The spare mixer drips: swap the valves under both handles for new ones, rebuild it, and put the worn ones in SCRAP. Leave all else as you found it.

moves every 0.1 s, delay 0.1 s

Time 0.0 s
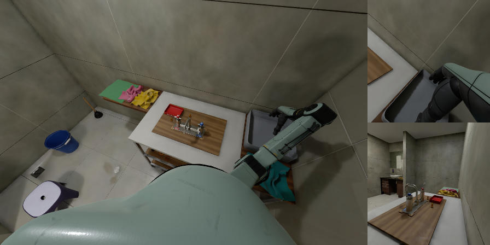C554 R633648357500600500528500596115t519487648i527625649m505626650r484626645e565630286

hold
R500499500
Re502503501
Re503506502
R499501500e503507502
Re502504501
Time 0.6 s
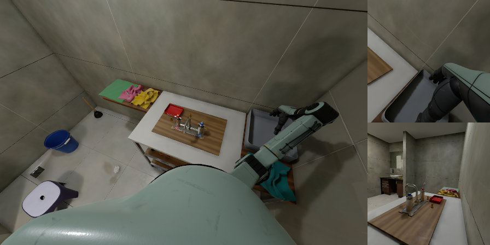C554 R633646357500600500528500596115t519487648i527625649m505626650r484626645e565629286

hold
R500499500
hold
hold
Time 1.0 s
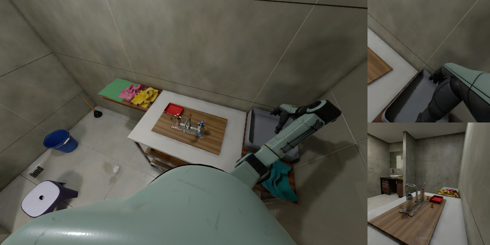C554 R633644357500600500528500596115t519487648i527625649m505626650r484626645e566629287

hold
Ri498500500m500485500r500494501
Ri495500500m500453488r500468498
Ri494500499m502434460r501430472
Ri495500499m503448444r503432442
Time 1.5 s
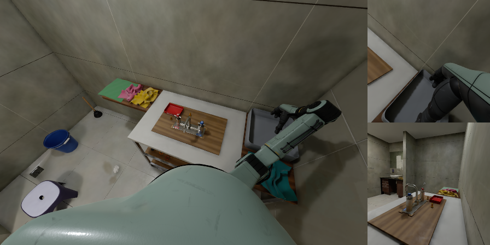C554 R633644357500600500528500596101t519487648i524625649m505591644r483603645e566629287

Rm503476455r507464443
Rr503492466
Rm500499494r499500488
Rr499499494
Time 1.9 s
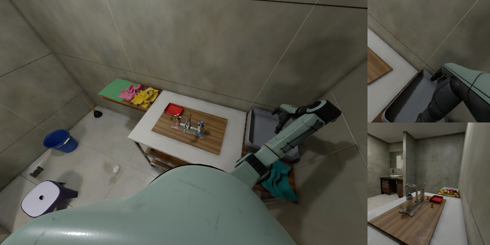C554 R633644357500600500528500596083t520487648i520625648m508553591r487549584e566629287

hold
hold
hold
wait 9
R491502502500498500500t500501500i499492502
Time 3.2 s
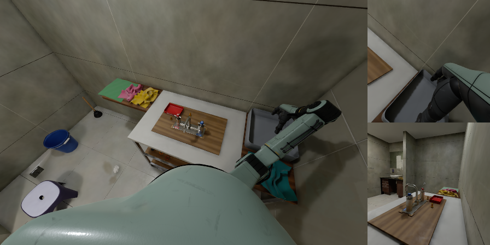C554 R633644357500600500528500596083t519487647i520625648m508553590r486548579e566629287

R480504504500496500500t500505501i499488502
R468507507500494500500t500508501i500487501
R458509509500492500500t500510501i500489500
R452510510500491500500t500510500i500490500
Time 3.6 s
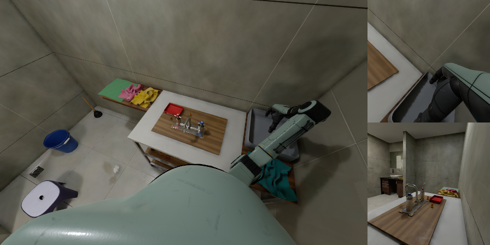C554 R622646360500600500521500598069t520494649i520611650m508553590r486548579e562633287

R450510510500491500500t500510500i500490500
R449510510500490501500t500510500i500489500
R449511511499490501500t500511500i500489500
R449511511499490501500t500511500i500489500
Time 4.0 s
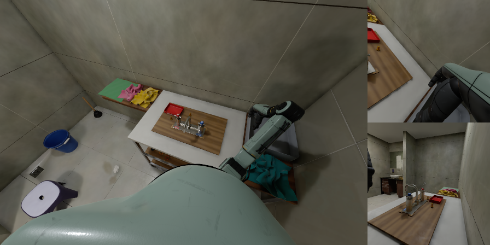C554 R600651364501600500507499600050t520506649i520598650m508553590r486548579e550641287

R449511511500490501500t500511500i500490500
R449511510500490501500t500510500i500495500
R449511510500490501500t500510500i500496500
R449510511500490501500t500502500i500495500
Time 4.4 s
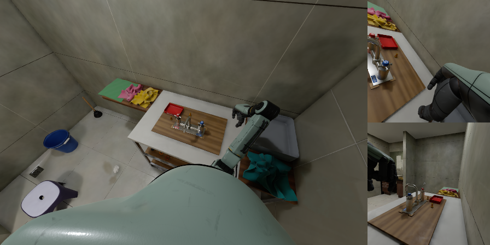C554 R578656369501600500492500600031t520520649i520588650m508552590r486548579e539647287

R449510511500490501500t501516497i503480496m500500497r500501498
R449511511500490501500t500501500i500499500m500500499r501500500
R450511511500490500500t500502500m500500501
R451510510500490500500i498510502
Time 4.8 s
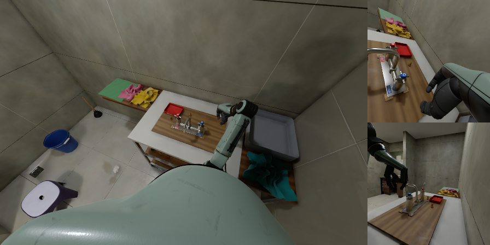C554 R555660374500600500476500597018t520528648i521579649m508552588r487548579e529651287

R453510509500491501500r500500501
R459511508500492501500
R468511507500493501500
R479513504
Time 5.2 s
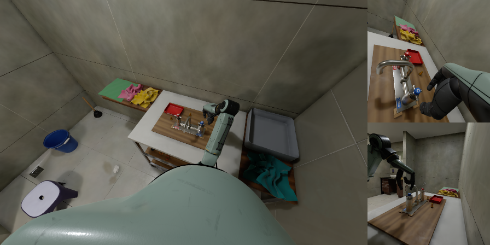C554 R536665378501600500464501593023t520527648i520585650m508552590r487548580e521654287

R489515502501498501500
R496510501
hold
R500500500500500500500
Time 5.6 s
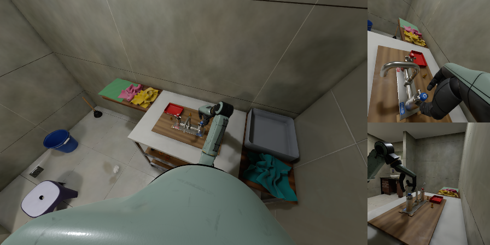C554 R531670379500600500461500592023t520527648i520585650m508552590r487548580e518655285

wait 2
R499505503
R498511506
R498517505
R499520502
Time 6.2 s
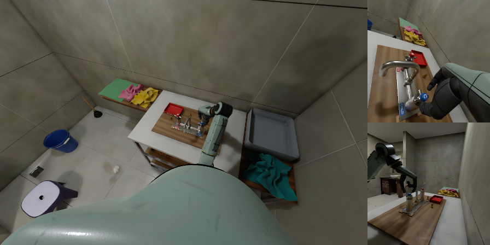C554 R531671380500600500461500592023t520527648i520585650m508552590r487548580e517655285

R500518501
R501513500
R500507500
R500503500
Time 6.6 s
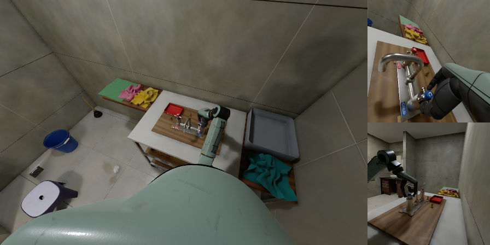C554 R531679381500600500461500592023t520527648i520585650m508552590r487548580e516656283

hold
hold
hold
Rt500503500i501496500
R500499500500501500500t500505500i501494500
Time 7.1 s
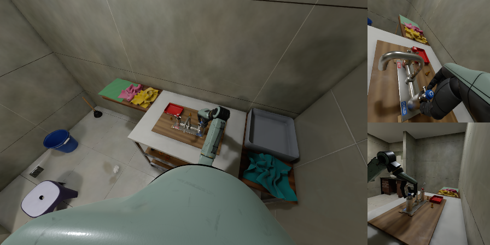C554 R531681381500600500461500592022t520527648i520585650m508552590r487548580e516656282

hold
R500500500500500500500t500504500i500494500
Rt500503500i500494500
Rt499503500i500494500
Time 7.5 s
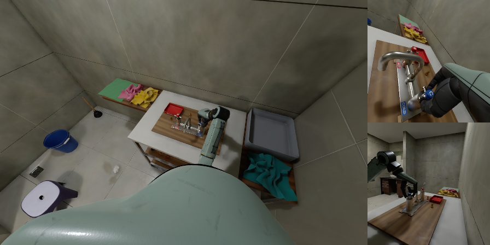C554 R531680381500600500462500592014t520532648i521579650m508552590r487548580e516656282

Rt500503500i501494500
Rt500504500i500499499
Rt500507498i501490497m500500499r500500499
R500500499t502524492i504473490m500500497r500500497
Rt504539483i508459480m500499496r500500496
Rt505543480i509455475m500500496r500500496
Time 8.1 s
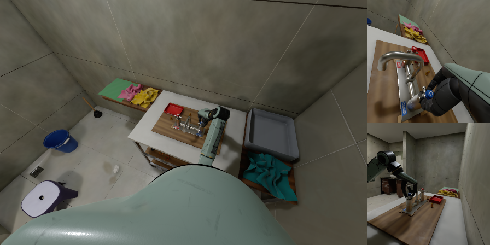C554 R531680381500600500462500592008t520536648i521574650m508553589r487548579e516656282

Rt505543480m500500496r500500496
Rm500500496r500500497
Ri509455475m500500496r500500497
Rm500500496r500501497
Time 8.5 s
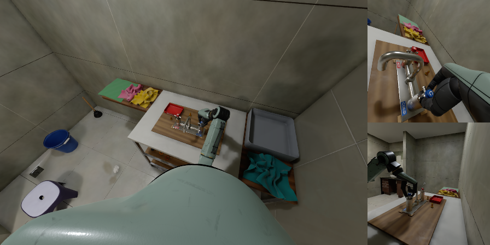C554 R531680381500600500462500592006t520537648i521573650m508552583r487548574e516656282

R499498500
R499496500m500500496r500501497
R499494499
R499492499m500501497r499501498
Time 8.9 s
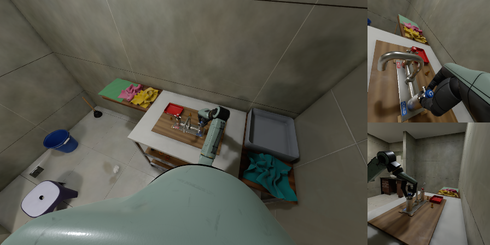C554 R531680381500600500462500592007t520537648i521573650m508553579r487549570e516656282

R499489499500499500500
R499487499r500502499
hold
hold
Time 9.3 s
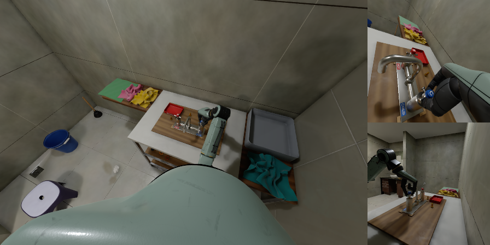C554 R530677381500600500461500592006t516538648i522573650m508554576r486551568e517656283

R501501502
Rt512541480
hold
hold
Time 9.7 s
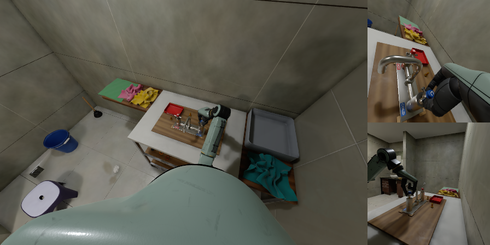C554 R530677381500600500461500592006t515538647i522573650m508554576r487552568e517656283

R500496500
R501493500
R505488499
R510486497t512541480
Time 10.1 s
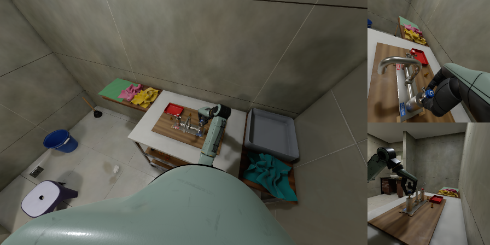C554 R531676381500600500461500592006t516538647i522573650m508554576r487552568e517655284

R519489494
R528494492
R534498490
R537501489
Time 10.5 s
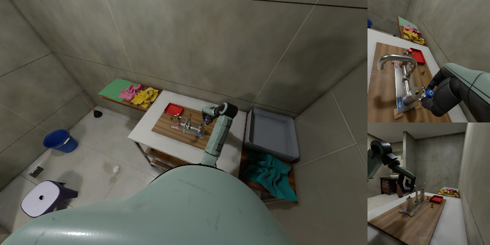C554 R539671379500600500461500592006t519538647i522573650m508554576r487552568e521654285

R533508490
R526516492
R515527496
R505536498
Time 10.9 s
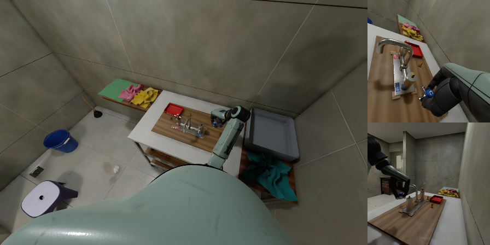C554 R552674375500600500461500592006t520538648i522573650m508554576r487552568e526653284

R500544499
R500547500
R500543500
R499534500
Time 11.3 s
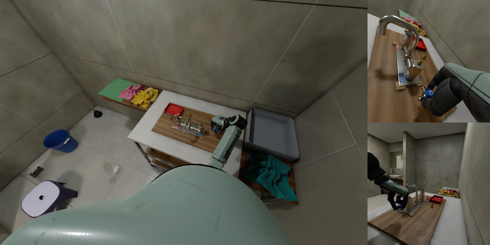C554 R555693374499600500461500592007t520538648i522573650m508554576r487552568e524656279

R499524500
R499516500
R500507500
hold
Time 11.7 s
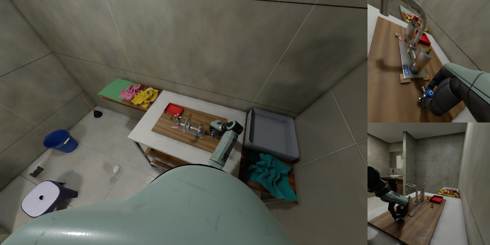C554 R554705374500600500461500592007t520538648i522573650m508554576r487552568e523657278

hold
hold
R499500500t505522493i504475491
Rt500499500i500499500
Ri500501500
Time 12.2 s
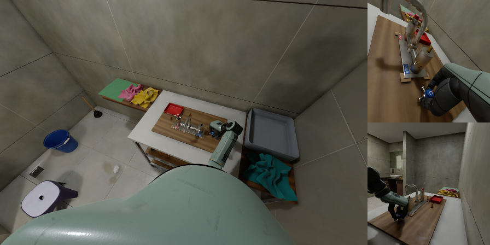C554 R554705374500600500461500592007t520537648i522573651m508554576r487552568e523657278

R500500500
Rt500501499i499501499
R500498500i499501500
R500491500t500497500i499505500m500500501r500500501
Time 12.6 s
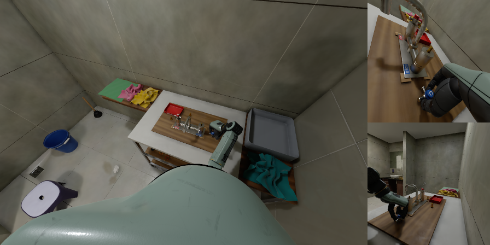C554 R554705374500600500461500592011t520534648i521576650m508554576r487552568e523657277

R500482500t500493501i499509500m500499506r500498505
R500470500t500490501i499510500m500499505r500497508
R500461500t500494501i499506500m500499509r500497508
R499458500t500498500i499502500m500500507r500499506
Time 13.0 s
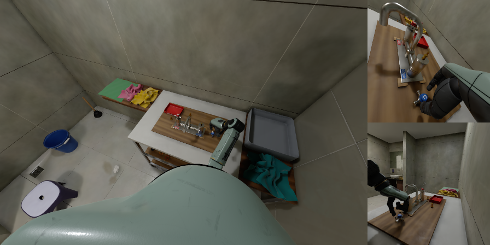C554 R554695374500600500461500592023t520527649i520585650m508553581r487549574e523656278

R497458501t500501500m500500506r500500504
R491462504
R482468507m500500502
R472474510
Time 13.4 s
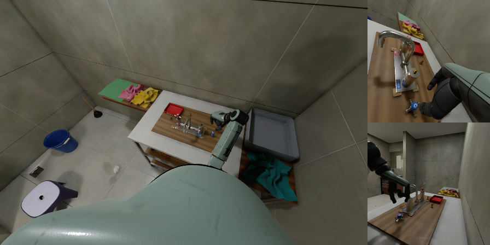C554 R552679375500600501461500592024t520527649i520586650m508552588r487549579e525654282

R465478513
R460481515
R457480515
R457480515
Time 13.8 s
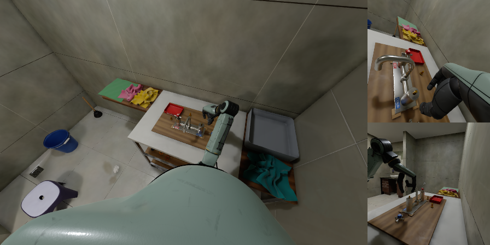C554 R536668381500600500461500592023t520527649i520586650m508552589r487549579e521653287

R457480516
R456482517
R455484516
R454487516
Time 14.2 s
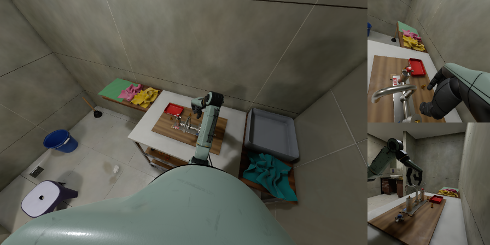C554 R516660388500600500461500592023t520527649i520586650m508552589r487549579e515651293

R453490516
R456495516
R459498515
R465505512
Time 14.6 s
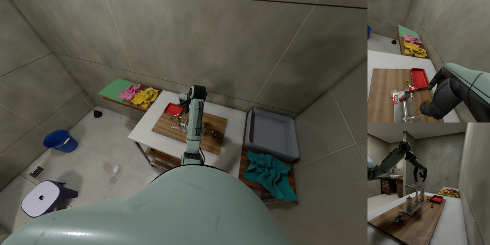C554 R499656395500600500461501592023t520527649i520586650m508552589r487549579e507649299

R472512510
R484522506
R493529502
R499527500
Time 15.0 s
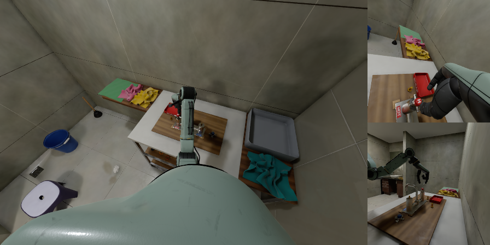C554 R486663399500600499461501592023t520527649i520586650m508552589r487549579e502649300

R500520500
R500510500
hold
hold
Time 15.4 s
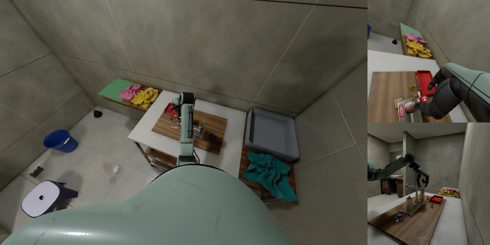C554 R486671399500600500461500592023t520527649i520586650m508552589r487549579e501651296

R501500500
hold
hold
hold
R501505500
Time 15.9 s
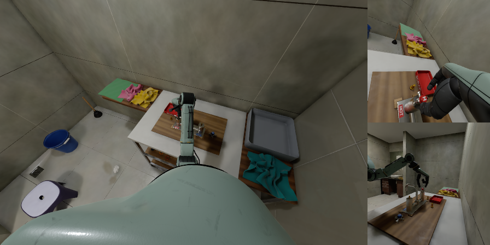C554 R486671399500600500461500592023t520527649i520586650m508552589r487549579e501651296

R503511499
R503516499
R501518500
R500516500
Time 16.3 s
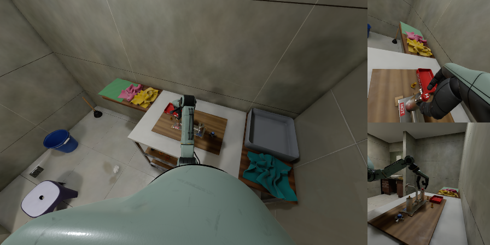C554 R487676399500600500461500592023t520527649i520586650m508552589r487549579e501652294

R500512499
R500506499
R500502500
hold
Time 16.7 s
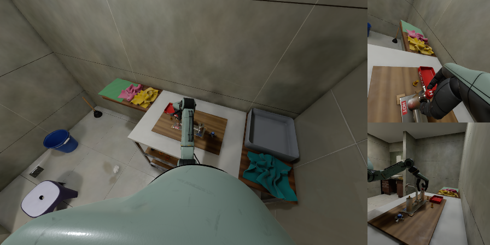C554 R487680399500600500461500592023t520527649i520586650m508552589r487549579e501653293

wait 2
Rt500503500i501495500
R501500499500501500500t500505500i501494500
R502501499i501493500
R502501499t499504500i500494500
Rt499504500i500494500
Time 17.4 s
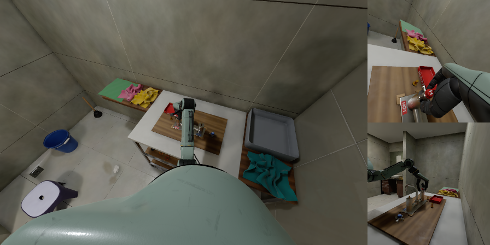C554 R487681399500600500462500592016t520531649i521581650m508552589r487549579e501653292

Rt500504500i500498500
Rt500504500
Rt500504500
Rt500504500
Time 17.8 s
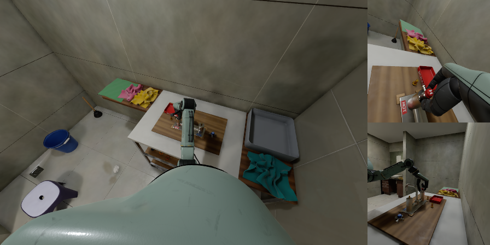C554 R488681399500600500462500592010t519536649i521578651m508552589r487549579e502653292

Rt500506498i501490497
Rt502520493i504475492m500500497r500500497
Rt504534486i507462484m500499496
Rt504534486i507463484r500500496
Rt504538483i508460481m500500496r500500497
Rt505542480i509457478m500500496r500500497
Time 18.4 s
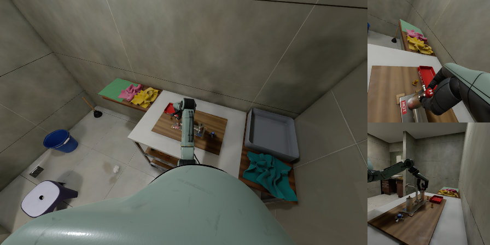C554 R488681399500600500462500592006t520539648i521575650m508552586r487549577e502653292

R500499499500499500500t505542479i509456477m500500496r500500497
R500498499m500500496r500501497
R500497499m500500496r500501497
R500494499
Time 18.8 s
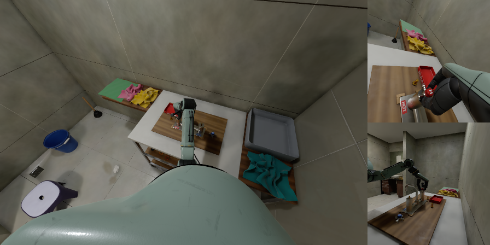C554 R488681398500600500461500592005t520540648i521576650m508552581r487549572e502653292

R500492499m500501497r500501497
R500490500
R500488499
R500489499t505541480m500501499r499501499
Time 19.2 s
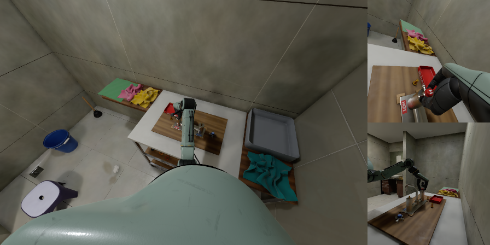C554 R488680398500600500461500592005t520540648i521576650m509553577r487550569e502653291

Rt505538482i508458478m500501499
Rt505534485i507461482m500501499r500501499
Rt505527489i506468486m500501498r500501498
Rt505521493i504475491m500501498r500501498
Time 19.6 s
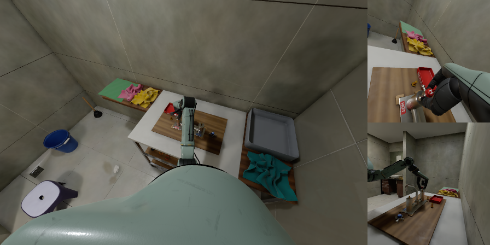C554 R488677399500600500461500592006t518540648i521575650m509554576r486551568e502653293

R500496499t504518494i504478492
R499493499m500500501
R494489500
R488487501i503479493r500500501
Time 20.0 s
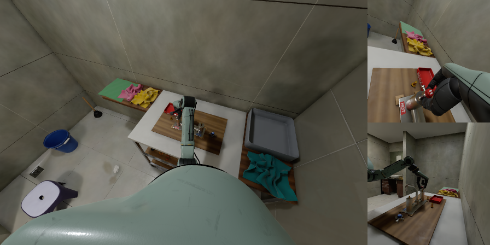C554 R487676399500600500461500592008t519538648i521575650m509555574r486552566e502652294

R479491502t504522493i504477492
R470499502t505527490i505472489
R462509502t505531488i505468486r500499501
R457518503t506535485i505464483
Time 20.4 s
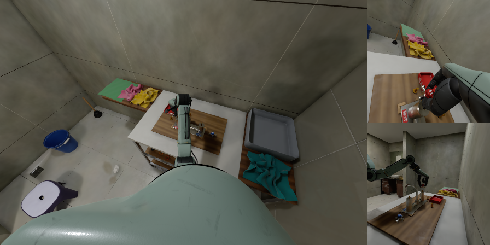C554 R478673399500600500461500592007t519538648i523575650m509555575r486552567e498651295

R458527502t508539482i504461480
R462533502t510543479i506458477
R471539501
R482541501i508458478
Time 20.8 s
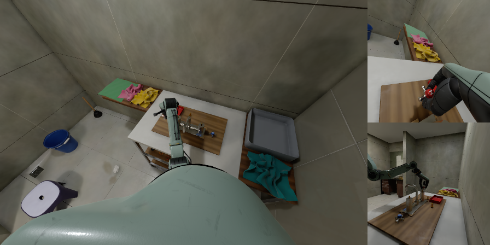C554 R461684400500600499461501592007t518539648i522574650m509555575r486551567e491652294

R492540500
R499536499501500500500
R501527499
R501517500
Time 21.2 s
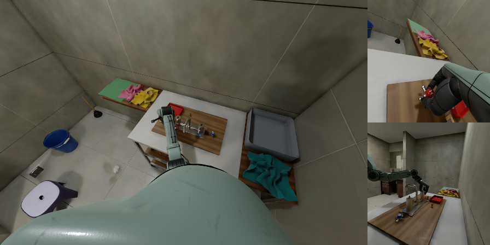C554 R455701401501600499461501592007t518539648i522574650m509555575r486551567e490653292

R501507500
R500502499
hold
hold
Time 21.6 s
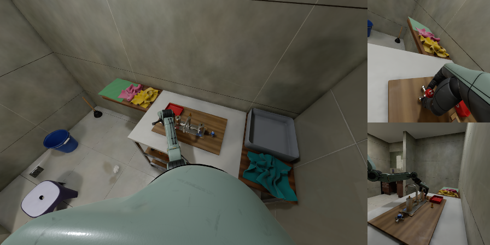C554 R456706401500600500461500592007t518539648i521574650m509555575r486551567e490653291

Rt505523492i503477491
Rt500501500i500499500
Rt500499500i501501500
hold
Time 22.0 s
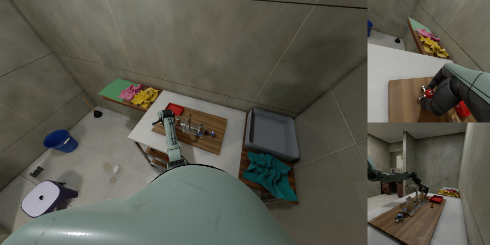C554 R455706401500600500461500592008t518537648i521575650m509555575r486551567e490653291

Rt500501499i500501500
R500500501t500501499i499502500
R500494500t500497499i499506500m500500501r500500501
R500486500t501492500i498511500m500499506r500498505
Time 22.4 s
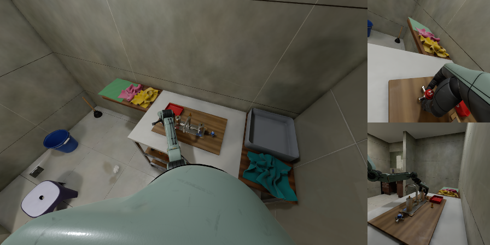C554 R456705401500600500461500592012t518535648i521577650m509555575r486551567e490653291

R503480500t502490501i499510500m500497509r501497508
R507478500t502494501i499505500m499498509r501497508
R513485499t501498501i499500500m499500507r500499506
R517492499i500499500m500501505r500500504
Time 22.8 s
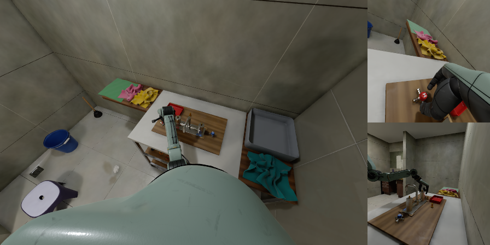C554 R458697401500600501461500592024t519526648i520587650m508552585r487548576e490653291

R513497500t500501500m500500503
Ri500499500m500500502
Rr500500501
hold
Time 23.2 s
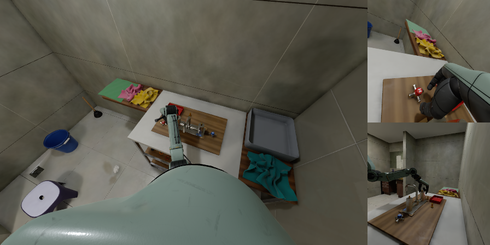C554 R462696400500600500461500592023t519527649i520586650m508552589r487548579e492653291

hold
Rt500496501i501505501m500500505
Rt500484502i502516502m499502522
Rt500470501i505527502m498526549
Rt500467498i507528499m497560553
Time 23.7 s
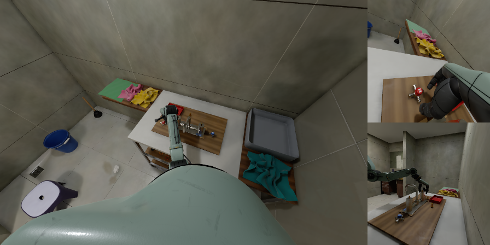C554 R462696400500600500461500592027t519525649i520589651m508552592r487548580e492653291

Rt500476497i507522497m501568534
Ri506511497m502546510
Rm503520500
hold
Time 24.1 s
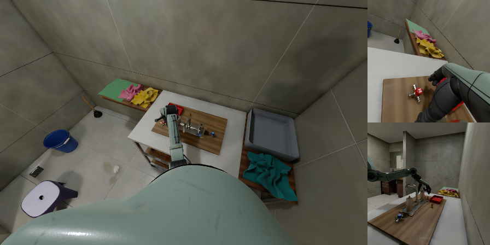C554 R462696400500600500461500592113t519488648i529621650m507619650r487548580e492653291

Rt500503501i501501500m501500500
R501495499500502500500t500508501i501498500m500495500
R503486499500504500500t500511501i500494500m500492500
R510480499500506500500t500511500i500491500m500490500
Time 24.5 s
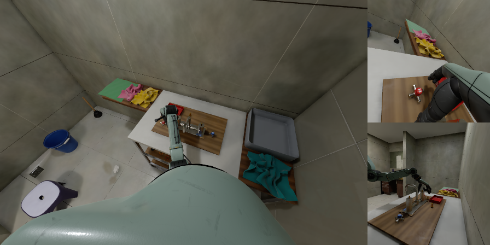C554 R462695400500600500462500593112t519491649i531622650m509623650r487548580e492653291

R520479499500509500500t500510500i500490500m500489500
R531483498499510500500t500510500i500490500m500489500
R538488497499510500500t500511500i500490500m500489500
R539493497500510500500t500511500i500490500m500489500
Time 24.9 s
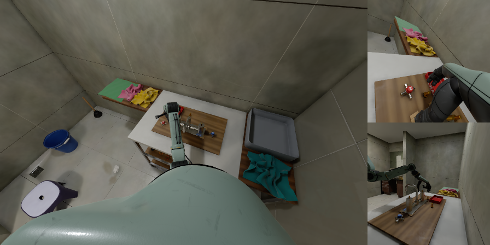C554 R470686400500600500474500597085t519505649i531609650m508609650r487548580e494654290

R535496498500509500500t500511500i500490500m500489500
R526502498500507499500i500490500m500495500
R516510499500507499500t500502500i500496500m500495500
R508510499499505499500t500502500i500497500m500496500
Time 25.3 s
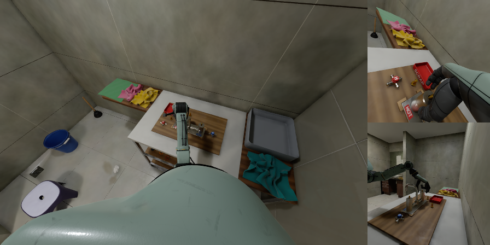C554 R485685399500600500487500599060t519518649i531596650m508597650r487548580e498655288

R503504500t500504499i500497499m500496499
R501500501500501500500t501518497i499489498m500491498r500500497
R500500500t501500500i500499500m500499500r499500500
Rt500495501m500502501r500500501
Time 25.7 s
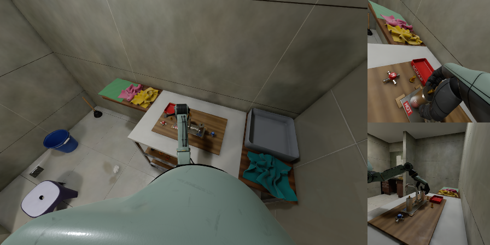C554 R488688398500600500492500600047t520524648i530590649m508591649r487548579e498656287

Rt499490501i501505501
Rt499496500
Rt500499500
Rt500502500i500499500m500499500
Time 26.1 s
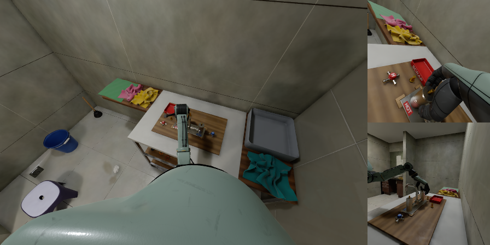C554 R487688398500600500492500600055t519519649i531593650m508593650r487548580e498656287

Rt500505500i500495500m500496500
R500500500500499500500t500505500i500494500m500495500
Rt500505500i500494500m500495500
R500500501500501500500t500504500i500494500m500495500
Rt500504500i500498500m500495500
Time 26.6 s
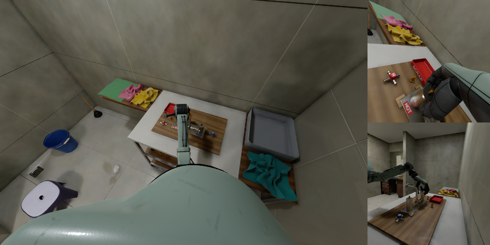C554 R487688398500600500492500600043t519525649i531587650m508587650r487548580e498656287

Rt500504500m500495500
Rt500499500m500495500
Rt500502499i499496499m500498499
Rt501507499i499493499m500497499r500500497
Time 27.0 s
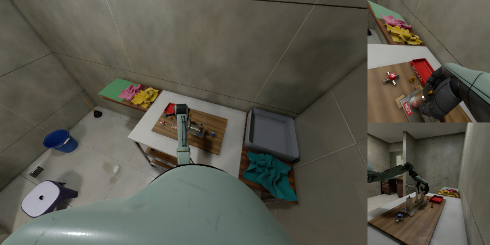C554 R487688399500600500492500600039t519526649i531586650m508583651r487548580e498656287

Rt501512498i499492499m500495498r500500496
R500499499
R500497499t501512498i499492498m500494498r500500496
R500492499500501500500i499491498
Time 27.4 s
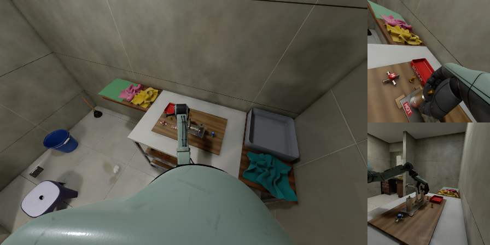C554 R487688398500600500492500600037t520528648i531584651m508583650r487548576e498656287

R500485499500504500500m499493498r500500497
R500475499500507500500r500501497
R500468499500509500500r500501497
R499466499500510500500r500501497
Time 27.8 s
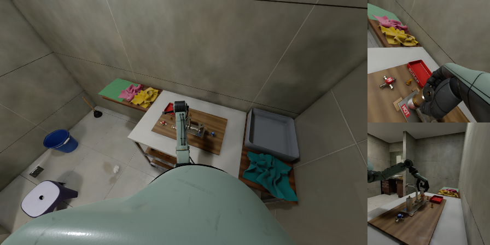C554 R487681398500600500498500600036t520528649i531584650m508582650r487549572e498655288

R497469498500510500500
R492477495500510500500t501513497m501495498r500501498
R485488490500511499500
R478500484499513499500
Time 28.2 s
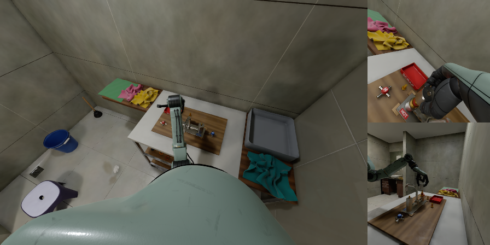C554 R486669397500600500514500599036t520528649i531584650m508582650r487550569e495653292

R470510479499514500500r499502499
R467517476500513500500
R468520476500512500500
R472524479500513500500
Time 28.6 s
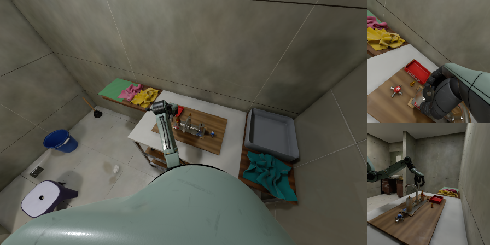C554 R472673387500600500536499593036t519528648i531584650m508582650r486552568e489655286

R478528484500513500500
R486533490499512500500
R494537496499512500500
R498537499500512500500
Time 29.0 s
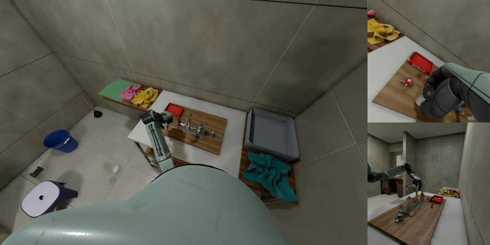C554 R464684382500600500551499586036t519528648i531584650m508582650r486552568e485657280

R500533499500510500500
R500524499500507500500
R500516499
R500509500
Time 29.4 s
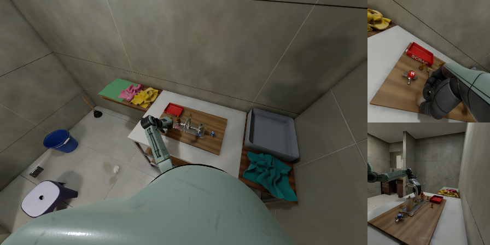C554 R464699381501600500564500577036t519528648i531584650m508582650r486552568e484658279

hold
hold
hold
R500500500500501500500t500509498i499494498m500497499
Rt500503500i500498500m500499500
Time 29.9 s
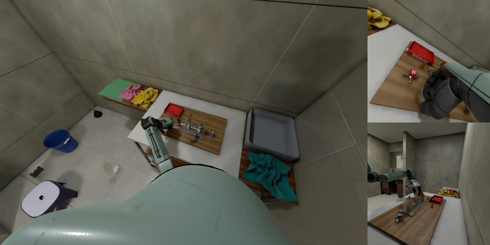C554 R464701381501600500564500577036t519528648i531584650m508582650r486552568e484658278

Rt500499500i500501500m500501500
R500498500
R500491500500502500500t500499500i500501500m500501500
R500480500500505500500i500501500m500501500
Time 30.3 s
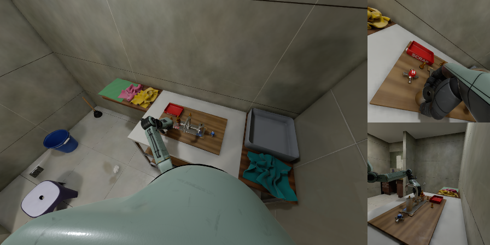C554 R464701381501600500565500576039t519526649i531585650m508583650r486552568e484658279

R500468500500508500500t500497500i500504500m500503500
R500460501500511500500t501494500i500507500m500508500r500498504
R503459503500512500500i500507500m500508500r500499506
R507464506499512500500r500499506
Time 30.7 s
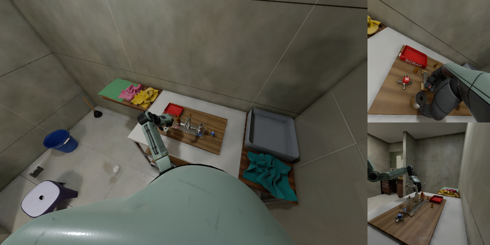C554 R464688381500600501573499568046t519523649i531589650m508587650r486552569e481655283

R516474512499512500500t500499500i499501500r501499506
R525482519500512500500r501498505
R532488524500513500500r501498505
R536491527499513499500r500499503
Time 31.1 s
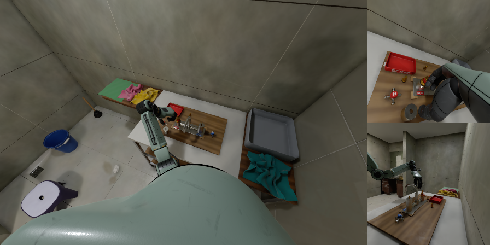C554 R470676386500600501584500554054t520520649i531593650m508592650r487549577e479650293

R534496525500512499500
R528502521501512500500
R518515513500512500500
R509527507500511499500
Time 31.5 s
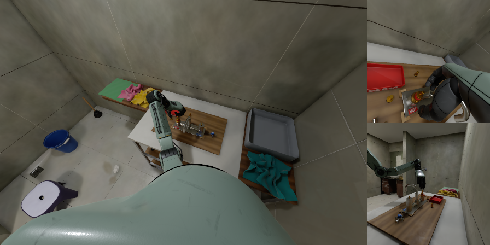C554 R485674396500600500593500536054t520520649i530593650m508592650r487548580e482644303

R504533503501510499500
R501532501501509500500
R500525500501506500500
R500517500501504500500
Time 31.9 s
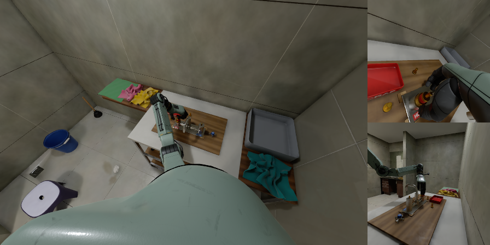C554 R488687399500600500598500521054t520520649i530593650m508592650r487548580e482642306

R499509499500514500500
R499502500500526500500
R499499500500530500500
R500500500500529500500
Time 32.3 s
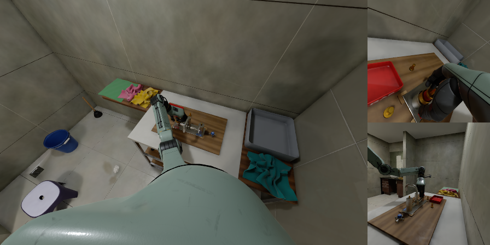C554 R487692399500600500600500498054t520520649i530593650m508592650r487548580e480637312

R501499500500519500500
R501498500500507500500
hold
hold
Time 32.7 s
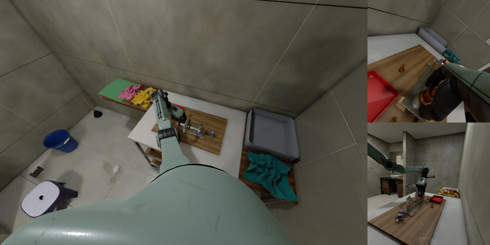C554 R487692398501600501595499470054t520520649i530593650m508592650r487548580e479627321

hold
hold
R500500500499500501500t500503500i500496500m500497500
Rt500505500i500494500m500495500
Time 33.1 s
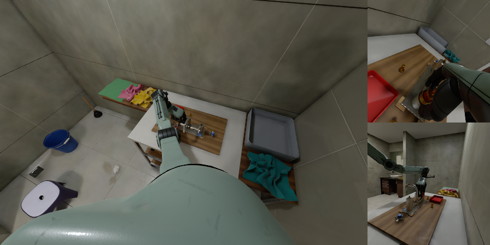C554 R487692399501600500595499470054t520520649i530593650m508592650r487548580e479627321

R500500500500499501500t500505500i500494500m500495500
Rt500504500i500494500m500495500
R500500500500499500500t500504500i500494500m500495500
Rt500504500i500493500m500495500
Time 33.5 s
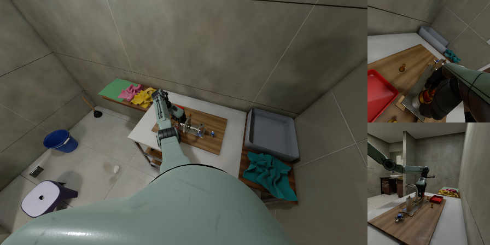C554 R487692399499600500596500471042t520525649i530586650m508587650r487548580e479628321

Rt500504500i500493500m500495500
R500500500500499500500t500504500i500493500m500495500
R500500500500494500500t500504500i500493500m500495500
R500500500500490500500t500499500i500498499m500495500
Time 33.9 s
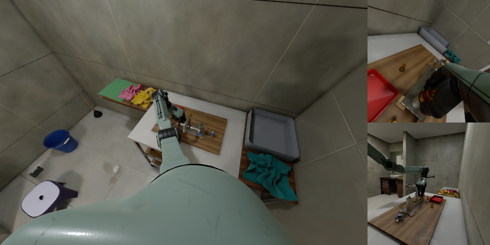C554 R487692399500600500596500472032t520528649i530578651m508580650r487548580e479628321

R500500500500486500500i500499499m500495500
R499500499500482500500t500510498i499492498m500497499
R499499500501475500500t502529492i498483495m499489495r500500497
R499500501501468500500t504543484i496475491m499482491r500500496
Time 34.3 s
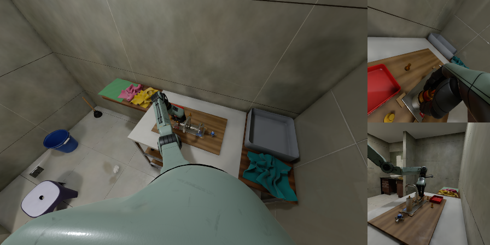C554 R487692398500600499600500492029t520529649i531577650m508576650r487548580e480635314

R500500500501463500500t504546480i496472489m499480489
R500500501501460500500t501545481m499481490r500500497
R499500501500459500500t497544481r500500497
R499501501500460500500r500500497
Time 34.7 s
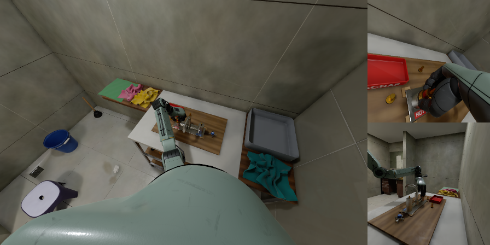C554 R487692399500600500590500544023t527532648i533575651m507574649r487549575e485648300

R500501500500461501500r500501497
R501501499500464501500i493476490m501480490r500501497
R501501498501465501500
R501501498500466501500t506543481r500501497
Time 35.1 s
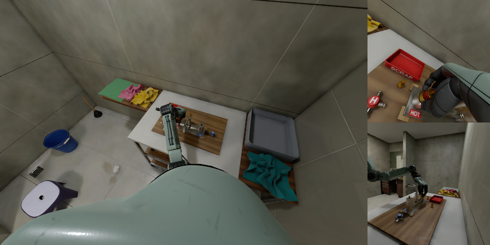C554 R487691399500600500550500587022t518533648i534573650m506575649r487549571e492654289

R501501499500467501500
R501501499500468501500
R501501499499468501500t507543481i493475489r500501498
R501501499499468500500
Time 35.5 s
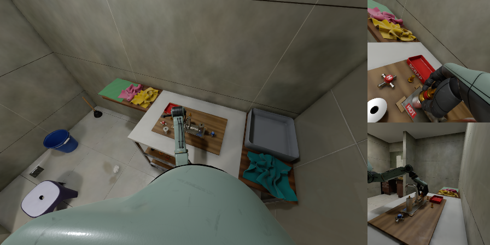C554 R487691399500600501501499600022t517533648i534573650m507576649r487550569e497656285

R501501499499467501500
R501501499499467501500
R501501500499466501500t509543481i490476489
R501501500499465500500
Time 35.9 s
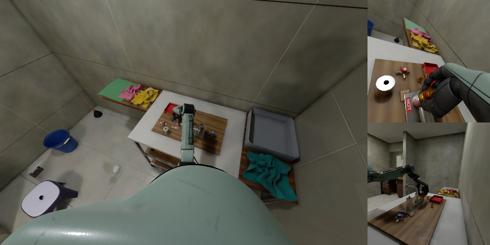C554 R487691399500600501453499588021t517533648i536571650m507576649r487551567e502654290

R501501500499464500500
R502501500498462500500
R502501500498461500500
R501501500498463501500
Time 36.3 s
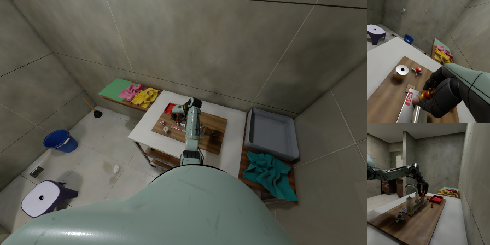C554 R487691399500600501413500550023t520533648i531575650m506575649r487551567e506646303

R501501500499467500500
R501501500499469500500
R501501500499470500500
R501501500499473500500
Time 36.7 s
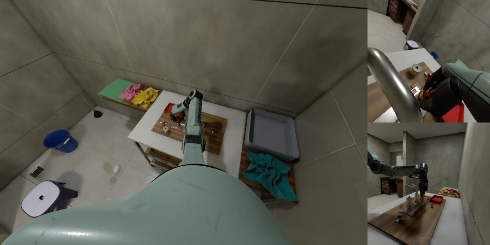C554 R487691399499600501400499500023t521533648i531575650m506575649r487551567e508633318

R501501500499479499500
R501500500499488499500
Rt503543481i495471488m501480490
hold
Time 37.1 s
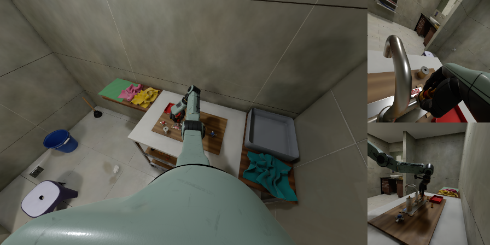C554 R487691399499600501405499469023t522533648i531575650m506575649r487551567e508621328

hold
R500500501500500500500
hold
Rt502544481i500471488m500481491
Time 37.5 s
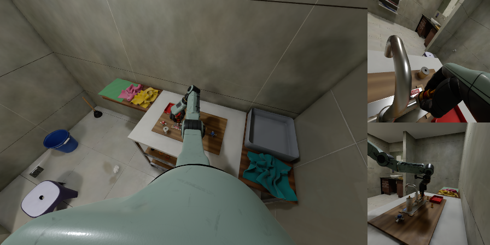C554 R486691399499600501405499469024t522532648i526576650m507575649r487551567e508621329

hold
Rt500532489i501478492m500487494
R501501500499501499500t500510498i499494499m501496499
R501501500499502499500t500499500i498501500m501500500
R502501500499503499500m500501500
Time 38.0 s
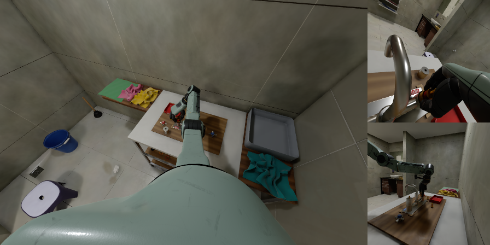C554 R486691399499600501405499469024t521532648i530576651m507575649r487551567e507621329

R502501500499507499500t500500499i498501500
R502501499499515500500t500499500m500501500
R501501499500523500500t500497499i498501499m500503499
R501500499500528500500t500495500i500505499m500507500r500499504
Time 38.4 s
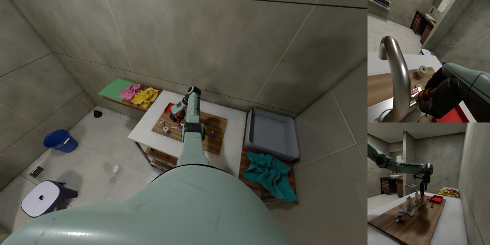C554 R487691399499600500402499481030t521530648i527581651m507577650r487551567e508626325

R501500499499531500500t499497500i502506498m501508500r500498506
R501501499499532500500i504505499m501505501r500499508
R500501499500534500500t498501500i504501500r500499507
R500501499500537500500r500499506
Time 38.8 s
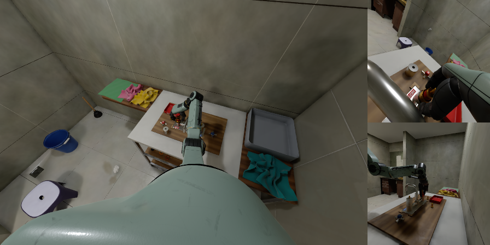C554 R487691399500600500403500526041t521526648i528586649m508585650r487549573e508640311

R499500499500538500500r500499504
R500500499500537500500i500499500
R500501499500535500500
R499501500500534500500
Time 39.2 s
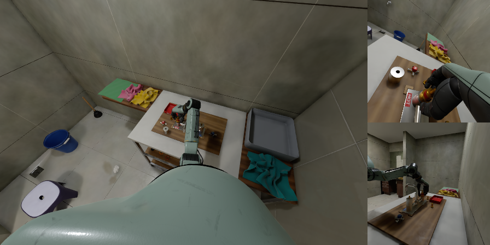C554 R487691399500600500432500573040t519527648i531585650m508585650r487548579e505651296

R499501500500534500500
R500501500500533499500
R500501500500532499500
R499501500500532499500
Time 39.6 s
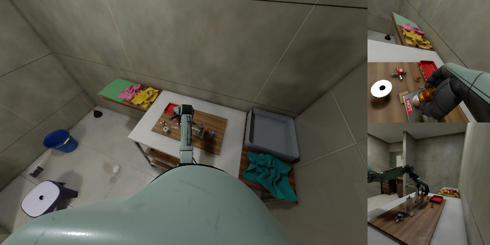C554 R487691399499600500477500597039t519527648i530585650m508585650r487548579e500655287

R499500500500533499500
R499501500499533499500
R499501500499533499500
R500501500499534499500
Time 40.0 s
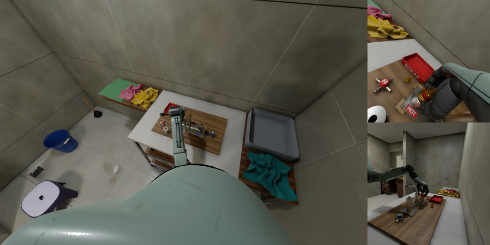C554 R487691399499600500526500596039t519527648i530585650m508585650r487548579e495656286

R500500500500536499500
R500501500499537499500
R499500500499538499500
R499500500499539499500
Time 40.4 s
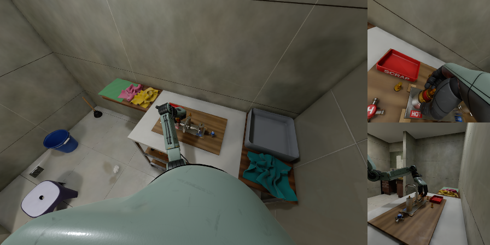C554 R487692399499600501572500569039t519527648i530585650m508585650r487548579e489652293

R499500500499540499500
R500500500498540500500
R500499500498536500500
R500499500499532499500
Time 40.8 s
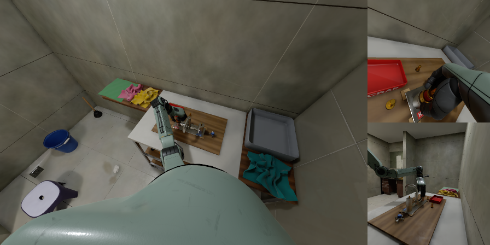C554 R487692399499600501599501517039t519527648i530585650m508585650r487548579e482642307

R500499500499530499500
R500499499499527500500
R501499500499524500500
R501499500499519500500
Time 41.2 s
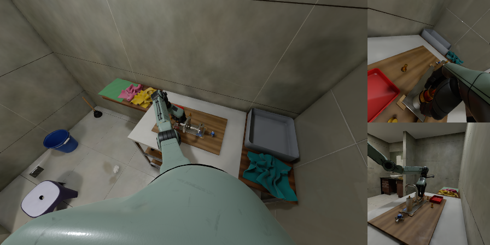C554 R487692399500600501596500471039t519527648i530585650m508585650r487548579e479628321

R500498500499510501500
R500499499
hold
R500500500500500500500
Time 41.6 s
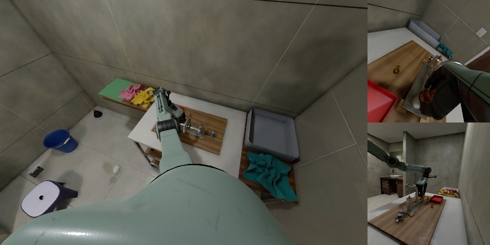C554 R487692399499600500589500454039t519527648i530585650m508585650r487548579e479620327

R500500500
hold
hold
Rt500501501i500497500m500497500
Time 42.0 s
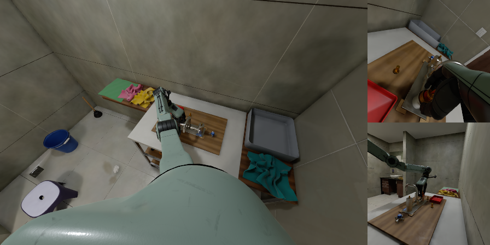C554 R487692399499600500589500454039t519527648i530585650m508585650r487548579e479620327

Rt500504501i500495500m500494500
R500500500500499500500t500504500i500495500
Rt500506500i500495500m500494500
R500500500500499500500t500501500i500495500m500494500
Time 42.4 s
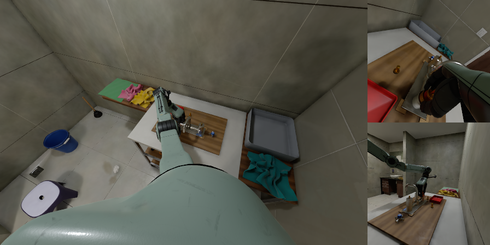C554 R487692399499600500589500455031t519530649i530580650m508580650r487548579e479620327

R500500500500498500500i500495500m500499500
R500500500500490500500t500506498i500498499m500497498
R500500500500481500500t501516496i499495498m500494497r500500498
R500500500500474500500t502523494i499491497m500489496r500500496
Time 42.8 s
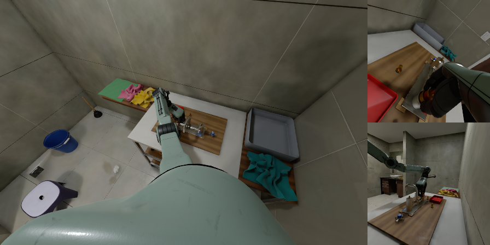C554 R487691399499600500594501465028t520531649i531577650m508578650r487548579e479623324

R500500500501470500500t502524493i499490497m500489495
R500500499501469500500i499490497m500488496r500500496
R501500500501467500500i498490497r500500497
R501500500501463500500t500523494r500500497
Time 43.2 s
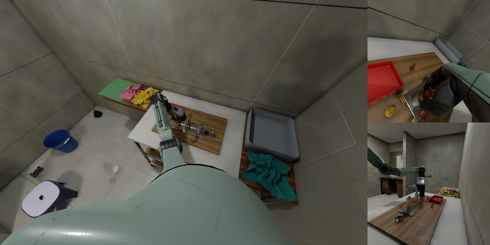C554 R487691399499600499600501510025t521533648i531577650m508577650r487549574e481638311

R501500500501461500500r500501497
R501500500501462500500
R501500500501462500500t500523493r500501497
R501500500501463500500
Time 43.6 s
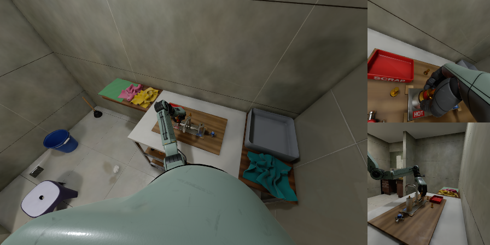C554 R487691399500600499578501563026t521532649i530577650m508577650r487549571e487650297

R501500500501465501500r500501497
R501500500500465501500
R501500500500466501500
R501500500501467501500t499523493r500501499
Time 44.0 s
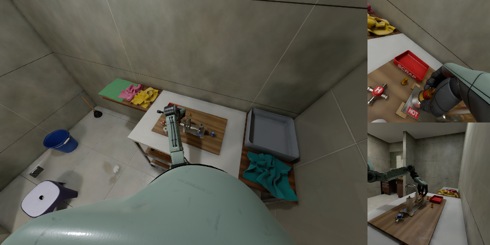C554 R487691399500600499533501594025t521533649i530577650m508577650r487551568e493655287

R501500500501467501500
R501500500500467501500
R501500500500467501500
R501500500500467501500
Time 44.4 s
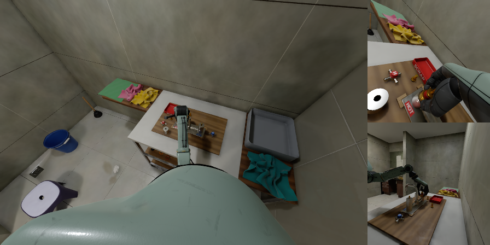C554 R487691399501600500490500599025t521533649i530577650m508577650r487551567e498656286

R501500500499467501500
R501500500499466501500
R501500500499465501500
R501500500499464501500
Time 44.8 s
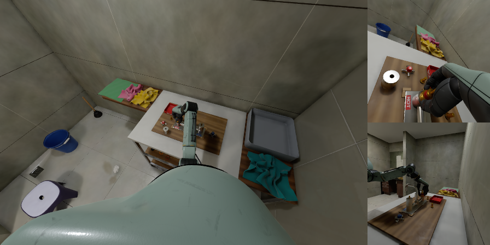C554 R487691399501600501442500582025t520533649i530577650m508577650r487551567e503653293

R502500500499463501500
R501500500499461501500
R501500500499463501500
R501500500499467501500
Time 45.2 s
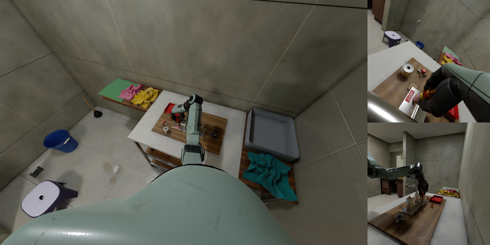C554 R487691399500600501405500531025t520533649i530577650m508577650r487551567e507644307

R501500500498469500500
R501500501498470500500
R501500501499473500500
R501500500499478500500t499522493i499489497m500488495
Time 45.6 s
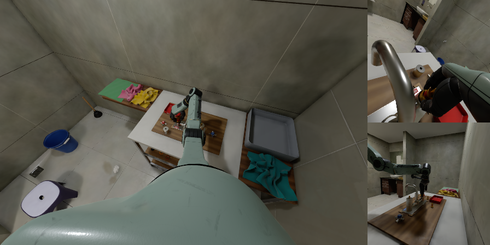C554 R487691399499600500401499485025t520533649i531578650m508577650r487551567e508629322

R501500500499488500500
R501500500499496499500
hold
hold
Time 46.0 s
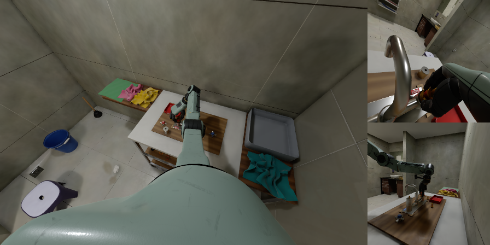C554 R487691399500600500405500469025t520533648i531577650m508578650r487551567e508620329

Rt499515496i499493498m499491497
R501500500500501500500t500504499i500498499m500497499
R501500500500503500500t501500500i500501500m501500500
R501500500500506500500t500499500m500501500
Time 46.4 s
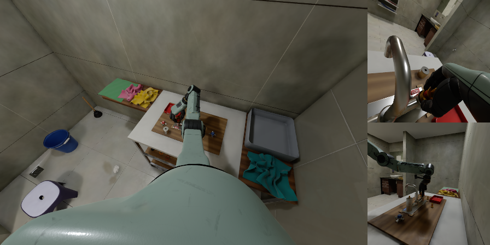C554 R487691399499600500405500470027t519532649i532578650m508579650r487551567e508621329

R500500500500514500500i500501500
R500500500500522500500t500499500m500500499
R500500500500527500500t500497500i499503500m500502500
R500500500500530500500t501494500i499505500m500506500r500498504
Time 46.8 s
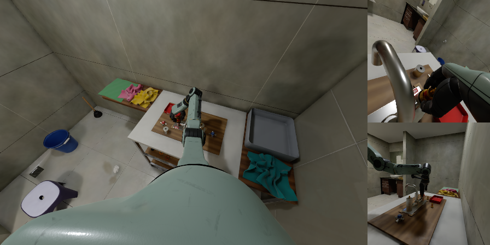C554 R487691399500600500400500495031t519531649i532580650m508581650r487551567e508629322

R500500500500532500500i499506500m500506500r500497507
R500501499500534500500t500498500i500503500m500503499r500498509
R500501499500536500500t500501500m500500499r500499507
R499500499500537500500i500499500m500499500r500500505
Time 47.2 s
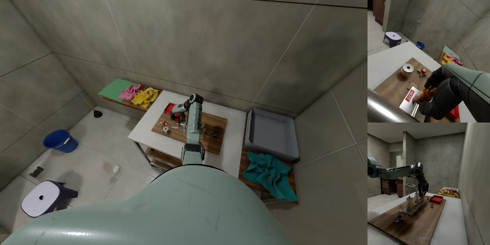C554 R487691399500600499410500544041t520526649i531586650m508586650r487549575e508643308

R499500500501537500500r500500503
R499501500501536500500r500500502
R499501500500534500500
R500500500500533499500
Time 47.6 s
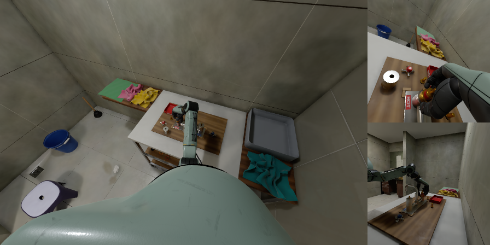C554 R487691399499600500447500585039t520527649i531585650m508585650r487548579e504652294

R500500500500532499500
R499501500500532499500
R499501500500532499500
R499500500500532499500
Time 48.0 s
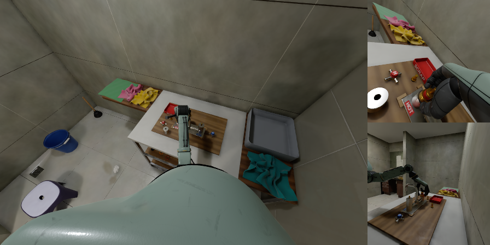C554 R487691399499600500494500600039t520527649i531585650m508585650r487548579e499656287

R499501500500532499500
R499501500500533499500
R500500500499534499500
R500500501499535499500
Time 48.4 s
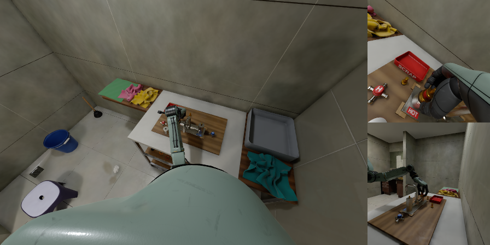C554 R487691399499600500543500590039t520527649i531585650m508585650r487548579e494656287

R499501501499537499500
R499500500499538499500
R499500500499539499500
R499500500498540499500
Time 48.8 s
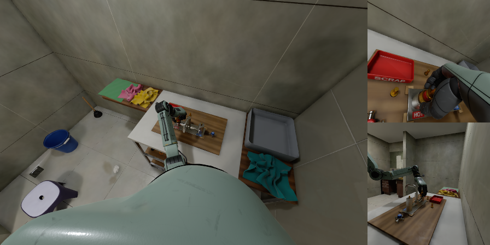C554 R487691399499600501585501553039t520527649i531585650m508585650r487548579e487651295

R500499500498539499500
R499499500498535499500
R499499500498532500500
R500499500499530500500
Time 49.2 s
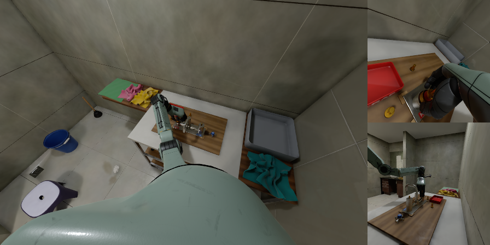C554 R487692399499600501600501499039t520527649i531585650m508585650r487548579e481639310

R500499499499528500500
R500499499499525500500
R500499500499520500500
R500499500499511500500
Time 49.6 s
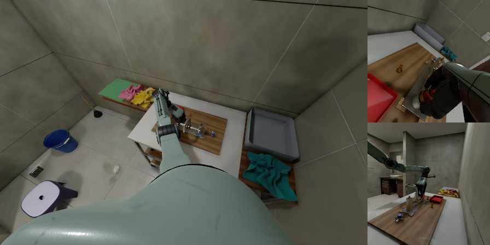C554 R487691399500600500591500459039t520527649i531585650m508585650r487548579e479624323

hold
hold
Rt500501500i500499500m500498500
R500500500500499500500t500504500i500495500m500495500
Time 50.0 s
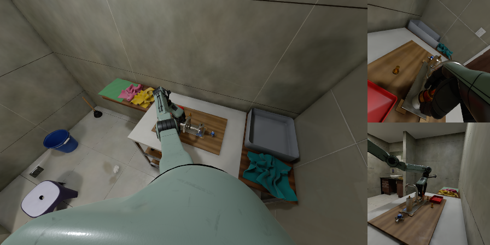C554 R487691399500600500589500454039t520527649i531585650m508585650r487548579e479619327

Rt500505500i500495500m500494500
R500500500500499500500i500495500m500494500
Rt500499500i500495500m500494500
R501500499500497500500i500495500m500499500
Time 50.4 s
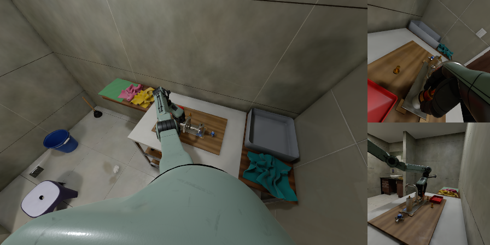C554 R487691399500600500589500455030t520530649i531580650m508580650r487548579e479619327

R500500500500489500500t500504499i499498499m500497499
R500500500500481500500t501515497i499496498m499494497r500500498
R500500500500475500500t501522494i499493497m499491496r500500496
R500500500501471500500t501523494i499491498m499490496
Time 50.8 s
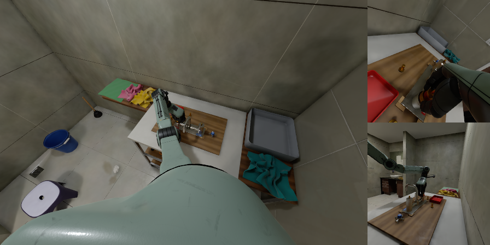C554 R487691399500600499595500470028t520531649i531578650m508578650r487548579e479627322

R500500500501469500500t501523494i499490498m500489496r500500496
R501500499501466500500r500500497
R501500500501463500500i498490497r500500497
R501500500500462500500r500501497
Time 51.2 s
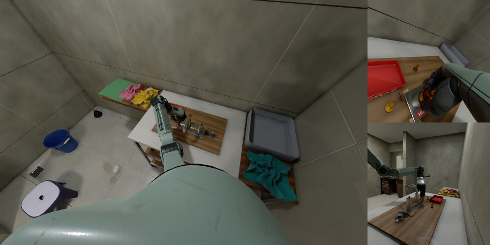C554 R487691399499600500599501517025t521532649i531577650m508577650r487548574e482641307

R501500500500462500500
R501500500501462500500t500522493m500490496r500501497
R501500499501463501500
R501500500500464501500t499522493r500501497
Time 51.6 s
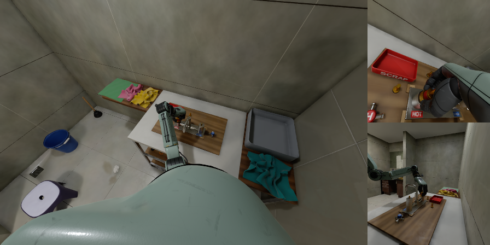C554 R487691399500600500568500573025t521532649i531577650m508577650r487550570e488652294

R501500500500465501500
R501500500501466501500
R501500500501467501500r500501499
R501500500500467501500
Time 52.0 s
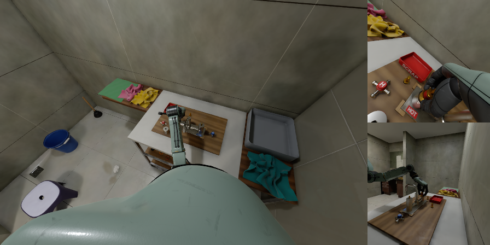C554 R487691399500600500521500598025t521533648i531577650m508577650r487550568e495656286

R501500500500467501500
R501500500500468501500
R501500500499468501500
R501500500499467501500
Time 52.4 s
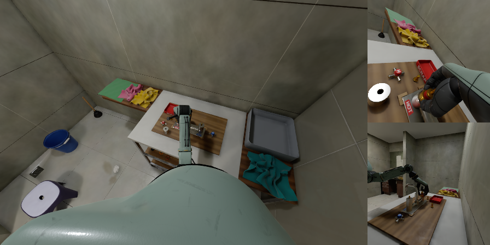C554 R487691399501600501478500598025t521533648i531577650m508577650r487551567e500656287

R501500500499465501500
R501500500499465501500
R501500501499464501500
R501500500499462501500t499521494
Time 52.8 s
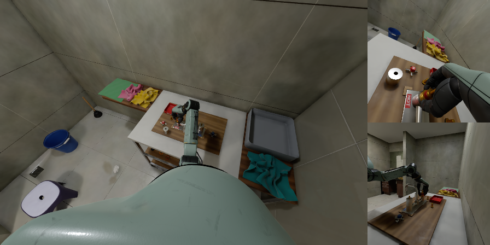C554 R487691399501600501427500569025t520533648i531577650m508578650r487551567e504651296

R501500500499461501500
R501500501499463501500
R501500501499466500500
R501499500499468500500
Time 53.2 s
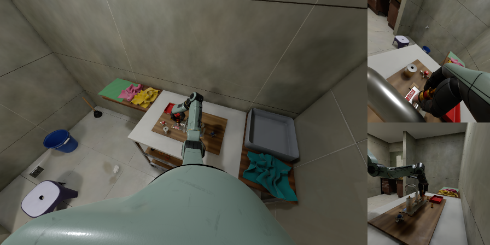C554 R487691399500600501402499518025t520533648i531577650m508578650r487551567e508640311

R501500501499470500500
R501500501499473500500
R501499500499479500500
R501499500499489499500
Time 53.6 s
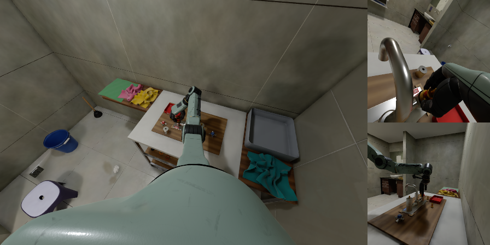C554 R487691399499600501402499479025t520533648i531577650m508578650r487551567e508626325

hold
hold
Rt499512497i499494499m500493498
R501500501499501500500t500502500i500499500m500499500
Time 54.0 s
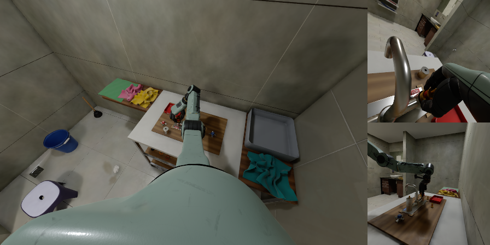C554 R487691399500600501405500470025t519533648i531577650m508578650r487551567e508621328

R501500501499502500500t500499500i500501500m500501500
R501500500499506500500
R500500500500514500500t500499500i500501500
R500500500500522500500m500500499
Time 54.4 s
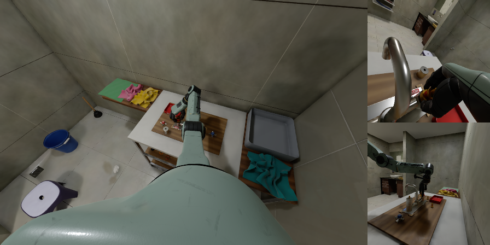C554 R487691399500600500403500476030t519531649i531580650m508580651r487551567e508622327

R500500500500528500500t500496500i499503500m500503500
R500500500499532500500t500495499i499505499m500506499r500498505
R500500499499533500500t500496500i499505499r500499506
R500501499500535500500t500499500i500503500m500502500r500499506
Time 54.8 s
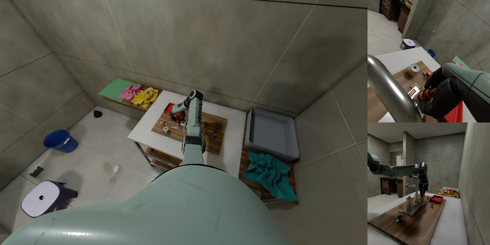C554 R487691399500600499402500519038t519527648i530584650m508584650r487550570e508636315

R500501499501537500500i500500501r500499507
R500500500501538500500r500499506
R500500500500537500500i500499500r500499505
R499501500500535500500
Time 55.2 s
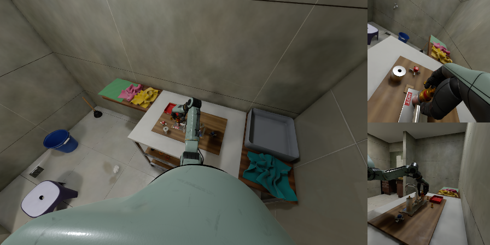C554 R487691399500600500428500569039t519527648i530585650m508585650r487549578e506649300

R499501500500534500500
R499500500500533500500
R499500500500533500500
R499501500500533499500
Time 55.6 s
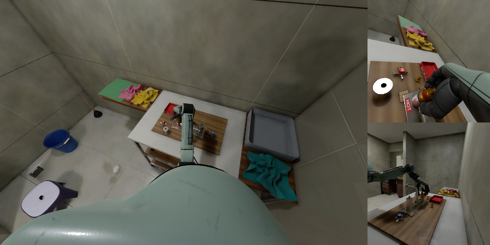C554 R487691399499600499471500596039t519527648i530585650m508585650r487548580e501655289

R499501500500532499500
R499501500500532499500
R500501500500533499500
R500501500500533499500
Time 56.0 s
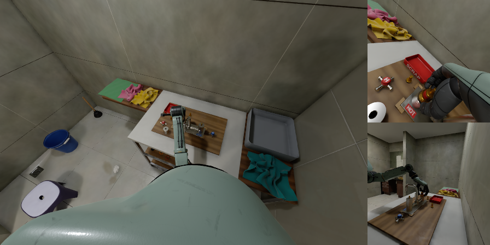C554 R487691399499600500520500598039t519527648i530585650m508585650r487548580e496656286

R499500501499534499500
R499501501499535499500
R499501501499537499500
R499500500499538499500
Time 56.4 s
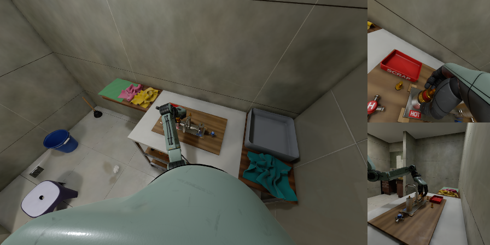C554 R487691399499600501567500574039t519527648i530585650m508585650r487548580e490654290

R499499500499539499500
R499500500498540499500
R500500500498540500500
R500500500499536500500
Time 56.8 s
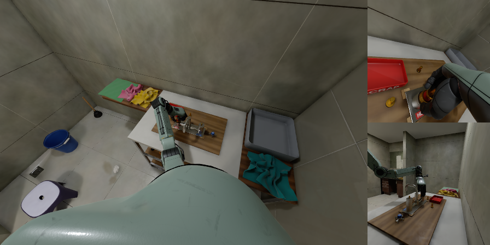C554 R487691399499600501597501523039t519527648i530585650m508585650r487548580e483645303

R499499500499533499500
R500499500498531499500
R500499500498528500500
R500499500499525501500
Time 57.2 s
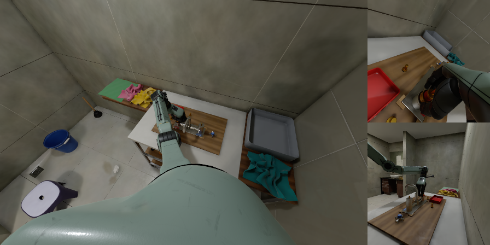C554 R487691399500600500596500474039t519527648i530585650m508585650r487548580e479631318

R500498500500518501500
hold
R500499499499501500500
R500500499
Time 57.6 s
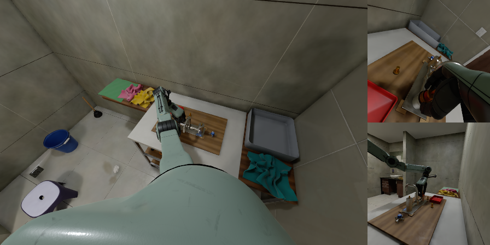C554 R487691399500600500589501454039t519527648i530585650m508585650r487548580e479620327

hold
Ri500499500m500499500
Rt500503500i500496500m500496500
Rt500504500i500495500m500495500
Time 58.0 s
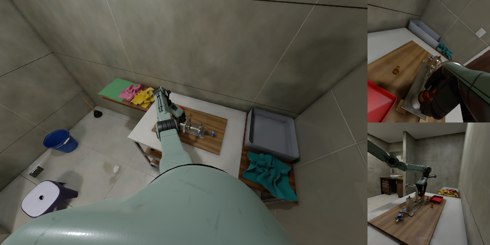C554 R487691399500600500589500454039t519527648i530585650m508585650r487548580e479619327

Rt500504500i500495500m500495500
R500500500500499500500t500499500i500495500m500495500
Ri500495500m500495500
R500500500500499500500i500499500m500498500
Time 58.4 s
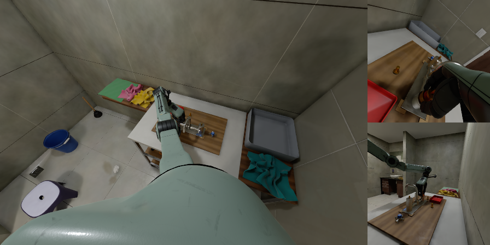C554 R487691399500600500589500455031t519529649i530579650m508578650r487548580e479620327

R500500500500493500500t501509498i500496498m500496498r500500499
R499500500500484500500t502518496i499492497m500493496r500500496
R499500500501477500500t502523494i499489496m500490495
R500500500501472500500r500500496
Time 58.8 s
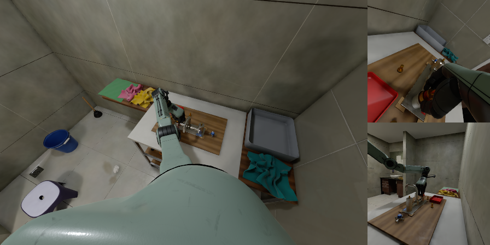C554 R487691399500600499595500470026t520532648i531577649m508577649r487548577e479625323

R501500500500469500500i498489497m499489496r500500497
R500500500500468500500r500500497
R500500500501465500500m499490496r500501497
R500500499501462500500t500521494r500501497
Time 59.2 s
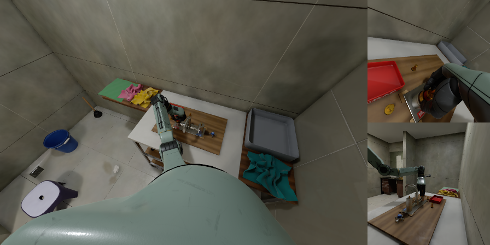C554 R487691399499600499598501518025t520532648i531576649m507576649r487548573e481639309

R500500499501461500500
R501500499501462500500r500501497
R501500499500463500500
R501501499500464500500
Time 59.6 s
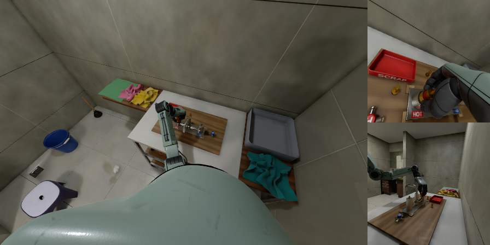C554 R487691399500600500572500569025t521532648i531577650m507576649r487550569e488651295

R501501499501465501500r500501498
R501500499501466501500
R501500500500467501500
R501501500500467501500t499520495m501491497r500501500
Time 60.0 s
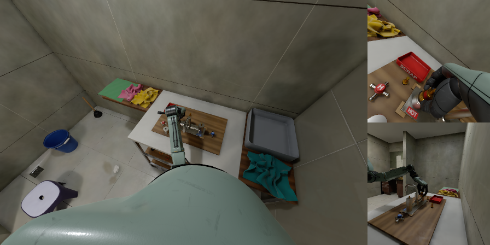C554 R487691399500600500527500596025t521532648i531577650m507576649r487551567e494656286

R501501499500467501500
R501500500500467501500
R501501500499467501500
R501501500499467501500
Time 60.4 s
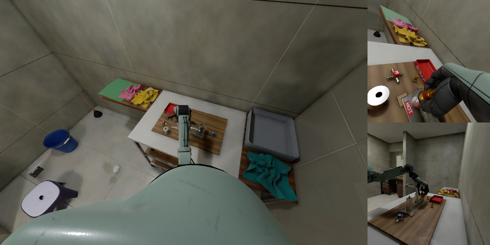C554 R487691399500600500476500597025t520532648i531577650m508577650r487552567e499656287

R501501500499466501500
R502501500499465501500
R502501500499465501500
R501501500499463501500
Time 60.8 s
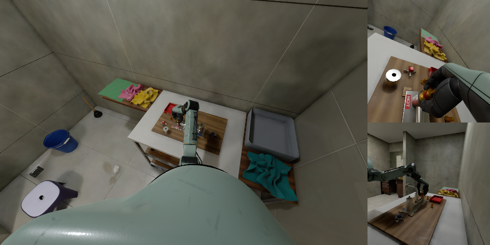C554 R487691399500600501431500572025t520532648i531577650m508577650r487552567e504652295

R501501500499462501500
R502501500499462501500
R502501500499464500500
R501501500499467500500
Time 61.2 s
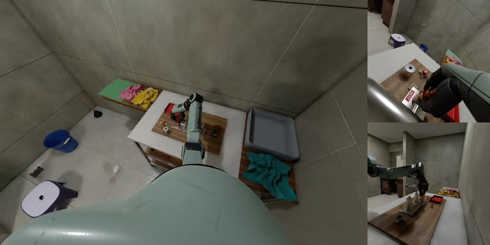C554 R487691399500600501403499524025t520533648i531577650m508577650r487552567e508642309

R501501500498469500500
R501501501498472500500
R501501500499475500500
R501500500499484500500t498519494
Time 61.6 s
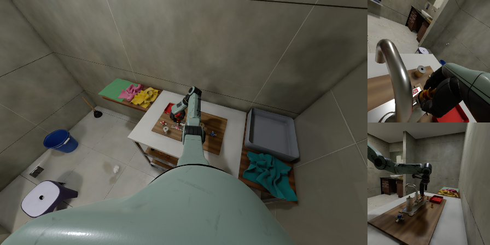C554 R487691399500600501401500483025t520533648i531577650m508577650r487552567e508627324

hold
hold
R500500500500500500500
hold
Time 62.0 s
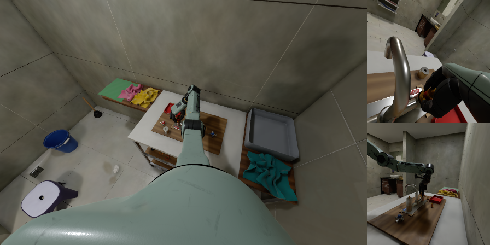C554 R487691399499600501405500469025t519533648i531577650m508577650r487552567e508621329

hold
hold
R501500501t499518495i498490497
R501501500499502500500t500508499i499495499m500496499
R501501500499503500500t500499500i500499500m500499500
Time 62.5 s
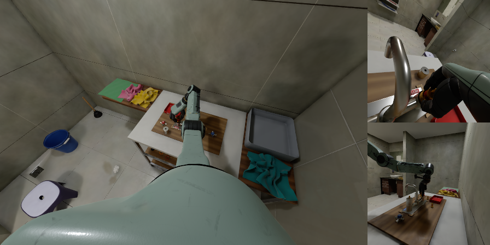C554 R487691399499600501405500469025t519533648i531577650m508577650r487552567e508621328

R501501501499506499500i500501500m500501500
R501501501499514499500
R501501500499522500500t500499500i500501500m500501500
R501500499499529501500t500498500i499501500m500501500
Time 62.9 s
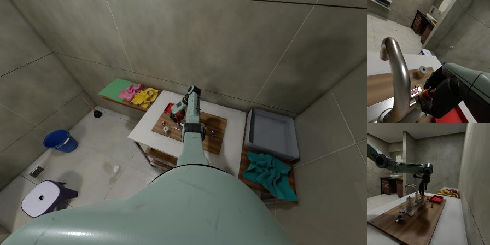C554 R487691399500600501402500480029t520531648i531580650m508579650r487552567e508626325

R501500499499532501500t500495500i499503500m500504500
R500501499499533500500t500496500i499504499m500504499
R500501499499535500500t500498500i500503499m500503499
R500501499500538500500t500501500i500502500m500503500r500498504
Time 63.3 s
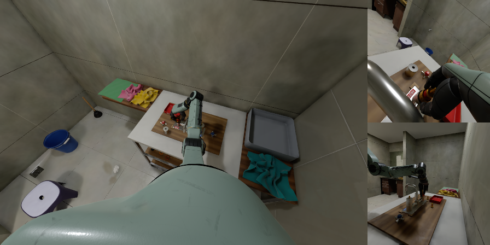C554 R487691399500600500403500525037t519527648i530583650m508583650r487552567e508640311

R500500499500539500500r500499506
R499500499500537500500m500501500r500499506
R499501500500535500500r500499507
R500501500500534500500
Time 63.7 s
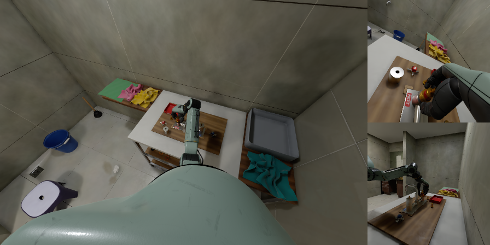C554 R487691399500600500432500574038t519528648i531585650m508585650r487551573e505651296

R500501500500534500500r500498505
R499501500500533500500
R499501500500533500500
R499501500500533500500
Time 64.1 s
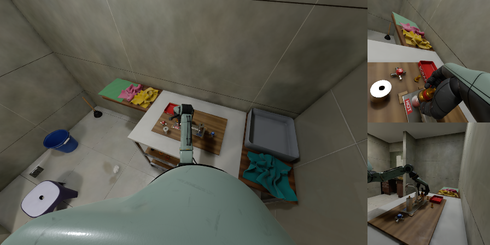C554 R487691399499600500477500597038t519528648i531585650m508585650r487548579e500655288

R499501500500532499500
R499501500499533499500
R499501500499534500500
R500501500499534500500
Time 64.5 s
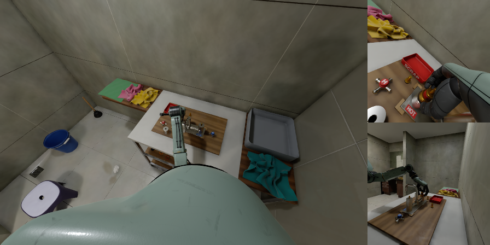C554 R487691399499600500526500596038t519528648i531585650m508585650r487548580e495656286

R500501500499535499500
R499501500499538499500
R499500501499539499500
R500500501499539499500
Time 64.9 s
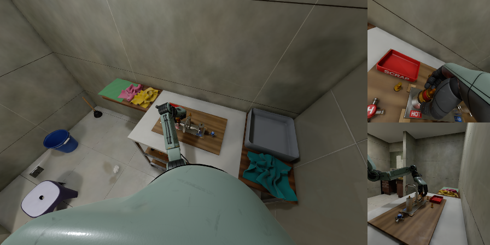C554 R487691399499600501572501569038t519528648i531585650m508585650r487548580e489652293

R500500500499540499500
R500500500498540500500
R499499500498537500500
R500499500498534499500
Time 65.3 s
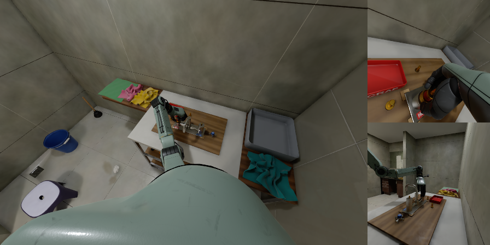C554 R487691399499600501599501517038t519528648i531585650m508585650r487548580e482642307

R500499499499532499500
R500499499499529500500
R500499500499525500500
R501499500499517500500
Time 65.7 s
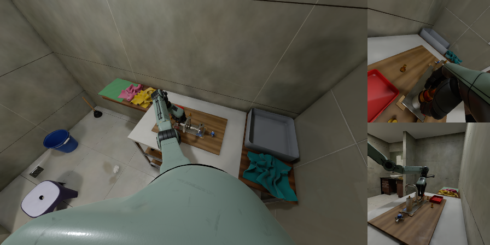C554 R487691399500600501595500469038t519528648i531585650m508585650r487548580e479627321

R501499499499508501500
R500499499
hold
Rt500499500
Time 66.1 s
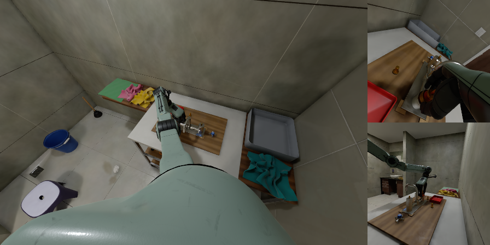C554 R487691399500600500588500453038t519528648i531585650m508585650r487548580e479619327

Rt500503500i500496500m500497500
R500500501500499500500t500504500i500495500m500495500
Ri500495500
Rt500498500i500495500m500495500
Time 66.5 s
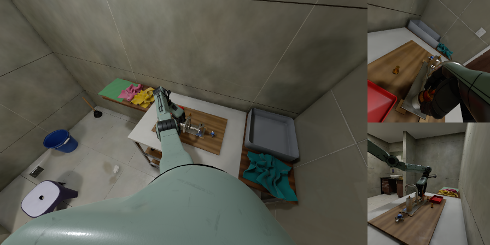C554 R487691399499600500589500454035t519529648i531583650m508584650r487548580e479619327

R500500499500499500500i500495500m500495500
Ri500499500m500495500
R500500500500493500500t501506499i500497499m500499499
R499500500500484500500t501515498i499493498m499495498r500501497
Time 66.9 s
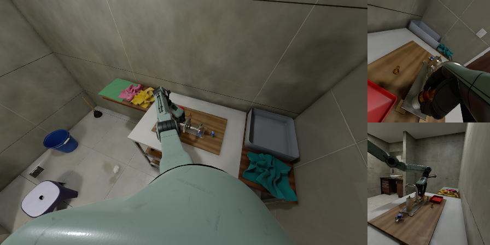C554 R487691399499600500589500455031t519528648i531578650m508578650r487548580e479620327

R499500500501476500500t502522495i499490497m499492496r500500496
R500500500501472500500t501521495i498489497m499490496
R501500499500470500500t501521494i498487496m500488495r500500497
R501500500500468500500m500489496r500500497
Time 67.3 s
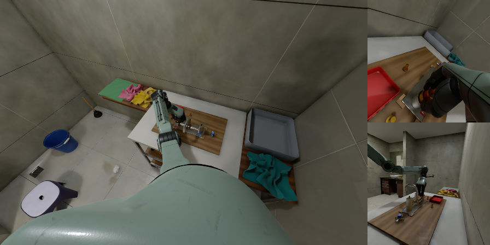C554 R487691399499600500599501486026t520533648i531577650m507577649r487548576e480633316

R500500500501464500500r500500497
R500500499501462500500t500521494r500501497
R500500499501462500500r500501497
R501500500501462500500
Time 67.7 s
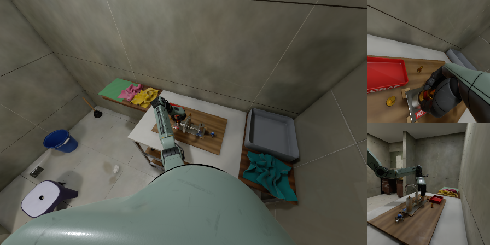C554 R487691399499600499592501539025t520532648i531576650m508577649r487549572e484646302

R501500499501462500500r500501497
R501500499501464500500
R501500499501465501500
R501500499500466501500r500502499
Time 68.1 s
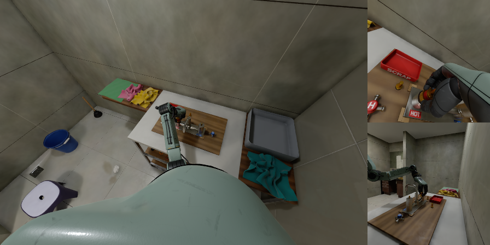C554 R487691399500600500556500583025t520532648i531576650m508577649r487550569e491654290

R501500500500467501500
R501500500500467501500
R501500499500467501500
R501500499500467501500
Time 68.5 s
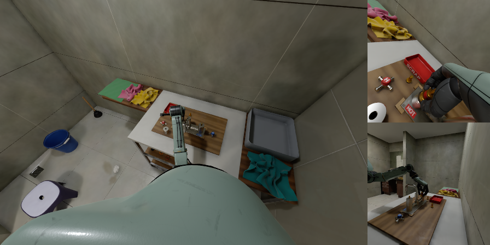C554 R487691399500600499508501600025t520532648i531576650m508577649r487552568e497656286

R501500500500467501500
R501500500500467501500
R502500500500466501500
R502500500499466501500t499521494m500490497
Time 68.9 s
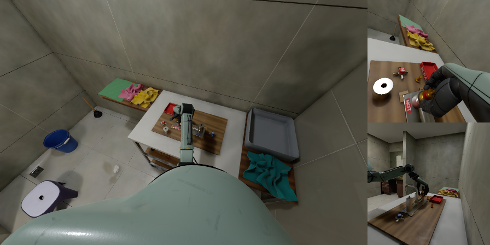C554 R487691399501600500459500591025t520532648i531576650m508577649r487552568e501654290

R502500500499465501500
R502500500499463501500
R502500500499462501500
R502500500499462501500
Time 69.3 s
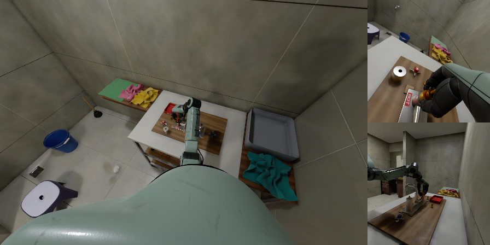C554 R487691399500600501417500556025t520533648i531577650m508577650r487552568e506648301

R502500500499465501500
R501500501499467500500
R501500501499468500500
R501500501499471500500
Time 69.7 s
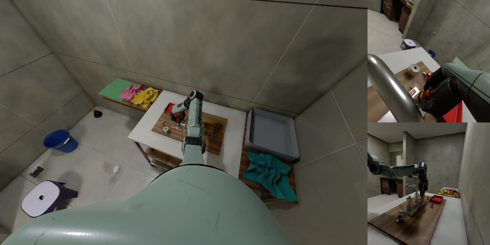C554 R487691399500600501400500505025t519532648i531576650m508577650r487552568e508635317

R501500501499475500500
R501500501499485499500
R501500500499495499500
hold
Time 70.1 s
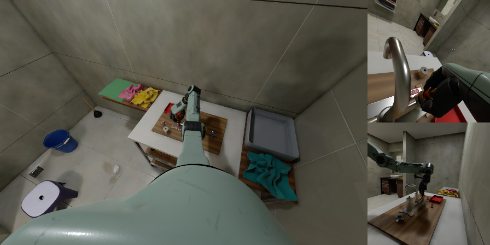C554 R487691399499600501405500470025t519533648i531577650m508577650r487552568e508622328

hold
R501500501499501500500t500512497i499493498m500494498
Rt500501500i500499500m500499500
R501500500499503500500t500499500i500501500m500501500
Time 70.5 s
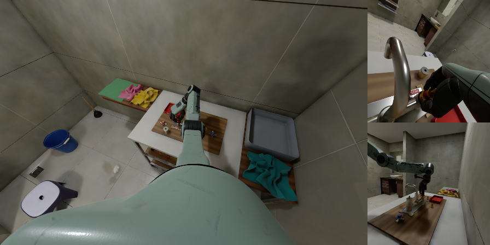C554 R487691399499600500405500470025t519532648i531577650m508577650r487552568e508621328

R501500500499506500500
R501500500499514500500t500499500i500501500m500501500
R501500500500523500500
R500500500500530500500t500495500i499504500m500504500
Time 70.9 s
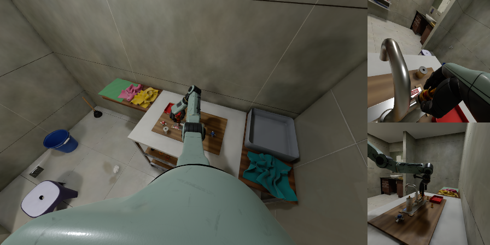C554 R487690399499600500402499480030t519531648i532579650m508580650r487552568e508625325

R500500500500533500500i499506499m500506499r500498505
R500501500500534500500t500497500r500499506
R500501499500536500500i500503500m500502500r500499506
R500501499500538500500t500501500r500499506
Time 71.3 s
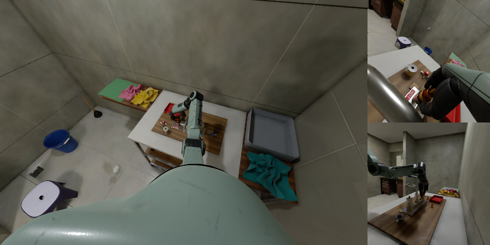C554 R487690399500600500404500528039t519526648i531585650m508585650r487550572e508640311

R500500499500538500500i500499500r500498505
R500500500500537500500i500499500r500498504
R499500500500537500500
R499501500500535500500r500500501
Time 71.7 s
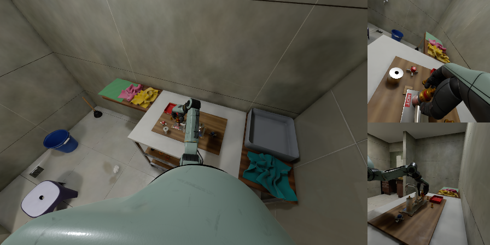C554 R487690399500600499434500575039t519527648i531585650m508585650r487549578e504651296

R499501500500534500500
R500500500500533499500
R500500500500532499500
R499501500500533499500
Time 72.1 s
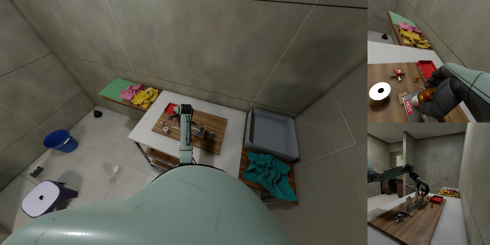C554 R487690399499600499475500597039t519527648i531585650m508585650r487548579e500655288

R499501500500533499500
R499500500500533499500
R499500501500534499500
R499500501500534499500
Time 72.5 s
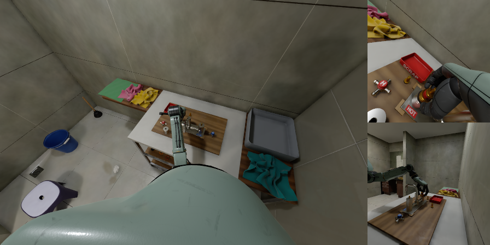C554 R487690399499600500531501595039t519527648i531585650m508585650r487548579e495656286

R499501500499535499500
R499501500499537499500
R499500501499539499500
R500500500499540499500
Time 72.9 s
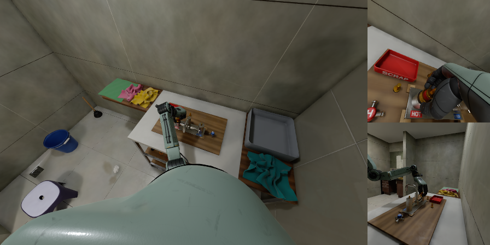C554 R487691399499600501575500566039t519527648i531585650m508585650r487548579e488652294

R500499500499540499500
R500499500499539500500
R499499500499536500500
R499499500498533500500
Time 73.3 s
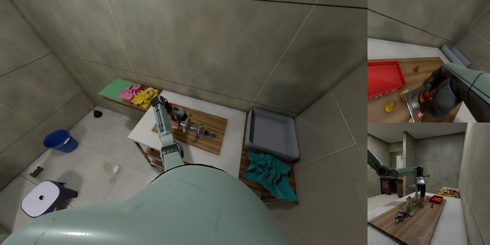C554 R487691399499600501599501512039t519527648i531585650m508585650r487548579e482641308

R500499500498530500500
R500499500499527500500
R500499500499523500500
R501499500499515500500
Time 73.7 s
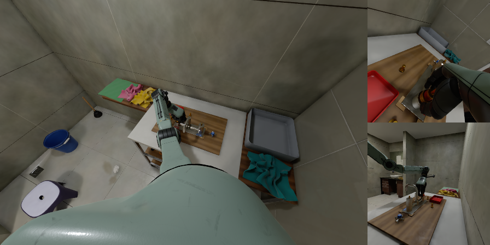C554 R487691399500600501594501466039t519527648i531585650m508585650r487548579e479626322

hold
R500499499
hold
hold
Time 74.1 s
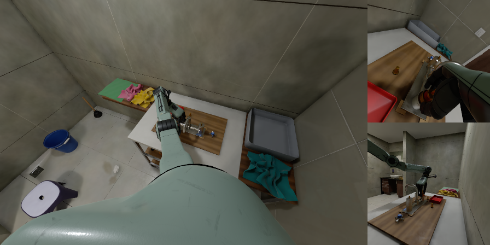C554 R487691399500600500589500454039t519527648i531585650m508585650r487548579e479619327

Rt500501500i500499500m500498500
R500501500500499500500t500504500i500495500m500495500
Rt500504500m500495500
Rt500504500i500495500m500494500
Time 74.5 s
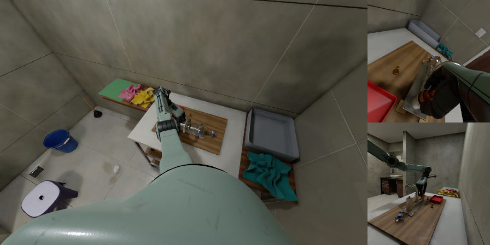C554 R487691399500600500589500454034t519529649i531582650m508582650r487548579e479620327

R500500500500499500500t500499500i500495500m500494500
R500500500500497500500i500495500m500494500
R500500500500490500500t500501500i500499500m500499499
R500500500500481500500t501511498i499497499m500496498r500500499
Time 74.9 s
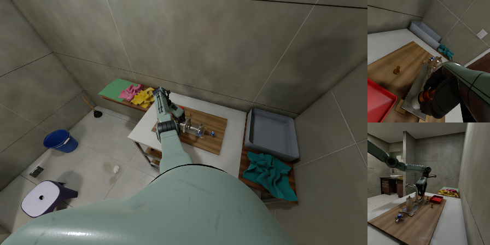C554 R487691399500600500590500456030t519529649i531578650m508577651r487548579e479621326

R499500500500474500500t502519495i499493497m500492496r500500496
R500500500501471500500t502523494i498489497m500489496
R500500500501469500500t501521494m500489495r500500496
R500500500501466500500i498489497m500488496r500500497
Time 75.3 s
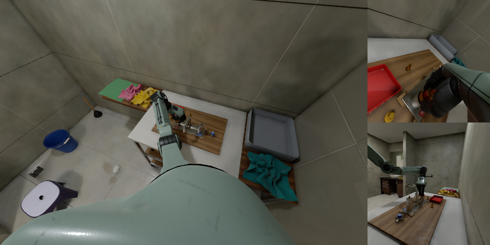C554 R487691399499600499600500491026t520532648i531577650m508577650r487549576e480634315

R500500500501463500500t501521494r500500497
R500500500500462500500r500501497
R500500500500462500500
R500500500501462500500t500522494m499489495r500501497
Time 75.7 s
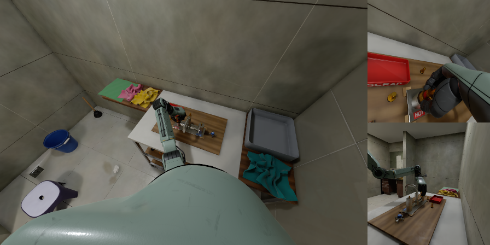C554 R487690399500600499586500551025t520532648i531577650m508576650r487549572e485647300

R500500500501463501500
R500500499500464501500r500501497
R501500499500465501500
R501501500500466501500
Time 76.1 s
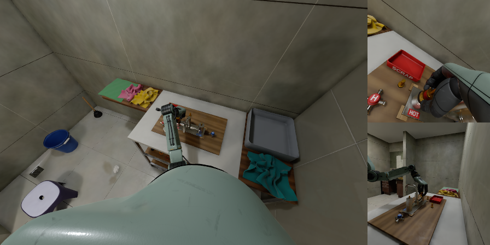C554 R487690399500600499546500589025t520532648i531577650m507576650r487550569e491654289

R501501499500467501500r500501499
R501500499500468501500
R501501500500468501500
R501501500500467501500
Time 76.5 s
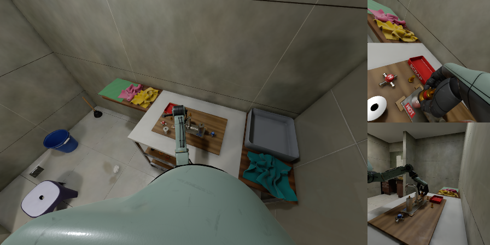C554 R487690399500600500497500600025t520532648i531577650m507576650r487551567e497656286

R501500499500467500500
R501501500499467500500t499521494
R501501500499466501500
R501500500499465501500
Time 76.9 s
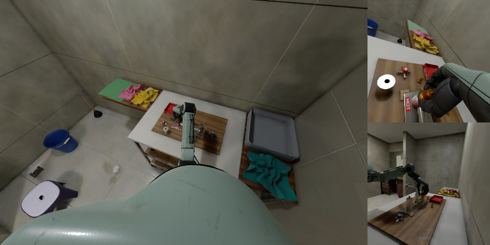C554 R487690399501600501454500589025t520532648i531577650m507576650r487551567e502654291

R501501500499464501500
R501501500499462501500
R501500500499461500500
R501500500499463500500
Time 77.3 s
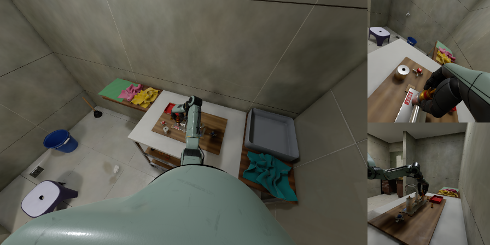C554 R487690399500600501411499545025t520532648i531577650m507576650r487551567e507647303

R501500500498466500500
R501500500498467500500
R501501500499469500500
R501501500499473500500t498521494m500490496
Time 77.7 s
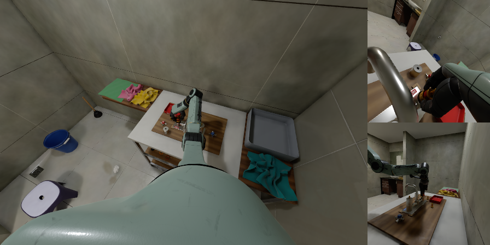C554 R487690399500600501400500495025t520533648i531577650m507576650r487551567e508633318

R501500500499479500500
R501500500499489500500
hold
R501500500499499499500
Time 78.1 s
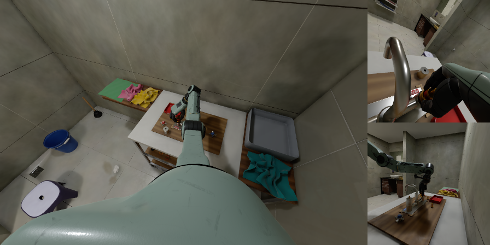C554 R487690399499600501405499470025t519533648i531577650m507577650r487551567e508622328

hold
hold
Rt499512497i499493498m500493498
R501500500499501500500t500502500i500499500m500499500
R501500500499503500500t500499500i500501500m500501500
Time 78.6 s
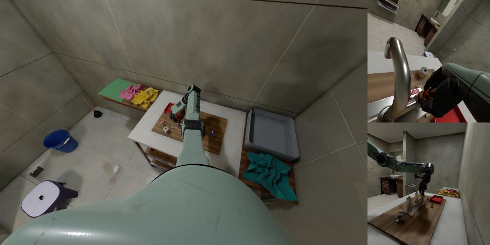C554 R487690399499600501405499469025t519533648i531577650m507577650r487551567e508621329

R501501500499506499500
R501501500499515499500t500499500i500501500
R500501500499524500500m500500499
R500500499500529500500t500496500i499503500m500504500
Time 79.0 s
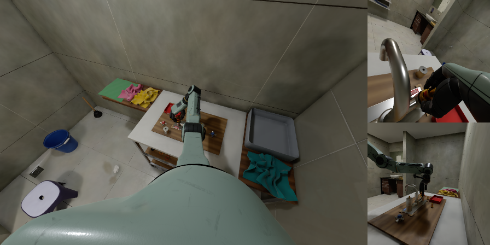C554 R487690399500600500402500481029t519531648i531580650m507579650r487551567e508626325

R501500499500532500500t500495500i499506500m500507500r500498505
R501501499500534500500i499506499m500505500r500497507
R500501499499536500500t501499500i500502500m501502500r500498509
R499501499499538500500t501501500r500499507
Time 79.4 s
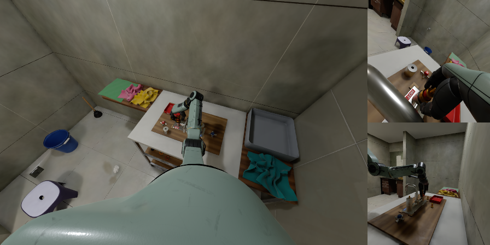C554 R487690399500600500404500528040t519526649i530585650m507585650r487549572e508640311

R500500499500539500500r500500505
R500500499501538500500
R499501499500536500500
R499501500500535500500
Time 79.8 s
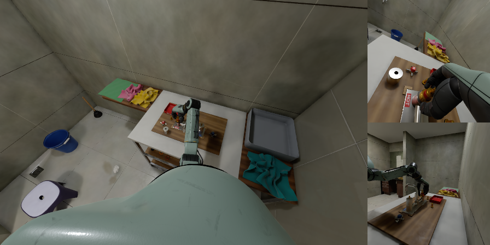C554 R487690399500600500435500576039t519527649i531585650m508585650r487549579e504651296

R499501500500534500500
R500501500500533499500
R500501500500532499500
R499501500500532499500
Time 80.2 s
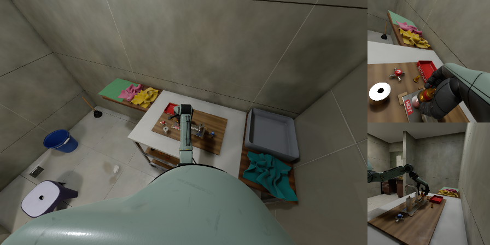C554 R487690399499600500481500598038t520527649i531585650m508585650r487549579e500656287

R499501500500533499500
R499500500500533499500
R500500500499534499500
R500501500499535500500
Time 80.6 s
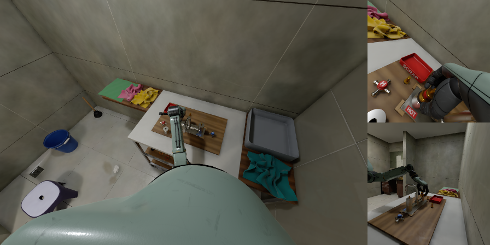C554 R487690399499600501530500595038t520527649i531585650m508585650r487549579e494656286

R499501500499536499500
R499501500499537499500
R499500500499538499500
R500500500499540499500
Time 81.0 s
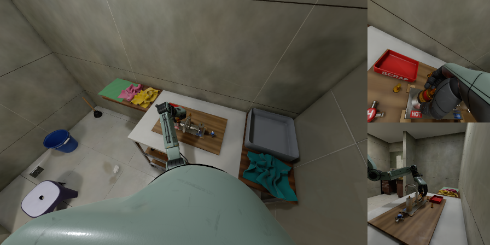C554 R487691399499600501575500566038t520527649i531585650m508585650r487549579e488652294

R500500500499540499500
R500499500498539500500
R499499500498536500500
R500499500498533499500
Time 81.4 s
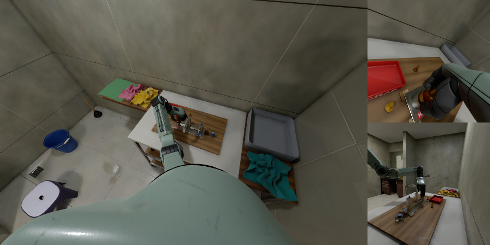C554 R487691399499600501599501512038t520527649i531585650m508585650r487549579e482641308

R500499500499530499500
R500499500499527500500
R500499499499524501500
R501498499499515500500
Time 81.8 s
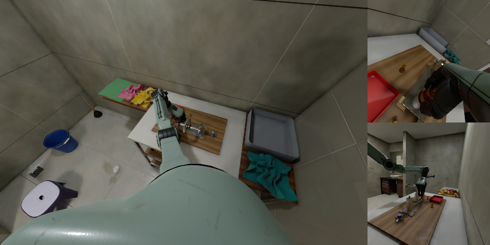C554 R487691399500600500594500466038t520527649i531585650m508585650r487549579e479625322

hold
hold
hold
Rt500501500i500498500m500498500
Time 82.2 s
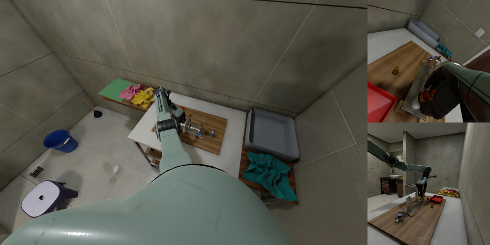C554 R487690399500600500589500454038t520527649i531585650m508585650r487549579e479619327

Rt500504500i500494500m500495500
R500500500500499501500t500504500i500494500m500494500
Rt500504500i500494500m500494500
R500500500500499500500t500499500i500494500m500494500
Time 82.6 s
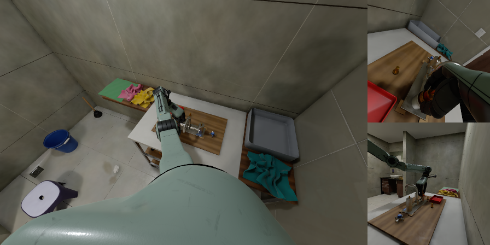C554 R487690399500600500589500454033t520529649i531581650m508581650r487549579e479620327

R500501500500497500500t500501500i500498500m500499500
R499501500500490500500t501509498i499496498m500496498r500500499
R499500500500481500500t501519495i499492497m499493496r500500496
R500500500501474500500t502524493i498489496m499490495
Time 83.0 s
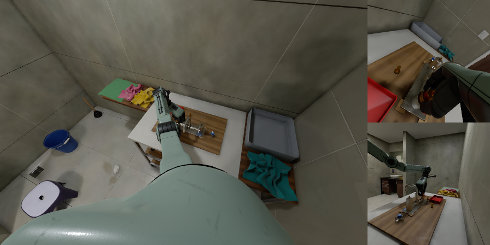C554 R487690399499600499592500461028t520530649i531577650m508578650r487549579e479623325

R500500500501470500500t501522494r500500496
R500500500501468499500i498488496m500490496r500500497
R500500500501466500500i499488497m500490497r500500497
R500500499501463500500r500501497
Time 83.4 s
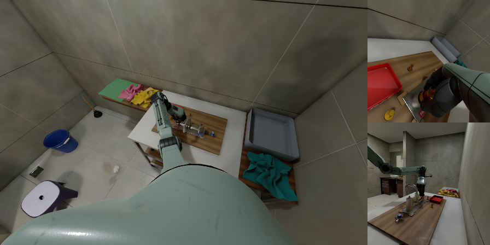C554 R487690399500600500600500504025t520532648i530577650m507577649r487549574e481638311

R500500499500461500500
R500501500500461500500t500522494r500501497
R500501500501462500500
R501501499501462501500r500501497
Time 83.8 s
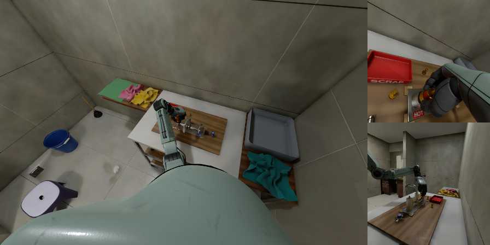C554 R487690399500600499581501558025t520532648i531576650m507577650r487550571e486650297

R501501499500464501500
R501501500500466501500
R501501500500467501500
R501501499501467501500
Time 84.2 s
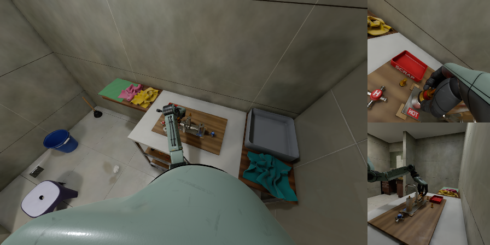C554 R487690399500600499544500590025t520532648i531576650m508577650r487551568e493655288

R501501500500467501500
R501501500500468501500
R501501500500468501500
R501501500499467501500
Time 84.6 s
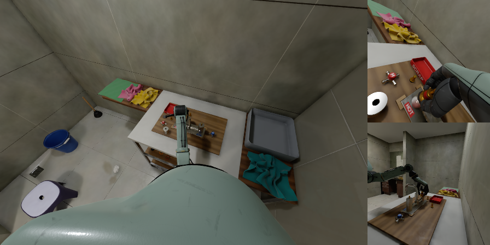C554 R487690399500600500489500599025t520533648i531577650m508577650r487551568e498656286

R501501500499466501500
R501501500499466501500
R501501500499464501500
R501501500499463501500
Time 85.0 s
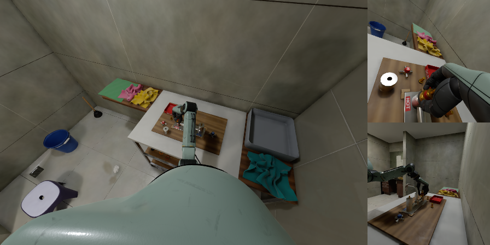C554 R487690399500600501442500581025t520533648i531577650m508577650r487551568e503652293

R501501500499463501500
R501501500499462500500
R501501500499462500500
R501501500498465501500
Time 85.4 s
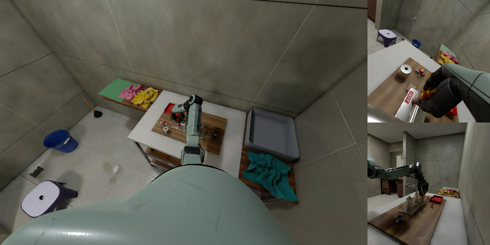C554 R487690399500600501410500544025t520533648i531577650m508577650r487551568e507643307

R501501500498470501500
R500499500499475500500
R500497500499481500500
R500497500499488500500
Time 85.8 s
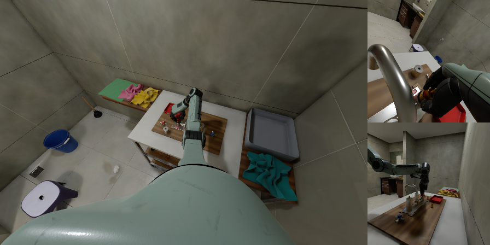C554 R487690399499600501400499495025t520533648i531577650m508577650r487551568e508630321

R500497500
hold
hold
hold
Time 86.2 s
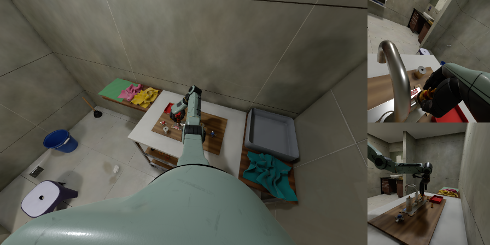C554 R487690399499600501402499480025t520533648i532576650m508577650r487551568e508626324

R500497499
R500494499t501520494r500501499
R500488500500503500500
R500480500500507500500
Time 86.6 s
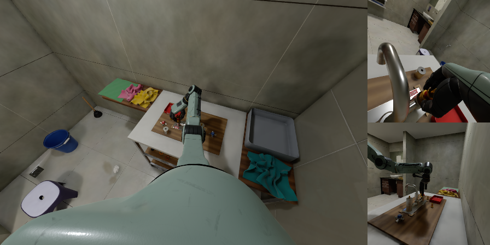C554 R487688399499600500402499481025t519533648i532576650m508577650r487551568e508626324

R501469500500511500500
R501460499499514500500t501519495m500491496
R500455500499516500500
R501456499499517500500
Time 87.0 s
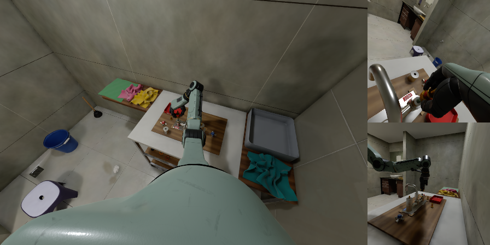C554 R487675399500600500400500496025t519532648i531576650m508577650r487552567e509631321

R503461496500516500500
R506468493500516500500
R510480488499516500500
R514489485499517500500
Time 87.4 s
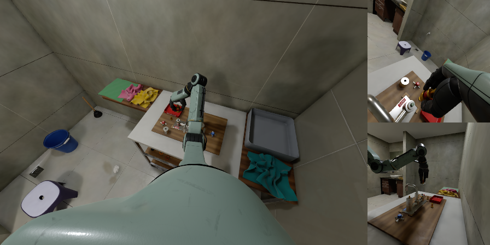C554 R488658397500600501402500522025t519532648i531576650m508577650r487552567e510634317

R516496482499517501500
R517498481500516500500
R518499479500516500500
R519499478499517500500
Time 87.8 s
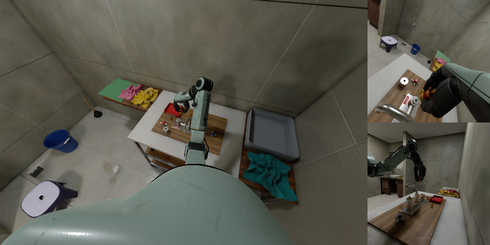C554 R495655390500600500411499546025t519532648i531576650m508577650r487552567e512642308

R519500478499518500500
R519500479499518500500
R519499478499518500500
R520499478499518499500
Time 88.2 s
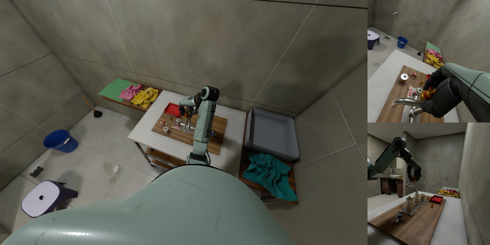C554 R502655381499600500425499566025t519532648i531576650m508577650r487552567e513650297

R519499478500517499500
R519499478500517500500
R518500479499517500500
R517501481499516499500
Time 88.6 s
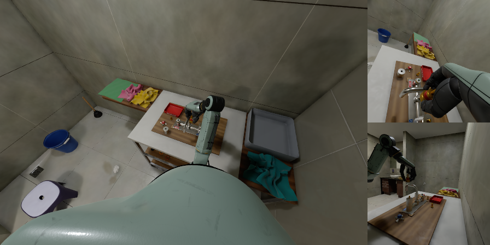C554 R512654370499600501448499585025t519532648i531576650m508577650r487552567e513655286

R515504483499514499500
R513510485499511500500
R509521489500501500500t503519495i497489496
R505531494500490499500
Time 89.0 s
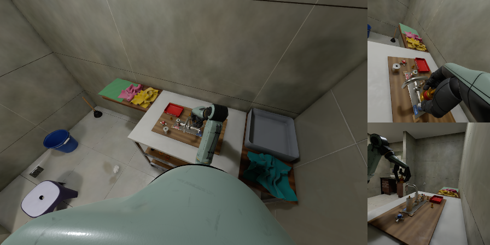C554 R519657362499600500468500595025t519532648i531576650m508577650r487552567e512659277

R502539498500485499500
R500544500500483500500
R500546500500482500500
R500547500500482500500
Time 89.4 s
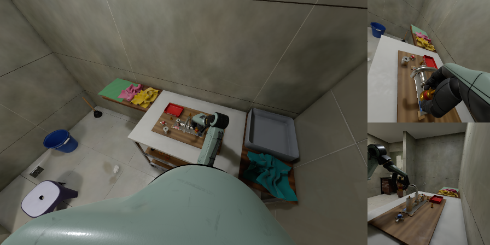C554 R520673361500600500450500587025t520532648i530576650m508577649r487552567e511661270

R500546500500482500500
R500544499500483500500
R500538500501485500500
R500531500501488500500
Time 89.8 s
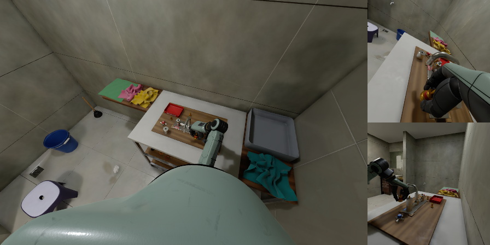C554 R520694361500600499428500570025t520532648i530576650m508577649r487552567e511661269

R500522500500493500500
R500514499
R500506499t501519495m501492497
R500501500501500500500
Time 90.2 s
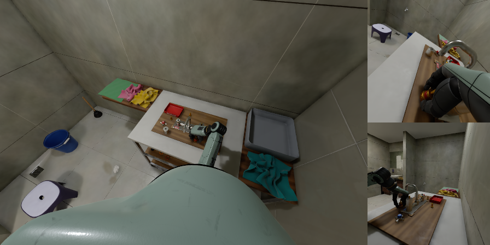C554 R520705361500600499420500560025t520532648i530576650m508577649r487552567e512661270

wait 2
R500501500t500510498i499494499m500496499
Rt500499500i500499500m499500500
Ri500501500m500501500
R500500500
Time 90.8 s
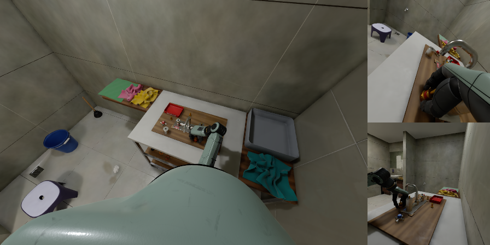C554 R520705361500600500420500560028t520530649i531577650m508578650r487552567e512661270

R500495500500503500500t500499500i500501500m501501500
R500487500500507500500i500501500m500501500
R500477500500510500500t500496500i500505500m500505500r500500501
R500470500500513500500t500493500i500510500m500509500r500498506
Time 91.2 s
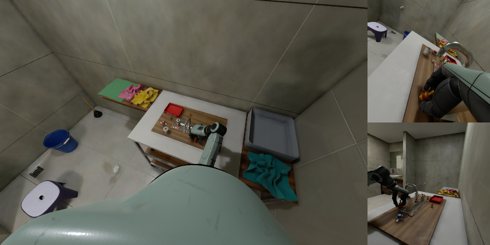C554 R520701361500600500425500566031t520529649i531579650m509579650r487552567e511661268

R500466500500516500500t500490500i500512500m500512500r500496508
R500464500499517500500i500509500m500509500r500497508
R500465500499517500500t500496500r500499506
R500466501500516500500t500499500r500500504
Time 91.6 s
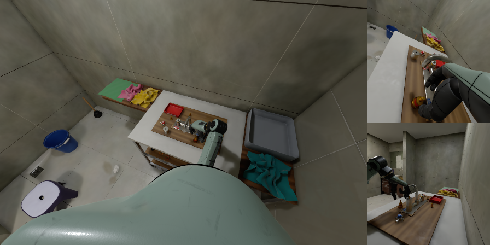C554 R520686361500600500443500582053t520520649i531592650m509592650r487548576e510662267

R501469503500516500500r500500503
R503473507500516500500
R507481514500517500500
R511489521500517500500
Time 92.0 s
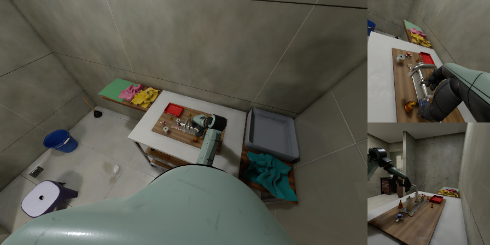C554 R521673363500600500465500594054t520519649i531592650m509592650r487548579e510662268

R513496525500516500500
R514500527500515500500
R513505526500515499500
R512509524500516499500
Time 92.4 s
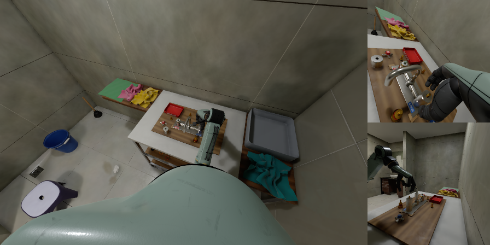C554 R527671374499600499490500599054t520519649i531592650m509592650r487548579e511660275

R509517518501517499500
R505524510501516499500
R502526504501514500500
R500524500501511500500
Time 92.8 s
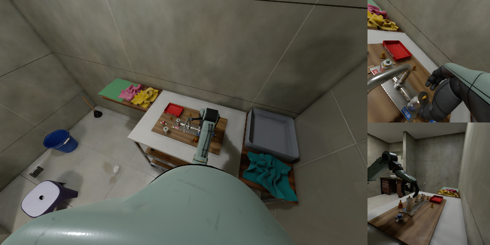C554 R530679381499600499514501599054t520519649i531592650m509592650r487548579e510659277

R499521499500506499500
R500516499500502499500
R500509500
R500503500
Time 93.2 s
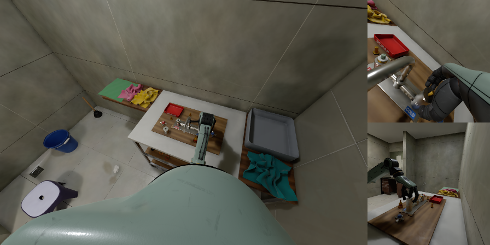C554 R530687381499600499522501597054t520519649i531592650m509592650r487548579e508660273

hold
hold
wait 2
R500501500e500497498
Re499492497
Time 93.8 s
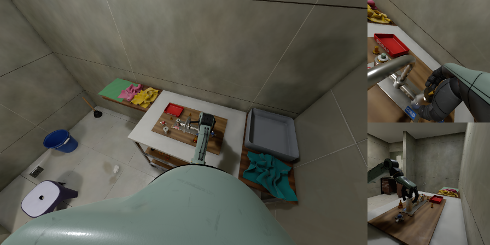C554 R530688381500600500522500598054t520519649i531592650m509592650r487548579e508661273

Re499488496
Re499486495
Re499484494
Re499483494
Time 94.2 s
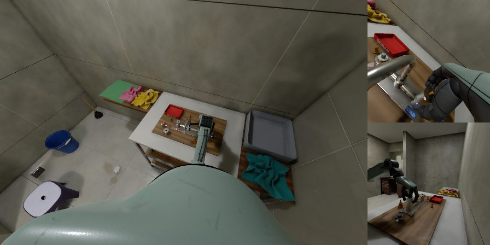C554 R530693381500600500522500598054t520519649i531592650m509592650r487548579e507661271

Re499483495
Re499483495
Re499485496
R500500500e499488497
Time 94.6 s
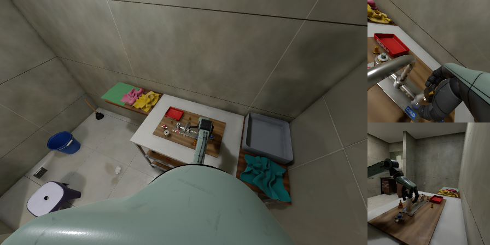C554 R530702381500600500522500598054t520519649i531592650m509592650r487548579e507663269

R500499500e499492498
Re500495499
hold
hold
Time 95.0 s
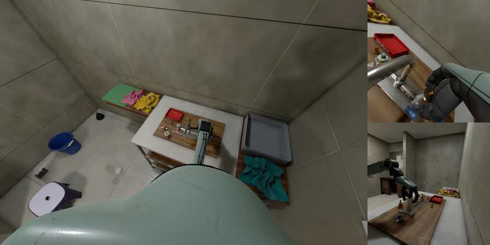C554 R530705381500600500522500598054t520519649i531592650m509592650r487548579e507662269

hold
Rt500504500i500496500m500497500
R500499500t500505500i500494500m500495500
R500498500t500505500i500494500
Rt500504500i500494500m500495500
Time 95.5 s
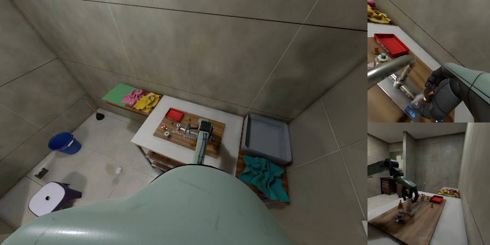C554 R530705381500600500522500598048t520522649i531589650m509590650r487548579e507662269

R500499500t500504500i500494500m500495500
Rt500504500i500494500m500495500
Rt499500500i500494500m500495500
Rt500503499i500498499m499499499
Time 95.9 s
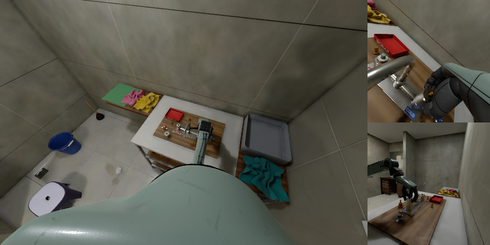C554 R530705381500600500522500598039t520526649i531582650m509584650r487548579e507662269

Rt500508499i499497499m499498499r500501498
Rt501514497i499495498m499496498r500500496
R500498499m500495499
R500495500t501513497i499492498m500494498r500500496
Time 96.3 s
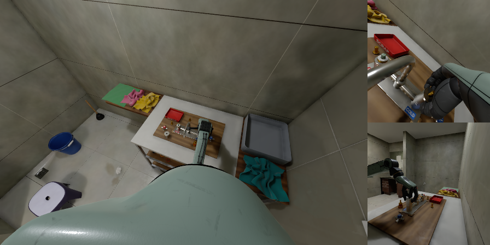C554 R530705381500600500522500598036t519527648i531582650m508584650r487548577e507662269

R500489500500503500500t501512498m500493498r500500497
R500482500500505500500r500500497
R500474500500508500500r500501497
R500467500500510500500
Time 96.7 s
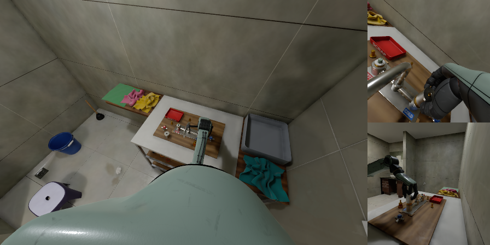C554 R530699381500600500527500596036t520527648i531581650m508583649r487548573e506662269

R501467499500510500500m500494499r500501497
R503472496499510500500
R507482491499510500500r500501497
R511492486500512500500
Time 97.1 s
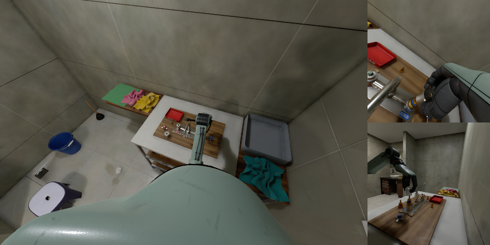C554 R531687380499600500540500591036t519527649i531581650m508583650r487549570e506661272

R515505480500514500500
R518516475499514499500r500502499
R521525472499513499500
R522530471500512500500
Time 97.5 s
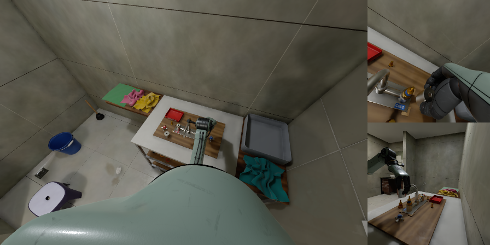C554 R538689370500600500560500580036t519527649i531581650m508583650r487551567e505662266

R522532470500512500500
R521532471500513499500
R520530474500513499500
R518529477500512499500
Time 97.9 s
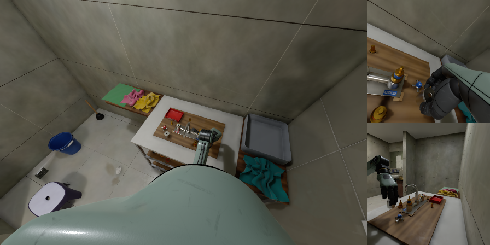C554 R548703357500600500574500567036t519527649i531581650m508583650r487552567e503664254

R513527482500511500500
R508525488500510500500
R504519495499506499500
R501513499499503499500
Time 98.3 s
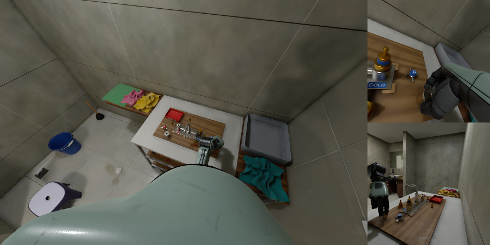C554 R553715350499600500584500555036t519527649i531581650m508583650r487552567e502665249

R500506500
hold
R500500500
hold
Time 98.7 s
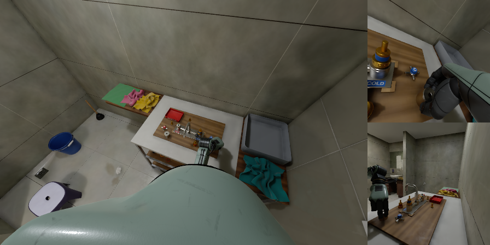C554 R553718350500600500585500553036t519527649i531581650m508583650r487552567e502665249

Rt501510498i499495499m500496498
Rt500503500i500498500m500499500
Rt500499500i500501500m500501500
hold
R500498500t500499500i500501500m500501500
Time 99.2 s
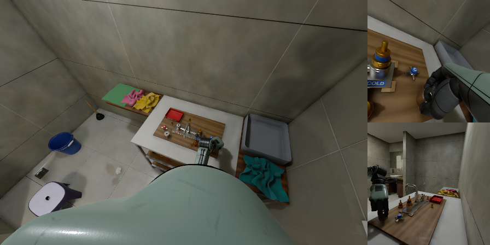C554 R553718350500600500585500553038t520526649i531582650m508584650r487552567e502665249

R500491500501503500500i500501500m500501500
R499483501501507500500t500497500i500503500m500503500
R495475506500511500500t500494500i500508500m500507500r500498504
R490472513499514500500i500509500m500508500r500497507
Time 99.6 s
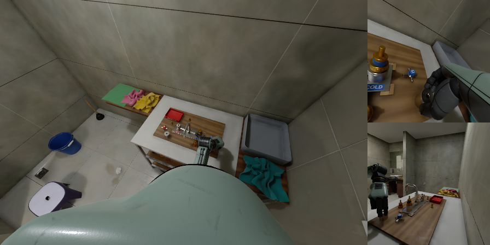C554 R553715350500600501586500551041t519524649i531583650m508585650r487552567e502665250

R484477521499515500500t500497500m500505500r500497508
R479483529499516500500r500499507
R475486535499516500500r500499505
R472486537500517501500r500500504
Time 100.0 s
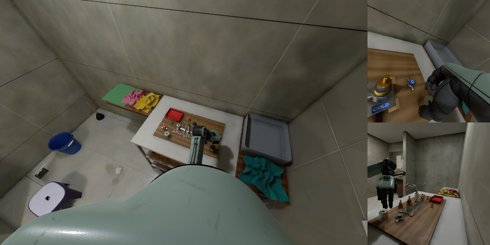C554 R547704359501600501596499528054t519519649i531593650m508593650r487549576e503663263

R473487536500516501500
R475489533499515500500
R479496528499515500500
R483505523500515501500
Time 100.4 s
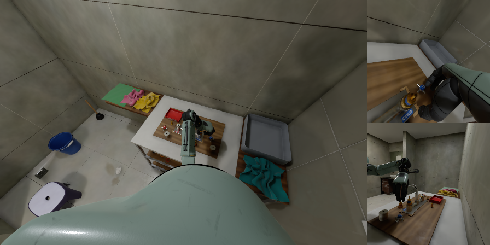C554 R535698374501600500600499503055t519519649i531593650m508593650r487549579e502657284

R490516514500514501500
R496523505500512500500
R499522501500507500500
R500516500501505501500
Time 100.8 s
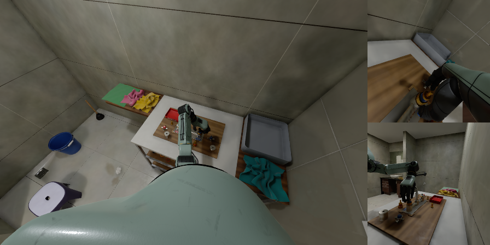C554 R530705381501600500598499482055t519519649i531593650m508593650r487549580e500651296

R500509500501516501500
R501502500500529500500
R500499501500535500500
R500499501500535500500
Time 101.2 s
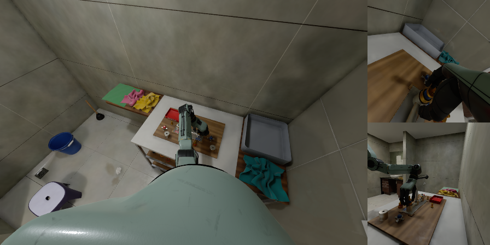C554 R530709381500600501593500464055t519519649i531593650m508593650r487549580e500646305

R500499500500533500500
R501499500500531501500
R501499500499523501500
R501498500499510501500
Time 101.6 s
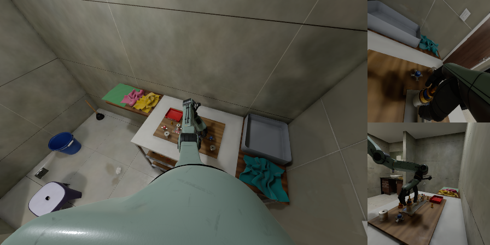C554 R530709381501600501558500419055t519519649i531593650m508593650r487549580e504632320

hold
R499500499
R499500500500500500500
hold
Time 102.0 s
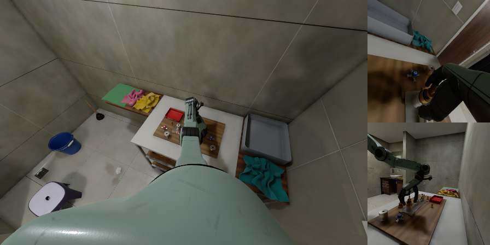C554 R530709381500600500551500414055t519519649i531593650m508593650r487549580e505628323

hold
hold
hold
Rt500504500i500496500m500496500
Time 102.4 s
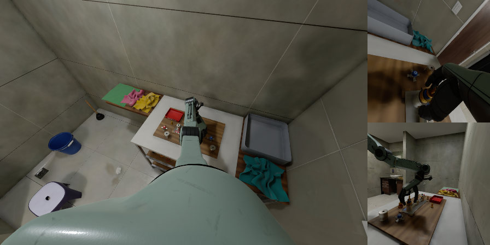C554 R530709381500600500551500414055t519519649i531593650m508593650r487549580e505628323

Rt500505500i500494500m500494500
R501500500501499500500t500505500
Rt500505500i500494500m500494500
Rt500504500i500494500m500494500
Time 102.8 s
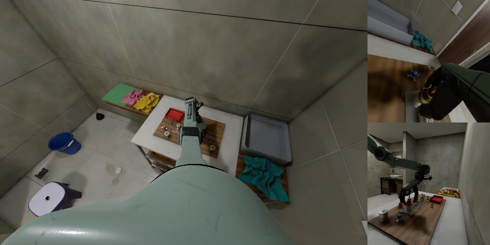C554 R530709381500600500551500414045t519523649i531587650m508587650r487549580e505629323

R500499500500499500500t500504500i500494500m500494500
Rt500504500i500494500m500494500
R500500500500499500500t500505500i500494500m500494500
R500500500500495500500t500505500i500499500m500499500
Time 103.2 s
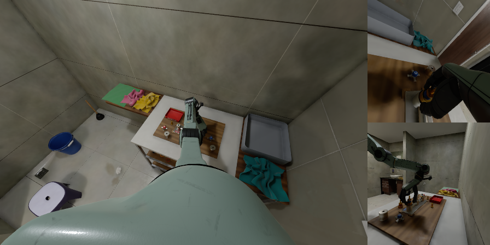C554 R530709381500600501552500415033t520528649i531581650m508580650r487549580e505629322

R500500501500490500500t500505500m500500499
R499500501500486500500t500508498i499493498m500494497
R500500500500482500500t502525492i498483495m500485494r500500497
R500500500500475500500t504539483i497474491m499477490r500500496
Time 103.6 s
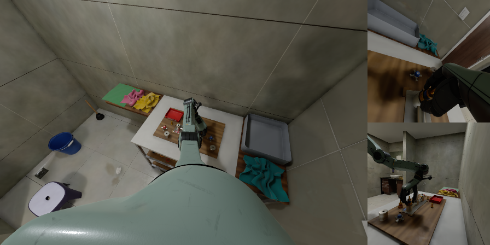C554 R530709381500600500563500422029t520532649i531581651m508580650r487549580e504634318

R500500501501468500500t504543481i496473490m499477490
R500500501501463499500r500500497
R501500502501461499500t499541481r500500497
R501500503501459500500t496541481m500480490r500500497
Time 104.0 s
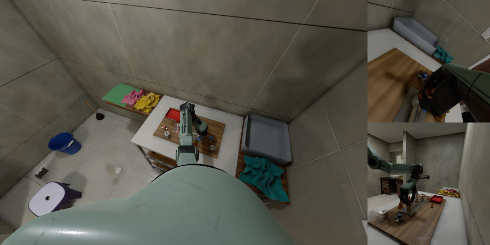C554 R530709381500600500591500458023t527535648i531578650m506575649r487549575e501646304

R501500503502458500500t495541481r500501497
R500500503502459500500t495541481r500501497
R500501501501461500500
R500501500501463500500t501542481i497477491r500501497
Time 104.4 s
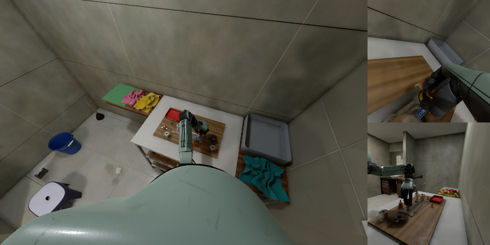C554 R531709381500600500598500518023t521534648i531577650m505576650r487550571e500656286

R500501500501465501500
R500500500501467501500
R501500500501469501500i495479492m501478489r500501499
R501501500500470500500
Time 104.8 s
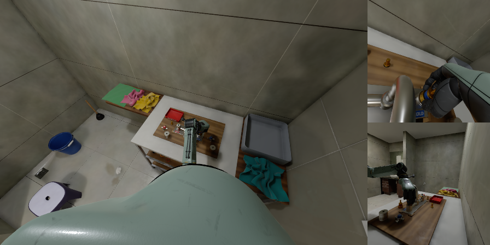C554 R530709381500600500575500566023t518534648i533575649m505577650r487551568e503661273

R501500500500471500500
R501500500500471501500
R501501500500472501500
R501501501500472501500
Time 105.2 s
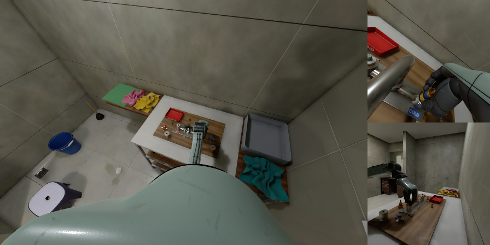C554 R531709381501600500543500590023t518534648i532575649m505576650r487551568e505662268

R501500501500471501500
R501500501500471501500
R501501501500471500500
R501500501499470500500t505543481
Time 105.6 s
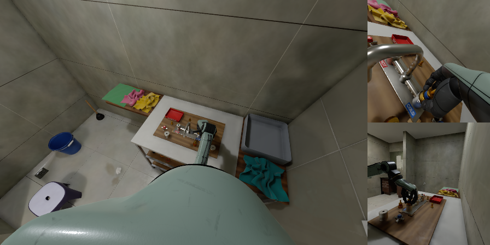C554 R530709381500600501495499600023t518534648i532575649m505576650r487551568e509661270

R501500501499468501500
R501501501499466501500
R501501501499465500500
R501501502499463500500
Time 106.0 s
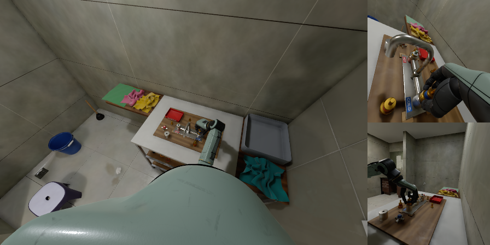C554 R531709381500600501449499586023t518534648i532575650m505576650r487551568e515658278

R501501502499460501500i495478491
R500501502498458500500
R500501502498460500500
R500500501499463500500
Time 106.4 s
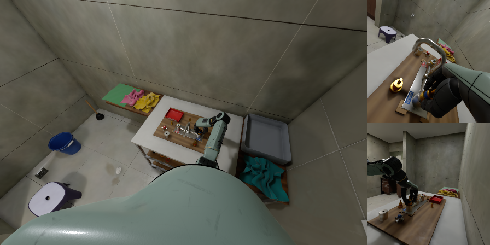C554 R531709381500600502410500543023t519534648i530576650m505576649r487551568e524649295

R500500501499464500500
R500500501498466500500
R499501501498471499500
R499500501499481499500
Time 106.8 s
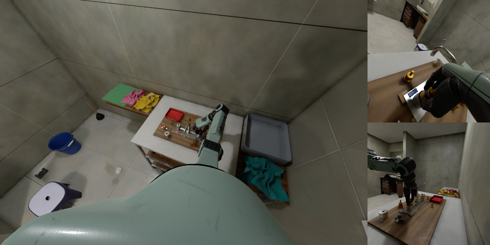C554 R531709381499600501401500490023t520534648i530577650m505576649r487551568e528635311

hold
hold
R500500500500500500500t501542481i497476491m502479490
hold
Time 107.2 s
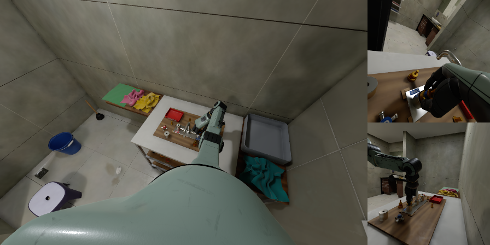C554 R531709381500600501404500473023t520534648i530577650m505576649r487551568e529630316

hold
hold
R500500500500500500500
hold
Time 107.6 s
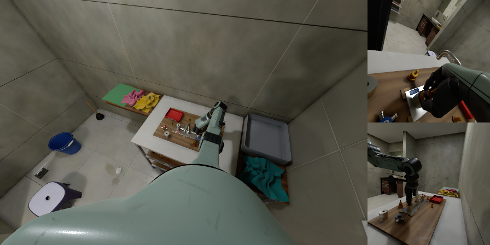C554 R531709381499600502404500473023t519534648i532576650m507577650r487551568e529630316

hold
hold
hold
R499500501498500499500t501525492i497486496m500487495
R499501501497501498500t500502500i500499500m500499500
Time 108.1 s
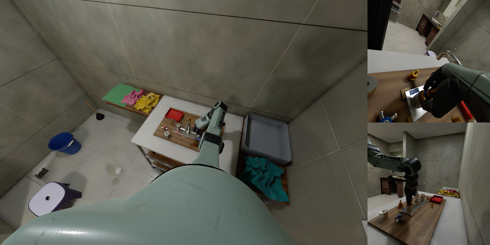C554 R531709381498600503404499473023t519534648i532576650m507577650r487551568e529631315

R499501500498503499500t500499500i500501500m500501500
R499501500499505499500
R499501500499514500500t500500499i499500500m500501500
R500500500499524500500i499500500
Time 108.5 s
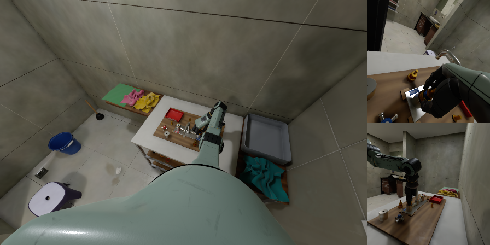C554 R531709381500600501403500477028t519532648i532578650m507578650r487551568e529631315

R500500499499531500500t500497500i499503500m500504500
R500500498499536500500t500494500i499507499m501506499r500498505
R500501498500538501500t501494500i499507499r500497508
R499501498500540501500t501498501i499503500m501503500r500497508
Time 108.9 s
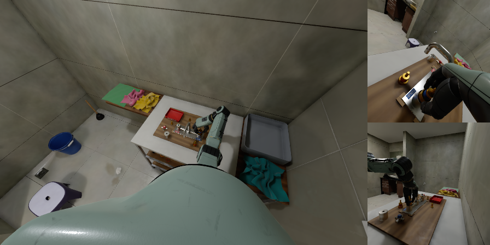C554 R531709381500600501402500521035t519528648i531582650m507582650r487551569e526643302

R499501499499541500500r500499506
R499501499500540500500t500502500r500500504
R499501499500538501500i500499500
R499501498500537501500t500501500
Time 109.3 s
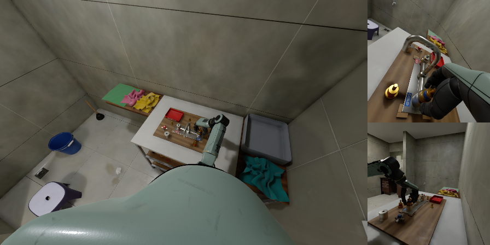C554 R531709381500600500431500573040t519526649i530586650m508585650r487548578e519655285

R499500499500535500500r500500501
R499501499500533500500
R499501500500531500500
R500501500500530500500
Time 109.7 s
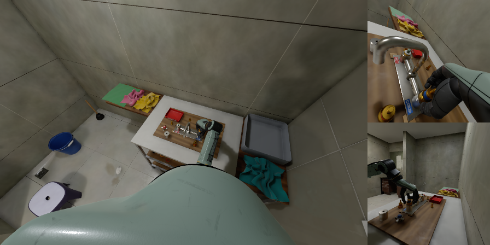C554 R531709381499600501478499597039t519527649i530585650m508585650r487548580e511660273

R500501499500530500500
R499501499499530499500
R499501500499530499500
R499501500500529500500
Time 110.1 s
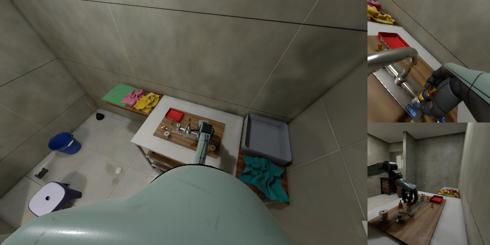C554 R531709381500600501523500597039t519527649i530585650m508585650r487548580e506662268

R500501500500529500500
R500501500499529500500
R500501500499530500500
R500501500499532499500
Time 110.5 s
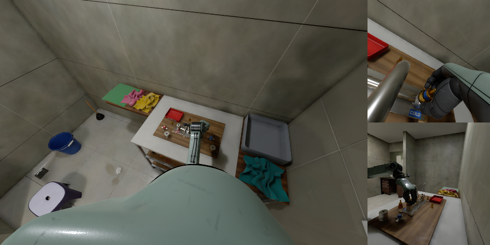C554 R531709381499600501562500578039t519527649i530585650m508585650r487548580e504662269

R499501500499534499500
R499500501499535500500
R500500500499537500500
R500500500499539500500
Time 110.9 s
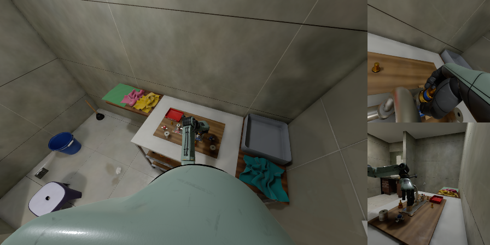C554 R531709381499600501592500539039t519527649i530585650m508585650r487548580e502659279

R500500500499540500500
R500500500499542500500
R500499500498542500500
R500499500498540500500
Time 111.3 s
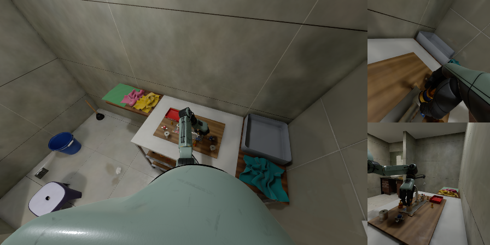C554 R531709381500600502599501487039t519527649i530585650m508585650r487548580e500651296

R500499499499537501500
R500498499499535501500
R500498499498533501500
R500499499499527501500
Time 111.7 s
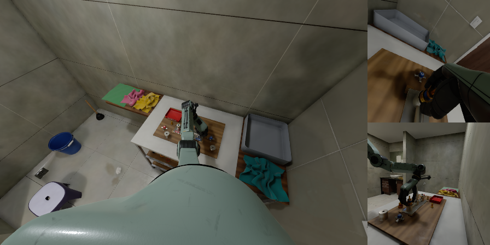C554 R531709381500600502575501434039t519527649i530585650m508585650r487548580e503638313

R501499499499515500500
hold
hold
R499499500500500501500
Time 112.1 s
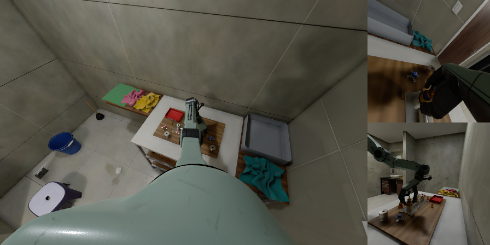C554 R531709380501600501551500414039t519527649i530585650m508585650r487548580e505630322

hold
hold
Rt500502500i500498500m500498500
R500500500500499500500t500505500i500495500m500495500
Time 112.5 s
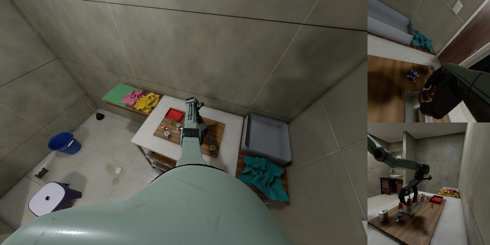C554 R531709381500600501551501414039t519527649i530585650m508585650r487548580e506629322

Rm500495500
Rt500501500i500495500m500495500
R500500499500499500500t500499500i500495500m500495500
R500500499500497500500i500495500m500495500
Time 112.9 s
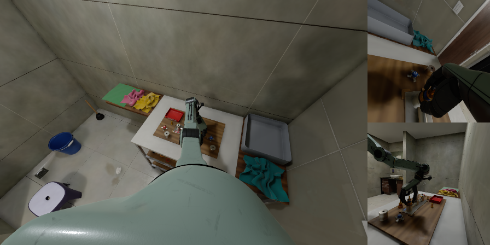C554 R531709381500600501551501414031t520530649i530580650m508580650r487548580e506630322

R500500500500490500500i500500499m500498500
R500500500500481500500t501510498i500497499m500497498r500500499
R499500500500472500500t501519496i499493498m500494497r500500496
R500501500500467499500t502524493i499488497m500490495
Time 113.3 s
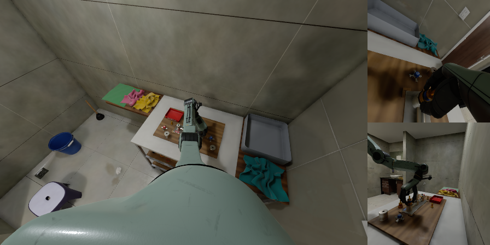C554 R531709381499600500564501423029t520530649i531578650m508577650r487548580e504635317

R500501500501465499500t501522494r500500496
R501501500501463499500t501522494i498488497m500489496r500500497
R501501500501460499500r500500497
R500501500500459500500r500500497
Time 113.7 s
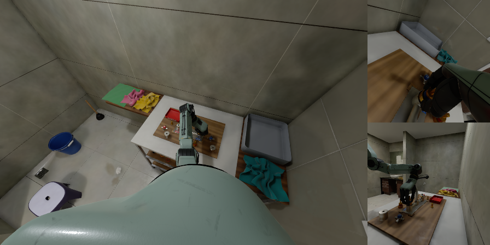C554 R531709381499600500594501466025t520532648i531577650m508576649r487548575e500648301

R500501500500459500500r500501497
R500501500501459500500
R500501499501461500500i498488496r500501497
R500501499501464500500
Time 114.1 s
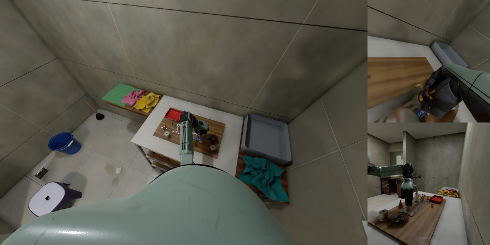C554 R531709381500600500596501528025t520532649i531577650m508576650r487549571e501658283

R500501500501466500500
R500501499501468500500r500502498
R500501499501470500500
R500501499501470501500
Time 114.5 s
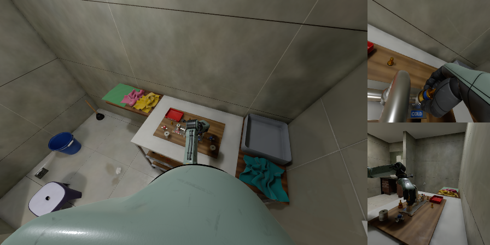C554 R531709381500600500569500573025t520533649i531577650m508576650r487550568e503661271

R500501499500471501500
R500501499500471501500
R500501499500471501500
R500501499500472501500
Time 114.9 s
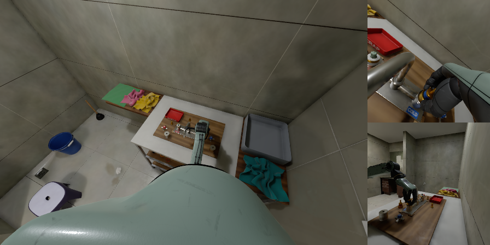C554 R531709381500600500536500593025t520533648i531577650m508577650r487552567e506662267

R500501499500471501500
R500501499500470501500
R500501499500469501500
R500501499500468501500
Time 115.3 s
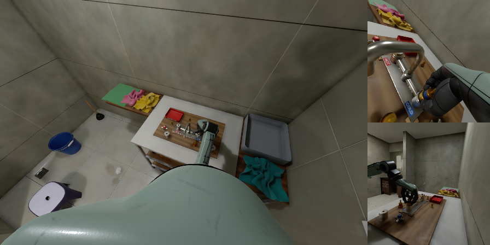C554 R531709381501600501486499599025t520533648i531577650m508577650r487552567e510661271

R500501499499467501500
R500501499499465501500
R500501499499463501500
R500501499499461500500
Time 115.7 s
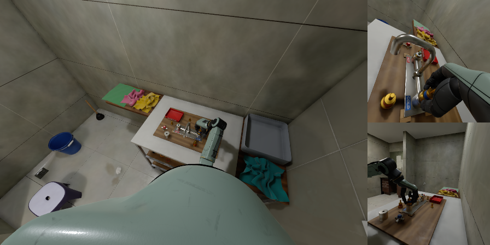C554 R531709381501600501440500580025t520533648i531577650m508577650r487552567e517657281

R500501499499459500500
R501501499499459501500
R501501499499461501500
R501501499499463500500
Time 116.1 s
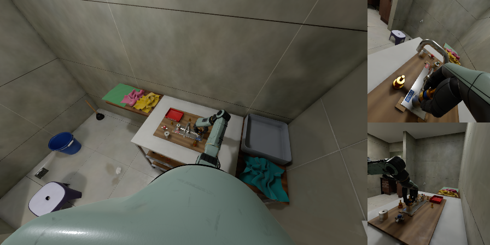C554 R531709381500600502405500531025t520533648i531577650m508577650r487552567e525646298

R501501499498467500500
R501501499498471500500
R501501499499480500500
hold
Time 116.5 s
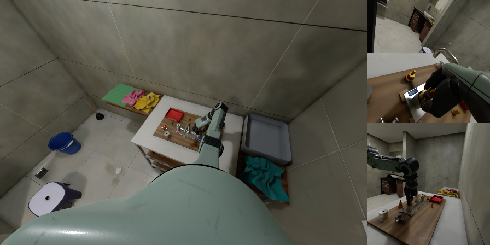C554 R531709381500600501402500480025t520533648i531577650m508577650r487552567e529632314

hold
R500500500500500500500
hold
hold
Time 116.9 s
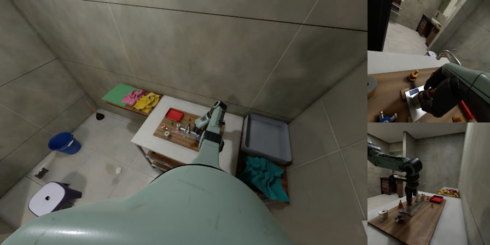C554 R531709381499600501404500473025t520533648i531577650m508577650r487552567e529629317

hold
hold
R500500500
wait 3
R500501499t500513497i499492498m500493498
R501501499499501499500t500502500i500499500m500499500
R501501499499503499500t500499500i500501500m500501500
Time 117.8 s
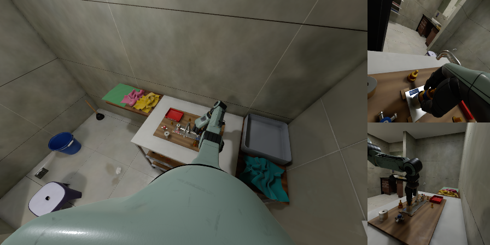C554 R531709381499600501404500473026t520532649i531577650m508577650r487552567e529630316

R501502499500505500500
R501502499500514500500i500501500m500501500
R501501499500524500500t501499500m500501500
R501501499500531500500t501496500i500504500m500503500
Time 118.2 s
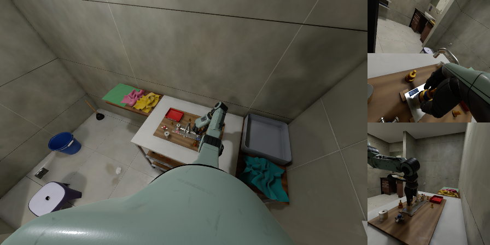C554 R531709381500600500401500489030t519531649i531579650m508579650r487552567e528633313

R500501500500536500500t501494500i499506500m500506499r500498505
R500500500501538501500t500497500i499506500m500506499r500497507
R500500499501540501500t499500500i500502500m500504500r500498509
R500500499500542500500m500501500r500499507
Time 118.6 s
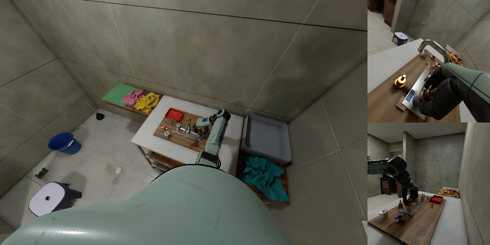C554 R531709381500600500409500542041t520526649i530586650m508586650r487549573e525647297

R499500500501540500500m500499500r500500505
R499500500501538500500
R500501500501537500500m500499500
R500500500501535500500r500500501
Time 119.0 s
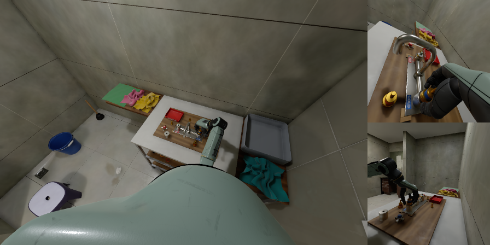C554 R531709381500600500448500586039t519527649i531585650m508586650r487549579e517657281

R500500500501532500500
R499500500500531500500
R499500500500531500500
R500500500501530499500
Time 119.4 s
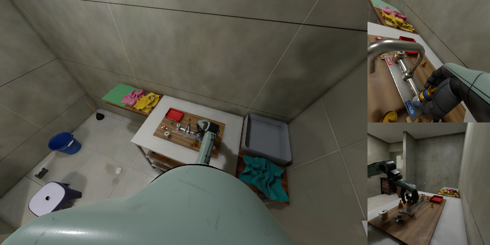C554 R531709381499600500489500599039t519527649i531585650m508585650r487549580e510661271

R500500501501529499500
R499500500500529499500
R500499500500529500500
R500499501500529500500
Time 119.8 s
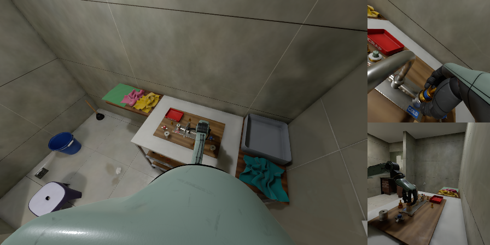C554 R531709381500600500534500594039t519527649i531585650m508585650r487549580e506662267

R500500501500529499500
R499500501500529499500
R499500500500531500500
R500500500499533500500
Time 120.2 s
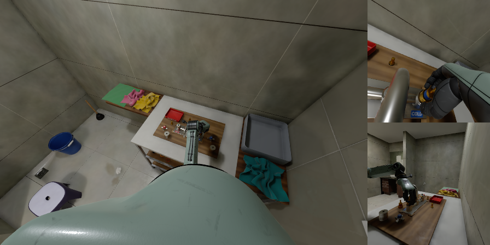C554 R531709381500600501571500570039t519527649i531585650m508585650r487549580e503661271

R500500501499534500500
R499500501499537500500
R499500500499539500500
R500499500499540500500
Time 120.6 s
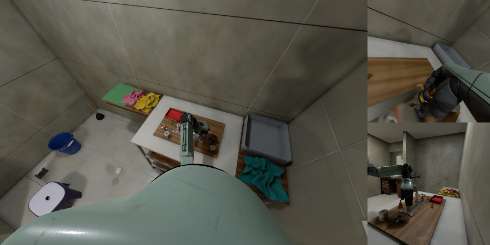C554 R531709381499600501598500517039t519527649i531585650m508585650r487549580e501658282

R500499500499541500500
R500499501499541500500
R500500501498539501500
R500500500498537501500
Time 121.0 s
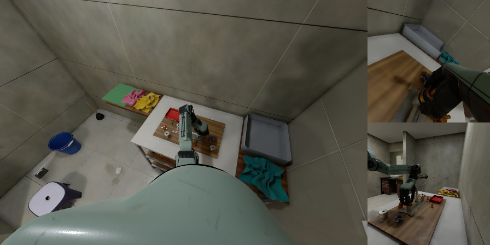C554 R531709381500600502590500457039t519527649i531585650m508585650r487549580e500648301

R500499499499535501500
R500499500499532501500
R500499500499526501500
R500498500500515501500
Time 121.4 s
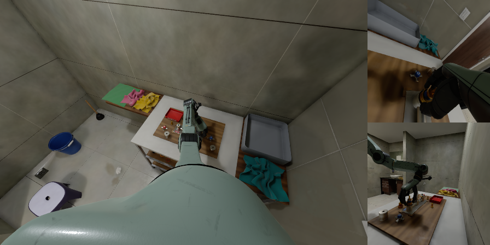C554 R531709381501600501562500421039t519527649i531585650m508585650r487549580e504634318

R500499499
R500500499
hold
Rt500502500i500497500m500498500
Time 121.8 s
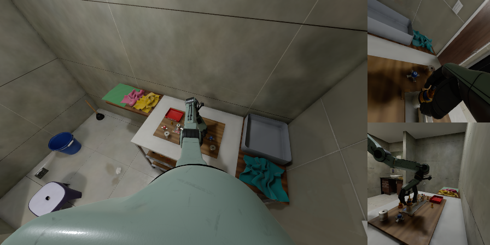C554 R531709381500600501551501414039t519527649i531585650m508585650r487549580e505630322

Rt500505500i500494500m500495500
Rt500505500i500494500
Rt500505500i500494500m500495500
R500500500500499500500t500499500i500494500m500495500
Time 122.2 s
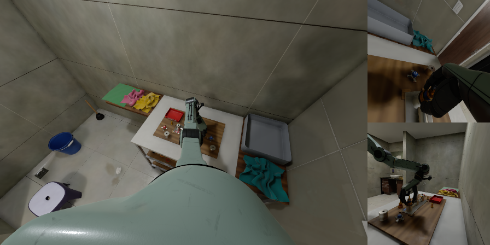C554 R531709381500600501551501414031t519530649i531579650m508581650r487549580e505630321

Ri500499500m500495500
R500500500500497500500t500503499i499497499m500499500
R500500500500489500500t501514497i499494498m500497498r500500498
R499500500500479500500t502521495i498490497m500494497r500500496
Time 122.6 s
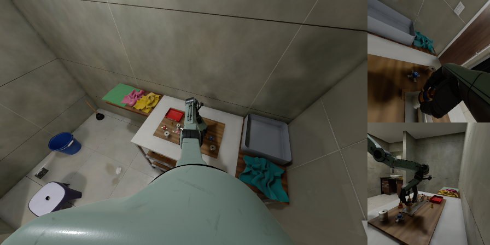C554 R531709381500600501555501416029t519530649i531577650m508578650r487549580e505631321

R499500500500472500500m500493497
R500500499500467499500t501520495i498489497m500492497r500500496
R500500499500464499500t501522494i498488496m500490496r500500497
R500500499500462500500t501523493i498487496r500500497
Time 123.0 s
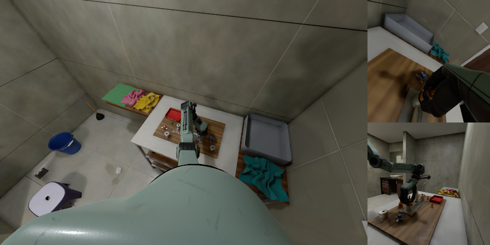C554 R531709381500600500586500448026t520532649i531577650m508578650r487549575e502642309

R500500499501460500500r500501497
R500500499501459499500r500501497
R500500499501459499500
R500500499501460499500r500501497
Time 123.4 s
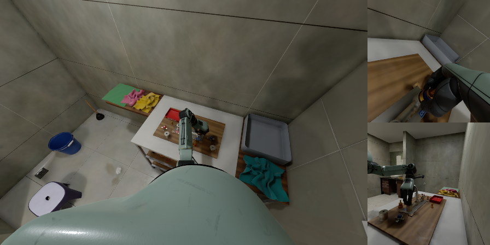C554 R531709381499600500600501499025t520533649i531577650m508578649r487550571e500654291

R500500499501462500500
R501500499500464500500
R501500499500465500500r500501498
R501500499501467500500
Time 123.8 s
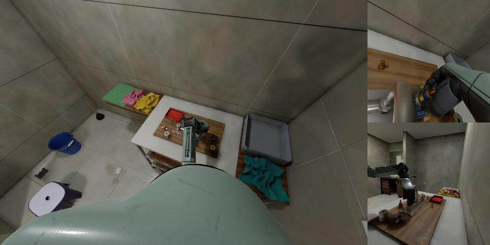C554 R531709381500600499580500559025t520533648i531577650m508578650r487551568e502660275

R501500499501469500500
R501500499501471500500
R501500499501471500500
R501500499500471501500
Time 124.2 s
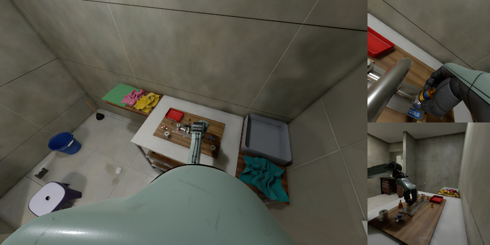C554 R531709381500600500545500589025t520533648i531577650m508578650r487551567e504662268

R501500499500471501500
R501500499501471500500t500521494
R501500499500471500500
R501500500500470501500
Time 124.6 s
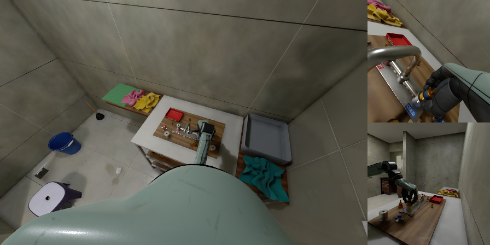C554 R531709381501600501502499600025t520533648i531577650m508578650r487551567e508662268

R501500500500469501500
R501500499500468500500
R501500500499466500500
R501500500499464501500
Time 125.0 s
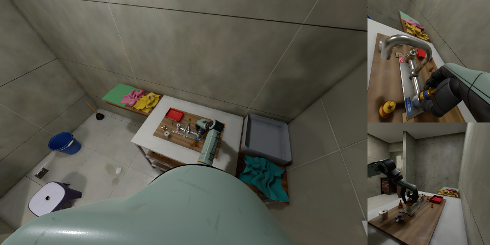C554 R531709381501600501456500590025t519533648i531577650m508578650r487551567e513659275

R501500500499463501500
R501500500500461501500
R501500500500459500500
R501500500499459500500
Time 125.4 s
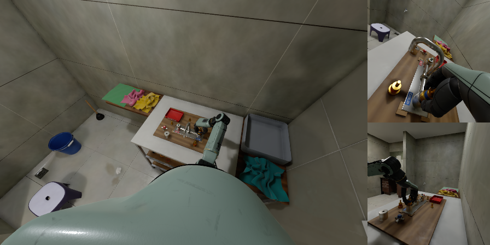C554 R531709381500600501414499551025t519533648i531577650m508578650r487551567e522652289

R501500500499461500500
R501500500499463500500
R500500500499467500500
R500500500499471500500
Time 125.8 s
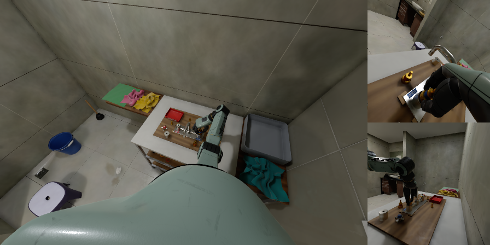C554 R531709381500600501400500495025t519533648i531577650m508578650r487551567e528639307

R500499500499481500500
hold
Rt501520495i498488497
Rt501515496i499491497m499492497
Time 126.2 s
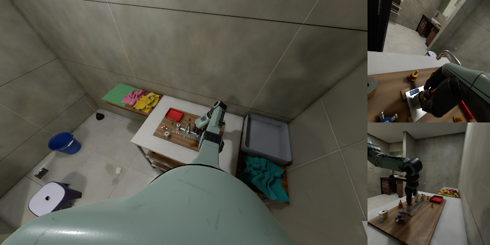C554 R531709380500600500404500473025t519533648i531577650m508578650r487551567e529630316

Rt501513497i499492498m499493497
Rt500506499i499497499m500497499
R500500500t500501500i500501500m501500500
R500500500500502500500t501500500m501501500
R500500500500504500500t500500499i500501500m500501500
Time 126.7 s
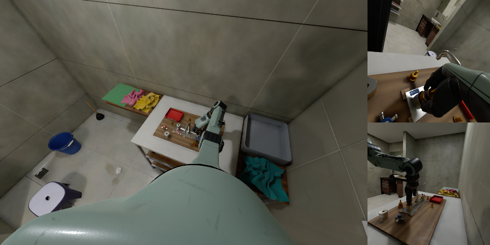C554 R531709381500600500404500474028t518532649i531578650m508579650r487551567e529630316

R500500499500512500500t500499500m500501500
R500500500500522500500t500498500i499502500m500502500
R501500499500530500500t501495500i499507500m500505500r500499502
R501500499501535500500i499508500r500498506
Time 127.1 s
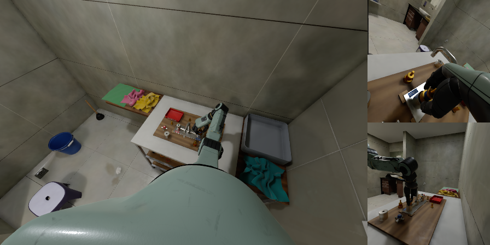C554 R531708381500600500400500498032t518529649i531580650m508581650r487551567e528636310

R500501499501537500500t501498500i500504500r500499508
R500501500500539501500t500501500r500499507
R499501500500541501500r500499506
R499500500501541500500i500499500r500499504
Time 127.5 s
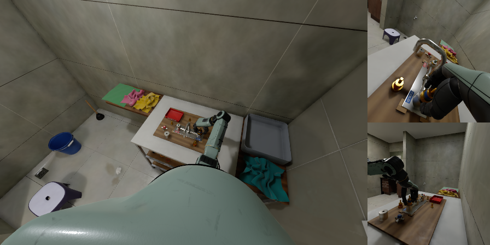C554 R531709381500600499415500553040t519527649i531586650m508585650r487549576e524649294

R500500500501539500500r500499503
R500500500501538500500
R500500500501535499500r500500501
R500501500500532499500
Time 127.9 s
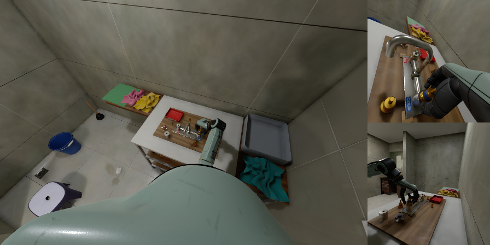C554 R531708381499600500459500591039t519527649i531585650m508585650r487548579e515658278

R499501500500531500500
R500500500501531499500
R500500500501530499500
R500500500500529499500
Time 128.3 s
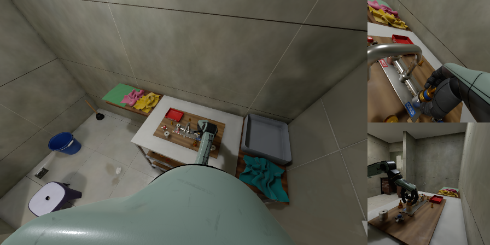C554 R531708381499600501506500600039t519527649i531585650m508585650r487548580e509661269

R500501500500529499500
R500500501500529499500
R499500501500528500500
R499500501500529500500
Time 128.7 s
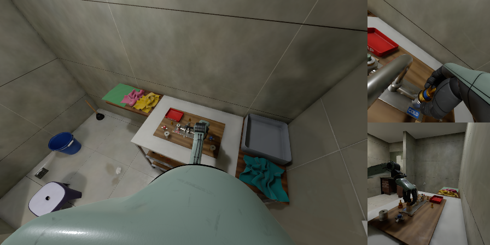C554 R531709380499600501548500588039t519527649i531585650m508585650r487548580e505662267

R500500501499529499500
R500500501499531499500
R500500500499533500500
R499500500499533500500
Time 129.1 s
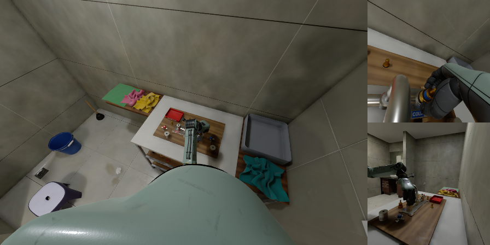C554 R531709381499600501582500557039t519527649i531585650m508585650r487548580e503661273

R499500500499536500500
R500500500499539500500
R500500501499540500500
R500500501498541500500
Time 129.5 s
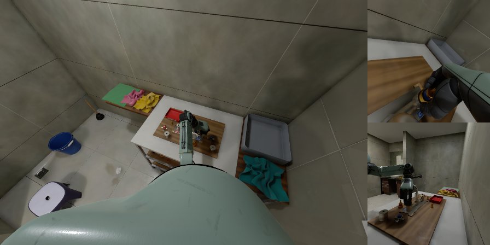C554 R531709381499600502600501504039t519527649i531585650m508585650r487548580e501656286

R500499501498541500500
R500499500499539500500
R500499500499537501500
R500499500498536501500
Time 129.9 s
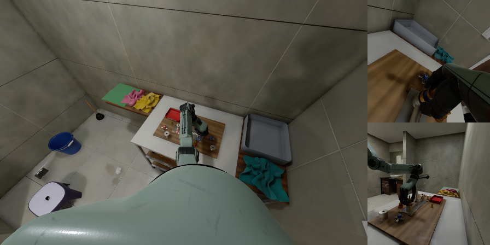C554 R531709380500600502584501446039t519527649i531585650m508585650r487548580e501645305

R500499500498532501500
R500499500499527501500
R500499499500516501500
R500498499
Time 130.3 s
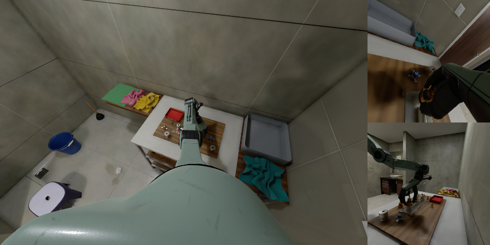C554 R531709381501600501552500415039t519527649i531585650m508585650r487548580e505631320

hold
hold
Rt500501500i500497500m500498500
Rt500505500i500494500m500495500
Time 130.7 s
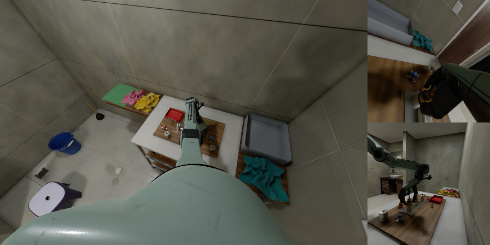C554 R531708381500600501551501414039t519527649i531585650m508585650r487548580e505630322

Ri500494500m500495500
R500500500500499500500t500504500i500493500m500495500
Rt500499500i500493500m500495500
R500500499500497500500i500498500m500495500
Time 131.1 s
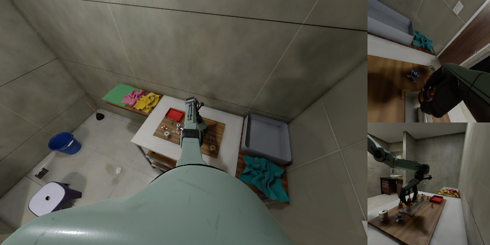C554 R531709381500600501552501414029t519530649i531578651m508579650r487548580e505630321

R500500500500490500500t500505499i499496499m500498499
R500500501500481500500t501515497i499493498m500496498r500500497
R499500501500472500500t502523494i499488496m500493496r500500496
R499500500500466499500t502524493i498487496m499490496
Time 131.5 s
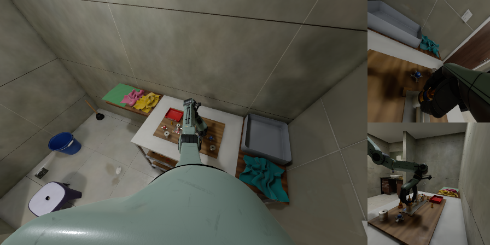C554 R531708381499600500568501427027t520531649i531577651m508578650r487548578e504635317

R500501500500463499500i498486496m499489496r500500496
R500501499501461500500t502523494
R500501499501460500500r500500497
R500501499501460499500r500501497
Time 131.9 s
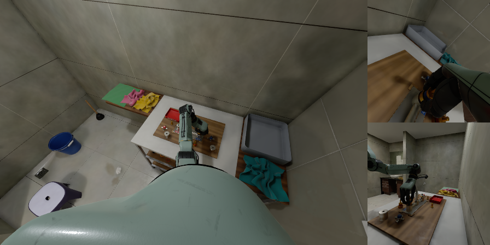C554 R531708381499600500595501468025t520532648i532576651m507577650r487548574e500648300

R500501499500459499500
R500501499500459500500t501523493r500501497
R500501499501462500500
R500501499501465500500i497486495r500501497
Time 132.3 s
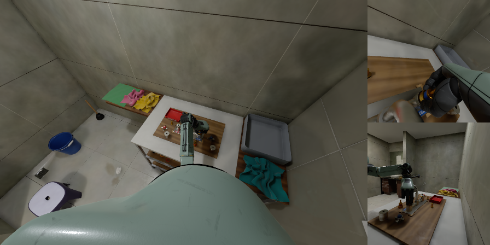C554 R531708381500600500593500536025t520532649i532577651m507576650r487550570e501658282

R500501499501466500500
R500501499500467501500
R500501499500469501500t500523493r500501499
R501501499501471501500
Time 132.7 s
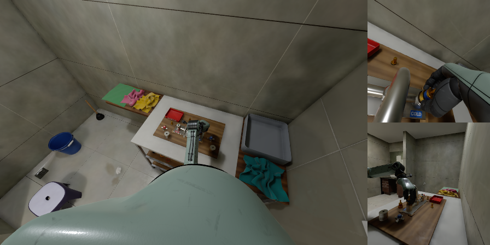C554 R531708381500600500563500577025t520533649i531577650m507577650r487551568e503661271

R501501499501471501500
R501501499500471500500
R501501499500471500500
R501501499500471501500
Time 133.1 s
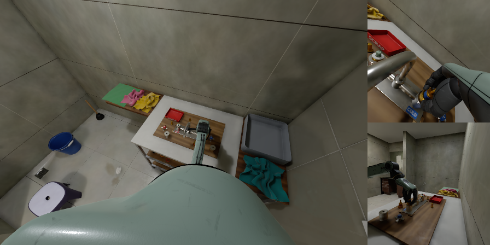C554 R531708381501600500524499597025t520533648i531577650m507577650r487551567e506662267

R501501499500471501500
R501501499500470501500
R501501499499469501500
R501501499499469500500
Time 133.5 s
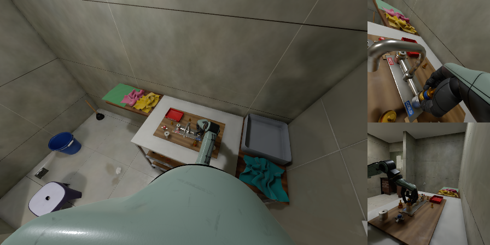C554 R531708381500600501479499598025t519533648i531577650m507577650r487551567e510661271

R501501499499467500500
R501501499499464501500
R501501500499462501500
R501501500499461501500
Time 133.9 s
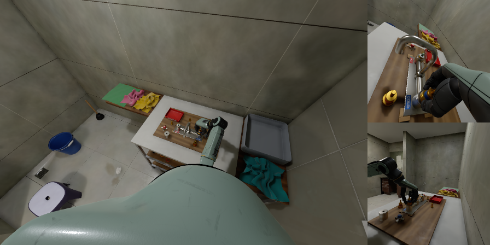C554 R531708381501600501438500579025t519533648i531577650m507577650r487551567e517656281

R501501500499459500500
R501501500499459500500
R501501500499461500500
R501501500499464500500
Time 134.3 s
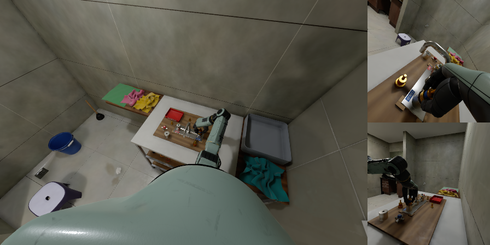C554 R531708381500600502402500522025t519533648i531577650m507577650r487551567e525646298

R501501500498467500500
R501501500498471500500
R500501500499482500500
R500501499500493499500
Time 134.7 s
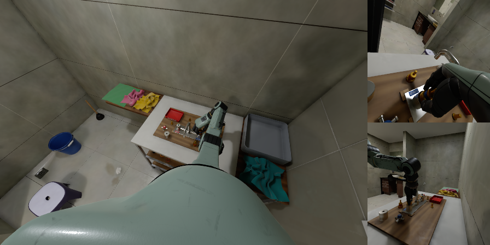C554 R531708381499600501403499476025t519533648i531576650m507577650r487551567e529632314

hold
R500501500499500500500
hold
Rt501521494i498487496m501490496
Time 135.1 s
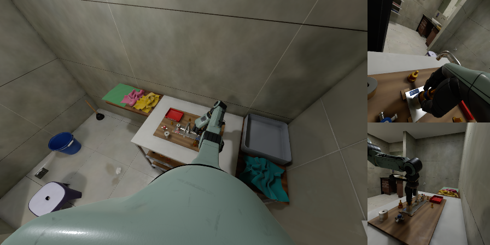C554 R531708381499600500404500473025t519533648i531576650m507577650r487551567e529630317

R500500500
hold
Rt502522494
hold
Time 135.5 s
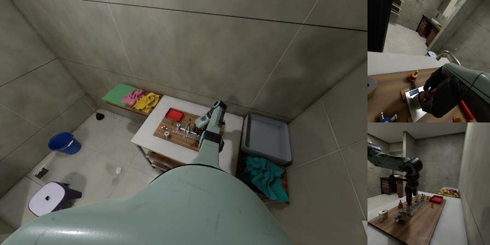C554 R531708381499600500404500473025t518532649i532576650m508577650r487551567e529629317

Rt502521494m499491496
Rt501510498i499494499m500495499
R501501500t500499500i500501500m501500500
R501501500500502500500m501500500
R501501500500504500500m500501500
R500501499500511500500t500499500i500501500
R500501499500520500500m500501500
R501501500500528500500t500495500i500506500m500506500r500499501
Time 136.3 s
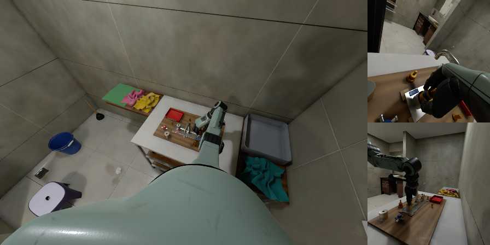C554 R531708381499600500402500478029t518531649i532578650m509579650r487551567e529632314

R501501500500534500500t501494500i499508499m500507499r500498506
R500500499501537500500t501497500r500498509
R499500499501539500500t501501500i499502500m500501500r500498509
R499500500500541500500r500499506
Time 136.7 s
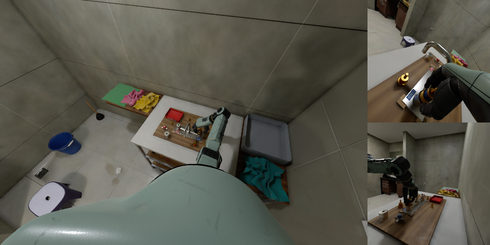C554 R531709381500600500404500529042t519525649i531586650m509586650r487549573e526645299

R500500500500541500500
R500500500501540500500i500499500r500500502
R499500500501538500500
R499500500501536500500
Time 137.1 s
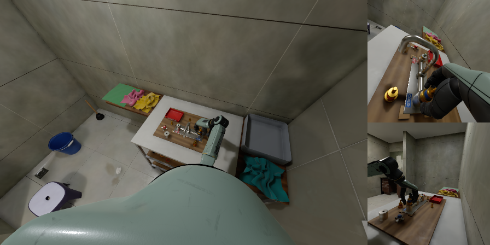C554 R531709381500600499433501574039t519527649i531585650m509586650r487548578e518656282

R500500500501534500500
R500500500501532500500
R500500500501531499500
R499500500500529499500
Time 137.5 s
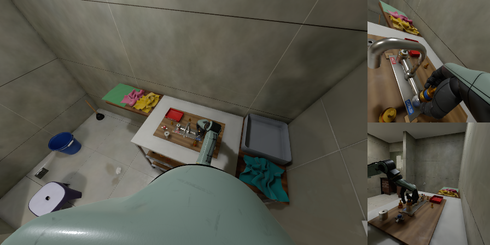C554 R531709381499600500480500598039t519527649i531585650m509585650r487548579e510661271

R499500501500529500500
R499500501500529500500
R500500500500529499500
R500499500500529499500
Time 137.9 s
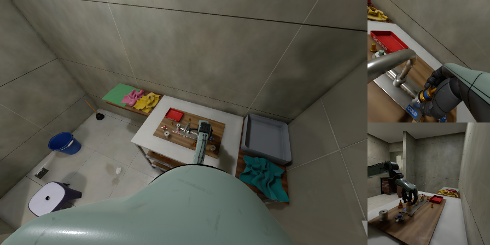C554 R531709381499600500531500595039t519527649i531585650m509585650r487548579e506662268

R499500500500529499500
R499500501500529499500
R500500501500530500500
R500500501499532500500
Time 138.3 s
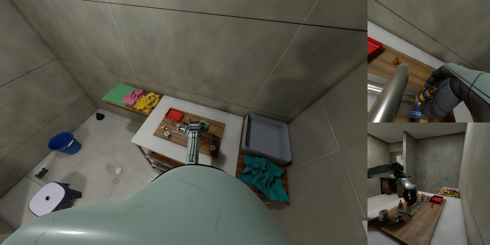C554 R531709381500600501569500573039t519527649i531585650m509585650r487548579e503662270

R500500501499534500500
R499500500499536500500
R499500500499538500500
R499499501499540500500
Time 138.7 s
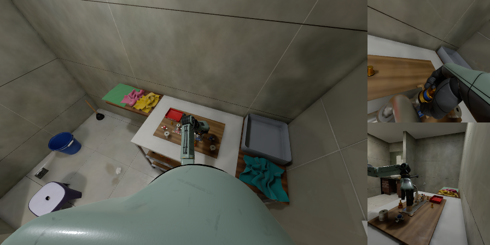C554 R531709380499600501596500529039t519527649i531585650m509585650r487548579e501658281

R500499500499541500500
R500500500498541500500
R500500500498540501500
R500499500499537501500
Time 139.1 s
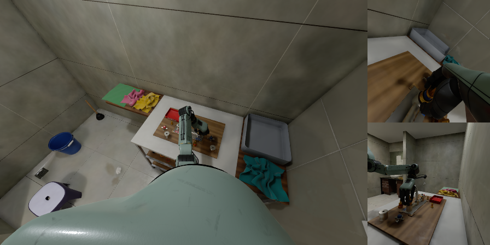C554 R531709380500600502597500475039t519527649i531585650m509585650r487548579e500649300

R500499500499536501500
R500499500499533501500
R500498500499528501500
R500499500499518501500
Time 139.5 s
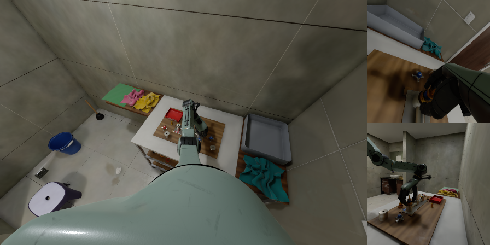C554 R531709381501600501564501423039t519527649i531585650m509585650r487548579e503635316

R501499500499507501500
hold
hold
Rt500501500i500499500m500498500
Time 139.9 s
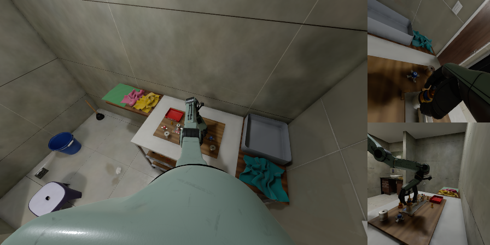C554 R531709380500600500551500414039t519527649i531585650m509585650r487548579e505629322

Rt500505500i500495500m500495500
R500500500500499500500i500495500m500494500
Rt500505500i500495500m500494500
R499500499500499500500t500499500i500495500m500494500
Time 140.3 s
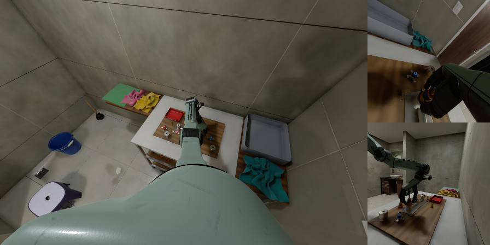C554 R531709381500600500551500414032t519530649i531581650m509581650r487548579e505630322

R500500499500498500500i500495500m500499500
R500500500500490500500t500503500i500499500m499498499
R500500500500480500500t501513498i499497499m499495498r500500499
R499500500500472500500t502521495i499493498m499491497r500500496
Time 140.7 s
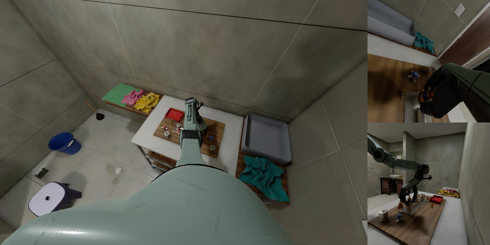C554 R531708381500600500554500416030t519528649i531577650m509578651r487548579e505632320

R500500500500466500500t502525492i498489496m500489495
R500500499501463499500t501523493r500500496
R500500499501462499500t501523493i498487496m500488495r500500497
R500500499501460499500r500500497
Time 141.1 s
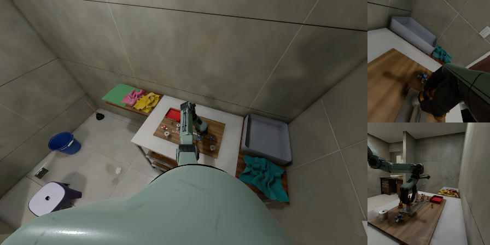C554 R531708381499600500589501455026t520533649i531578650m508577650r487548575e501645305

R500500499501459500500r500501497
R500500499500459500500t500524493i498488497r500501497
R500500500500459499500
R500500499501461499500r500501497
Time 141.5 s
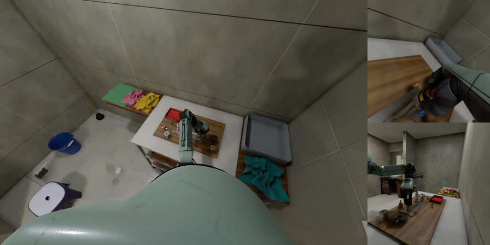C554 R531708381499600500599501514026t521533649i531577650m508577650r487549571e501656286

R500500499501464500500
R500500499501466500500
R501500499501468501500t500523493r500502499
R501500499501469501500
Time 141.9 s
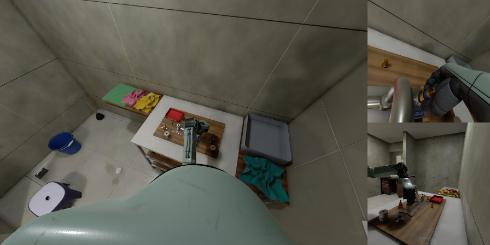C554 R531708381500600500580500560026t520533649i531578650m508577650r487550569e503661273

R500500499501470500500
R500500499501471500500
R501500499500471501500
R501500499500471501500
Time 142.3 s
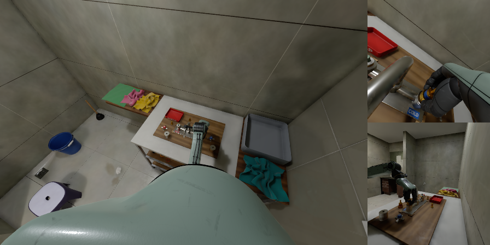C554 R531708381501600501540499592025t520533649i531578650m508578650r487552568e505662267

R501500499500472500500
R501500499500471500500
R501500499500470501500
R501500499500469501500
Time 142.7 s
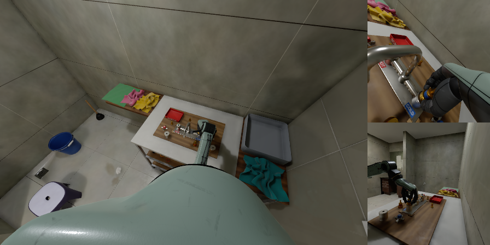C554 R531708381501600501503499600025t520533649i531578650m508578650r487552568e509661269

R501500500499468501500
R501500500499466500500
R501500499500465500500
R501500499500463501500
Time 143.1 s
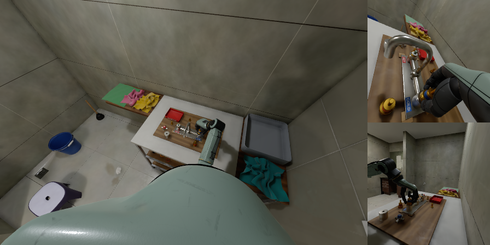C554 R531708381501600501450500586025t519533649i531578650m508578650r487552568e515658278

R501500500499460501500
R501500500499458500500
R501500500499459500500
R501500500499462500500
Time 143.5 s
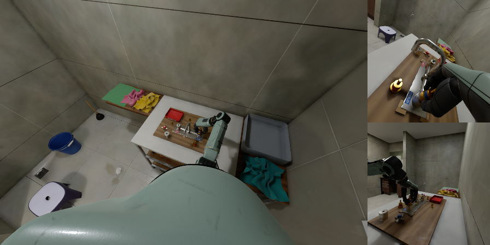C554 R531708381500600502410500543025t519533649i531577650m508578650r487552568e524649294

R501500500499464500500
R501500500499467500500
R500500500499471500500
R500499499499481500500
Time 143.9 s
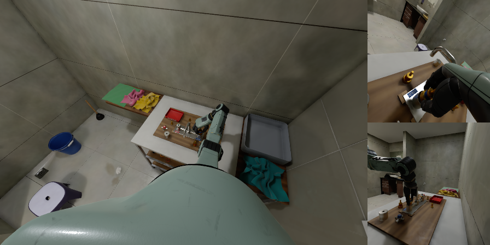C554 R531708381500600501401500490025t519533649i531577650m508578650r487552568e528636311

hold
hold
hold
hold
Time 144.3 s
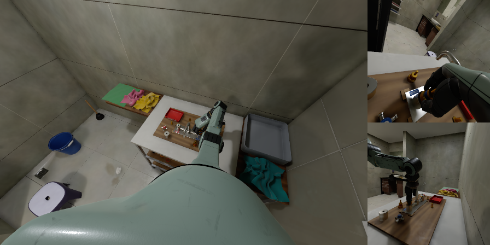C554 R531708380499600501404499474025t518533649i531577650m508578650r487552568e529630316

R500500500t501514497i499493498m500493498
Rt500502500i500499500m500499500
R500500500500502499500t500499500i500501500m500501500
R500500500500506499500
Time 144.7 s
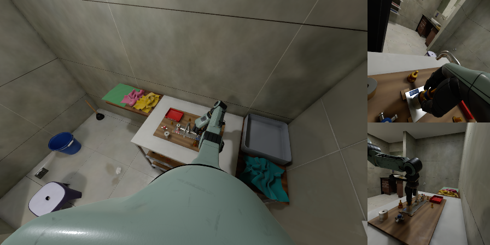C554 R531708381499600500404499474027t518532649i531577650m508578650r487552568e529630316

R500500500500514500500i500501500m500501500
R501500500500523501500t501500500i500501500m500501500
R501501499500531500500t501497500i500504500m500504500
R500501499500536500500t501494499i499507499m500506499r500498505
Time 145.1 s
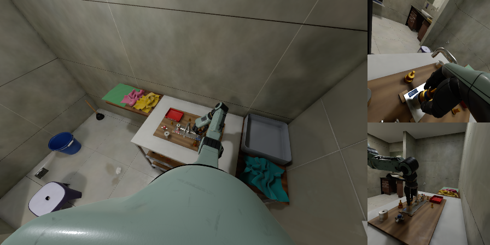C554 R531708381500600500400500494030t518530649i531580651m508580650r487552568e528636310

R500500500501538500500t501496500i499507499m500505499r500497508
R500500500501540500500t501499500i500503500m500502500r500497508
R500500500501541500500r500499506
R500500500501540500500i500498500m500499500r500500504
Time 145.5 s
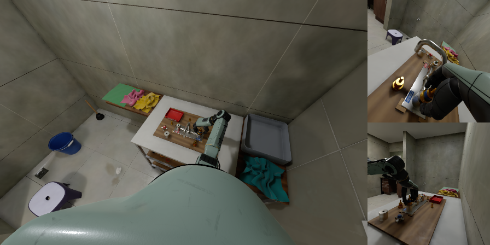C554 R531708381500600500413500550041t519526649i530587650m508586650r487549575e523650293

R499500500501538500500t500501500
R499501500500537500500i500499500
R500501500500535500500r500500501
R500500500501532500500
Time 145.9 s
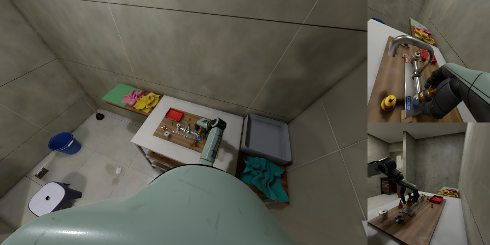C554 R531708381500600500456500590039t519527649i530585650m508585650r487549579e515658278

R500500500501531499500
R500500500500530499500
R500500500500529499500
R500500501501529499500
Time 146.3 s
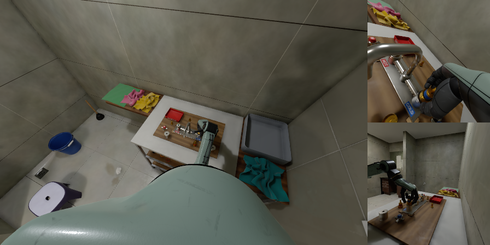C554 R531708380499600500502500600039t519527649i531585650m508585650r487549580e508661269

R499501500500529500500
R499500501500529500500
R500501501500529499500
R500501500499528499500
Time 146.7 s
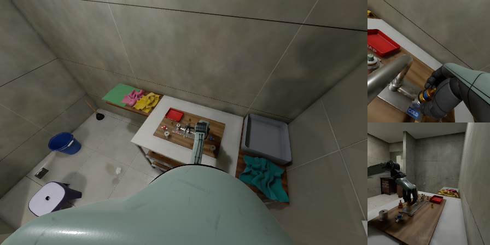C554 R531708381499600501545500589039t519527649i531585650m508585650r487549580e505662268

R500500500499529499500
R500500501500532499500
R499500500499533500500
R499500500499534500500
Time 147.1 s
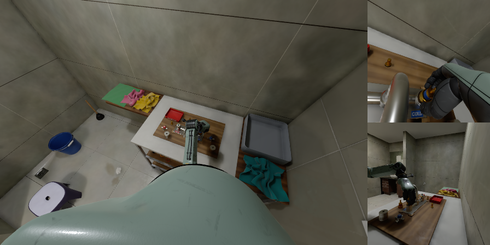C554 R531708381500600501580500560039t519527649i531585650m508585650r487549580e503661273

R500500501499537500500
R500500501499539500500
R500499501499540500500
R500500500498541500500
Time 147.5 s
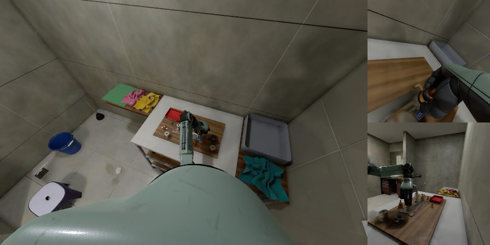C554 R531708381500600502600500508039t519527649i531585650m508585650r487549580e501656287

R500499500498541500500
R500499500498539501500
R499499500499538501500
R500499500499536501500
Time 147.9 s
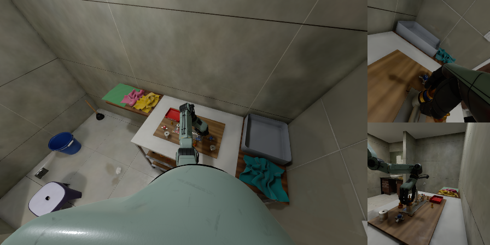C554 R531708381500600501586500449039t519527649i531585650m508585650r487549580e501644306

R500499500499532501500
R500499500499524501500
R500499500499512501500
hold
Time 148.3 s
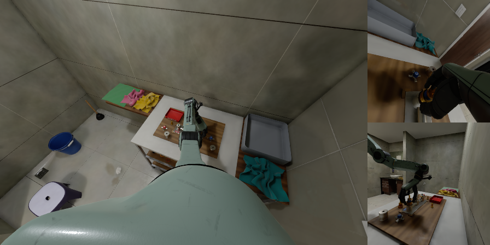C554 R531709381501600501553500415039t519527649i531585650m508585650r487549580e505631320

R500499499
hold
hold
Rt500503500i500497500m500497500
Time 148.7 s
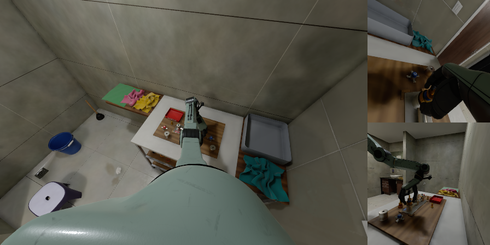C554 R531708381500600501551500414039t519527649i531585650m508585650r487549580e506630322

Rt500505500i500495500m500495500
Ri500495500
R500500500500499500500t500499500i500495500m500495500
Rt500499500i500495500m500495500
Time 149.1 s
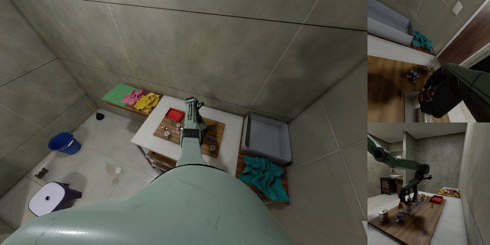C554 R531708381500600501551500414032t520530649i531580650m508581650r487549580e505630322

R500500499500497500500i500494500m500495500
R500500500500490500500t500505499i500498499m500499499
R499500501500481500500t501515497i499495498m500496498r500500497
R499500501500472500500t501523494i498492497m500493496r500500496
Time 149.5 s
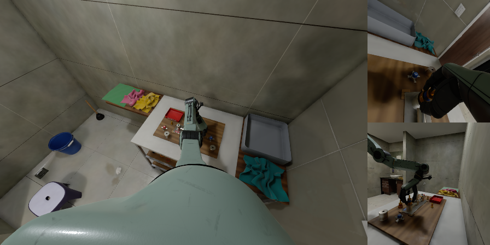C554 R531708380500600500557500418029t520529649i531576650m508577650r487549580e504632319

R500500500500466500500t501522494i498489497m500490496
R500500499501463499500t501522494i498487496m499489496r500500497
R500500499501461499500r500500497
R500500499501459500500r500500497
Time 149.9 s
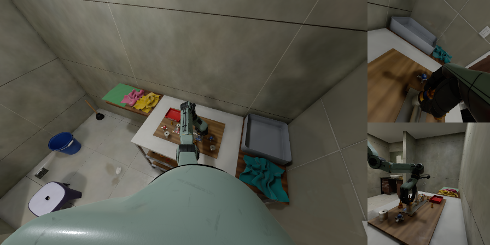C554 R531708381499600500589501454026t520532648i531577650m508577649r487549576e501645305

R500501499501459500500r500500497
R500501499501459499500t500522494r500501497
R500501499501460499500
R500501499501462500500r500501497
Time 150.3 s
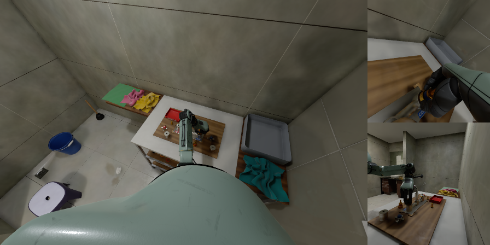C554 R531708381500600500599500515025t521532648i531577650m507577649r487549571e501656286

R500501499500463500500
R500501499500465500500
R500501499501468500500t499521494r499501498
R501501499501470500500
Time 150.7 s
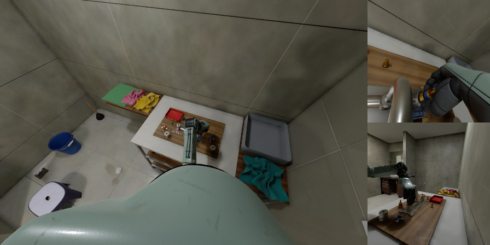C554 R531708381500600499575500566025t520532649i531577650m507577649r487550569e503661273

R501501499501471501500
R501501499501471501500
R501501499500471501500
R501501499500472500500
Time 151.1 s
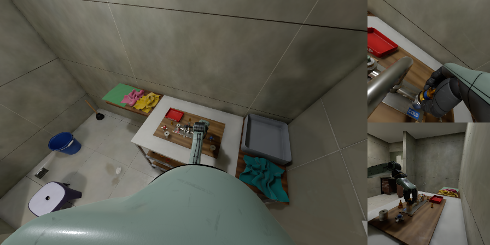C554 R531708381500600500539499592025t520533648i531577650m507577649r486551567e505662268

R501501499500472500500
R501501499500471501500
R501501499500470501500
R501501499500469501500
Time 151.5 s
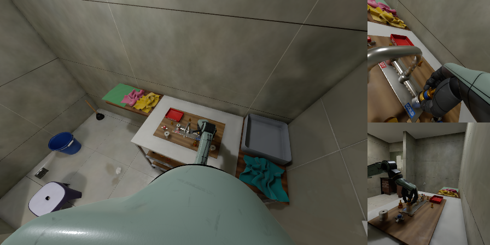C554 R531708381501600501496499600025t519533648i531577650m507577649r486551567e509661270

R501501499499468501500
R501501499499466501500
R502501500499465501500
R502501500499462500500
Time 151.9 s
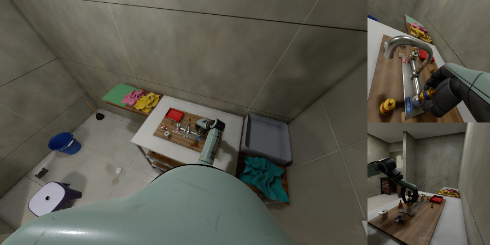C554 R531708381501600501455500590025t519533648i531577650m507577649r486551567e515658278

R501501500499460500500
R501501500499460501500
R501501500499460501500
R501501500499460500500
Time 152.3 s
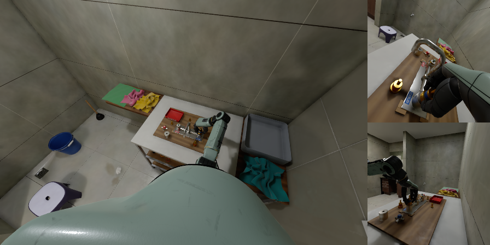C554 R531708381500600501410500544025t519533648i531577650m507577649r486551567e524649294

R501501500499464500500
R501500500499470500500
R500499500499476500500
R500497500499482500500
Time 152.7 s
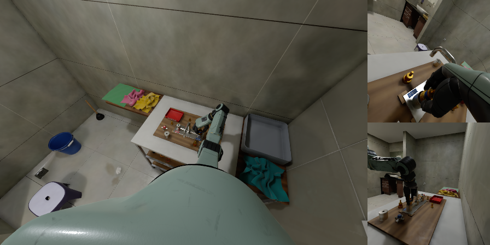C554 R531708381500600501400500491025t519533648i531577650m507577649r486551567e528636310

R500497500499489500500
R500498500
hold
hold
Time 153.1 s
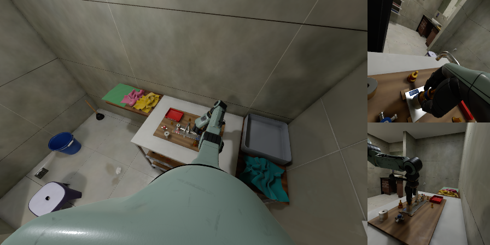C554 R531707380500600501404500473025t518533648i531576650m507577649r486551567e528630316

R500497500
R500495500500501500500
R500496500500506500500t502520495i499489497r500501500
R500497500500511500500
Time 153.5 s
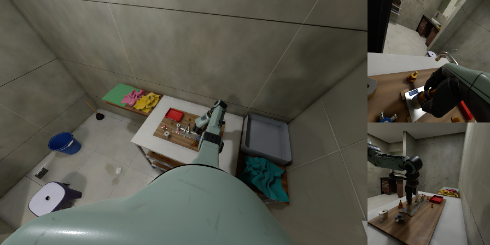C554 R531706381500600501404500473025t518533648i531576650m507577649r486551567e528631315

R501493500500512500500m501491497
R502487500500511500500
R505484503500513500500
R510486505500516500500t502519494
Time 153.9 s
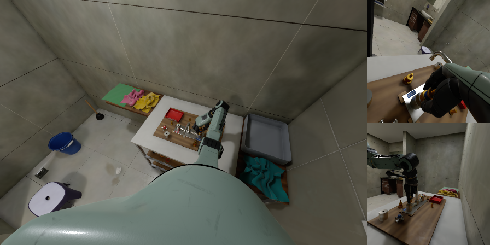C554 R531703381500600501401500490025t518532649i532576650m508578650r486552567e528636310

R515492508500517501500
R520499511500516501500
R523503513500516500500t503519495
R524505514500516500500
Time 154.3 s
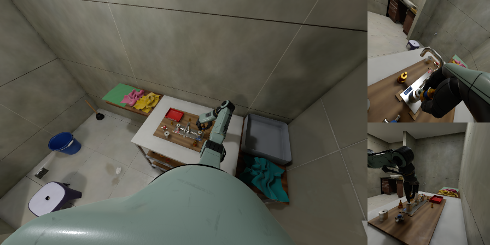C554 R536699384500600500401500512025t518532648i532576650m508578650r486552567e531637308

R524506514501516500500
R524506514501516499500
R523508513500516499500
R521511512500517499500
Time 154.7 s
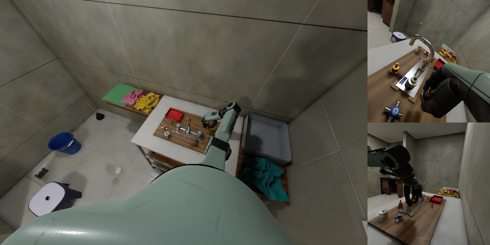C554 R547702389499600500407499536025t519532648i532576650m508578650r486552567e537633309

R516517508501517499500
R510521506501517500500
R505525503501516500500
R502525501501515499500
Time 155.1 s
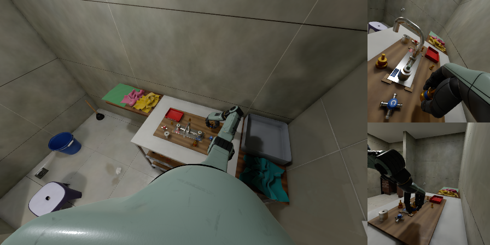C554 R555709394499600499421500561025t519532648i532576650m508578650r486552567e539632309

R499524499501513499500
R499520500501511499500
R499516500501507499500t504519495i497490497
R500512500
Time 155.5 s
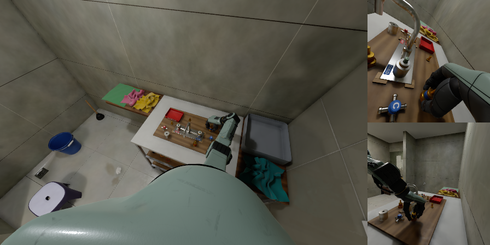C554 R556719395499600500435500576025t519532648i532576650m508578650r486552567e537636305

R500506499500500500500
R500501500
hold
hold
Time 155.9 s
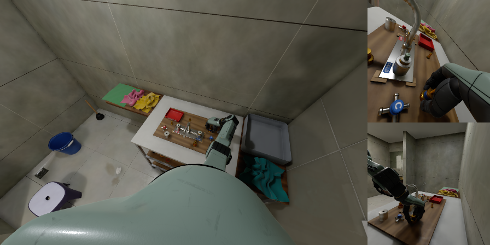C554 R556722395500600500436500577026t521532648i530576650m508577650r486552567e537636305

Rt501510498i499494499m500496499
R500501500500501500500t499500500i500499500m500499500
Rt500499500i500501500m500501500
R500500500500500500500
R500492499t500500499i500501500m500501500
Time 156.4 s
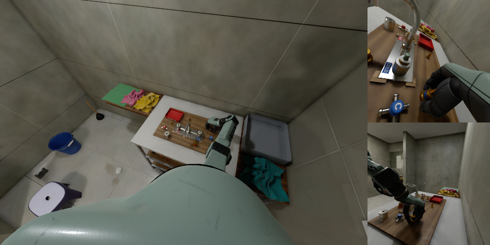C554 R556722395500600501437499578028t520530649i531577650m508578650r486552567e537637305

R499483500i500501500m500501500
R498476500t500496500i500505500m500505500r500500501
R495474500t500493501i500509500m500509500r500498505
R487481500t499495501r500499506
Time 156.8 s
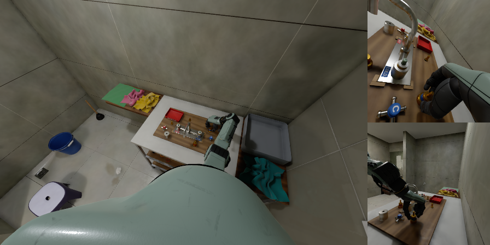C554 R555718395500600501437499578030t520530648i531579650m508579650r486552567e535639302

R481490501t499498500r500499506
R486497501r501499506
Rt500501500r501499505
Rr501498505
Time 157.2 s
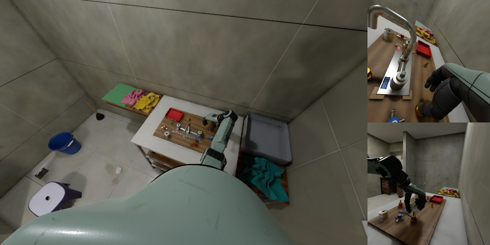C554 R550710395500600501437500578044t520524649i531587650m508587650r486550575e531643300

Rr500499503
R500500500
Rt500496501i499506501m499495497
Rt499484502i496518502m498480485
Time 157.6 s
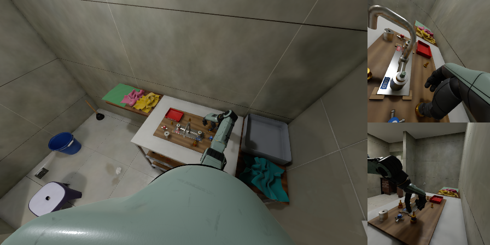C554 R549710395500600500437499578043t520525649i531587650m508587650r487548580e531643300

Rt500472501i493529501m499471466
Rt500469498i492528498m501473449
Rt501478497i493518496m502485462
Rt500489497m501498480
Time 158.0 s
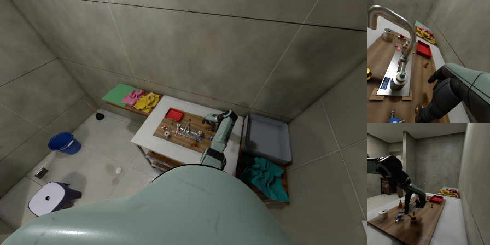C554 R549710395500600500437499578069t519498650i524617651m507556613r487548580e531643300

Rm500500491
Rm500500495
R499499500t500503501i499499500
R493494500t500506501i499496501
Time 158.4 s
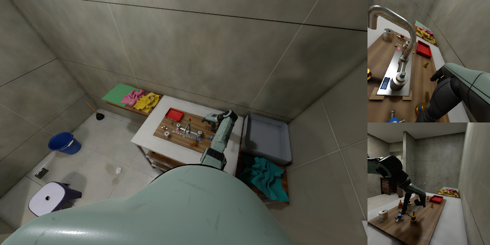C554 R549710395500600500437499578082t519488648i520624649m508553590r487548580e531643300

R486488500t500509501i500493501
R477480501500501500500t500511500i500491501
R469473502500502500500t500510500i500490500
R464469502500502500500t500510500i500490500
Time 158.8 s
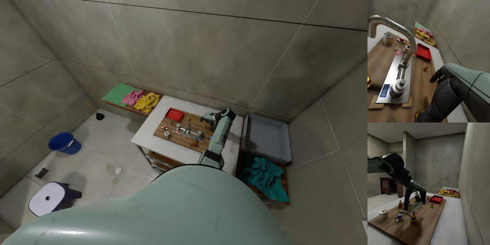C554 R543705395500600501437499578068t520497649i520616650m508553590r487548580e527645298

R462467502500502500500t500510500i500490500
R462467502499502500500t500511500i500490500
R461467502499502501500t500511500i500489500
R460468502500502501500t500510500i500489500
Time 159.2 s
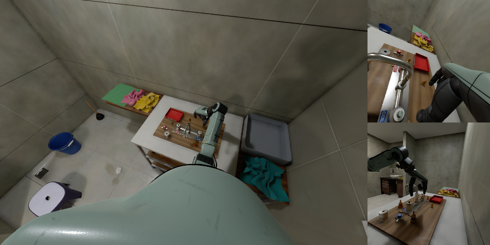C554 R527691396501600501440500580049t519510649i520603650m508553590r487548580e520649296

R459470502500502500500t500510500i500489500
R456473502499502501500t500509500i500489500
R455479503500502501500t500509500i500489500
R456487503500502500500t500509500i501489500
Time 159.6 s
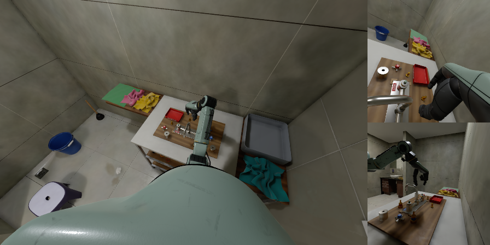C554 R509678397500600500443500582029t519523649i520589650m508553590r487548580e512650296

R459495502500502500500t500510500i500495500
R466505502500502501500t500503500i500495500
R473515501500502501500t500504500i500497500
R485526501t500502499i500496499
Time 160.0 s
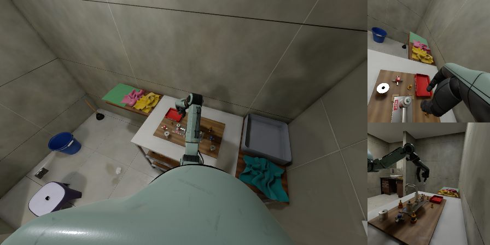C554 R493674398500600501445500584015t519532649i520580650m508552590r487548580e505651296

R495535501500502500500t501510498i502490498m500500497r500500497
R499543500t500500499i500499500m499500500r500499500
R500547499501502500500t501505499i501495499m500500499r500500499
R501543500501502500500t499497501i499505501m500500502r500500502
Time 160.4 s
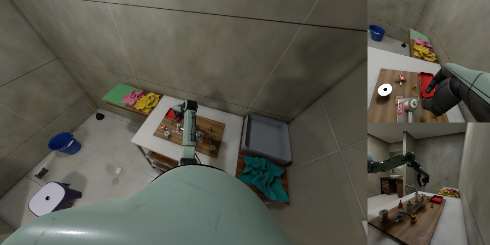C554 R487687399500600500448500585005t520538648i521573649m508553588r487548578e503653293

R501535500
R501525500501501500500r500500501
R501517500
R501508500
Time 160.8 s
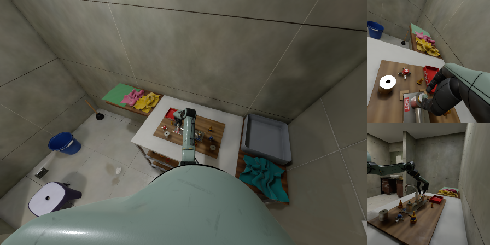C554 R487705399500600500450500586009t519536648i521577650m508553590r487548580e502654289

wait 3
R500500500
hold
hold
Rt500504500i500497500
R499499500t500505500i500496500
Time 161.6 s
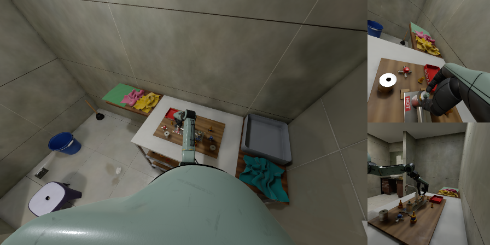C554 R487707399500600501450500587010t519536648i521577650m508553590r487548580e502655289

R499499501t500505500i500495500
Rt500504500i500495500
Rt500504500i501495500
Rt500504500i501495500
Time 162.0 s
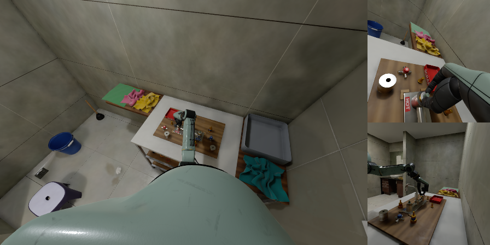C554 R487707399500600500450500587001t519541649i521571650m508553590r487548580e502655289

Rt500501499i500498499
Rt501506498i501494498m500500498r500500498
Rt501511496i501490496m500499496r500500496
Rt501513496i502488496
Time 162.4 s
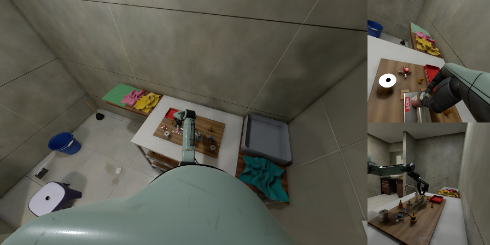C554 R487707399500600500450500587000t519542648i522569650m508553589r487548579e502655289

Rm500500496r500500496
Rm500500496r500500497
R500498500m500500496r500500497
R500496500m500500496r500501497
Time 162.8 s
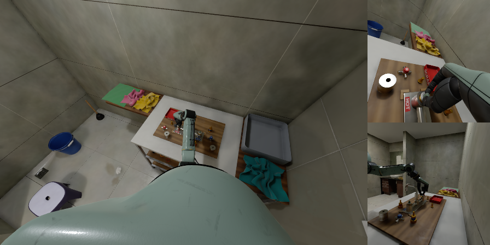C554 R487707399500600500450500587000t519543648i522569650m508552584r487548574e502655289

R500492500
R500488500m500500496r500501497
R500485500
R500483500m500500497r500501497
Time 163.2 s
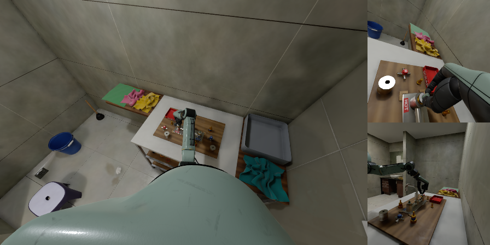C554 R487703399500600501450500587000t519543648i522569650m508552579r487550570e502654289

R501478500
R505473501m500501498r500501498
R514476504500500501500
R524483507
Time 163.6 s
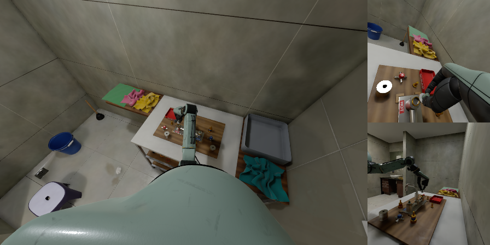C554 R489693399500600501450499587000t519543648i522569650m508553576r487551568e503654291

R534492510
R541499512
R544507512
R545513513
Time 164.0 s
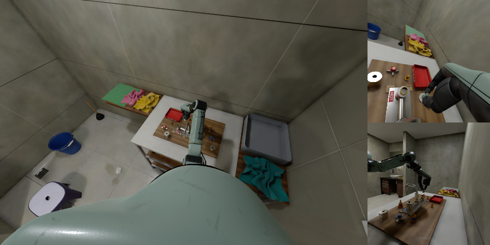C554 R504691404499600501450499587000t519543648i522569650m508553576r487551567e508651296

R542521512
R538528510
R530534508
R522536506t503511496m500501500r500501500
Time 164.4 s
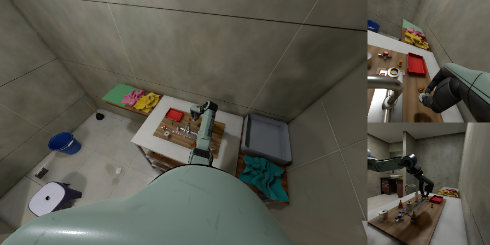C554 R522701409499600500450499587000t519543648i522569650m508553576r487551567e517646302

R512535503
R504530501
R499523500
R498515500
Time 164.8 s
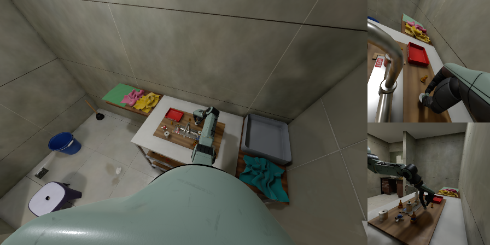C554 R527715410499600500450499587000t520543648i522569650m508554576r487552567e520642306

R499507499501500500500
R500502499
hold
hold
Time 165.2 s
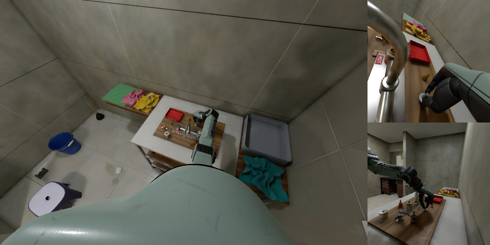C554 R526718410499600501450498587000t520543648i522569650m508554576r487552567e520642306

Rt501506498i501494498
Rt500499500i500499500
Ri500501500
hold
R500500500t501500500i500501500
R499499501t500499500i500501500
R499491501t500495500i499505500m500500501r500500501
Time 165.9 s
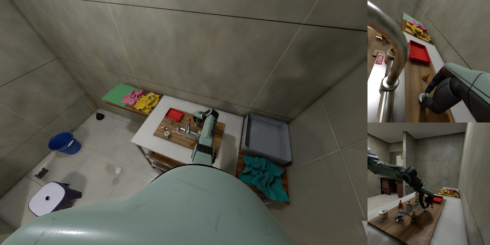C554 R526718410499600501450498587002t520541648i522571650m508554576r487552567e520642306

R497483500t500494500i499506500m500501504r500498505
R488480500m500498508r500497508
R477482501500499500500t500498501m500496507r500497508
R467489502m500499507r500499506
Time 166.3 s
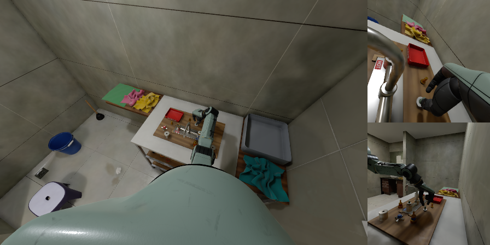C554 R524712410499600501450498587011t520536648i521577650m508554580r487550572e519644304

R461495503499499499500m500500506r500500504
R455498503499498500500m500501504r500500503
R451498502500498500500m500500503
R450498502500498500500
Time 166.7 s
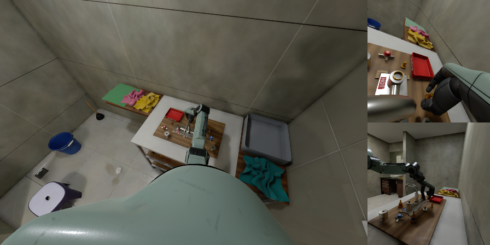C554 R507709411499600501448499586011t520535649i521577650m508552588r487548579e512645303

R450498503
R452497503500499500500
R456498502500498500500
R463501503
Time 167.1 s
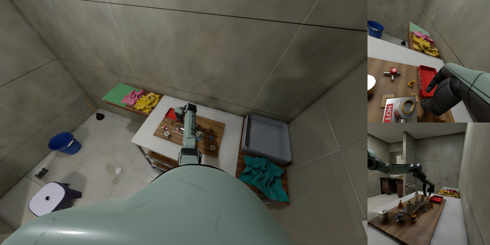C554 R486708412500600500446500584010t520535649i521577650m508552590r487548580e503646304

R471505502500499501500
R481510500
R490513500500499500500
R496509500
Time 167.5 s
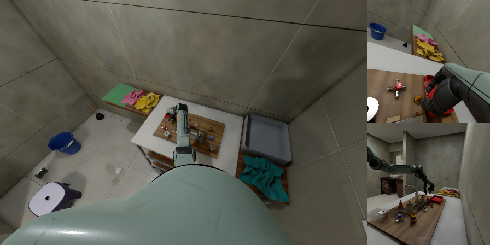C554 R472710413500600500445500583010t520535649i521577650m508552590r487548580e498645305

hold
hold
hold
hold
R501507500
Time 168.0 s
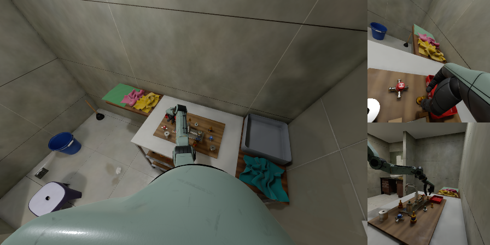C554 R471712413500600500444500583010t520535649i521577650m508552590r487548580e497644306

R501513501
R500514501
R500512500
R500508499
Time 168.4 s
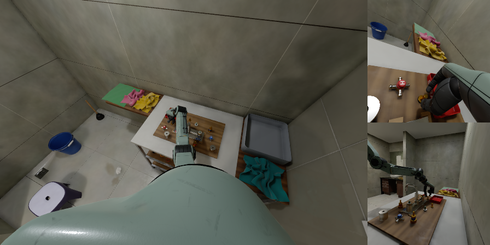C554 R471717414500600500444500583010t520535649i521577650m508552590r487548580e497644307

hold
hold
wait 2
Rt499504500i500496500
Rt499506500i500495500
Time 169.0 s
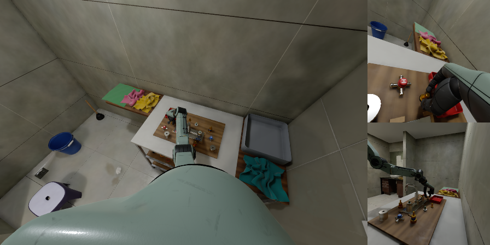C554 R471719413500600500444500583010t520535649i521577650m508552590r487548580e497643307

Ri501494500
Rt500506500i501494500
Rt500505500i501494500
Rt500501500i500496500
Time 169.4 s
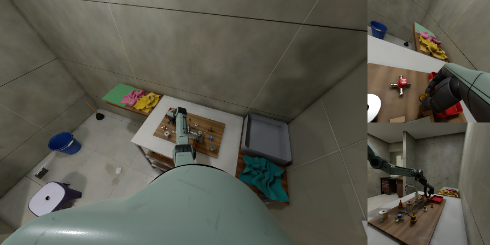C554 R471719413500600500444500583001t519541649i521571650m508552590r487548580e497643307

Rt501505498i501495498m500500499r500500499
Rt501510496i501491496m500500496r500500497
Rt501514495i502488495r500500496
Rm500500496
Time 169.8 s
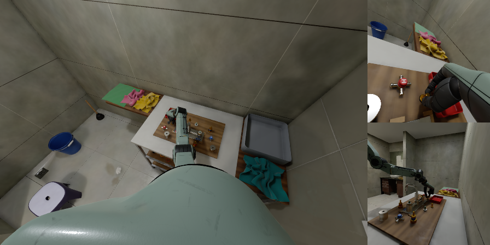C554 R471719413500600500444500583000t519542649i522569650m508552588r487548578e497643307

Rm500500496r500500497
Rm500500496r500500497
R500498500t502512497m500500496r500500497
R501495500m500500496r500501497
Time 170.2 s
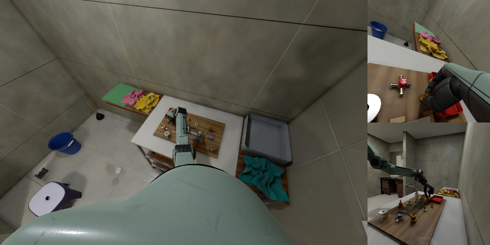C554 R471719413500600500444500583000t519543648i522569650m508552583r487548574e497643307

R501489500i502488496m500500496r500501497
R500481500
R500471500501500500500t502512496m500501497r500501497
R501465499
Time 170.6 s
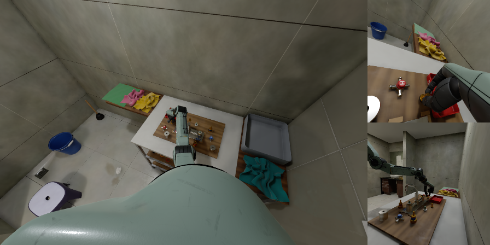C554 R472714413500600500444500583000t519543649i522569650m508552578r487549570e497644306

R506467494
R512473488m500501499r500502499
R520483482
R525492478
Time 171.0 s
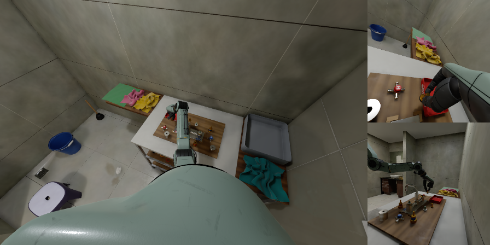C554 R474700411500600502444499583000t519543648i522569650m508554576r487551568e498647302

R525499477500500501500
R523504479
R516510485
R509513492
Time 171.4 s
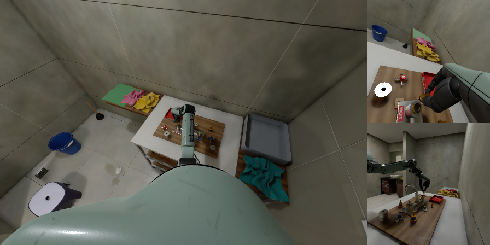C554 R483698402499600502444498583000t519543648i522569650m508554576r487552568e502653293

R504509497
R501503499
hold
hold
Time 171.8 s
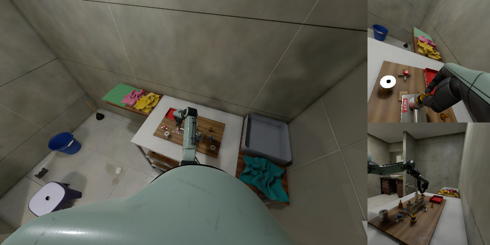C554 R487702399499600502444498583000t519543648i522569650m508554576r487552568e503654290

hold
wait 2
R500501500
R501501499
R501501499
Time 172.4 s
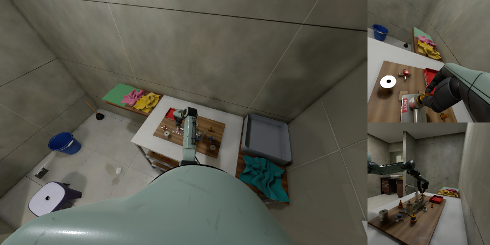C554 R487702399499600502444498583000t519543648i522569650m508554576r487552568e503654290

R500502500
R500503500
R500503500
R500503500
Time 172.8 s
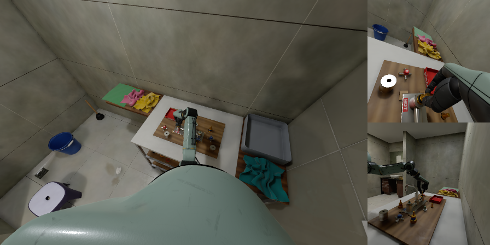C554 R487703399499600502444498583000t519543648i522569650m508554576r487552568e503654290

R500503500
R500503500
hold
R500501500
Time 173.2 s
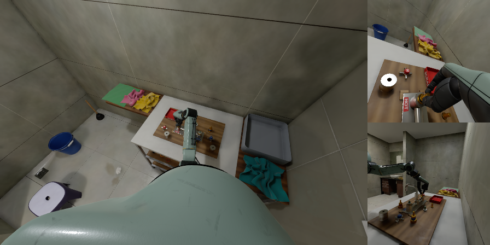C554 R487705399499600502444498583000t519543648i522569650m508554576r487552568e503654290

hold
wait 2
R500501500
R500503500
R500504499
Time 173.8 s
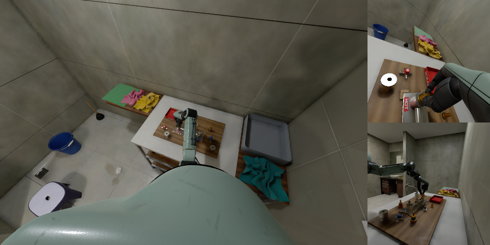C554 R487705399499600502444498583000t519543648i522569650m508554576r487552568e503654290

R500504499
R500504500t503512496
R500504500
hold
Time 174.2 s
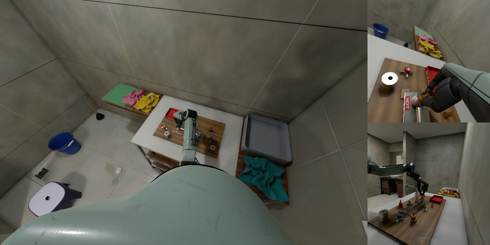C554 R487707399499600502444498583000t519543648i522569650m508554576r487552568e503654290

R500501500
hold
hold
hold
R500500500500499500500t501506498i501494498
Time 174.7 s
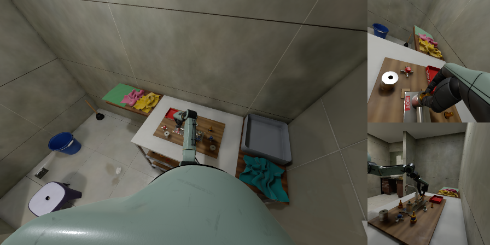C554 R487708399499600502444498583000t520543648i522569650m508554576r487552568e503654290

Rt499500500i500499500
R500500500500500500500t500499500i500501500
R500500500500501500500
Rt501500500i500501500
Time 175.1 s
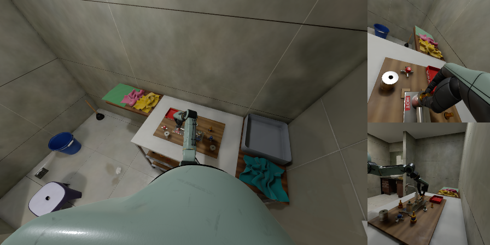C554 R487708399499600502444498583002t519542649i521570650m508554576r487552568e503654290

R500498500t501499500i500501500
R500491500t500495500i499505500m500500501r500500501
R500481500t500493500i499506500m500501504r500498505
R500469500t500495500m500498508r500497508
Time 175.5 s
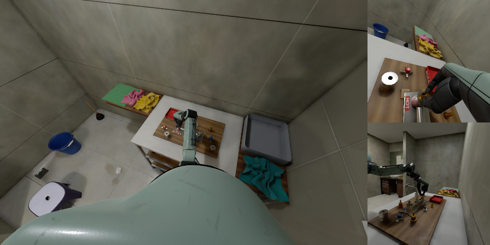C554 R487706399499600502444498583004t520540649i521572650m508554576r487552568e503654290

R500459500t500498500m499498509r500497508
R500454500m499499507r500499506
R501454499r500500504
R505460498m500500503
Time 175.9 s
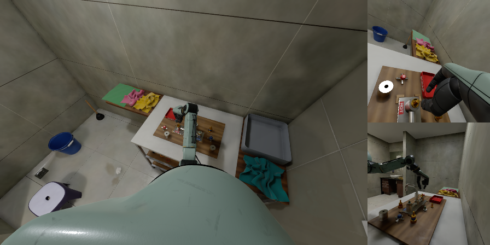C554 R487690399499600502444498583011t519535649i521577650m508552586r487548577e503653292

R511468496499501500500
R521480492498503500500m500500502
R531490488499505500500
R540498484499506500500m500500501
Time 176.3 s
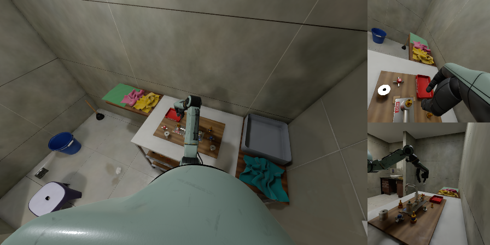C554 R492676397500600502446498584011t519535649i521577650m508552588r487549579e505652294

R546501482499507500500
R548504482499508500500
R547508482499508500500
R543512483499508499500
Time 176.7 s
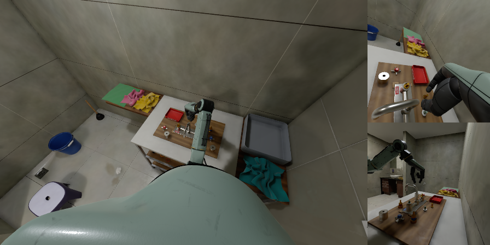C554 R511676389499600501456499590011t519535649i521577650m508552589r487549579e511655288

R539515485500507499500
R531521488500507499500
R522529491499507499500
R512536496499507499500
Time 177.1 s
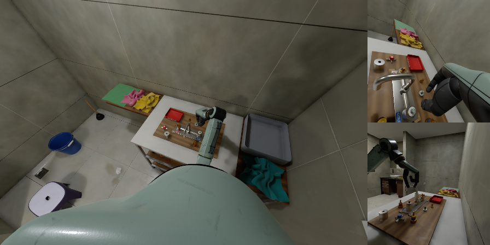C554 R528682382499600501466499594011t519535649i521577650m508552589r487549579e514657281

R503541499500507499500
R500539500500506499500
R499534500500505500500
R499525500
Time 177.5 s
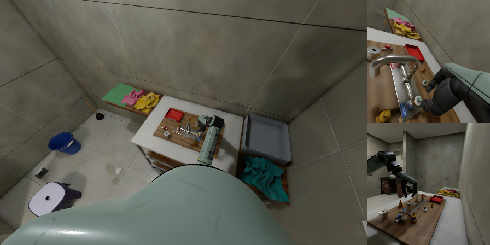C554 R532699381500600500476500597011t519535649i521577650m508552589r487549579e513659275

R499518500
R499509500
hold
hold
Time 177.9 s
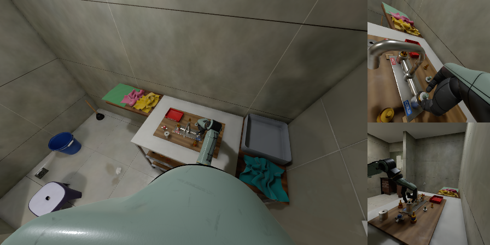C554 R531707381500600500478500598011t519535649i521577650m508552589r487549579e512660274

hold
hold
R500500500500501500500t500503500i500496500
Rt500505500i500494500
Ri501494500
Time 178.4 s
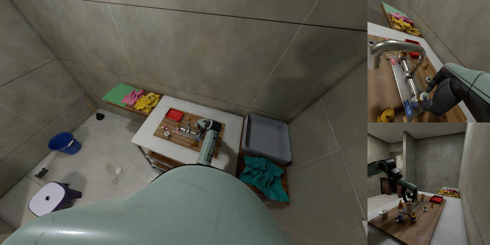C554 R531707381500600500478500598010t519536649i521577650m508552589r487549579e511660273

R499499500t500504500i501494500
Rt500504500i501494500
Rt500504500i501494500
Rt500502499i500497499
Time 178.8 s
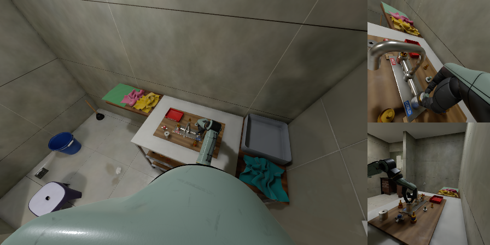C554 R531707381500600500479500598001t519540649i522570651m508552589r487549579e511660273

Rt501507498i501492497m500500498r500500499
Rt502512496i502488495m500500496r500500496
Rt501513496i502488495
Rt501514496i502488496m500500496r500500496
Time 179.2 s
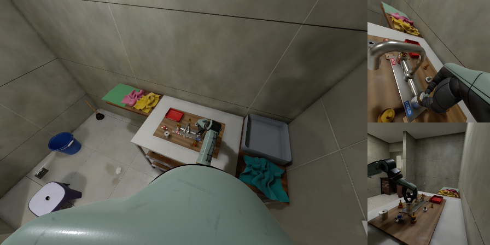C554 R531707381500600500479500598000t519541649i522567650m508553587r487549578e511660273

Rm500500496r500500497
R500498500t502513496i502487496m500500496r500500497
R500496500m500500496r500501497
R500492500
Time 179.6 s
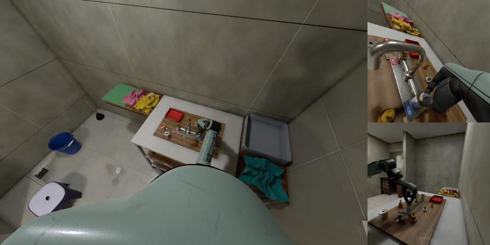C554 R531707381500600500479500598000t519542648i522568650m508553582r487549573e511660273

R500488500m500500496r500501497
R500486500
R501486501t503512496m500501497r500501497
R504488507500499500500
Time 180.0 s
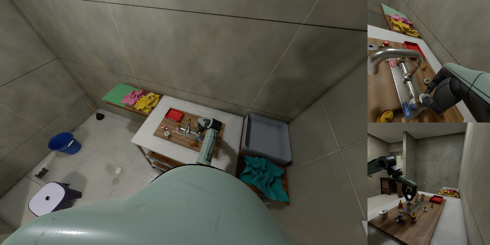C554 R531702381500600500479500598000t519542648i522568650m508553578r487550570e512660274

R508492515
R511499522500500500500
R513505526
R515512531501500500500
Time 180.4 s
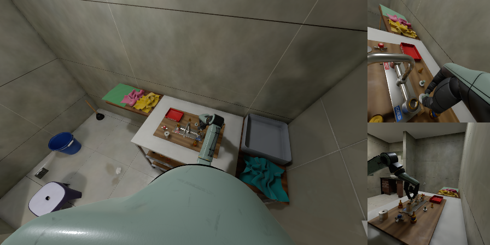C554 R534699387500600500478500598000t519542648i522567650m508554576r487551568e514657280

R517518535
R517520535
R516520532
R514521527
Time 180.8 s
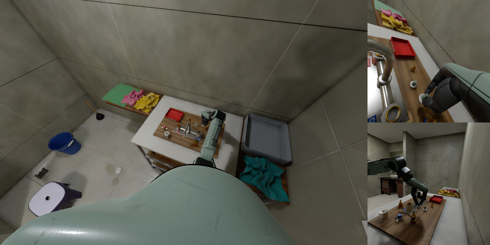C554 R541706402499600500478500598000t519542648i522567650m508554576r487551568e520650294

R512521523
R508519516
R505516508502501499500
R502510503
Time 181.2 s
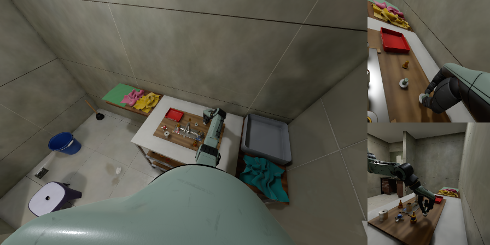C554 R546715412499600500478500598000t519542648i522567650m508554576r487551568e526641305

hold
R500500500
hold
Rt503511497i502489496m500500499r500501500
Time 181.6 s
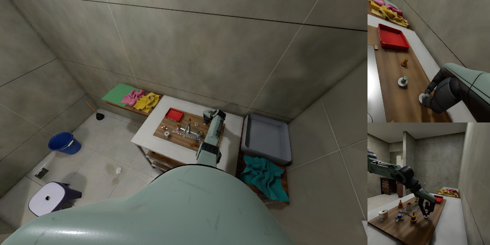C554 R547718413500600502479499598000t519542648i522567650m508554576r487551568e526640306

Rt501505499i501495499
R500500500500499500500t500499500i500501500m500500501r500499500
Rm500500501r500499500
R500500500500501500500t500499500
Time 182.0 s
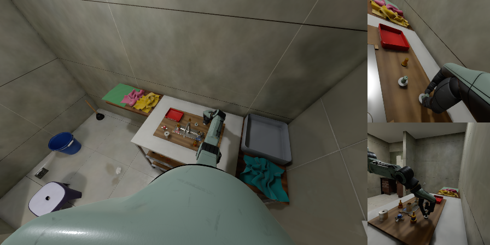C554 R547718413500600502478498598002t519540649i522569651m508554576r487551568e526640306

Ri500501500
R500499500500500500500t500498500i499502500
R499492500t500494499i499508499m500500502r500499502
R497484501t500493500m500501504r500499506
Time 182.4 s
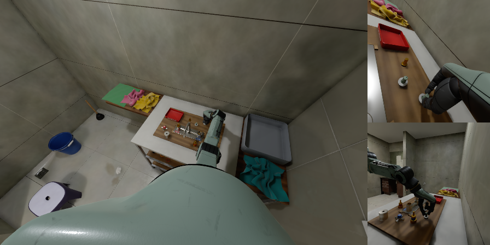C554 R547718412500600502479498598004t519538649i521570651m508554577r487551568e526640306

R489481503t500496500i499506500m500499508r500499508
R478482506t501500500m500500505r500499507
R468488509t501502500m500497506r500499506
R461494512499500500500m500499505
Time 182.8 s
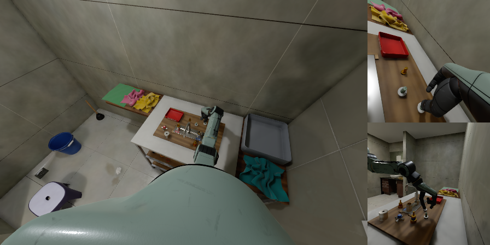C554 R540710415500600502479498598013t519534648i520578650m508553584r487549576e523642305

R457497514
R456498514r500500501
R461500512m500501501
R468502510m500500501
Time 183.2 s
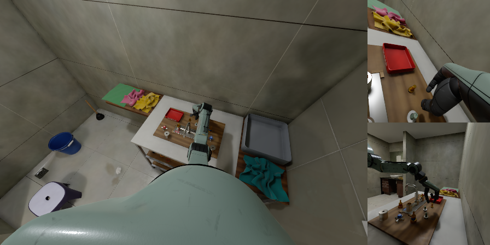C554 R522709420500600501479499598011t520535648i520578650m508552588r487548579e515642308

R478507507500500500500
R486512504
R494509502500500500500
hold
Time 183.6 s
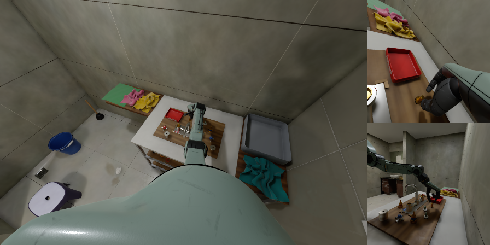C554 R513712423500600500479500598011t520535648i520578650m508552589r487548580e511640311

hold
R500500499
hold
hold
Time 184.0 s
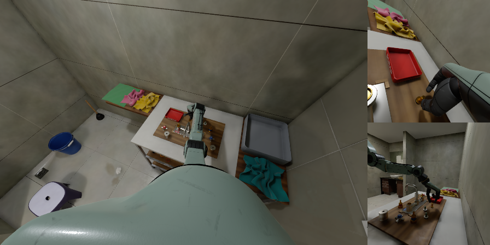C554 R513713423501600500479500598011t520535648i520578650m508552589r487548580e511640311

R500506500
R500513499
R500514499
R500512499500499500500
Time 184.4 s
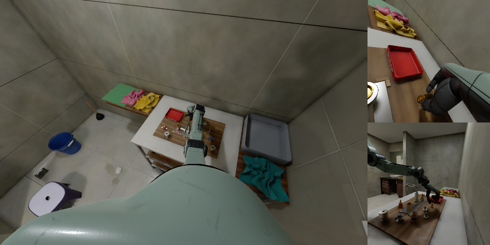C554 R513716423500600500479500598011t520535648i520578650m508552589r487548580e511639312

R500507500
hold
hold
hold
hold
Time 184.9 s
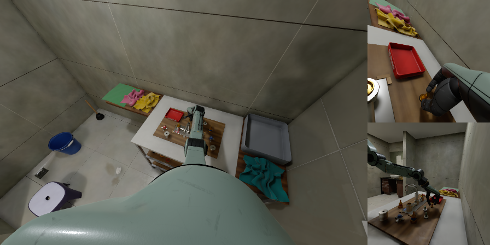C554 R513719423500600500478500598011t520535648i520578650m508552589r487548580e511638313

Rt500502501i501496500
R500500501500501501500t500504500i501494500
Rt500504500i501494500
R500500501500500500500t500505500i501494500
Rt500504500i501494500
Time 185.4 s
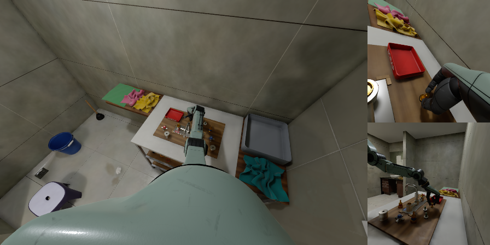C554 R513719423500600500479500598005t520538649i521572650m508552589r487548580e511638313

Rt500504500i501494500
Rt500502499i500497499
Rt500507498i500493497m500500498r500500498
Rt501512496i501489495m500499496r500500496
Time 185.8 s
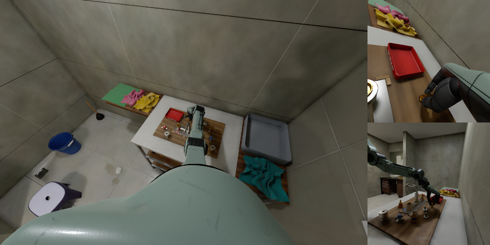C554 R513719423500600500478500598001t520540649i522569651m508552589r487548580e511638313

Rt501513496i502488496
R500499500t502513496i502488496m500500496r500500496
Rm500500496r500500497
R500498500m500500496r500500497
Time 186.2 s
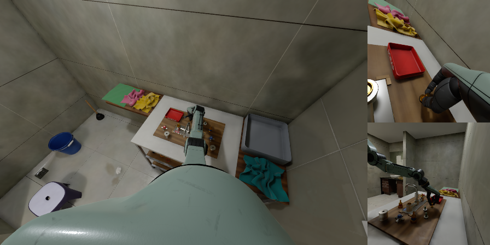C554 R513719423500600500478500598000t519542648i522568650m508552585r487548575e511638313

R500496500m500500496r500501497
R501489498
R502482495m500500496r500501497
R506479487
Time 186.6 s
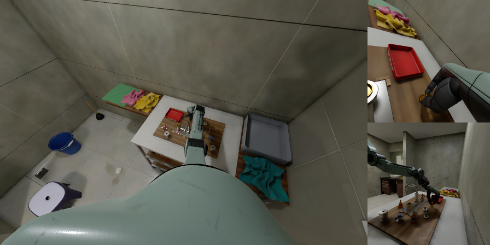C554 R513716423500600500478500598000t519542648i522568650m508552580r487549571e511639312

R510479477m500501497r500501497
R514483468
R518486461
R519487457m500501499r500501499
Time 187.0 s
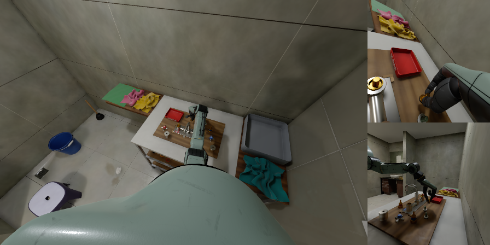C554 R517708414500600501478499598000t519542648i522568650m508553577r487550568e511647301

R519487456
R519488457
R518489459500499501500
R515492465
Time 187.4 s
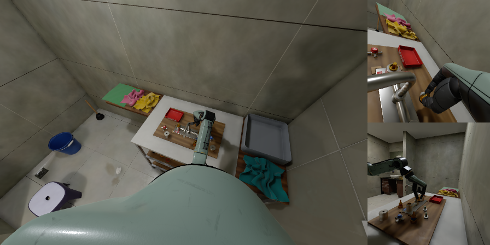C554 R525702395500600501479499598000t519542648i522568650m508554576r487551567e512656284

R513497472499500500500
R509504482
R505510489
R503508495
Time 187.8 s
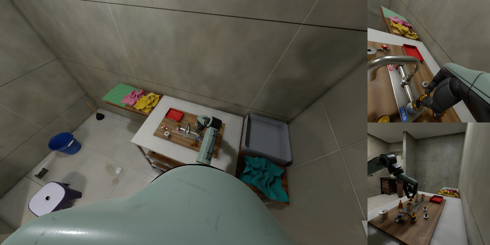C554 R530700383500600502478498598000t519542648i522568650m508554576r487551567e511660274

R501503498
hold
hold
hold
hold
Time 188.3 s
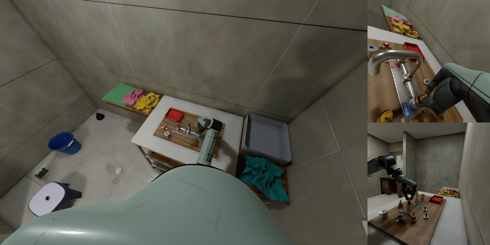C554 R531702381500600501478499598000t519542648i522568650m508554576r487551567e511660273

hold
R500501501
hold
R500501501
R500502500
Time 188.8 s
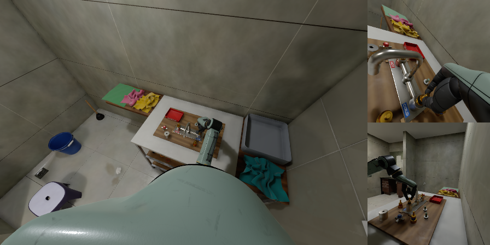C554 R531702381500600501478499598000t519542648i522568650m508554576r487551567e511660273

R500503500
R500503500
R500503500
R500503500
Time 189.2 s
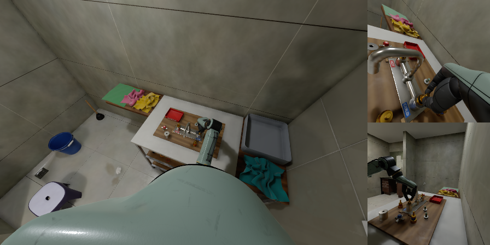C554 R531704381500600501478499598000t519542648i522568650m508554576r487551567e511660273

R500503500
R500502500
hold
hold
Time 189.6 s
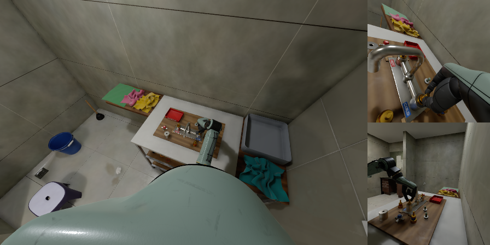C554 R531705381500600501478499598000t519542648i522568650m508554576r487551567e511660273

hold
R500502500
R500504500
R500504499t504512497
R500504500
R500504500
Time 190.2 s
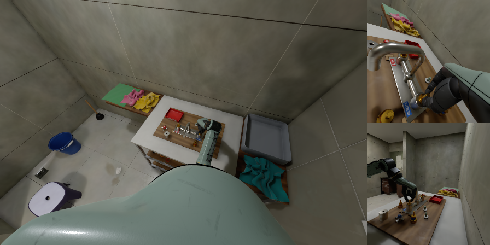C554 R531706381500600501478499598000t519542648i522568650m508554576r487551567e511660273

R500503500
R500502500
R500501500
R500501500
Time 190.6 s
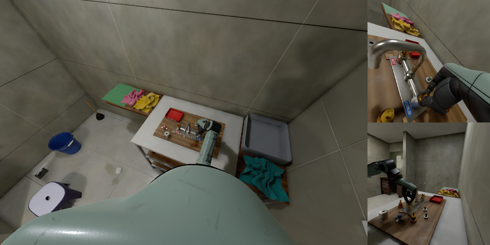C554 R531708381500600501478499598000t520542649i522568650m508554576r487551567e511660273

hold
hold
Rt501509497i501491497
Rt500503499i500497499
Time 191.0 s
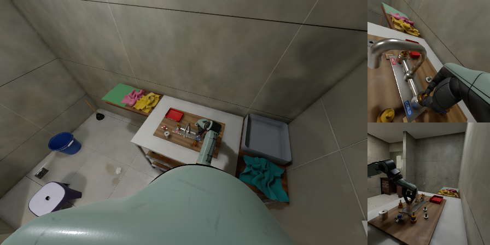C554 R531708381500600501478499598000t520542649i522568650m508554576r487551567e511660273

Rt500499500i500501500
hold
Rt501499500i500501500
R500499500i500501500
R500493500t500497500i499503500
R500485501t500494500i499508500m500499503r500499504
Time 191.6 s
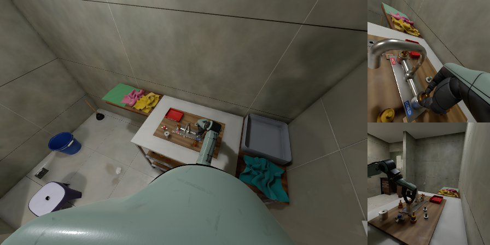C554 R531708381500600501478499598003t520540649i522570650m508554576r487551567e511660273

R500479503t499495500i499506500m500500505r500497507
R499479506499500500500t500498500m500497507r500497508
R497485513i500501500m500499508r500499507
R497492518499500500500t500501500m499501505r500500505
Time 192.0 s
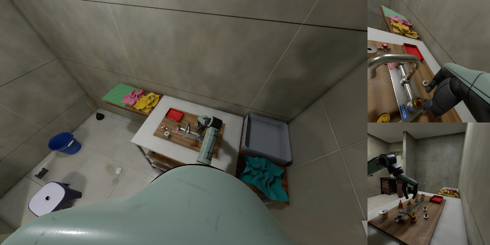C554 R530699383500600501478499598010t520535649i521577650m508552582r487548575e512660275

R498497513m499502504
Rm500500503r500500502
Rm500500503
Rm500500502
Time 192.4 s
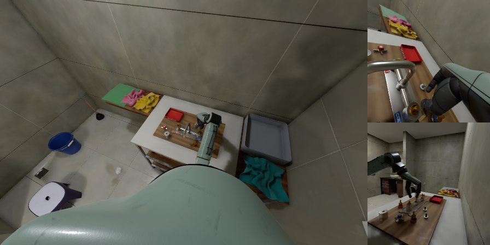C554 R530698387500600500478500598010t520535649i521577650m508553587r487548579e513658280

hold
Rm500500501
Rt499498500i499502500
Rt499488502i498514502
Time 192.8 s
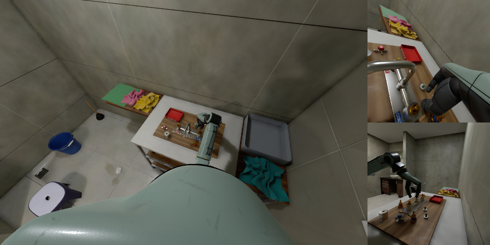C554 R530698388500600500478500598010t520535649i521577650m508553589r487548579e513658280

Rt499472503i498531502
Rt500460500i499539499
Rt501464496i501532495
hold
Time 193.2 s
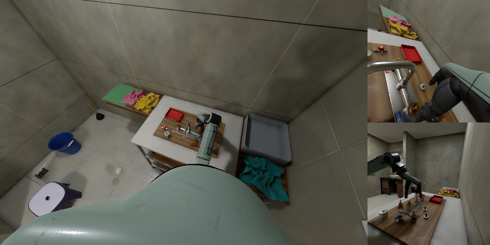C554 R530698388500600500478500598063t519501651i519614651m508553590r487548579e513658280

hold
hold
hold
R500495505500499500500t500507502i499500500
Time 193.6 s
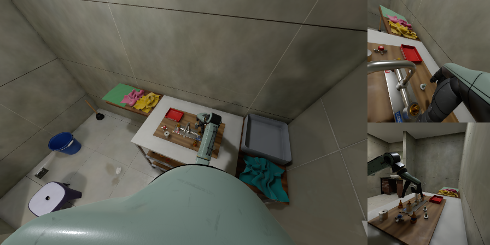C554 R530698388500600500478500598080t520487647i520620650m508553590r487548579e513658280

R499490511500497500500t500511502i500497500
R497493519500497500500t500513501i500493500
R497500525500497500500t500512500i500491500
R496504531500497500500t500510499i500490499
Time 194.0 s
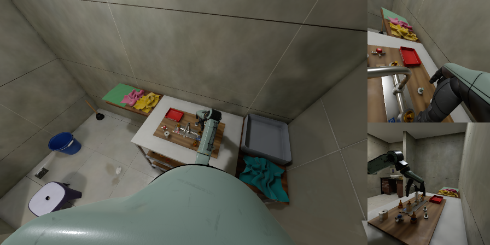C554 R529696394500600500474500597064t520499649i520613650m508553590r487548579e514656285

R496506534500497500500t500509500i500490500
R496511531500496500500t500508497i500490495
R497518526501496500500t500510490i500490489
R498525516501497500500t501511484i501491485
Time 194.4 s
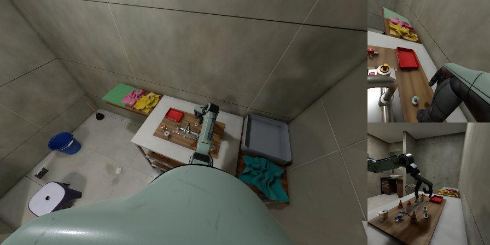C554 R527699406499600499470501595048t520510648i520601649m508553590r487548579e517649297

R499529506501497499500t502509483i502492485
R500526501501497499500t502507489i502491491
R500519499t501507495i501496496
R501510499t500504499i500497499
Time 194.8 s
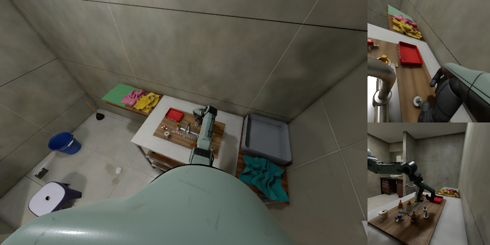C554 R527710410500600499465501594028t522523630i522588631m508553590r487548579e518645302

R500504499501500500500t500501500i500498500
hold
Rt500501500i500500501
Rt500502500i500498500m500500499
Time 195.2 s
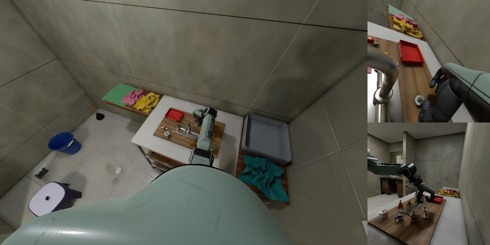C554 R527713410500600500464500593023t522526629i522585630m508553590r487548579e518645302

Rt500501500i500499500m500499500
Rt500501500i500498499m500499500
Ri500501500m500500501
R500501500i500501500
R500508499
R501516499
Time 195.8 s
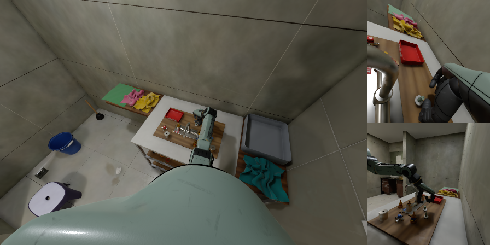C554 R527713410500600500465500594021t522528629i523584630m508552590r487548579e518645302

R500523499
R500526500
R500523499
R500515500
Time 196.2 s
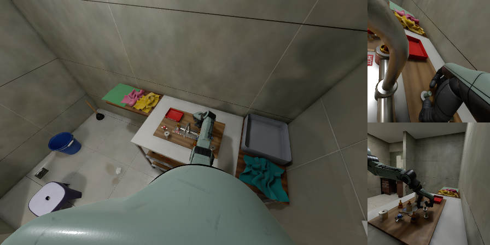C554 R527724410500600500464500593021t522528629i523584630m508552590r487548579e518644304

R500508500
hold
hold
hold
hold
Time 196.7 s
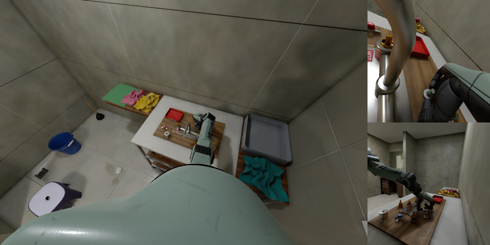C554 R527726410500600500465500594021t522528629i523584630m508552590r487548579e519643305

Rt500503500i500497500
R500500500500499500500t500505500i501495500
R500500500500500500500
Ri501495500
Ri500495500
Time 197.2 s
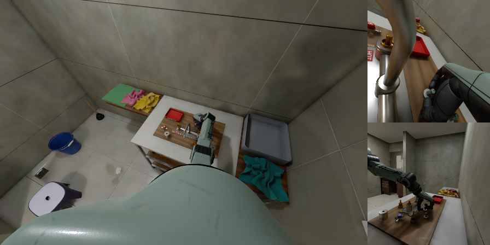C554 R527727410500600500464500593015t522532629i523580630m508552590r487548579e519643305

Rt500501500i500495500
Rt500502500i500495500
Ri500499500
Rt500501499i500499499m500500499
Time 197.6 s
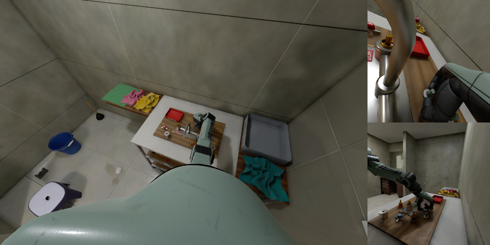C554 R527726410500600500465500594011t522534629i524575631m508552590r487548579e519643305

Rt500503498i500497498m500499496r500500496
hold
Rt501504499i501496499m500500496
Rm500500496r500500497
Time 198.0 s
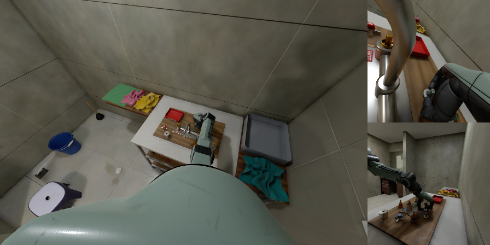C554 R527726410500600500465500594010t522535629i524575630m508552586r487549576e519643305

Rm500500496r500500497
R500499500t500503498m500500496r500500497
R500496500m500500496r500501497
R500491500
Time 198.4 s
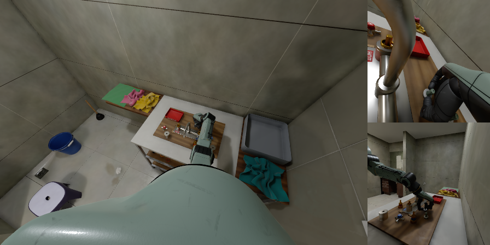C554 R527726410500600500465500594010t522535629i524575631m508552582r487549573e519643305

R500486500m500501498r500501498
R500483499
R500481500m500501499r500501498
R500478500
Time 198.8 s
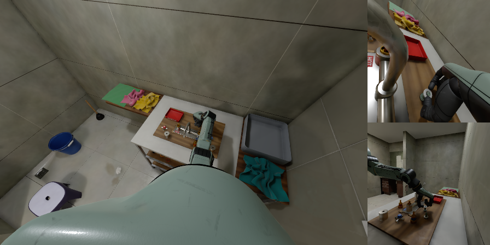C554 R527720410500600500465500594010t522535629i524576631m508553579r487550570e518645303

R500474500
R500465500
R500456501
R498455500
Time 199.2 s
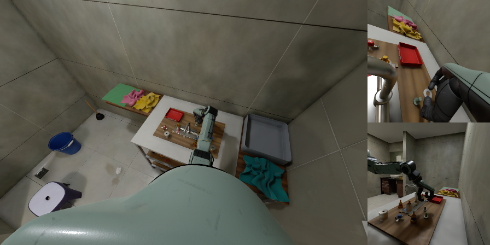C554 R527706410500600501465499594010t522535629i524576631m508553578r487551569e517646301

R494459499
R485468496499502500500
R474477493499505500500
R462485490499506500500
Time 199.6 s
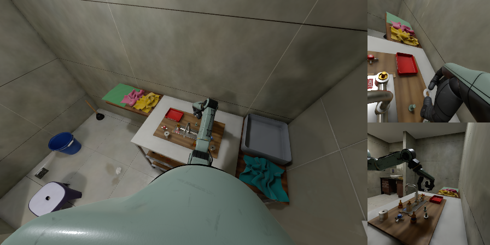C554 R522690408500600501467500594010t522535629i524576631m508553578r487551569e516647300

R454489488499507500500
R451493486499508501500
R452495486500508501500
R457499487500507500500
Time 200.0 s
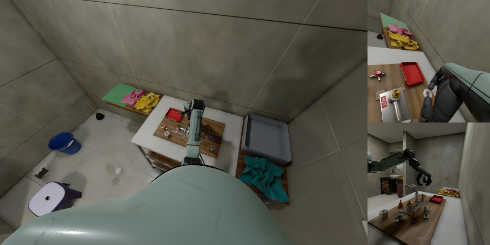C554 R503685403500600500478500598010t522535629i524576631m508553578r487551569e507652294

R464504489500506500500
R475516493500507500500
R485527497500507500500
R493537498499506500500
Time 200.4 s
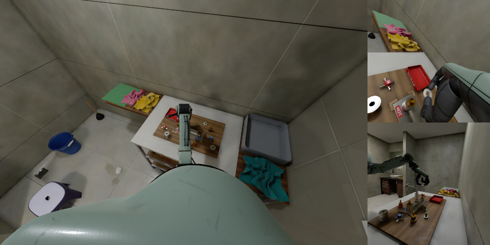C554 R489690399500600500489500599010t522535629i524576631m508553578r487551569e500655288

R498539499500506500500
R501532499500505500500
R501523499500504501500
R500511500
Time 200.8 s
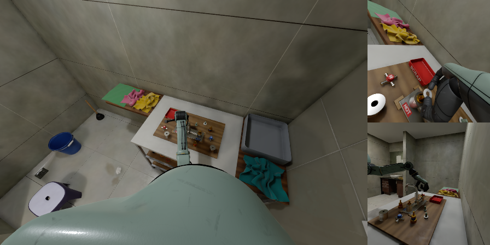C554 R488704399500600499497501600010t522535629i524576631m508553578r487551569e498657284

R500504500
hold
hold
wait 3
R501500501501500499500
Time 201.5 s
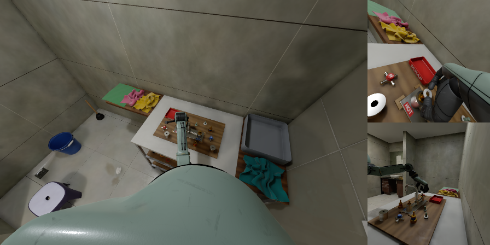C554 R488707399500600499498501600010t522535629i524576631m508553578r487551569e498657284

R501501501
hold
R500502500
R500503500
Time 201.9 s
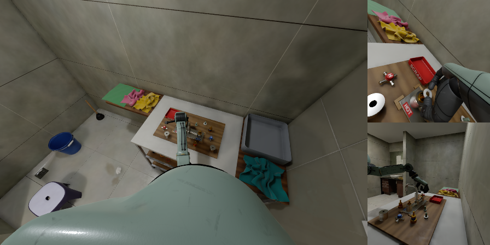C554 R488707399500600500498500600010t522535629i524576631m508553578r487551569e498657283

R500503500
R500504500
R500505500
R500506500t501502499
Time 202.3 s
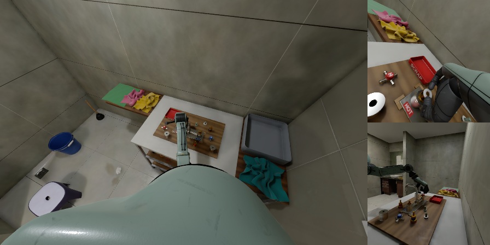C554 R488709399500600500498500600010t522535629i524576631m508553578r487551569e498657283

R500507500
R500506500
R500506500
R500505500
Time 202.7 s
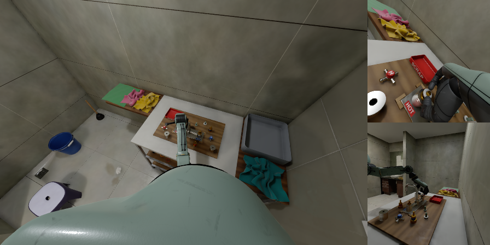C554 R488711399500600500498500600010t523535629i524575631m508553578r487551569e498657283

hold
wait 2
Rt500501499i500498499
Rt499500500i500499500
Rt500499500i500501500
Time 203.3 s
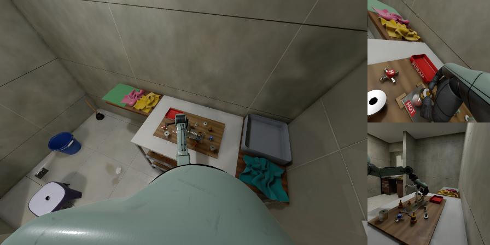C554 R488712399500600500498500600010t523535629i524576631m508553578r487551569e498657283

hold
Rt501498500i500502500
R500499500t500496500i499506500m500499505r500499505
R500491500t500494500i499508499m500500507r500499506
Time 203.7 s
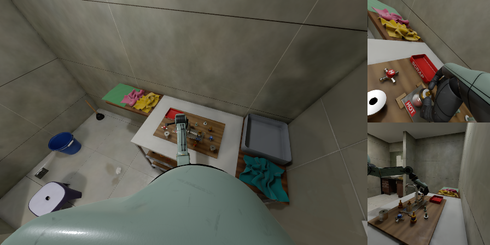C554 R488712399500600500498500600012t523534629i524576631m508553578r487551569e498657283

R500481500t499496500m500500507r500499507
R500469499m500500506r500499506
R500460499m500500504
R500457500m500500503r500499503
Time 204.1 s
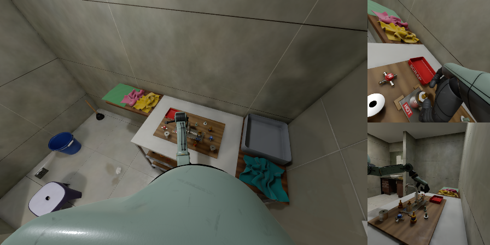C554 R488704399500600501499500600021t522528629i523584630m508552586r487549577e498657283

R502458501
R509465503r500500501
R518474505499501500500
R529485507
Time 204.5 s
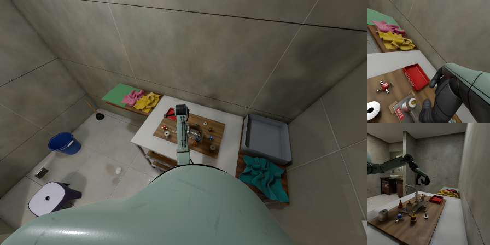C554 R490687399500600501498499600021t522528629i523585630m508552589r487548580e498656287

R538494509500502500500
R545501510500503500500
R548504511
R548510511500502500500
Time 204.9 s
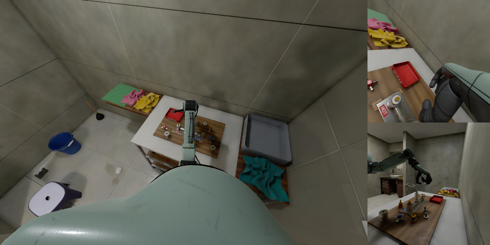C554 R505683403500600500502500600021t522528629i523585630m508552589r487548580e504653291

R548516512500503500500
R545523511500503500500
R542528510501503499500
R540531509501503499500
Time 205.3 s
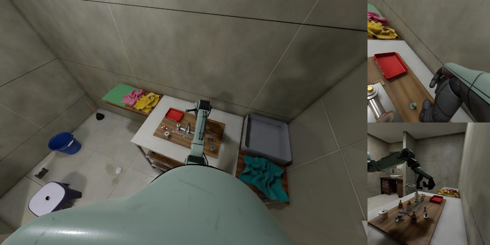C554 R526690408500600499505501600021t522528629i523585630m508552589r487548580e511650296

R537532508
R532531507501502499500
R526529506501502499500
R516524504501502500500
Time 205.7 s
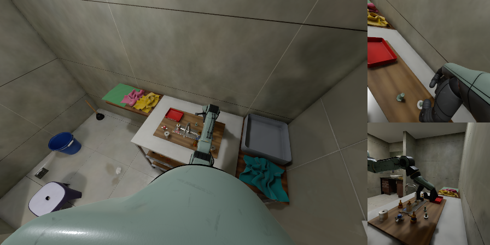C554 R542704411500600499508501600021t522528629i523585630m508552589r487548580e518647299

R507519502
R501511500
hold
hold
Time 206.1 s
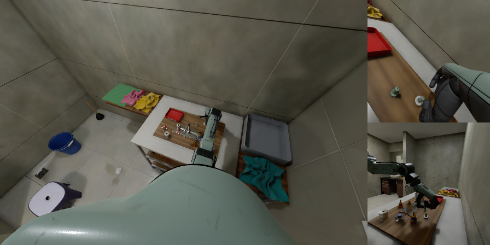C554 R547712412500600500510500600021t522528629i523585630m508552589r487548580e520645302

hold
R500500500
hold
hold
R501508499
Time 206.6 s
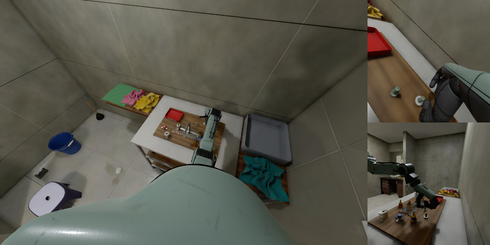C554 R547712412500600500510500600021t522528629i523585630m508552589r487548580e520645301

R501517499
R501524499500501500500
R500527500
R500523500
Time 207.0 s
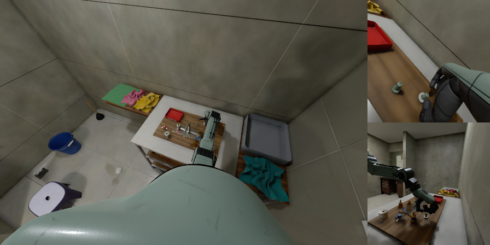C554 R547719412500600500511500599021t522528629i523585630m508552589r487548580e521645302

R500516500500500499500
R500508500
hold
hold
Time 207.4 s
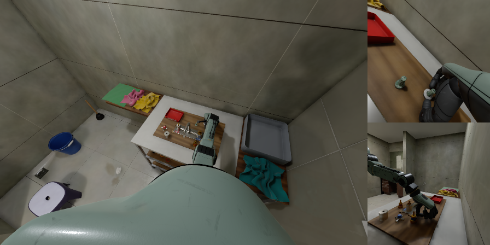C554 R547726412501600500511500599021t522528629i523585630m508552589r487548580e521643305

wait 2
Rt500504500i500497501
R500500500500499500500t500505500i500495501
R500500500500500500500i500495500
Ri500494500
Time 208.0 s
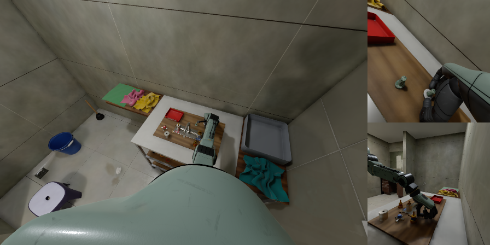C554 R547726412501600500510500599016t522532629i523581631m508552589r487548580e521643305

R500500500i501494500
Rt500501500
Rt501503500i501494500
Rt500500499i500498499
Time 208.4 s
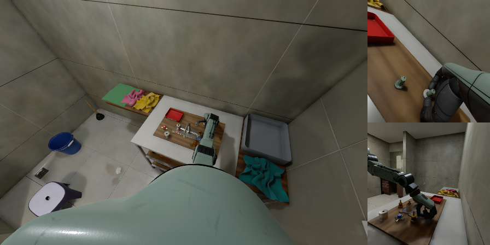C554 R547726412501600500511500599012t522533629i524575631m508552589r487548580e521643305

Rt501503498i501497498m500500497r500500497
Rm500500496r500500496
Rt500505498i500496498
Ri500495498m500500496r500500496
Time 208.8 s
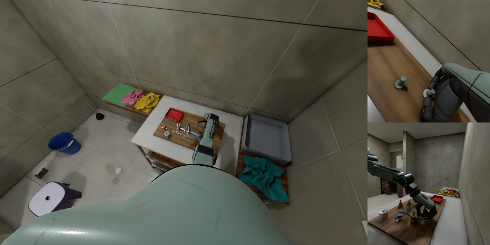C554 R547726412501600500511500599011t523534629i524576631m508553586r487548577e521643305

Rt499503498m500500496
Rm500500496r500500497
R500499500i501494498m500500496r500501497
R500497500
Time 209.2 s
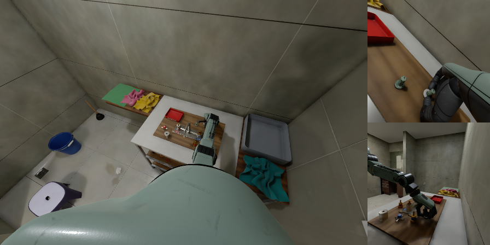C554 R547726412501600500511500599011t523534629i523576631m508553581r487548573e521643305

R500492500m500501497r500501498
R500487500r500501498
R500484500
R500483499
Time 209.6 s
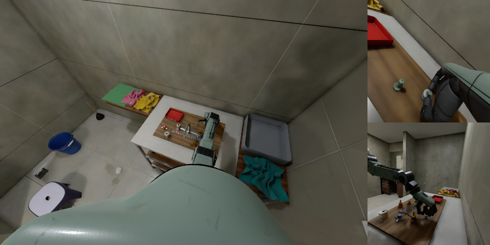C554 R547722412501600500511500599011t523534629i523576631m508554578r487550570e521644303

R499481497
R497481494
R492483486
R488485478
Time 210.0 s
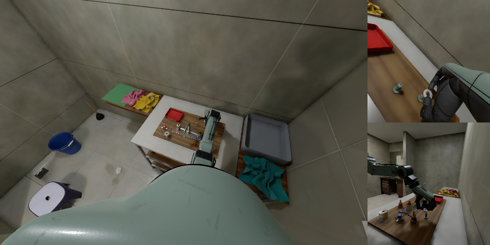C554 R546714410501600500511499599011t522535629i523576631m508554578r487550569e520647300

R485486469
R482486463
R481487461
R482488463
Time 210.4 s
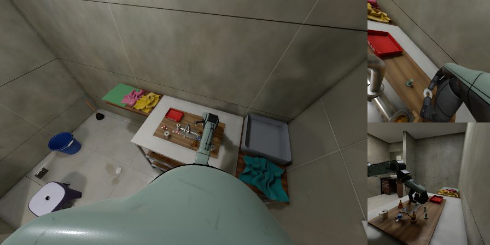C554 R539707396501600501511499599011t522535629i523576631m508554578r487550569e514655286

R484491468
R486496474
R490504482
R494510489499500501500
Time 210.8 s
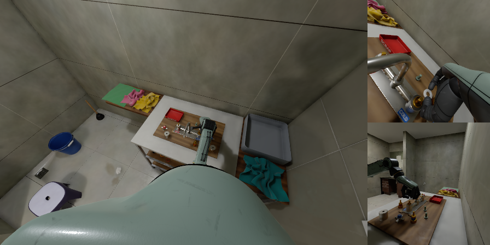C554 R533704384501600501511499599011t523535629i523576631m508554578r487550569e509661272

R498508495
hold
hold
hold
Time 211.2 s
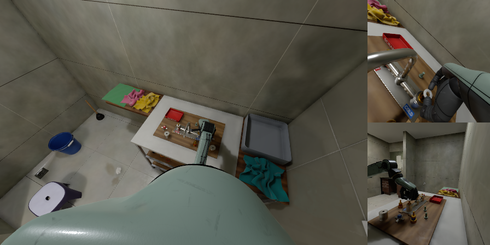C554 R532707381500600500511500599011t522535629i523576631m508554578r487550569e508662269

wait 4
R500501500
R500502500500499500500
R500502500
R500502500
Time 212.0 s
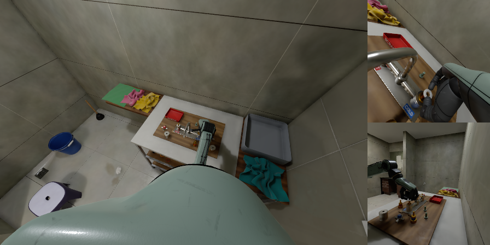C554 R532707381500600500510500599011t522535629i523576631m508554578r487550569e508661269

R500503500
R500504500
R500505500
R500506500
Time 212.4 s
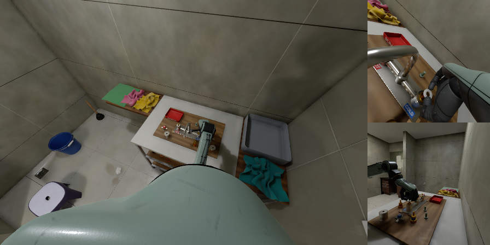C554 R532709381500600500510500599011t523535629i523576631m508554578r487550569e508661269

R500507500
R500506500
R500506500
R500505500
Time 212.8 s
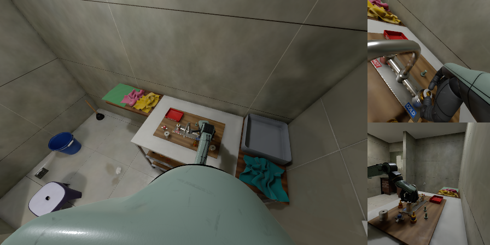C554 R532711381500600500510500599011t523535629i523576631m508554578r487550569e508662269

hold
hold
R500500500t498502499i501493497r500501500
hold
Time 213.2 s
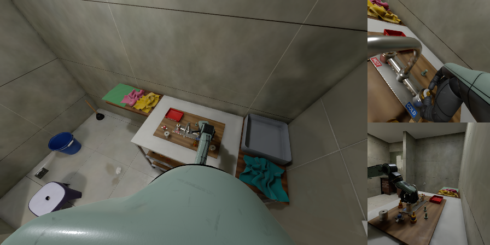C554 R532713381500600500510500599011t522535629i523576631m508554578r487550569e508662269

hold
hold
hold
Rt500501499i501497498
Rt501500500i500500501
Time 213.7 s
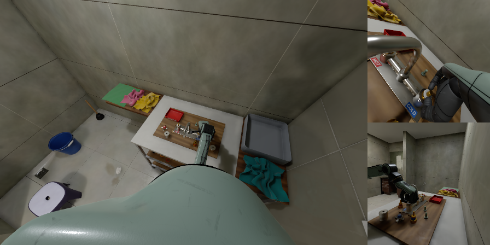C554 R532713381500600500510500599011t521534630i523575631m508554578r487551569e508662269

Rt500499500i500501500
R500500500500501500500
Rt500497500i499505499m500499503r500499503
R499499500t500494500i499507499m500499507r500498506
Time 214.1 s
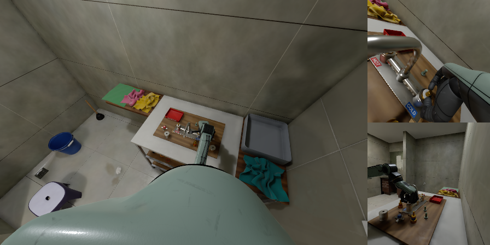C554 R532713381500600500511500599012t521533630i524576631m508554578r487551569e508662269

R500492500500499500500t501494500i499507499m500499508r500498507
R501485500t501497499m500500507r500499506
R503480501t501500499m500500505r500499504
R505480503
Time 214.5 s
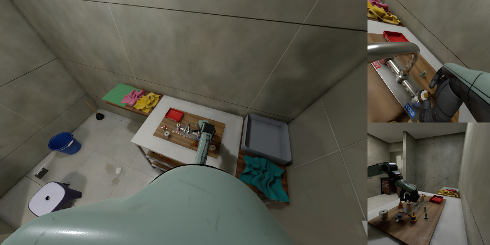C554 R532709381500600500510500599021t522527629i523583630m508552586r487549577e508662269

R511485507t500501500
R515492510r500500501
R511497507
R504499502
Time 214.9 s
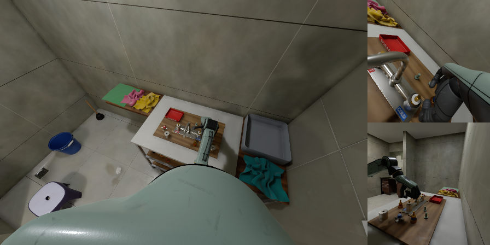C554 R535703383500600500510500599021t522528629i523584630m508552589r487548579e510660273

hold
hold
hold
hold
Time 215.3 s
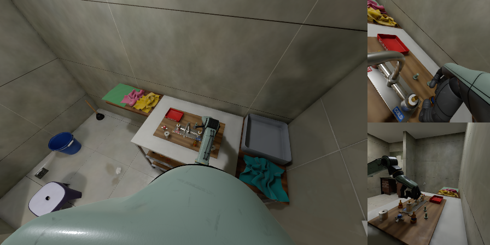C554 R537703384500600500510500599021t522528629i523584630m508552589r487548580e511660274

Rt500500501i500502502m500500501
Rt501494510i500510512m499501514
Rt501479518i501525519m498517540
Rt501468517i505534515m499543554
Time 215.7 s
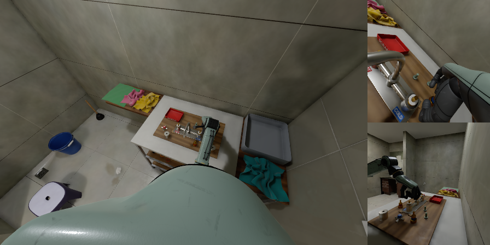C554 R537703384500600500510500599024t522527632i522588635m508552593r487548580e510660274

Rt498467508i506525506m501567543
Rt497479501i507511501m502553520
Rt497491499i504505499m502532503
Rt498497499
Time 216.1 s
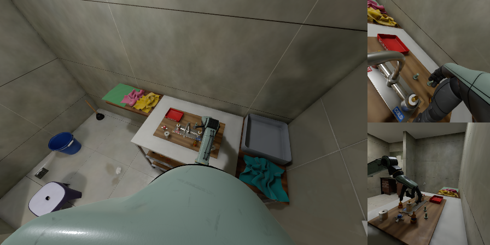C554 R537703384500600500510500599109t521490648i528622650m508614651r487548580e511660274

Rm500505499
R501500500t500501500i500496500m500499499
R503500502500497500500t500505501i500492501m500494500
R507499504500493500500t500508501i500490500m500491500
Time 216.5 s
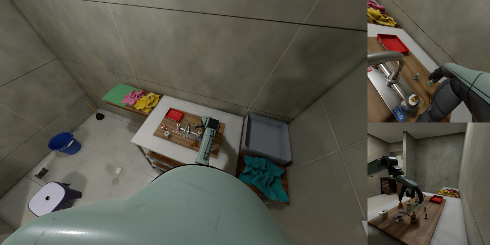C554 R537703384500600500510500599115t520487647i530623649m508625650r487548580e511660274

R511499507500489501500t500510501i500490500m500490500
R515499509500486501500t500511500i500490500m500489500
R517499510500483500500t500511500i501490500m500489500
R517499510500483500500t500511500i501490500m500489500
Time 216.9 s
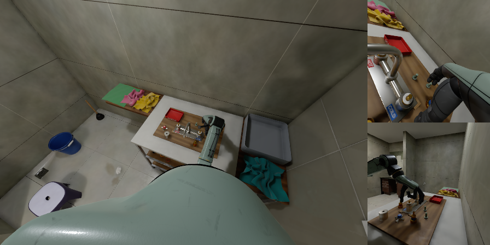C554 R542702387500600500494500600093t520499649i530610650m508613650r487548580e515658279

R516498509500484500500t500511500i500490500m500489500
R515498508500484500500t500511500i500489500m500489500
R517500509500484500500t500511500i500489500m500489500
R517502510500483500500t500510500i500495500m500489500
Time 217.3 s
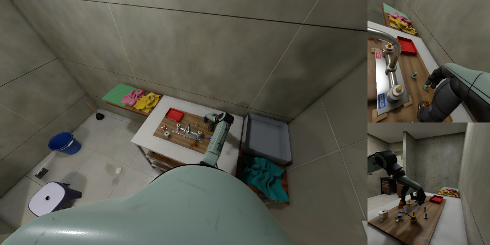C554 R548702391500600500472500596069t520511649i531598650m508600650r487548580e523652288

R514505508500483500500t500509500i500495500m500495500
R510507506501483500500t500502500m500496500
R506507503501485500500t500503500i500497500
R502506501500489500500t500501500m500498500
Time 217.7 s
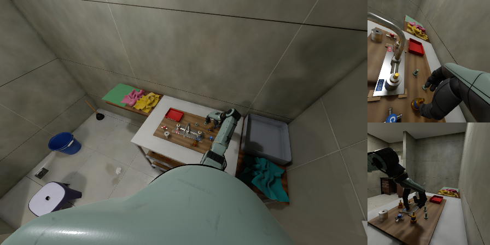C554 R555704394500600500445500583046t520523649i531588650m508589650r487548580e532644298

Rt500506499i500498500m500497499r500500497
R500501500500499500500t499500500i500501500m500499500r499500500
Rt499500500i500501500m500501500r500500501
Ri500501500
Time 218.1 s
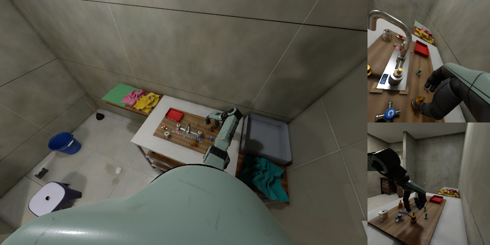C554 R555706395500600500437500577042t519526648i531587650m508586649r486548579e535640301

hold
hold
R501509498
R502520496
R501528497
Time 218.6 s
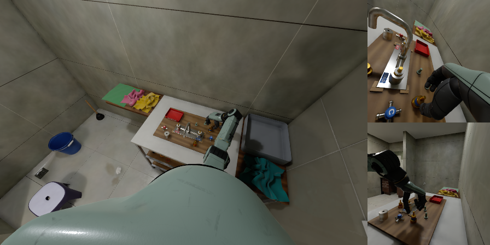C554 R556709394500600500437500577043t519525649i531588650m508588650r487548580e535640301

R501531500
R500527500
R500520499
R500510500
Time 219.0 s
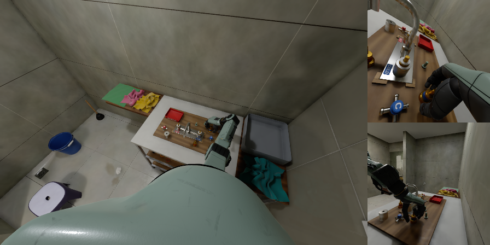C554 R556721394500600500437500577043t519525649i531588650m508588650r487548580e536638303

hold
hold
hold
hold
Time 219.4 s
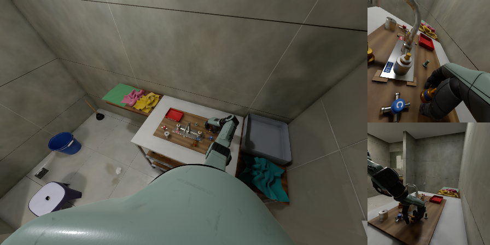C554 R556722394500600500437500577043t519525649i531588650m508588650r487548580e537637304

Rt500502500i500499500m500499500
Rt500505500i500495500m500495500
R499500500
Rt500504500i500495500m500495500
Rt500504500i500495500m500495500
Ri500495500m500495500
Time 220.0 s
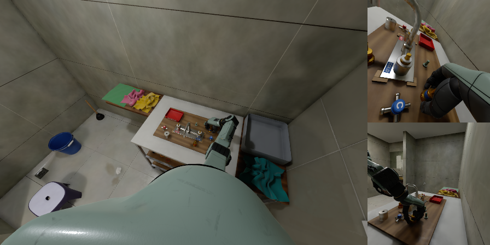C554 R556723394500600500437500577034t519530649i531583650m508583650r487548580e537637304

Rt500504500i500495500m500501500
Rt500499500i500495500m500501500
Rt501507498i499497499m500496498r500500499
Rt501513497i499495498m500492498r500500496
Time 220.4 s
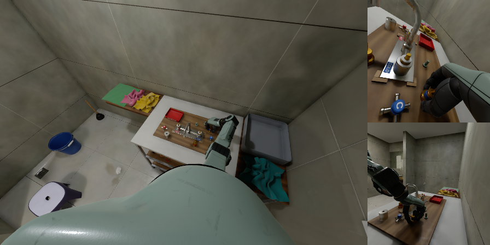C554 R556722394500600500437500577030t519531649i531578650m508582650r487548580e537637304

R500499500t501510498i499497499m500495499
R500496500t501511498i499496499m500495499r500500496
R500492500500497500500t501512497i499495499m499494498r500500497
R500487500500493500500t501513497i499493498m499493498r500500497
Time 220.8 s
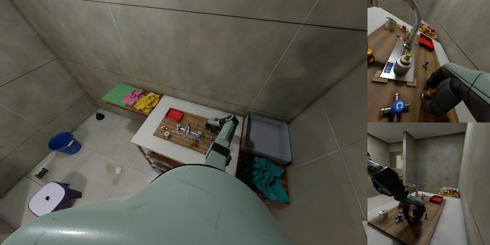C554 R556722394500600500437500577027t519533648i531578650m508580650r487548576e536638304

R500480500500489500500t501514496m500492497r500500497
R500475499499485500500r500501497
R500472500499483500500t501516496i499492498m500492497r500501497
R497473499500483500500t501518495m500491496r500501497
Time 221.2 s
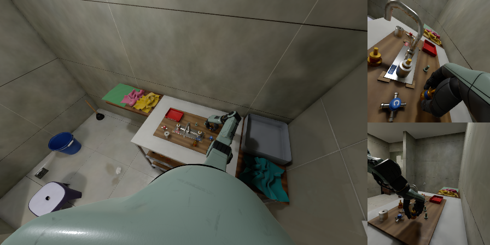C554 R556714394500600500425500566026t519533648i531578650m508580650r487549572e538634307

R492476496500483500500t502519495i499491498r500501497
R487480493499482500500
R483484491499482501500i498491497m499491497r500502499
R479488489499482501500
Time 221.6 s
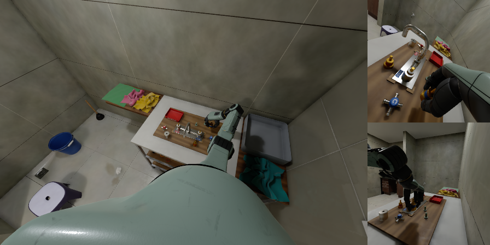C554 R553705393501600501412500548026t519534648i531578650m508579649r487550568e539631310

R475491487499482500500
R474492487499482500500
R474493487499483500500
R477494488499485501500
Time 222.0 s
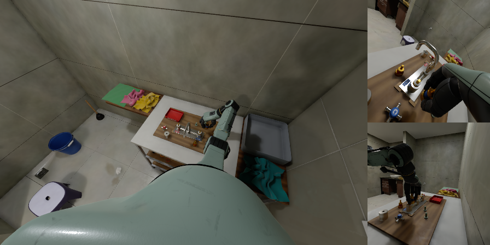C554 R543699387501600500402501518026t519534648i530578650m507579649r487552568e534633310

R478498489499484501500
R480502489499483500500
R485506492499485500500
R492508496500488501500
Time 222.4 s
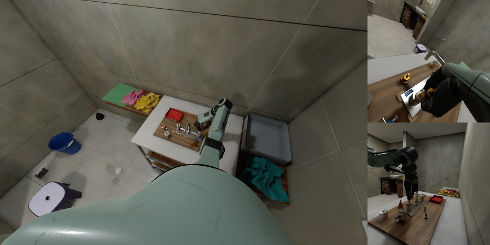C554 R533698382501600500400501494026t519534648i530578650m507579649r487552568e529635311

R498505499500493500500
Rt501518495r499500499
R500499500
hold
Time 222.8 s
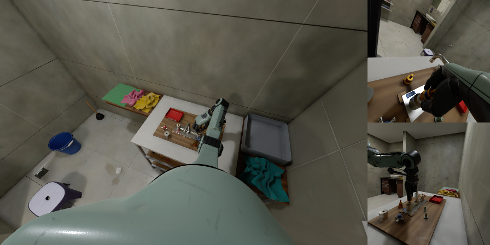C554 R531701381501600500402501482026t519534648i530578650m507579649r487552568e528634312

hold
hold
hold
hold
R501500499
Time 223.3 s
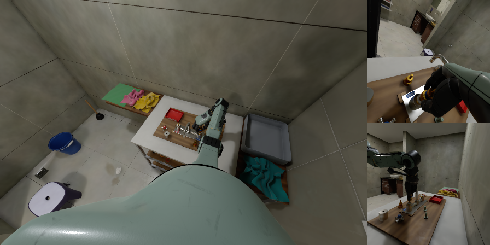C554 R531701381501600500402501482026t519534648i530578650m507579649r486552567e528634312

R501501497500500501500
R500503498500499501500
R500504499500498500500
R500505500500497500500
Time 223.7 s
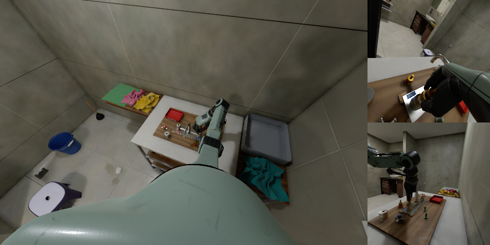C554 R531702380500600500402500482026t519534648i530578650m507579649r486552567e528634312

R500505500500497500500
R500505500500498500500
R500505500500498500500
R500505500500498500500
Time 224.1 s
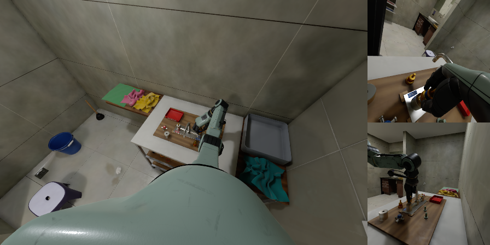C554 R531704380500600500402500478026t519534648i530578650m507579649r486552567e528632314

R500504500500498500500
R500504500
R500505500
R500506500
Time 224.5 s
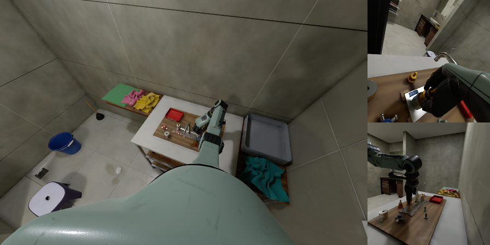C554 R531706380500600500403499475026t519534648i530578650m507579649r486552567e529631315

R500504500
R500502499
R500501499
hold
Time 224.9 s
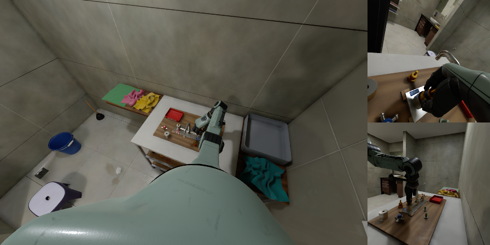C554 R531708380500600500403500475026t519534648i530578649m507579649r486552567e529630316

hold
R500501500500509500500t501520494i499491497m500490496
R500501500500520499500
R500501500500529499500t501521494m500490497
R500501500501534500500
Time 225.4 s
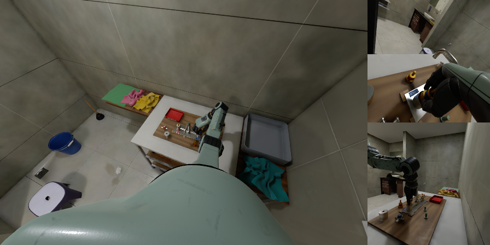C554 R531708380500600500401500489025t518534648i531577649m507579649r486552567e528635311

R500501500501537500500
R501501500500540500500
R501501501500542500500
R501501501501542500500
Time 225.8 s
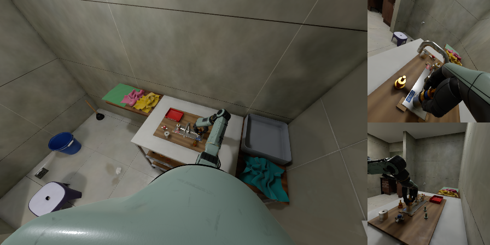C554 R531708380500600499410500543025t517534648i531578649m508580650r486552567e524649295

R501501501501540500500t503520494i498490497m500489496
R501501501501538500500
R501501501500536499500
R501501501500534499500
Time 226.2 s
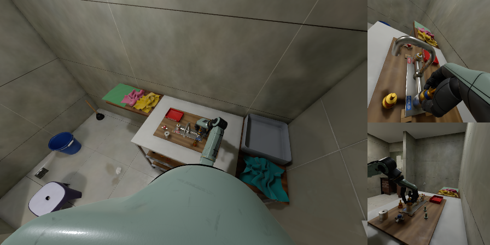C554 R531708381499600500450500587025t518534648i531578649m508580649r486552567e516658279

R501501500501532499500
R501501500501531499500
R502501500500530500500
R502500500500529500500
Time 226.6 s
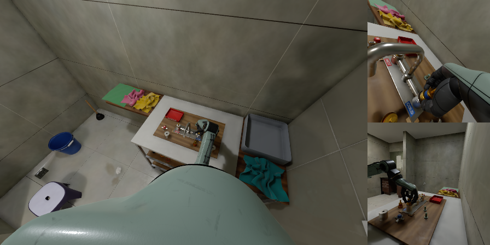C554 R531708381500600500497500600025t519534648i531578649m508579649r486552567e509661270

R501501500500529499500
R501501500500529499500
R502500500500529499500
R502501500500529499500
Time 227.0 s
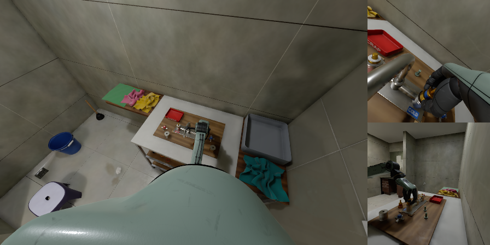C554 R531708381500600500535500594025t519534648i531578649m508579649r486552567e505662268

R501501500499530500500
R501500500499532500500
R502501500499534500500
R501501500499534500500
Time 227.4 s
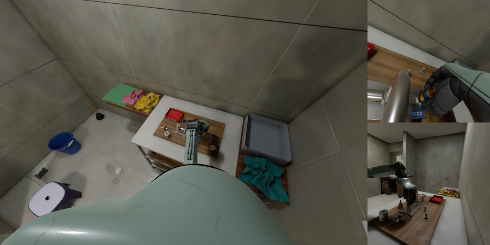C554 R531708381499600500577500564025t520534648i531578649m508579649r486552567e503661273

R501500499499536499500
R501500499499538500500
R501500500499539500500
R501500499499540500500
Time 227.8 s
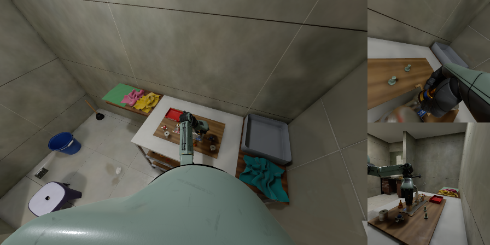C554 R531708381500600501599500514025t520533648i531577649m508578649r486552567e501656286

R501500499499540500500
R501500499499539501500
R501500499499537501500
R500500499499536501500
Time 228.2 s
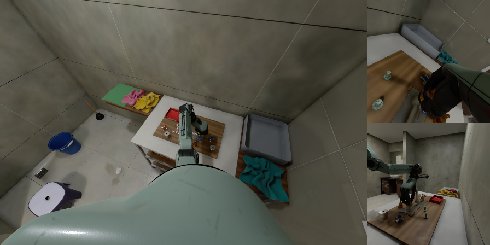C554 R531708381500600501589500455025t519533648i531577649m508578649r486552567e501645304

R500500499499533501500
R500500499499529501500
R500500499500520501500
hold
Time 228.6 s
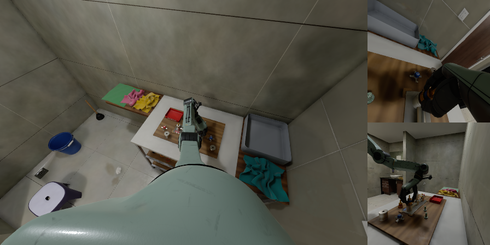C554 R531708381501600500557500418025t519533648i531577649m508578649r486552567e504631320

hold
R500499499500500500500
hold
hold
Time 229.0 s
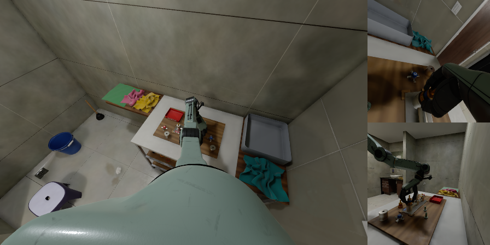C554 R531708381501600500550500414026t518533648i530577649m508578649r486552567e505629322

hold
hold
R500500499500499501500t501511497i499496499m500496499
Rt500501500i500500501m500499500
R499500499500497501500t500499500i500501500m500501500
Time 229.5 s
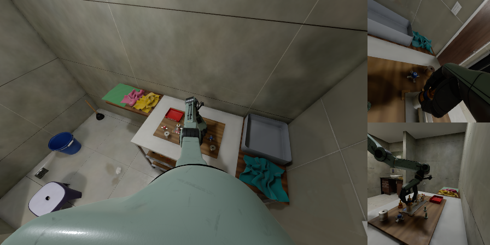C554 R531708381501600500551500414027t518532648i530577649m508578649r486552567e505629322

R499501500500494501500
R499501500500485501500t500500499i500501500m500501500
R499500500500476501500i500501500m500502500
R499500500500469500500t499497500i500504500m500504500
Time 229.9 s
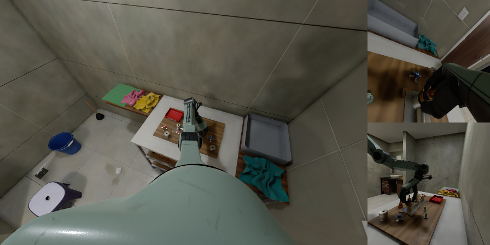C554 R531708381500600500564500423030t519530648i531579650m508580649r486552567e504633319

R500500500500465500500t499497500i500504499
R500501500500462500500
R500501500501460500500t500499500i500502500m500501500r500498505
R500500500501458500500t501500500i500501501m500501500r501497508
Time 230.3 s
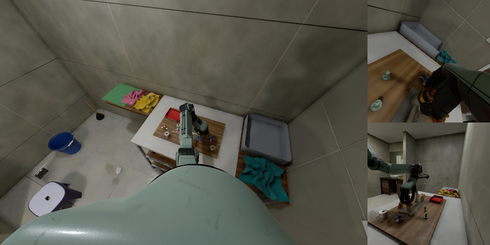C554 R531708381499600499592500460037t518527648i531583649m508584649r486552567e501646304

R499500500501458500500i500501501r501497508
R500500500501459499500r500499507
R500500500501460500500i500501500r500500505
R500500500501463500500
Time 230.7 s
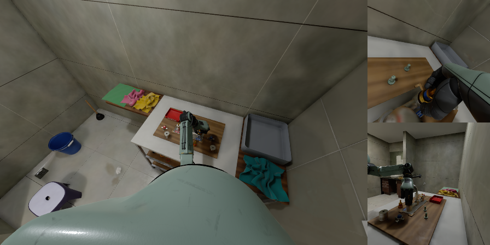C554 R531708381500600499596500529038t519527648i531584650m508584649r486548577e501657285

R500500500501465500500
R500500501501466501500
R500500501502468501500
R500500500502470500500
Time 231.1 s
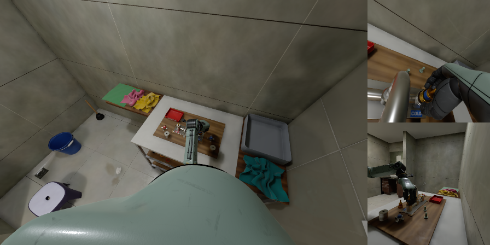C554 R531708381500600499568501573039t519527648i531585650m508585649r487548579e503661273

R500499500501471500500
R500500501501471501500
R500499501501471501500
R500500501500471501500
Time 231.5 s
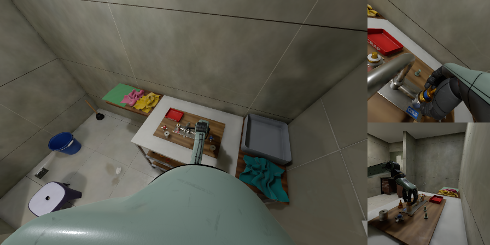C554 R531708381501600500530500595039t519527648i531585650m508585649r487548579e505662268

R501499501500471501500
R501499501500470501500
R500500500500469501500
R500499500501469501500
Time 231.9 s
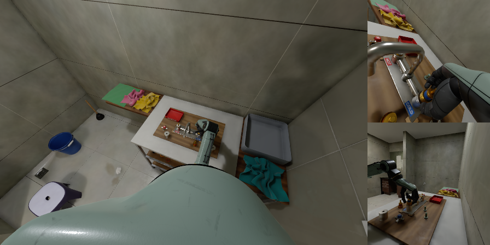C554 R531708381501600500485501599039t519527648i531585650m508585649r487548579e510661271

R501499500500468501500
R501500501500465501500
R500500501500463501500
R500499500499462500500
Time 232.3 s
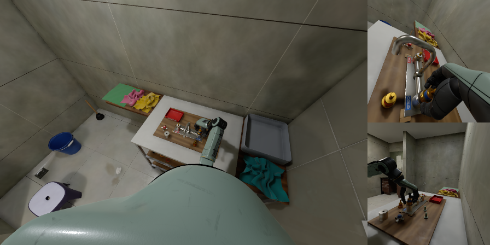C554 R531708381500600501438500578039t519527648i531585650m508585649r487548579e516657281

R500499501499460500500
R500499501499459501500
R500499500499461501500
R500498500499463500500
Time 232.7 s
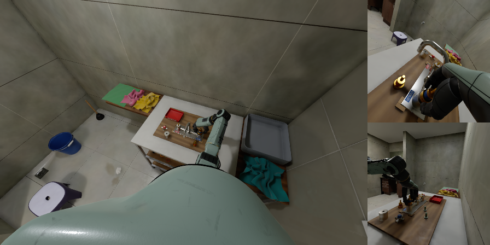C554 R531708381500600501407500536039t519527648i531585650m508585649r487548579e525647297

R500498500499466500500
R500498500499469500500
R499499500499476500500
R499499500499488500500
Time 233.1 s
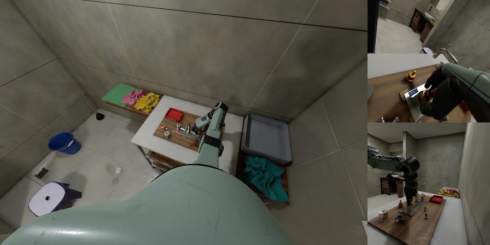C554 R531708381500600501401500484039t519527648i531585650m508585649r487548579e528634313

hold
hold
R500499500500500500500
hold
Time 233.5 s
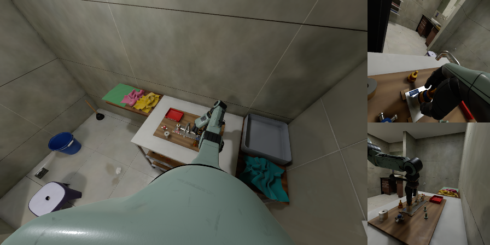C554 R531708381500600500404500474039t519527648i531585650m508585649r487548579e529630317

hold
Rt500502500i500498500m500498500
Rt500504500i500496500m500496500
R500500500500501500500i500496500
R500501500t500503500i500496500m500496500
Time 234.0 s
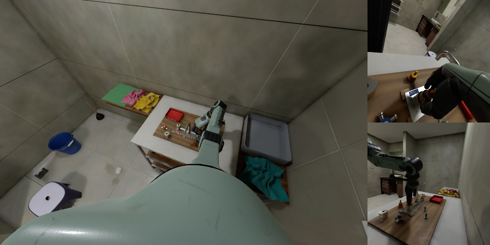C554 R531708381500600500404500474033t519530648i531582650m508582649r487548579e529629317

R500501500500501500500t500498500i500496500m500496500
R500500500500503500500i500496500m500496500
R500500500500510500500t500499500i500501500m500501500
R501500500500519500500t501509499i499497499m500497499r500500499
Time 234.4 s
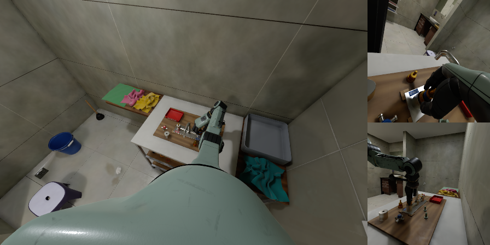C554 R531708381500600500402500478031t519529648i531578650m508578650r487548579e529630316

R501500500500528500500t502517496i499493498m500494497r500500496
R500501499500533500500t502522494i499489497m500490496
R500501499501535500500r500500496
R500500499501538500500t503520495i498488497m500490497r500500497
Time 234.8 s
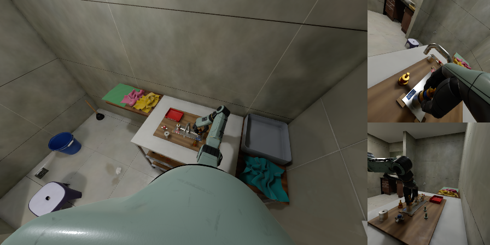C554 R531708381500600499402500521026t519533648i531579650m508578649r487549576e527641304

R499501500500541500500r500500497
R499501500500541500500r500501497
R500501499501539500500r500501497
R500501499501538499500
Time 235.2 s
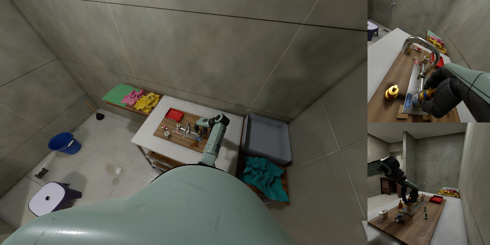C554 R531708381499600500432500573026t519533648i531578650m508577649r487549572e520654287

R499501500500536499500r500501497
R499501500500533500500
R499501500500532500500
R500501500500531499500t504521494r500502499
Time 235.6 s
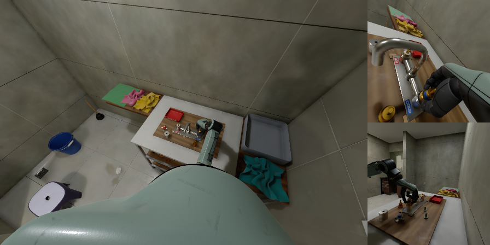C554 R531708381499600500479500598026t518533648i531578650m508577649r487550568e512660274

R499501500500529499500
R499501500500528499500
R499501500500529499500
R499501500500529499500
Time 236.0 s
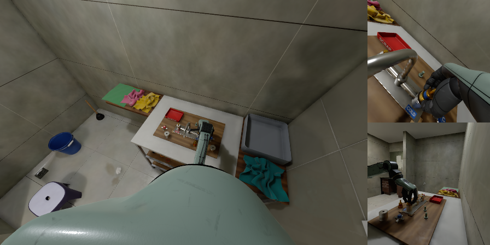C554 R531708381499600500518500598026t519533648i531578650m508577649r487552568e507662268

R499501500500529499500
R499501500499529499500
R499501501499529499500
R499501501499531500500
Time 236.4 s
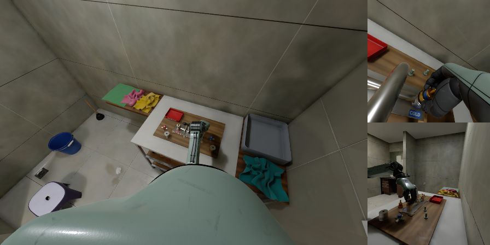C554 R531708381500600500563500577026t519533648i531578650m508577649r487552568e504662269

R499501500499533500500
R499502501499534499500
R499502501499537499500
R500501501499538500500
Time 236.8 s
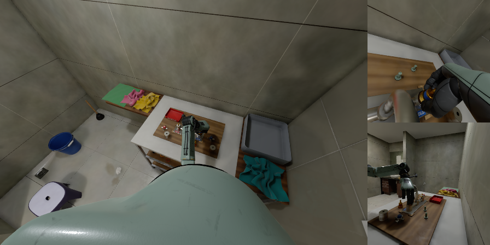C554 R531708381500600501590500543026t519533648i531578650m508577649r487552568e502659278

R500501501498539500500
R500501501498540500500
R500502501499541500500
R500501501499539500500
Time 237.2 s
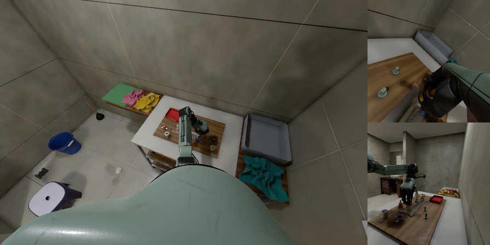C554 R531708381500600501597500477026t519533648i531578650m508577649r487552568e500652295

R500501501498537500500
R500501501498536501500
R500501501499533501500
R500501501499530501500
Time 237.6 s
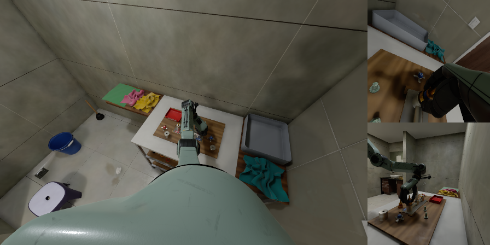C554 R531708381500600501570500429026t519533648i531578650m508577649r487552568e502639313

R500501500499521501500t505521494
hold
hold
R500500500500500500500
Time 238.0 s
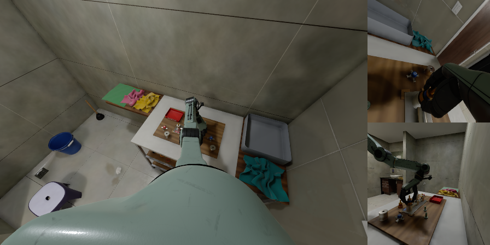C554 R531708381500600500551500414026t519533648i531578650m508577649r487552568e505629322

hold
hold
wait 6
Rt502514497i499493498m499494498
R501501501500499500500t500503500i500498500m500499500
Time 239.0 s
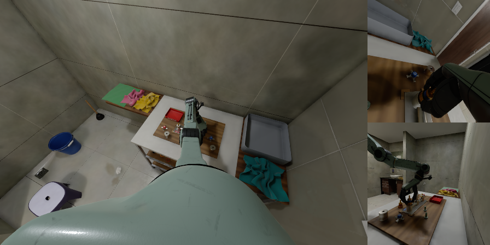C554 R531708381500600500551500414026t520532648i531578650m508577649r487552568e505629322

R501501501500498500500t500499500i500501500m500501500
R501501500500495500500
R501502500500486500500t500499500i500501500m500501500
R500501500500476500500i500501500
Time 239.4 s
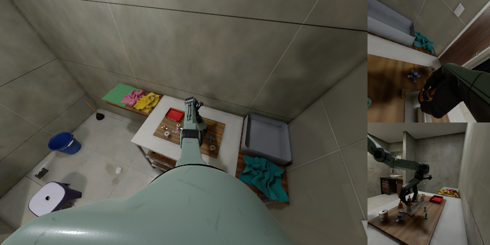C554 R531708381500600500556500417030t520530648i531579650m508578649r487552568e505630321

R500500500500469500500t500497500i500504500m500503500
R500500500500465500500t500496500m501504500
R499501499500464500500
R500501499500461499500t500499500i500502500m500503500r500498504
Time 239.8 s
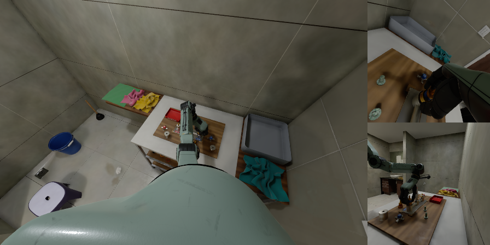C554 R531708381499600500588501453036t519527649i531583650m508582650r487552568e501643308

R500501499501459499500t500501500r500499506
R500500499501459500500r500499506
R500500499501459500500m500501500r500499506
R500500500501460500500r500498505
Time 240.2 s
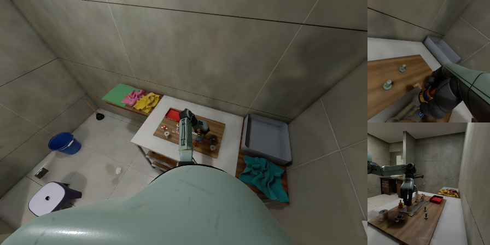C554 R531708381499600499599501512038t519527649i531585650m508584650r487551574e500654290

R500501500501462499500r500498505
R500500499501465500500
R500500499501466500500
R500500500501468500500
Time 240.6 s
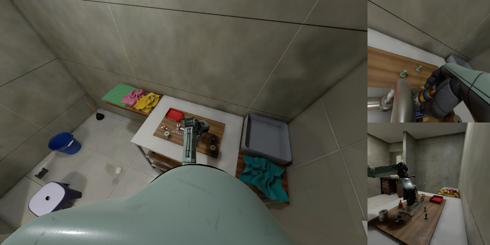C554 R531708381500600499578501563038t520528649i531585650m508585650r487548579e502660275

R500500499501470500500
R501500500501471500500
R501501500500471501500
R501500500500471501500
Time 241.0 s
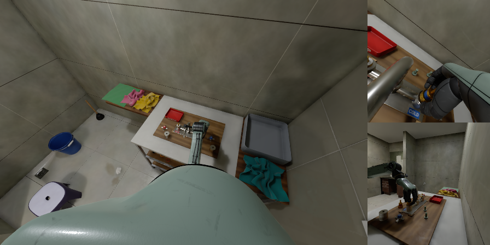C554 R531709381501600500541500591038t520528649i531585650m508585650r487548580e505662268

R500499500501471500500
R500499500501471500500
R501500500500470501500
R501501500500469501500
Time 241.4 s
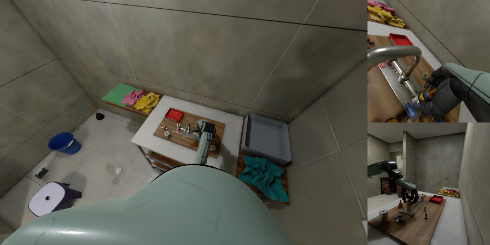C554 R531708381501600500504500600038t520528649i531585650m508585650r487548580e508662269

R501500500500469501500
R500500500499468501500
R500499500499465501500
R500499500500463501500
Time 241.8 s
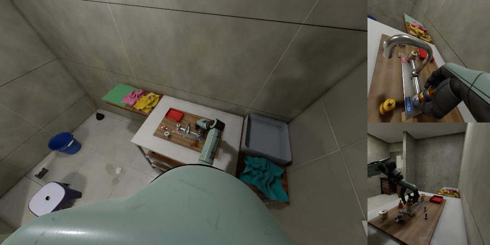C554 R531708381500600500451500587038t520528649i531585650m508585650r487548580e514659277

R500500500500462500500
R500500500499460500500
R500499500499459500500
R500499500499461501500
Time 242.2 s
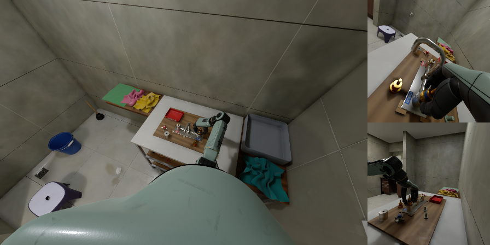C554 R531708381501600501410500545038t520528649i531585650m508585650r487548580e522651292

R500500500498463500500
R500499500498465500500
R500498499499468500500
R499499499499475500500
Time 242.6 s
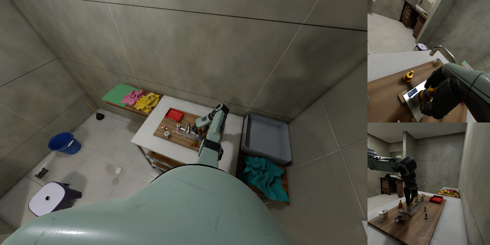C554 R531709381500600501400500491038t520528649i531585650m508585650r487548580e528637309

R499499499499487500500
hold
hold
hold
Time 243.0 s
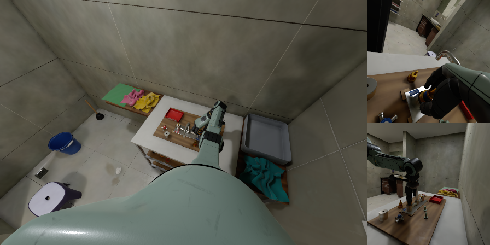C554 R531708381500600500404500474038t520528649i531585650m508585650r487548580e529630316

Rt500502500i500497500m500498500
Rt500505500i500494500m500495500
hold
R500500500t500504500i500494500m500495500
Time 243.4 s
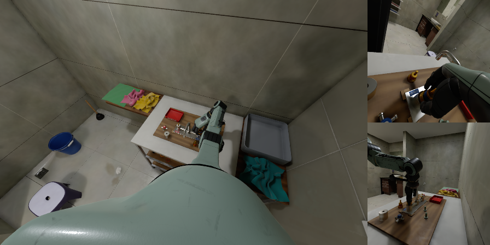C554 R531708381500600500403500474034t520529649i531582650m508583650r487548580e529630316

R500500500500501500500t500499500i500494500m500495500
R500500500500503500500i499499500m500495500
R500501500500510500500t501509498i499496498m500497498r500500499
R501501500500519500500t502519495i498492497m500495497r500500496
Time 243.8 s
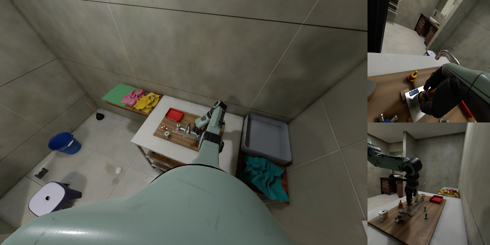C554 R531708381500600500403500478029t519529649i531578651m508578650r487548580e529630316

R501500500500528500500t502525493i498489496m499492496
R500500500501533500500r500500496
R500500500501535500500t502522494i498488497m499491497r500500497
R500500500500538500500m500491497r500500497
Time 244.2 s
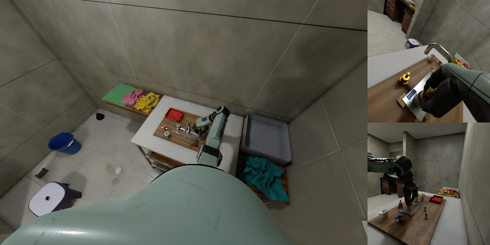C554 R531708381500600500401500514026t519533648i531578650m508578649r487548576e527642304

R500501501500541500500t502521494r500501497
R500501500501541500500
R500500500501539499500r500501497
R500501500500538499500
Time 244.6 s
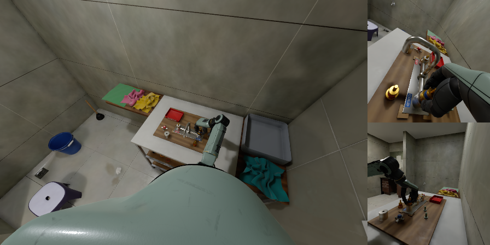C554 R531708381499600500432500574026t519533648i531578650m508578649r487549572e520654287

R500501500500536500500r500501497
R500501500500533500500
R500501500500531499500
R500501500500530499500r500501499
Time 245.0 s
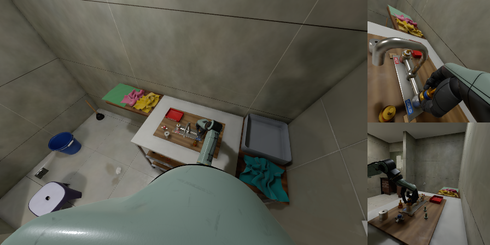C554 R531708381499600500479500598025t519533648i531578650m508578649r487550568e512660274

R500501500500530500500
R500501500500529500500
R500501500500528499500
R500501500500529499500
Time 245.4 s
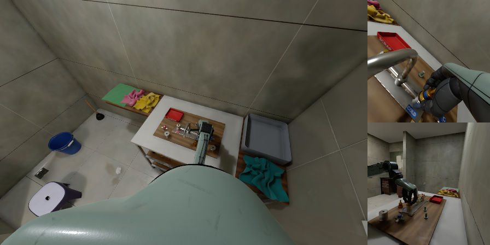C554 R531708381499600500524500597025t519533648i531578650m508578649r487551568e507662268

R500501500500529500500
R500501500499529500500
R501500500499530500500
R500501500499531500500
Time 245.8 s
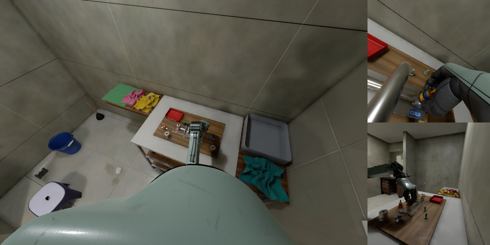C554 R531708381500600500563500577025t519533648i531578650m508578649r487551568e504662269

R500501500499533500500
R500501500499534500500
R500501500499536500500
R500501500499538500500
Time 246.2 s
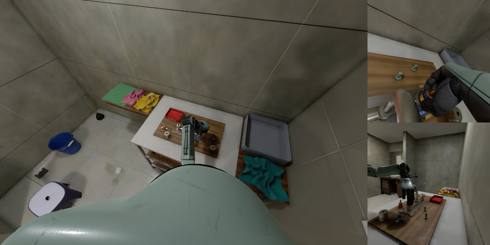C554 R531708381500600500590500543025t519533648i531578650m508578649r487551568e502659278

R500501500499539500500
R500501500499540500500
R500501500499540500500
R501500500500539501500
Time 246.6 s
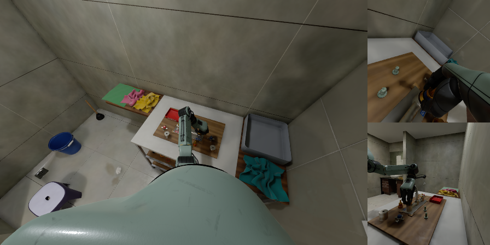C554 R531709381500600500599500484025t519533648i531577650m508578649r487551568e500651295

R501500500500537501500
R500500500499535501500
R500501500499533501500
R500501500500530501500
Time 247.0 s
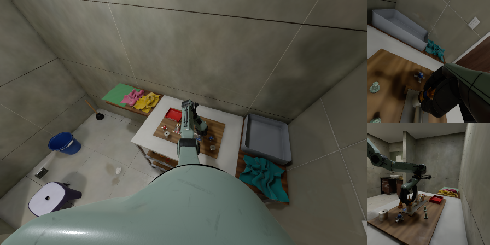C554 R531709381500600500570500429025t519533648i531577650m508578649r487551568e502639313

R500500500500520500500
R500500500500508500500
hold
R500500499500500501500
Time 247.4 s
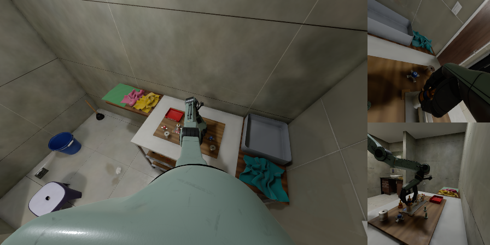C554 R531709381501600500551500414025t519533648i531577650m508578649r487551568e505629322

Rt502520494m500492497
Rt501510498i499494499m500496499
Rt500501500i500501500m500501500
R500500500500498500500t500499500
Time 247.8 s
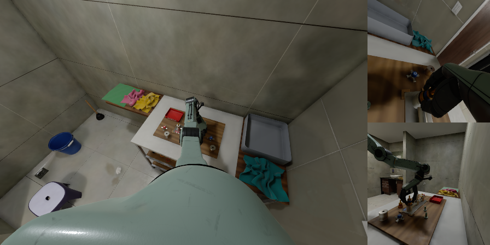C554 R531709381500600500551500414026t519532648i531578650m508578649r487551568e505629322

R500500500500496500500i500501500m500501500
R500501500500489500500i500501500m500501500
R500500500501480500500t500499500i500502500m500502500
R500500500501472500500t500496500i500506500m500505500r500499501
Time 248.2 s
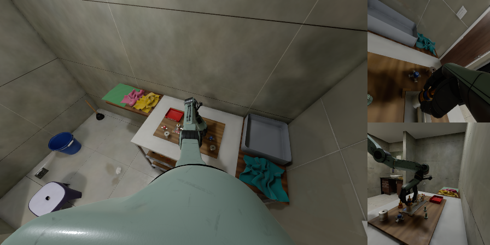C554 R531709381500600500561500421030t520531649i531580650m508580649r487551568e504631320

R500500500500467500500t500495500i500506500m500506500r500498506
R500500500500464499500t500497500i500504500m500504500r500497508
R500500500501462499500t500499500m500501500r500498508
R500500499501460500500t500501500r500500506
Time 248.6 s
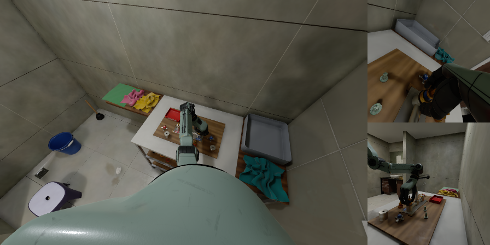C554 R531709381500600500592500460040t519526649i531585650m508585650r487548574e501644306

R500500499501459500500r500500504
R500500500501459499500
R500500500501459499500
R500500500501461500500
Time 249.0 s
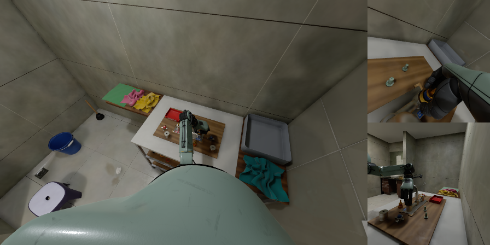C554 R531709381500600499598500521039t519527649i531585650m508585649r487548579e501656287

R501500500501464500500
R501500500501466500500
R501499500501467500500
R500499500501469500500
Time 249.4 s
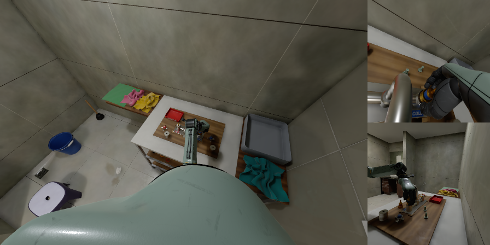C554 R531709381500600499572501569039t519527649i531585650m508585649r487548579e503661273

R500500500501471500500
R501500500501471501500
R501499501501471501500
R501499501501472501500
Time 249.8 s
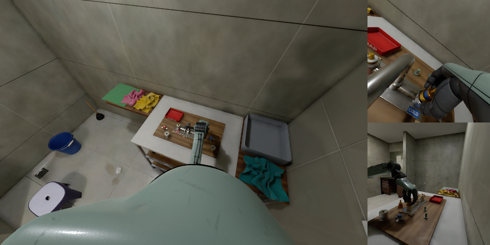C554 R531709381500600499540501592039t519527649i531585650m508585649r487548579e505662268

R501500501501472501500
R501499501500471500500
R500500500500470500500
R500500500500469501500
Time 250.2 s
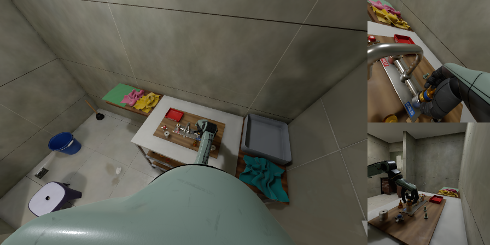C554 R531708381501600500491500600039t519527649i531585650m508585649r487548579e509661270

R500500500500468501500
R501499501500466501500
R501499500499464501500
R501499500499462501500
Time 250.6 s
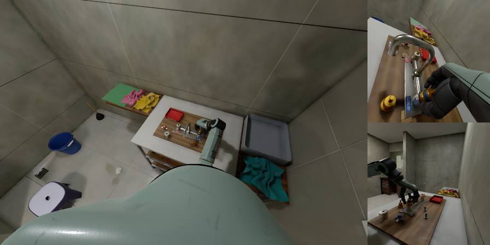C554 R531709381501600501444500583039t519527649i531585650m508585649r487548579e515658279

R501500500499461500500
R500500501499459500500
R499499501499460501500
R500498500499462501500
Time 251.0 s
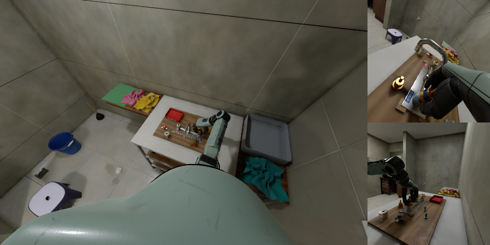C554 R531709381500600501407500536039t519527649i531585650m508585649r487548579e524649295

R500499500499464500500
R500499500499467500500
R500499500499472500500
R500498500499482499500
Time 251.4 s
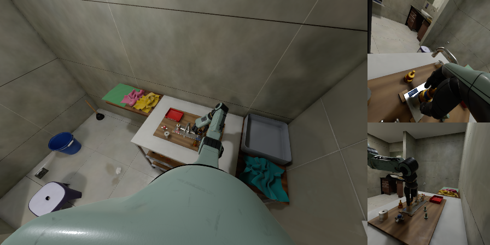C554 R531709381499600501401500484039t519527649i531585650m508585649r487548579e528635311

hold
R500500499500499500500
hold
hold
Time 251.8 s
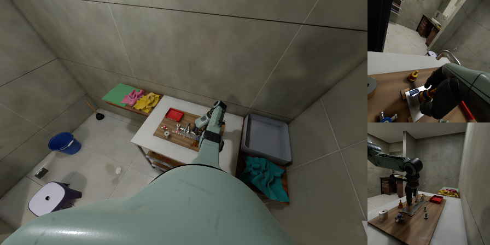C554 R531708381500600500404500473039t519527649i531585650m508585649r487548579e529629317

Rt500501500i500497499
Rt500504500i500494499m500496500
R500500500500501500500t500505500
Ri500496500m500496500
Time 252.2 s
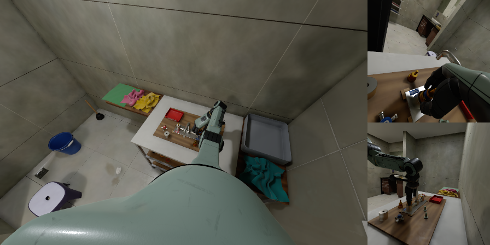C554 R531708381500600500404500473034t520529649i531581650m508583650r487548579e529629317

R500500500500501500500t500504500i500496500m500496500
R500500500500503500500t500499500i499501500m500496500
R500500500500510500500m500496500
R500500500500519500500t500505499i499497500m500499500
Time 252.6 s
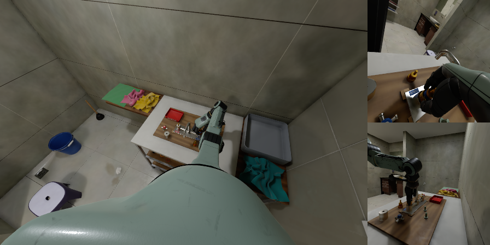C554 R531708381500600500402500478030t519531649i531580650m508579650r487548579e529630316

R500500499500528500500t501515497i499492499m500495498r500501497
R500500499500533500500t502523494i499488497m500492496r500500496
R500501499500535500500t504523494m500490496
R500501499500538500500t505523493i499488496m500489496r500500497
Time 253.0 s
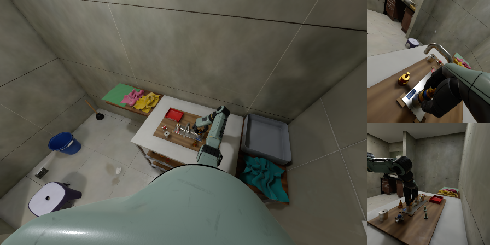C554 R531708381500600500402500521026t517533648i531579650m508578649r487549576e527642304

R499500499501541500500i498488497r500500497
R499500499501542500500r500500497
R499500499501540500500m499490496r500501497
R499501499500538500500r500501497
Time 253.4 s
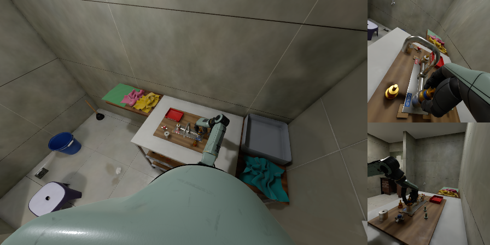C554 R531708381500600500432500574026t518533648i531579650m508578649r487548573e520654287

R499501500500536500500
R499500500501533499500r500501497
R499500500501531499500
R499501500500531500500
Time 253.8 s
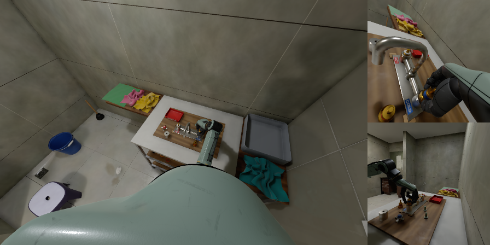C554 R531708381500600500479500598026t519533648i531579650m508577649r487550569e512660274

R499500500500530499500r500502499
R499500501500529499500
R499501501500529499500
R499500501500529499500
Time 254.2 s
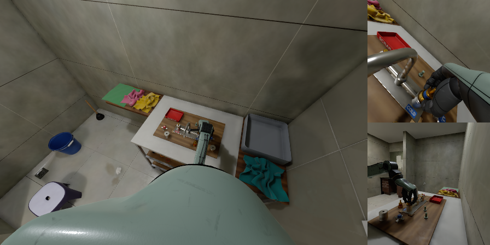C554 R531708381499600500518500598026t519533648i531579650m508577649r487552568e507662268

R499500501500529499500
R499500501500529499500
R499500501500530499500
R499500501499532500500
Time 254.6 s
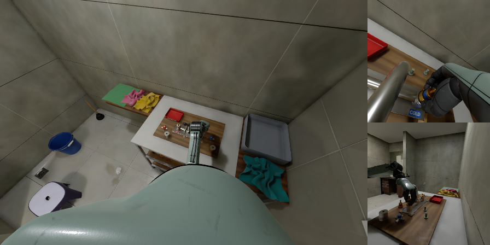C554 R531708381500600501563500577026t519533648i531579650m508577649r487552567e504662269

R499501502499533500500
R499501502499534499500
R500500501499536499500t506523493i498487496m500491497
R500500502499538500500
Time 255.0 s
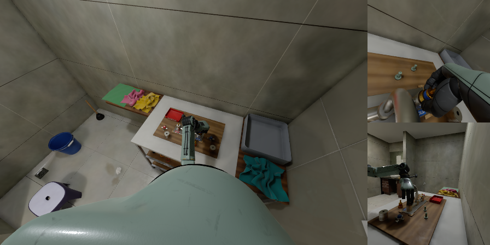C554 R531709381500600501590500543026t518533648i531579650m508577649r487552567e502659278

R500500502499539500500
R500500502499540500500
R500500502499541500500
R500500502499540500500
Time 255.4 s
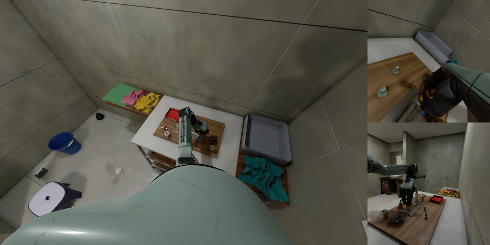C554 R531709381500600501597501477026t519533648i530579650m508577649r487552567e500652294

R501500502498537500500
R501500502498536500500
R501500501499534501500
R501500501500530501500
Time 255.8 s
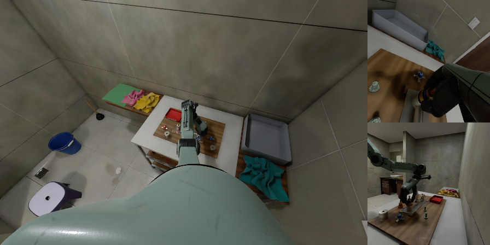C554 R531709381501600500575500433026t519533648i530579650m508577649r487552567e502639313

R501500501500521501500
hold
hold
R501500501499500500500
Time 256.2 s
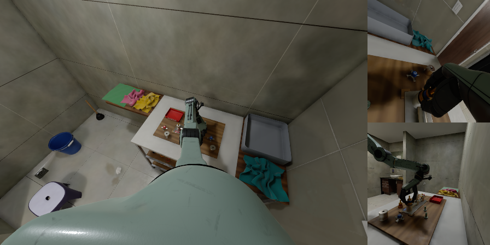C554 R531709381500600501551500414026t519533648i530579650m508577649r487552567e505629322

hold
hold
R500500500
hold
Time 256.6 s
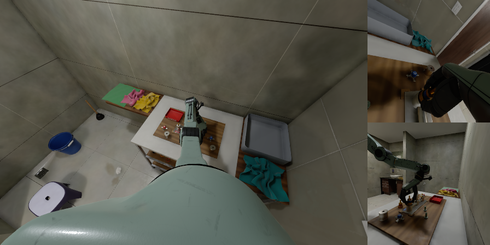C554 R531709381500600500550500414026t520533648i530579650m508577649r487552567e505628323

hold
hold
Rt503523493m500492497
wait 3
R500500500
Rt502515496i499491497m500495498
R501500500t500504500i500498500m500499500
R502500500500499500500t500499500i500501500m500501500
R502500501500497500500
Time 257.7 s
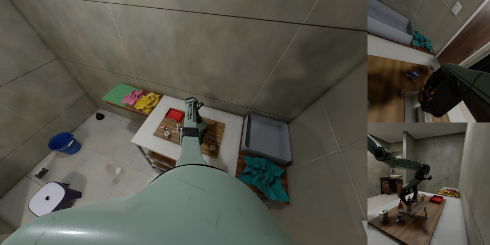C554 R530709381500600500551500414028t520532649i531580650m508577650r487552567e505629323

R501501501500493500500t500500499i500501500m500501500
R500501500500484500500t501500500i500501500m500501500
R500500500500475500500t501497500i500504500m500503500
R500500500501469500500t500495500i500504500m500506500r500498504
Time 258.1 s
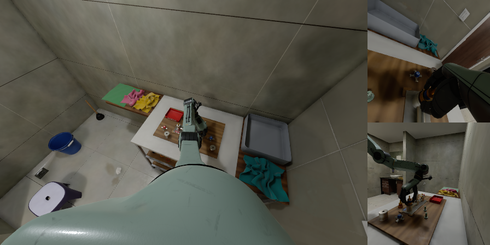C554 R531709381500600500562500421030t520531648i530581650m508579650r487552567e504633319

R500500499501465500500t500497500m500506500r500497507
R500500499500463499500r500497508
R500501499500461499500m500501500r500499507
R500501499500459500500m500499500r500499505
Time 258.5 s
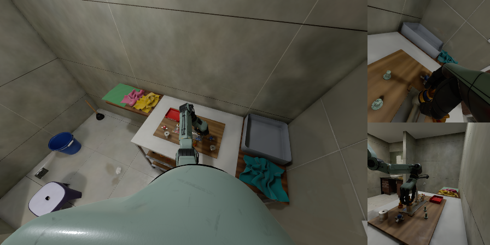C554 R531708381500600500595500468040t520527649i530585650m508586650r487549575e501646303

R500501499501458500500r500500503
R500500499501459500500
R500500499501461500500r500500501
R500500500501463500500
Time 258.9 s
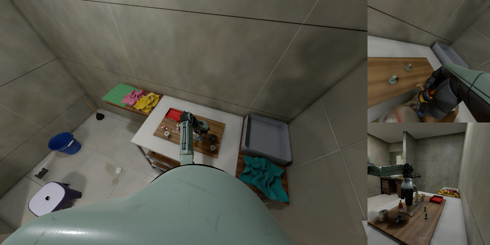C554 R531708381499600499595501530039t520527649i530585650m508585650r487549579e501657285

R500501500501465500500
R500501500501467500500
R500500500501468500500
R500500499501470500500
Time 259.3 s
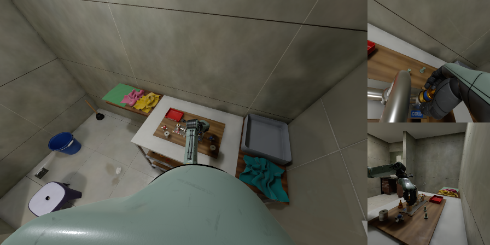C554 R531709381500600499567500574039t520527649i530585650m508585650r487548580e503661272

R500500500501471501500
R500501500501471501500
R501500500501471501500
R501500500500471501500
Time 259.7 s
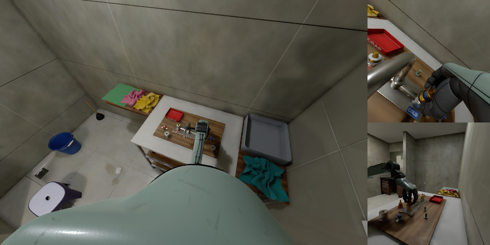C554 R531709381501600500529500596039t520527649i530585650m508585650r487548580e505662268

R500499501500471501500
R500500500500470501500
R500500500500469501500
R501499500500469501500
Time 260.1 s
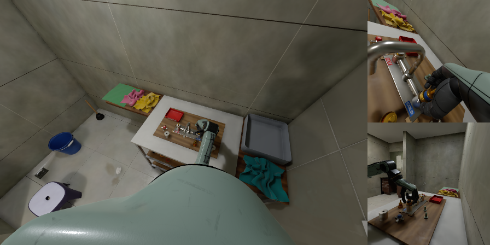C554 R531709381500600500489500599039t520527649i530585650m508585650r487548580e510661271

R501500500500468501500
R500501500500465500500
R500500500499463500500
R500499500499461501500
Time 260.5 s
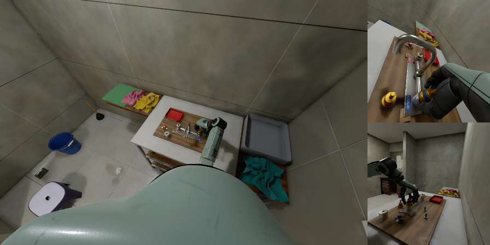C554 R531709381501600501437500578039t520527649i530585650m508585650r487548580e516657281

R500499500499459501500
R500500500499459501500
R500499500499461500500
R500499500499464500500
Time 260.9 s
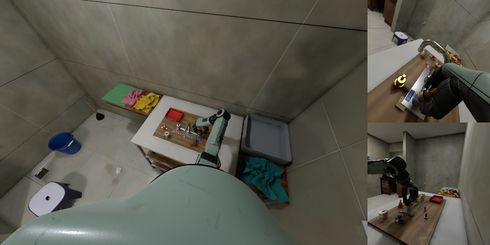C554 R531709381500600501404500527039t520527649i530585650m508585650r487548580e525647297

R499499500498466500500
R499498499498469500500
R500498500499477500500
R500499500500489500500
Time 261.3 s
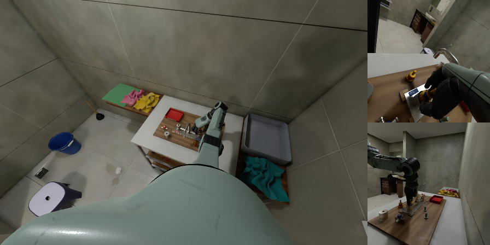C554 R531708381500600500402500479039t520527649i530585650m508585650r487548580e528633313

hold
hold
hold
Rt500503500i500496500m500497500
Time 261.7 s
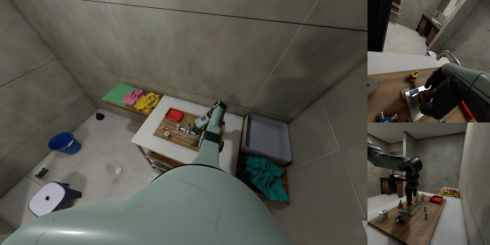C554 R531708381500600501404500473039t520527649i530585650m508585650r487548580e529630317

Rt500505500i500494500m500495500
R500500500499501500500i500494500m500495500
Rt499504500i500494500m500495500
R500500500500501500500t500499500i500499500m500495500
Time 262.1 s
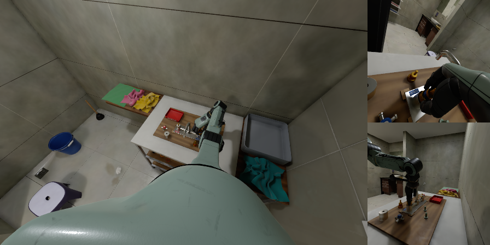C554 R531708381500600500403500474030t520530649i531580651m508580650r487548580e529629317

R500501500500502500500t500499500m500495500
R500501500500510500500t500506499i500495499m500499499
R501500500500520500500t501516497i499490498m500496498r500500497
R501500499500528500500t502524494i498487496m500492496r500500496
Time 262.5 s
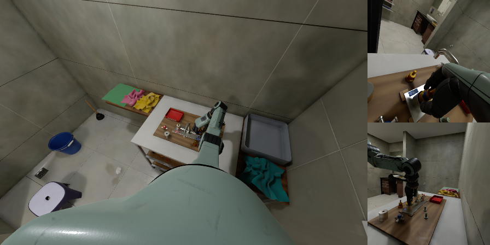C554 R531708381500600500401500485028t519530649i531578650m508578650r487548580e529631315

R501501499501533500500t504524493i498487496m499490496
R500501499501535500500t504524493i498485496m499488496r500500496
R500501499500538500500t505523493
R500501499500541500500m500489496r500500497
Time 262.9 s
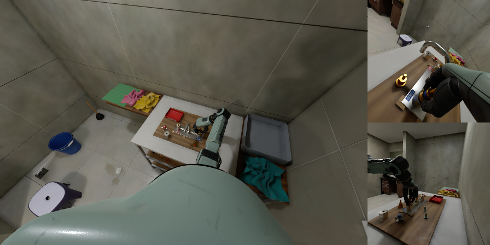C554 R531709381500600500406500535026t518533648i531578651m508577650r487548574e526645300

R500501499500542500500r500501497
R499501499501540500500
R499501499501538499500r500501497
R499501499500536499500
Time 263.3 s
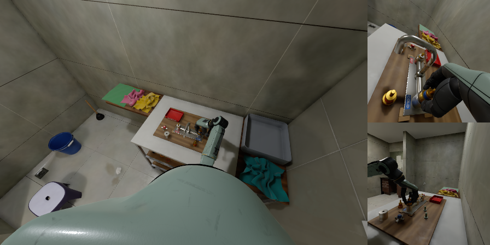C554 R531709381500600500443500582026t518532648i531577651m508577650r487549571e518656283

R499501499500533500500t505524493r500501497
R499501499500532500500
R499501499500531499500
R499501499500530499500t506524493r500501499
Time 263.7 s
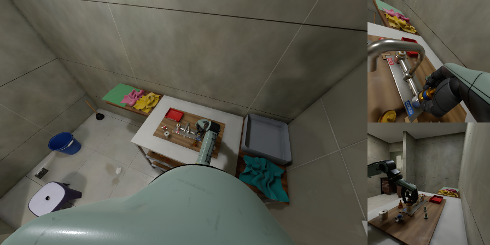C554 R531709381499600500491500600026t518532649i531577651m508577650r487550568e511660272

R499501500500529499500
R499501500500528499500
R499501500500529499500
R498501500500529499500
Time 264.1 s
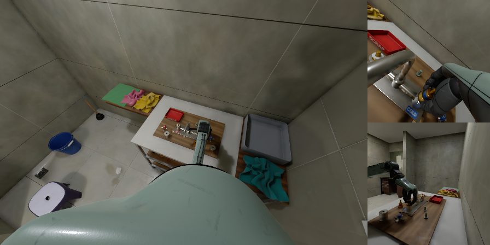C554 R531709381500600500534500594026t519532649i532578651m508577649r487551567e506662268

R498501500500529500500
R499501501499530500500
R499501501499532500500
R498501501499533499500
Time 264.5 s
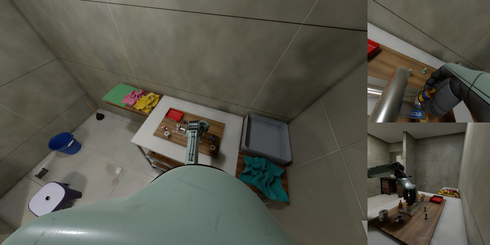C554 R531709381499600500572500569026t519532649i531577651m508576649r487551567e503661271

R498501501499534499500
R499501501499537500500
R499501501499539500500
R499501502499539500500
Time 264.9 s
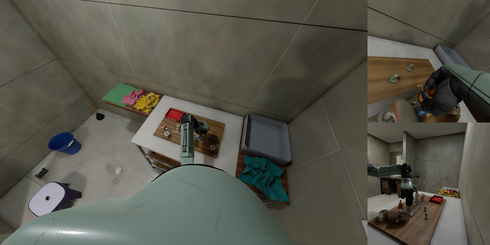C554 R531709381499600501597500522026t519532649i531577651m508576649r487551567e501658281

R499501502499540500500
R499501502499541500500
R500501502499539500500
R500501502498537501500
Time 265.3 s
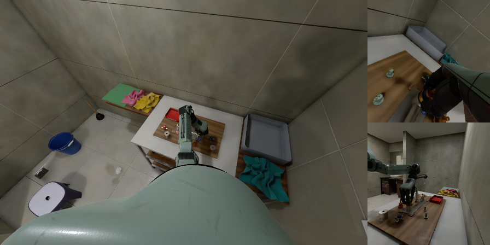C554 R531709381500600501595500469026t519532649i531577651m508576649r487551567e500649300

R500501502499536501500
R500501502499533501500
R501501501499530501500
R501501501499521501500
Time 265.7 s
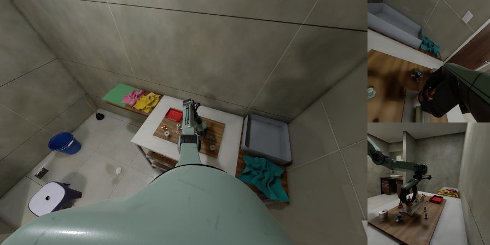C554 R531709381500600501566500425026t519532649i531577651m508576649r487551567e503635317

hold
R501501501500502500500
hold
R500500500
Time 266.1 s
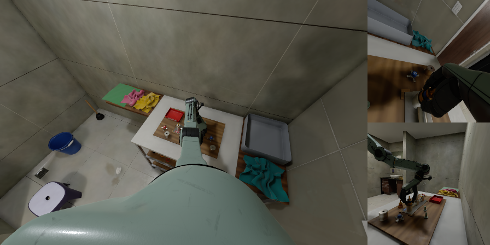C554 R531709381501600500550500414026t519532649i531577651m508576649r487551567e506629323

hold
Rt506524493i497485495m499491497
hold
hold
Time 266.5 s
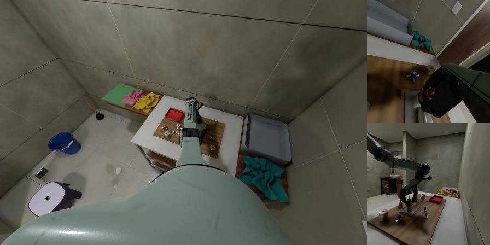C554 R531709380500600500551500414026t520532649i531578651m508576649r487551567e505629322

R500500500
hold
hold
hold
R501501501t502516496i499490497m500495498
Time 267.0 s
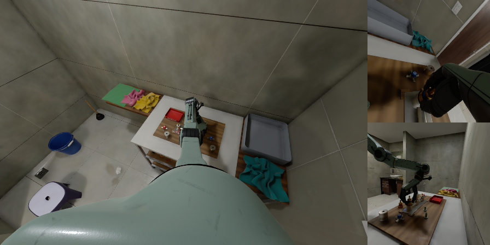C554 R530709380500600500551500414026t521532649i531578651m507575649r487551567e505629322

R501501501500499500500t500504499i500498499m500499499
R501501501500498500500t500499500i500501500m500501500
R501501501500495500500
R501501501500486500500t500499500m500501500
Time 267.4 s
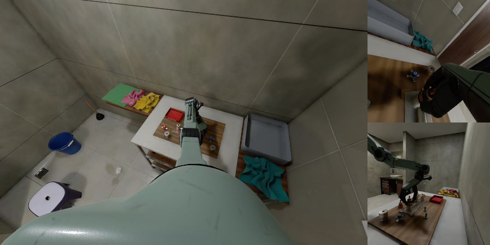C554 R531709381500600500553500415029t521530649i531580651m507577649r487551567e505629322

R500501500500476500500i500501500
R500500500500469500500t501496500i500504500m500503500
R500500500500466500500t500495500i500508499m500507500r500498505
R500501500501464500500t499496500i500505499m501508500r500497507
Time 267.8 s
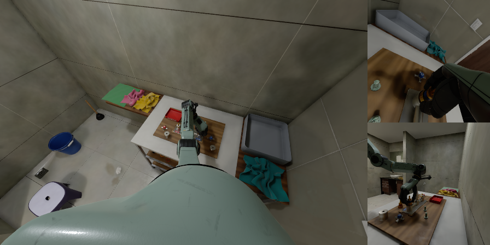C554 R531709381500600500581500441034t521528649i531582651m507580650r487551567e502639313

R500501499501461500500t499500500m501505500r500497508
R500501499500459499500i500499500m501501500r500499507
R500500499500458499500t499502500m500499500r500500505
R500500499501459500500t499501500r500501503
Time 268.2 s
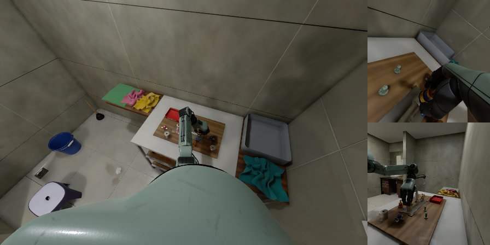C554 R531709381500600499600500497040t520527649i531586650m508586650r487548577e500652295

R500500499501460500500r500500502
R500501499501462500500r500500501
R500501499501465500500
R500500500501467500500
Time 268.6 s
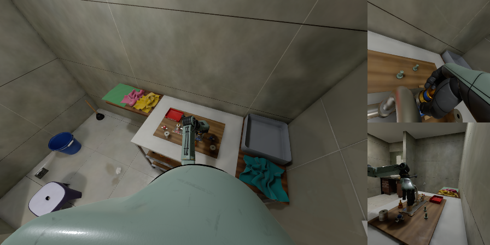C554 R531709381500600499588501547039t520527649i531585650m508585650r487548579e502659278

R500500500501468500500
R500500500501470501500
R500500500501471501500
R501501499501471500500
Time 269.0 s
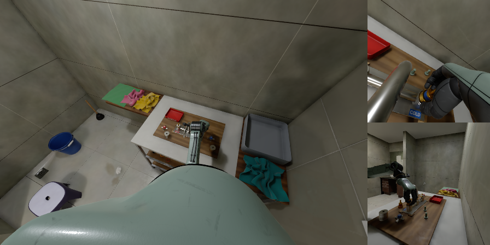C554 R531709381500600499551500586039t519527649i531585650m508585650r487548579e504662269

R501501499501471500500
R500500500500471501500
R500499501500471501500
R501500501500471501500
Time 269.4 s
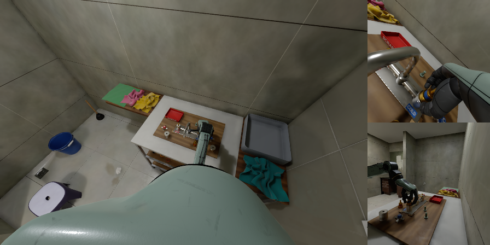C554 R531709381501600500515500599039t519527649i531585650m508585650r487548579e507662268

R501501499500470501500
R501500500500470501500
R500500500500469501500
R500499500500466501500
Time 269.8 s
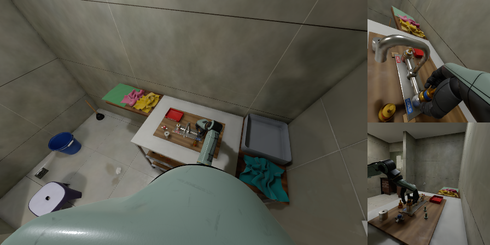C554 R531709381501600500464500593039t519527649i531585650m508585650r487548579e512660274

R500499500499463500500
R500500500499462500500
R500500500499460501500
R500499500499459501500
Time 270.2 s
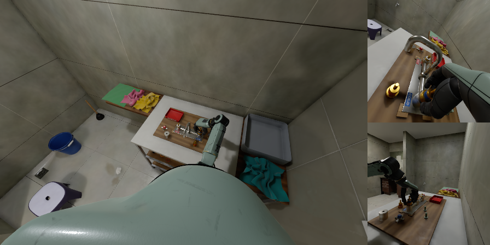C554 R531709381501600501424500565039t519527649i531585650m508585650r487548579e520654287

R500499500499461500500
R500499500499463500500
R500499500499465500500
R500499500499468500500
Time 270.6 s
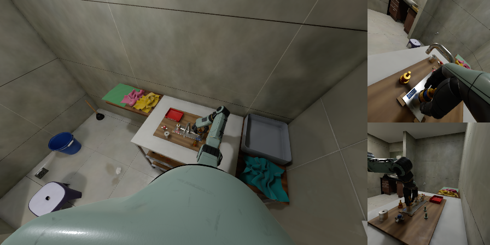C554 R531709381500600501400500504039t519527649i531585650m508585650r487548579e527641304

R499499500499474500500
R500499500499485500500
R500499499
hold
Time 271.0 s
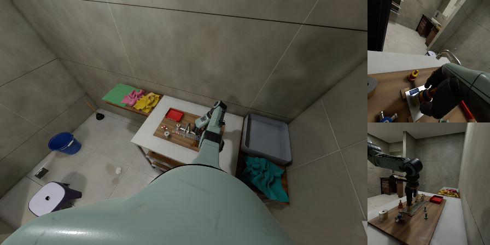C554 R531709381499600501404500473039t519527649i531585650m508585650r487548579e529629316

hold
Rt500502500i500498500m500498500
R500500500500501500500t500505500i500495500m500495500
Rt500505500i500495500
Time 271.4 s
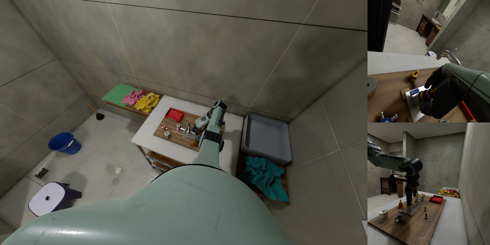C554 R531709381500600500404500473038t520528649i531585650m508585650r487548579e529629317

R500500500500501500500t500505500i500495500m500495500
Rt500499500i500495500m500495500
Rt500499500i500499500m500495500
R500501500500501500500t500508498i499496499m500498499
R500501500500503499500t502524493i498490497m500493496r500501497
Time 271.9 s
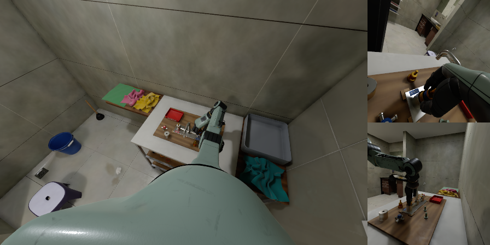C554 R531709381500600500403500474030t519530649i531579650m508578650r487548579e529630317

R501500500500510500500t504536488i498484495m500487494r500500496
R500500500500519500500t505538486i498482494m499484493
R500500500500528500500i497481494m499484493r500500497
R499500499500533500500m499483493r500500497
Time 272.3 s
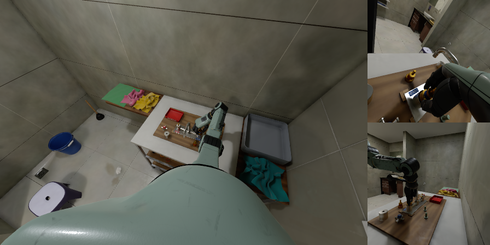C554 R531709381500600500401500490025t519534648i532578650m508578649r487548576e528635311

R499500500500535500500r500500497
R499501500500539500500r500501497
R499501500501541500500r500501497
R499500500501533500500
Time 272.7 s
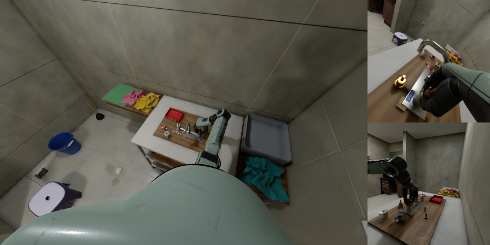C554 R531709381500600499410500543024t520534649i531578650m507578649r487549572e524648295

R499500500501521500500r500501497
R500500501500514500500
R500500501500513499500
R499500501500513499500r500502499
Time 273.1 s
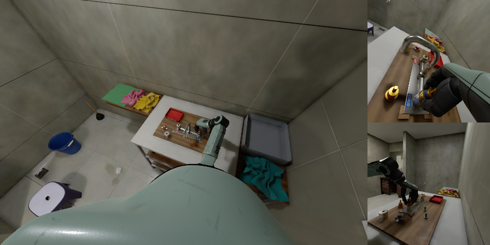C554 R531709381499600500432500573024t519534648i531578650m507578649r487550569e519655285

R499500500500512500500
R500500501500512500500
R500500501500512499500
R500500501501512499500
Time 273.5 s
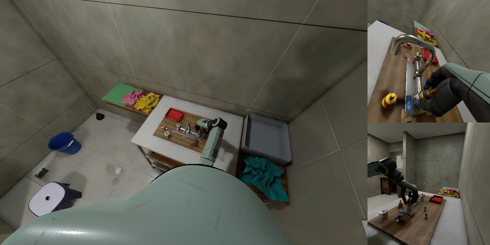C554 R531709381499600500447500585024t520534649i531578650m507577649r487552568e516657280

R500500501501511500500
R500500501500511500500
R500500501500511500500
R500500500500497500500
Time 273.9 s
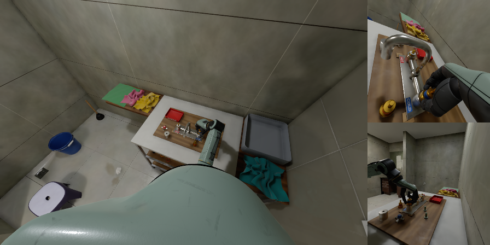C554 R531709381499600500463500593024t520534649i531578650m507577649r487552568e513659276

hold
hold
hold
Rt502536486i497481493
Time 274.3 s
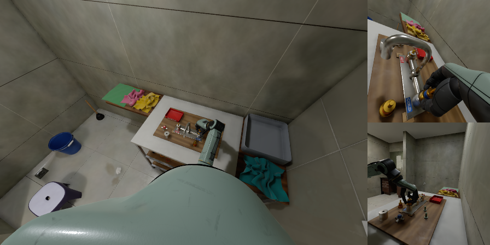C554 R531709380499600500461500592024t521534649i531578650m507577649r487552568e514659276

Rt501526492i498487496m500488496
Rt500508498i499496499m500496499
R500500501500499499500t500499500i500501500m500501500
R500501501500498499500
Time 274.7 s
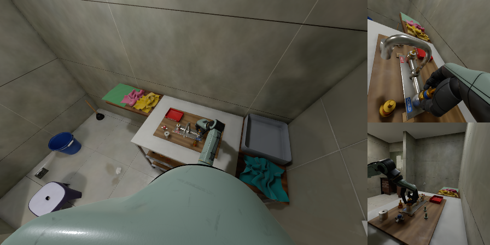C554 R531709381500600500461500592026t521533649i531579650m507578650r487552568e514659276

R500501500500494500500i500501500m500501500
R500500500500485500500t500500499i500501500m500501500
R500500500500475500500t500498500i500503500m500504500
R500501501499467500500t499494500i500506500m500507500r500498504
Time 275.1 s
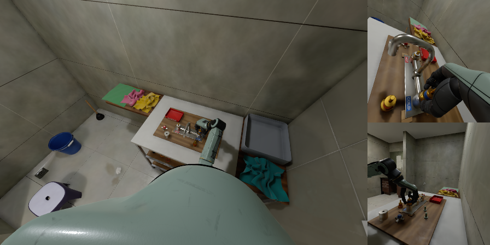C554 R531709381501600501446500584030t521531648i531580650m507580650r487552568e515658279

R501500501499462500500i500505500m501507500r500499506
R500499501500459501500t499497500i500502500m501503500r500499506
R500499500499458501500t499500500m501500500r500499506
R500499500499460500500r500498505
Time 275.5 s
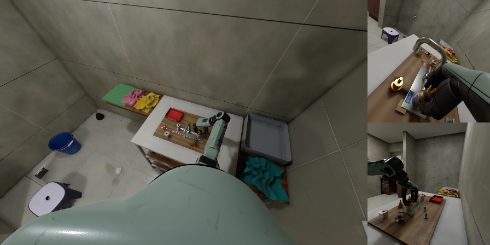C554 R531709381500600501408500540041t520526649i531585650m508586650r487551574e523650293

R500499500499463500500m500499500r500498505
R500499500499467500500t500501500
R500499500500470500500
R500499500500479500500
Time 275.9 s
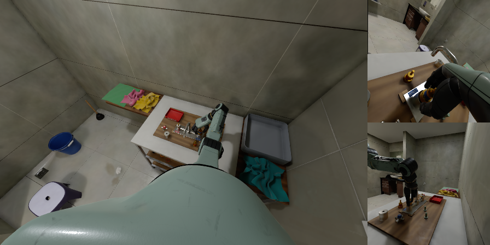C554 R531709381500600500401500487039t520527649i531585650m508585650r487548580e528635311

R500499500
hold
hold
Ri500499500
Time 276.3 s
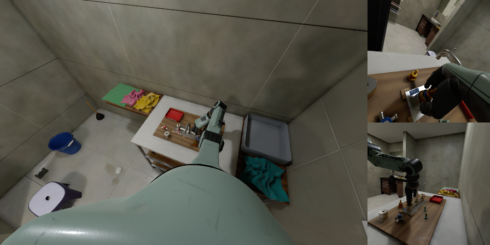C554 R531709381500600500403500474039t520527649i531585650m508585650r487548580e529629317

Rt500504500i500495500m500496500
Rt500505500i500494500m500495500
Rt500505500i500494500m500495500
R500500500500501500500t500501500i500494500m500495500
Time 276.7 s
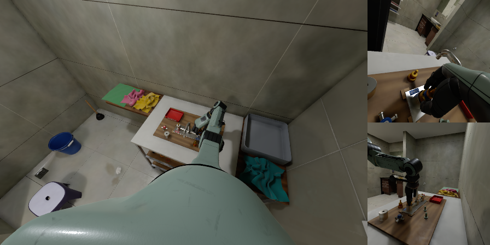C554 R531709381500600500403500474031t520530649i531580650m508581650r487548580e529629317

Rt500499500i499499500m500495500
Rt500501500i499497499m501500500
R500500500500501500500t501516496i498491497m500495497r500500498
R501500500500503500500t503529491i498485495m500489495r500500496
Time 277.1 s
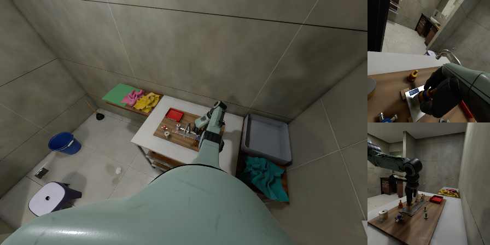C554 R531709381500600500403500475030t520530649i531578650m508579650r487548580e529630317

R501500500500510500500
R500500500500517500500i498485496m499489496r500500496
R500500500500513500500t503527491m499488495r500500497
R500500500500507500500t503526492m499489496r500500497
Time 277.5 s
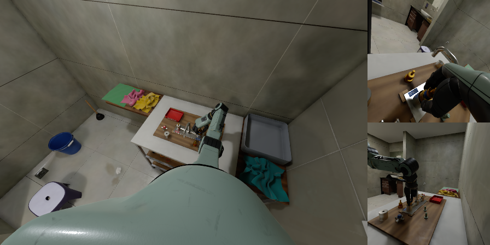C554 R531709381500600500400500492025t519533648i531577650m508578649r487548575e528634312

R499500500500511500500r500501497
R499500500500519499500t505526492r500501497
R500500500501522499500t505528491i498485495m500489496r500501497
R500500500501523500500t505531489i497483494m500487495r500501497
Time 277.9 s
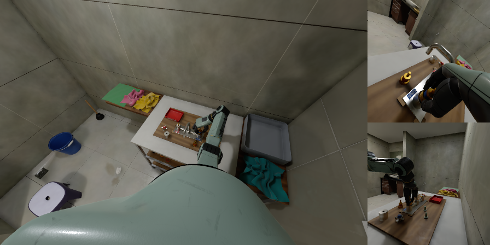C554 R531709381500600499400500509025t518533648i531577650m507577649r487549571e527640305

R500500500500523500500t506533488m500486494
R500500500500523500500r500501498
R500500500501523500500t506535487i497482494m499485494r499502499
R500500500501522499500t505531489i497484494m499487495
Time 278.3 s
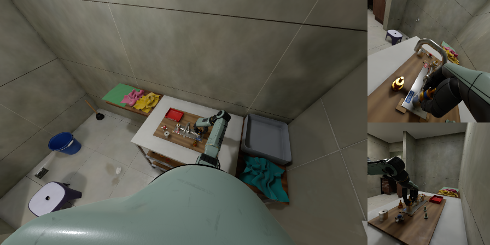C554 R531709381499600500412500547025t519533648i531577650m508577649r487551568e524648295

R499500500500522499500t506533488i497483494
R499500500500523500500t506536486i497481493m500485494
R500500500500523500500
R500500500500522499500
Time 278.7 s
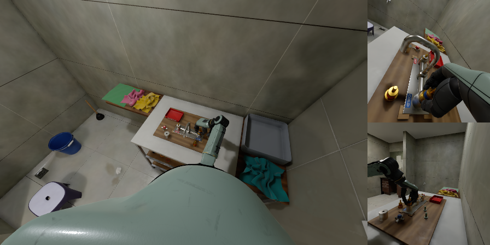C554 R531709381499600500433500574024t519533648i532576650m508577649r486552568e519654285

R499500500500522499500
R499500500500521500500t506533488i496483494m499487494
R499500500500513500500t507536486i496481493m499485493
hold
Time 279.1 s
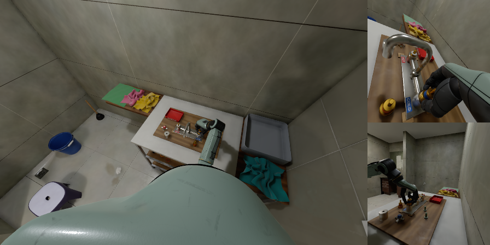C554 R531709381499600500460500592024t518533648i532576650m507577649r486552568e514658277

Rt507534488i497483494m500487495
Rt506528491i497486495m500490496r500500499
Rt505523494i498488497m500492497
Rt501508498i499496499m500497499r501500500
Rt499500500i501500500m499500500r500500501
R500500500500498500500t500500499i500501500m500501500
R500500500500494500500t500500499
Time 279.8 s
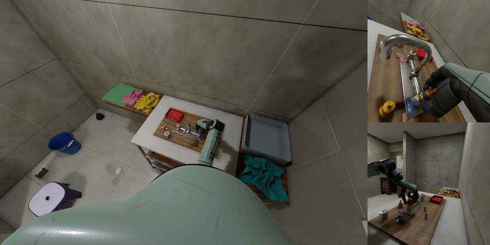C554 R531709381500600500461500592027t518531649i532577650m507577649r486552567e514659276

R500500500500486499500t501500500i499501500m500501500
R500500500500476499500t500498500i500503500m500503500
R500500500500468500500t500495500i500507499m500507500r500498503
R501500500499462501500t500496500i500506500m501508500r501497507
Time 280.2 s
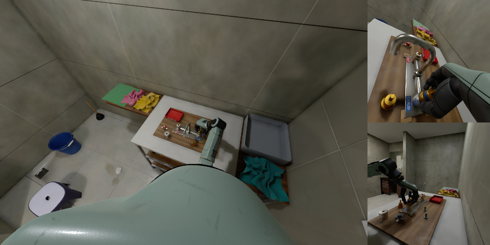C554 R531709381501600500447500585030t519529648i532579650m507579649r486552568e517657281

R501500501499459500500t501499500i499504500m501504500r501497508
R501499501500458500500m501500500r500499507
R500499500499460500500r500500505
R500499500499463500500t500501500r500500503
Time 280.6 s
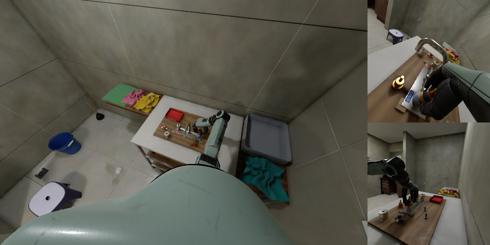C554 R531709381500600501406500534040t519526648i531585650m508586649r487549576e525647297

R500499500499466500500
R500499500499470500500
R500499500499479500500
R500499500500490500500
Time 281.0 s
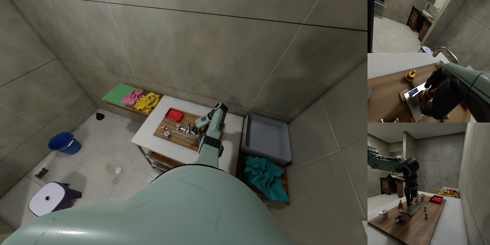C554 R531709381500600500402500482039t520527648i531585650m508585649r487549579e528632314

hold
hold
hold
Rt500503500i500496500m500498500
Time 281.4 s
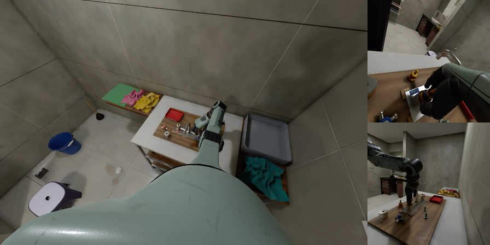C554 R531709381500600500404500474039t520527648i531585650m508585649r487549579e529629317

R500500500500501500500t500504500i500495500m500496500
Rt500504500i500495500
R500500500500501500500t500500501i500495500m500496500
R500500500t500498500i500495500m500496500
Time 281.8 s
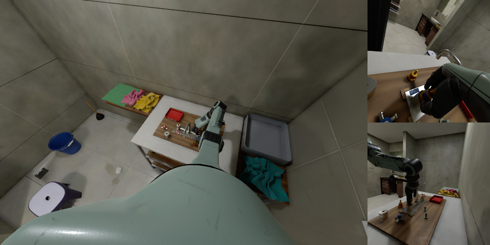C554 R531709381500600500403500474032t520530648i531580650m508582649r487549579e529630316

Ri500499500m500496501
R500500500500501500500t500502499i500498499m500501500
R501500500500503500500t501516497i499492498m500495498r500500499
R501500500500510500500t502527493i498487496m500490495r500500496
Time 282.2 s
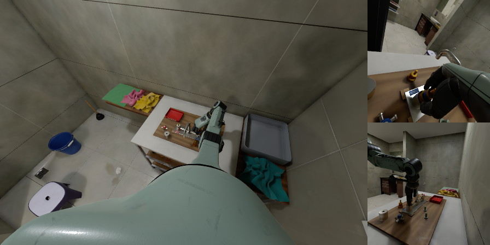C554 R531709381500600500403500476031t519529649i531579650m508579650r487549579e529630316

R500500500500517500500t503527492i498485495m500488495
R500500500500513500500t503527491i497485495m499488495r500500496
R500500500500507500500t505529491i497484495m499487495r500500497
R500500500500512500500t506526492i497486496m499488496r500500497
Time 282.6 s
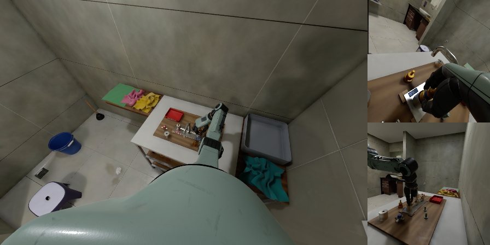C554 R531709381500600500400500493025t517533648i532577650m508578649r487549575e528635311

R500500501500519500500t507529490i497484495m500487495r500501497
R499500500501522500500t508533488i497482494m500485494r500501497
R500500500501523500500t508535487i497481494r500501497
R500500501500523500500r500501497
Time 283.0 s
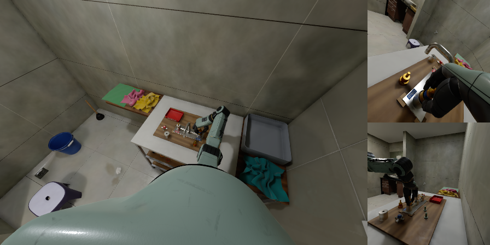C554 R531709381500600500402500517024t516533648i532576650m508577649r487550571e527642303

R500500501500523500500t511535487m499484493
R500500501501523500500
R500500501501524499500t513535487r500501499
R500500501500524499500
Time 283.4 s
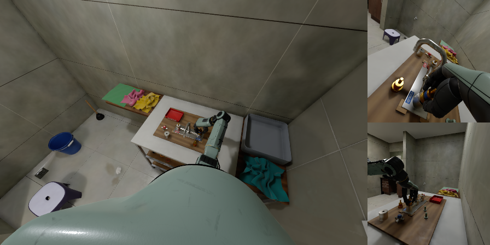C554 R531709381499600500413499550023t513534648i533575650m508577649r487551568e523650293

R500500501500522500500t515535487
R500500502501517500500
R500500500500497500500t518535486i495484493
hold
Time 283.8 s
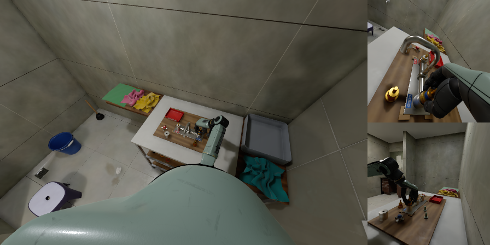C554 R531709381499600500432499573023t511534647i533574650m508578649r487551568e519655284

Rt520535486i495482493
hold
hold
Rt514527492i496485495m500488496
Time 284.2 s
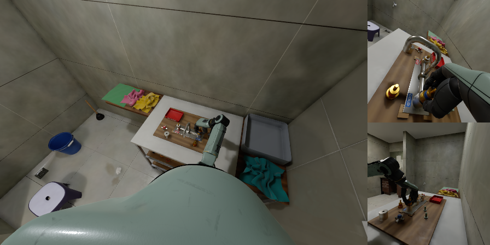C554 R530709380499600500426499567024t514534648i533576650m507578649r487551567e520654287

Rt505509498i498495498m500496498
Rt499500500i500501500m500500499
R500499500t500500499m500501500
R500491500t501500500i500501500
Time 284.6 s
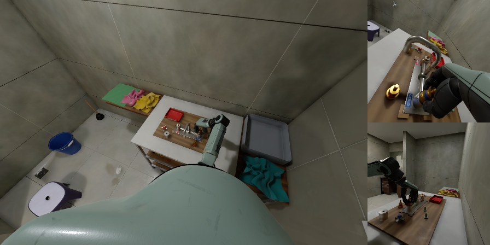C554 R530709381499600500426500567026t513533648i533577650m507579649r487551567e520654287

R500482500500502500500t501500500i500501500m500501500
R500472499500503500500t501497500i500503500m500503500r500500501
R500466498500504499500t503494500i499507500m500507500r500498506
R504466495500504499500t504492501i499510500m500510501r500499506
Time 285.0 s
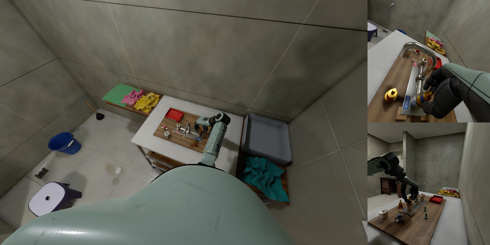C554 R531701381499600500428499569029t514531648i533579650m508580649r487551568e520654286

R508473489499504500500t504490501i499511500m500512501r500499506
R514485480499504501500i499508500m501508500r500499506
R520498473499504500500t502496500m501503500r500499505
R524510467500504500500r500499504
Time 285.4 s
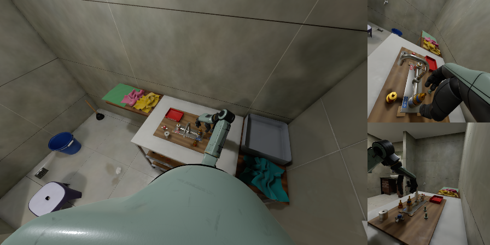C554 R534690375500600500433500574052t518521649i532591650m508593650r487549576e520655283

R526518465500504500500m500499500
R526524465499505500500
R525526467499504500500
R521526471499503500500
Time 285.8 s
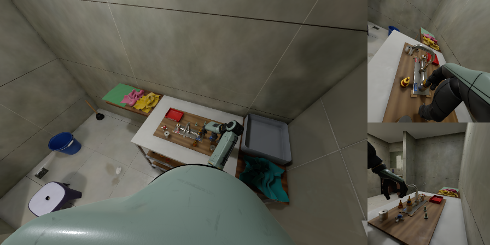C554 R545697361500600500438500578054t519520648i531593650m508593650r487548579e520659272

R517525477499503499500
R511522486500503499500
R505518493500503499500
R501510498
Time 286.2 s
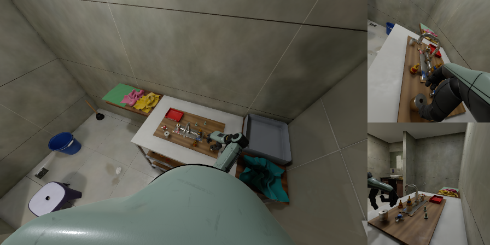C554 R552708350500600500442500581054t519520648i531593650m508593650r487548579e518661265

hold
hold
hold
hold
R500508499
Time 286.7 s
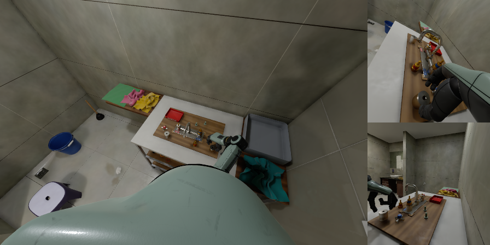C554 R553710350501600500443500582054t519520648i531593650m508593650r487548579e517661264

R501516499500499500500
R501518499
R501515500
R500509499
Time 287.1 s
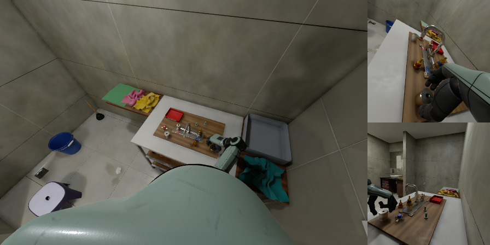C554 R553716349500600500442500582054t519520648i531593650m508593650r487548579e517661264

R500502500500500500500
R500499500
hold
hold
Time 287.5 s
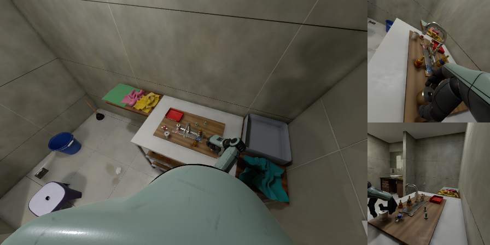C554 R553718349500600500442500582054t519520648i531593650m508593650r487548579e518661264

hold
Rt500503500i500497500m500497500
Rt500505500i500495500m500495500
Rm500495500
R500501501t500504500i500495500m500495500
Rt500503500i500495500m500495500
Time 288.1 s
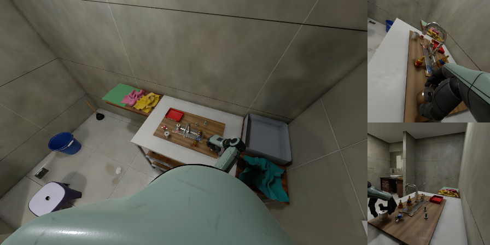C554 R553718349500600500442500582045t519524648i531588650m508588650r487548579e517661264

R500500500t500503500i500495500m500495500
Rt500503500i500495500m500495500
Rt500501500i499500500m500499500
Rt500506499i499498499m500498499r500500499
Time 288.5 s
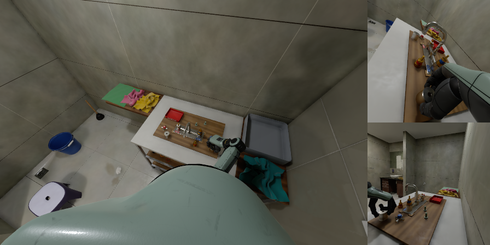C554 R553718349500600500442500582039t519526649i531583650m508583650r487548579e517661264

Rt501511498i499496499m500497498r500500496
Rt501513498i500495499m500495498
Rt501513498i500494499m500494498r500500496
R499498500i499493499r500500497
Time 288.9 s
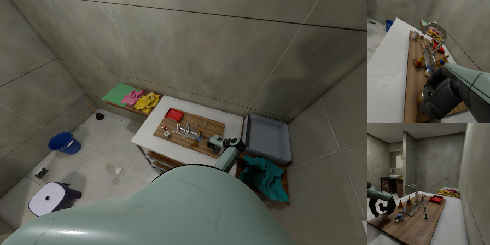C554 R553718349500600500442500582037t520528648i531583650m508583649r487549576e517661264

R499496500r500500497
R499489501500501500500r500501497
R497482504500502500500
R492476510500503500500r500501497
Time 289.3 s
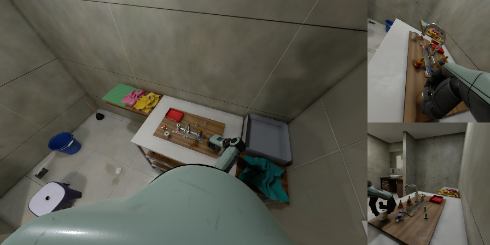C554 R553716350500600500443500582036t519528649i531583650m509583649r487549572e517662264

R487471517500504500500
R483468524500505500500r500501497
R480467529500505501500
R478466531500504501500
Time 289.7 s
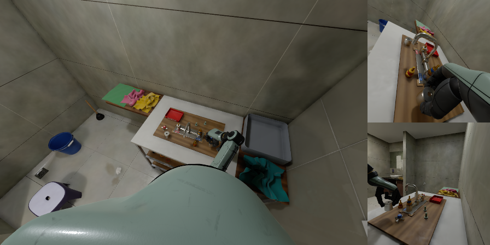C554 R548703357501600500448501585036t519528649i531583650m509583649r487550569e517661266

R478467531500504500500r500501499
R478469531501505500500
R478473529501505500500
R481481525500505500500
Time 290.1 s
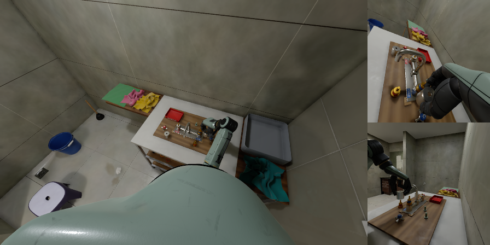C554 R539691369501600499453501588036t519528649i531583650m509583649r487551568e517659275

R485491521500504501500
R490503514501503501500
R495510508501503500500
R498509503
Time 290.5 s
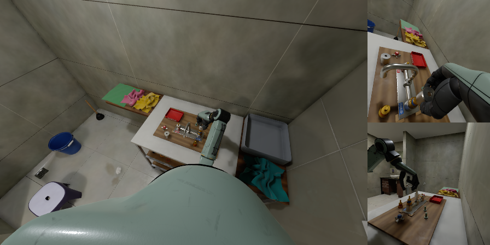C554 R531685380500600499460501591036t519528649i531583650m509583649r487551567e516657280

hold
hold
hold
hold
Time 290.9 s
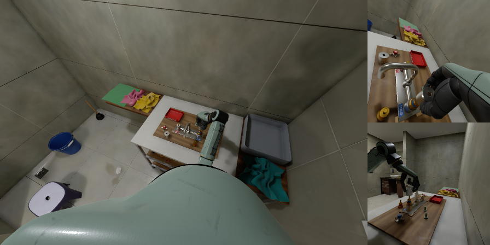C554 R531687381500600500461500592036t519528649i531583650m509583649r487551567e515657280

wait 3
R499502500
R499509500
R500516500
R500521499
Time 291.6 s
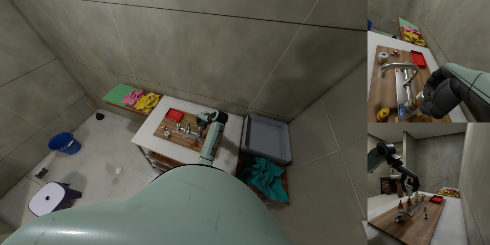C554 R531689381500600500461500592036t519528649i531583650m509583649r487551567e515657280

R500523500
R500520500
R500516500
R500513500
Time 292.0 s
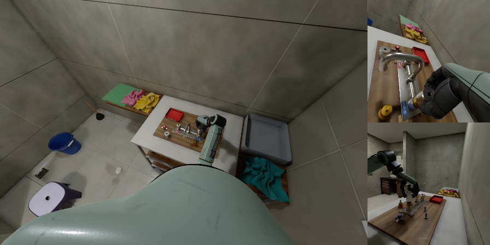C554 R531698381500600500461500592036t519528649i531583650m509583649r487551567e514658278

R500511500
R500509499
R500509499
R500506500
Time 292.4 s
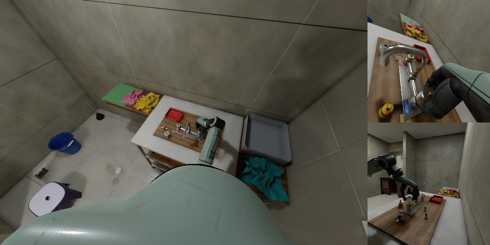C554 R531703381500600500461500592036t519528649i531583650m509583649r487551567e514659277

hold
hold
Rt501509498i500495499m499496499
Rt500503500i500498500m500499500
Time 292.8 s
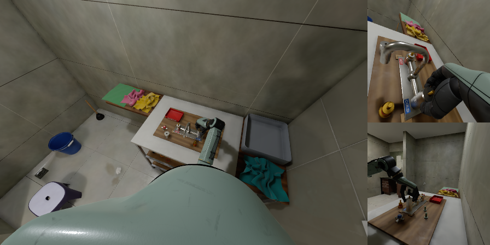C554 R531705381500600500461500592036t519528649i531583650m509583649r487551567e514659277

Rt500499500i500501500m500501500
R500498500
R500491500500498500500t500499500i500501500m500501500
R500483499500496500500i500501500m500501500
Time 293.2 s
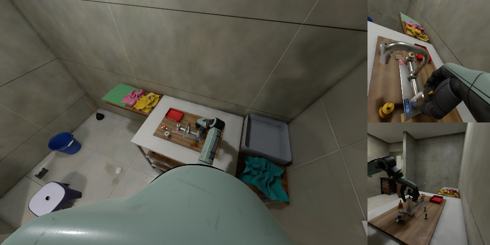C554 R531705381500600500461500592039t519526649i531584650m508585650r487551567e514659277

R497475494500494500500t500497500i500503500m500503500
R494472488500491500500t500494500i500507500m500506500r500499503
R489477480500490500500i500507500m500507500r500497507
R485484473499491501500r500497508
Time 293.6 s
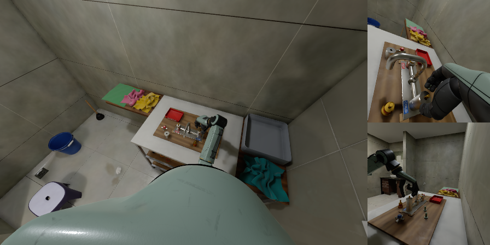C554 R529695378501600501453500588046t519523649i531588650m508588650r487551568e514658277

R483490469499491501500r500499507
R484495470499491500500r500500505
R487506475499491500500
R491518482499490501500r500500502
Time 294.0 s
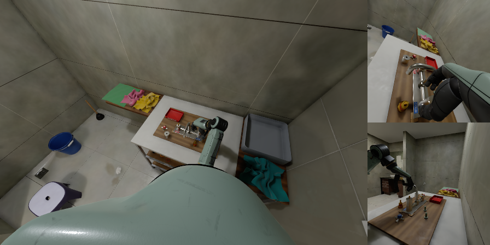C554 R523690367500600501442500582054t519520649i531592650m508593650r487548577e511661270

R495528490499491501500
R498532497499492500500r500500501
R500527500500494500500
R500520500500495500500
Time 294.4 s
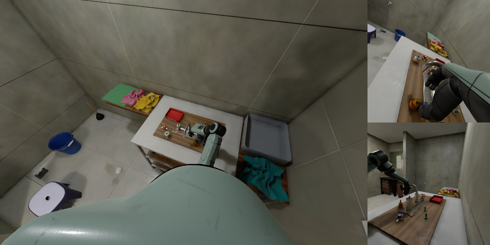C554 R520700361500600500431500572054t519520649i531592650m508593650r487549579e510662266

R500510500
R500503500
R500500500
hold
hold
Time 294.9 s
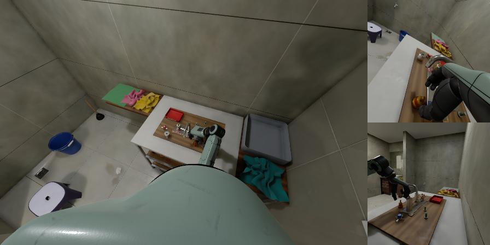C554 R520706361500600500428500569054t519520649i531592650m508593650r487548580e510662267

R500499500
Re500504500
R500499500e501508501
Re501511502
Re501514503
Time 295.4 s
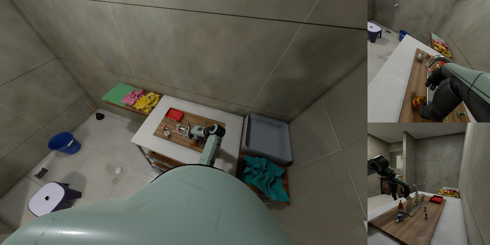C554 R520704361500600500428500569054t519520649i531592650m508593650r487548580e510662267

Re502517503
Re502518504
Re502518505
Re503517505
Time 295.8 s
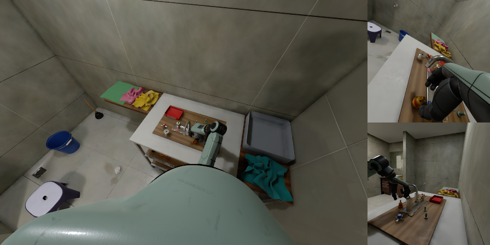C554 R520698361500600500428500569054t519520649i531592650m508593650r487548580e511663268

Re503516505
Re503515505
Re502513504
R500501500e502509503
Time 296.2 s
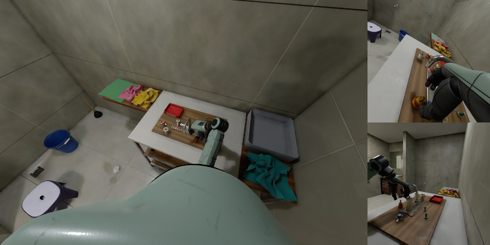C554 R520690361500600500428500569054t519520649i531592650m508593650r487548580e512662270

Re501505502
hold
hold
R500502500t500501500i500499500
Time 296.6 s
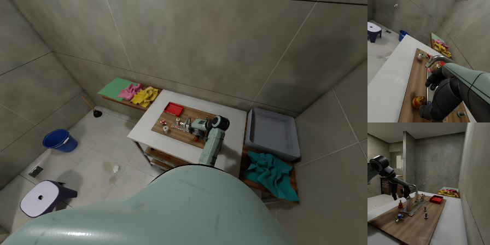C554 R520686361500600500428500569054t519520649i531592650m508593650r487548580e512661271

R501510499t500504500i500495500m500496500
R501520497t500505500m500495500
R501528498
R501532499t501504500i500498500m500499500r500500499
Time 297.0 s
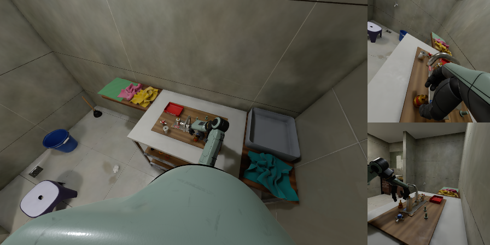C554 R520690360500600500428500569047t519523649i531588650m508590650r487548580e512661270

R500527500501500500500t500501500i500499500m500499500r500500501
R500520500r500500501
R500510500
hold
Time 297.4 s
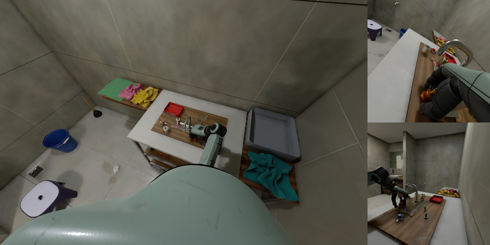C554 R520702360500600500428500569043t519525649i531587650m508588650r487548580e511662267

Rr500500499
hold
hold
Rt500504500i500495500m500497500
R500500501t500505500i500494500m500495500
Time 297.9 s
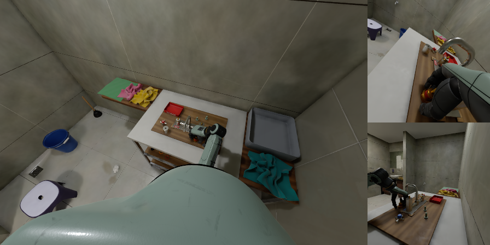C554 R520703360500600500428500569043t519525649i531587650m508587650r487548579e510662266

Rt500505500i500494500
Rt500505500i500494500m500495500
Rt500505500i500494500m500495500
Rt500505500i500499500m500495500
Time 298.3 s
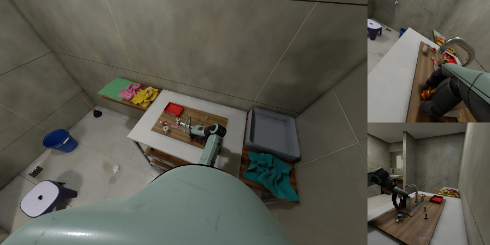C554 R520703360500600500428500569032t519530649i531580650m508582650r487548579e510662267

R500500500t500501500i499497499m500499500
Rt501509498i499493498m500497499r500500499
Rt501515496i499490497m500494497r500500496
R500500500
R500498500t501515496i498490498m499493498r500500496
R500496500r500500497
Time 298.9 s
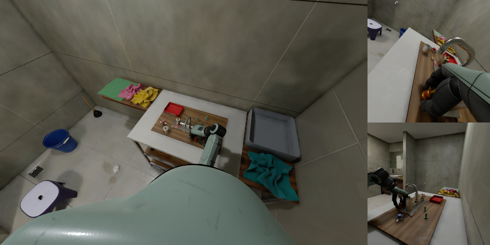C554 R520703360500600500428500569026t519533649i532578650m508579649r487549576e510662267

R500490500500503500500r500500497
R500482500500507500500m500494498r500501497
R500471500500511500500
R500462500500514500500t502517496i499490497m500493498r500501497
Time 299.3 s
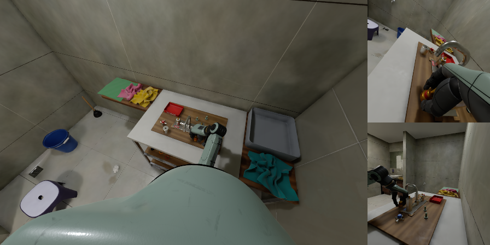C554 R520698360500600500431500573026t519533649i531578651m507579650r487549572e510662266

R500457500500516500500t502519495i499488497m500492497r500501497
R499455500500517500500t502521494i498488496m500491497r500501497
R500454500500518500500r500501498
R500454500500518500500r500501499
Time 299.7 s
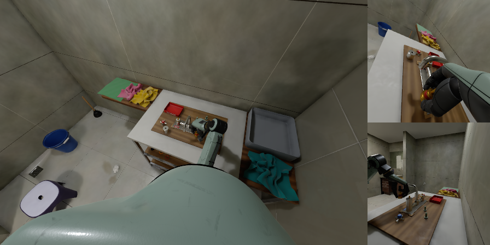C554 R520680360500600501450500587026t519533649i532577651m508578650r487550569e509662266

R500456500499517501500
R499459501499515501500
R496465505500512500500
R493473508500507500500
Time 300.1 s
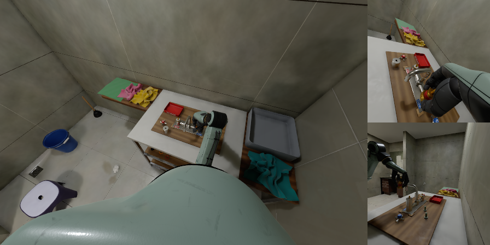C554 R520661361500600500474499597026t519533649i531577650m508578650r487551568e511660272

R489483512500496500500
R487491515499487500500
R486497517499484500500
R485499518500483500500
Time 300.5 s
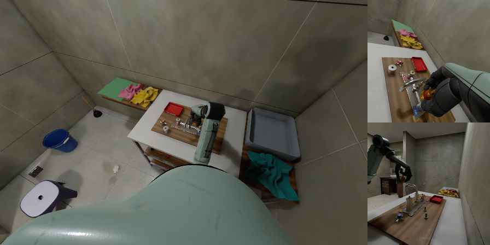C554 R517653365500600500475499597026t519533649i531577650m508578650r487551568e512657282

R483500518501483500500
R482500519501482500500
R482500520500482500500
R483500521500482501500
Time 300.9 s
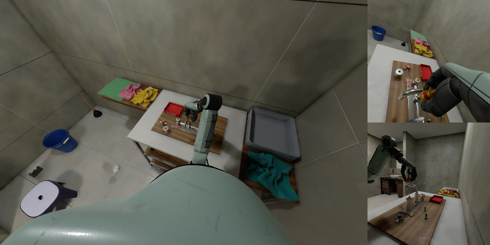C554 R509652374500600500447500585026t519533649i531577650m508578650r487551568e512653290

R483500520500482501500
R483500519501483500500
R482499519501483500500
R482500520501482501500
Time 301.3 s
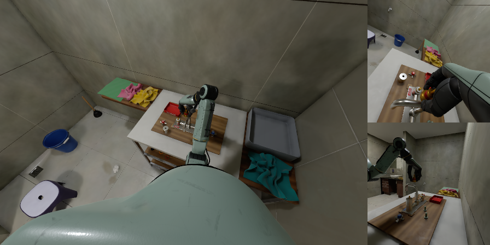C554 R501653383500600500426501567026t519533649i531577650m508578650r487551568e512648300

R483500520500482501500
R484500519500483500500
R485501518501484500500
R485503516501484500500
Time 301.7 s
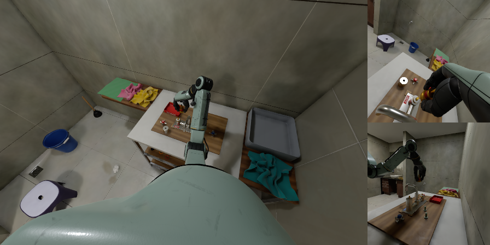C554 R493653391500600499411501545026t519533649i531577650m508578650r487551568e511640310

R487509514500485500500
R490517512500487500500
R494528507501489501500
R497536503501491501500
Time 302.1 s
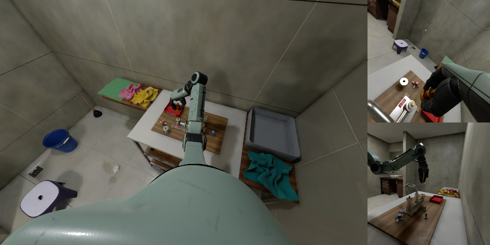C554 R488658398501600499403501523026t519533649i531577650m508578650r487551568e509633318

R500541500501493500500
R500540499501493500500
R500532499500494500500
R501521500500496500500
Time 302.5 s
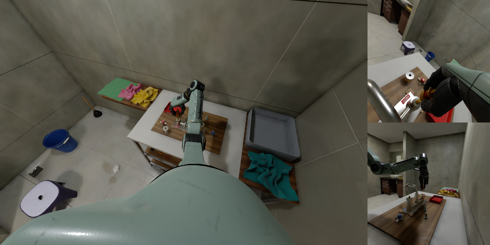C554 R487675399500600500401500510026t519533649i531577650m508578650r487551568e508634317

R501510500
hold
hold
hold
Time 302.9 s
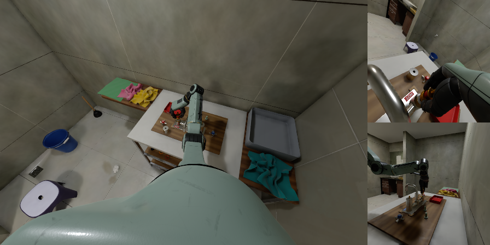C554 R487681399500600499400500507026t519533649i531577650m508578650r487551568e509634317

hold
hold
hold
hold
R500500499501500499500
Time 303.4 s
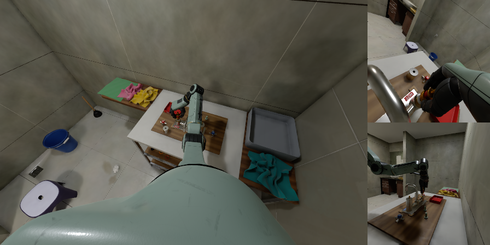C554 R487681399500600500400500507026t519533649i531577650m508578650r487551568e509634317

R500502499
R499504499
R500505500
R500505500
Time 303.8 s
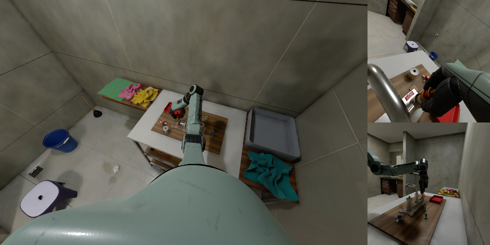C554 R487682398501600501400501507026t519533649i531577650m508578650r487551568e508635317

R500505500
R500505500
R500505500
R500505500
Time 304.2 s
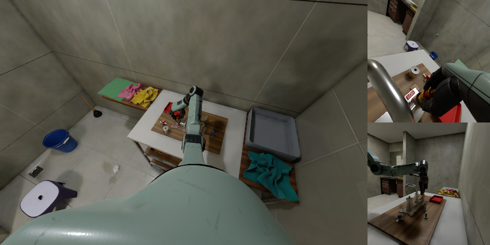C554 R487685399501600500400501507026t519533649i531577650m508578650r487551568e508635317

R500505499
R500505499
R500505500
R500505500
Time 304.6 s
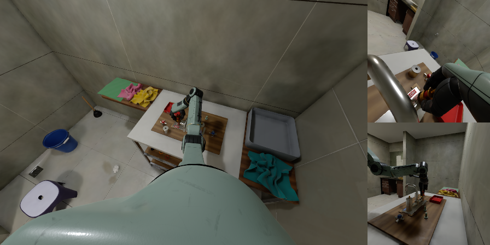C554 R487687398501600500400501507026t519533649i531577650m508578650r487551568e508635316

R500503500
hold
hold
R500501500500509500500t503523493i498488496m500490496
R500501500500520500500t504524493
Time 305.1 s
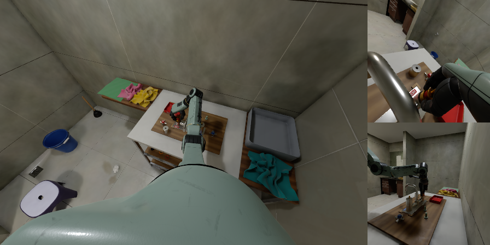C554 R487688399501600501400500507026t519533649i531577650m508578650r487551568e508635316

R501501500500530500500
R500501500500537500500
R500501500501540500500
R500501500501539500500
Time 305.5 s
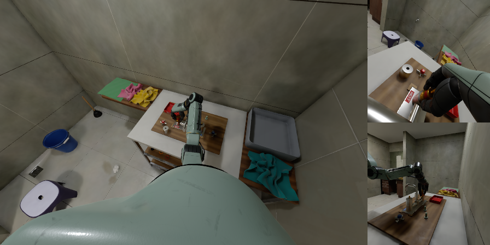C554 R487688399501600500412501547025t520533649i531577650m508578649r487551568e507645305

R500501500501537500500
R500501500500536500500
R500501500500535500500
R500501500501534500500
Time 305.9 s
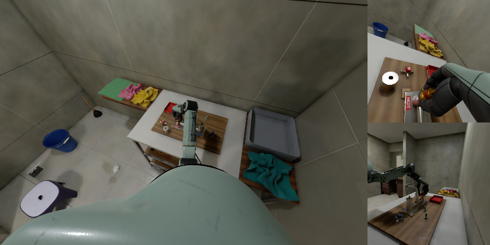C554 R487688399500600500445500584025t520533649i531577650m508578649r487551568e502653292

R500501500501534500500
R500501500500533499500
R500501500500533499500
R500501500500533500500t502523493i498487496
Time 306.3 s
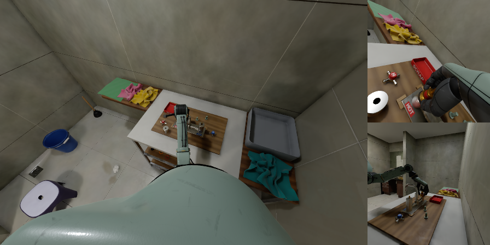C554 R487688399500600500500500600025t520533649i531577650m508578649r487551568e497656287

R500501500500534500500
R500501500500534499500
R500501500500535499500
R500501500500537499500
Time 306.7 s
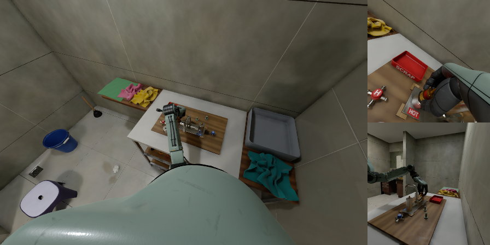C554 R487688399500600501549500587025t520533649i532577650m508578649r487551568e492654289

R501501500500538500500
R501501500500539500500
R501501500499540500500
R500500500499539500500
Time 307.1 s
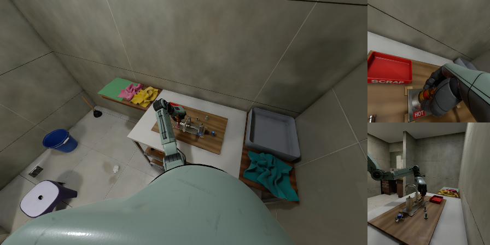C554 R487688399500600501589500546025t520533649i532577650m508578649r487551568e485648299

R500500500499536500500
R501500500500532500500
R501500500500531500500
R501500500499529500500
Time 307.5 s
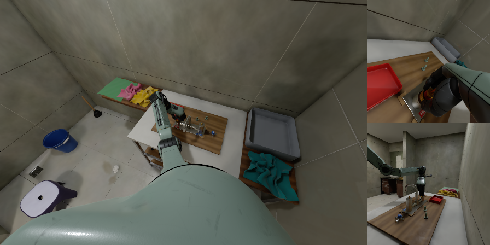C554 R487688399500600501600500492025t520533649i532577650m508578649r487551568e480635314

R501500500499527500500
R501500500500521501500
R501500500500511501500
hold
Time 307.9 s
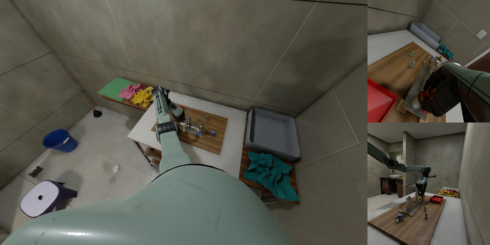C554 R487688399501600501589500454025t520533649i532577650m508578649r487551568e479620326

hold
R500499500500500500500t501524493
hold
hold
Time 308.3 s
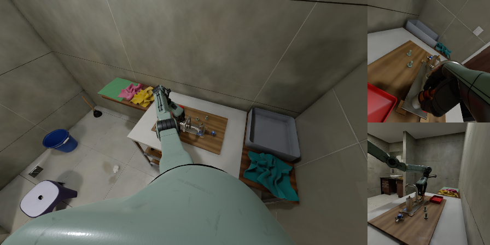C554 R487688399501600500587500451025t520533649i532577650m508578649r487551568e479618327

hold
Rt501522493m500491496
R500500500t501511497i499494498m500496498
R500501500500498501500t500499500i500501500m499500500
R500500500500496501500m500501500
R500500500500494500500i500501500
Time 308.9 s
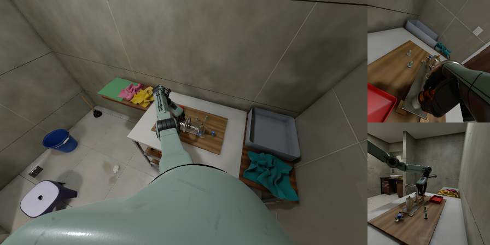C554 R487688399500600500587500451027t520532649i532578650m508578649r487551568e479619327

R500501500500486500500t499500500i500501500m500501500
R500501500500476500500t500499500i500502500m500502500
R500500500501471500500t500496500i500505500m500506500r500499501
R500500500501468499500t500495500i499506500m500507500r500498506
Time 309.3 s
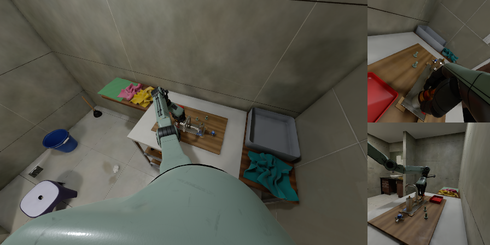C554 R487688399500600500594500466030t520530649i532579650m508580649r487551568e479627321

R500500500500467499500t500497500i499504500m500504501r500497508
R500500500500465500500t500500499r500498508
R500500500501461500500t500501500m500499500r500500506
R500500500501459500500t500501500r500500504
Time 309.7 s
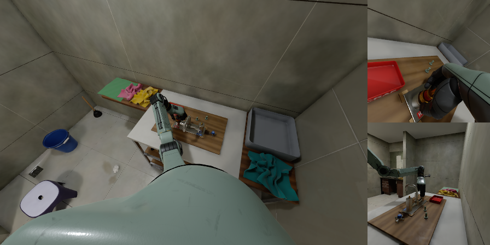C554 R487688399500600500598500521040t519526649i531585650m508586650r487548576e482642307

R500500500501461500500
R500500500501462500500
R500500500500463500500
R500500500500464500500
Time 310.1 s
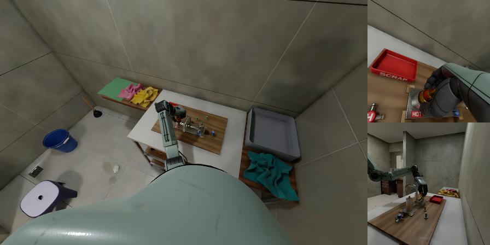C554 R487688399501600500569500573039t520527649i531585650m508585650r487548579e488652293

R501500500501465501500
R501500500501466501500
R500500500500467501500
R500499501500468501500
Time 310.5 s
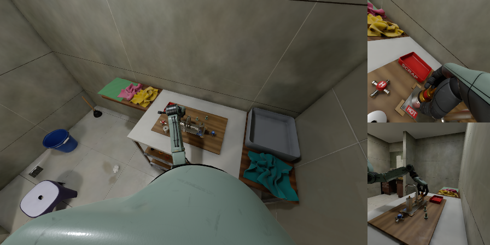C554 R487688399501600500522500598039t520527649i531585650m508585650r487548579e495656287

R500499501500467501500
R501500501500467501500
R501500501500467501500
R500500500500466501500
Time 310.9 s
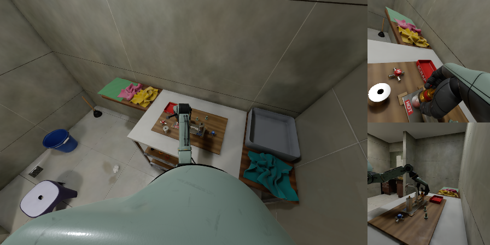C554 R487688399502600500472500596039t520527649i531585650m508585650r487548579e500655288

R500499501500465501500
R500499501499464501500
R501499501499463501500
R501499500499461501500
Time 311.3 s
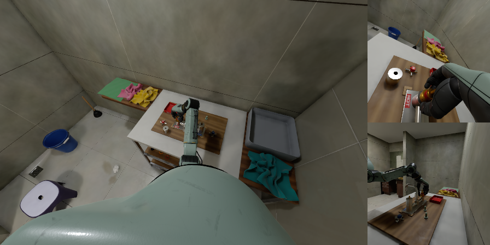C554 R487688399501600501427500568039t520527649i531585650m508585650r487548579e505650298

R500499500499461501500
R500499501499464500500
R500499500499467500500
R500498500499468500500
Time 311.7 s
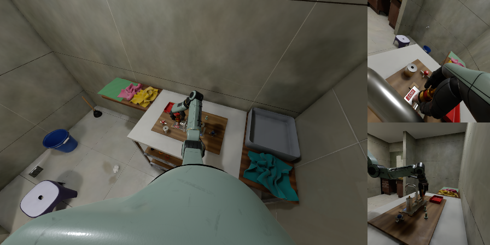C554 R487689399501600501402501518039t520527649i531585650m508585650r487548579e508638313

R500498500499470500500
R500499500499473500500
R500499500499482500500
R500499500500493500500
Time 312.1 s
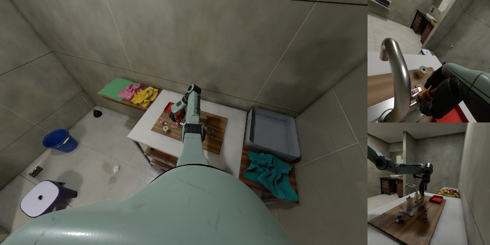C554 R487688399500600501404500472039t520527649i531585650m508585650r487548579e507623327

hold
hold
Rt500501500i500499500
Rt500504500i500495500m500496500
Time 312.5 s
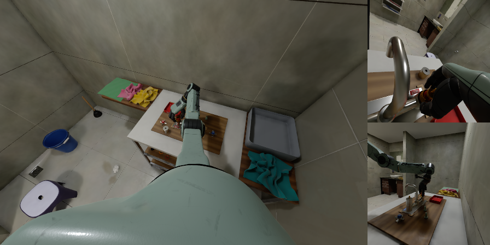C554 R487688399500600501406500466039t520527649i531585650m508585650r487548579e507620329

Rt500505500i500494500m500495500
R500500500500501500500t500505500i500494500m500495500
Rt499500500i500494500m500495500
R500500500500503500500t500499500i500499500m500495500
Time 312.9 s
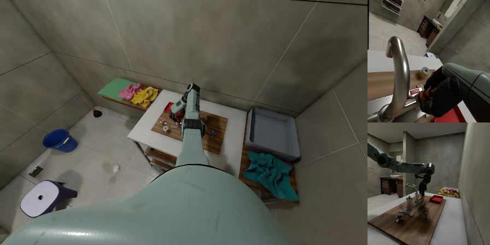C554 R487688399500600501406500467030t520531649i531580650m508581650r487548579e507620329

R500500500500510500500t500506499i499497499m500498499
R501500500500519500500t502516497i499494498m500496498r500501497
R501500500500526500500t503524493i498489496m500493496r500500496
R500500500500530500500t503523493i498488496m500491496
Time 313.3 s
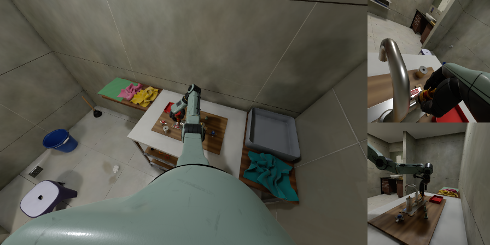C554 R487688399500600500402500482027t519532649i531578650m508579650r487548579e508627324

R499500500501531500500t503523493i498487496m500489496r500500497
R499500500501534500500r500500497
R499500500501538500500r500500497
R500500500501539500500t504523493r500501497
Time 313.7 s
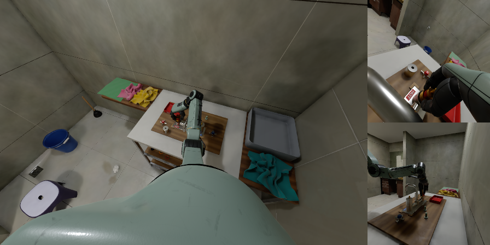C554 R487688399501600500404501529025t519534648i531578650m508578649r487549574e508641310

R500500500501538500500r500501497
R499500500500537500500
R499500500500536500500r500501497
R500500500501535500500
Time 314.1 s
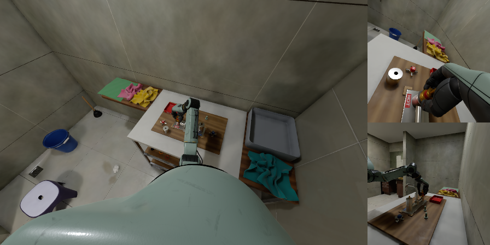C554 R487688399501600500437501577025t519533649i531578650m508578649r487549570e504651295

R500500500501533500500
R499500500501533500500r500502499
R499500501500533500500
R499500501500533499500
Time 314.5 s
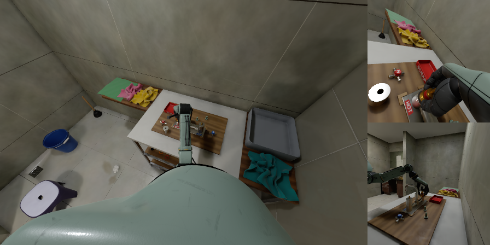C554 R487688399500600500478500597025t519533649i531578650m508578649r487550568e499656287

R500500501500533499500
R500500501500533499500
R500500501500534499500
R500500501500535500500
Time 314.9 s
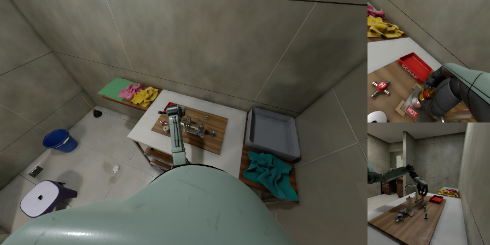C554 R487688399500600501534500594025t519533649i531577650m508578649r487552568e494655287

R500501501500536500500
R500500501499538499500
R500500501499539499500
R500501501499540499500
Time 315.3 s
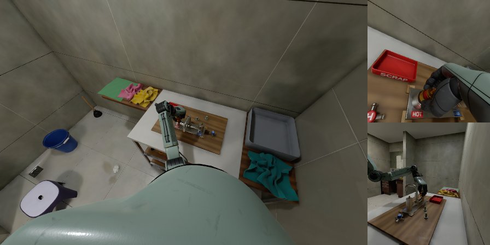C554 R487688399500600501578500562025t519533649i531577650m508578649r487552568e487651295

R500500500499540500500
R500500500499537500500
R500500500499534500500t506524493
R500500500498532500500
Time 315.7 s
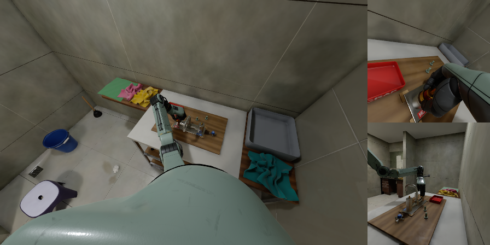C554 R487688399500600502600500508025t518533648i531577650m508578649r487552568e481640309

R500500501498530500500
R500500501499528501500
R501500500499524501500
R501500500499514500500
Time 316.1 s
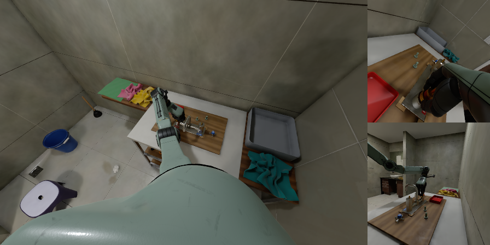C554 R487688399501600502593500463025t519533649i531577650m508578649r487552568e479625323

R501500500499505500500
hold
hold
Rt503512497i499494498m500495498
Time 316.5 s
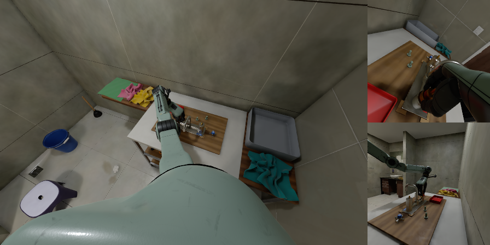C554 R487688399501600502587500451025t519533649i531577650m508578649r487552568e479619327

R500500500499499501500t499500500i500500501m500499500
R500500500499497501500t500499500i500501500m500501500
R501500500499494500500
R500501500499486500500t501500500i500501500m500501500
R500500500499478500500t501500500i500501500
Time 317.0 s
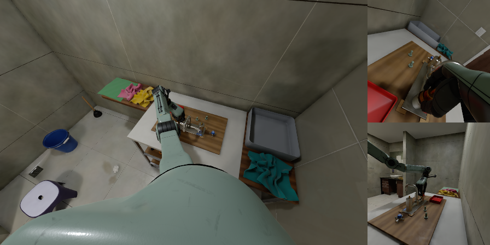C554 R487688399501600501589500455029t519531649i531579650m508580650r487552568e479621326

R500500499499472500500t500496500i500505500m500504500r500500501
R500500498500469500500t500495500i500505500m500506500r500498505
R500501498500468499500m500504500r500499506
R500501499500465499500t500499500m500501500r500499506
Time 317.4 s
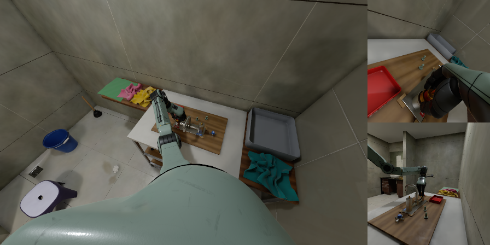C554 R487688399500600501600500493037t519528649i531583650m508584650r487551569e480635314

R500501500500461500500t500501500i499501500r500499506
R500501500500460500500r500498505
R500501499500461500500r500498504
R500500499500461500500
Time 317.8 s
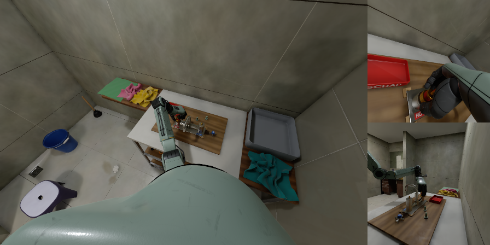C554 R487688399500600500588500548039t520527649i531585650m508585650r487549577e485648299

R500500499500462500500
R500501500500465500500
R501501500500466501500
R501501500500466501500
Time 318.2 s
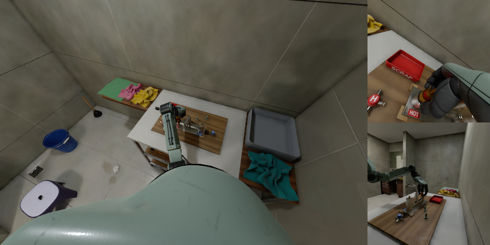C554 R487688399501600500548499588039t520527649i530585650m508585650r487548579e491654289

R500501500500466501500
R500501500500467501500
R500500500500467501500
R500500500500467501500
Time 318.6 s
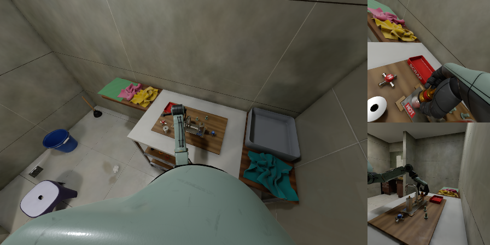C554 R487688399501600500498500600039t520527649i530585650m508585650r487548579e497656287

R500500501500467501500
R500500500499466501500
R500501500499464501500
R500500500499463501500
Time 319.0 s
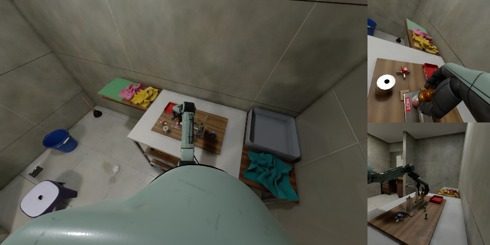C554 R487688399501600501456500590039t520527649i530585650m508585650r487548579e502653292

R501500501499463501500
R501499501499462501500
R500499500499461500500
R500499500498463500500
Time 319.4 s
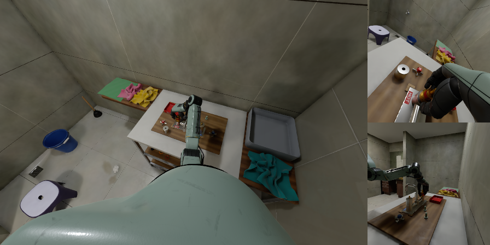C554 R487688399501600501415500553039t520527649i530585650m508585650r487548579e507645305

R500499500498466500500
R500499500499467501500
R500499499499470500500
R500498499499473500500
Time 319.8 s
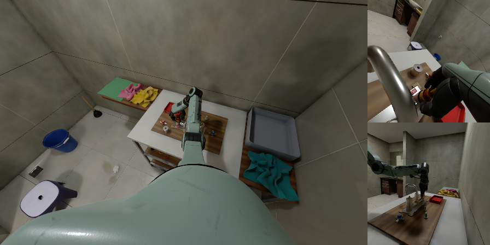C554 R487689399500600501400501494039t520527649i530585650m508585650r487548579e508631320

R499498500499481500500
R500499500500492500500
R500500499500498500500
hold
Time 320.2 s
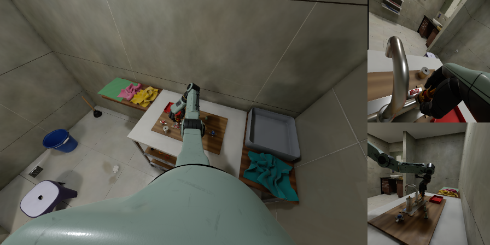C554 R487688399500600501406500466039t520527649i530585650m508585650r487548579e507620329

R500499500t500501500i500499500
Rt500505500i500495500m500496500
Rt500506500i500494500m500495500
R500500500500501500500t500505500i500494500m500495500
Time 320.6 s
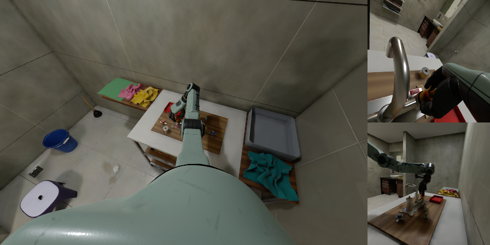C554 R487688399500600501406500466036t520529649i530583650m508584650r487548579e507620329

Rt500500499i500494500m500495500
R500500500500501500500i500499500m500495500
Rt500507499i500496499m500498499
R501500500500507500500t501517497i499493498m500496498r500501497
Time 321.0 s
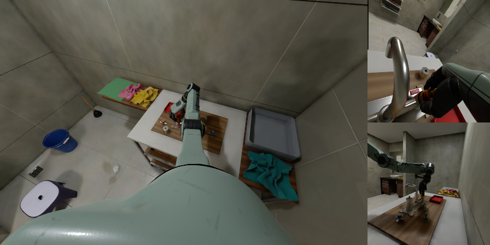C554 R487688399500600501406500467030t520529649i531578651m508579650r487548579e507621329

R501500500500516500500t502523494i499490497m500493496r500500496
R500500500500523500500t502518495i499492497m500493497
R499501500500529500500t503518495i499490497m499491497r500500497
R499500500501531500500t503519495i498490497m499490497r500500497
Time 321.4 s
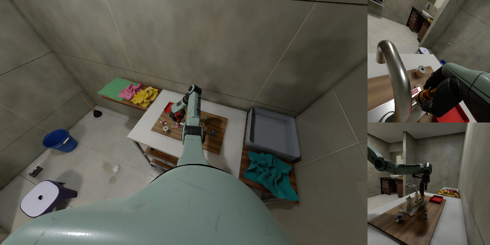C554 R487688399500600500401500488026t519533648i531578650m508580650r487548576e508629322

R500500500501533500500t503523494i498488497m499489496r500500497
R500501500500537500500m500490496r500501497
R500501500500539500500r500501497
R500501500501538500500r500501497
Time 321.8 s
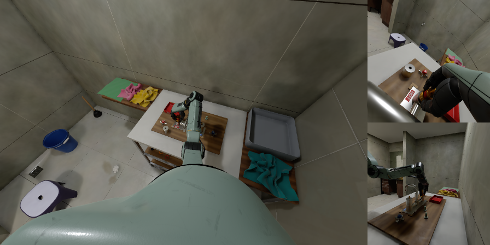C554 R487688399501600500408501538026t519533649i532577650m507578649r487549572e507643308

R500501500501537500500
R499501500501536500500t504522493r500501498
R499501500501535500500
R500501500500534499500
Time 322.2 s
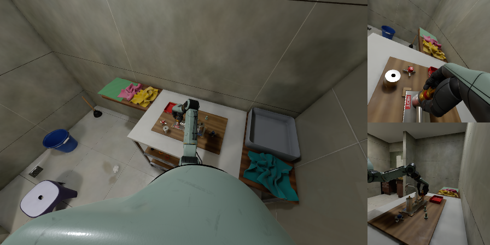C554 R487688399500600500438500578025t518533649i532577650m508578649r487550569e503652294

R500501501500534499500t505523493r500501499
R500501501500533499500
R500501500500532500500
R499501501500532500500
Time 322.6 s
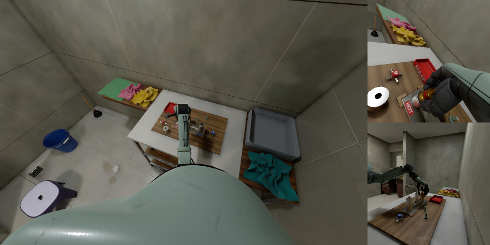C554 R487688399500600500492500600025t519533648i532577650m508578649r487551568e498656287

R499501501500533499500
R500501500500534499500
R500501501500535499500
R500501501499536499500
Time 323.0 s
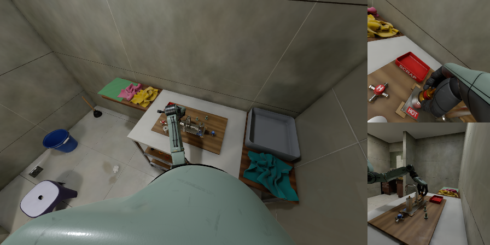C554 R487688399499600501541499591025t519533648i532577650m508578649r487551568e493655288

R500500501499537500500
R500501501499538500500
R500501501499539499500
R500501500499540499500
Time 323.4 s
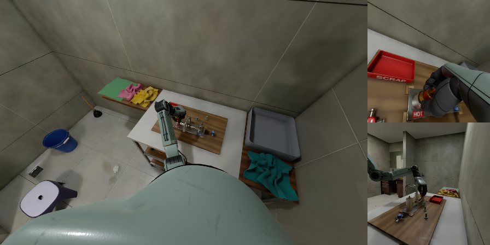C554 R487688399499600501583500555025t519533648i532577650m508578649r487551568e486650297

R500500500499539500500
R500500500499535500500
R501500500498532500500
R501500500498531501500
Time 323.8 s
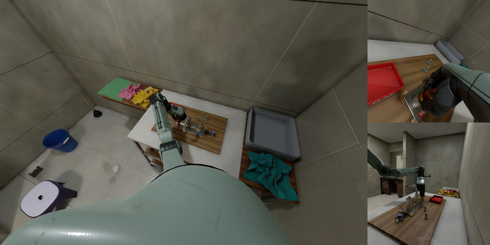C554 R487688399501600502600499501025t519533648i532577650m508578649r487551568e480638311

R500501500499529501500t506523494i497488496
R500500500499527501500
R501500500499519501500
hold
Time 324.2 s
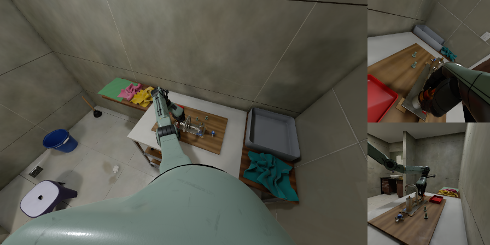C554 R487688399501600502591500458025t520533649i531577650m508578649r487551568e479623325

hold
hold
Rt502516496i498492498m500493498
Rt500505499i500498499m500498499
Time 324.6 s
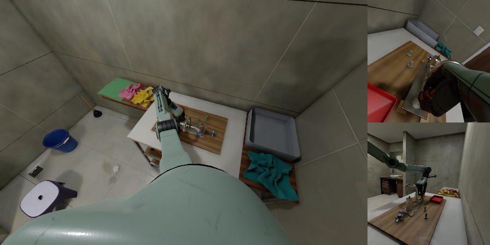C554 R487688399501600501588500452025t521533649i531577650m508578649r487551568e479620327

R500500500499498500500t499500500i500501500m500501500
R500500500499495500500t500499500
R500500500500486500500i500501500m500501500
R500501499500477500500t500499500m500501500
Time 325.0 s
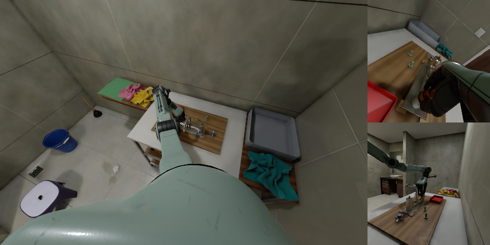C554 R487688399500600500589500455029t521531649i531579650m508580650r487551568e479620326

R500501499500472500500t500497500i500503500m500503500
R500500499500469500500t499495500i500507500m500505500r500498504
R500500499500468499500t498496499r500499506
R500500499500465499500t499499499i500503500m500502500r500499506
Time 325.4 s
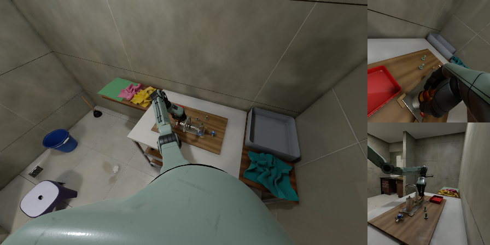C554 R487688399500600500600500493036t521528649i531582650m508583650r487551568e480635314

R500501500500461500500r500499507
R500501500501460500500r500499506
R500500499501461500500
R500500499501462500500r500499502
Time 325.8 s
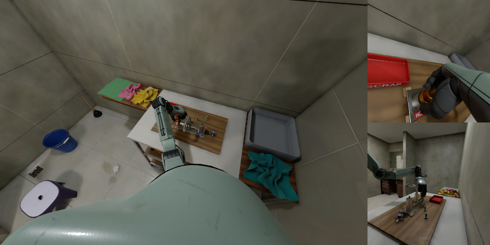C554 R487688399500600500587500548039t520527648i531585650m508585650r487549577e485648299

R500500500501463500500
R500500500500464501500
R501500501500465501500
R501501501500466501500
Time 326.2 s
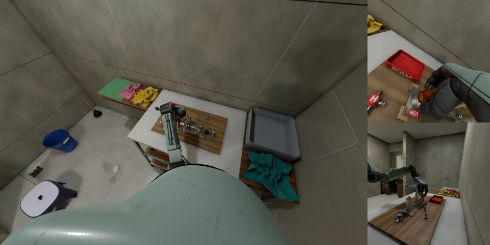C554 R487688399501600500548500588039t520527648i531585650m508585650r487548579e492654289

R500501500500467501500
R500500500501467501500
R500500500500467501500
R500500500500467501500
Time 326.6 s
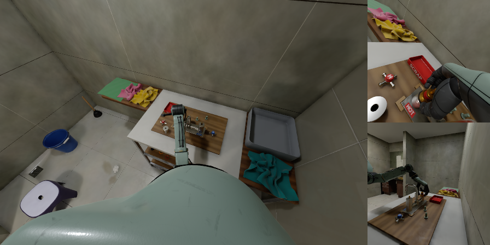C554 R487688399501600500498500600039t520527648i531585650m508585650r487548579e497656286

R501500501500467501500
R501500501499467501500
R500499501499465501500
R500499500499464501500
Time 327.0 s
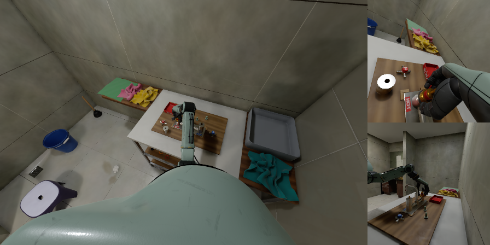C554 R487688399501600501450500586039t520527648i531585650m508585650r487548579e502653292

R500500500499463501500
R500500500499461501500
R500499500499461501500
R500499500499464500500
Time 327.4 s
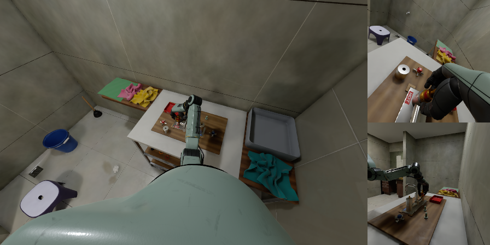C554 R487688399501600501411500545039t520527648i531585650m508585650r487548579e507645305

R500499500499466500500
R500498500499468500500
R500498500499470500500
R500499500499473500500
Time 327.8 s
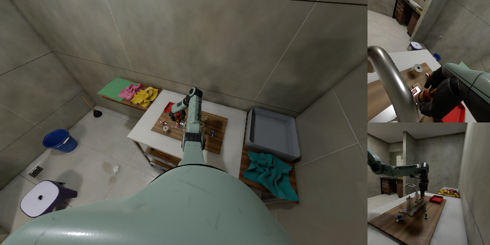C554 R487688399501600501400501494039t520527648i531585650m508585650r487548579e508632320

R500499500499481500500
R500499500500491500500
R500499500500498500500
hold
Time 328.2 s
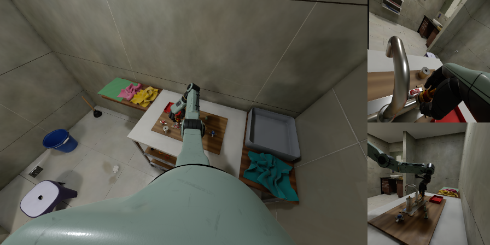C554 R487688399500600501406500465039t520527648i531585650m508585650r487548579e507620329

Rt499499500i500499500
Rt499503500i500495500m501497500
Rt500504500i500494500m501495500
R500500499500501500500i500494500
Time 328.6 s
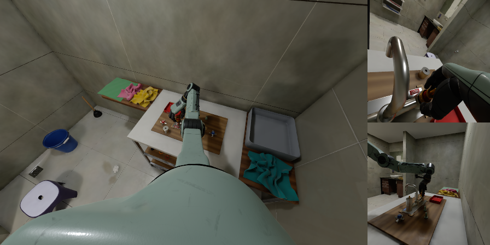C554 R487688399500600501406500466036t519528648i531582650m508584650r487548579e507620329

Rt500503501i500494500m500495500
R500500500500501500500t500498500i500494499m500495500
R500500501500501500500i500499499m500495500
R501501500500507500500t501506499i499496499m500498499
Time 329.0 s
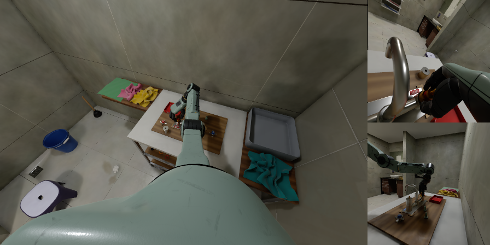C554 R487688399500600501406500467030t519528649i531577650m509578650r487548579e507621329

R501501500500516500500t501516497i498492498m499495497r500501497
R501500500500524500500t502524495i498488497m499491496r500500496
R501500500500529500500t502523494i498487496m499489496
R500501500501531500500r500500497
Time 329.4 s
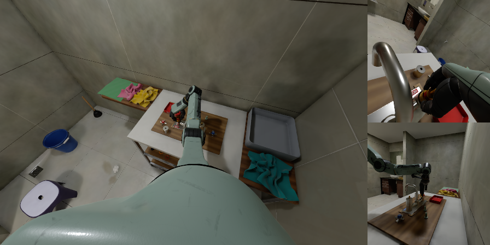C554 R487688399500600500400500494026t519532648i531577650m508578650r487548576e508629322

R500501501501533500500i498487496r500500497
R501501501500536500500r500500497
R501501501501539500500r500501497
R501501500501539500500r500501497
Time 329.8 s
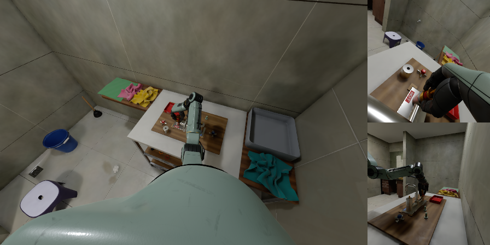C554 R487688399501600500411501545026t519532648i531576650m508578650r487548573e507643308

R501501500501537500500
R501501501501536500500r500501497
R501501500500535500500
R501501500500534500500
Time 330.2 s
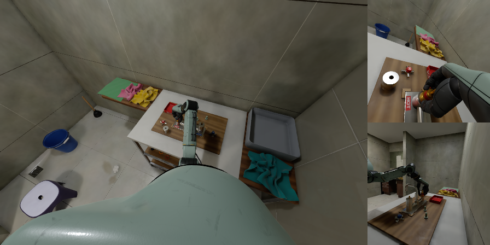C554 R487688399500600500449500586026t519532648i531576650m508578650r487550569e503652294

R501501500501534499500r500502499
R501501500501533499500
R501501500500533499500
R501501500500533500500
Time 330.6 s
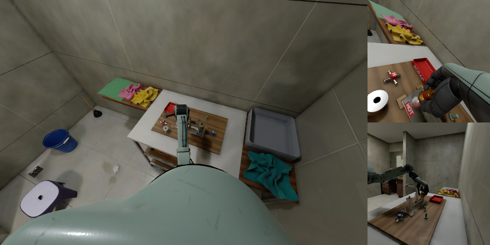C554 R487688399500600501498499600026t519532648i531576650m508578650r487552568e498656287

R501501500500533500500
R501501500500534499500
R500501500500534499500
R500501499500535500500
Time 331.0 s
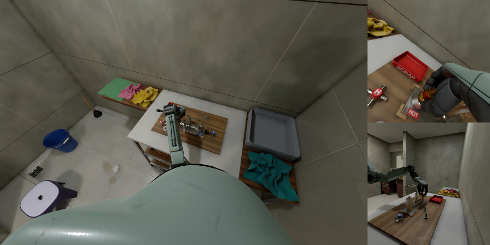C554 R487688399500600501541499591026t519532648i531576650m508578650r487552568e493655288

R501501499499537500500
R500501499499539500500
R500501499499539500500
R500501500499539500500
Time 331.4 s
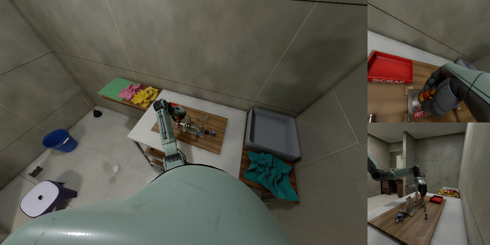C554 R487688399500600501588500548026t519532648i531576650m508578650r487552568e486649297

R500501499499539500500
R500501499500535500500
R500501499500532500500
R500501500499530500500
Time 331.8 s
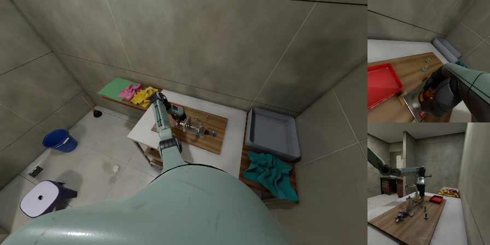C554 R487689399501600501600500494026t519532648i531576650m508578650r487552568e480637311

R500501500499528501500
R500501500500525501500
R500501499500518500500
R499501499499508500500
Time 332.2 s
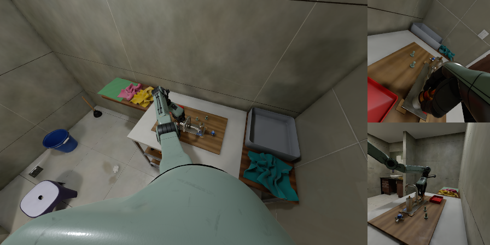C554 R487689399501600501589500455026t519532648i531576650m508578650r487552568e479622325

R499501499499502501500
R499501499500500501500
hold
hold
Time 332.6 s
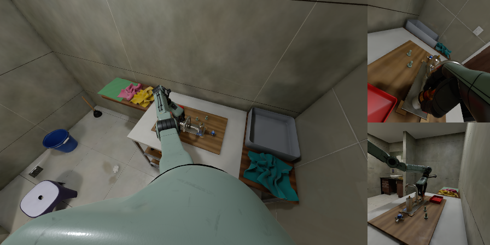C554 R487689399501600500587500451026t519532648i531576650m508578650r487552568e479618327

R500500500500500500500
hold
hold
hold
R500500500500500500500
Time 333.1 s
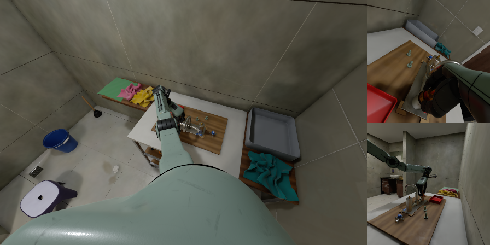C554 R487688399501600500587499451026t519532649i531576650m508578650r487552568e479618328

hold
hold
hold
R500500500500500500500
hold
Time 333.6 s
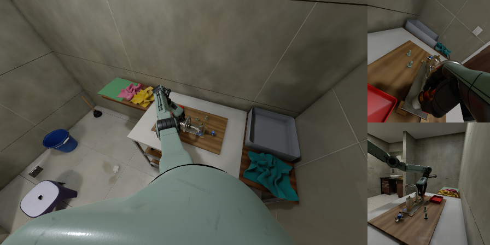C554 R487688399501600500587499450026t519532649i531576650m508578650r487552568e479618328

hold
hold
R500500499500499500500t502518495i498490497m500492497
R499501499500498501500t501507499i499496499m500497499
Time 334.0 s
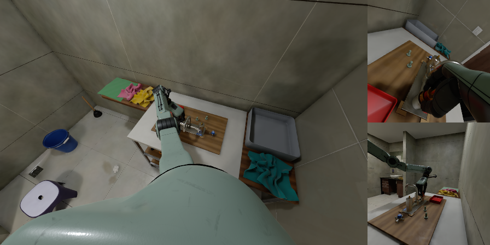C554 R487688399501600500587499451026t519532648i531576650m508578650r487552568e479618328

R499501499500497501500t499500500i500501500m500501500
R499501499500494500500t500499500
R499501500500486500500i500501500m500501500
R499501500500478500500t500500499m500501500
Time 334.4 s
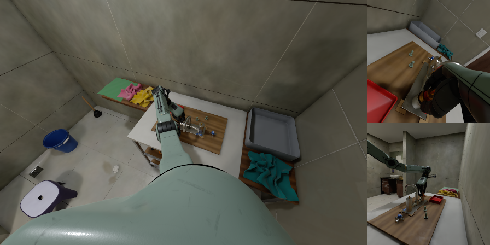C554 R487689399500600500591500458030t519529649i531578650m508579650r487552568e479621326

R500500500500473500500t500498500i500502500m500503500
R500500500500470500500t500495500i500506500m500506500r500499503
R500500500501468499500t500496500i499507499m500505500r500497507
R500500500501466499500t500499500i500504500r500497508
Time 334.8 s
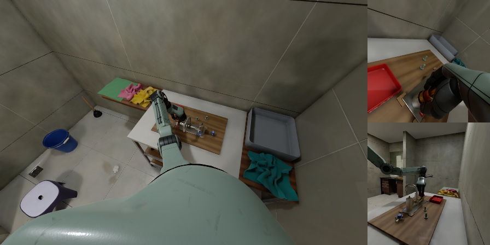C554 R487689399500600500600500498037t519527649i531583650m508584650r487551569e480634315

R500500500500463500500t500501500i500501500r500498507
R500500500500461500500r500499505
R501500500501461500500t500501500
R501500500501462500500r500500502
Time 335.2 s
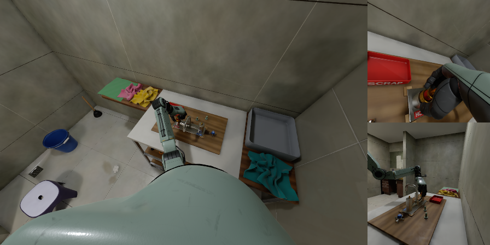C554 R487689399501600499585500552040t519527649i531585650m508585650r487548578e484647300

R500500500501463500500
R500500500501464501500
R501500500501465501500
R501499500500466500500
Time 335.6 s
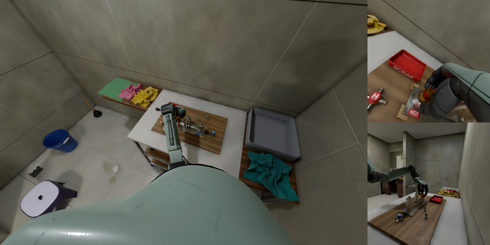C554 R487689399501600500544500590039t519527649i531585650m508585650r487548579e491654289

R500499500500467500500
R500500501500467501500
R500500501500467501500
R501499501500467501500
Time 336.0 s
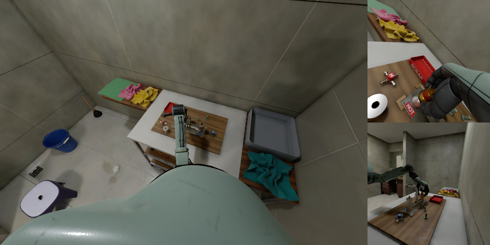C554 R487689399502600500501500600039t519527649i531585650m508585650r487548579e497656286

R501499501500467501500
R501500500500467501500
R500500500500465501500
R500499501499464501500
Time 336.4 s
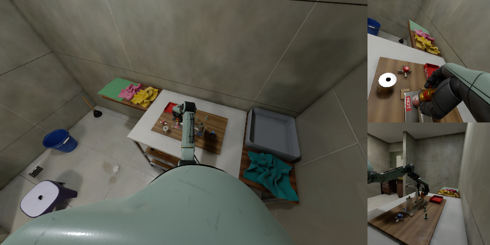C554 R487689399502600501446500584039t519527649i531585650m508585650r487548579e502654291

R501499501499463501500
R501499501499462501500
R500499500499461501500
R500499500499463500500
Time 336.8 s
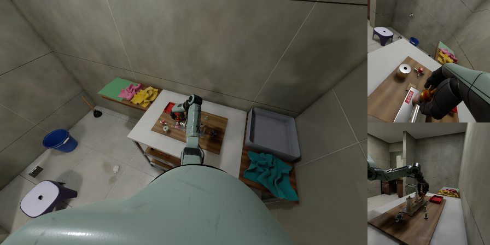C554 R487689399501600501412500548039t519527649i531585650m508585650r487548579e507646304

R501499500499466500500
R500498500499467500500
R500498501499469500500
R500499501499472500500
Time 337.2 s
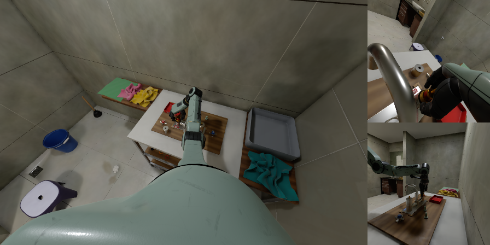C554 R487689399501600501400501490039t519527649i531585650m508585650r487548579e508632319

R500499500499479500500
R500499499500490500500
hold
hold
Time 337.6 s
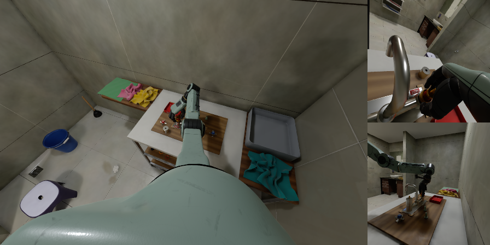C554 R487689399500600501406500466039t519527649i531585650m508585650r487548579e507620329

R500499500
hold
Rt500501500i500498500m500499500
Rt500504500i500495500m500495500
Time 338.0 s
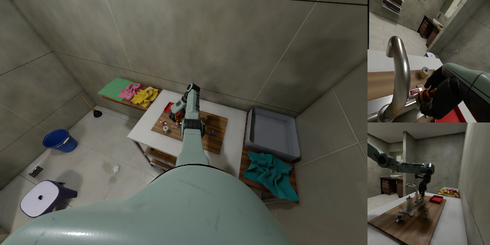C554 R487688399500600501406500466039t519527649i531585650m508585650r487548579e507620329

Rt500504500i500495500
Rt500504500i500495500m500495500
R500501500500501500500t500499500i500495500m500495500
Ri500499500m500495500
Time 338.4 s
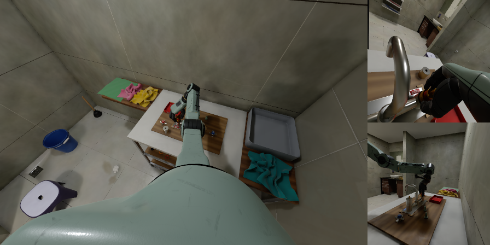C554 R487688399500600501406500466030t519530649i531580650m508580650r487548579e507620329

R500500500500502500500t500501500i499499500m500499500
R501500500500510500500t501509499i499495499m500497499r500500499
R501500500500518500500t501516497i499492498m500494497r500500496
R501501500500525500500
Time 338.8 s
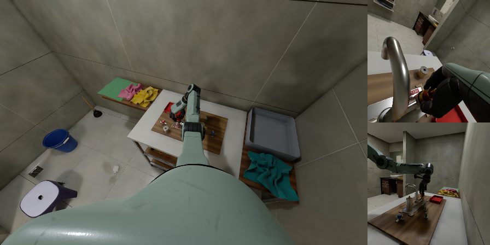C554 R487689399500600500403500477028t519531649i531578650m508578650r487548579e508623326

R500501500500530500500t502515496i499491497m500492496r500500496
R500500500500532500500t503517496i498490497m499492497r500500497
R500501500501534500500t503519495i498490497m499491497r500500497
R500501500501537500500t504522494i498489497m499490496r500501497
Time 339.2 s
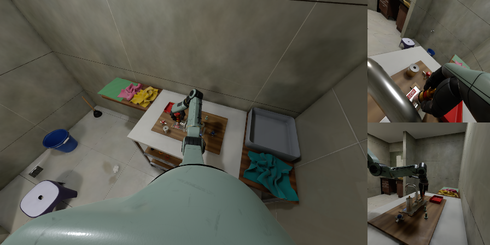C554 R487689399501600500402501522027t518532649i531578650m508577649r487548574e508637314

R500500499501539500500r500501497
R500501500501539500500r500501497
R500501500501537500500r500501497
R500500499501536500500
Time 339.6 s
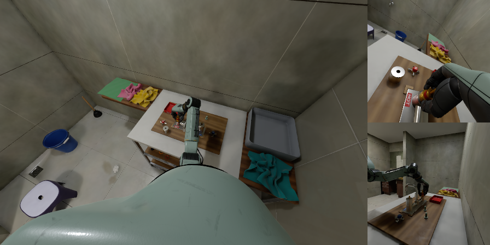C554 R487689399500600500430500572026t519532648i531578650m508577649r487550570e505649299

R500501500500535500500
R500501500500534500500t503521494r499502499
R500501500501534499500
R499501500501533499500
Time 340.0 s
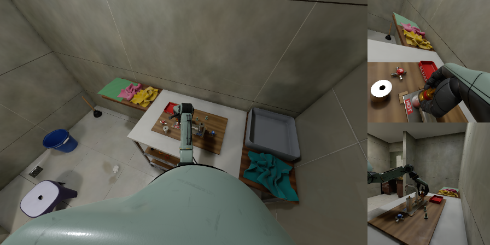C554 R487689399500600500476500597026t519532648i531578650m508577649r486551568e501655289

R499501500500533499500
R500501500500533499500
R500501500500533499500
R499501500500534500500
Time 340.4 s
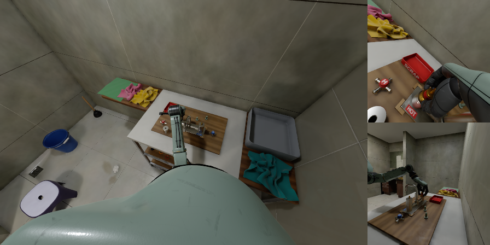C554 R487689399500600501527499596026t519532648i531578650m508577649r486552568e495656286

R499501500500535500500
R500501500499536499500
R499501501499537499500
R499501501499538499500
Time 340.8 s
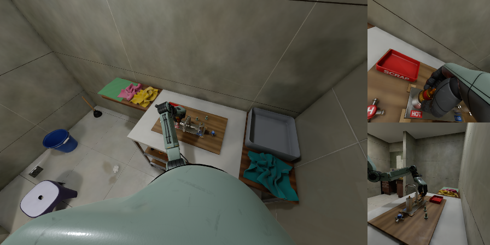C554 R487689399500600501573500569026t519532648i531578650m508577649r486552568e489653292

R499501500499540500500
R500501501499540500500
R500501501499537500500
R500501500499533500500i499488496m500492497
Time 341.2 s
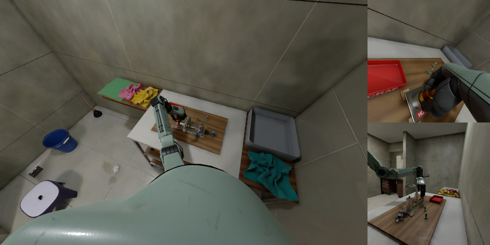C554 R487689399500600501597500523026t519532648i531578650m508577649r486552568e482643305

R500501500499531500500
R500501501499530500500
R500501501499527500500
R500501501499524501500
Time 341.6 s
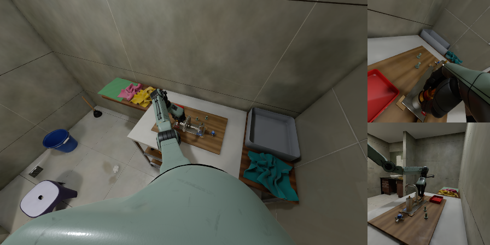C554 R487689399501600501595499469026t518532648i532577650m508577649r486552568e479629319

R500501500499517501500
hold
hold
R500500500500500500500
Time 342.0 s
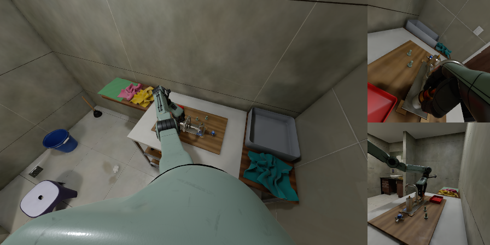C554 R487689399501600501587499451026t518532648i532577650m508577649r486552568e479619327

hold
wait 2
Rt505521494
Rt503511498i499494499m500496499
Rt499500500i500499500m500499500
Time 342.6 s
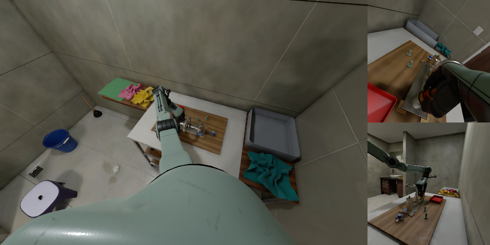C554 R487689399501600501587499451026t518532648i532577650m508577649r486552568e479619327

R500501500500498501500t499500500i500501500m500501500
R500501500500496501500t500499500
R500501500499491500500i500501500m500501500
R500501501499482500500t500499500m500501500
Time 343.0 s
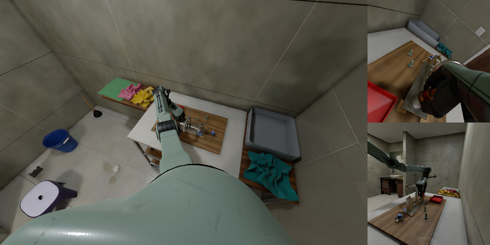C554 R487689399500600501588500453029t518530649i532579650m508579649r486552568e479621326

R500500500500475500500t500496500i500504500m500505500
R500500499501471499500
R500500499501469499500t500498500m500504500r500500501
R500500500500468500500t501500500i499502500r500498505
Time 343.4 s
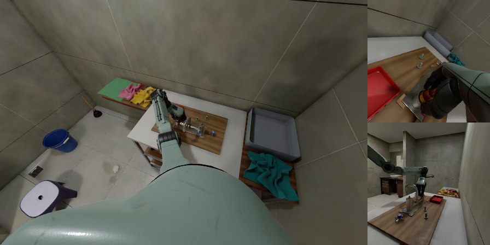C554 R487689399500600500599500487036t518527649i532583650m508583649r486552568e480633316

R500501500500465500500r500499506
R500501500501462500500r500499506
R501500499501461500500r501499506
R501500499501462500500r501498505
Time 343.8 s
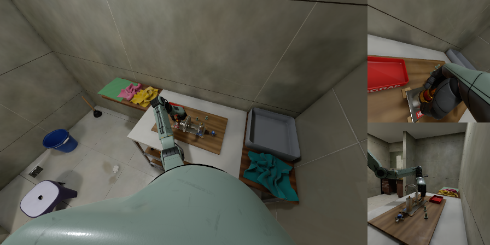C554 R487689399500600500592500539038t519527649i531584650m508585650r486551574e484646301

R500500500500462500500r501498504
R500500501500463500500t501500500r500499502
R500501501501465500500
R500501500501466501500
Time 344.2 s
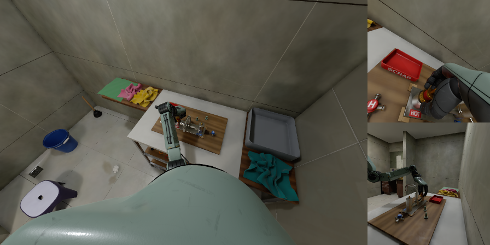C554 R487689399501600499556500583038t519527649i531584650m508585650r487548579e491654290

R500500499500466501500
R501500500500467501500
R501500501500467501500
R500500500500467501500
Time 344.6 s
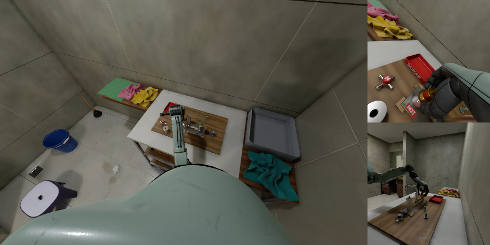C554 R487689399501600500507500600038t520527649i531584650m508585650r487548579e496656286

R500500500500467501500
R500500501500467501500
R501500501499466501500
R501500501499465501500
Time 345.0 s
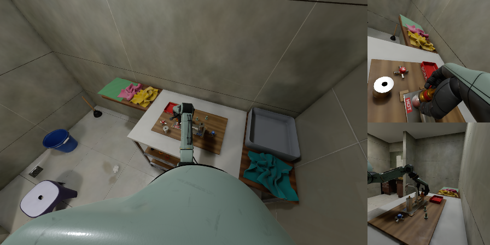C554 R487689399501600501458500591038t520527649i531584650m508585650r487548579e501654290

R500500500499464501500
R500499500499463501500
R500499500499461501500
R500499500499462500500
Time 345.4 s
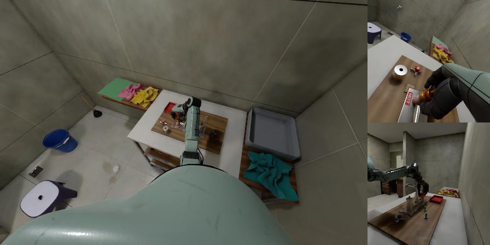C554 R487689399501600501416500555038t520527649i531584650m508585650r487548579e506647302

R500499500499465500500
R500499500498467500500
R500499500498468500500
R500499500499471500500
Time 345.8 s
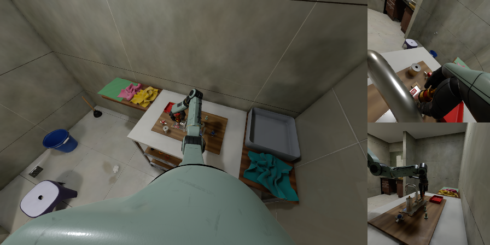C554 R487689399501600501400501503038t520527649i531584650m508585650r487548579e508634317

R500499500500475500500
R500498500500484500500
R500498500500494500500
hold
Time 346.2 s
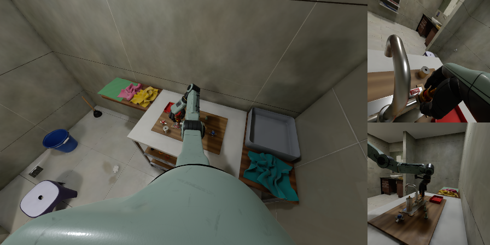C554 R487689399500600501406501467038t520527649i531584650m508585650r487548579e507621328

hold
Rt500501500i500498500
Rt500504500i500495500m500496500
Rt500505500i500494500
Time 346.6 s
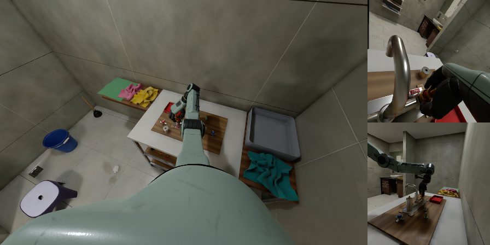C554 R487689399500600501406501466037t520528649i531583650m508585649r487548579e507620329

R500500500500501500500i500494500m500496500
Rt500504500i500494500m500496500
R500500500500503500500t500499500i500499499m500496500
R500501500500510500500m500496500
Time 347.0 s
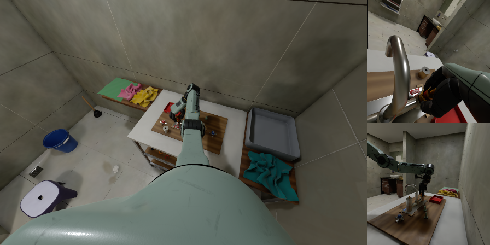C554 R487689399500600501405501468029t519531649i531578651m508579650r487548579e507621329

R501501500500519500500t500501499i499497499m500501500
R501500500500526500500t501511498i499493499m500498499r500500499
R501500500500530500500t502519496i498489498m500493497r500500496
R500501500500532500500t503525494i498486497m500489496
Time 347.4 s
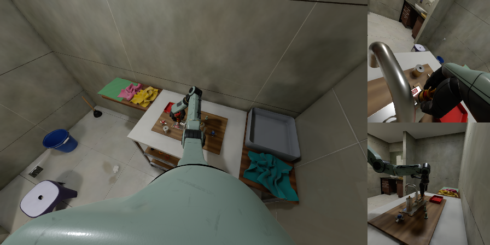C554 R487689399501600500400501498028t519531648i531578650m508579650r487548579e508630321

R500501500501534500500i498486496r500500496
R500501499501537500500r500500497
R500501499501539501500r500500497
R500501500501539500500t504523493r500501497
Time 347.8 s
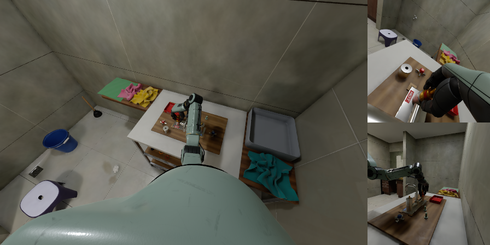C554 R487689399501600500413500550026t518532649i531577650m508578649r487548574e507644306

R500501500500537500500
R499501500500536500500r500501497
R499501500501534500500
R499501500501534499500t505523493r500501497
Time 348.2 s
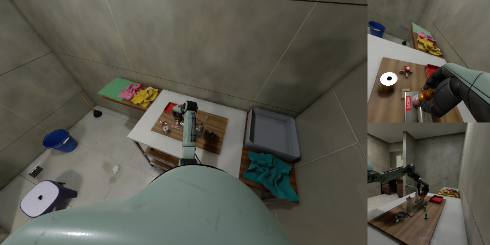C554 R487689399500600500454500589026t518532649i531577650m508578649r487550570e503653293

R499501500500534499500
R499501500500533499500
R499501500500532499500r500501499
R499501500500532499500
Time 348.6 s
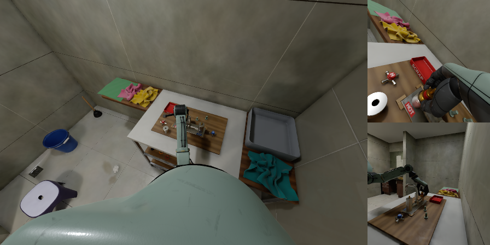C554 R487689399500600500497500600026t519532649i532578650m508577649r487550568e498656286

R499501500500533499500
R499501500500534499500
R499501501500535499500
R499501501499537499500
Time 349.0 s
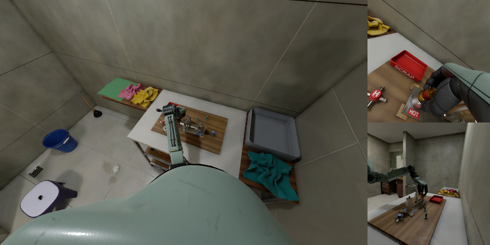C554 R487689399500600501552499586026t519532649i532578650m508577649r487551567e492655288

R499501501499538500500
R499501501499539500500
R499500501499539499500
R499500501499539499500
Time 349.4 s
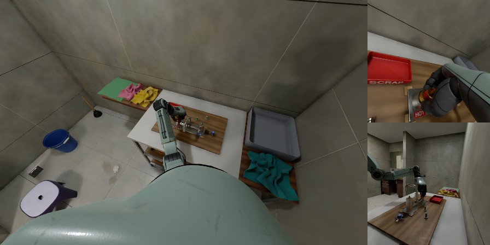C554 R487689399499600501590500543026t519532648i531577650m508577649r487551567e485649298

R499500501499537499500
R500500501499534500500
R500500501499531500500t506523493
R500500501499529500500
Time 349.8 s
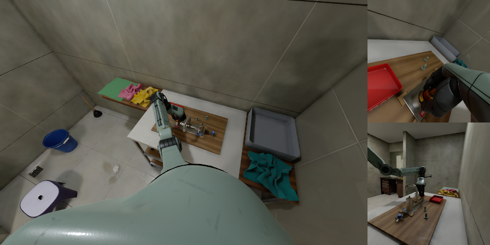C554 R487689399500600502599500490026t518532648i531577650m508577649r487551567e480636313

R500500501499527501500
R500500501499524501500
R500500501499516500500
hold
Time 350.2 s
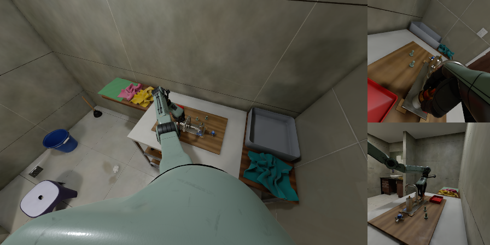C554 R487689399501600502588500453026t519532648i531578650m508577649r487551567e479622325

R500500501499501501500
hold
Rt505520495i498488497m499492497
Rt502508499i499495499m500497499
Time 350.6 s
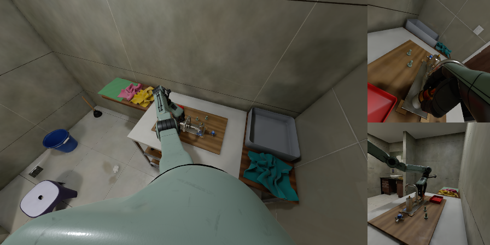C554 R487689399501600501587500451026t519532648i531578650m508577649r487551567e479619328

R500500501499499500500t499500500i500501500m501500500
R500500500499497500500t500499500m501501500
R500500500500495500500i500501500m500501500
R500501501500488500500t500500499m500501500
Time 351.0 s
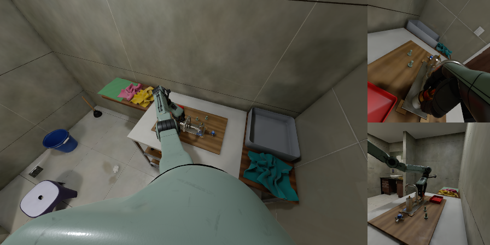C554 R487689399501600501588500453030t519530649i532580651m508579650r487551567e479619327

R500501500499479500500t500498500i500502500m500502500
R500500499499473500500t500495500i500506500m500505500r500499502
R500500499500470500500m500506500r500499506
R500500499500469500500t500498500i499503499m500504500r500498509
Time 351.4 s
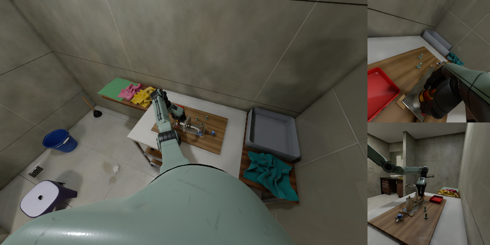C554 R487689399500600500599500484037t519527649i532583651m508583650r487551568e479630318

R500501500500467500500t501501500m500501500r500498508
R500501500500463499500r500499506
R500501499500461499500
R500500499501461500500r500500502
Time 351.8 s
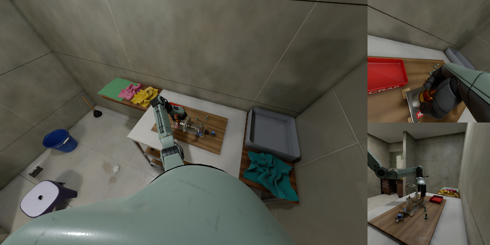C554 R487689399501600500593500536039t520527649i531585650m508585650r487549578e483644304

R500500500501462500500
R500500500500463500500
R500501500500464500500
R500501500500465501500
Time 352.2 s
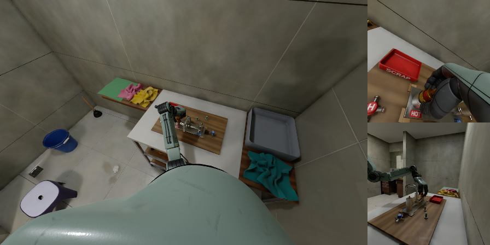C554 R487689399501600500558499581039t520527649i531585650m508585650r487548580e489653292

R500500500500465501500
R501500500500466501500
R501501500500467501500
R500500500500467501500
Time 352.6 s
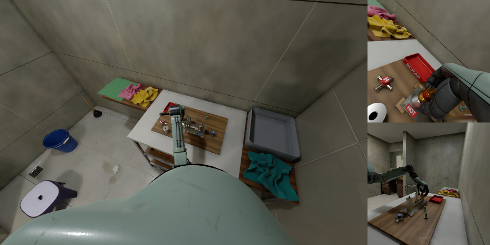C554 R487689399501600500510500600039t520527649i531585650m508585650r487548580e495656286

R500500500500467501500
R500500501500467501500
R500500501500467501500
R500501500499465501500
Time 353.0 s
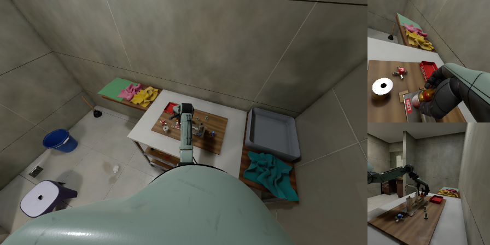C554 R487689399501600501466500594039t520527649i531585650m508585650r487548580e501655289

R500500500499464501500
R501499501499463501500
R500499501499462500500
R500499500499461500500
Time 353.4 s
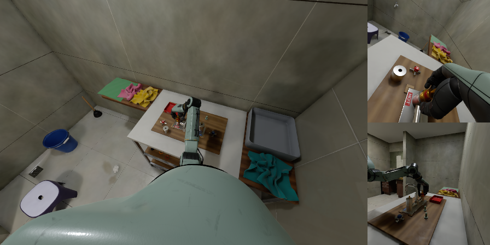C554 R487689399501600501418500558039t520527649i531585650m508585650r487548580e505649299

R500500500499462501500
R500499500499465501500
R500499500499467500500
R500499500499469500500
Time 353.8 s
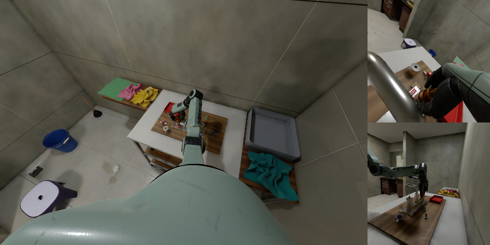C554 R487689399501600501400500505039t520527649i531585650m508585650r487548580e508637315

R500499500499472500500
R500498500499477500500
R500498500499487500500
hold
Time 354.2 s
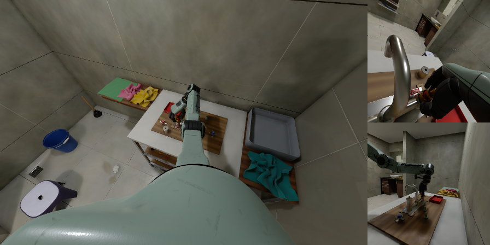C554 R487689399500600500406500467039t520527649i531585650m508585650r487548580e507622328

R500500499
hold
Rt500502500i500499500m500498500
Rt500504500i500496500m500495500
Rt500504500
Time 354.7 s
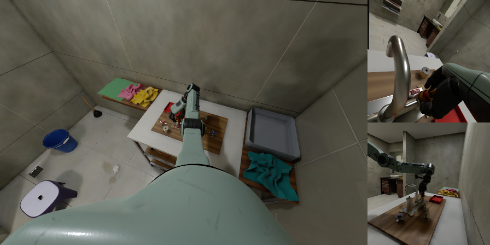C554 R487689399500600500406500466038t520528649i531585650m508585650r487548580e507620329

Rt500504500i500496500m500495500
R500500500500501500500t500499500i500496500m500495500
R500500500i500496500m500499500
R500500500500501500500i500496500m500501500
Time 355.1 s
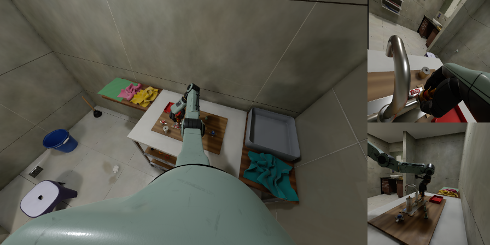C554 R487689399500600500406500467030t520531649i531580650m508579650r487548580e507620329

Rt500509498i500497499m500496498
R501500500500503500500t502523494i499491497m499489496r500500497
R501500500500511500500r500500496
R500500500501520500500t502523494i498489497m499488496
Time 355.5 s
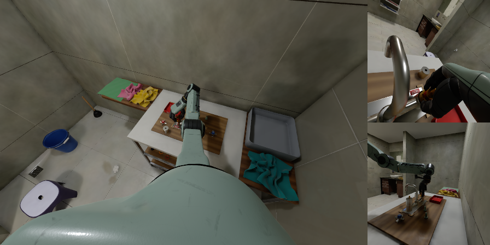C554 R487689399500600500405500469027t519532648i531578650m508578649r487549579e507621328

R500500500501527500500t502524493i498488497r500500497
R500500500500530500500t503528491i498486496m500486495r500500497
R500501500500532500500t504532488i497484494m500484493r500500497
R500501500501535500500t504535487i497483494m500483493r500501497
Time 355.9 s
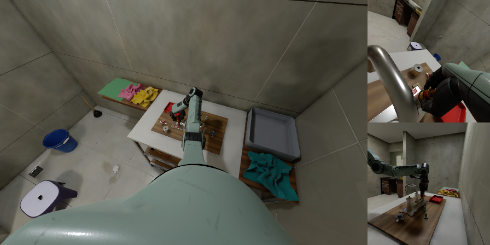C554 R487689399500600500400500506025t519533648i531577650m508577649r487549574e508635317

R500501500501538500500r500501497
R500501500500539500500r500501497
R500501500500538500500r500501497
R500501500501537500500
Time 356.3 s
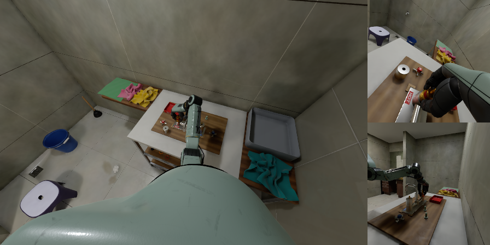C554 R487689399500600500419500559025t520533648i531577649m508577649r487550570e506648302

R499501500501536500500
R499501500500534500500r500501499
R500501500500533500500
R500501500500533499500
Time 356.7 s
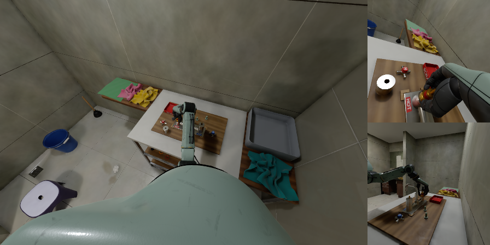C554 R487689399500600501456499590025t519533648i531577649m508577649r487550568e501654290

R499501500500533499500
R500501500500532500500
R500501500500532500500
R500501500500533499500
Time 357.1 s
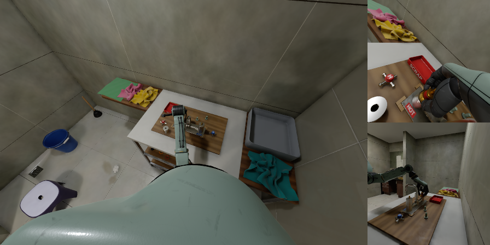C554 R487689399500600501511499599025t518534648i531577649m509577650r487551568e496656286

R501501500499533500500t508534487m498482492
R501500500499532500500
R501500500500530500500t512534487
R501500500500528500500
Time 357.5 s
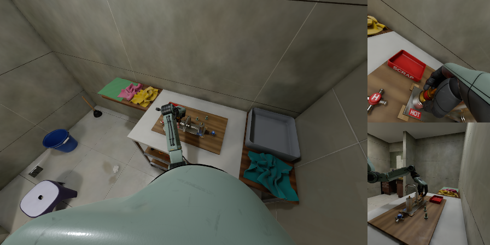C554 R487689399500600501556499583024t513534648i531577649m508578650r487551568e491654289

R499500501500526500500t515534487m500485493
R498500502499525500500
R498500502499524500500
R499500502499524500500t519534488i496482494m500486494
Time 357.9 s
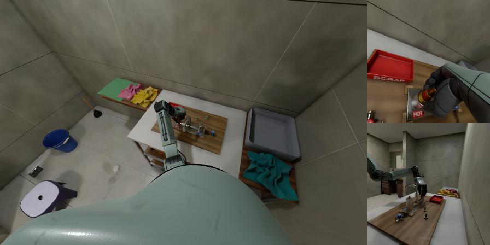C554 R487689399500600501584499554022t511535647i532577649m507575649r487551568e486650297

R498500502500524500500
R497500504500520501500t521533487i497481493m500490496
R497500506500513501500
R497500506500508501500t522532487i496479492m500493497
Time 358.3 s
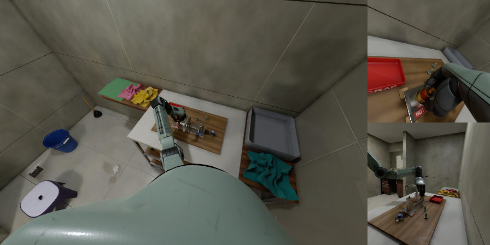C554 R487689398501600501597499524017t510537647i531578650m507570647r487551568e482644305

R498500506500506501500
R498500506500506501500t523532487
R498500506500506501500
R498500506500505501500t524533487
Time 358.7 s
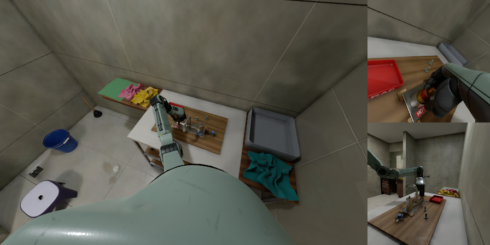C554 R487689398501600500599499513019t511537647i531579650m507571648r487551568e481641308

hold
R498499508501501501500t510530488i499482494m500492496
R499500509
R499500509
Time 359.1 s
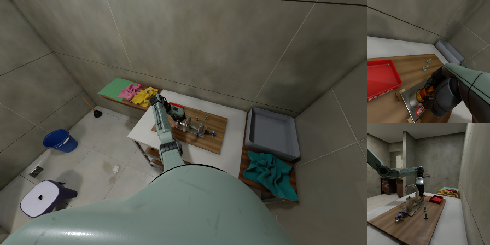C553 R487689398501600500600499508015t514538647i530579650m507566645r487551568e481640310

R500502502500500500500
hold
Rt512531488i496477493m500493498
Rt513523492i496479494
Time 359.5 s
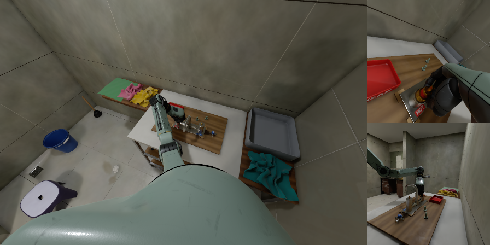C554 R488689396502600500600498507003t510548643i532578649m507563644r487551568e481640309

Rm499492498
Rt512523492i497479493m499491497
Rt513524491i497478493m499490497
R497504506500498501500t513521491i497479493m500492497
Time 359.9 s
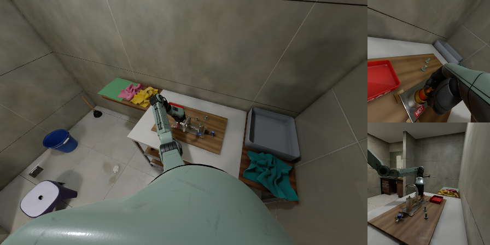C554 R488689397502600500600498507001t510550643i531576650m507564646r487551568e481640309

R497503509t511508497i498488496m500501500r500499503
R496503511501497502500t510488503i499501499m500515503r500497508
R496503510501495502500t508477504i500509499m500522504r500498507
R496503508501491501500t509475505i500509499r500499507
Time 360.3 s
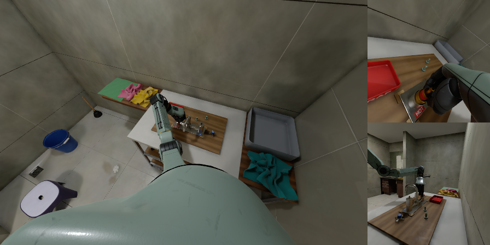C553 R488689398501600499600499507005t509548643i531577651m507568647r487550571e481640310

R497504506501483500500t513477504i500508499r500500505
R499504502500474500500t511487502i500503500
R500500499500466501500t503499501i500500501r500500502
R501499498500461501500t498505500
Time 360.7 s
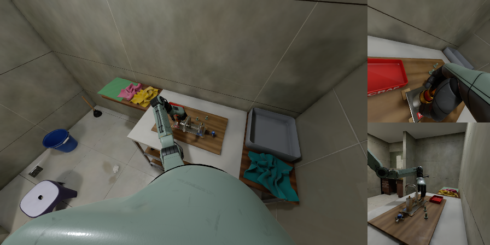C554 R487689399501600500595499532046t521521649i531586649m508586650r487549579e483644303

R500500499500461500500t497507499i500499500m501499499
R500501501501462500500
R499500501501465501500t499502500
R500500500501469501500
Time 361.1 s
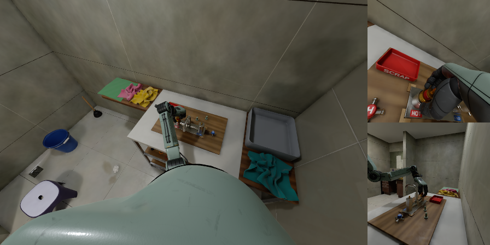C554 R487689399501600500562500578039t520526648i531585650m508585650r487549580e490653291

R500499499501479500500
R500499499501491500500
R500500500500498501500
hold
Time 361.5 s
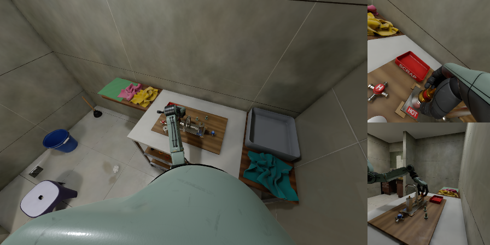C554 R487689399501600501535499594039t519527649i531585650m509585649r487549580e493656287

hold
R500500500t500504500i500497500m500497500
Rt500505500i500495500m500496500
R500500500500501500500m500496500
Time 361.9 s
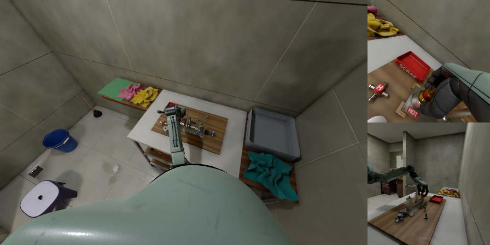C554 R487689399500600501535499594037t519528649i531584650m509584649r487549580e494655287

Rt500504500i500495500m500496500
Rt500499500i500495500m500496500
Ri500501500m500496500
R500501500500501500500t501509498i499496499m499497499
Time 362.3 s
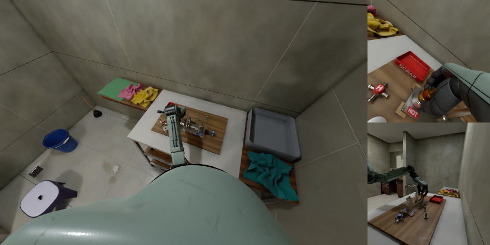C554 R487689399500600501535499593030t519530649i531579650m509579650r487549580e494655287

Rt502524494i499490497m499492497r500500497
R499500499500507500500t504534488i498484495m499487494r500500496
R500500500500516500500t503527492i498487497m500490496
R500500501500517500500t504525492i498487496r500500497
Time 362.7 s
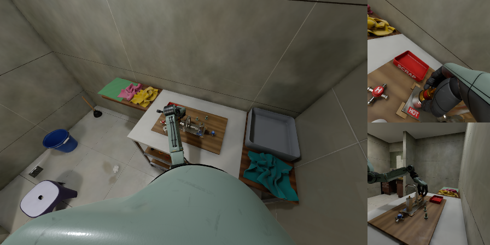C554 R487689399500600501543499590025t518534648i531578650m508578649r487549576e493655287

R501500501500513500500t506527491i498487496m499488495r500500497
R501500500500514500500t509530489i497485495m499486494r500500497
R501500500500519500500t511534487i497484494m499484493r500501497
R501500500499522500500t512535487i497483494m499483493r500501497
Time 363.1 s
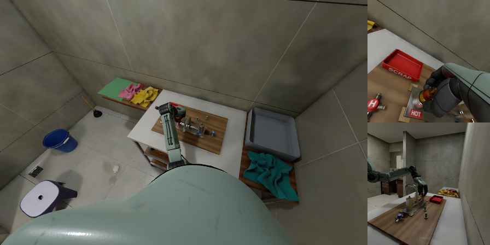C554 R487689399500600501563499578024t514534648i531577650m508578649r487549573e490654290

R500500500499523500500t513535487r500501497
R499500501500523500500t514535487i496483494m500485494r500501497
R499500501500524500500
R499500501499524500500t518535487m500486494r500501498
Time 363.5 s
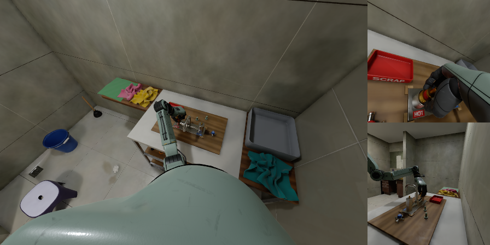C554 R487689399500600501585499552022t510535647i532577649m508576649r487550569e486650296

R499500501499523500500t521535487i496483494r500501499
R498499502500519500500
R498499504500513500500t522534487i497481494m499490496
R498499505500510501500
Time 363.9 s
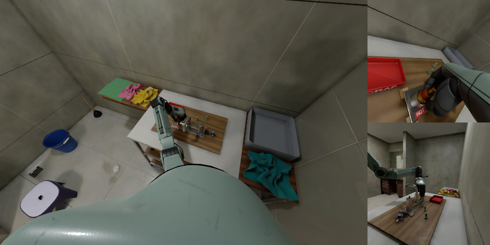C554 R487690398501600501597499524017t509538646i531578649m508571647r487551568e483644304

R498499506500508501500t524533487i496480493m500493497
R498499506500508501500
R498499506500508501500t525533486i495479492
R499499505500506501500
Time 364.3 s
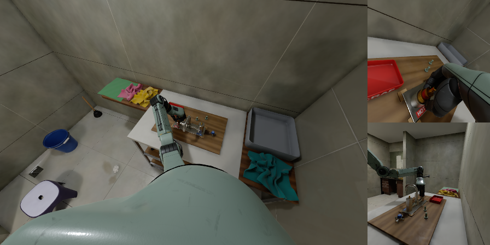C554 R487689398501600501599499512019t511537647i532578650m508572648r487551568e481641308

hold
R499499506t524534486m499491496
Rt510531488i499481494m499492496
R500502502500500500500
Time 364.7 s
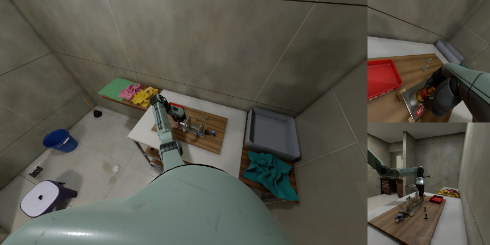C553 R487689398501600500600499508017t514538647i530579650m507569646r487551568e481640310

hold
R500501503
Rm500499500
hold
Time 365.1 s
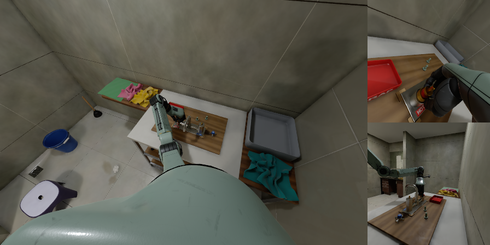C554 R487690397502600500600498508014t513539647i532580650m507565644r487551568e481640309

R500501501500500500500
hold
Rt510533487i496476493m500496499
hold
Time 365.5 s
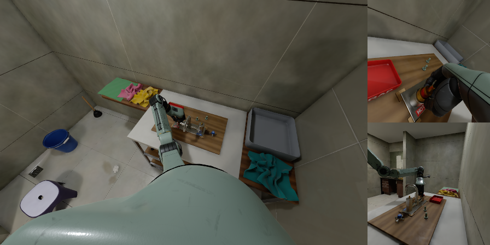C554 R487690396502600500600498507014t513540646i532580650m507565644r487551568e481641308

R501500503t507522493i497483496m500498500
R501500507500498502500t502505499i499496499m500501500
R501500510500497502500t500499500i500500499m500503500
R500500509501496502500i500501499
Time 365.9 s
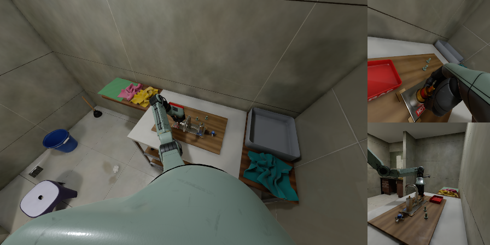C554 R487689397501600500600499508014t512539647i532581651m507563644r487551568e481640309

R500499509501492501500t501500499m500504501
R500499509501483500500i500501500m500505502
R500499508501473500500t501497499i500503500m501508502
R500500508501465501500t503491501i499506500m501520506r500498504
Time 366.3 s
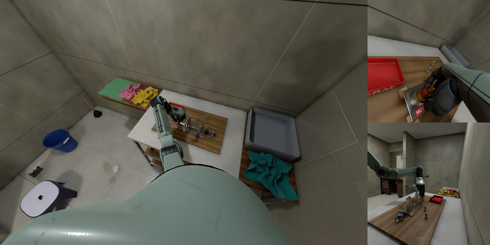C554 R487689398501600500598499520017t513537647i532583650m506562642r487551568e482643306

R500501508500461501500t506489502i499506500m502527508r500497507
R499500509501460500500t505493502i499502500m502533510r500497508
R499501509501460501500t503498501i499499500m503534509r500499507
R500503503500464500500i500497500m501506502r500500505
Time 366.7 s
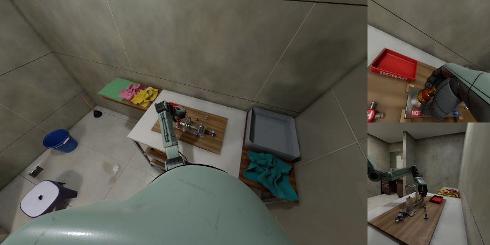C554 R487689399501600500568500573044t518527648i531589650m508590650r487548575e488652294

R500499499501469500500i500497500m500493500
R500498498501478501500m499489499
R500499499501490501500t501500500r500500501
Ri500499500m500497499
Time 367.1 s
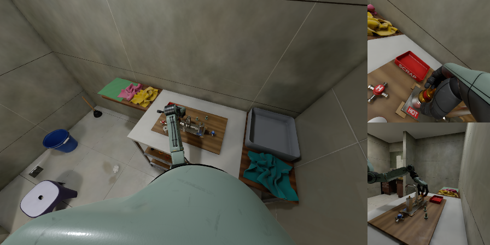C554 R487689399501600500535499594040t519527648i531586650m508587650r487548579e493655288

hold
Rt500499500i500499500
Rt500502500i500496500m500496500
Rt500504500i500494500m500495500
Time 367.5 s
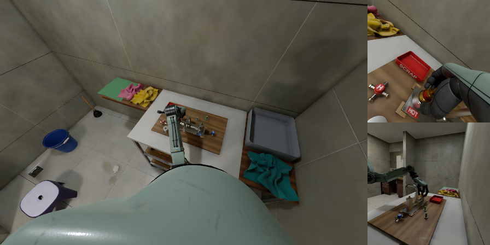C554 R487689399500600501535499594039t519527648i531584650m508585650r487548580e494655287

R500500500500501500500i500494500m500495500
Rt500504500i500494500m500495500
Rt500504500i500500499m500495500
R500500500t500499500i499498499m499500500
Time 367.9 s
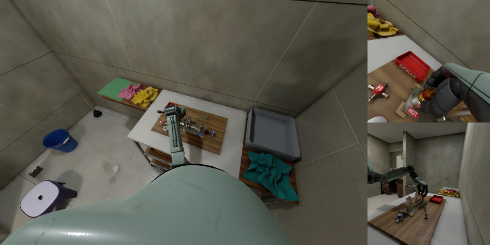C554 R487689399500600501535499593029t519531649i531579651m508579650r487548580e494655287

R500500500500501500500t501514497i498491498m500494498r500500498
Rt502524492i498485496m499489495r500500496
R500500500500507500500t502522494i499487497m500490496
R500500500500516500500t503523493i498487496m500490496r500500496
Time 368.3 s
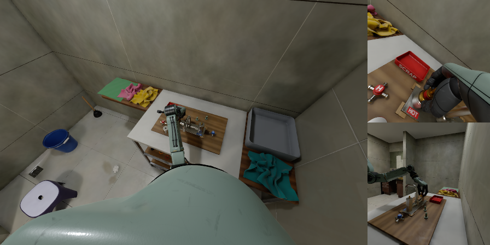C554 R487689399500600501538499593025t519533648i531578650m508577649r487548577e493655287

R501500500500518500500t504524493i498487496m500490496r500500497
R501500500500513500500t506526492i497486496m499488496r500500497
R501500499500513500500t508530490i497484495m499486494r500501497
R501500499499519500500t510533488i497483494m499485493r500501497
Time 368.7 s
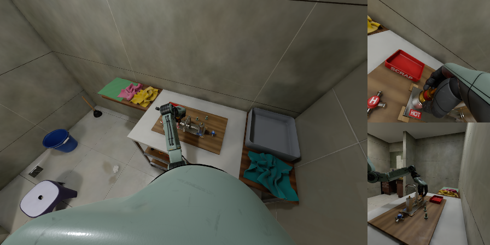C554 R487689399500600501555499583025t515533648i532577650m508578649r487548573e491654289

R500500500500495500500t511535487i496482494m499484493r500501497
Rt512534487r500501497
Rt512535487
hold
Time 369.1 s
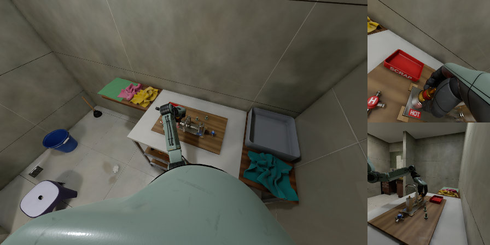C554 R487689399500600501556499583024t516534648i531578650m507577649r487550569e491654290

Ri497480493r500502499
Rt506522494i498488497m500491497r500501499
R500500501500501500500t501504499i500498499m500498499r500499500
Rt500499500i500501500m500501500
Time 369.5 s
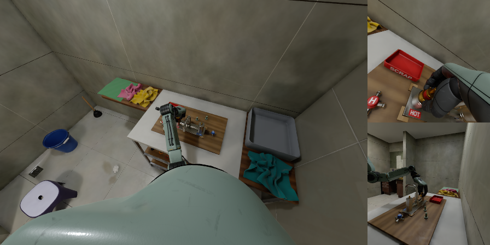C554 R487689399500600501556499583025t516533648i531578650m507577649r487551568e491654289

Rr500499501
R499497500500499500500t501500500i500501500m500501500
R499488500500497500500t501500500i500501500
R500477500500495500500t501497500i500504500m500504500
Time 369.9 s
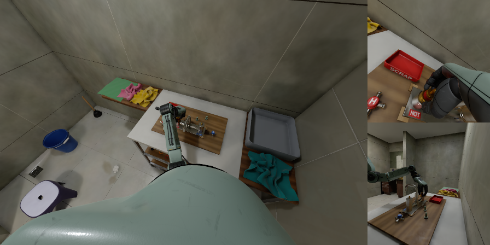C554 R487688399500600501556499583030t516531648i531580650m507579649r487550569e491654289

R501468500499493500500t502494500i500508500m500508500r500499504
R498465498499492500500t502491500i500510499m500511500r500499507
R492469494500491500500t502491500i500510499m501511500r500499507
R485478489500490500500i500506500m501506500r500500506
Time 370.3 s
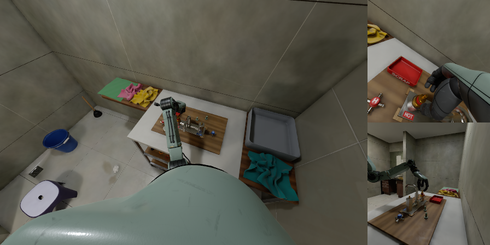C554 R486674398500600501546499589046t518524648i531588650m507588649r487549574e491653292

R477492483499490500500t501497500r500500504
R471502478499491500500r500500503
R466508474499491500500
R466511474499490500500
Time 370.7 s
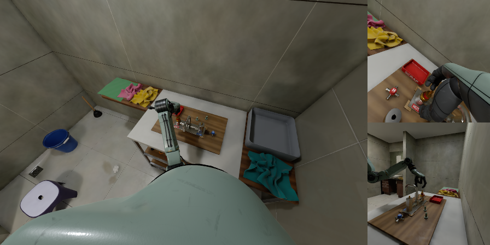C554 R477671392500600501534499594054t519519648i531593650m508592649r487549579e489655288

R471516478499490500500
R479522484500491501500
R489530491500491501500
R496533497499492501500
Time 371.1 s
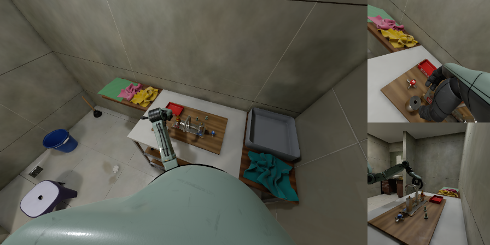C554 R464680382500600501519499598054t519519648i531593650m508592649r487549580e488658279

R499528499499494501500
R500518500500496500500
R501509500
hold
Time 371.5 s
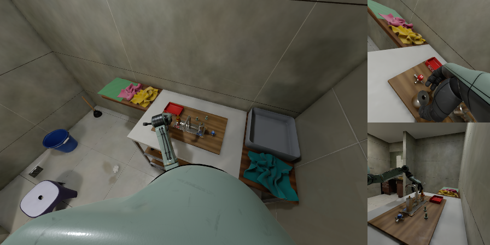C554 R463690381500600499510500599054t519519648i531593650m508592649r487549580e490660274

hold
hold
hold
R499508500500499500500
R498515500
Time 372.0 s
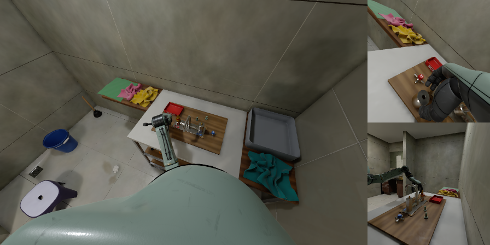C554 R463690381500600500510500599054t519519648i531593650m508592649r487549580e491660274

R499517500
R500515500
R501509500
hold
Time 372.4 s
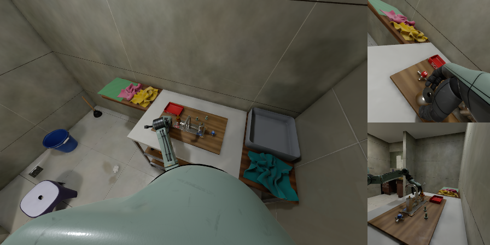C554 R463698381500600499509500600054t519519648i531593650m508592649r487549580e491661272

R500500500
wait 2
Rt500503501i500496500m500497501
Rt500505501i500495500m500496501
R500500499i500495500m500495500
Rt500505500i500495500m500494500
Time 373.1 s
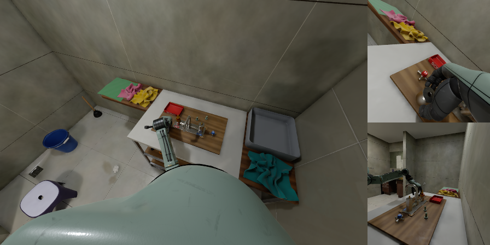C554 R463698381500600500510500600049t519522649i531590650m508590650r487549580e491661272

Rt500505500i500495500m500494500
Rt500505500i500495500m500495500
Rt500501500i500495500m500499500
Rt500504499i500498500m500498499
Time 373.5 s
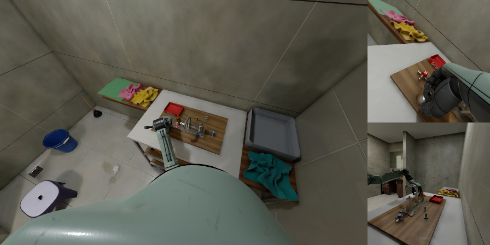C554 R463698381500600500510500600039t519526649i531585650m508585650r487549580e491661272

Rt501509498i499497499m500496498r500500498
Rt501514497i499495499m500494498r500500496
Rt501514497i499494498m500494498
Rt501514497i499493498m499493498r500500496
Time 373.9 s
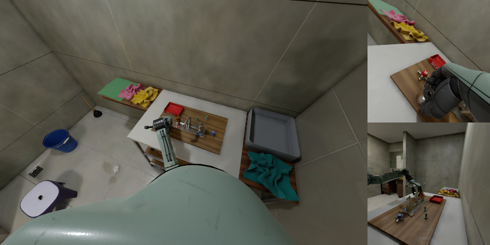C554 R463698381500600500510500600037t519528649i531583650m508584650r487549578e491661272

R500499500r500500497
R500496500r500500497
R500489500500498501500m500493498r500501497
R500481500500495501500
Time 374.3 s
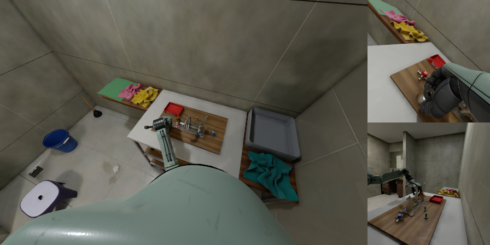C554 R463697381500600500510500600036t519528649i531583650m508583650r487549573e491661272

R502472501500492500500r500501497
R504465503500491500500
R511463509500490500500r500501497
R519465514500488500500
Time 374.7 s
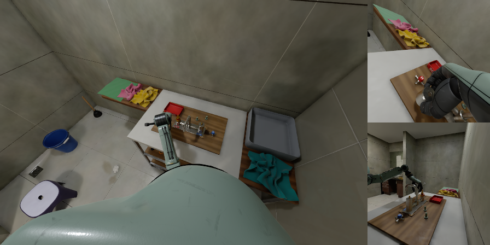C554 R464686382500600500499500600036t519528649i531583650m508583650r487550570e491660275

R525467518500488500500
R529469521500489500500r500501499
R531471523500489500500
R530476522500489500500
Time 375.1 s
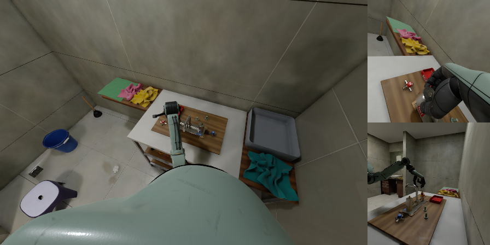C554 R472673388500600501483499599036t519528649i531583650m508583650r487551568e495656286

R525485518500490500500
R519494514500491500500
R513504509500493500500
R507510505500495500500
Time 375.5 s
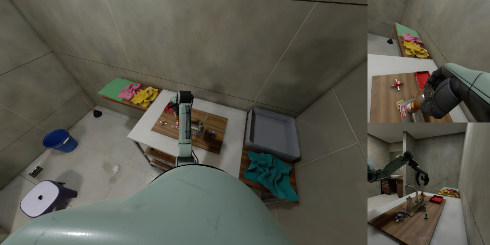C554 R485664397500600500466500594036t519528649i531583650m508583650r487552567e500651296

R503508502500497500500
hold
hold
hold
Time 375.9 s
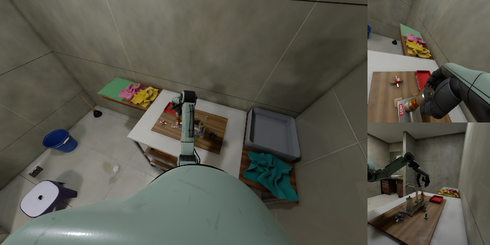C554 R487667399499600500461500592036t519528649i531583650m508583650r487552567e502650297

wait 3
R499501500
R499503500500500499500
R500509500
R500516499
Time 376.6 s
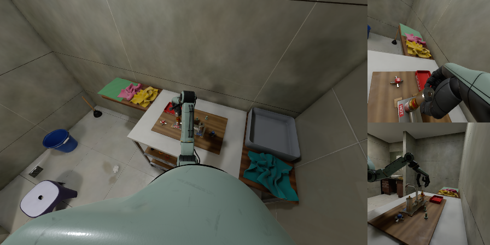C554 R487668399500600500461500592036t519528649i531583650m508583650r487552567e501651297

R500521499
R500523500
R500520500
R500516500
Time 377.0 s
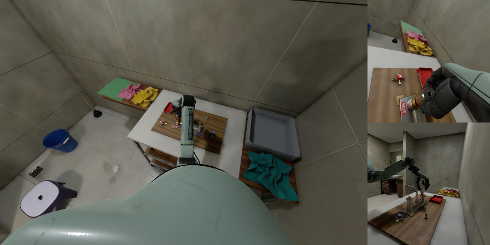C554 R487676399500600500461500592036t519528649i531583650m508583650r487552567e501652294

R500512500
R500511500
R500511500
R500509500
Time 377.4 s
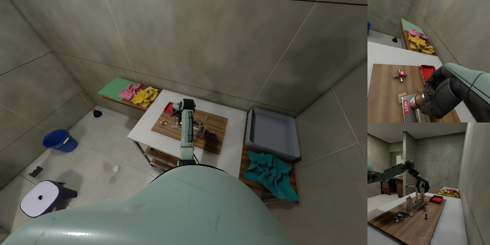C554 R487683399500600500461500592036t519528649i531583650m508583650r487552567e501653292

R500505499
hold
hold
R500500500t500510498i499495499m500495499
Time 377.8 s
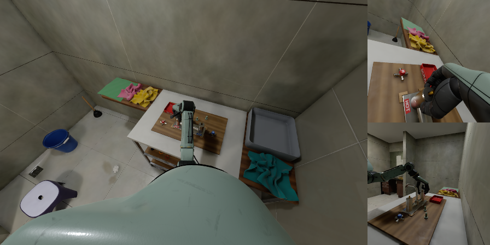C554 R487685399500600500461500592037t519528649i531583650m508584650r487552567e501654291

Rt500503500i500498500m500498500
Rt500499500i500501500m500501500
R500499500
R500493500i500501500m500501500
R500486500t500499500i500501500m500501500
R497480500t500497500i500503500m500503500
R493478500t501493500i500506500m500507500r500499504
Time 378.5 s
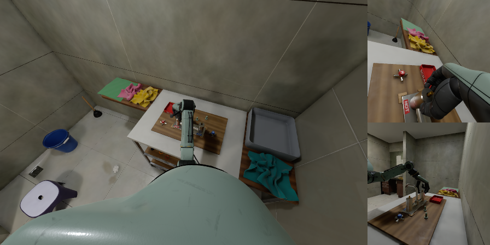C554 R487682399500600500461500592040t519526649i531585650m508585650r487552567e501653292

R487484501i500507500m500507500r500499506
R483492501r500499506
R488497501t500499500r500499507
R496499500r500499506
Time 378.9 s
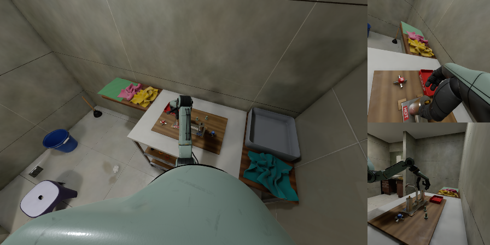C554 R482675399500600500461500592054t520520649i531592650m508592650r487550573e499652294

Rr500499505
hold
R500500500r500499501
Rt500497500i499505501m500495498
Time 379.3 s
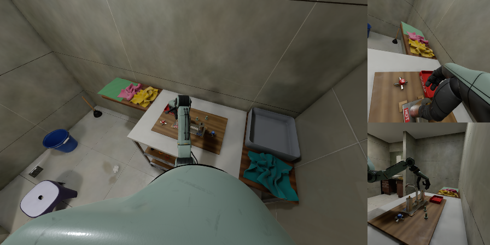C554 R481675399500600500461500592054t519519649i531593650m508593650r487549579e499652294

Rt500487502i496516502m499476485
Rt500476501i494522501m499467466
Rt500473498i493525497m500468451
Rt500481497i492517497m502484459
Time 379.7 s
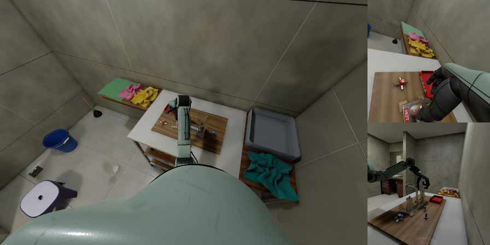C554 R481675399500600500461500592064t519506651i527609652m506568633r487548579e499652294

Rm501495476
Rm500499490
hold
Rt500504501i500499500m500500499
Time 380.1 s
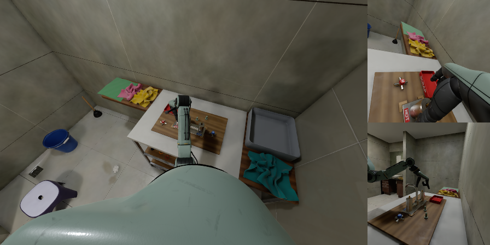C554 R481675399500600500461500592082t519487648i520624649m508553591r487548579e499652294

R496502500t500508501i500496501
R489506501t500510501i500494501
R480511501t500511500i500494499
R472516501t500510500i500495499
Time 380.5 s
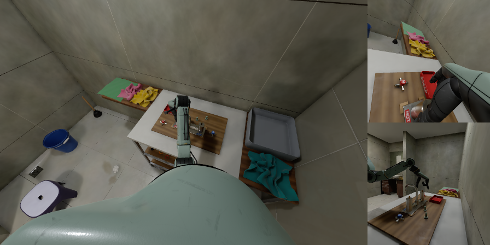C554 R479676399500600500461500592072t520493649i520617651m508552590r487548579e498652294

R467519502t500511500i500496498
R465520502t500511500i500495499
R468520501t500511500i500492500
R472521501t500510500i500490500
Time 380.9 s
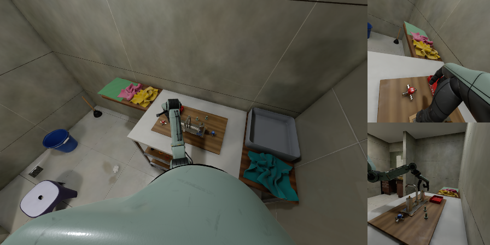C554 R465684400501600500461501592053t520508649i520608650m508552590r487548579e493652293

R481519501t500510500i500490500
R490516500t500510500i500490500
R497511500t500509500i500489500
R499505500t500502500i500490500
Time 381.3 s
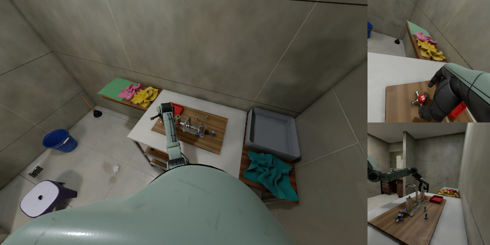C554 R456693400501600500461501592034t520521649i520596650m508553590r487548579e490652293

Rt500502500i500495500
Rt500499500i500499500
Rt500505499i500496499m500500499r500500499
Rt500501500i500498500m500500499r500500501
Rt500502500i500498500r500500501
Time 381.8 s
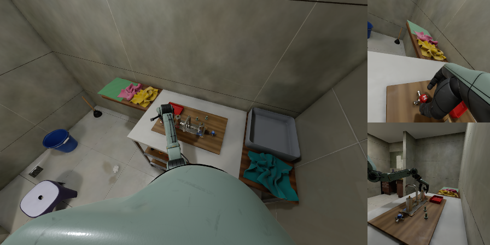C554 R455694401500600500461500592023t520527648i520586650m508552589r487548579e490653292

Rt500506499i500494499m500500498r500500498
Rt500499500i499500500m500500501r500500499
R500502500500498500500t500498500r500500501
R501504500500494500500r500500501
R502509500500493501500r500500501
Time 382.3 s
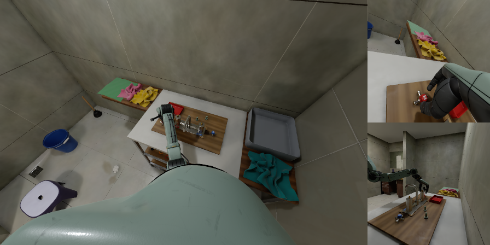C554 R456694401501600500460500592022t519528648i520585650m508552589r487548579e490653292

R502516501500494501500
R501518500500496500500
R500515500500498500500
R500510500
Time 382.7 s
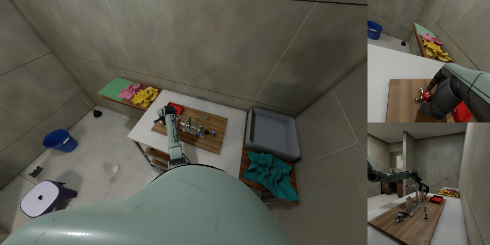C554 R456700401500600500452500588023t519527648i519586650m508552589r487548580e491652293

hold
hold
hold
hold
Rt500502500i500498500
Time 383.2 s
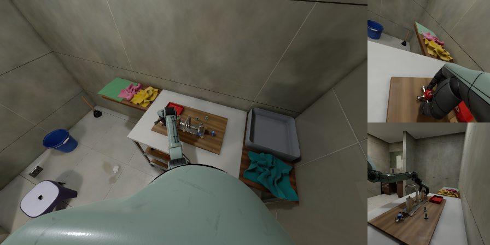C554 R456703401500600500451500587023t519527648i519586650m508552589r487548580e491652293

Rt500505500i501495500
hold
Rt500504500i501495500
Rt500503500i500495500
Rt500503500
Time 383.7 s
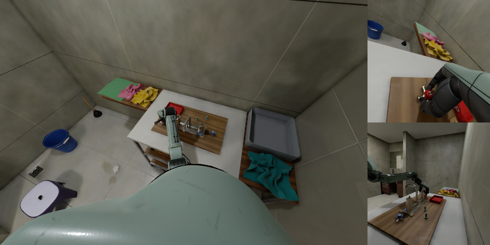C554 R456703401500600500452500587015t520532648i521580650m508552590r487548580e491652293

Rt500503500i500495500
Rt500503500i501495500
Rt500504500i500499500
Rt500501500i500501500
Rt501515496i502483495m500500498r500500498
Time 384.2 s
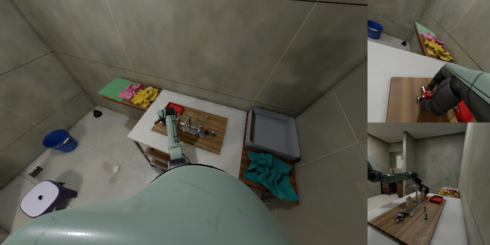C554 R456703401500600500452500587010t520535649i521576650m508552590r487548580e491652293

Rt503532488i506466486m500499496r500500496
R499500500t505543479i509456476
R499499500t506543479i509458477m500500496r500500496
R500497500t507543480i508457477m500500496r500500497
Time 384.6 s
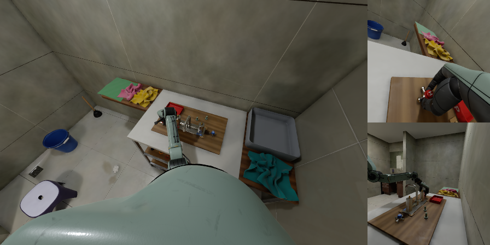C554 R456703401500600500452500587006t518537648i521573650m508552586r487548577e491652292

R500495500t509542480i509457477m500500496r500500497
R500489500m500500496r500501497
R500481500500501500500
R501469500500502500500t511542480m500500496r500501497
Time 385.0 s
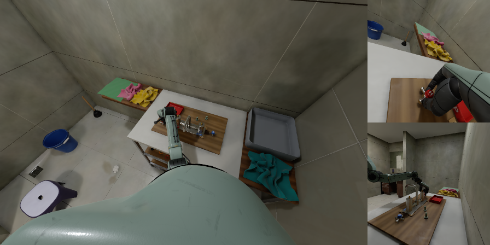C554 R456700401500600500452500587005t516538647i521573650m508552581r487549573e491652293

R503462499500503500500
R510459499500503500500m500501497r500501497
R518461499499503500500
R528464499499503500500
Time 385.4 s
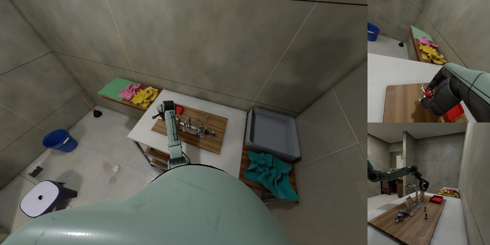C554 R458685400500600501455499589006t517538648i521573650m508552577r487550569e491652294

R536468499499504500500t510543479m500501499r499502499
R540474498500504500500
R541481498500503499500
R537490498499502499500
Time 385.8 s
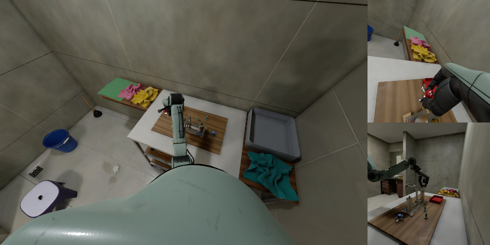C554 R472671400499600501460499592006t518538648i521573650m508554576r486552568e496651296

R531497499499502500500
R521506499499502500500
R513511499500502499500
R506508499500502499500
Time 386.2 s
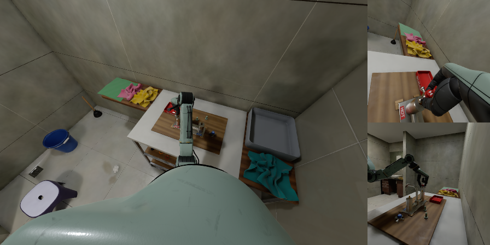C554 R485670399500600500463500593006t518538648i521574650m508554576r486552567e501651296

Rt511543479i509457477
hold
hold
hold
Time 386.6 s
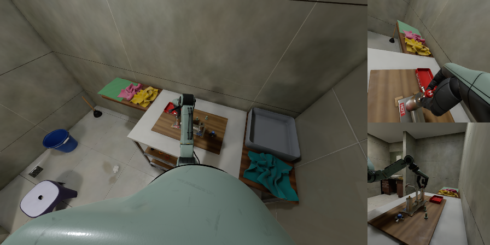C554 R487672399500600500465500593007t521538648i521573650m508554576r486552567e501652295

hold
Rt505543479
hold
hold
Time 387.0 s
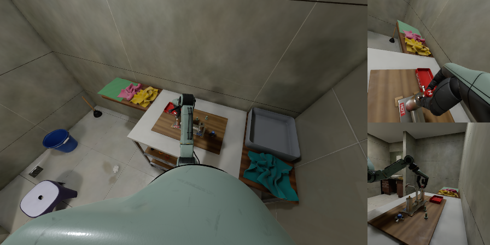C554 R487672399501600500464500593007t523538648i521573650m508554576r486552567e501652295

R500500501
R501501501
R502502501
R501503501500500501500
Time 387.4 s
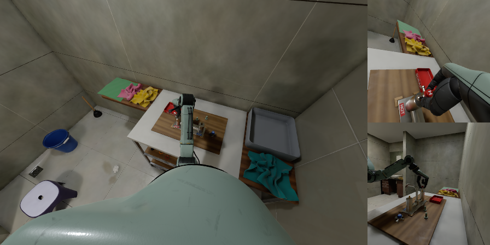C554 R487672399501600500464500593007t523538648i521573650m508554576r486552567e501652295

R500504500
R500505500
R500505500t504543479
R500505499
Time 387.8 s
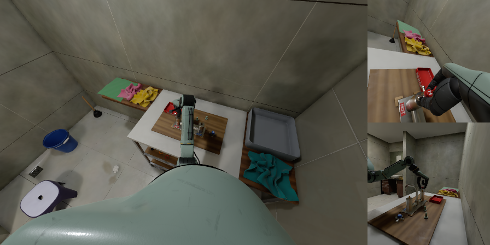C554 R487674399500600500464500593007t523538648i521573650m508554576r486552567e501652294

R500506499
R500505500
R500504500
hold
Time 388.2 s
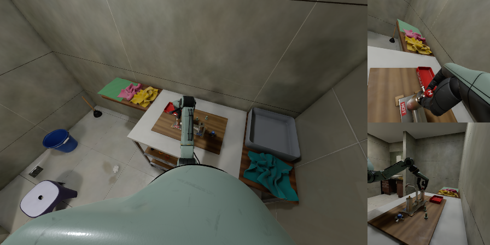C554 R487676399500600500464500593007t521538648i521574650m508554576r486552567e501652293

hold
hold
Rt502523492i504476491
R500499500500499500500t500501500i500499500
R500499500500500500500t500499500i500501500
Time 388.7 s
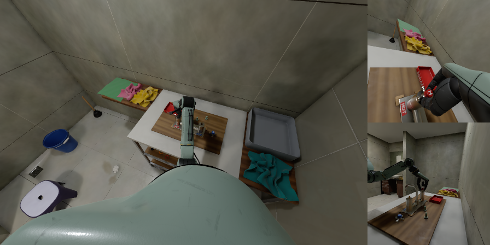C554 R487677399500600500464500593007t521538648i521574650m508554576r486552567e501653293

hold
Rt500500499i500500499
hold
R500495499t500496500i499504500m500500501r500500501
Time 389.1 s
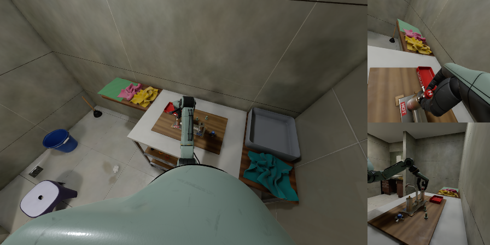C554 R487677399500600500464500593011t521535648i521576650m508554576r486552567e501652293

R500489499t500493500i499507500m500501504r500498505
R500484500t499494501i499507500m500500506r500499506
R501483499t499497501i500503500m500498509r500499506
R502485496t499500500m500498507r501499506
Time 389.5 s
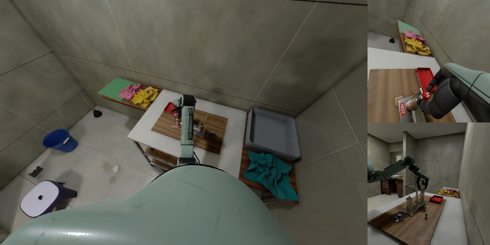C554 R487673399500600500464500593020t520529648i520583650m508554580r486551572e501652295

R503488493i500499500m500501504r501498505
R505492490t500501500i500499500m500500503r501498504
R506496487m499500503
R505501489
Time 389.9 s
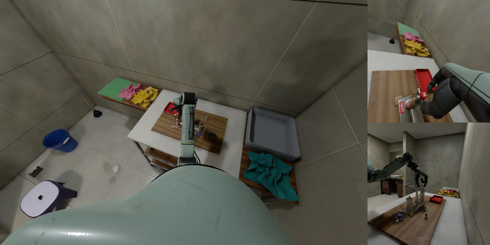C554 R489667396500600500465500594020t520529648i520583650m508553587r487549578e502652294

R503505493
R502507497m500500501
R501508499
R500509500
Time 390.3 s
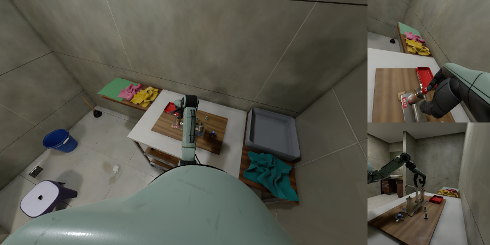C554 R490669393500600500464500593019t520530649i520583650m508552589r487548579e502654291

R500511499
R500513499
R500515499
R500515499
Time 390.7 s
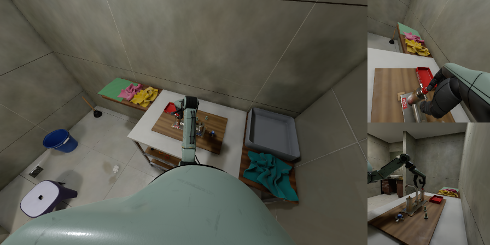C554 R490670394499600502465497593018t520530649i520582649m508552589r487548579e502654291

hold
R500509499i499501501
R500504499i499502502
R500498500
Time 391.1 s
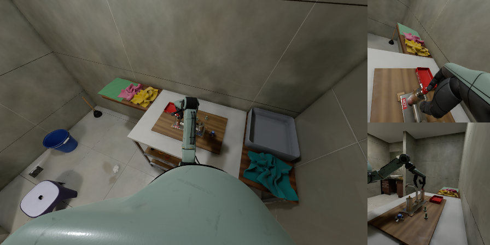C554 R490670394499600503465497593018t520530649i520582649m508552589r487548579e502654291

R500494500
R500494500
Ri500499499
hold
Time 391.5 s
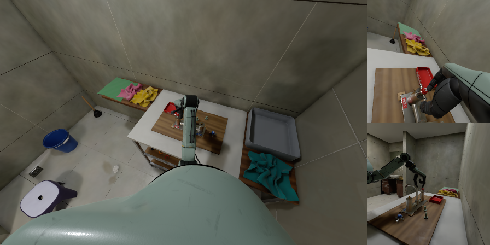C554 R490668393500600500464499593019t520530649i520584651m508552589r487548579e502653291

R500499500
R500498501t500499500i500501500
R500490501t500497500i500503500
R501481500
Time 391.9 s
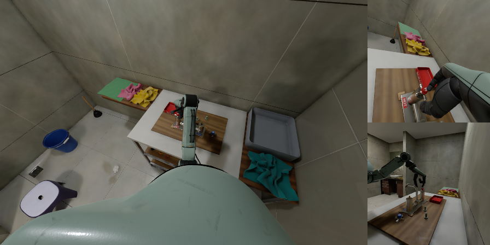C554 R490668393500600500464500593019t520530649i520583650m508552590r487548579e502653292

R503472499500499500500
R507470498
R517477495
R528487492
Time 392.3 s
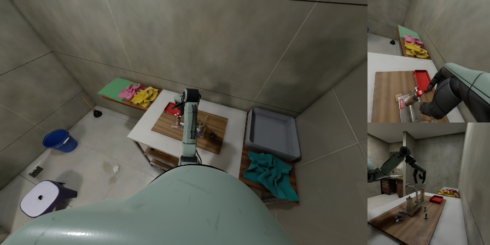C554 R492657392500600501464499593023t520527649i520585650m508552590r487548579e503651297

R538497490500499500500
R545505488
R548512486499499500500
R548516486
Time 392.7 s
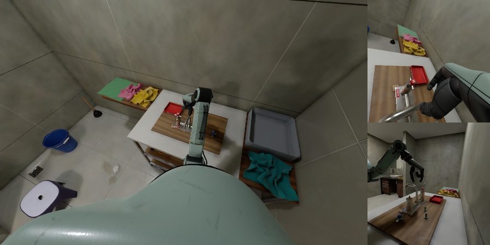C554 R507654388500600501463499593023t520527649i520585650m508552590r487548579e510651295

R548519487
R547521487
R547522487500499499500
R547522487
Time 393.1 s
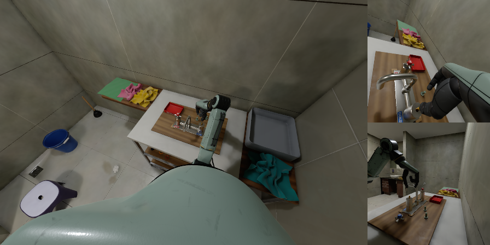C554 R528663382499600500462500593023t520527649i520585650m508552590r487548579e518653289

R544522487
R541522488
R532526491500500500500
R523531494
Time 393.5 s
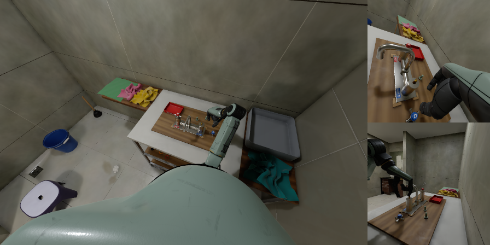C554 R548672376500600500461500592023t520527649i520585650m508552590r487548579e525654285

R512536497
R504538499500500499500
R500532500
R499522500
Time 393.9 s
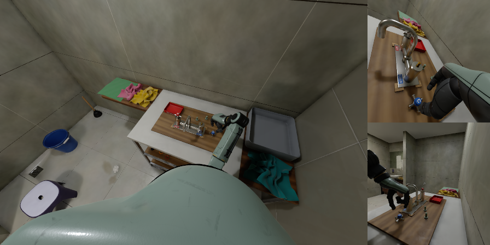C554 R555688374499600500461500592023t520527649i520585650m508552590r487548579e525655281

R499511500
hold
hold
hold
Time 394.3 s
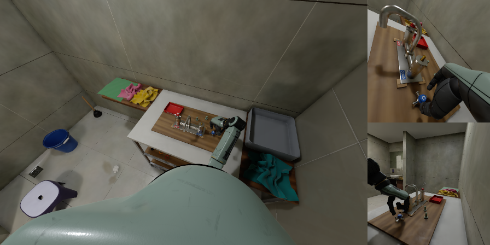C554 R554694374500600500461500592023t520527649i520585650m508552590r487548579e524656279

hold
R500503499500496500500
R500506499500492500500
R500511499500491500500
R500516499500492500500
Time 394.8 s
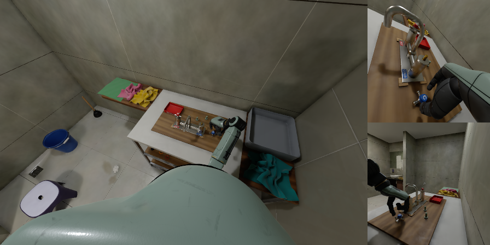C554 R554695374500600500455500590023t520527649i520585650m508552590r487548579e525655280

R500517499500495500500
R501515500
R500508500
R500502499
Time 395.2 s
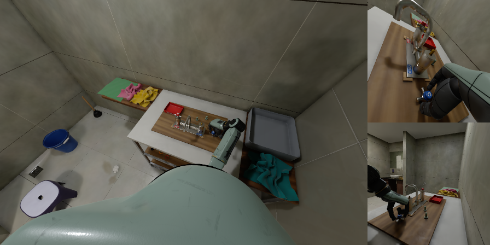C554 R554702374500600500448500586023t520527649i520585650m508552590r487548579e526655281

hold
R500500500
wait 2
R500500500t500503500i500497500
Rt500506500i500494500
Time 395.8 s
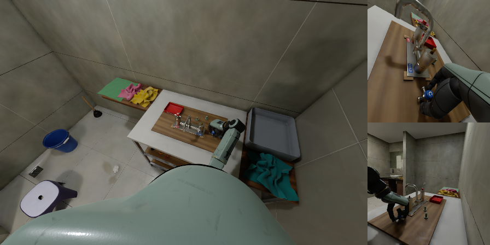C554 R554703374500600500449500586023t520527649i520585650m508552590r487548579e525655280

hold
Rt500505500i501494500
Rt500504500i501494500
Rt500504500i501494500
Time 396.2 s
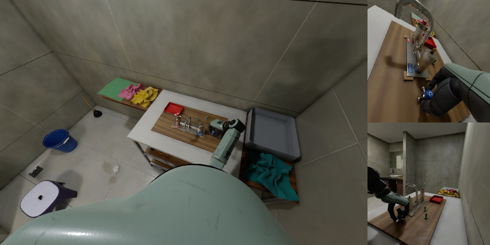C554 R554703374500600500449500586013t520533649i521579650m508552589r487548579e525655281

Rt499504500i500494500
Rt500500499i500497499
Rt502517495i503482494m500500498r500500499
Rt504534487i506467485m500500496r500500497
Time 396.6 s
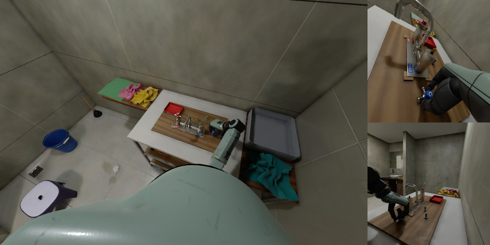C554 R554702374500600500449500586010t519534649i521575650m508552589r487548579e525655281

Rt506546479i509458477r500500496
Rt506544479i508458477m500500496
R500498500i508458477m500500496r500500497
R500495500t509544479m500500496r500500497
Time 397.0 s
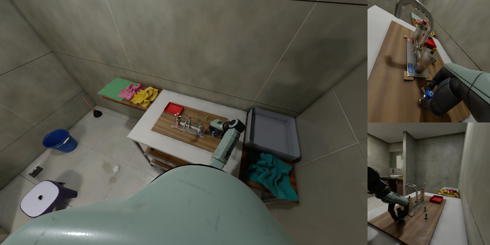C554 R554703374500600500449500586006t517537648i521573650m508553585r487548575e525655280

R500489500m500500496r500500497
R500482500500501500500t510543480m500500496r500501497
R500471500499502500500r500501497
R500462500499503500500t511543479m500500497r500501497
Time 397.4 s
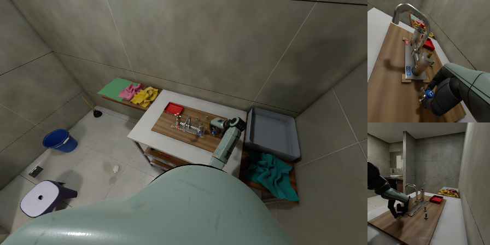C554 R554696374500600500450500586006t516538648i522573650m508553579r487549571e525655281

R500456500500504500500
R499455500500504500500m500501498r499501498
R497459501500503501500
R493466502499503501500
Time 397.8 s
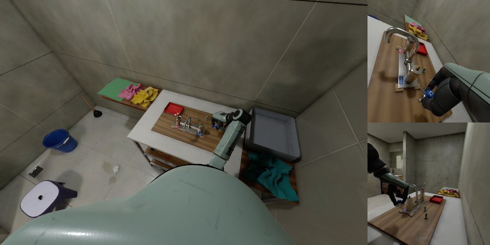C554 R554678374501600500455500589006t517538648i522573650m508553577r486550568e527653283

R484476505499503500500t510543479m500501499r500502499
R474485508500503500500
R467493509500503500500
R465497510500503500500
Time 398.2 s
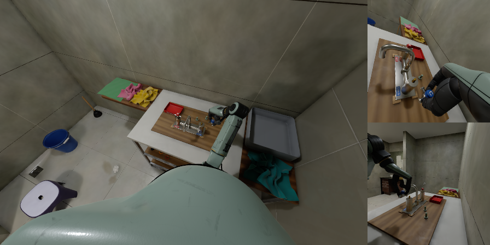C554 R546668376500600500459500591007t518538648i522573650m508555576r486552567e525653286

R468501509500503500500
R473504508500502501500
R481508505500502501500
R489511503500502500500t511543479
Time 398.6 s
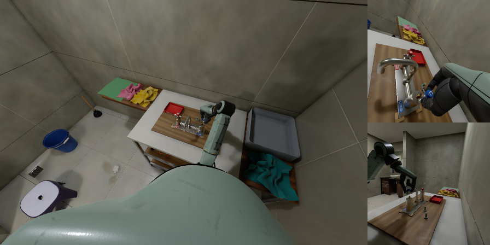C554 R533669380500600500462500593007t518538648i522573650m508555576r486552567e519654286

R495508501
hold
hold
hold
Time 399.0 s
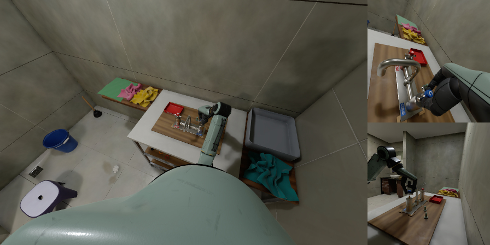C554 R531672381500600500464501593007t521538648i522573650m508555576r486552567e517655285

hold
hold
hold
R501500501
hold
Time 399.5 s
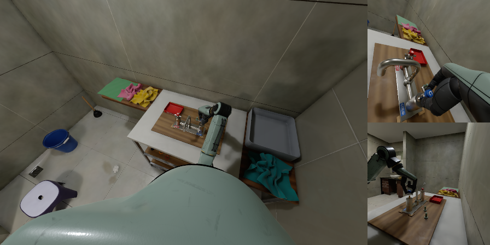C554 R531672381500600500464500593007t522538648i522573650m508555576r486552567e517655285

R501502501
R500503501
R500504500
R500505500
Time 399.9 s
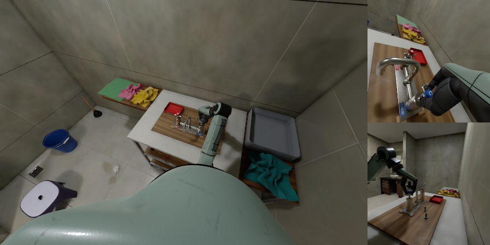C554 R531673381500600500464500593007t522538648i522573650m508555576r486552567e517655285

R500505500
R500505499
R500505499t505543479
R500505500
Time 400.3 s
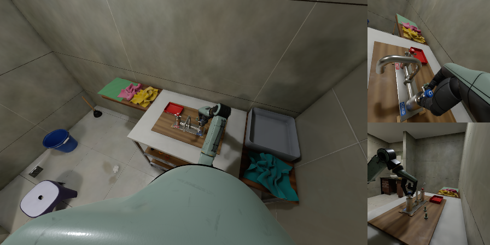C554 R531675381500600500464500593007t522538648i522573650m508555576r486552567e517656284

R500504500
hold
hold
Rt505533487i506467485
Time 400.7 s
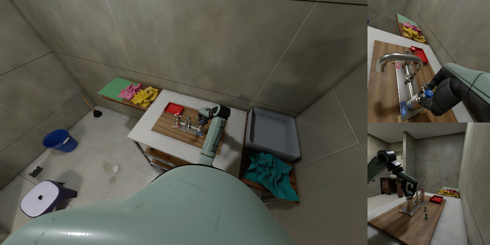C554 R531677381500600500464500593007t521538648i522573650m508555576r486552567e517656283

Rt502512497i502488497
Rt500499500i501500500
R500500499500501500500i501501500
Ri500500499
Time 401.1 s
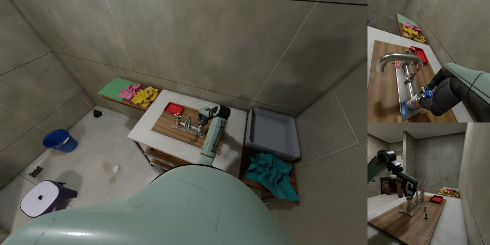C554 R531677381500600500464500593009t521536648i522575650m508555576r486552567e517656283

R500499500t500500499i499500499
R500494500500499500500t500498500i499502500
R500489500t500494500i499506500m500498503r500498503
R500485500t499493500i498507500m500499504r500497507
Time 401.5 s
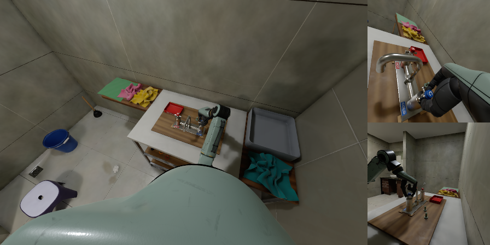C554 R531677381500600500464500593012t521535648i521577650m508555576r486552567e517656283

R501484499t499496500i499504500m500499509r500497508
R502485496m500499505r500498508
R503487493m500497506
R505491489t500501501m500499504r500500504
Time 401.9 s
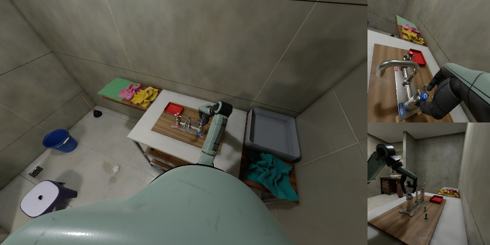C554 R532669380500600500464500593020t520529648i520583650m508552583r486548576e518655285

R506496487
R505502489m500501502
R504505493m500501502
R502507497m500501502
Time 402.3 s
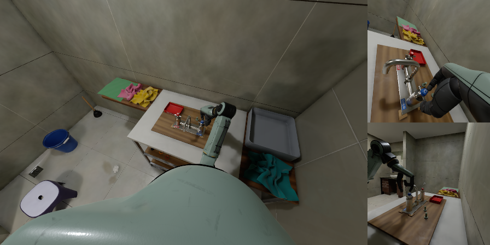C554 R534667376500600500464500593019t520530649i520583650m508551587r486548580e518656283

R501508499500500500500m500501502
R500509500
R500511500
R500514499
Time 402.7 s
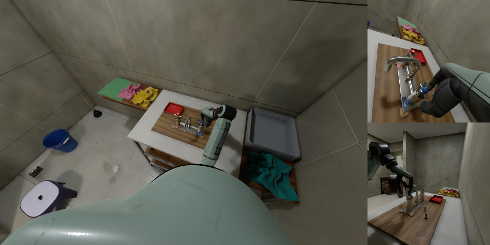C554 R534670375500600501464499593018t520530649i520582650m508552589r486548580e518656282

R500515499
R500515499
R501514499
R501510499
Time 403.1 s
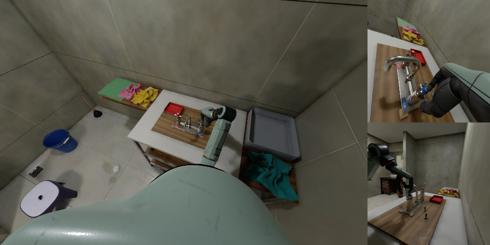C554 R534670376500600503464497593018t520530649i520581649m508552589r486548580e518657281

R501504499i499502502
R500498499
R500494500
R500494500i500501500
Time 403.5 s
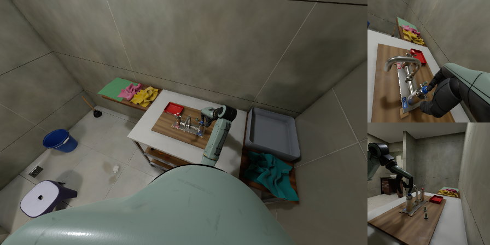C554 R534669375500600501464499593019t520530649i520583651m508552589r486548580e518656281

R500496500i500499499
hold
hold
R502496505500502500500t500503500i501497500
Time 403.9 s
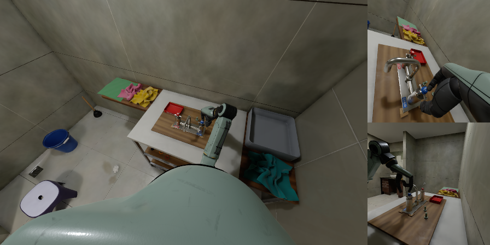C554 R534668375500600500464500593019t520530649i520582650m508552589r486548580e518656283

R504492511500505500500t499502500i500498500
R505496518500505500500t501513497i502488497m500500498r500500499
R507503524500504500500t500502500i500498500m499500500r501500500
R510509530500506500500t500505499i500495499
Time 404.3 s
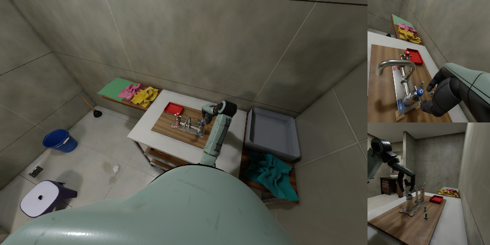C554 R536666379500600500469500595012t520534649i521578650m508552589r486548580e519654286

R512515534500508500500t501517495i502484495m500500498r500500498
R512521537501508500500t500502500i500498500m500500501r499500500
R512525538501508499500t499494502i499507502
R512529536501508499500m500500502
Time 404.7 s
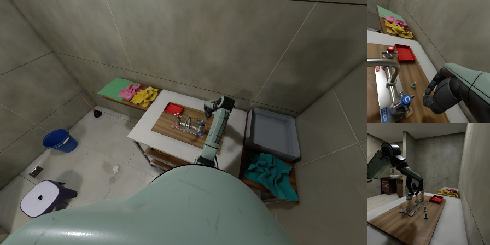C554 R541672394499600499479501598000t521547646i522566647m508552588r487548578e521650294

R511530534502507499500
R510529528502507499500t500498500
R507527522502506499500
R504523513502505499500
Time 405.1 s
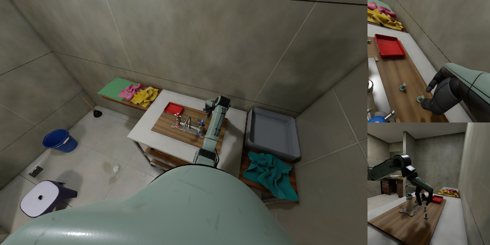C554 R546685408499600499489501599010t519536649i521577650m508552590r486548579e523645301

R502517507501504499500
R501510502
R500503500501501500500
R500501499
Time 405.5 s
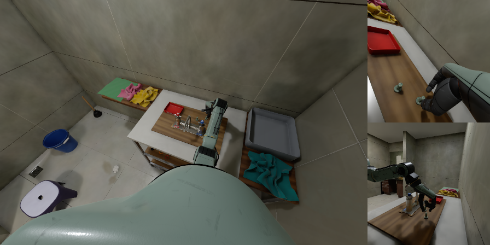C554 R547692412500600499495501600010t519535649i521577650m508552590r486548579e523643303

hold
hold
hold
R500506500
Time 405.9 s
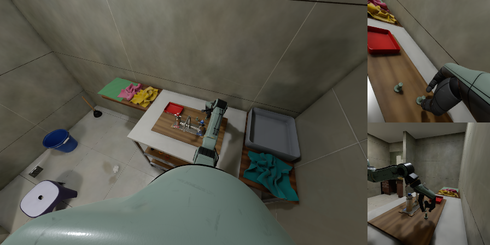C554 R547693412500600500495500600010t519535649i521577650m508552590r486548579e522644303

R501512499
R500514499
R500512499
R500507500
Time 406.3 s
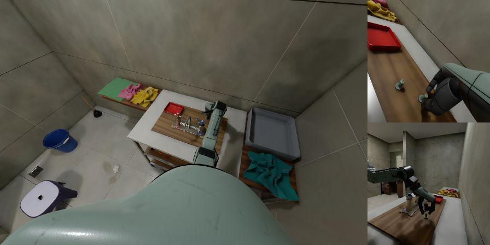C554 R547698412500600500495500600010t519535649i521577650m508552590r486548579e522644302

hold
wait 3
Rt500502500i500499500
Rt500505500i500496500
R500500501t500505500i500495500
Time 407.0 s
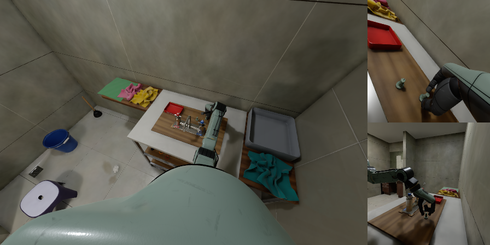C554 R547699412500600500495500600009t519536649i521577650m508552590r486548579e522644302

Rt500505500i500495500
Rt500505500i501495500
Ri501495500
Rt500499500i500497500
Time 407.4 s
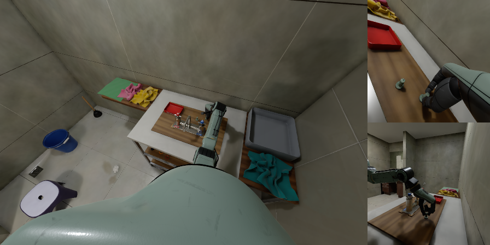C554 R547699412500600500495500600001t519541649i521571650m508552590r486548579e522644302

Rt500504498i500496498m500500499
Rt501510497i501492497m500500496r500500497
Rt502515496i502489496
Rt502513496m500500496r500500496
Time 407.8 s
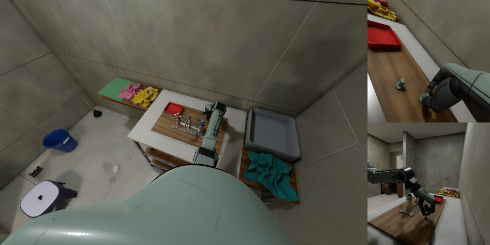C554 R547699412500600500495500600000t519542648i522569650m508552588r486548579e522644302

Ri502488496m500500496r500500497
R499499500m500500496r500500497
R499496500m500500496r500501497
R496491501m500500496r500501497
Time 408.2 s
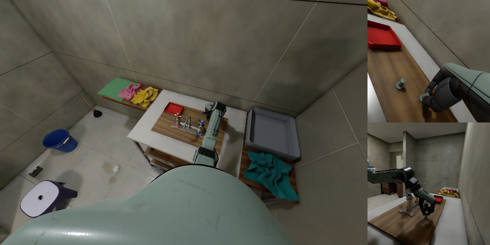C554 R547699412500600500495500600000t520544648i522569650m508553583r486549574e522644302

R491487503m500500496r500501497
R482488506500499500500m500500497r500501497
R474491509m500501497r500501497
R466494511
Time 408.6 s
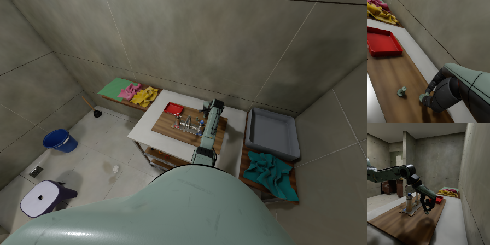C554 R541694414500600500494500600000t520544648i522569650m508553578r486550570e521644303

R460494513501499500500m500501498r500501498
R456493515
R454493515
R453493515500499500500
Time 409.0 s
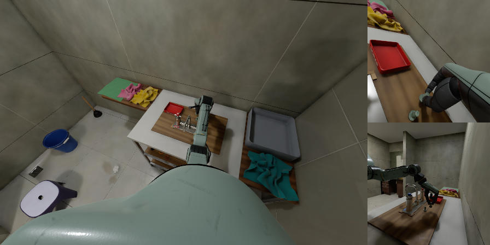C554 R523691421500600501494499600000t520544648i522569650m508554576r486551567e514643306

R453493515
R454494516
R453495515501499500500
R453497515
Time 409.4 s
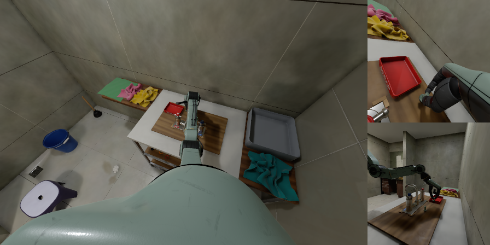C554 R505689427500600501493499600000t520544648i522569650m508554576r486551567e505640311

R454500515501499500500
R456505515
R459510513
R466514511501499501500
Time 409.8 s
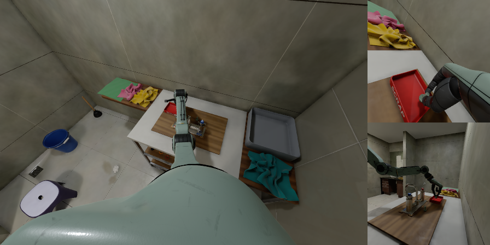C554 R483690434501600501491499600000t520544648i522569650m508554576r486551567e497635317

R473516509
R483516505
R492514503
R498509501
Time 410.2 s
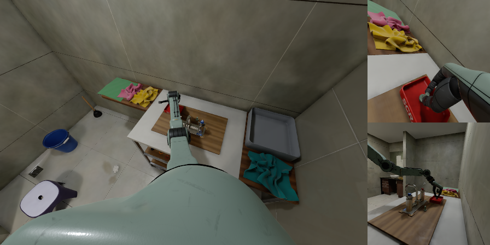C554 R472697437500600501490499600000t520544648i522569650m508554576r486551567e491629322

R500503500
hold
hold
R500500500500499500500t501509497i501491497
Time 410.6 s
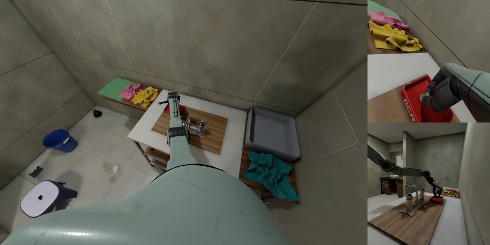C554 R472698438500600502490498600000t520544648i522569650m508554576r486551567e490628323

Rt500503499i500497499
Rt500499500i500501500
R501500500500501500500
Ri500501500
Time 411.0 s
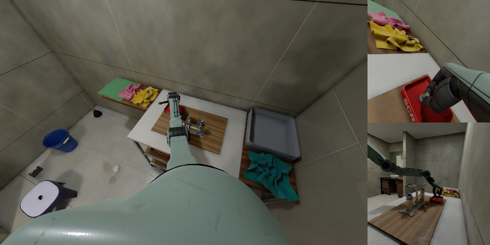C554 R472698438500600502490498599001t519542648i521571650m508554576r486551567e490628323

R500499499t500499500i500501500
R501491499t500497500i499503500
R504482498t500493500i499506500m500499503r500499503
R513479494500502500500t500495500i499505500m500498505r500497507
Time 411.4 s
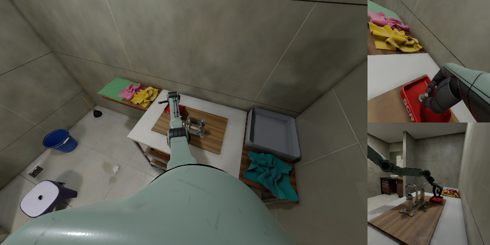C554 R473695437500600502490498600005t519540648i521573650m508554576r486551567e491629322

R522483488499505500500m500499509r501497508
R533490483499507500500m500501506r500499507
R540496480499508500500m500500504r500500505
R545500477499509500500t500499500m500500503r500500504
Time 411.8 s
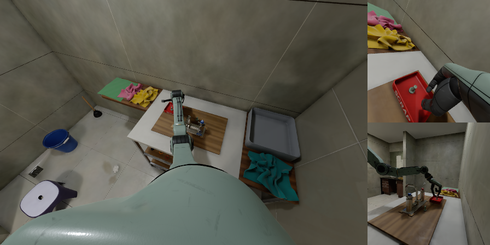C554 R484689432500600502498498600010t519536648i520577650m508553584r486548577e494636316

R548500476499509500500m500500503
R549500475499509500500m500500503
R549500475499510499500m500500503
R547500476499510499500
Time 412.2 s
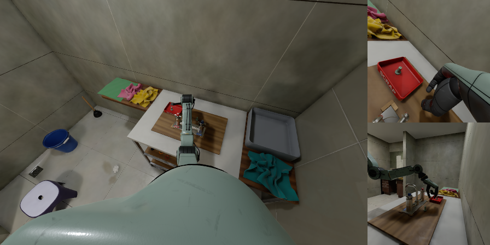C554 R504689421500600502512498599011t519535648i520577650m508553588r487548580e501645306

R544500478499509500500
R538502481499507500500
R531504485499506500500
R521509490499506500500
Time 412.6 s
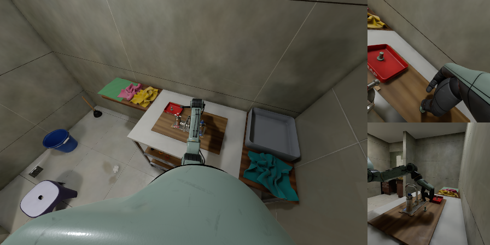C554 R522689412500600501524499597011t519535648i520577650m508553589r487548580e507650298

R513513494499506499500
R505510497
R501503499
R500500500500500500500
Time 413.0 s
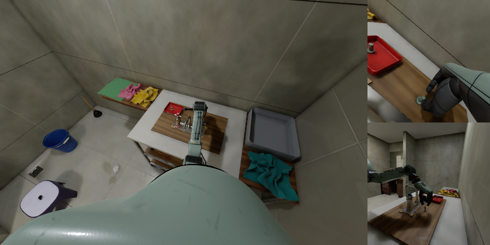C554 R527693409500600500530499595011t519535648i520577650m508553589r487548580e508651295

hold
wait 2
R499506500
R499512500
R500514500
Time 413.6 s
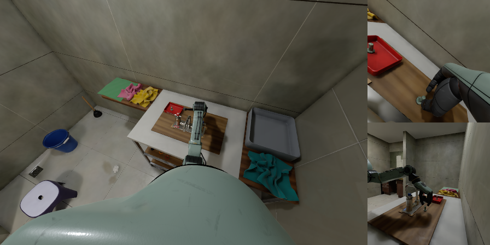C554 R527693409500600500530499595011t519535648i520577650m508553589r487548580e508651295

R500512500
R500508500
R500502500
hold
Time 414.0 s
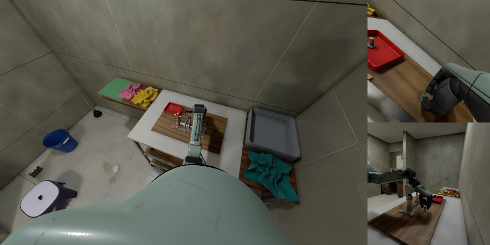C554 R526699409500600500530500595011t519535648i520577650m508553589r487548580e508651295

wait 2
Rt500502500i500496500
Rt500504500i500495500
Ri500495500
Rt500503500i501494500
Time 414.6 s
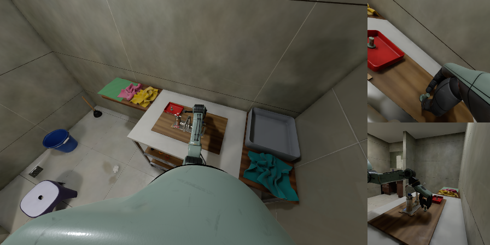C554 R526699409500600500530500595009t519536648i521576650m508553589r487548580e508651295

Rt500503500i501494500
Rt500503500i501494500
Rt500503501i500498500
Rt500502499i500496498
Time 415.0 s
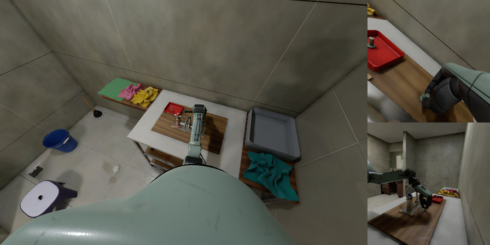C554 R526699409500600500530500595002t519540648i522569651m508553589r487548580e508651295

R500500500t501507498i501491497m500500497r500501497
Rt501511496i502487495m500499496r500500496
Rt501512496
Rt501513496i502487496m500500496r500500497
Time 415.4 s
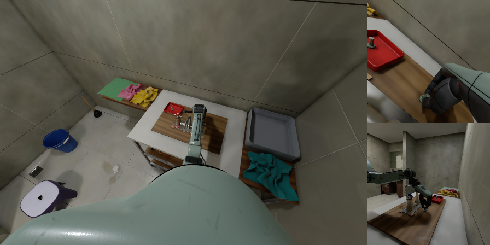C554 R526699409500600500530500595000t519541648i522567650m508552587r487549577e508651295

R500498500i502488496m500500496r500500497
R500496500m500500496r500500497
R496490502500499500500m500500496r500501497
R491486505500498500500t502512497m500500496r500501497
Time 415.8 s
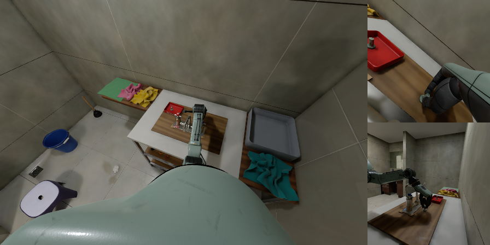C554 R526698409500600500530500595000t519541648i522567650m508552582r487548573e508651295

R483486510500497500500
R475489513500497500500m500501497r500501497
R467490517500497500500
R462490521500496500500
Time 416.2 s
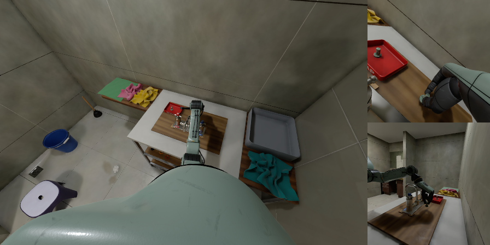C554 R519693413500600501527499596000t519541648i522567650m508552578r487550570e506649298

R458490523500496500500m500501499r500502499
R456490524500496500500
R457491523501495500500
R460494522501495501500
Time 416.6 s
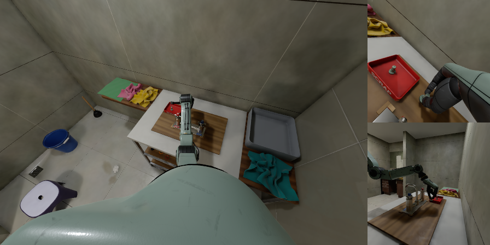C554 R501688423501600500521500598000t519541648i522567650m508554576r487552568e500643308

R465500518501496501500
R472507515501496500500
R483517509501496500500
R492523504501497501500
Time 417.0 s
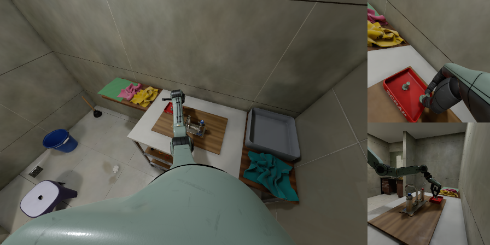C554 R486689432501600501514499599000t519541648i522567650m508554576r487552568e494636315

R497522501
R500515500501499500500
R501507499
R501502499
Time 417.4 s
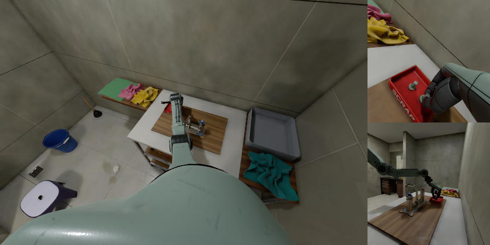C554 R483697433500600501511499599000t519541648i522567650m508554576r487552568e493635316

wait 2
R500500500t501506498i501494498
Rt500499500i500499500
Ri500501500
R500500500500501500500
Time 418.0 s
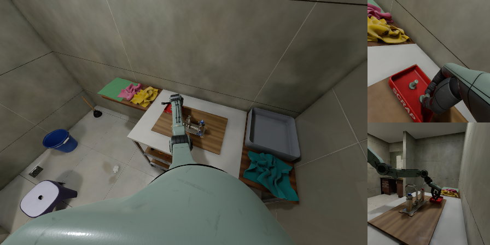C554 R484698433500600502511498599002t519540649i522568651m508554576r487552568e493635316

Rt501500500i500501500
R500498500500500500500t500499500i500501500
R500491500t500495500i499505500m500500501r500500501
R500482500t500491500i498511499m500501504r500498505
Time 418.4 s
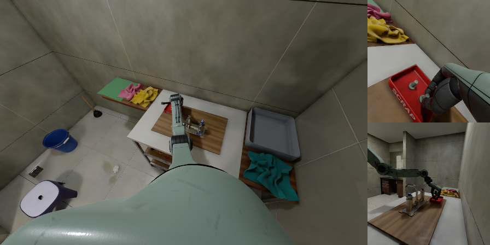C554 R484697433500600502511498599004t519539649i522569651m508554576r487552568e493635316

R500470500t500490500i498513500m500498508r500499506
R499461499499499500500t501494500i499509500m500499505r500499506
R494455497t500498500m499499507r500499506
R488453495499500500500t500501500m499500506r500498505
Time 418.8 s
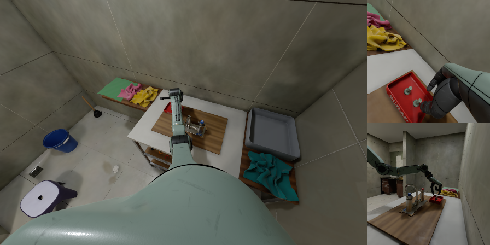C554 R483683433500600501511499599019t519529649i520582650m508553583r487551575e493635316

R481455491t500501500m500499505r500498504
R476459487m500500503
R471462485
R470463485
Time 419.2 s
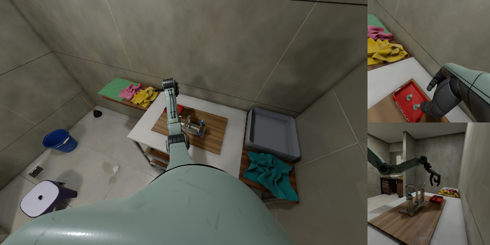C554 R474664428500600502511498599019t519530649i520583650m508552589r487548579e489635316

R472466486
R474470487498500500500
R480477491
R487484494
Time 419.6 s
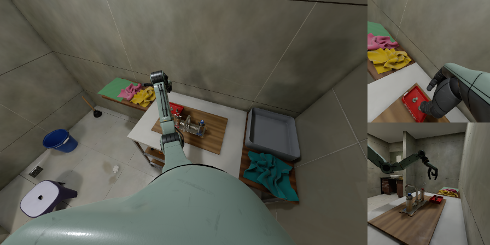C554 R462650422500600501511499599019t519530649i520583650m508552589r487548579e483633317

R493492497
hold
hold
hold
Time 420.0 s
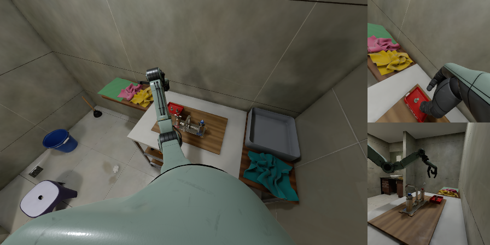C554 R460647421500600500511500599019t519530649i520583650m508552589r487548579e481631318

hold
hold
hold
hold
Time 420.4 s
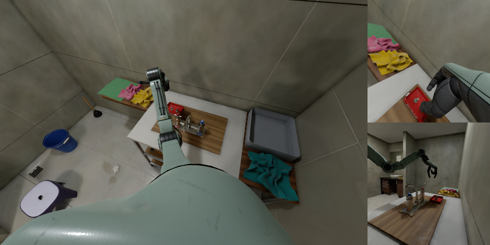C554 R460647421500600500511500599019t519530649i520583650m508552589r487548579e481631318

hold
hold
hold
hold
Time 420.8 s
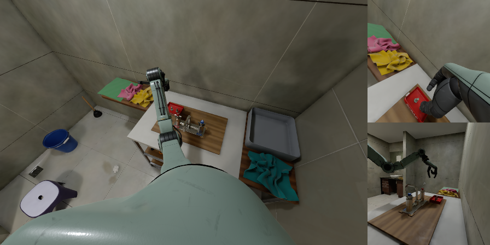C554 R460647421500600500511500599019t519530649i520583650m508552589r487548579e481631318

done
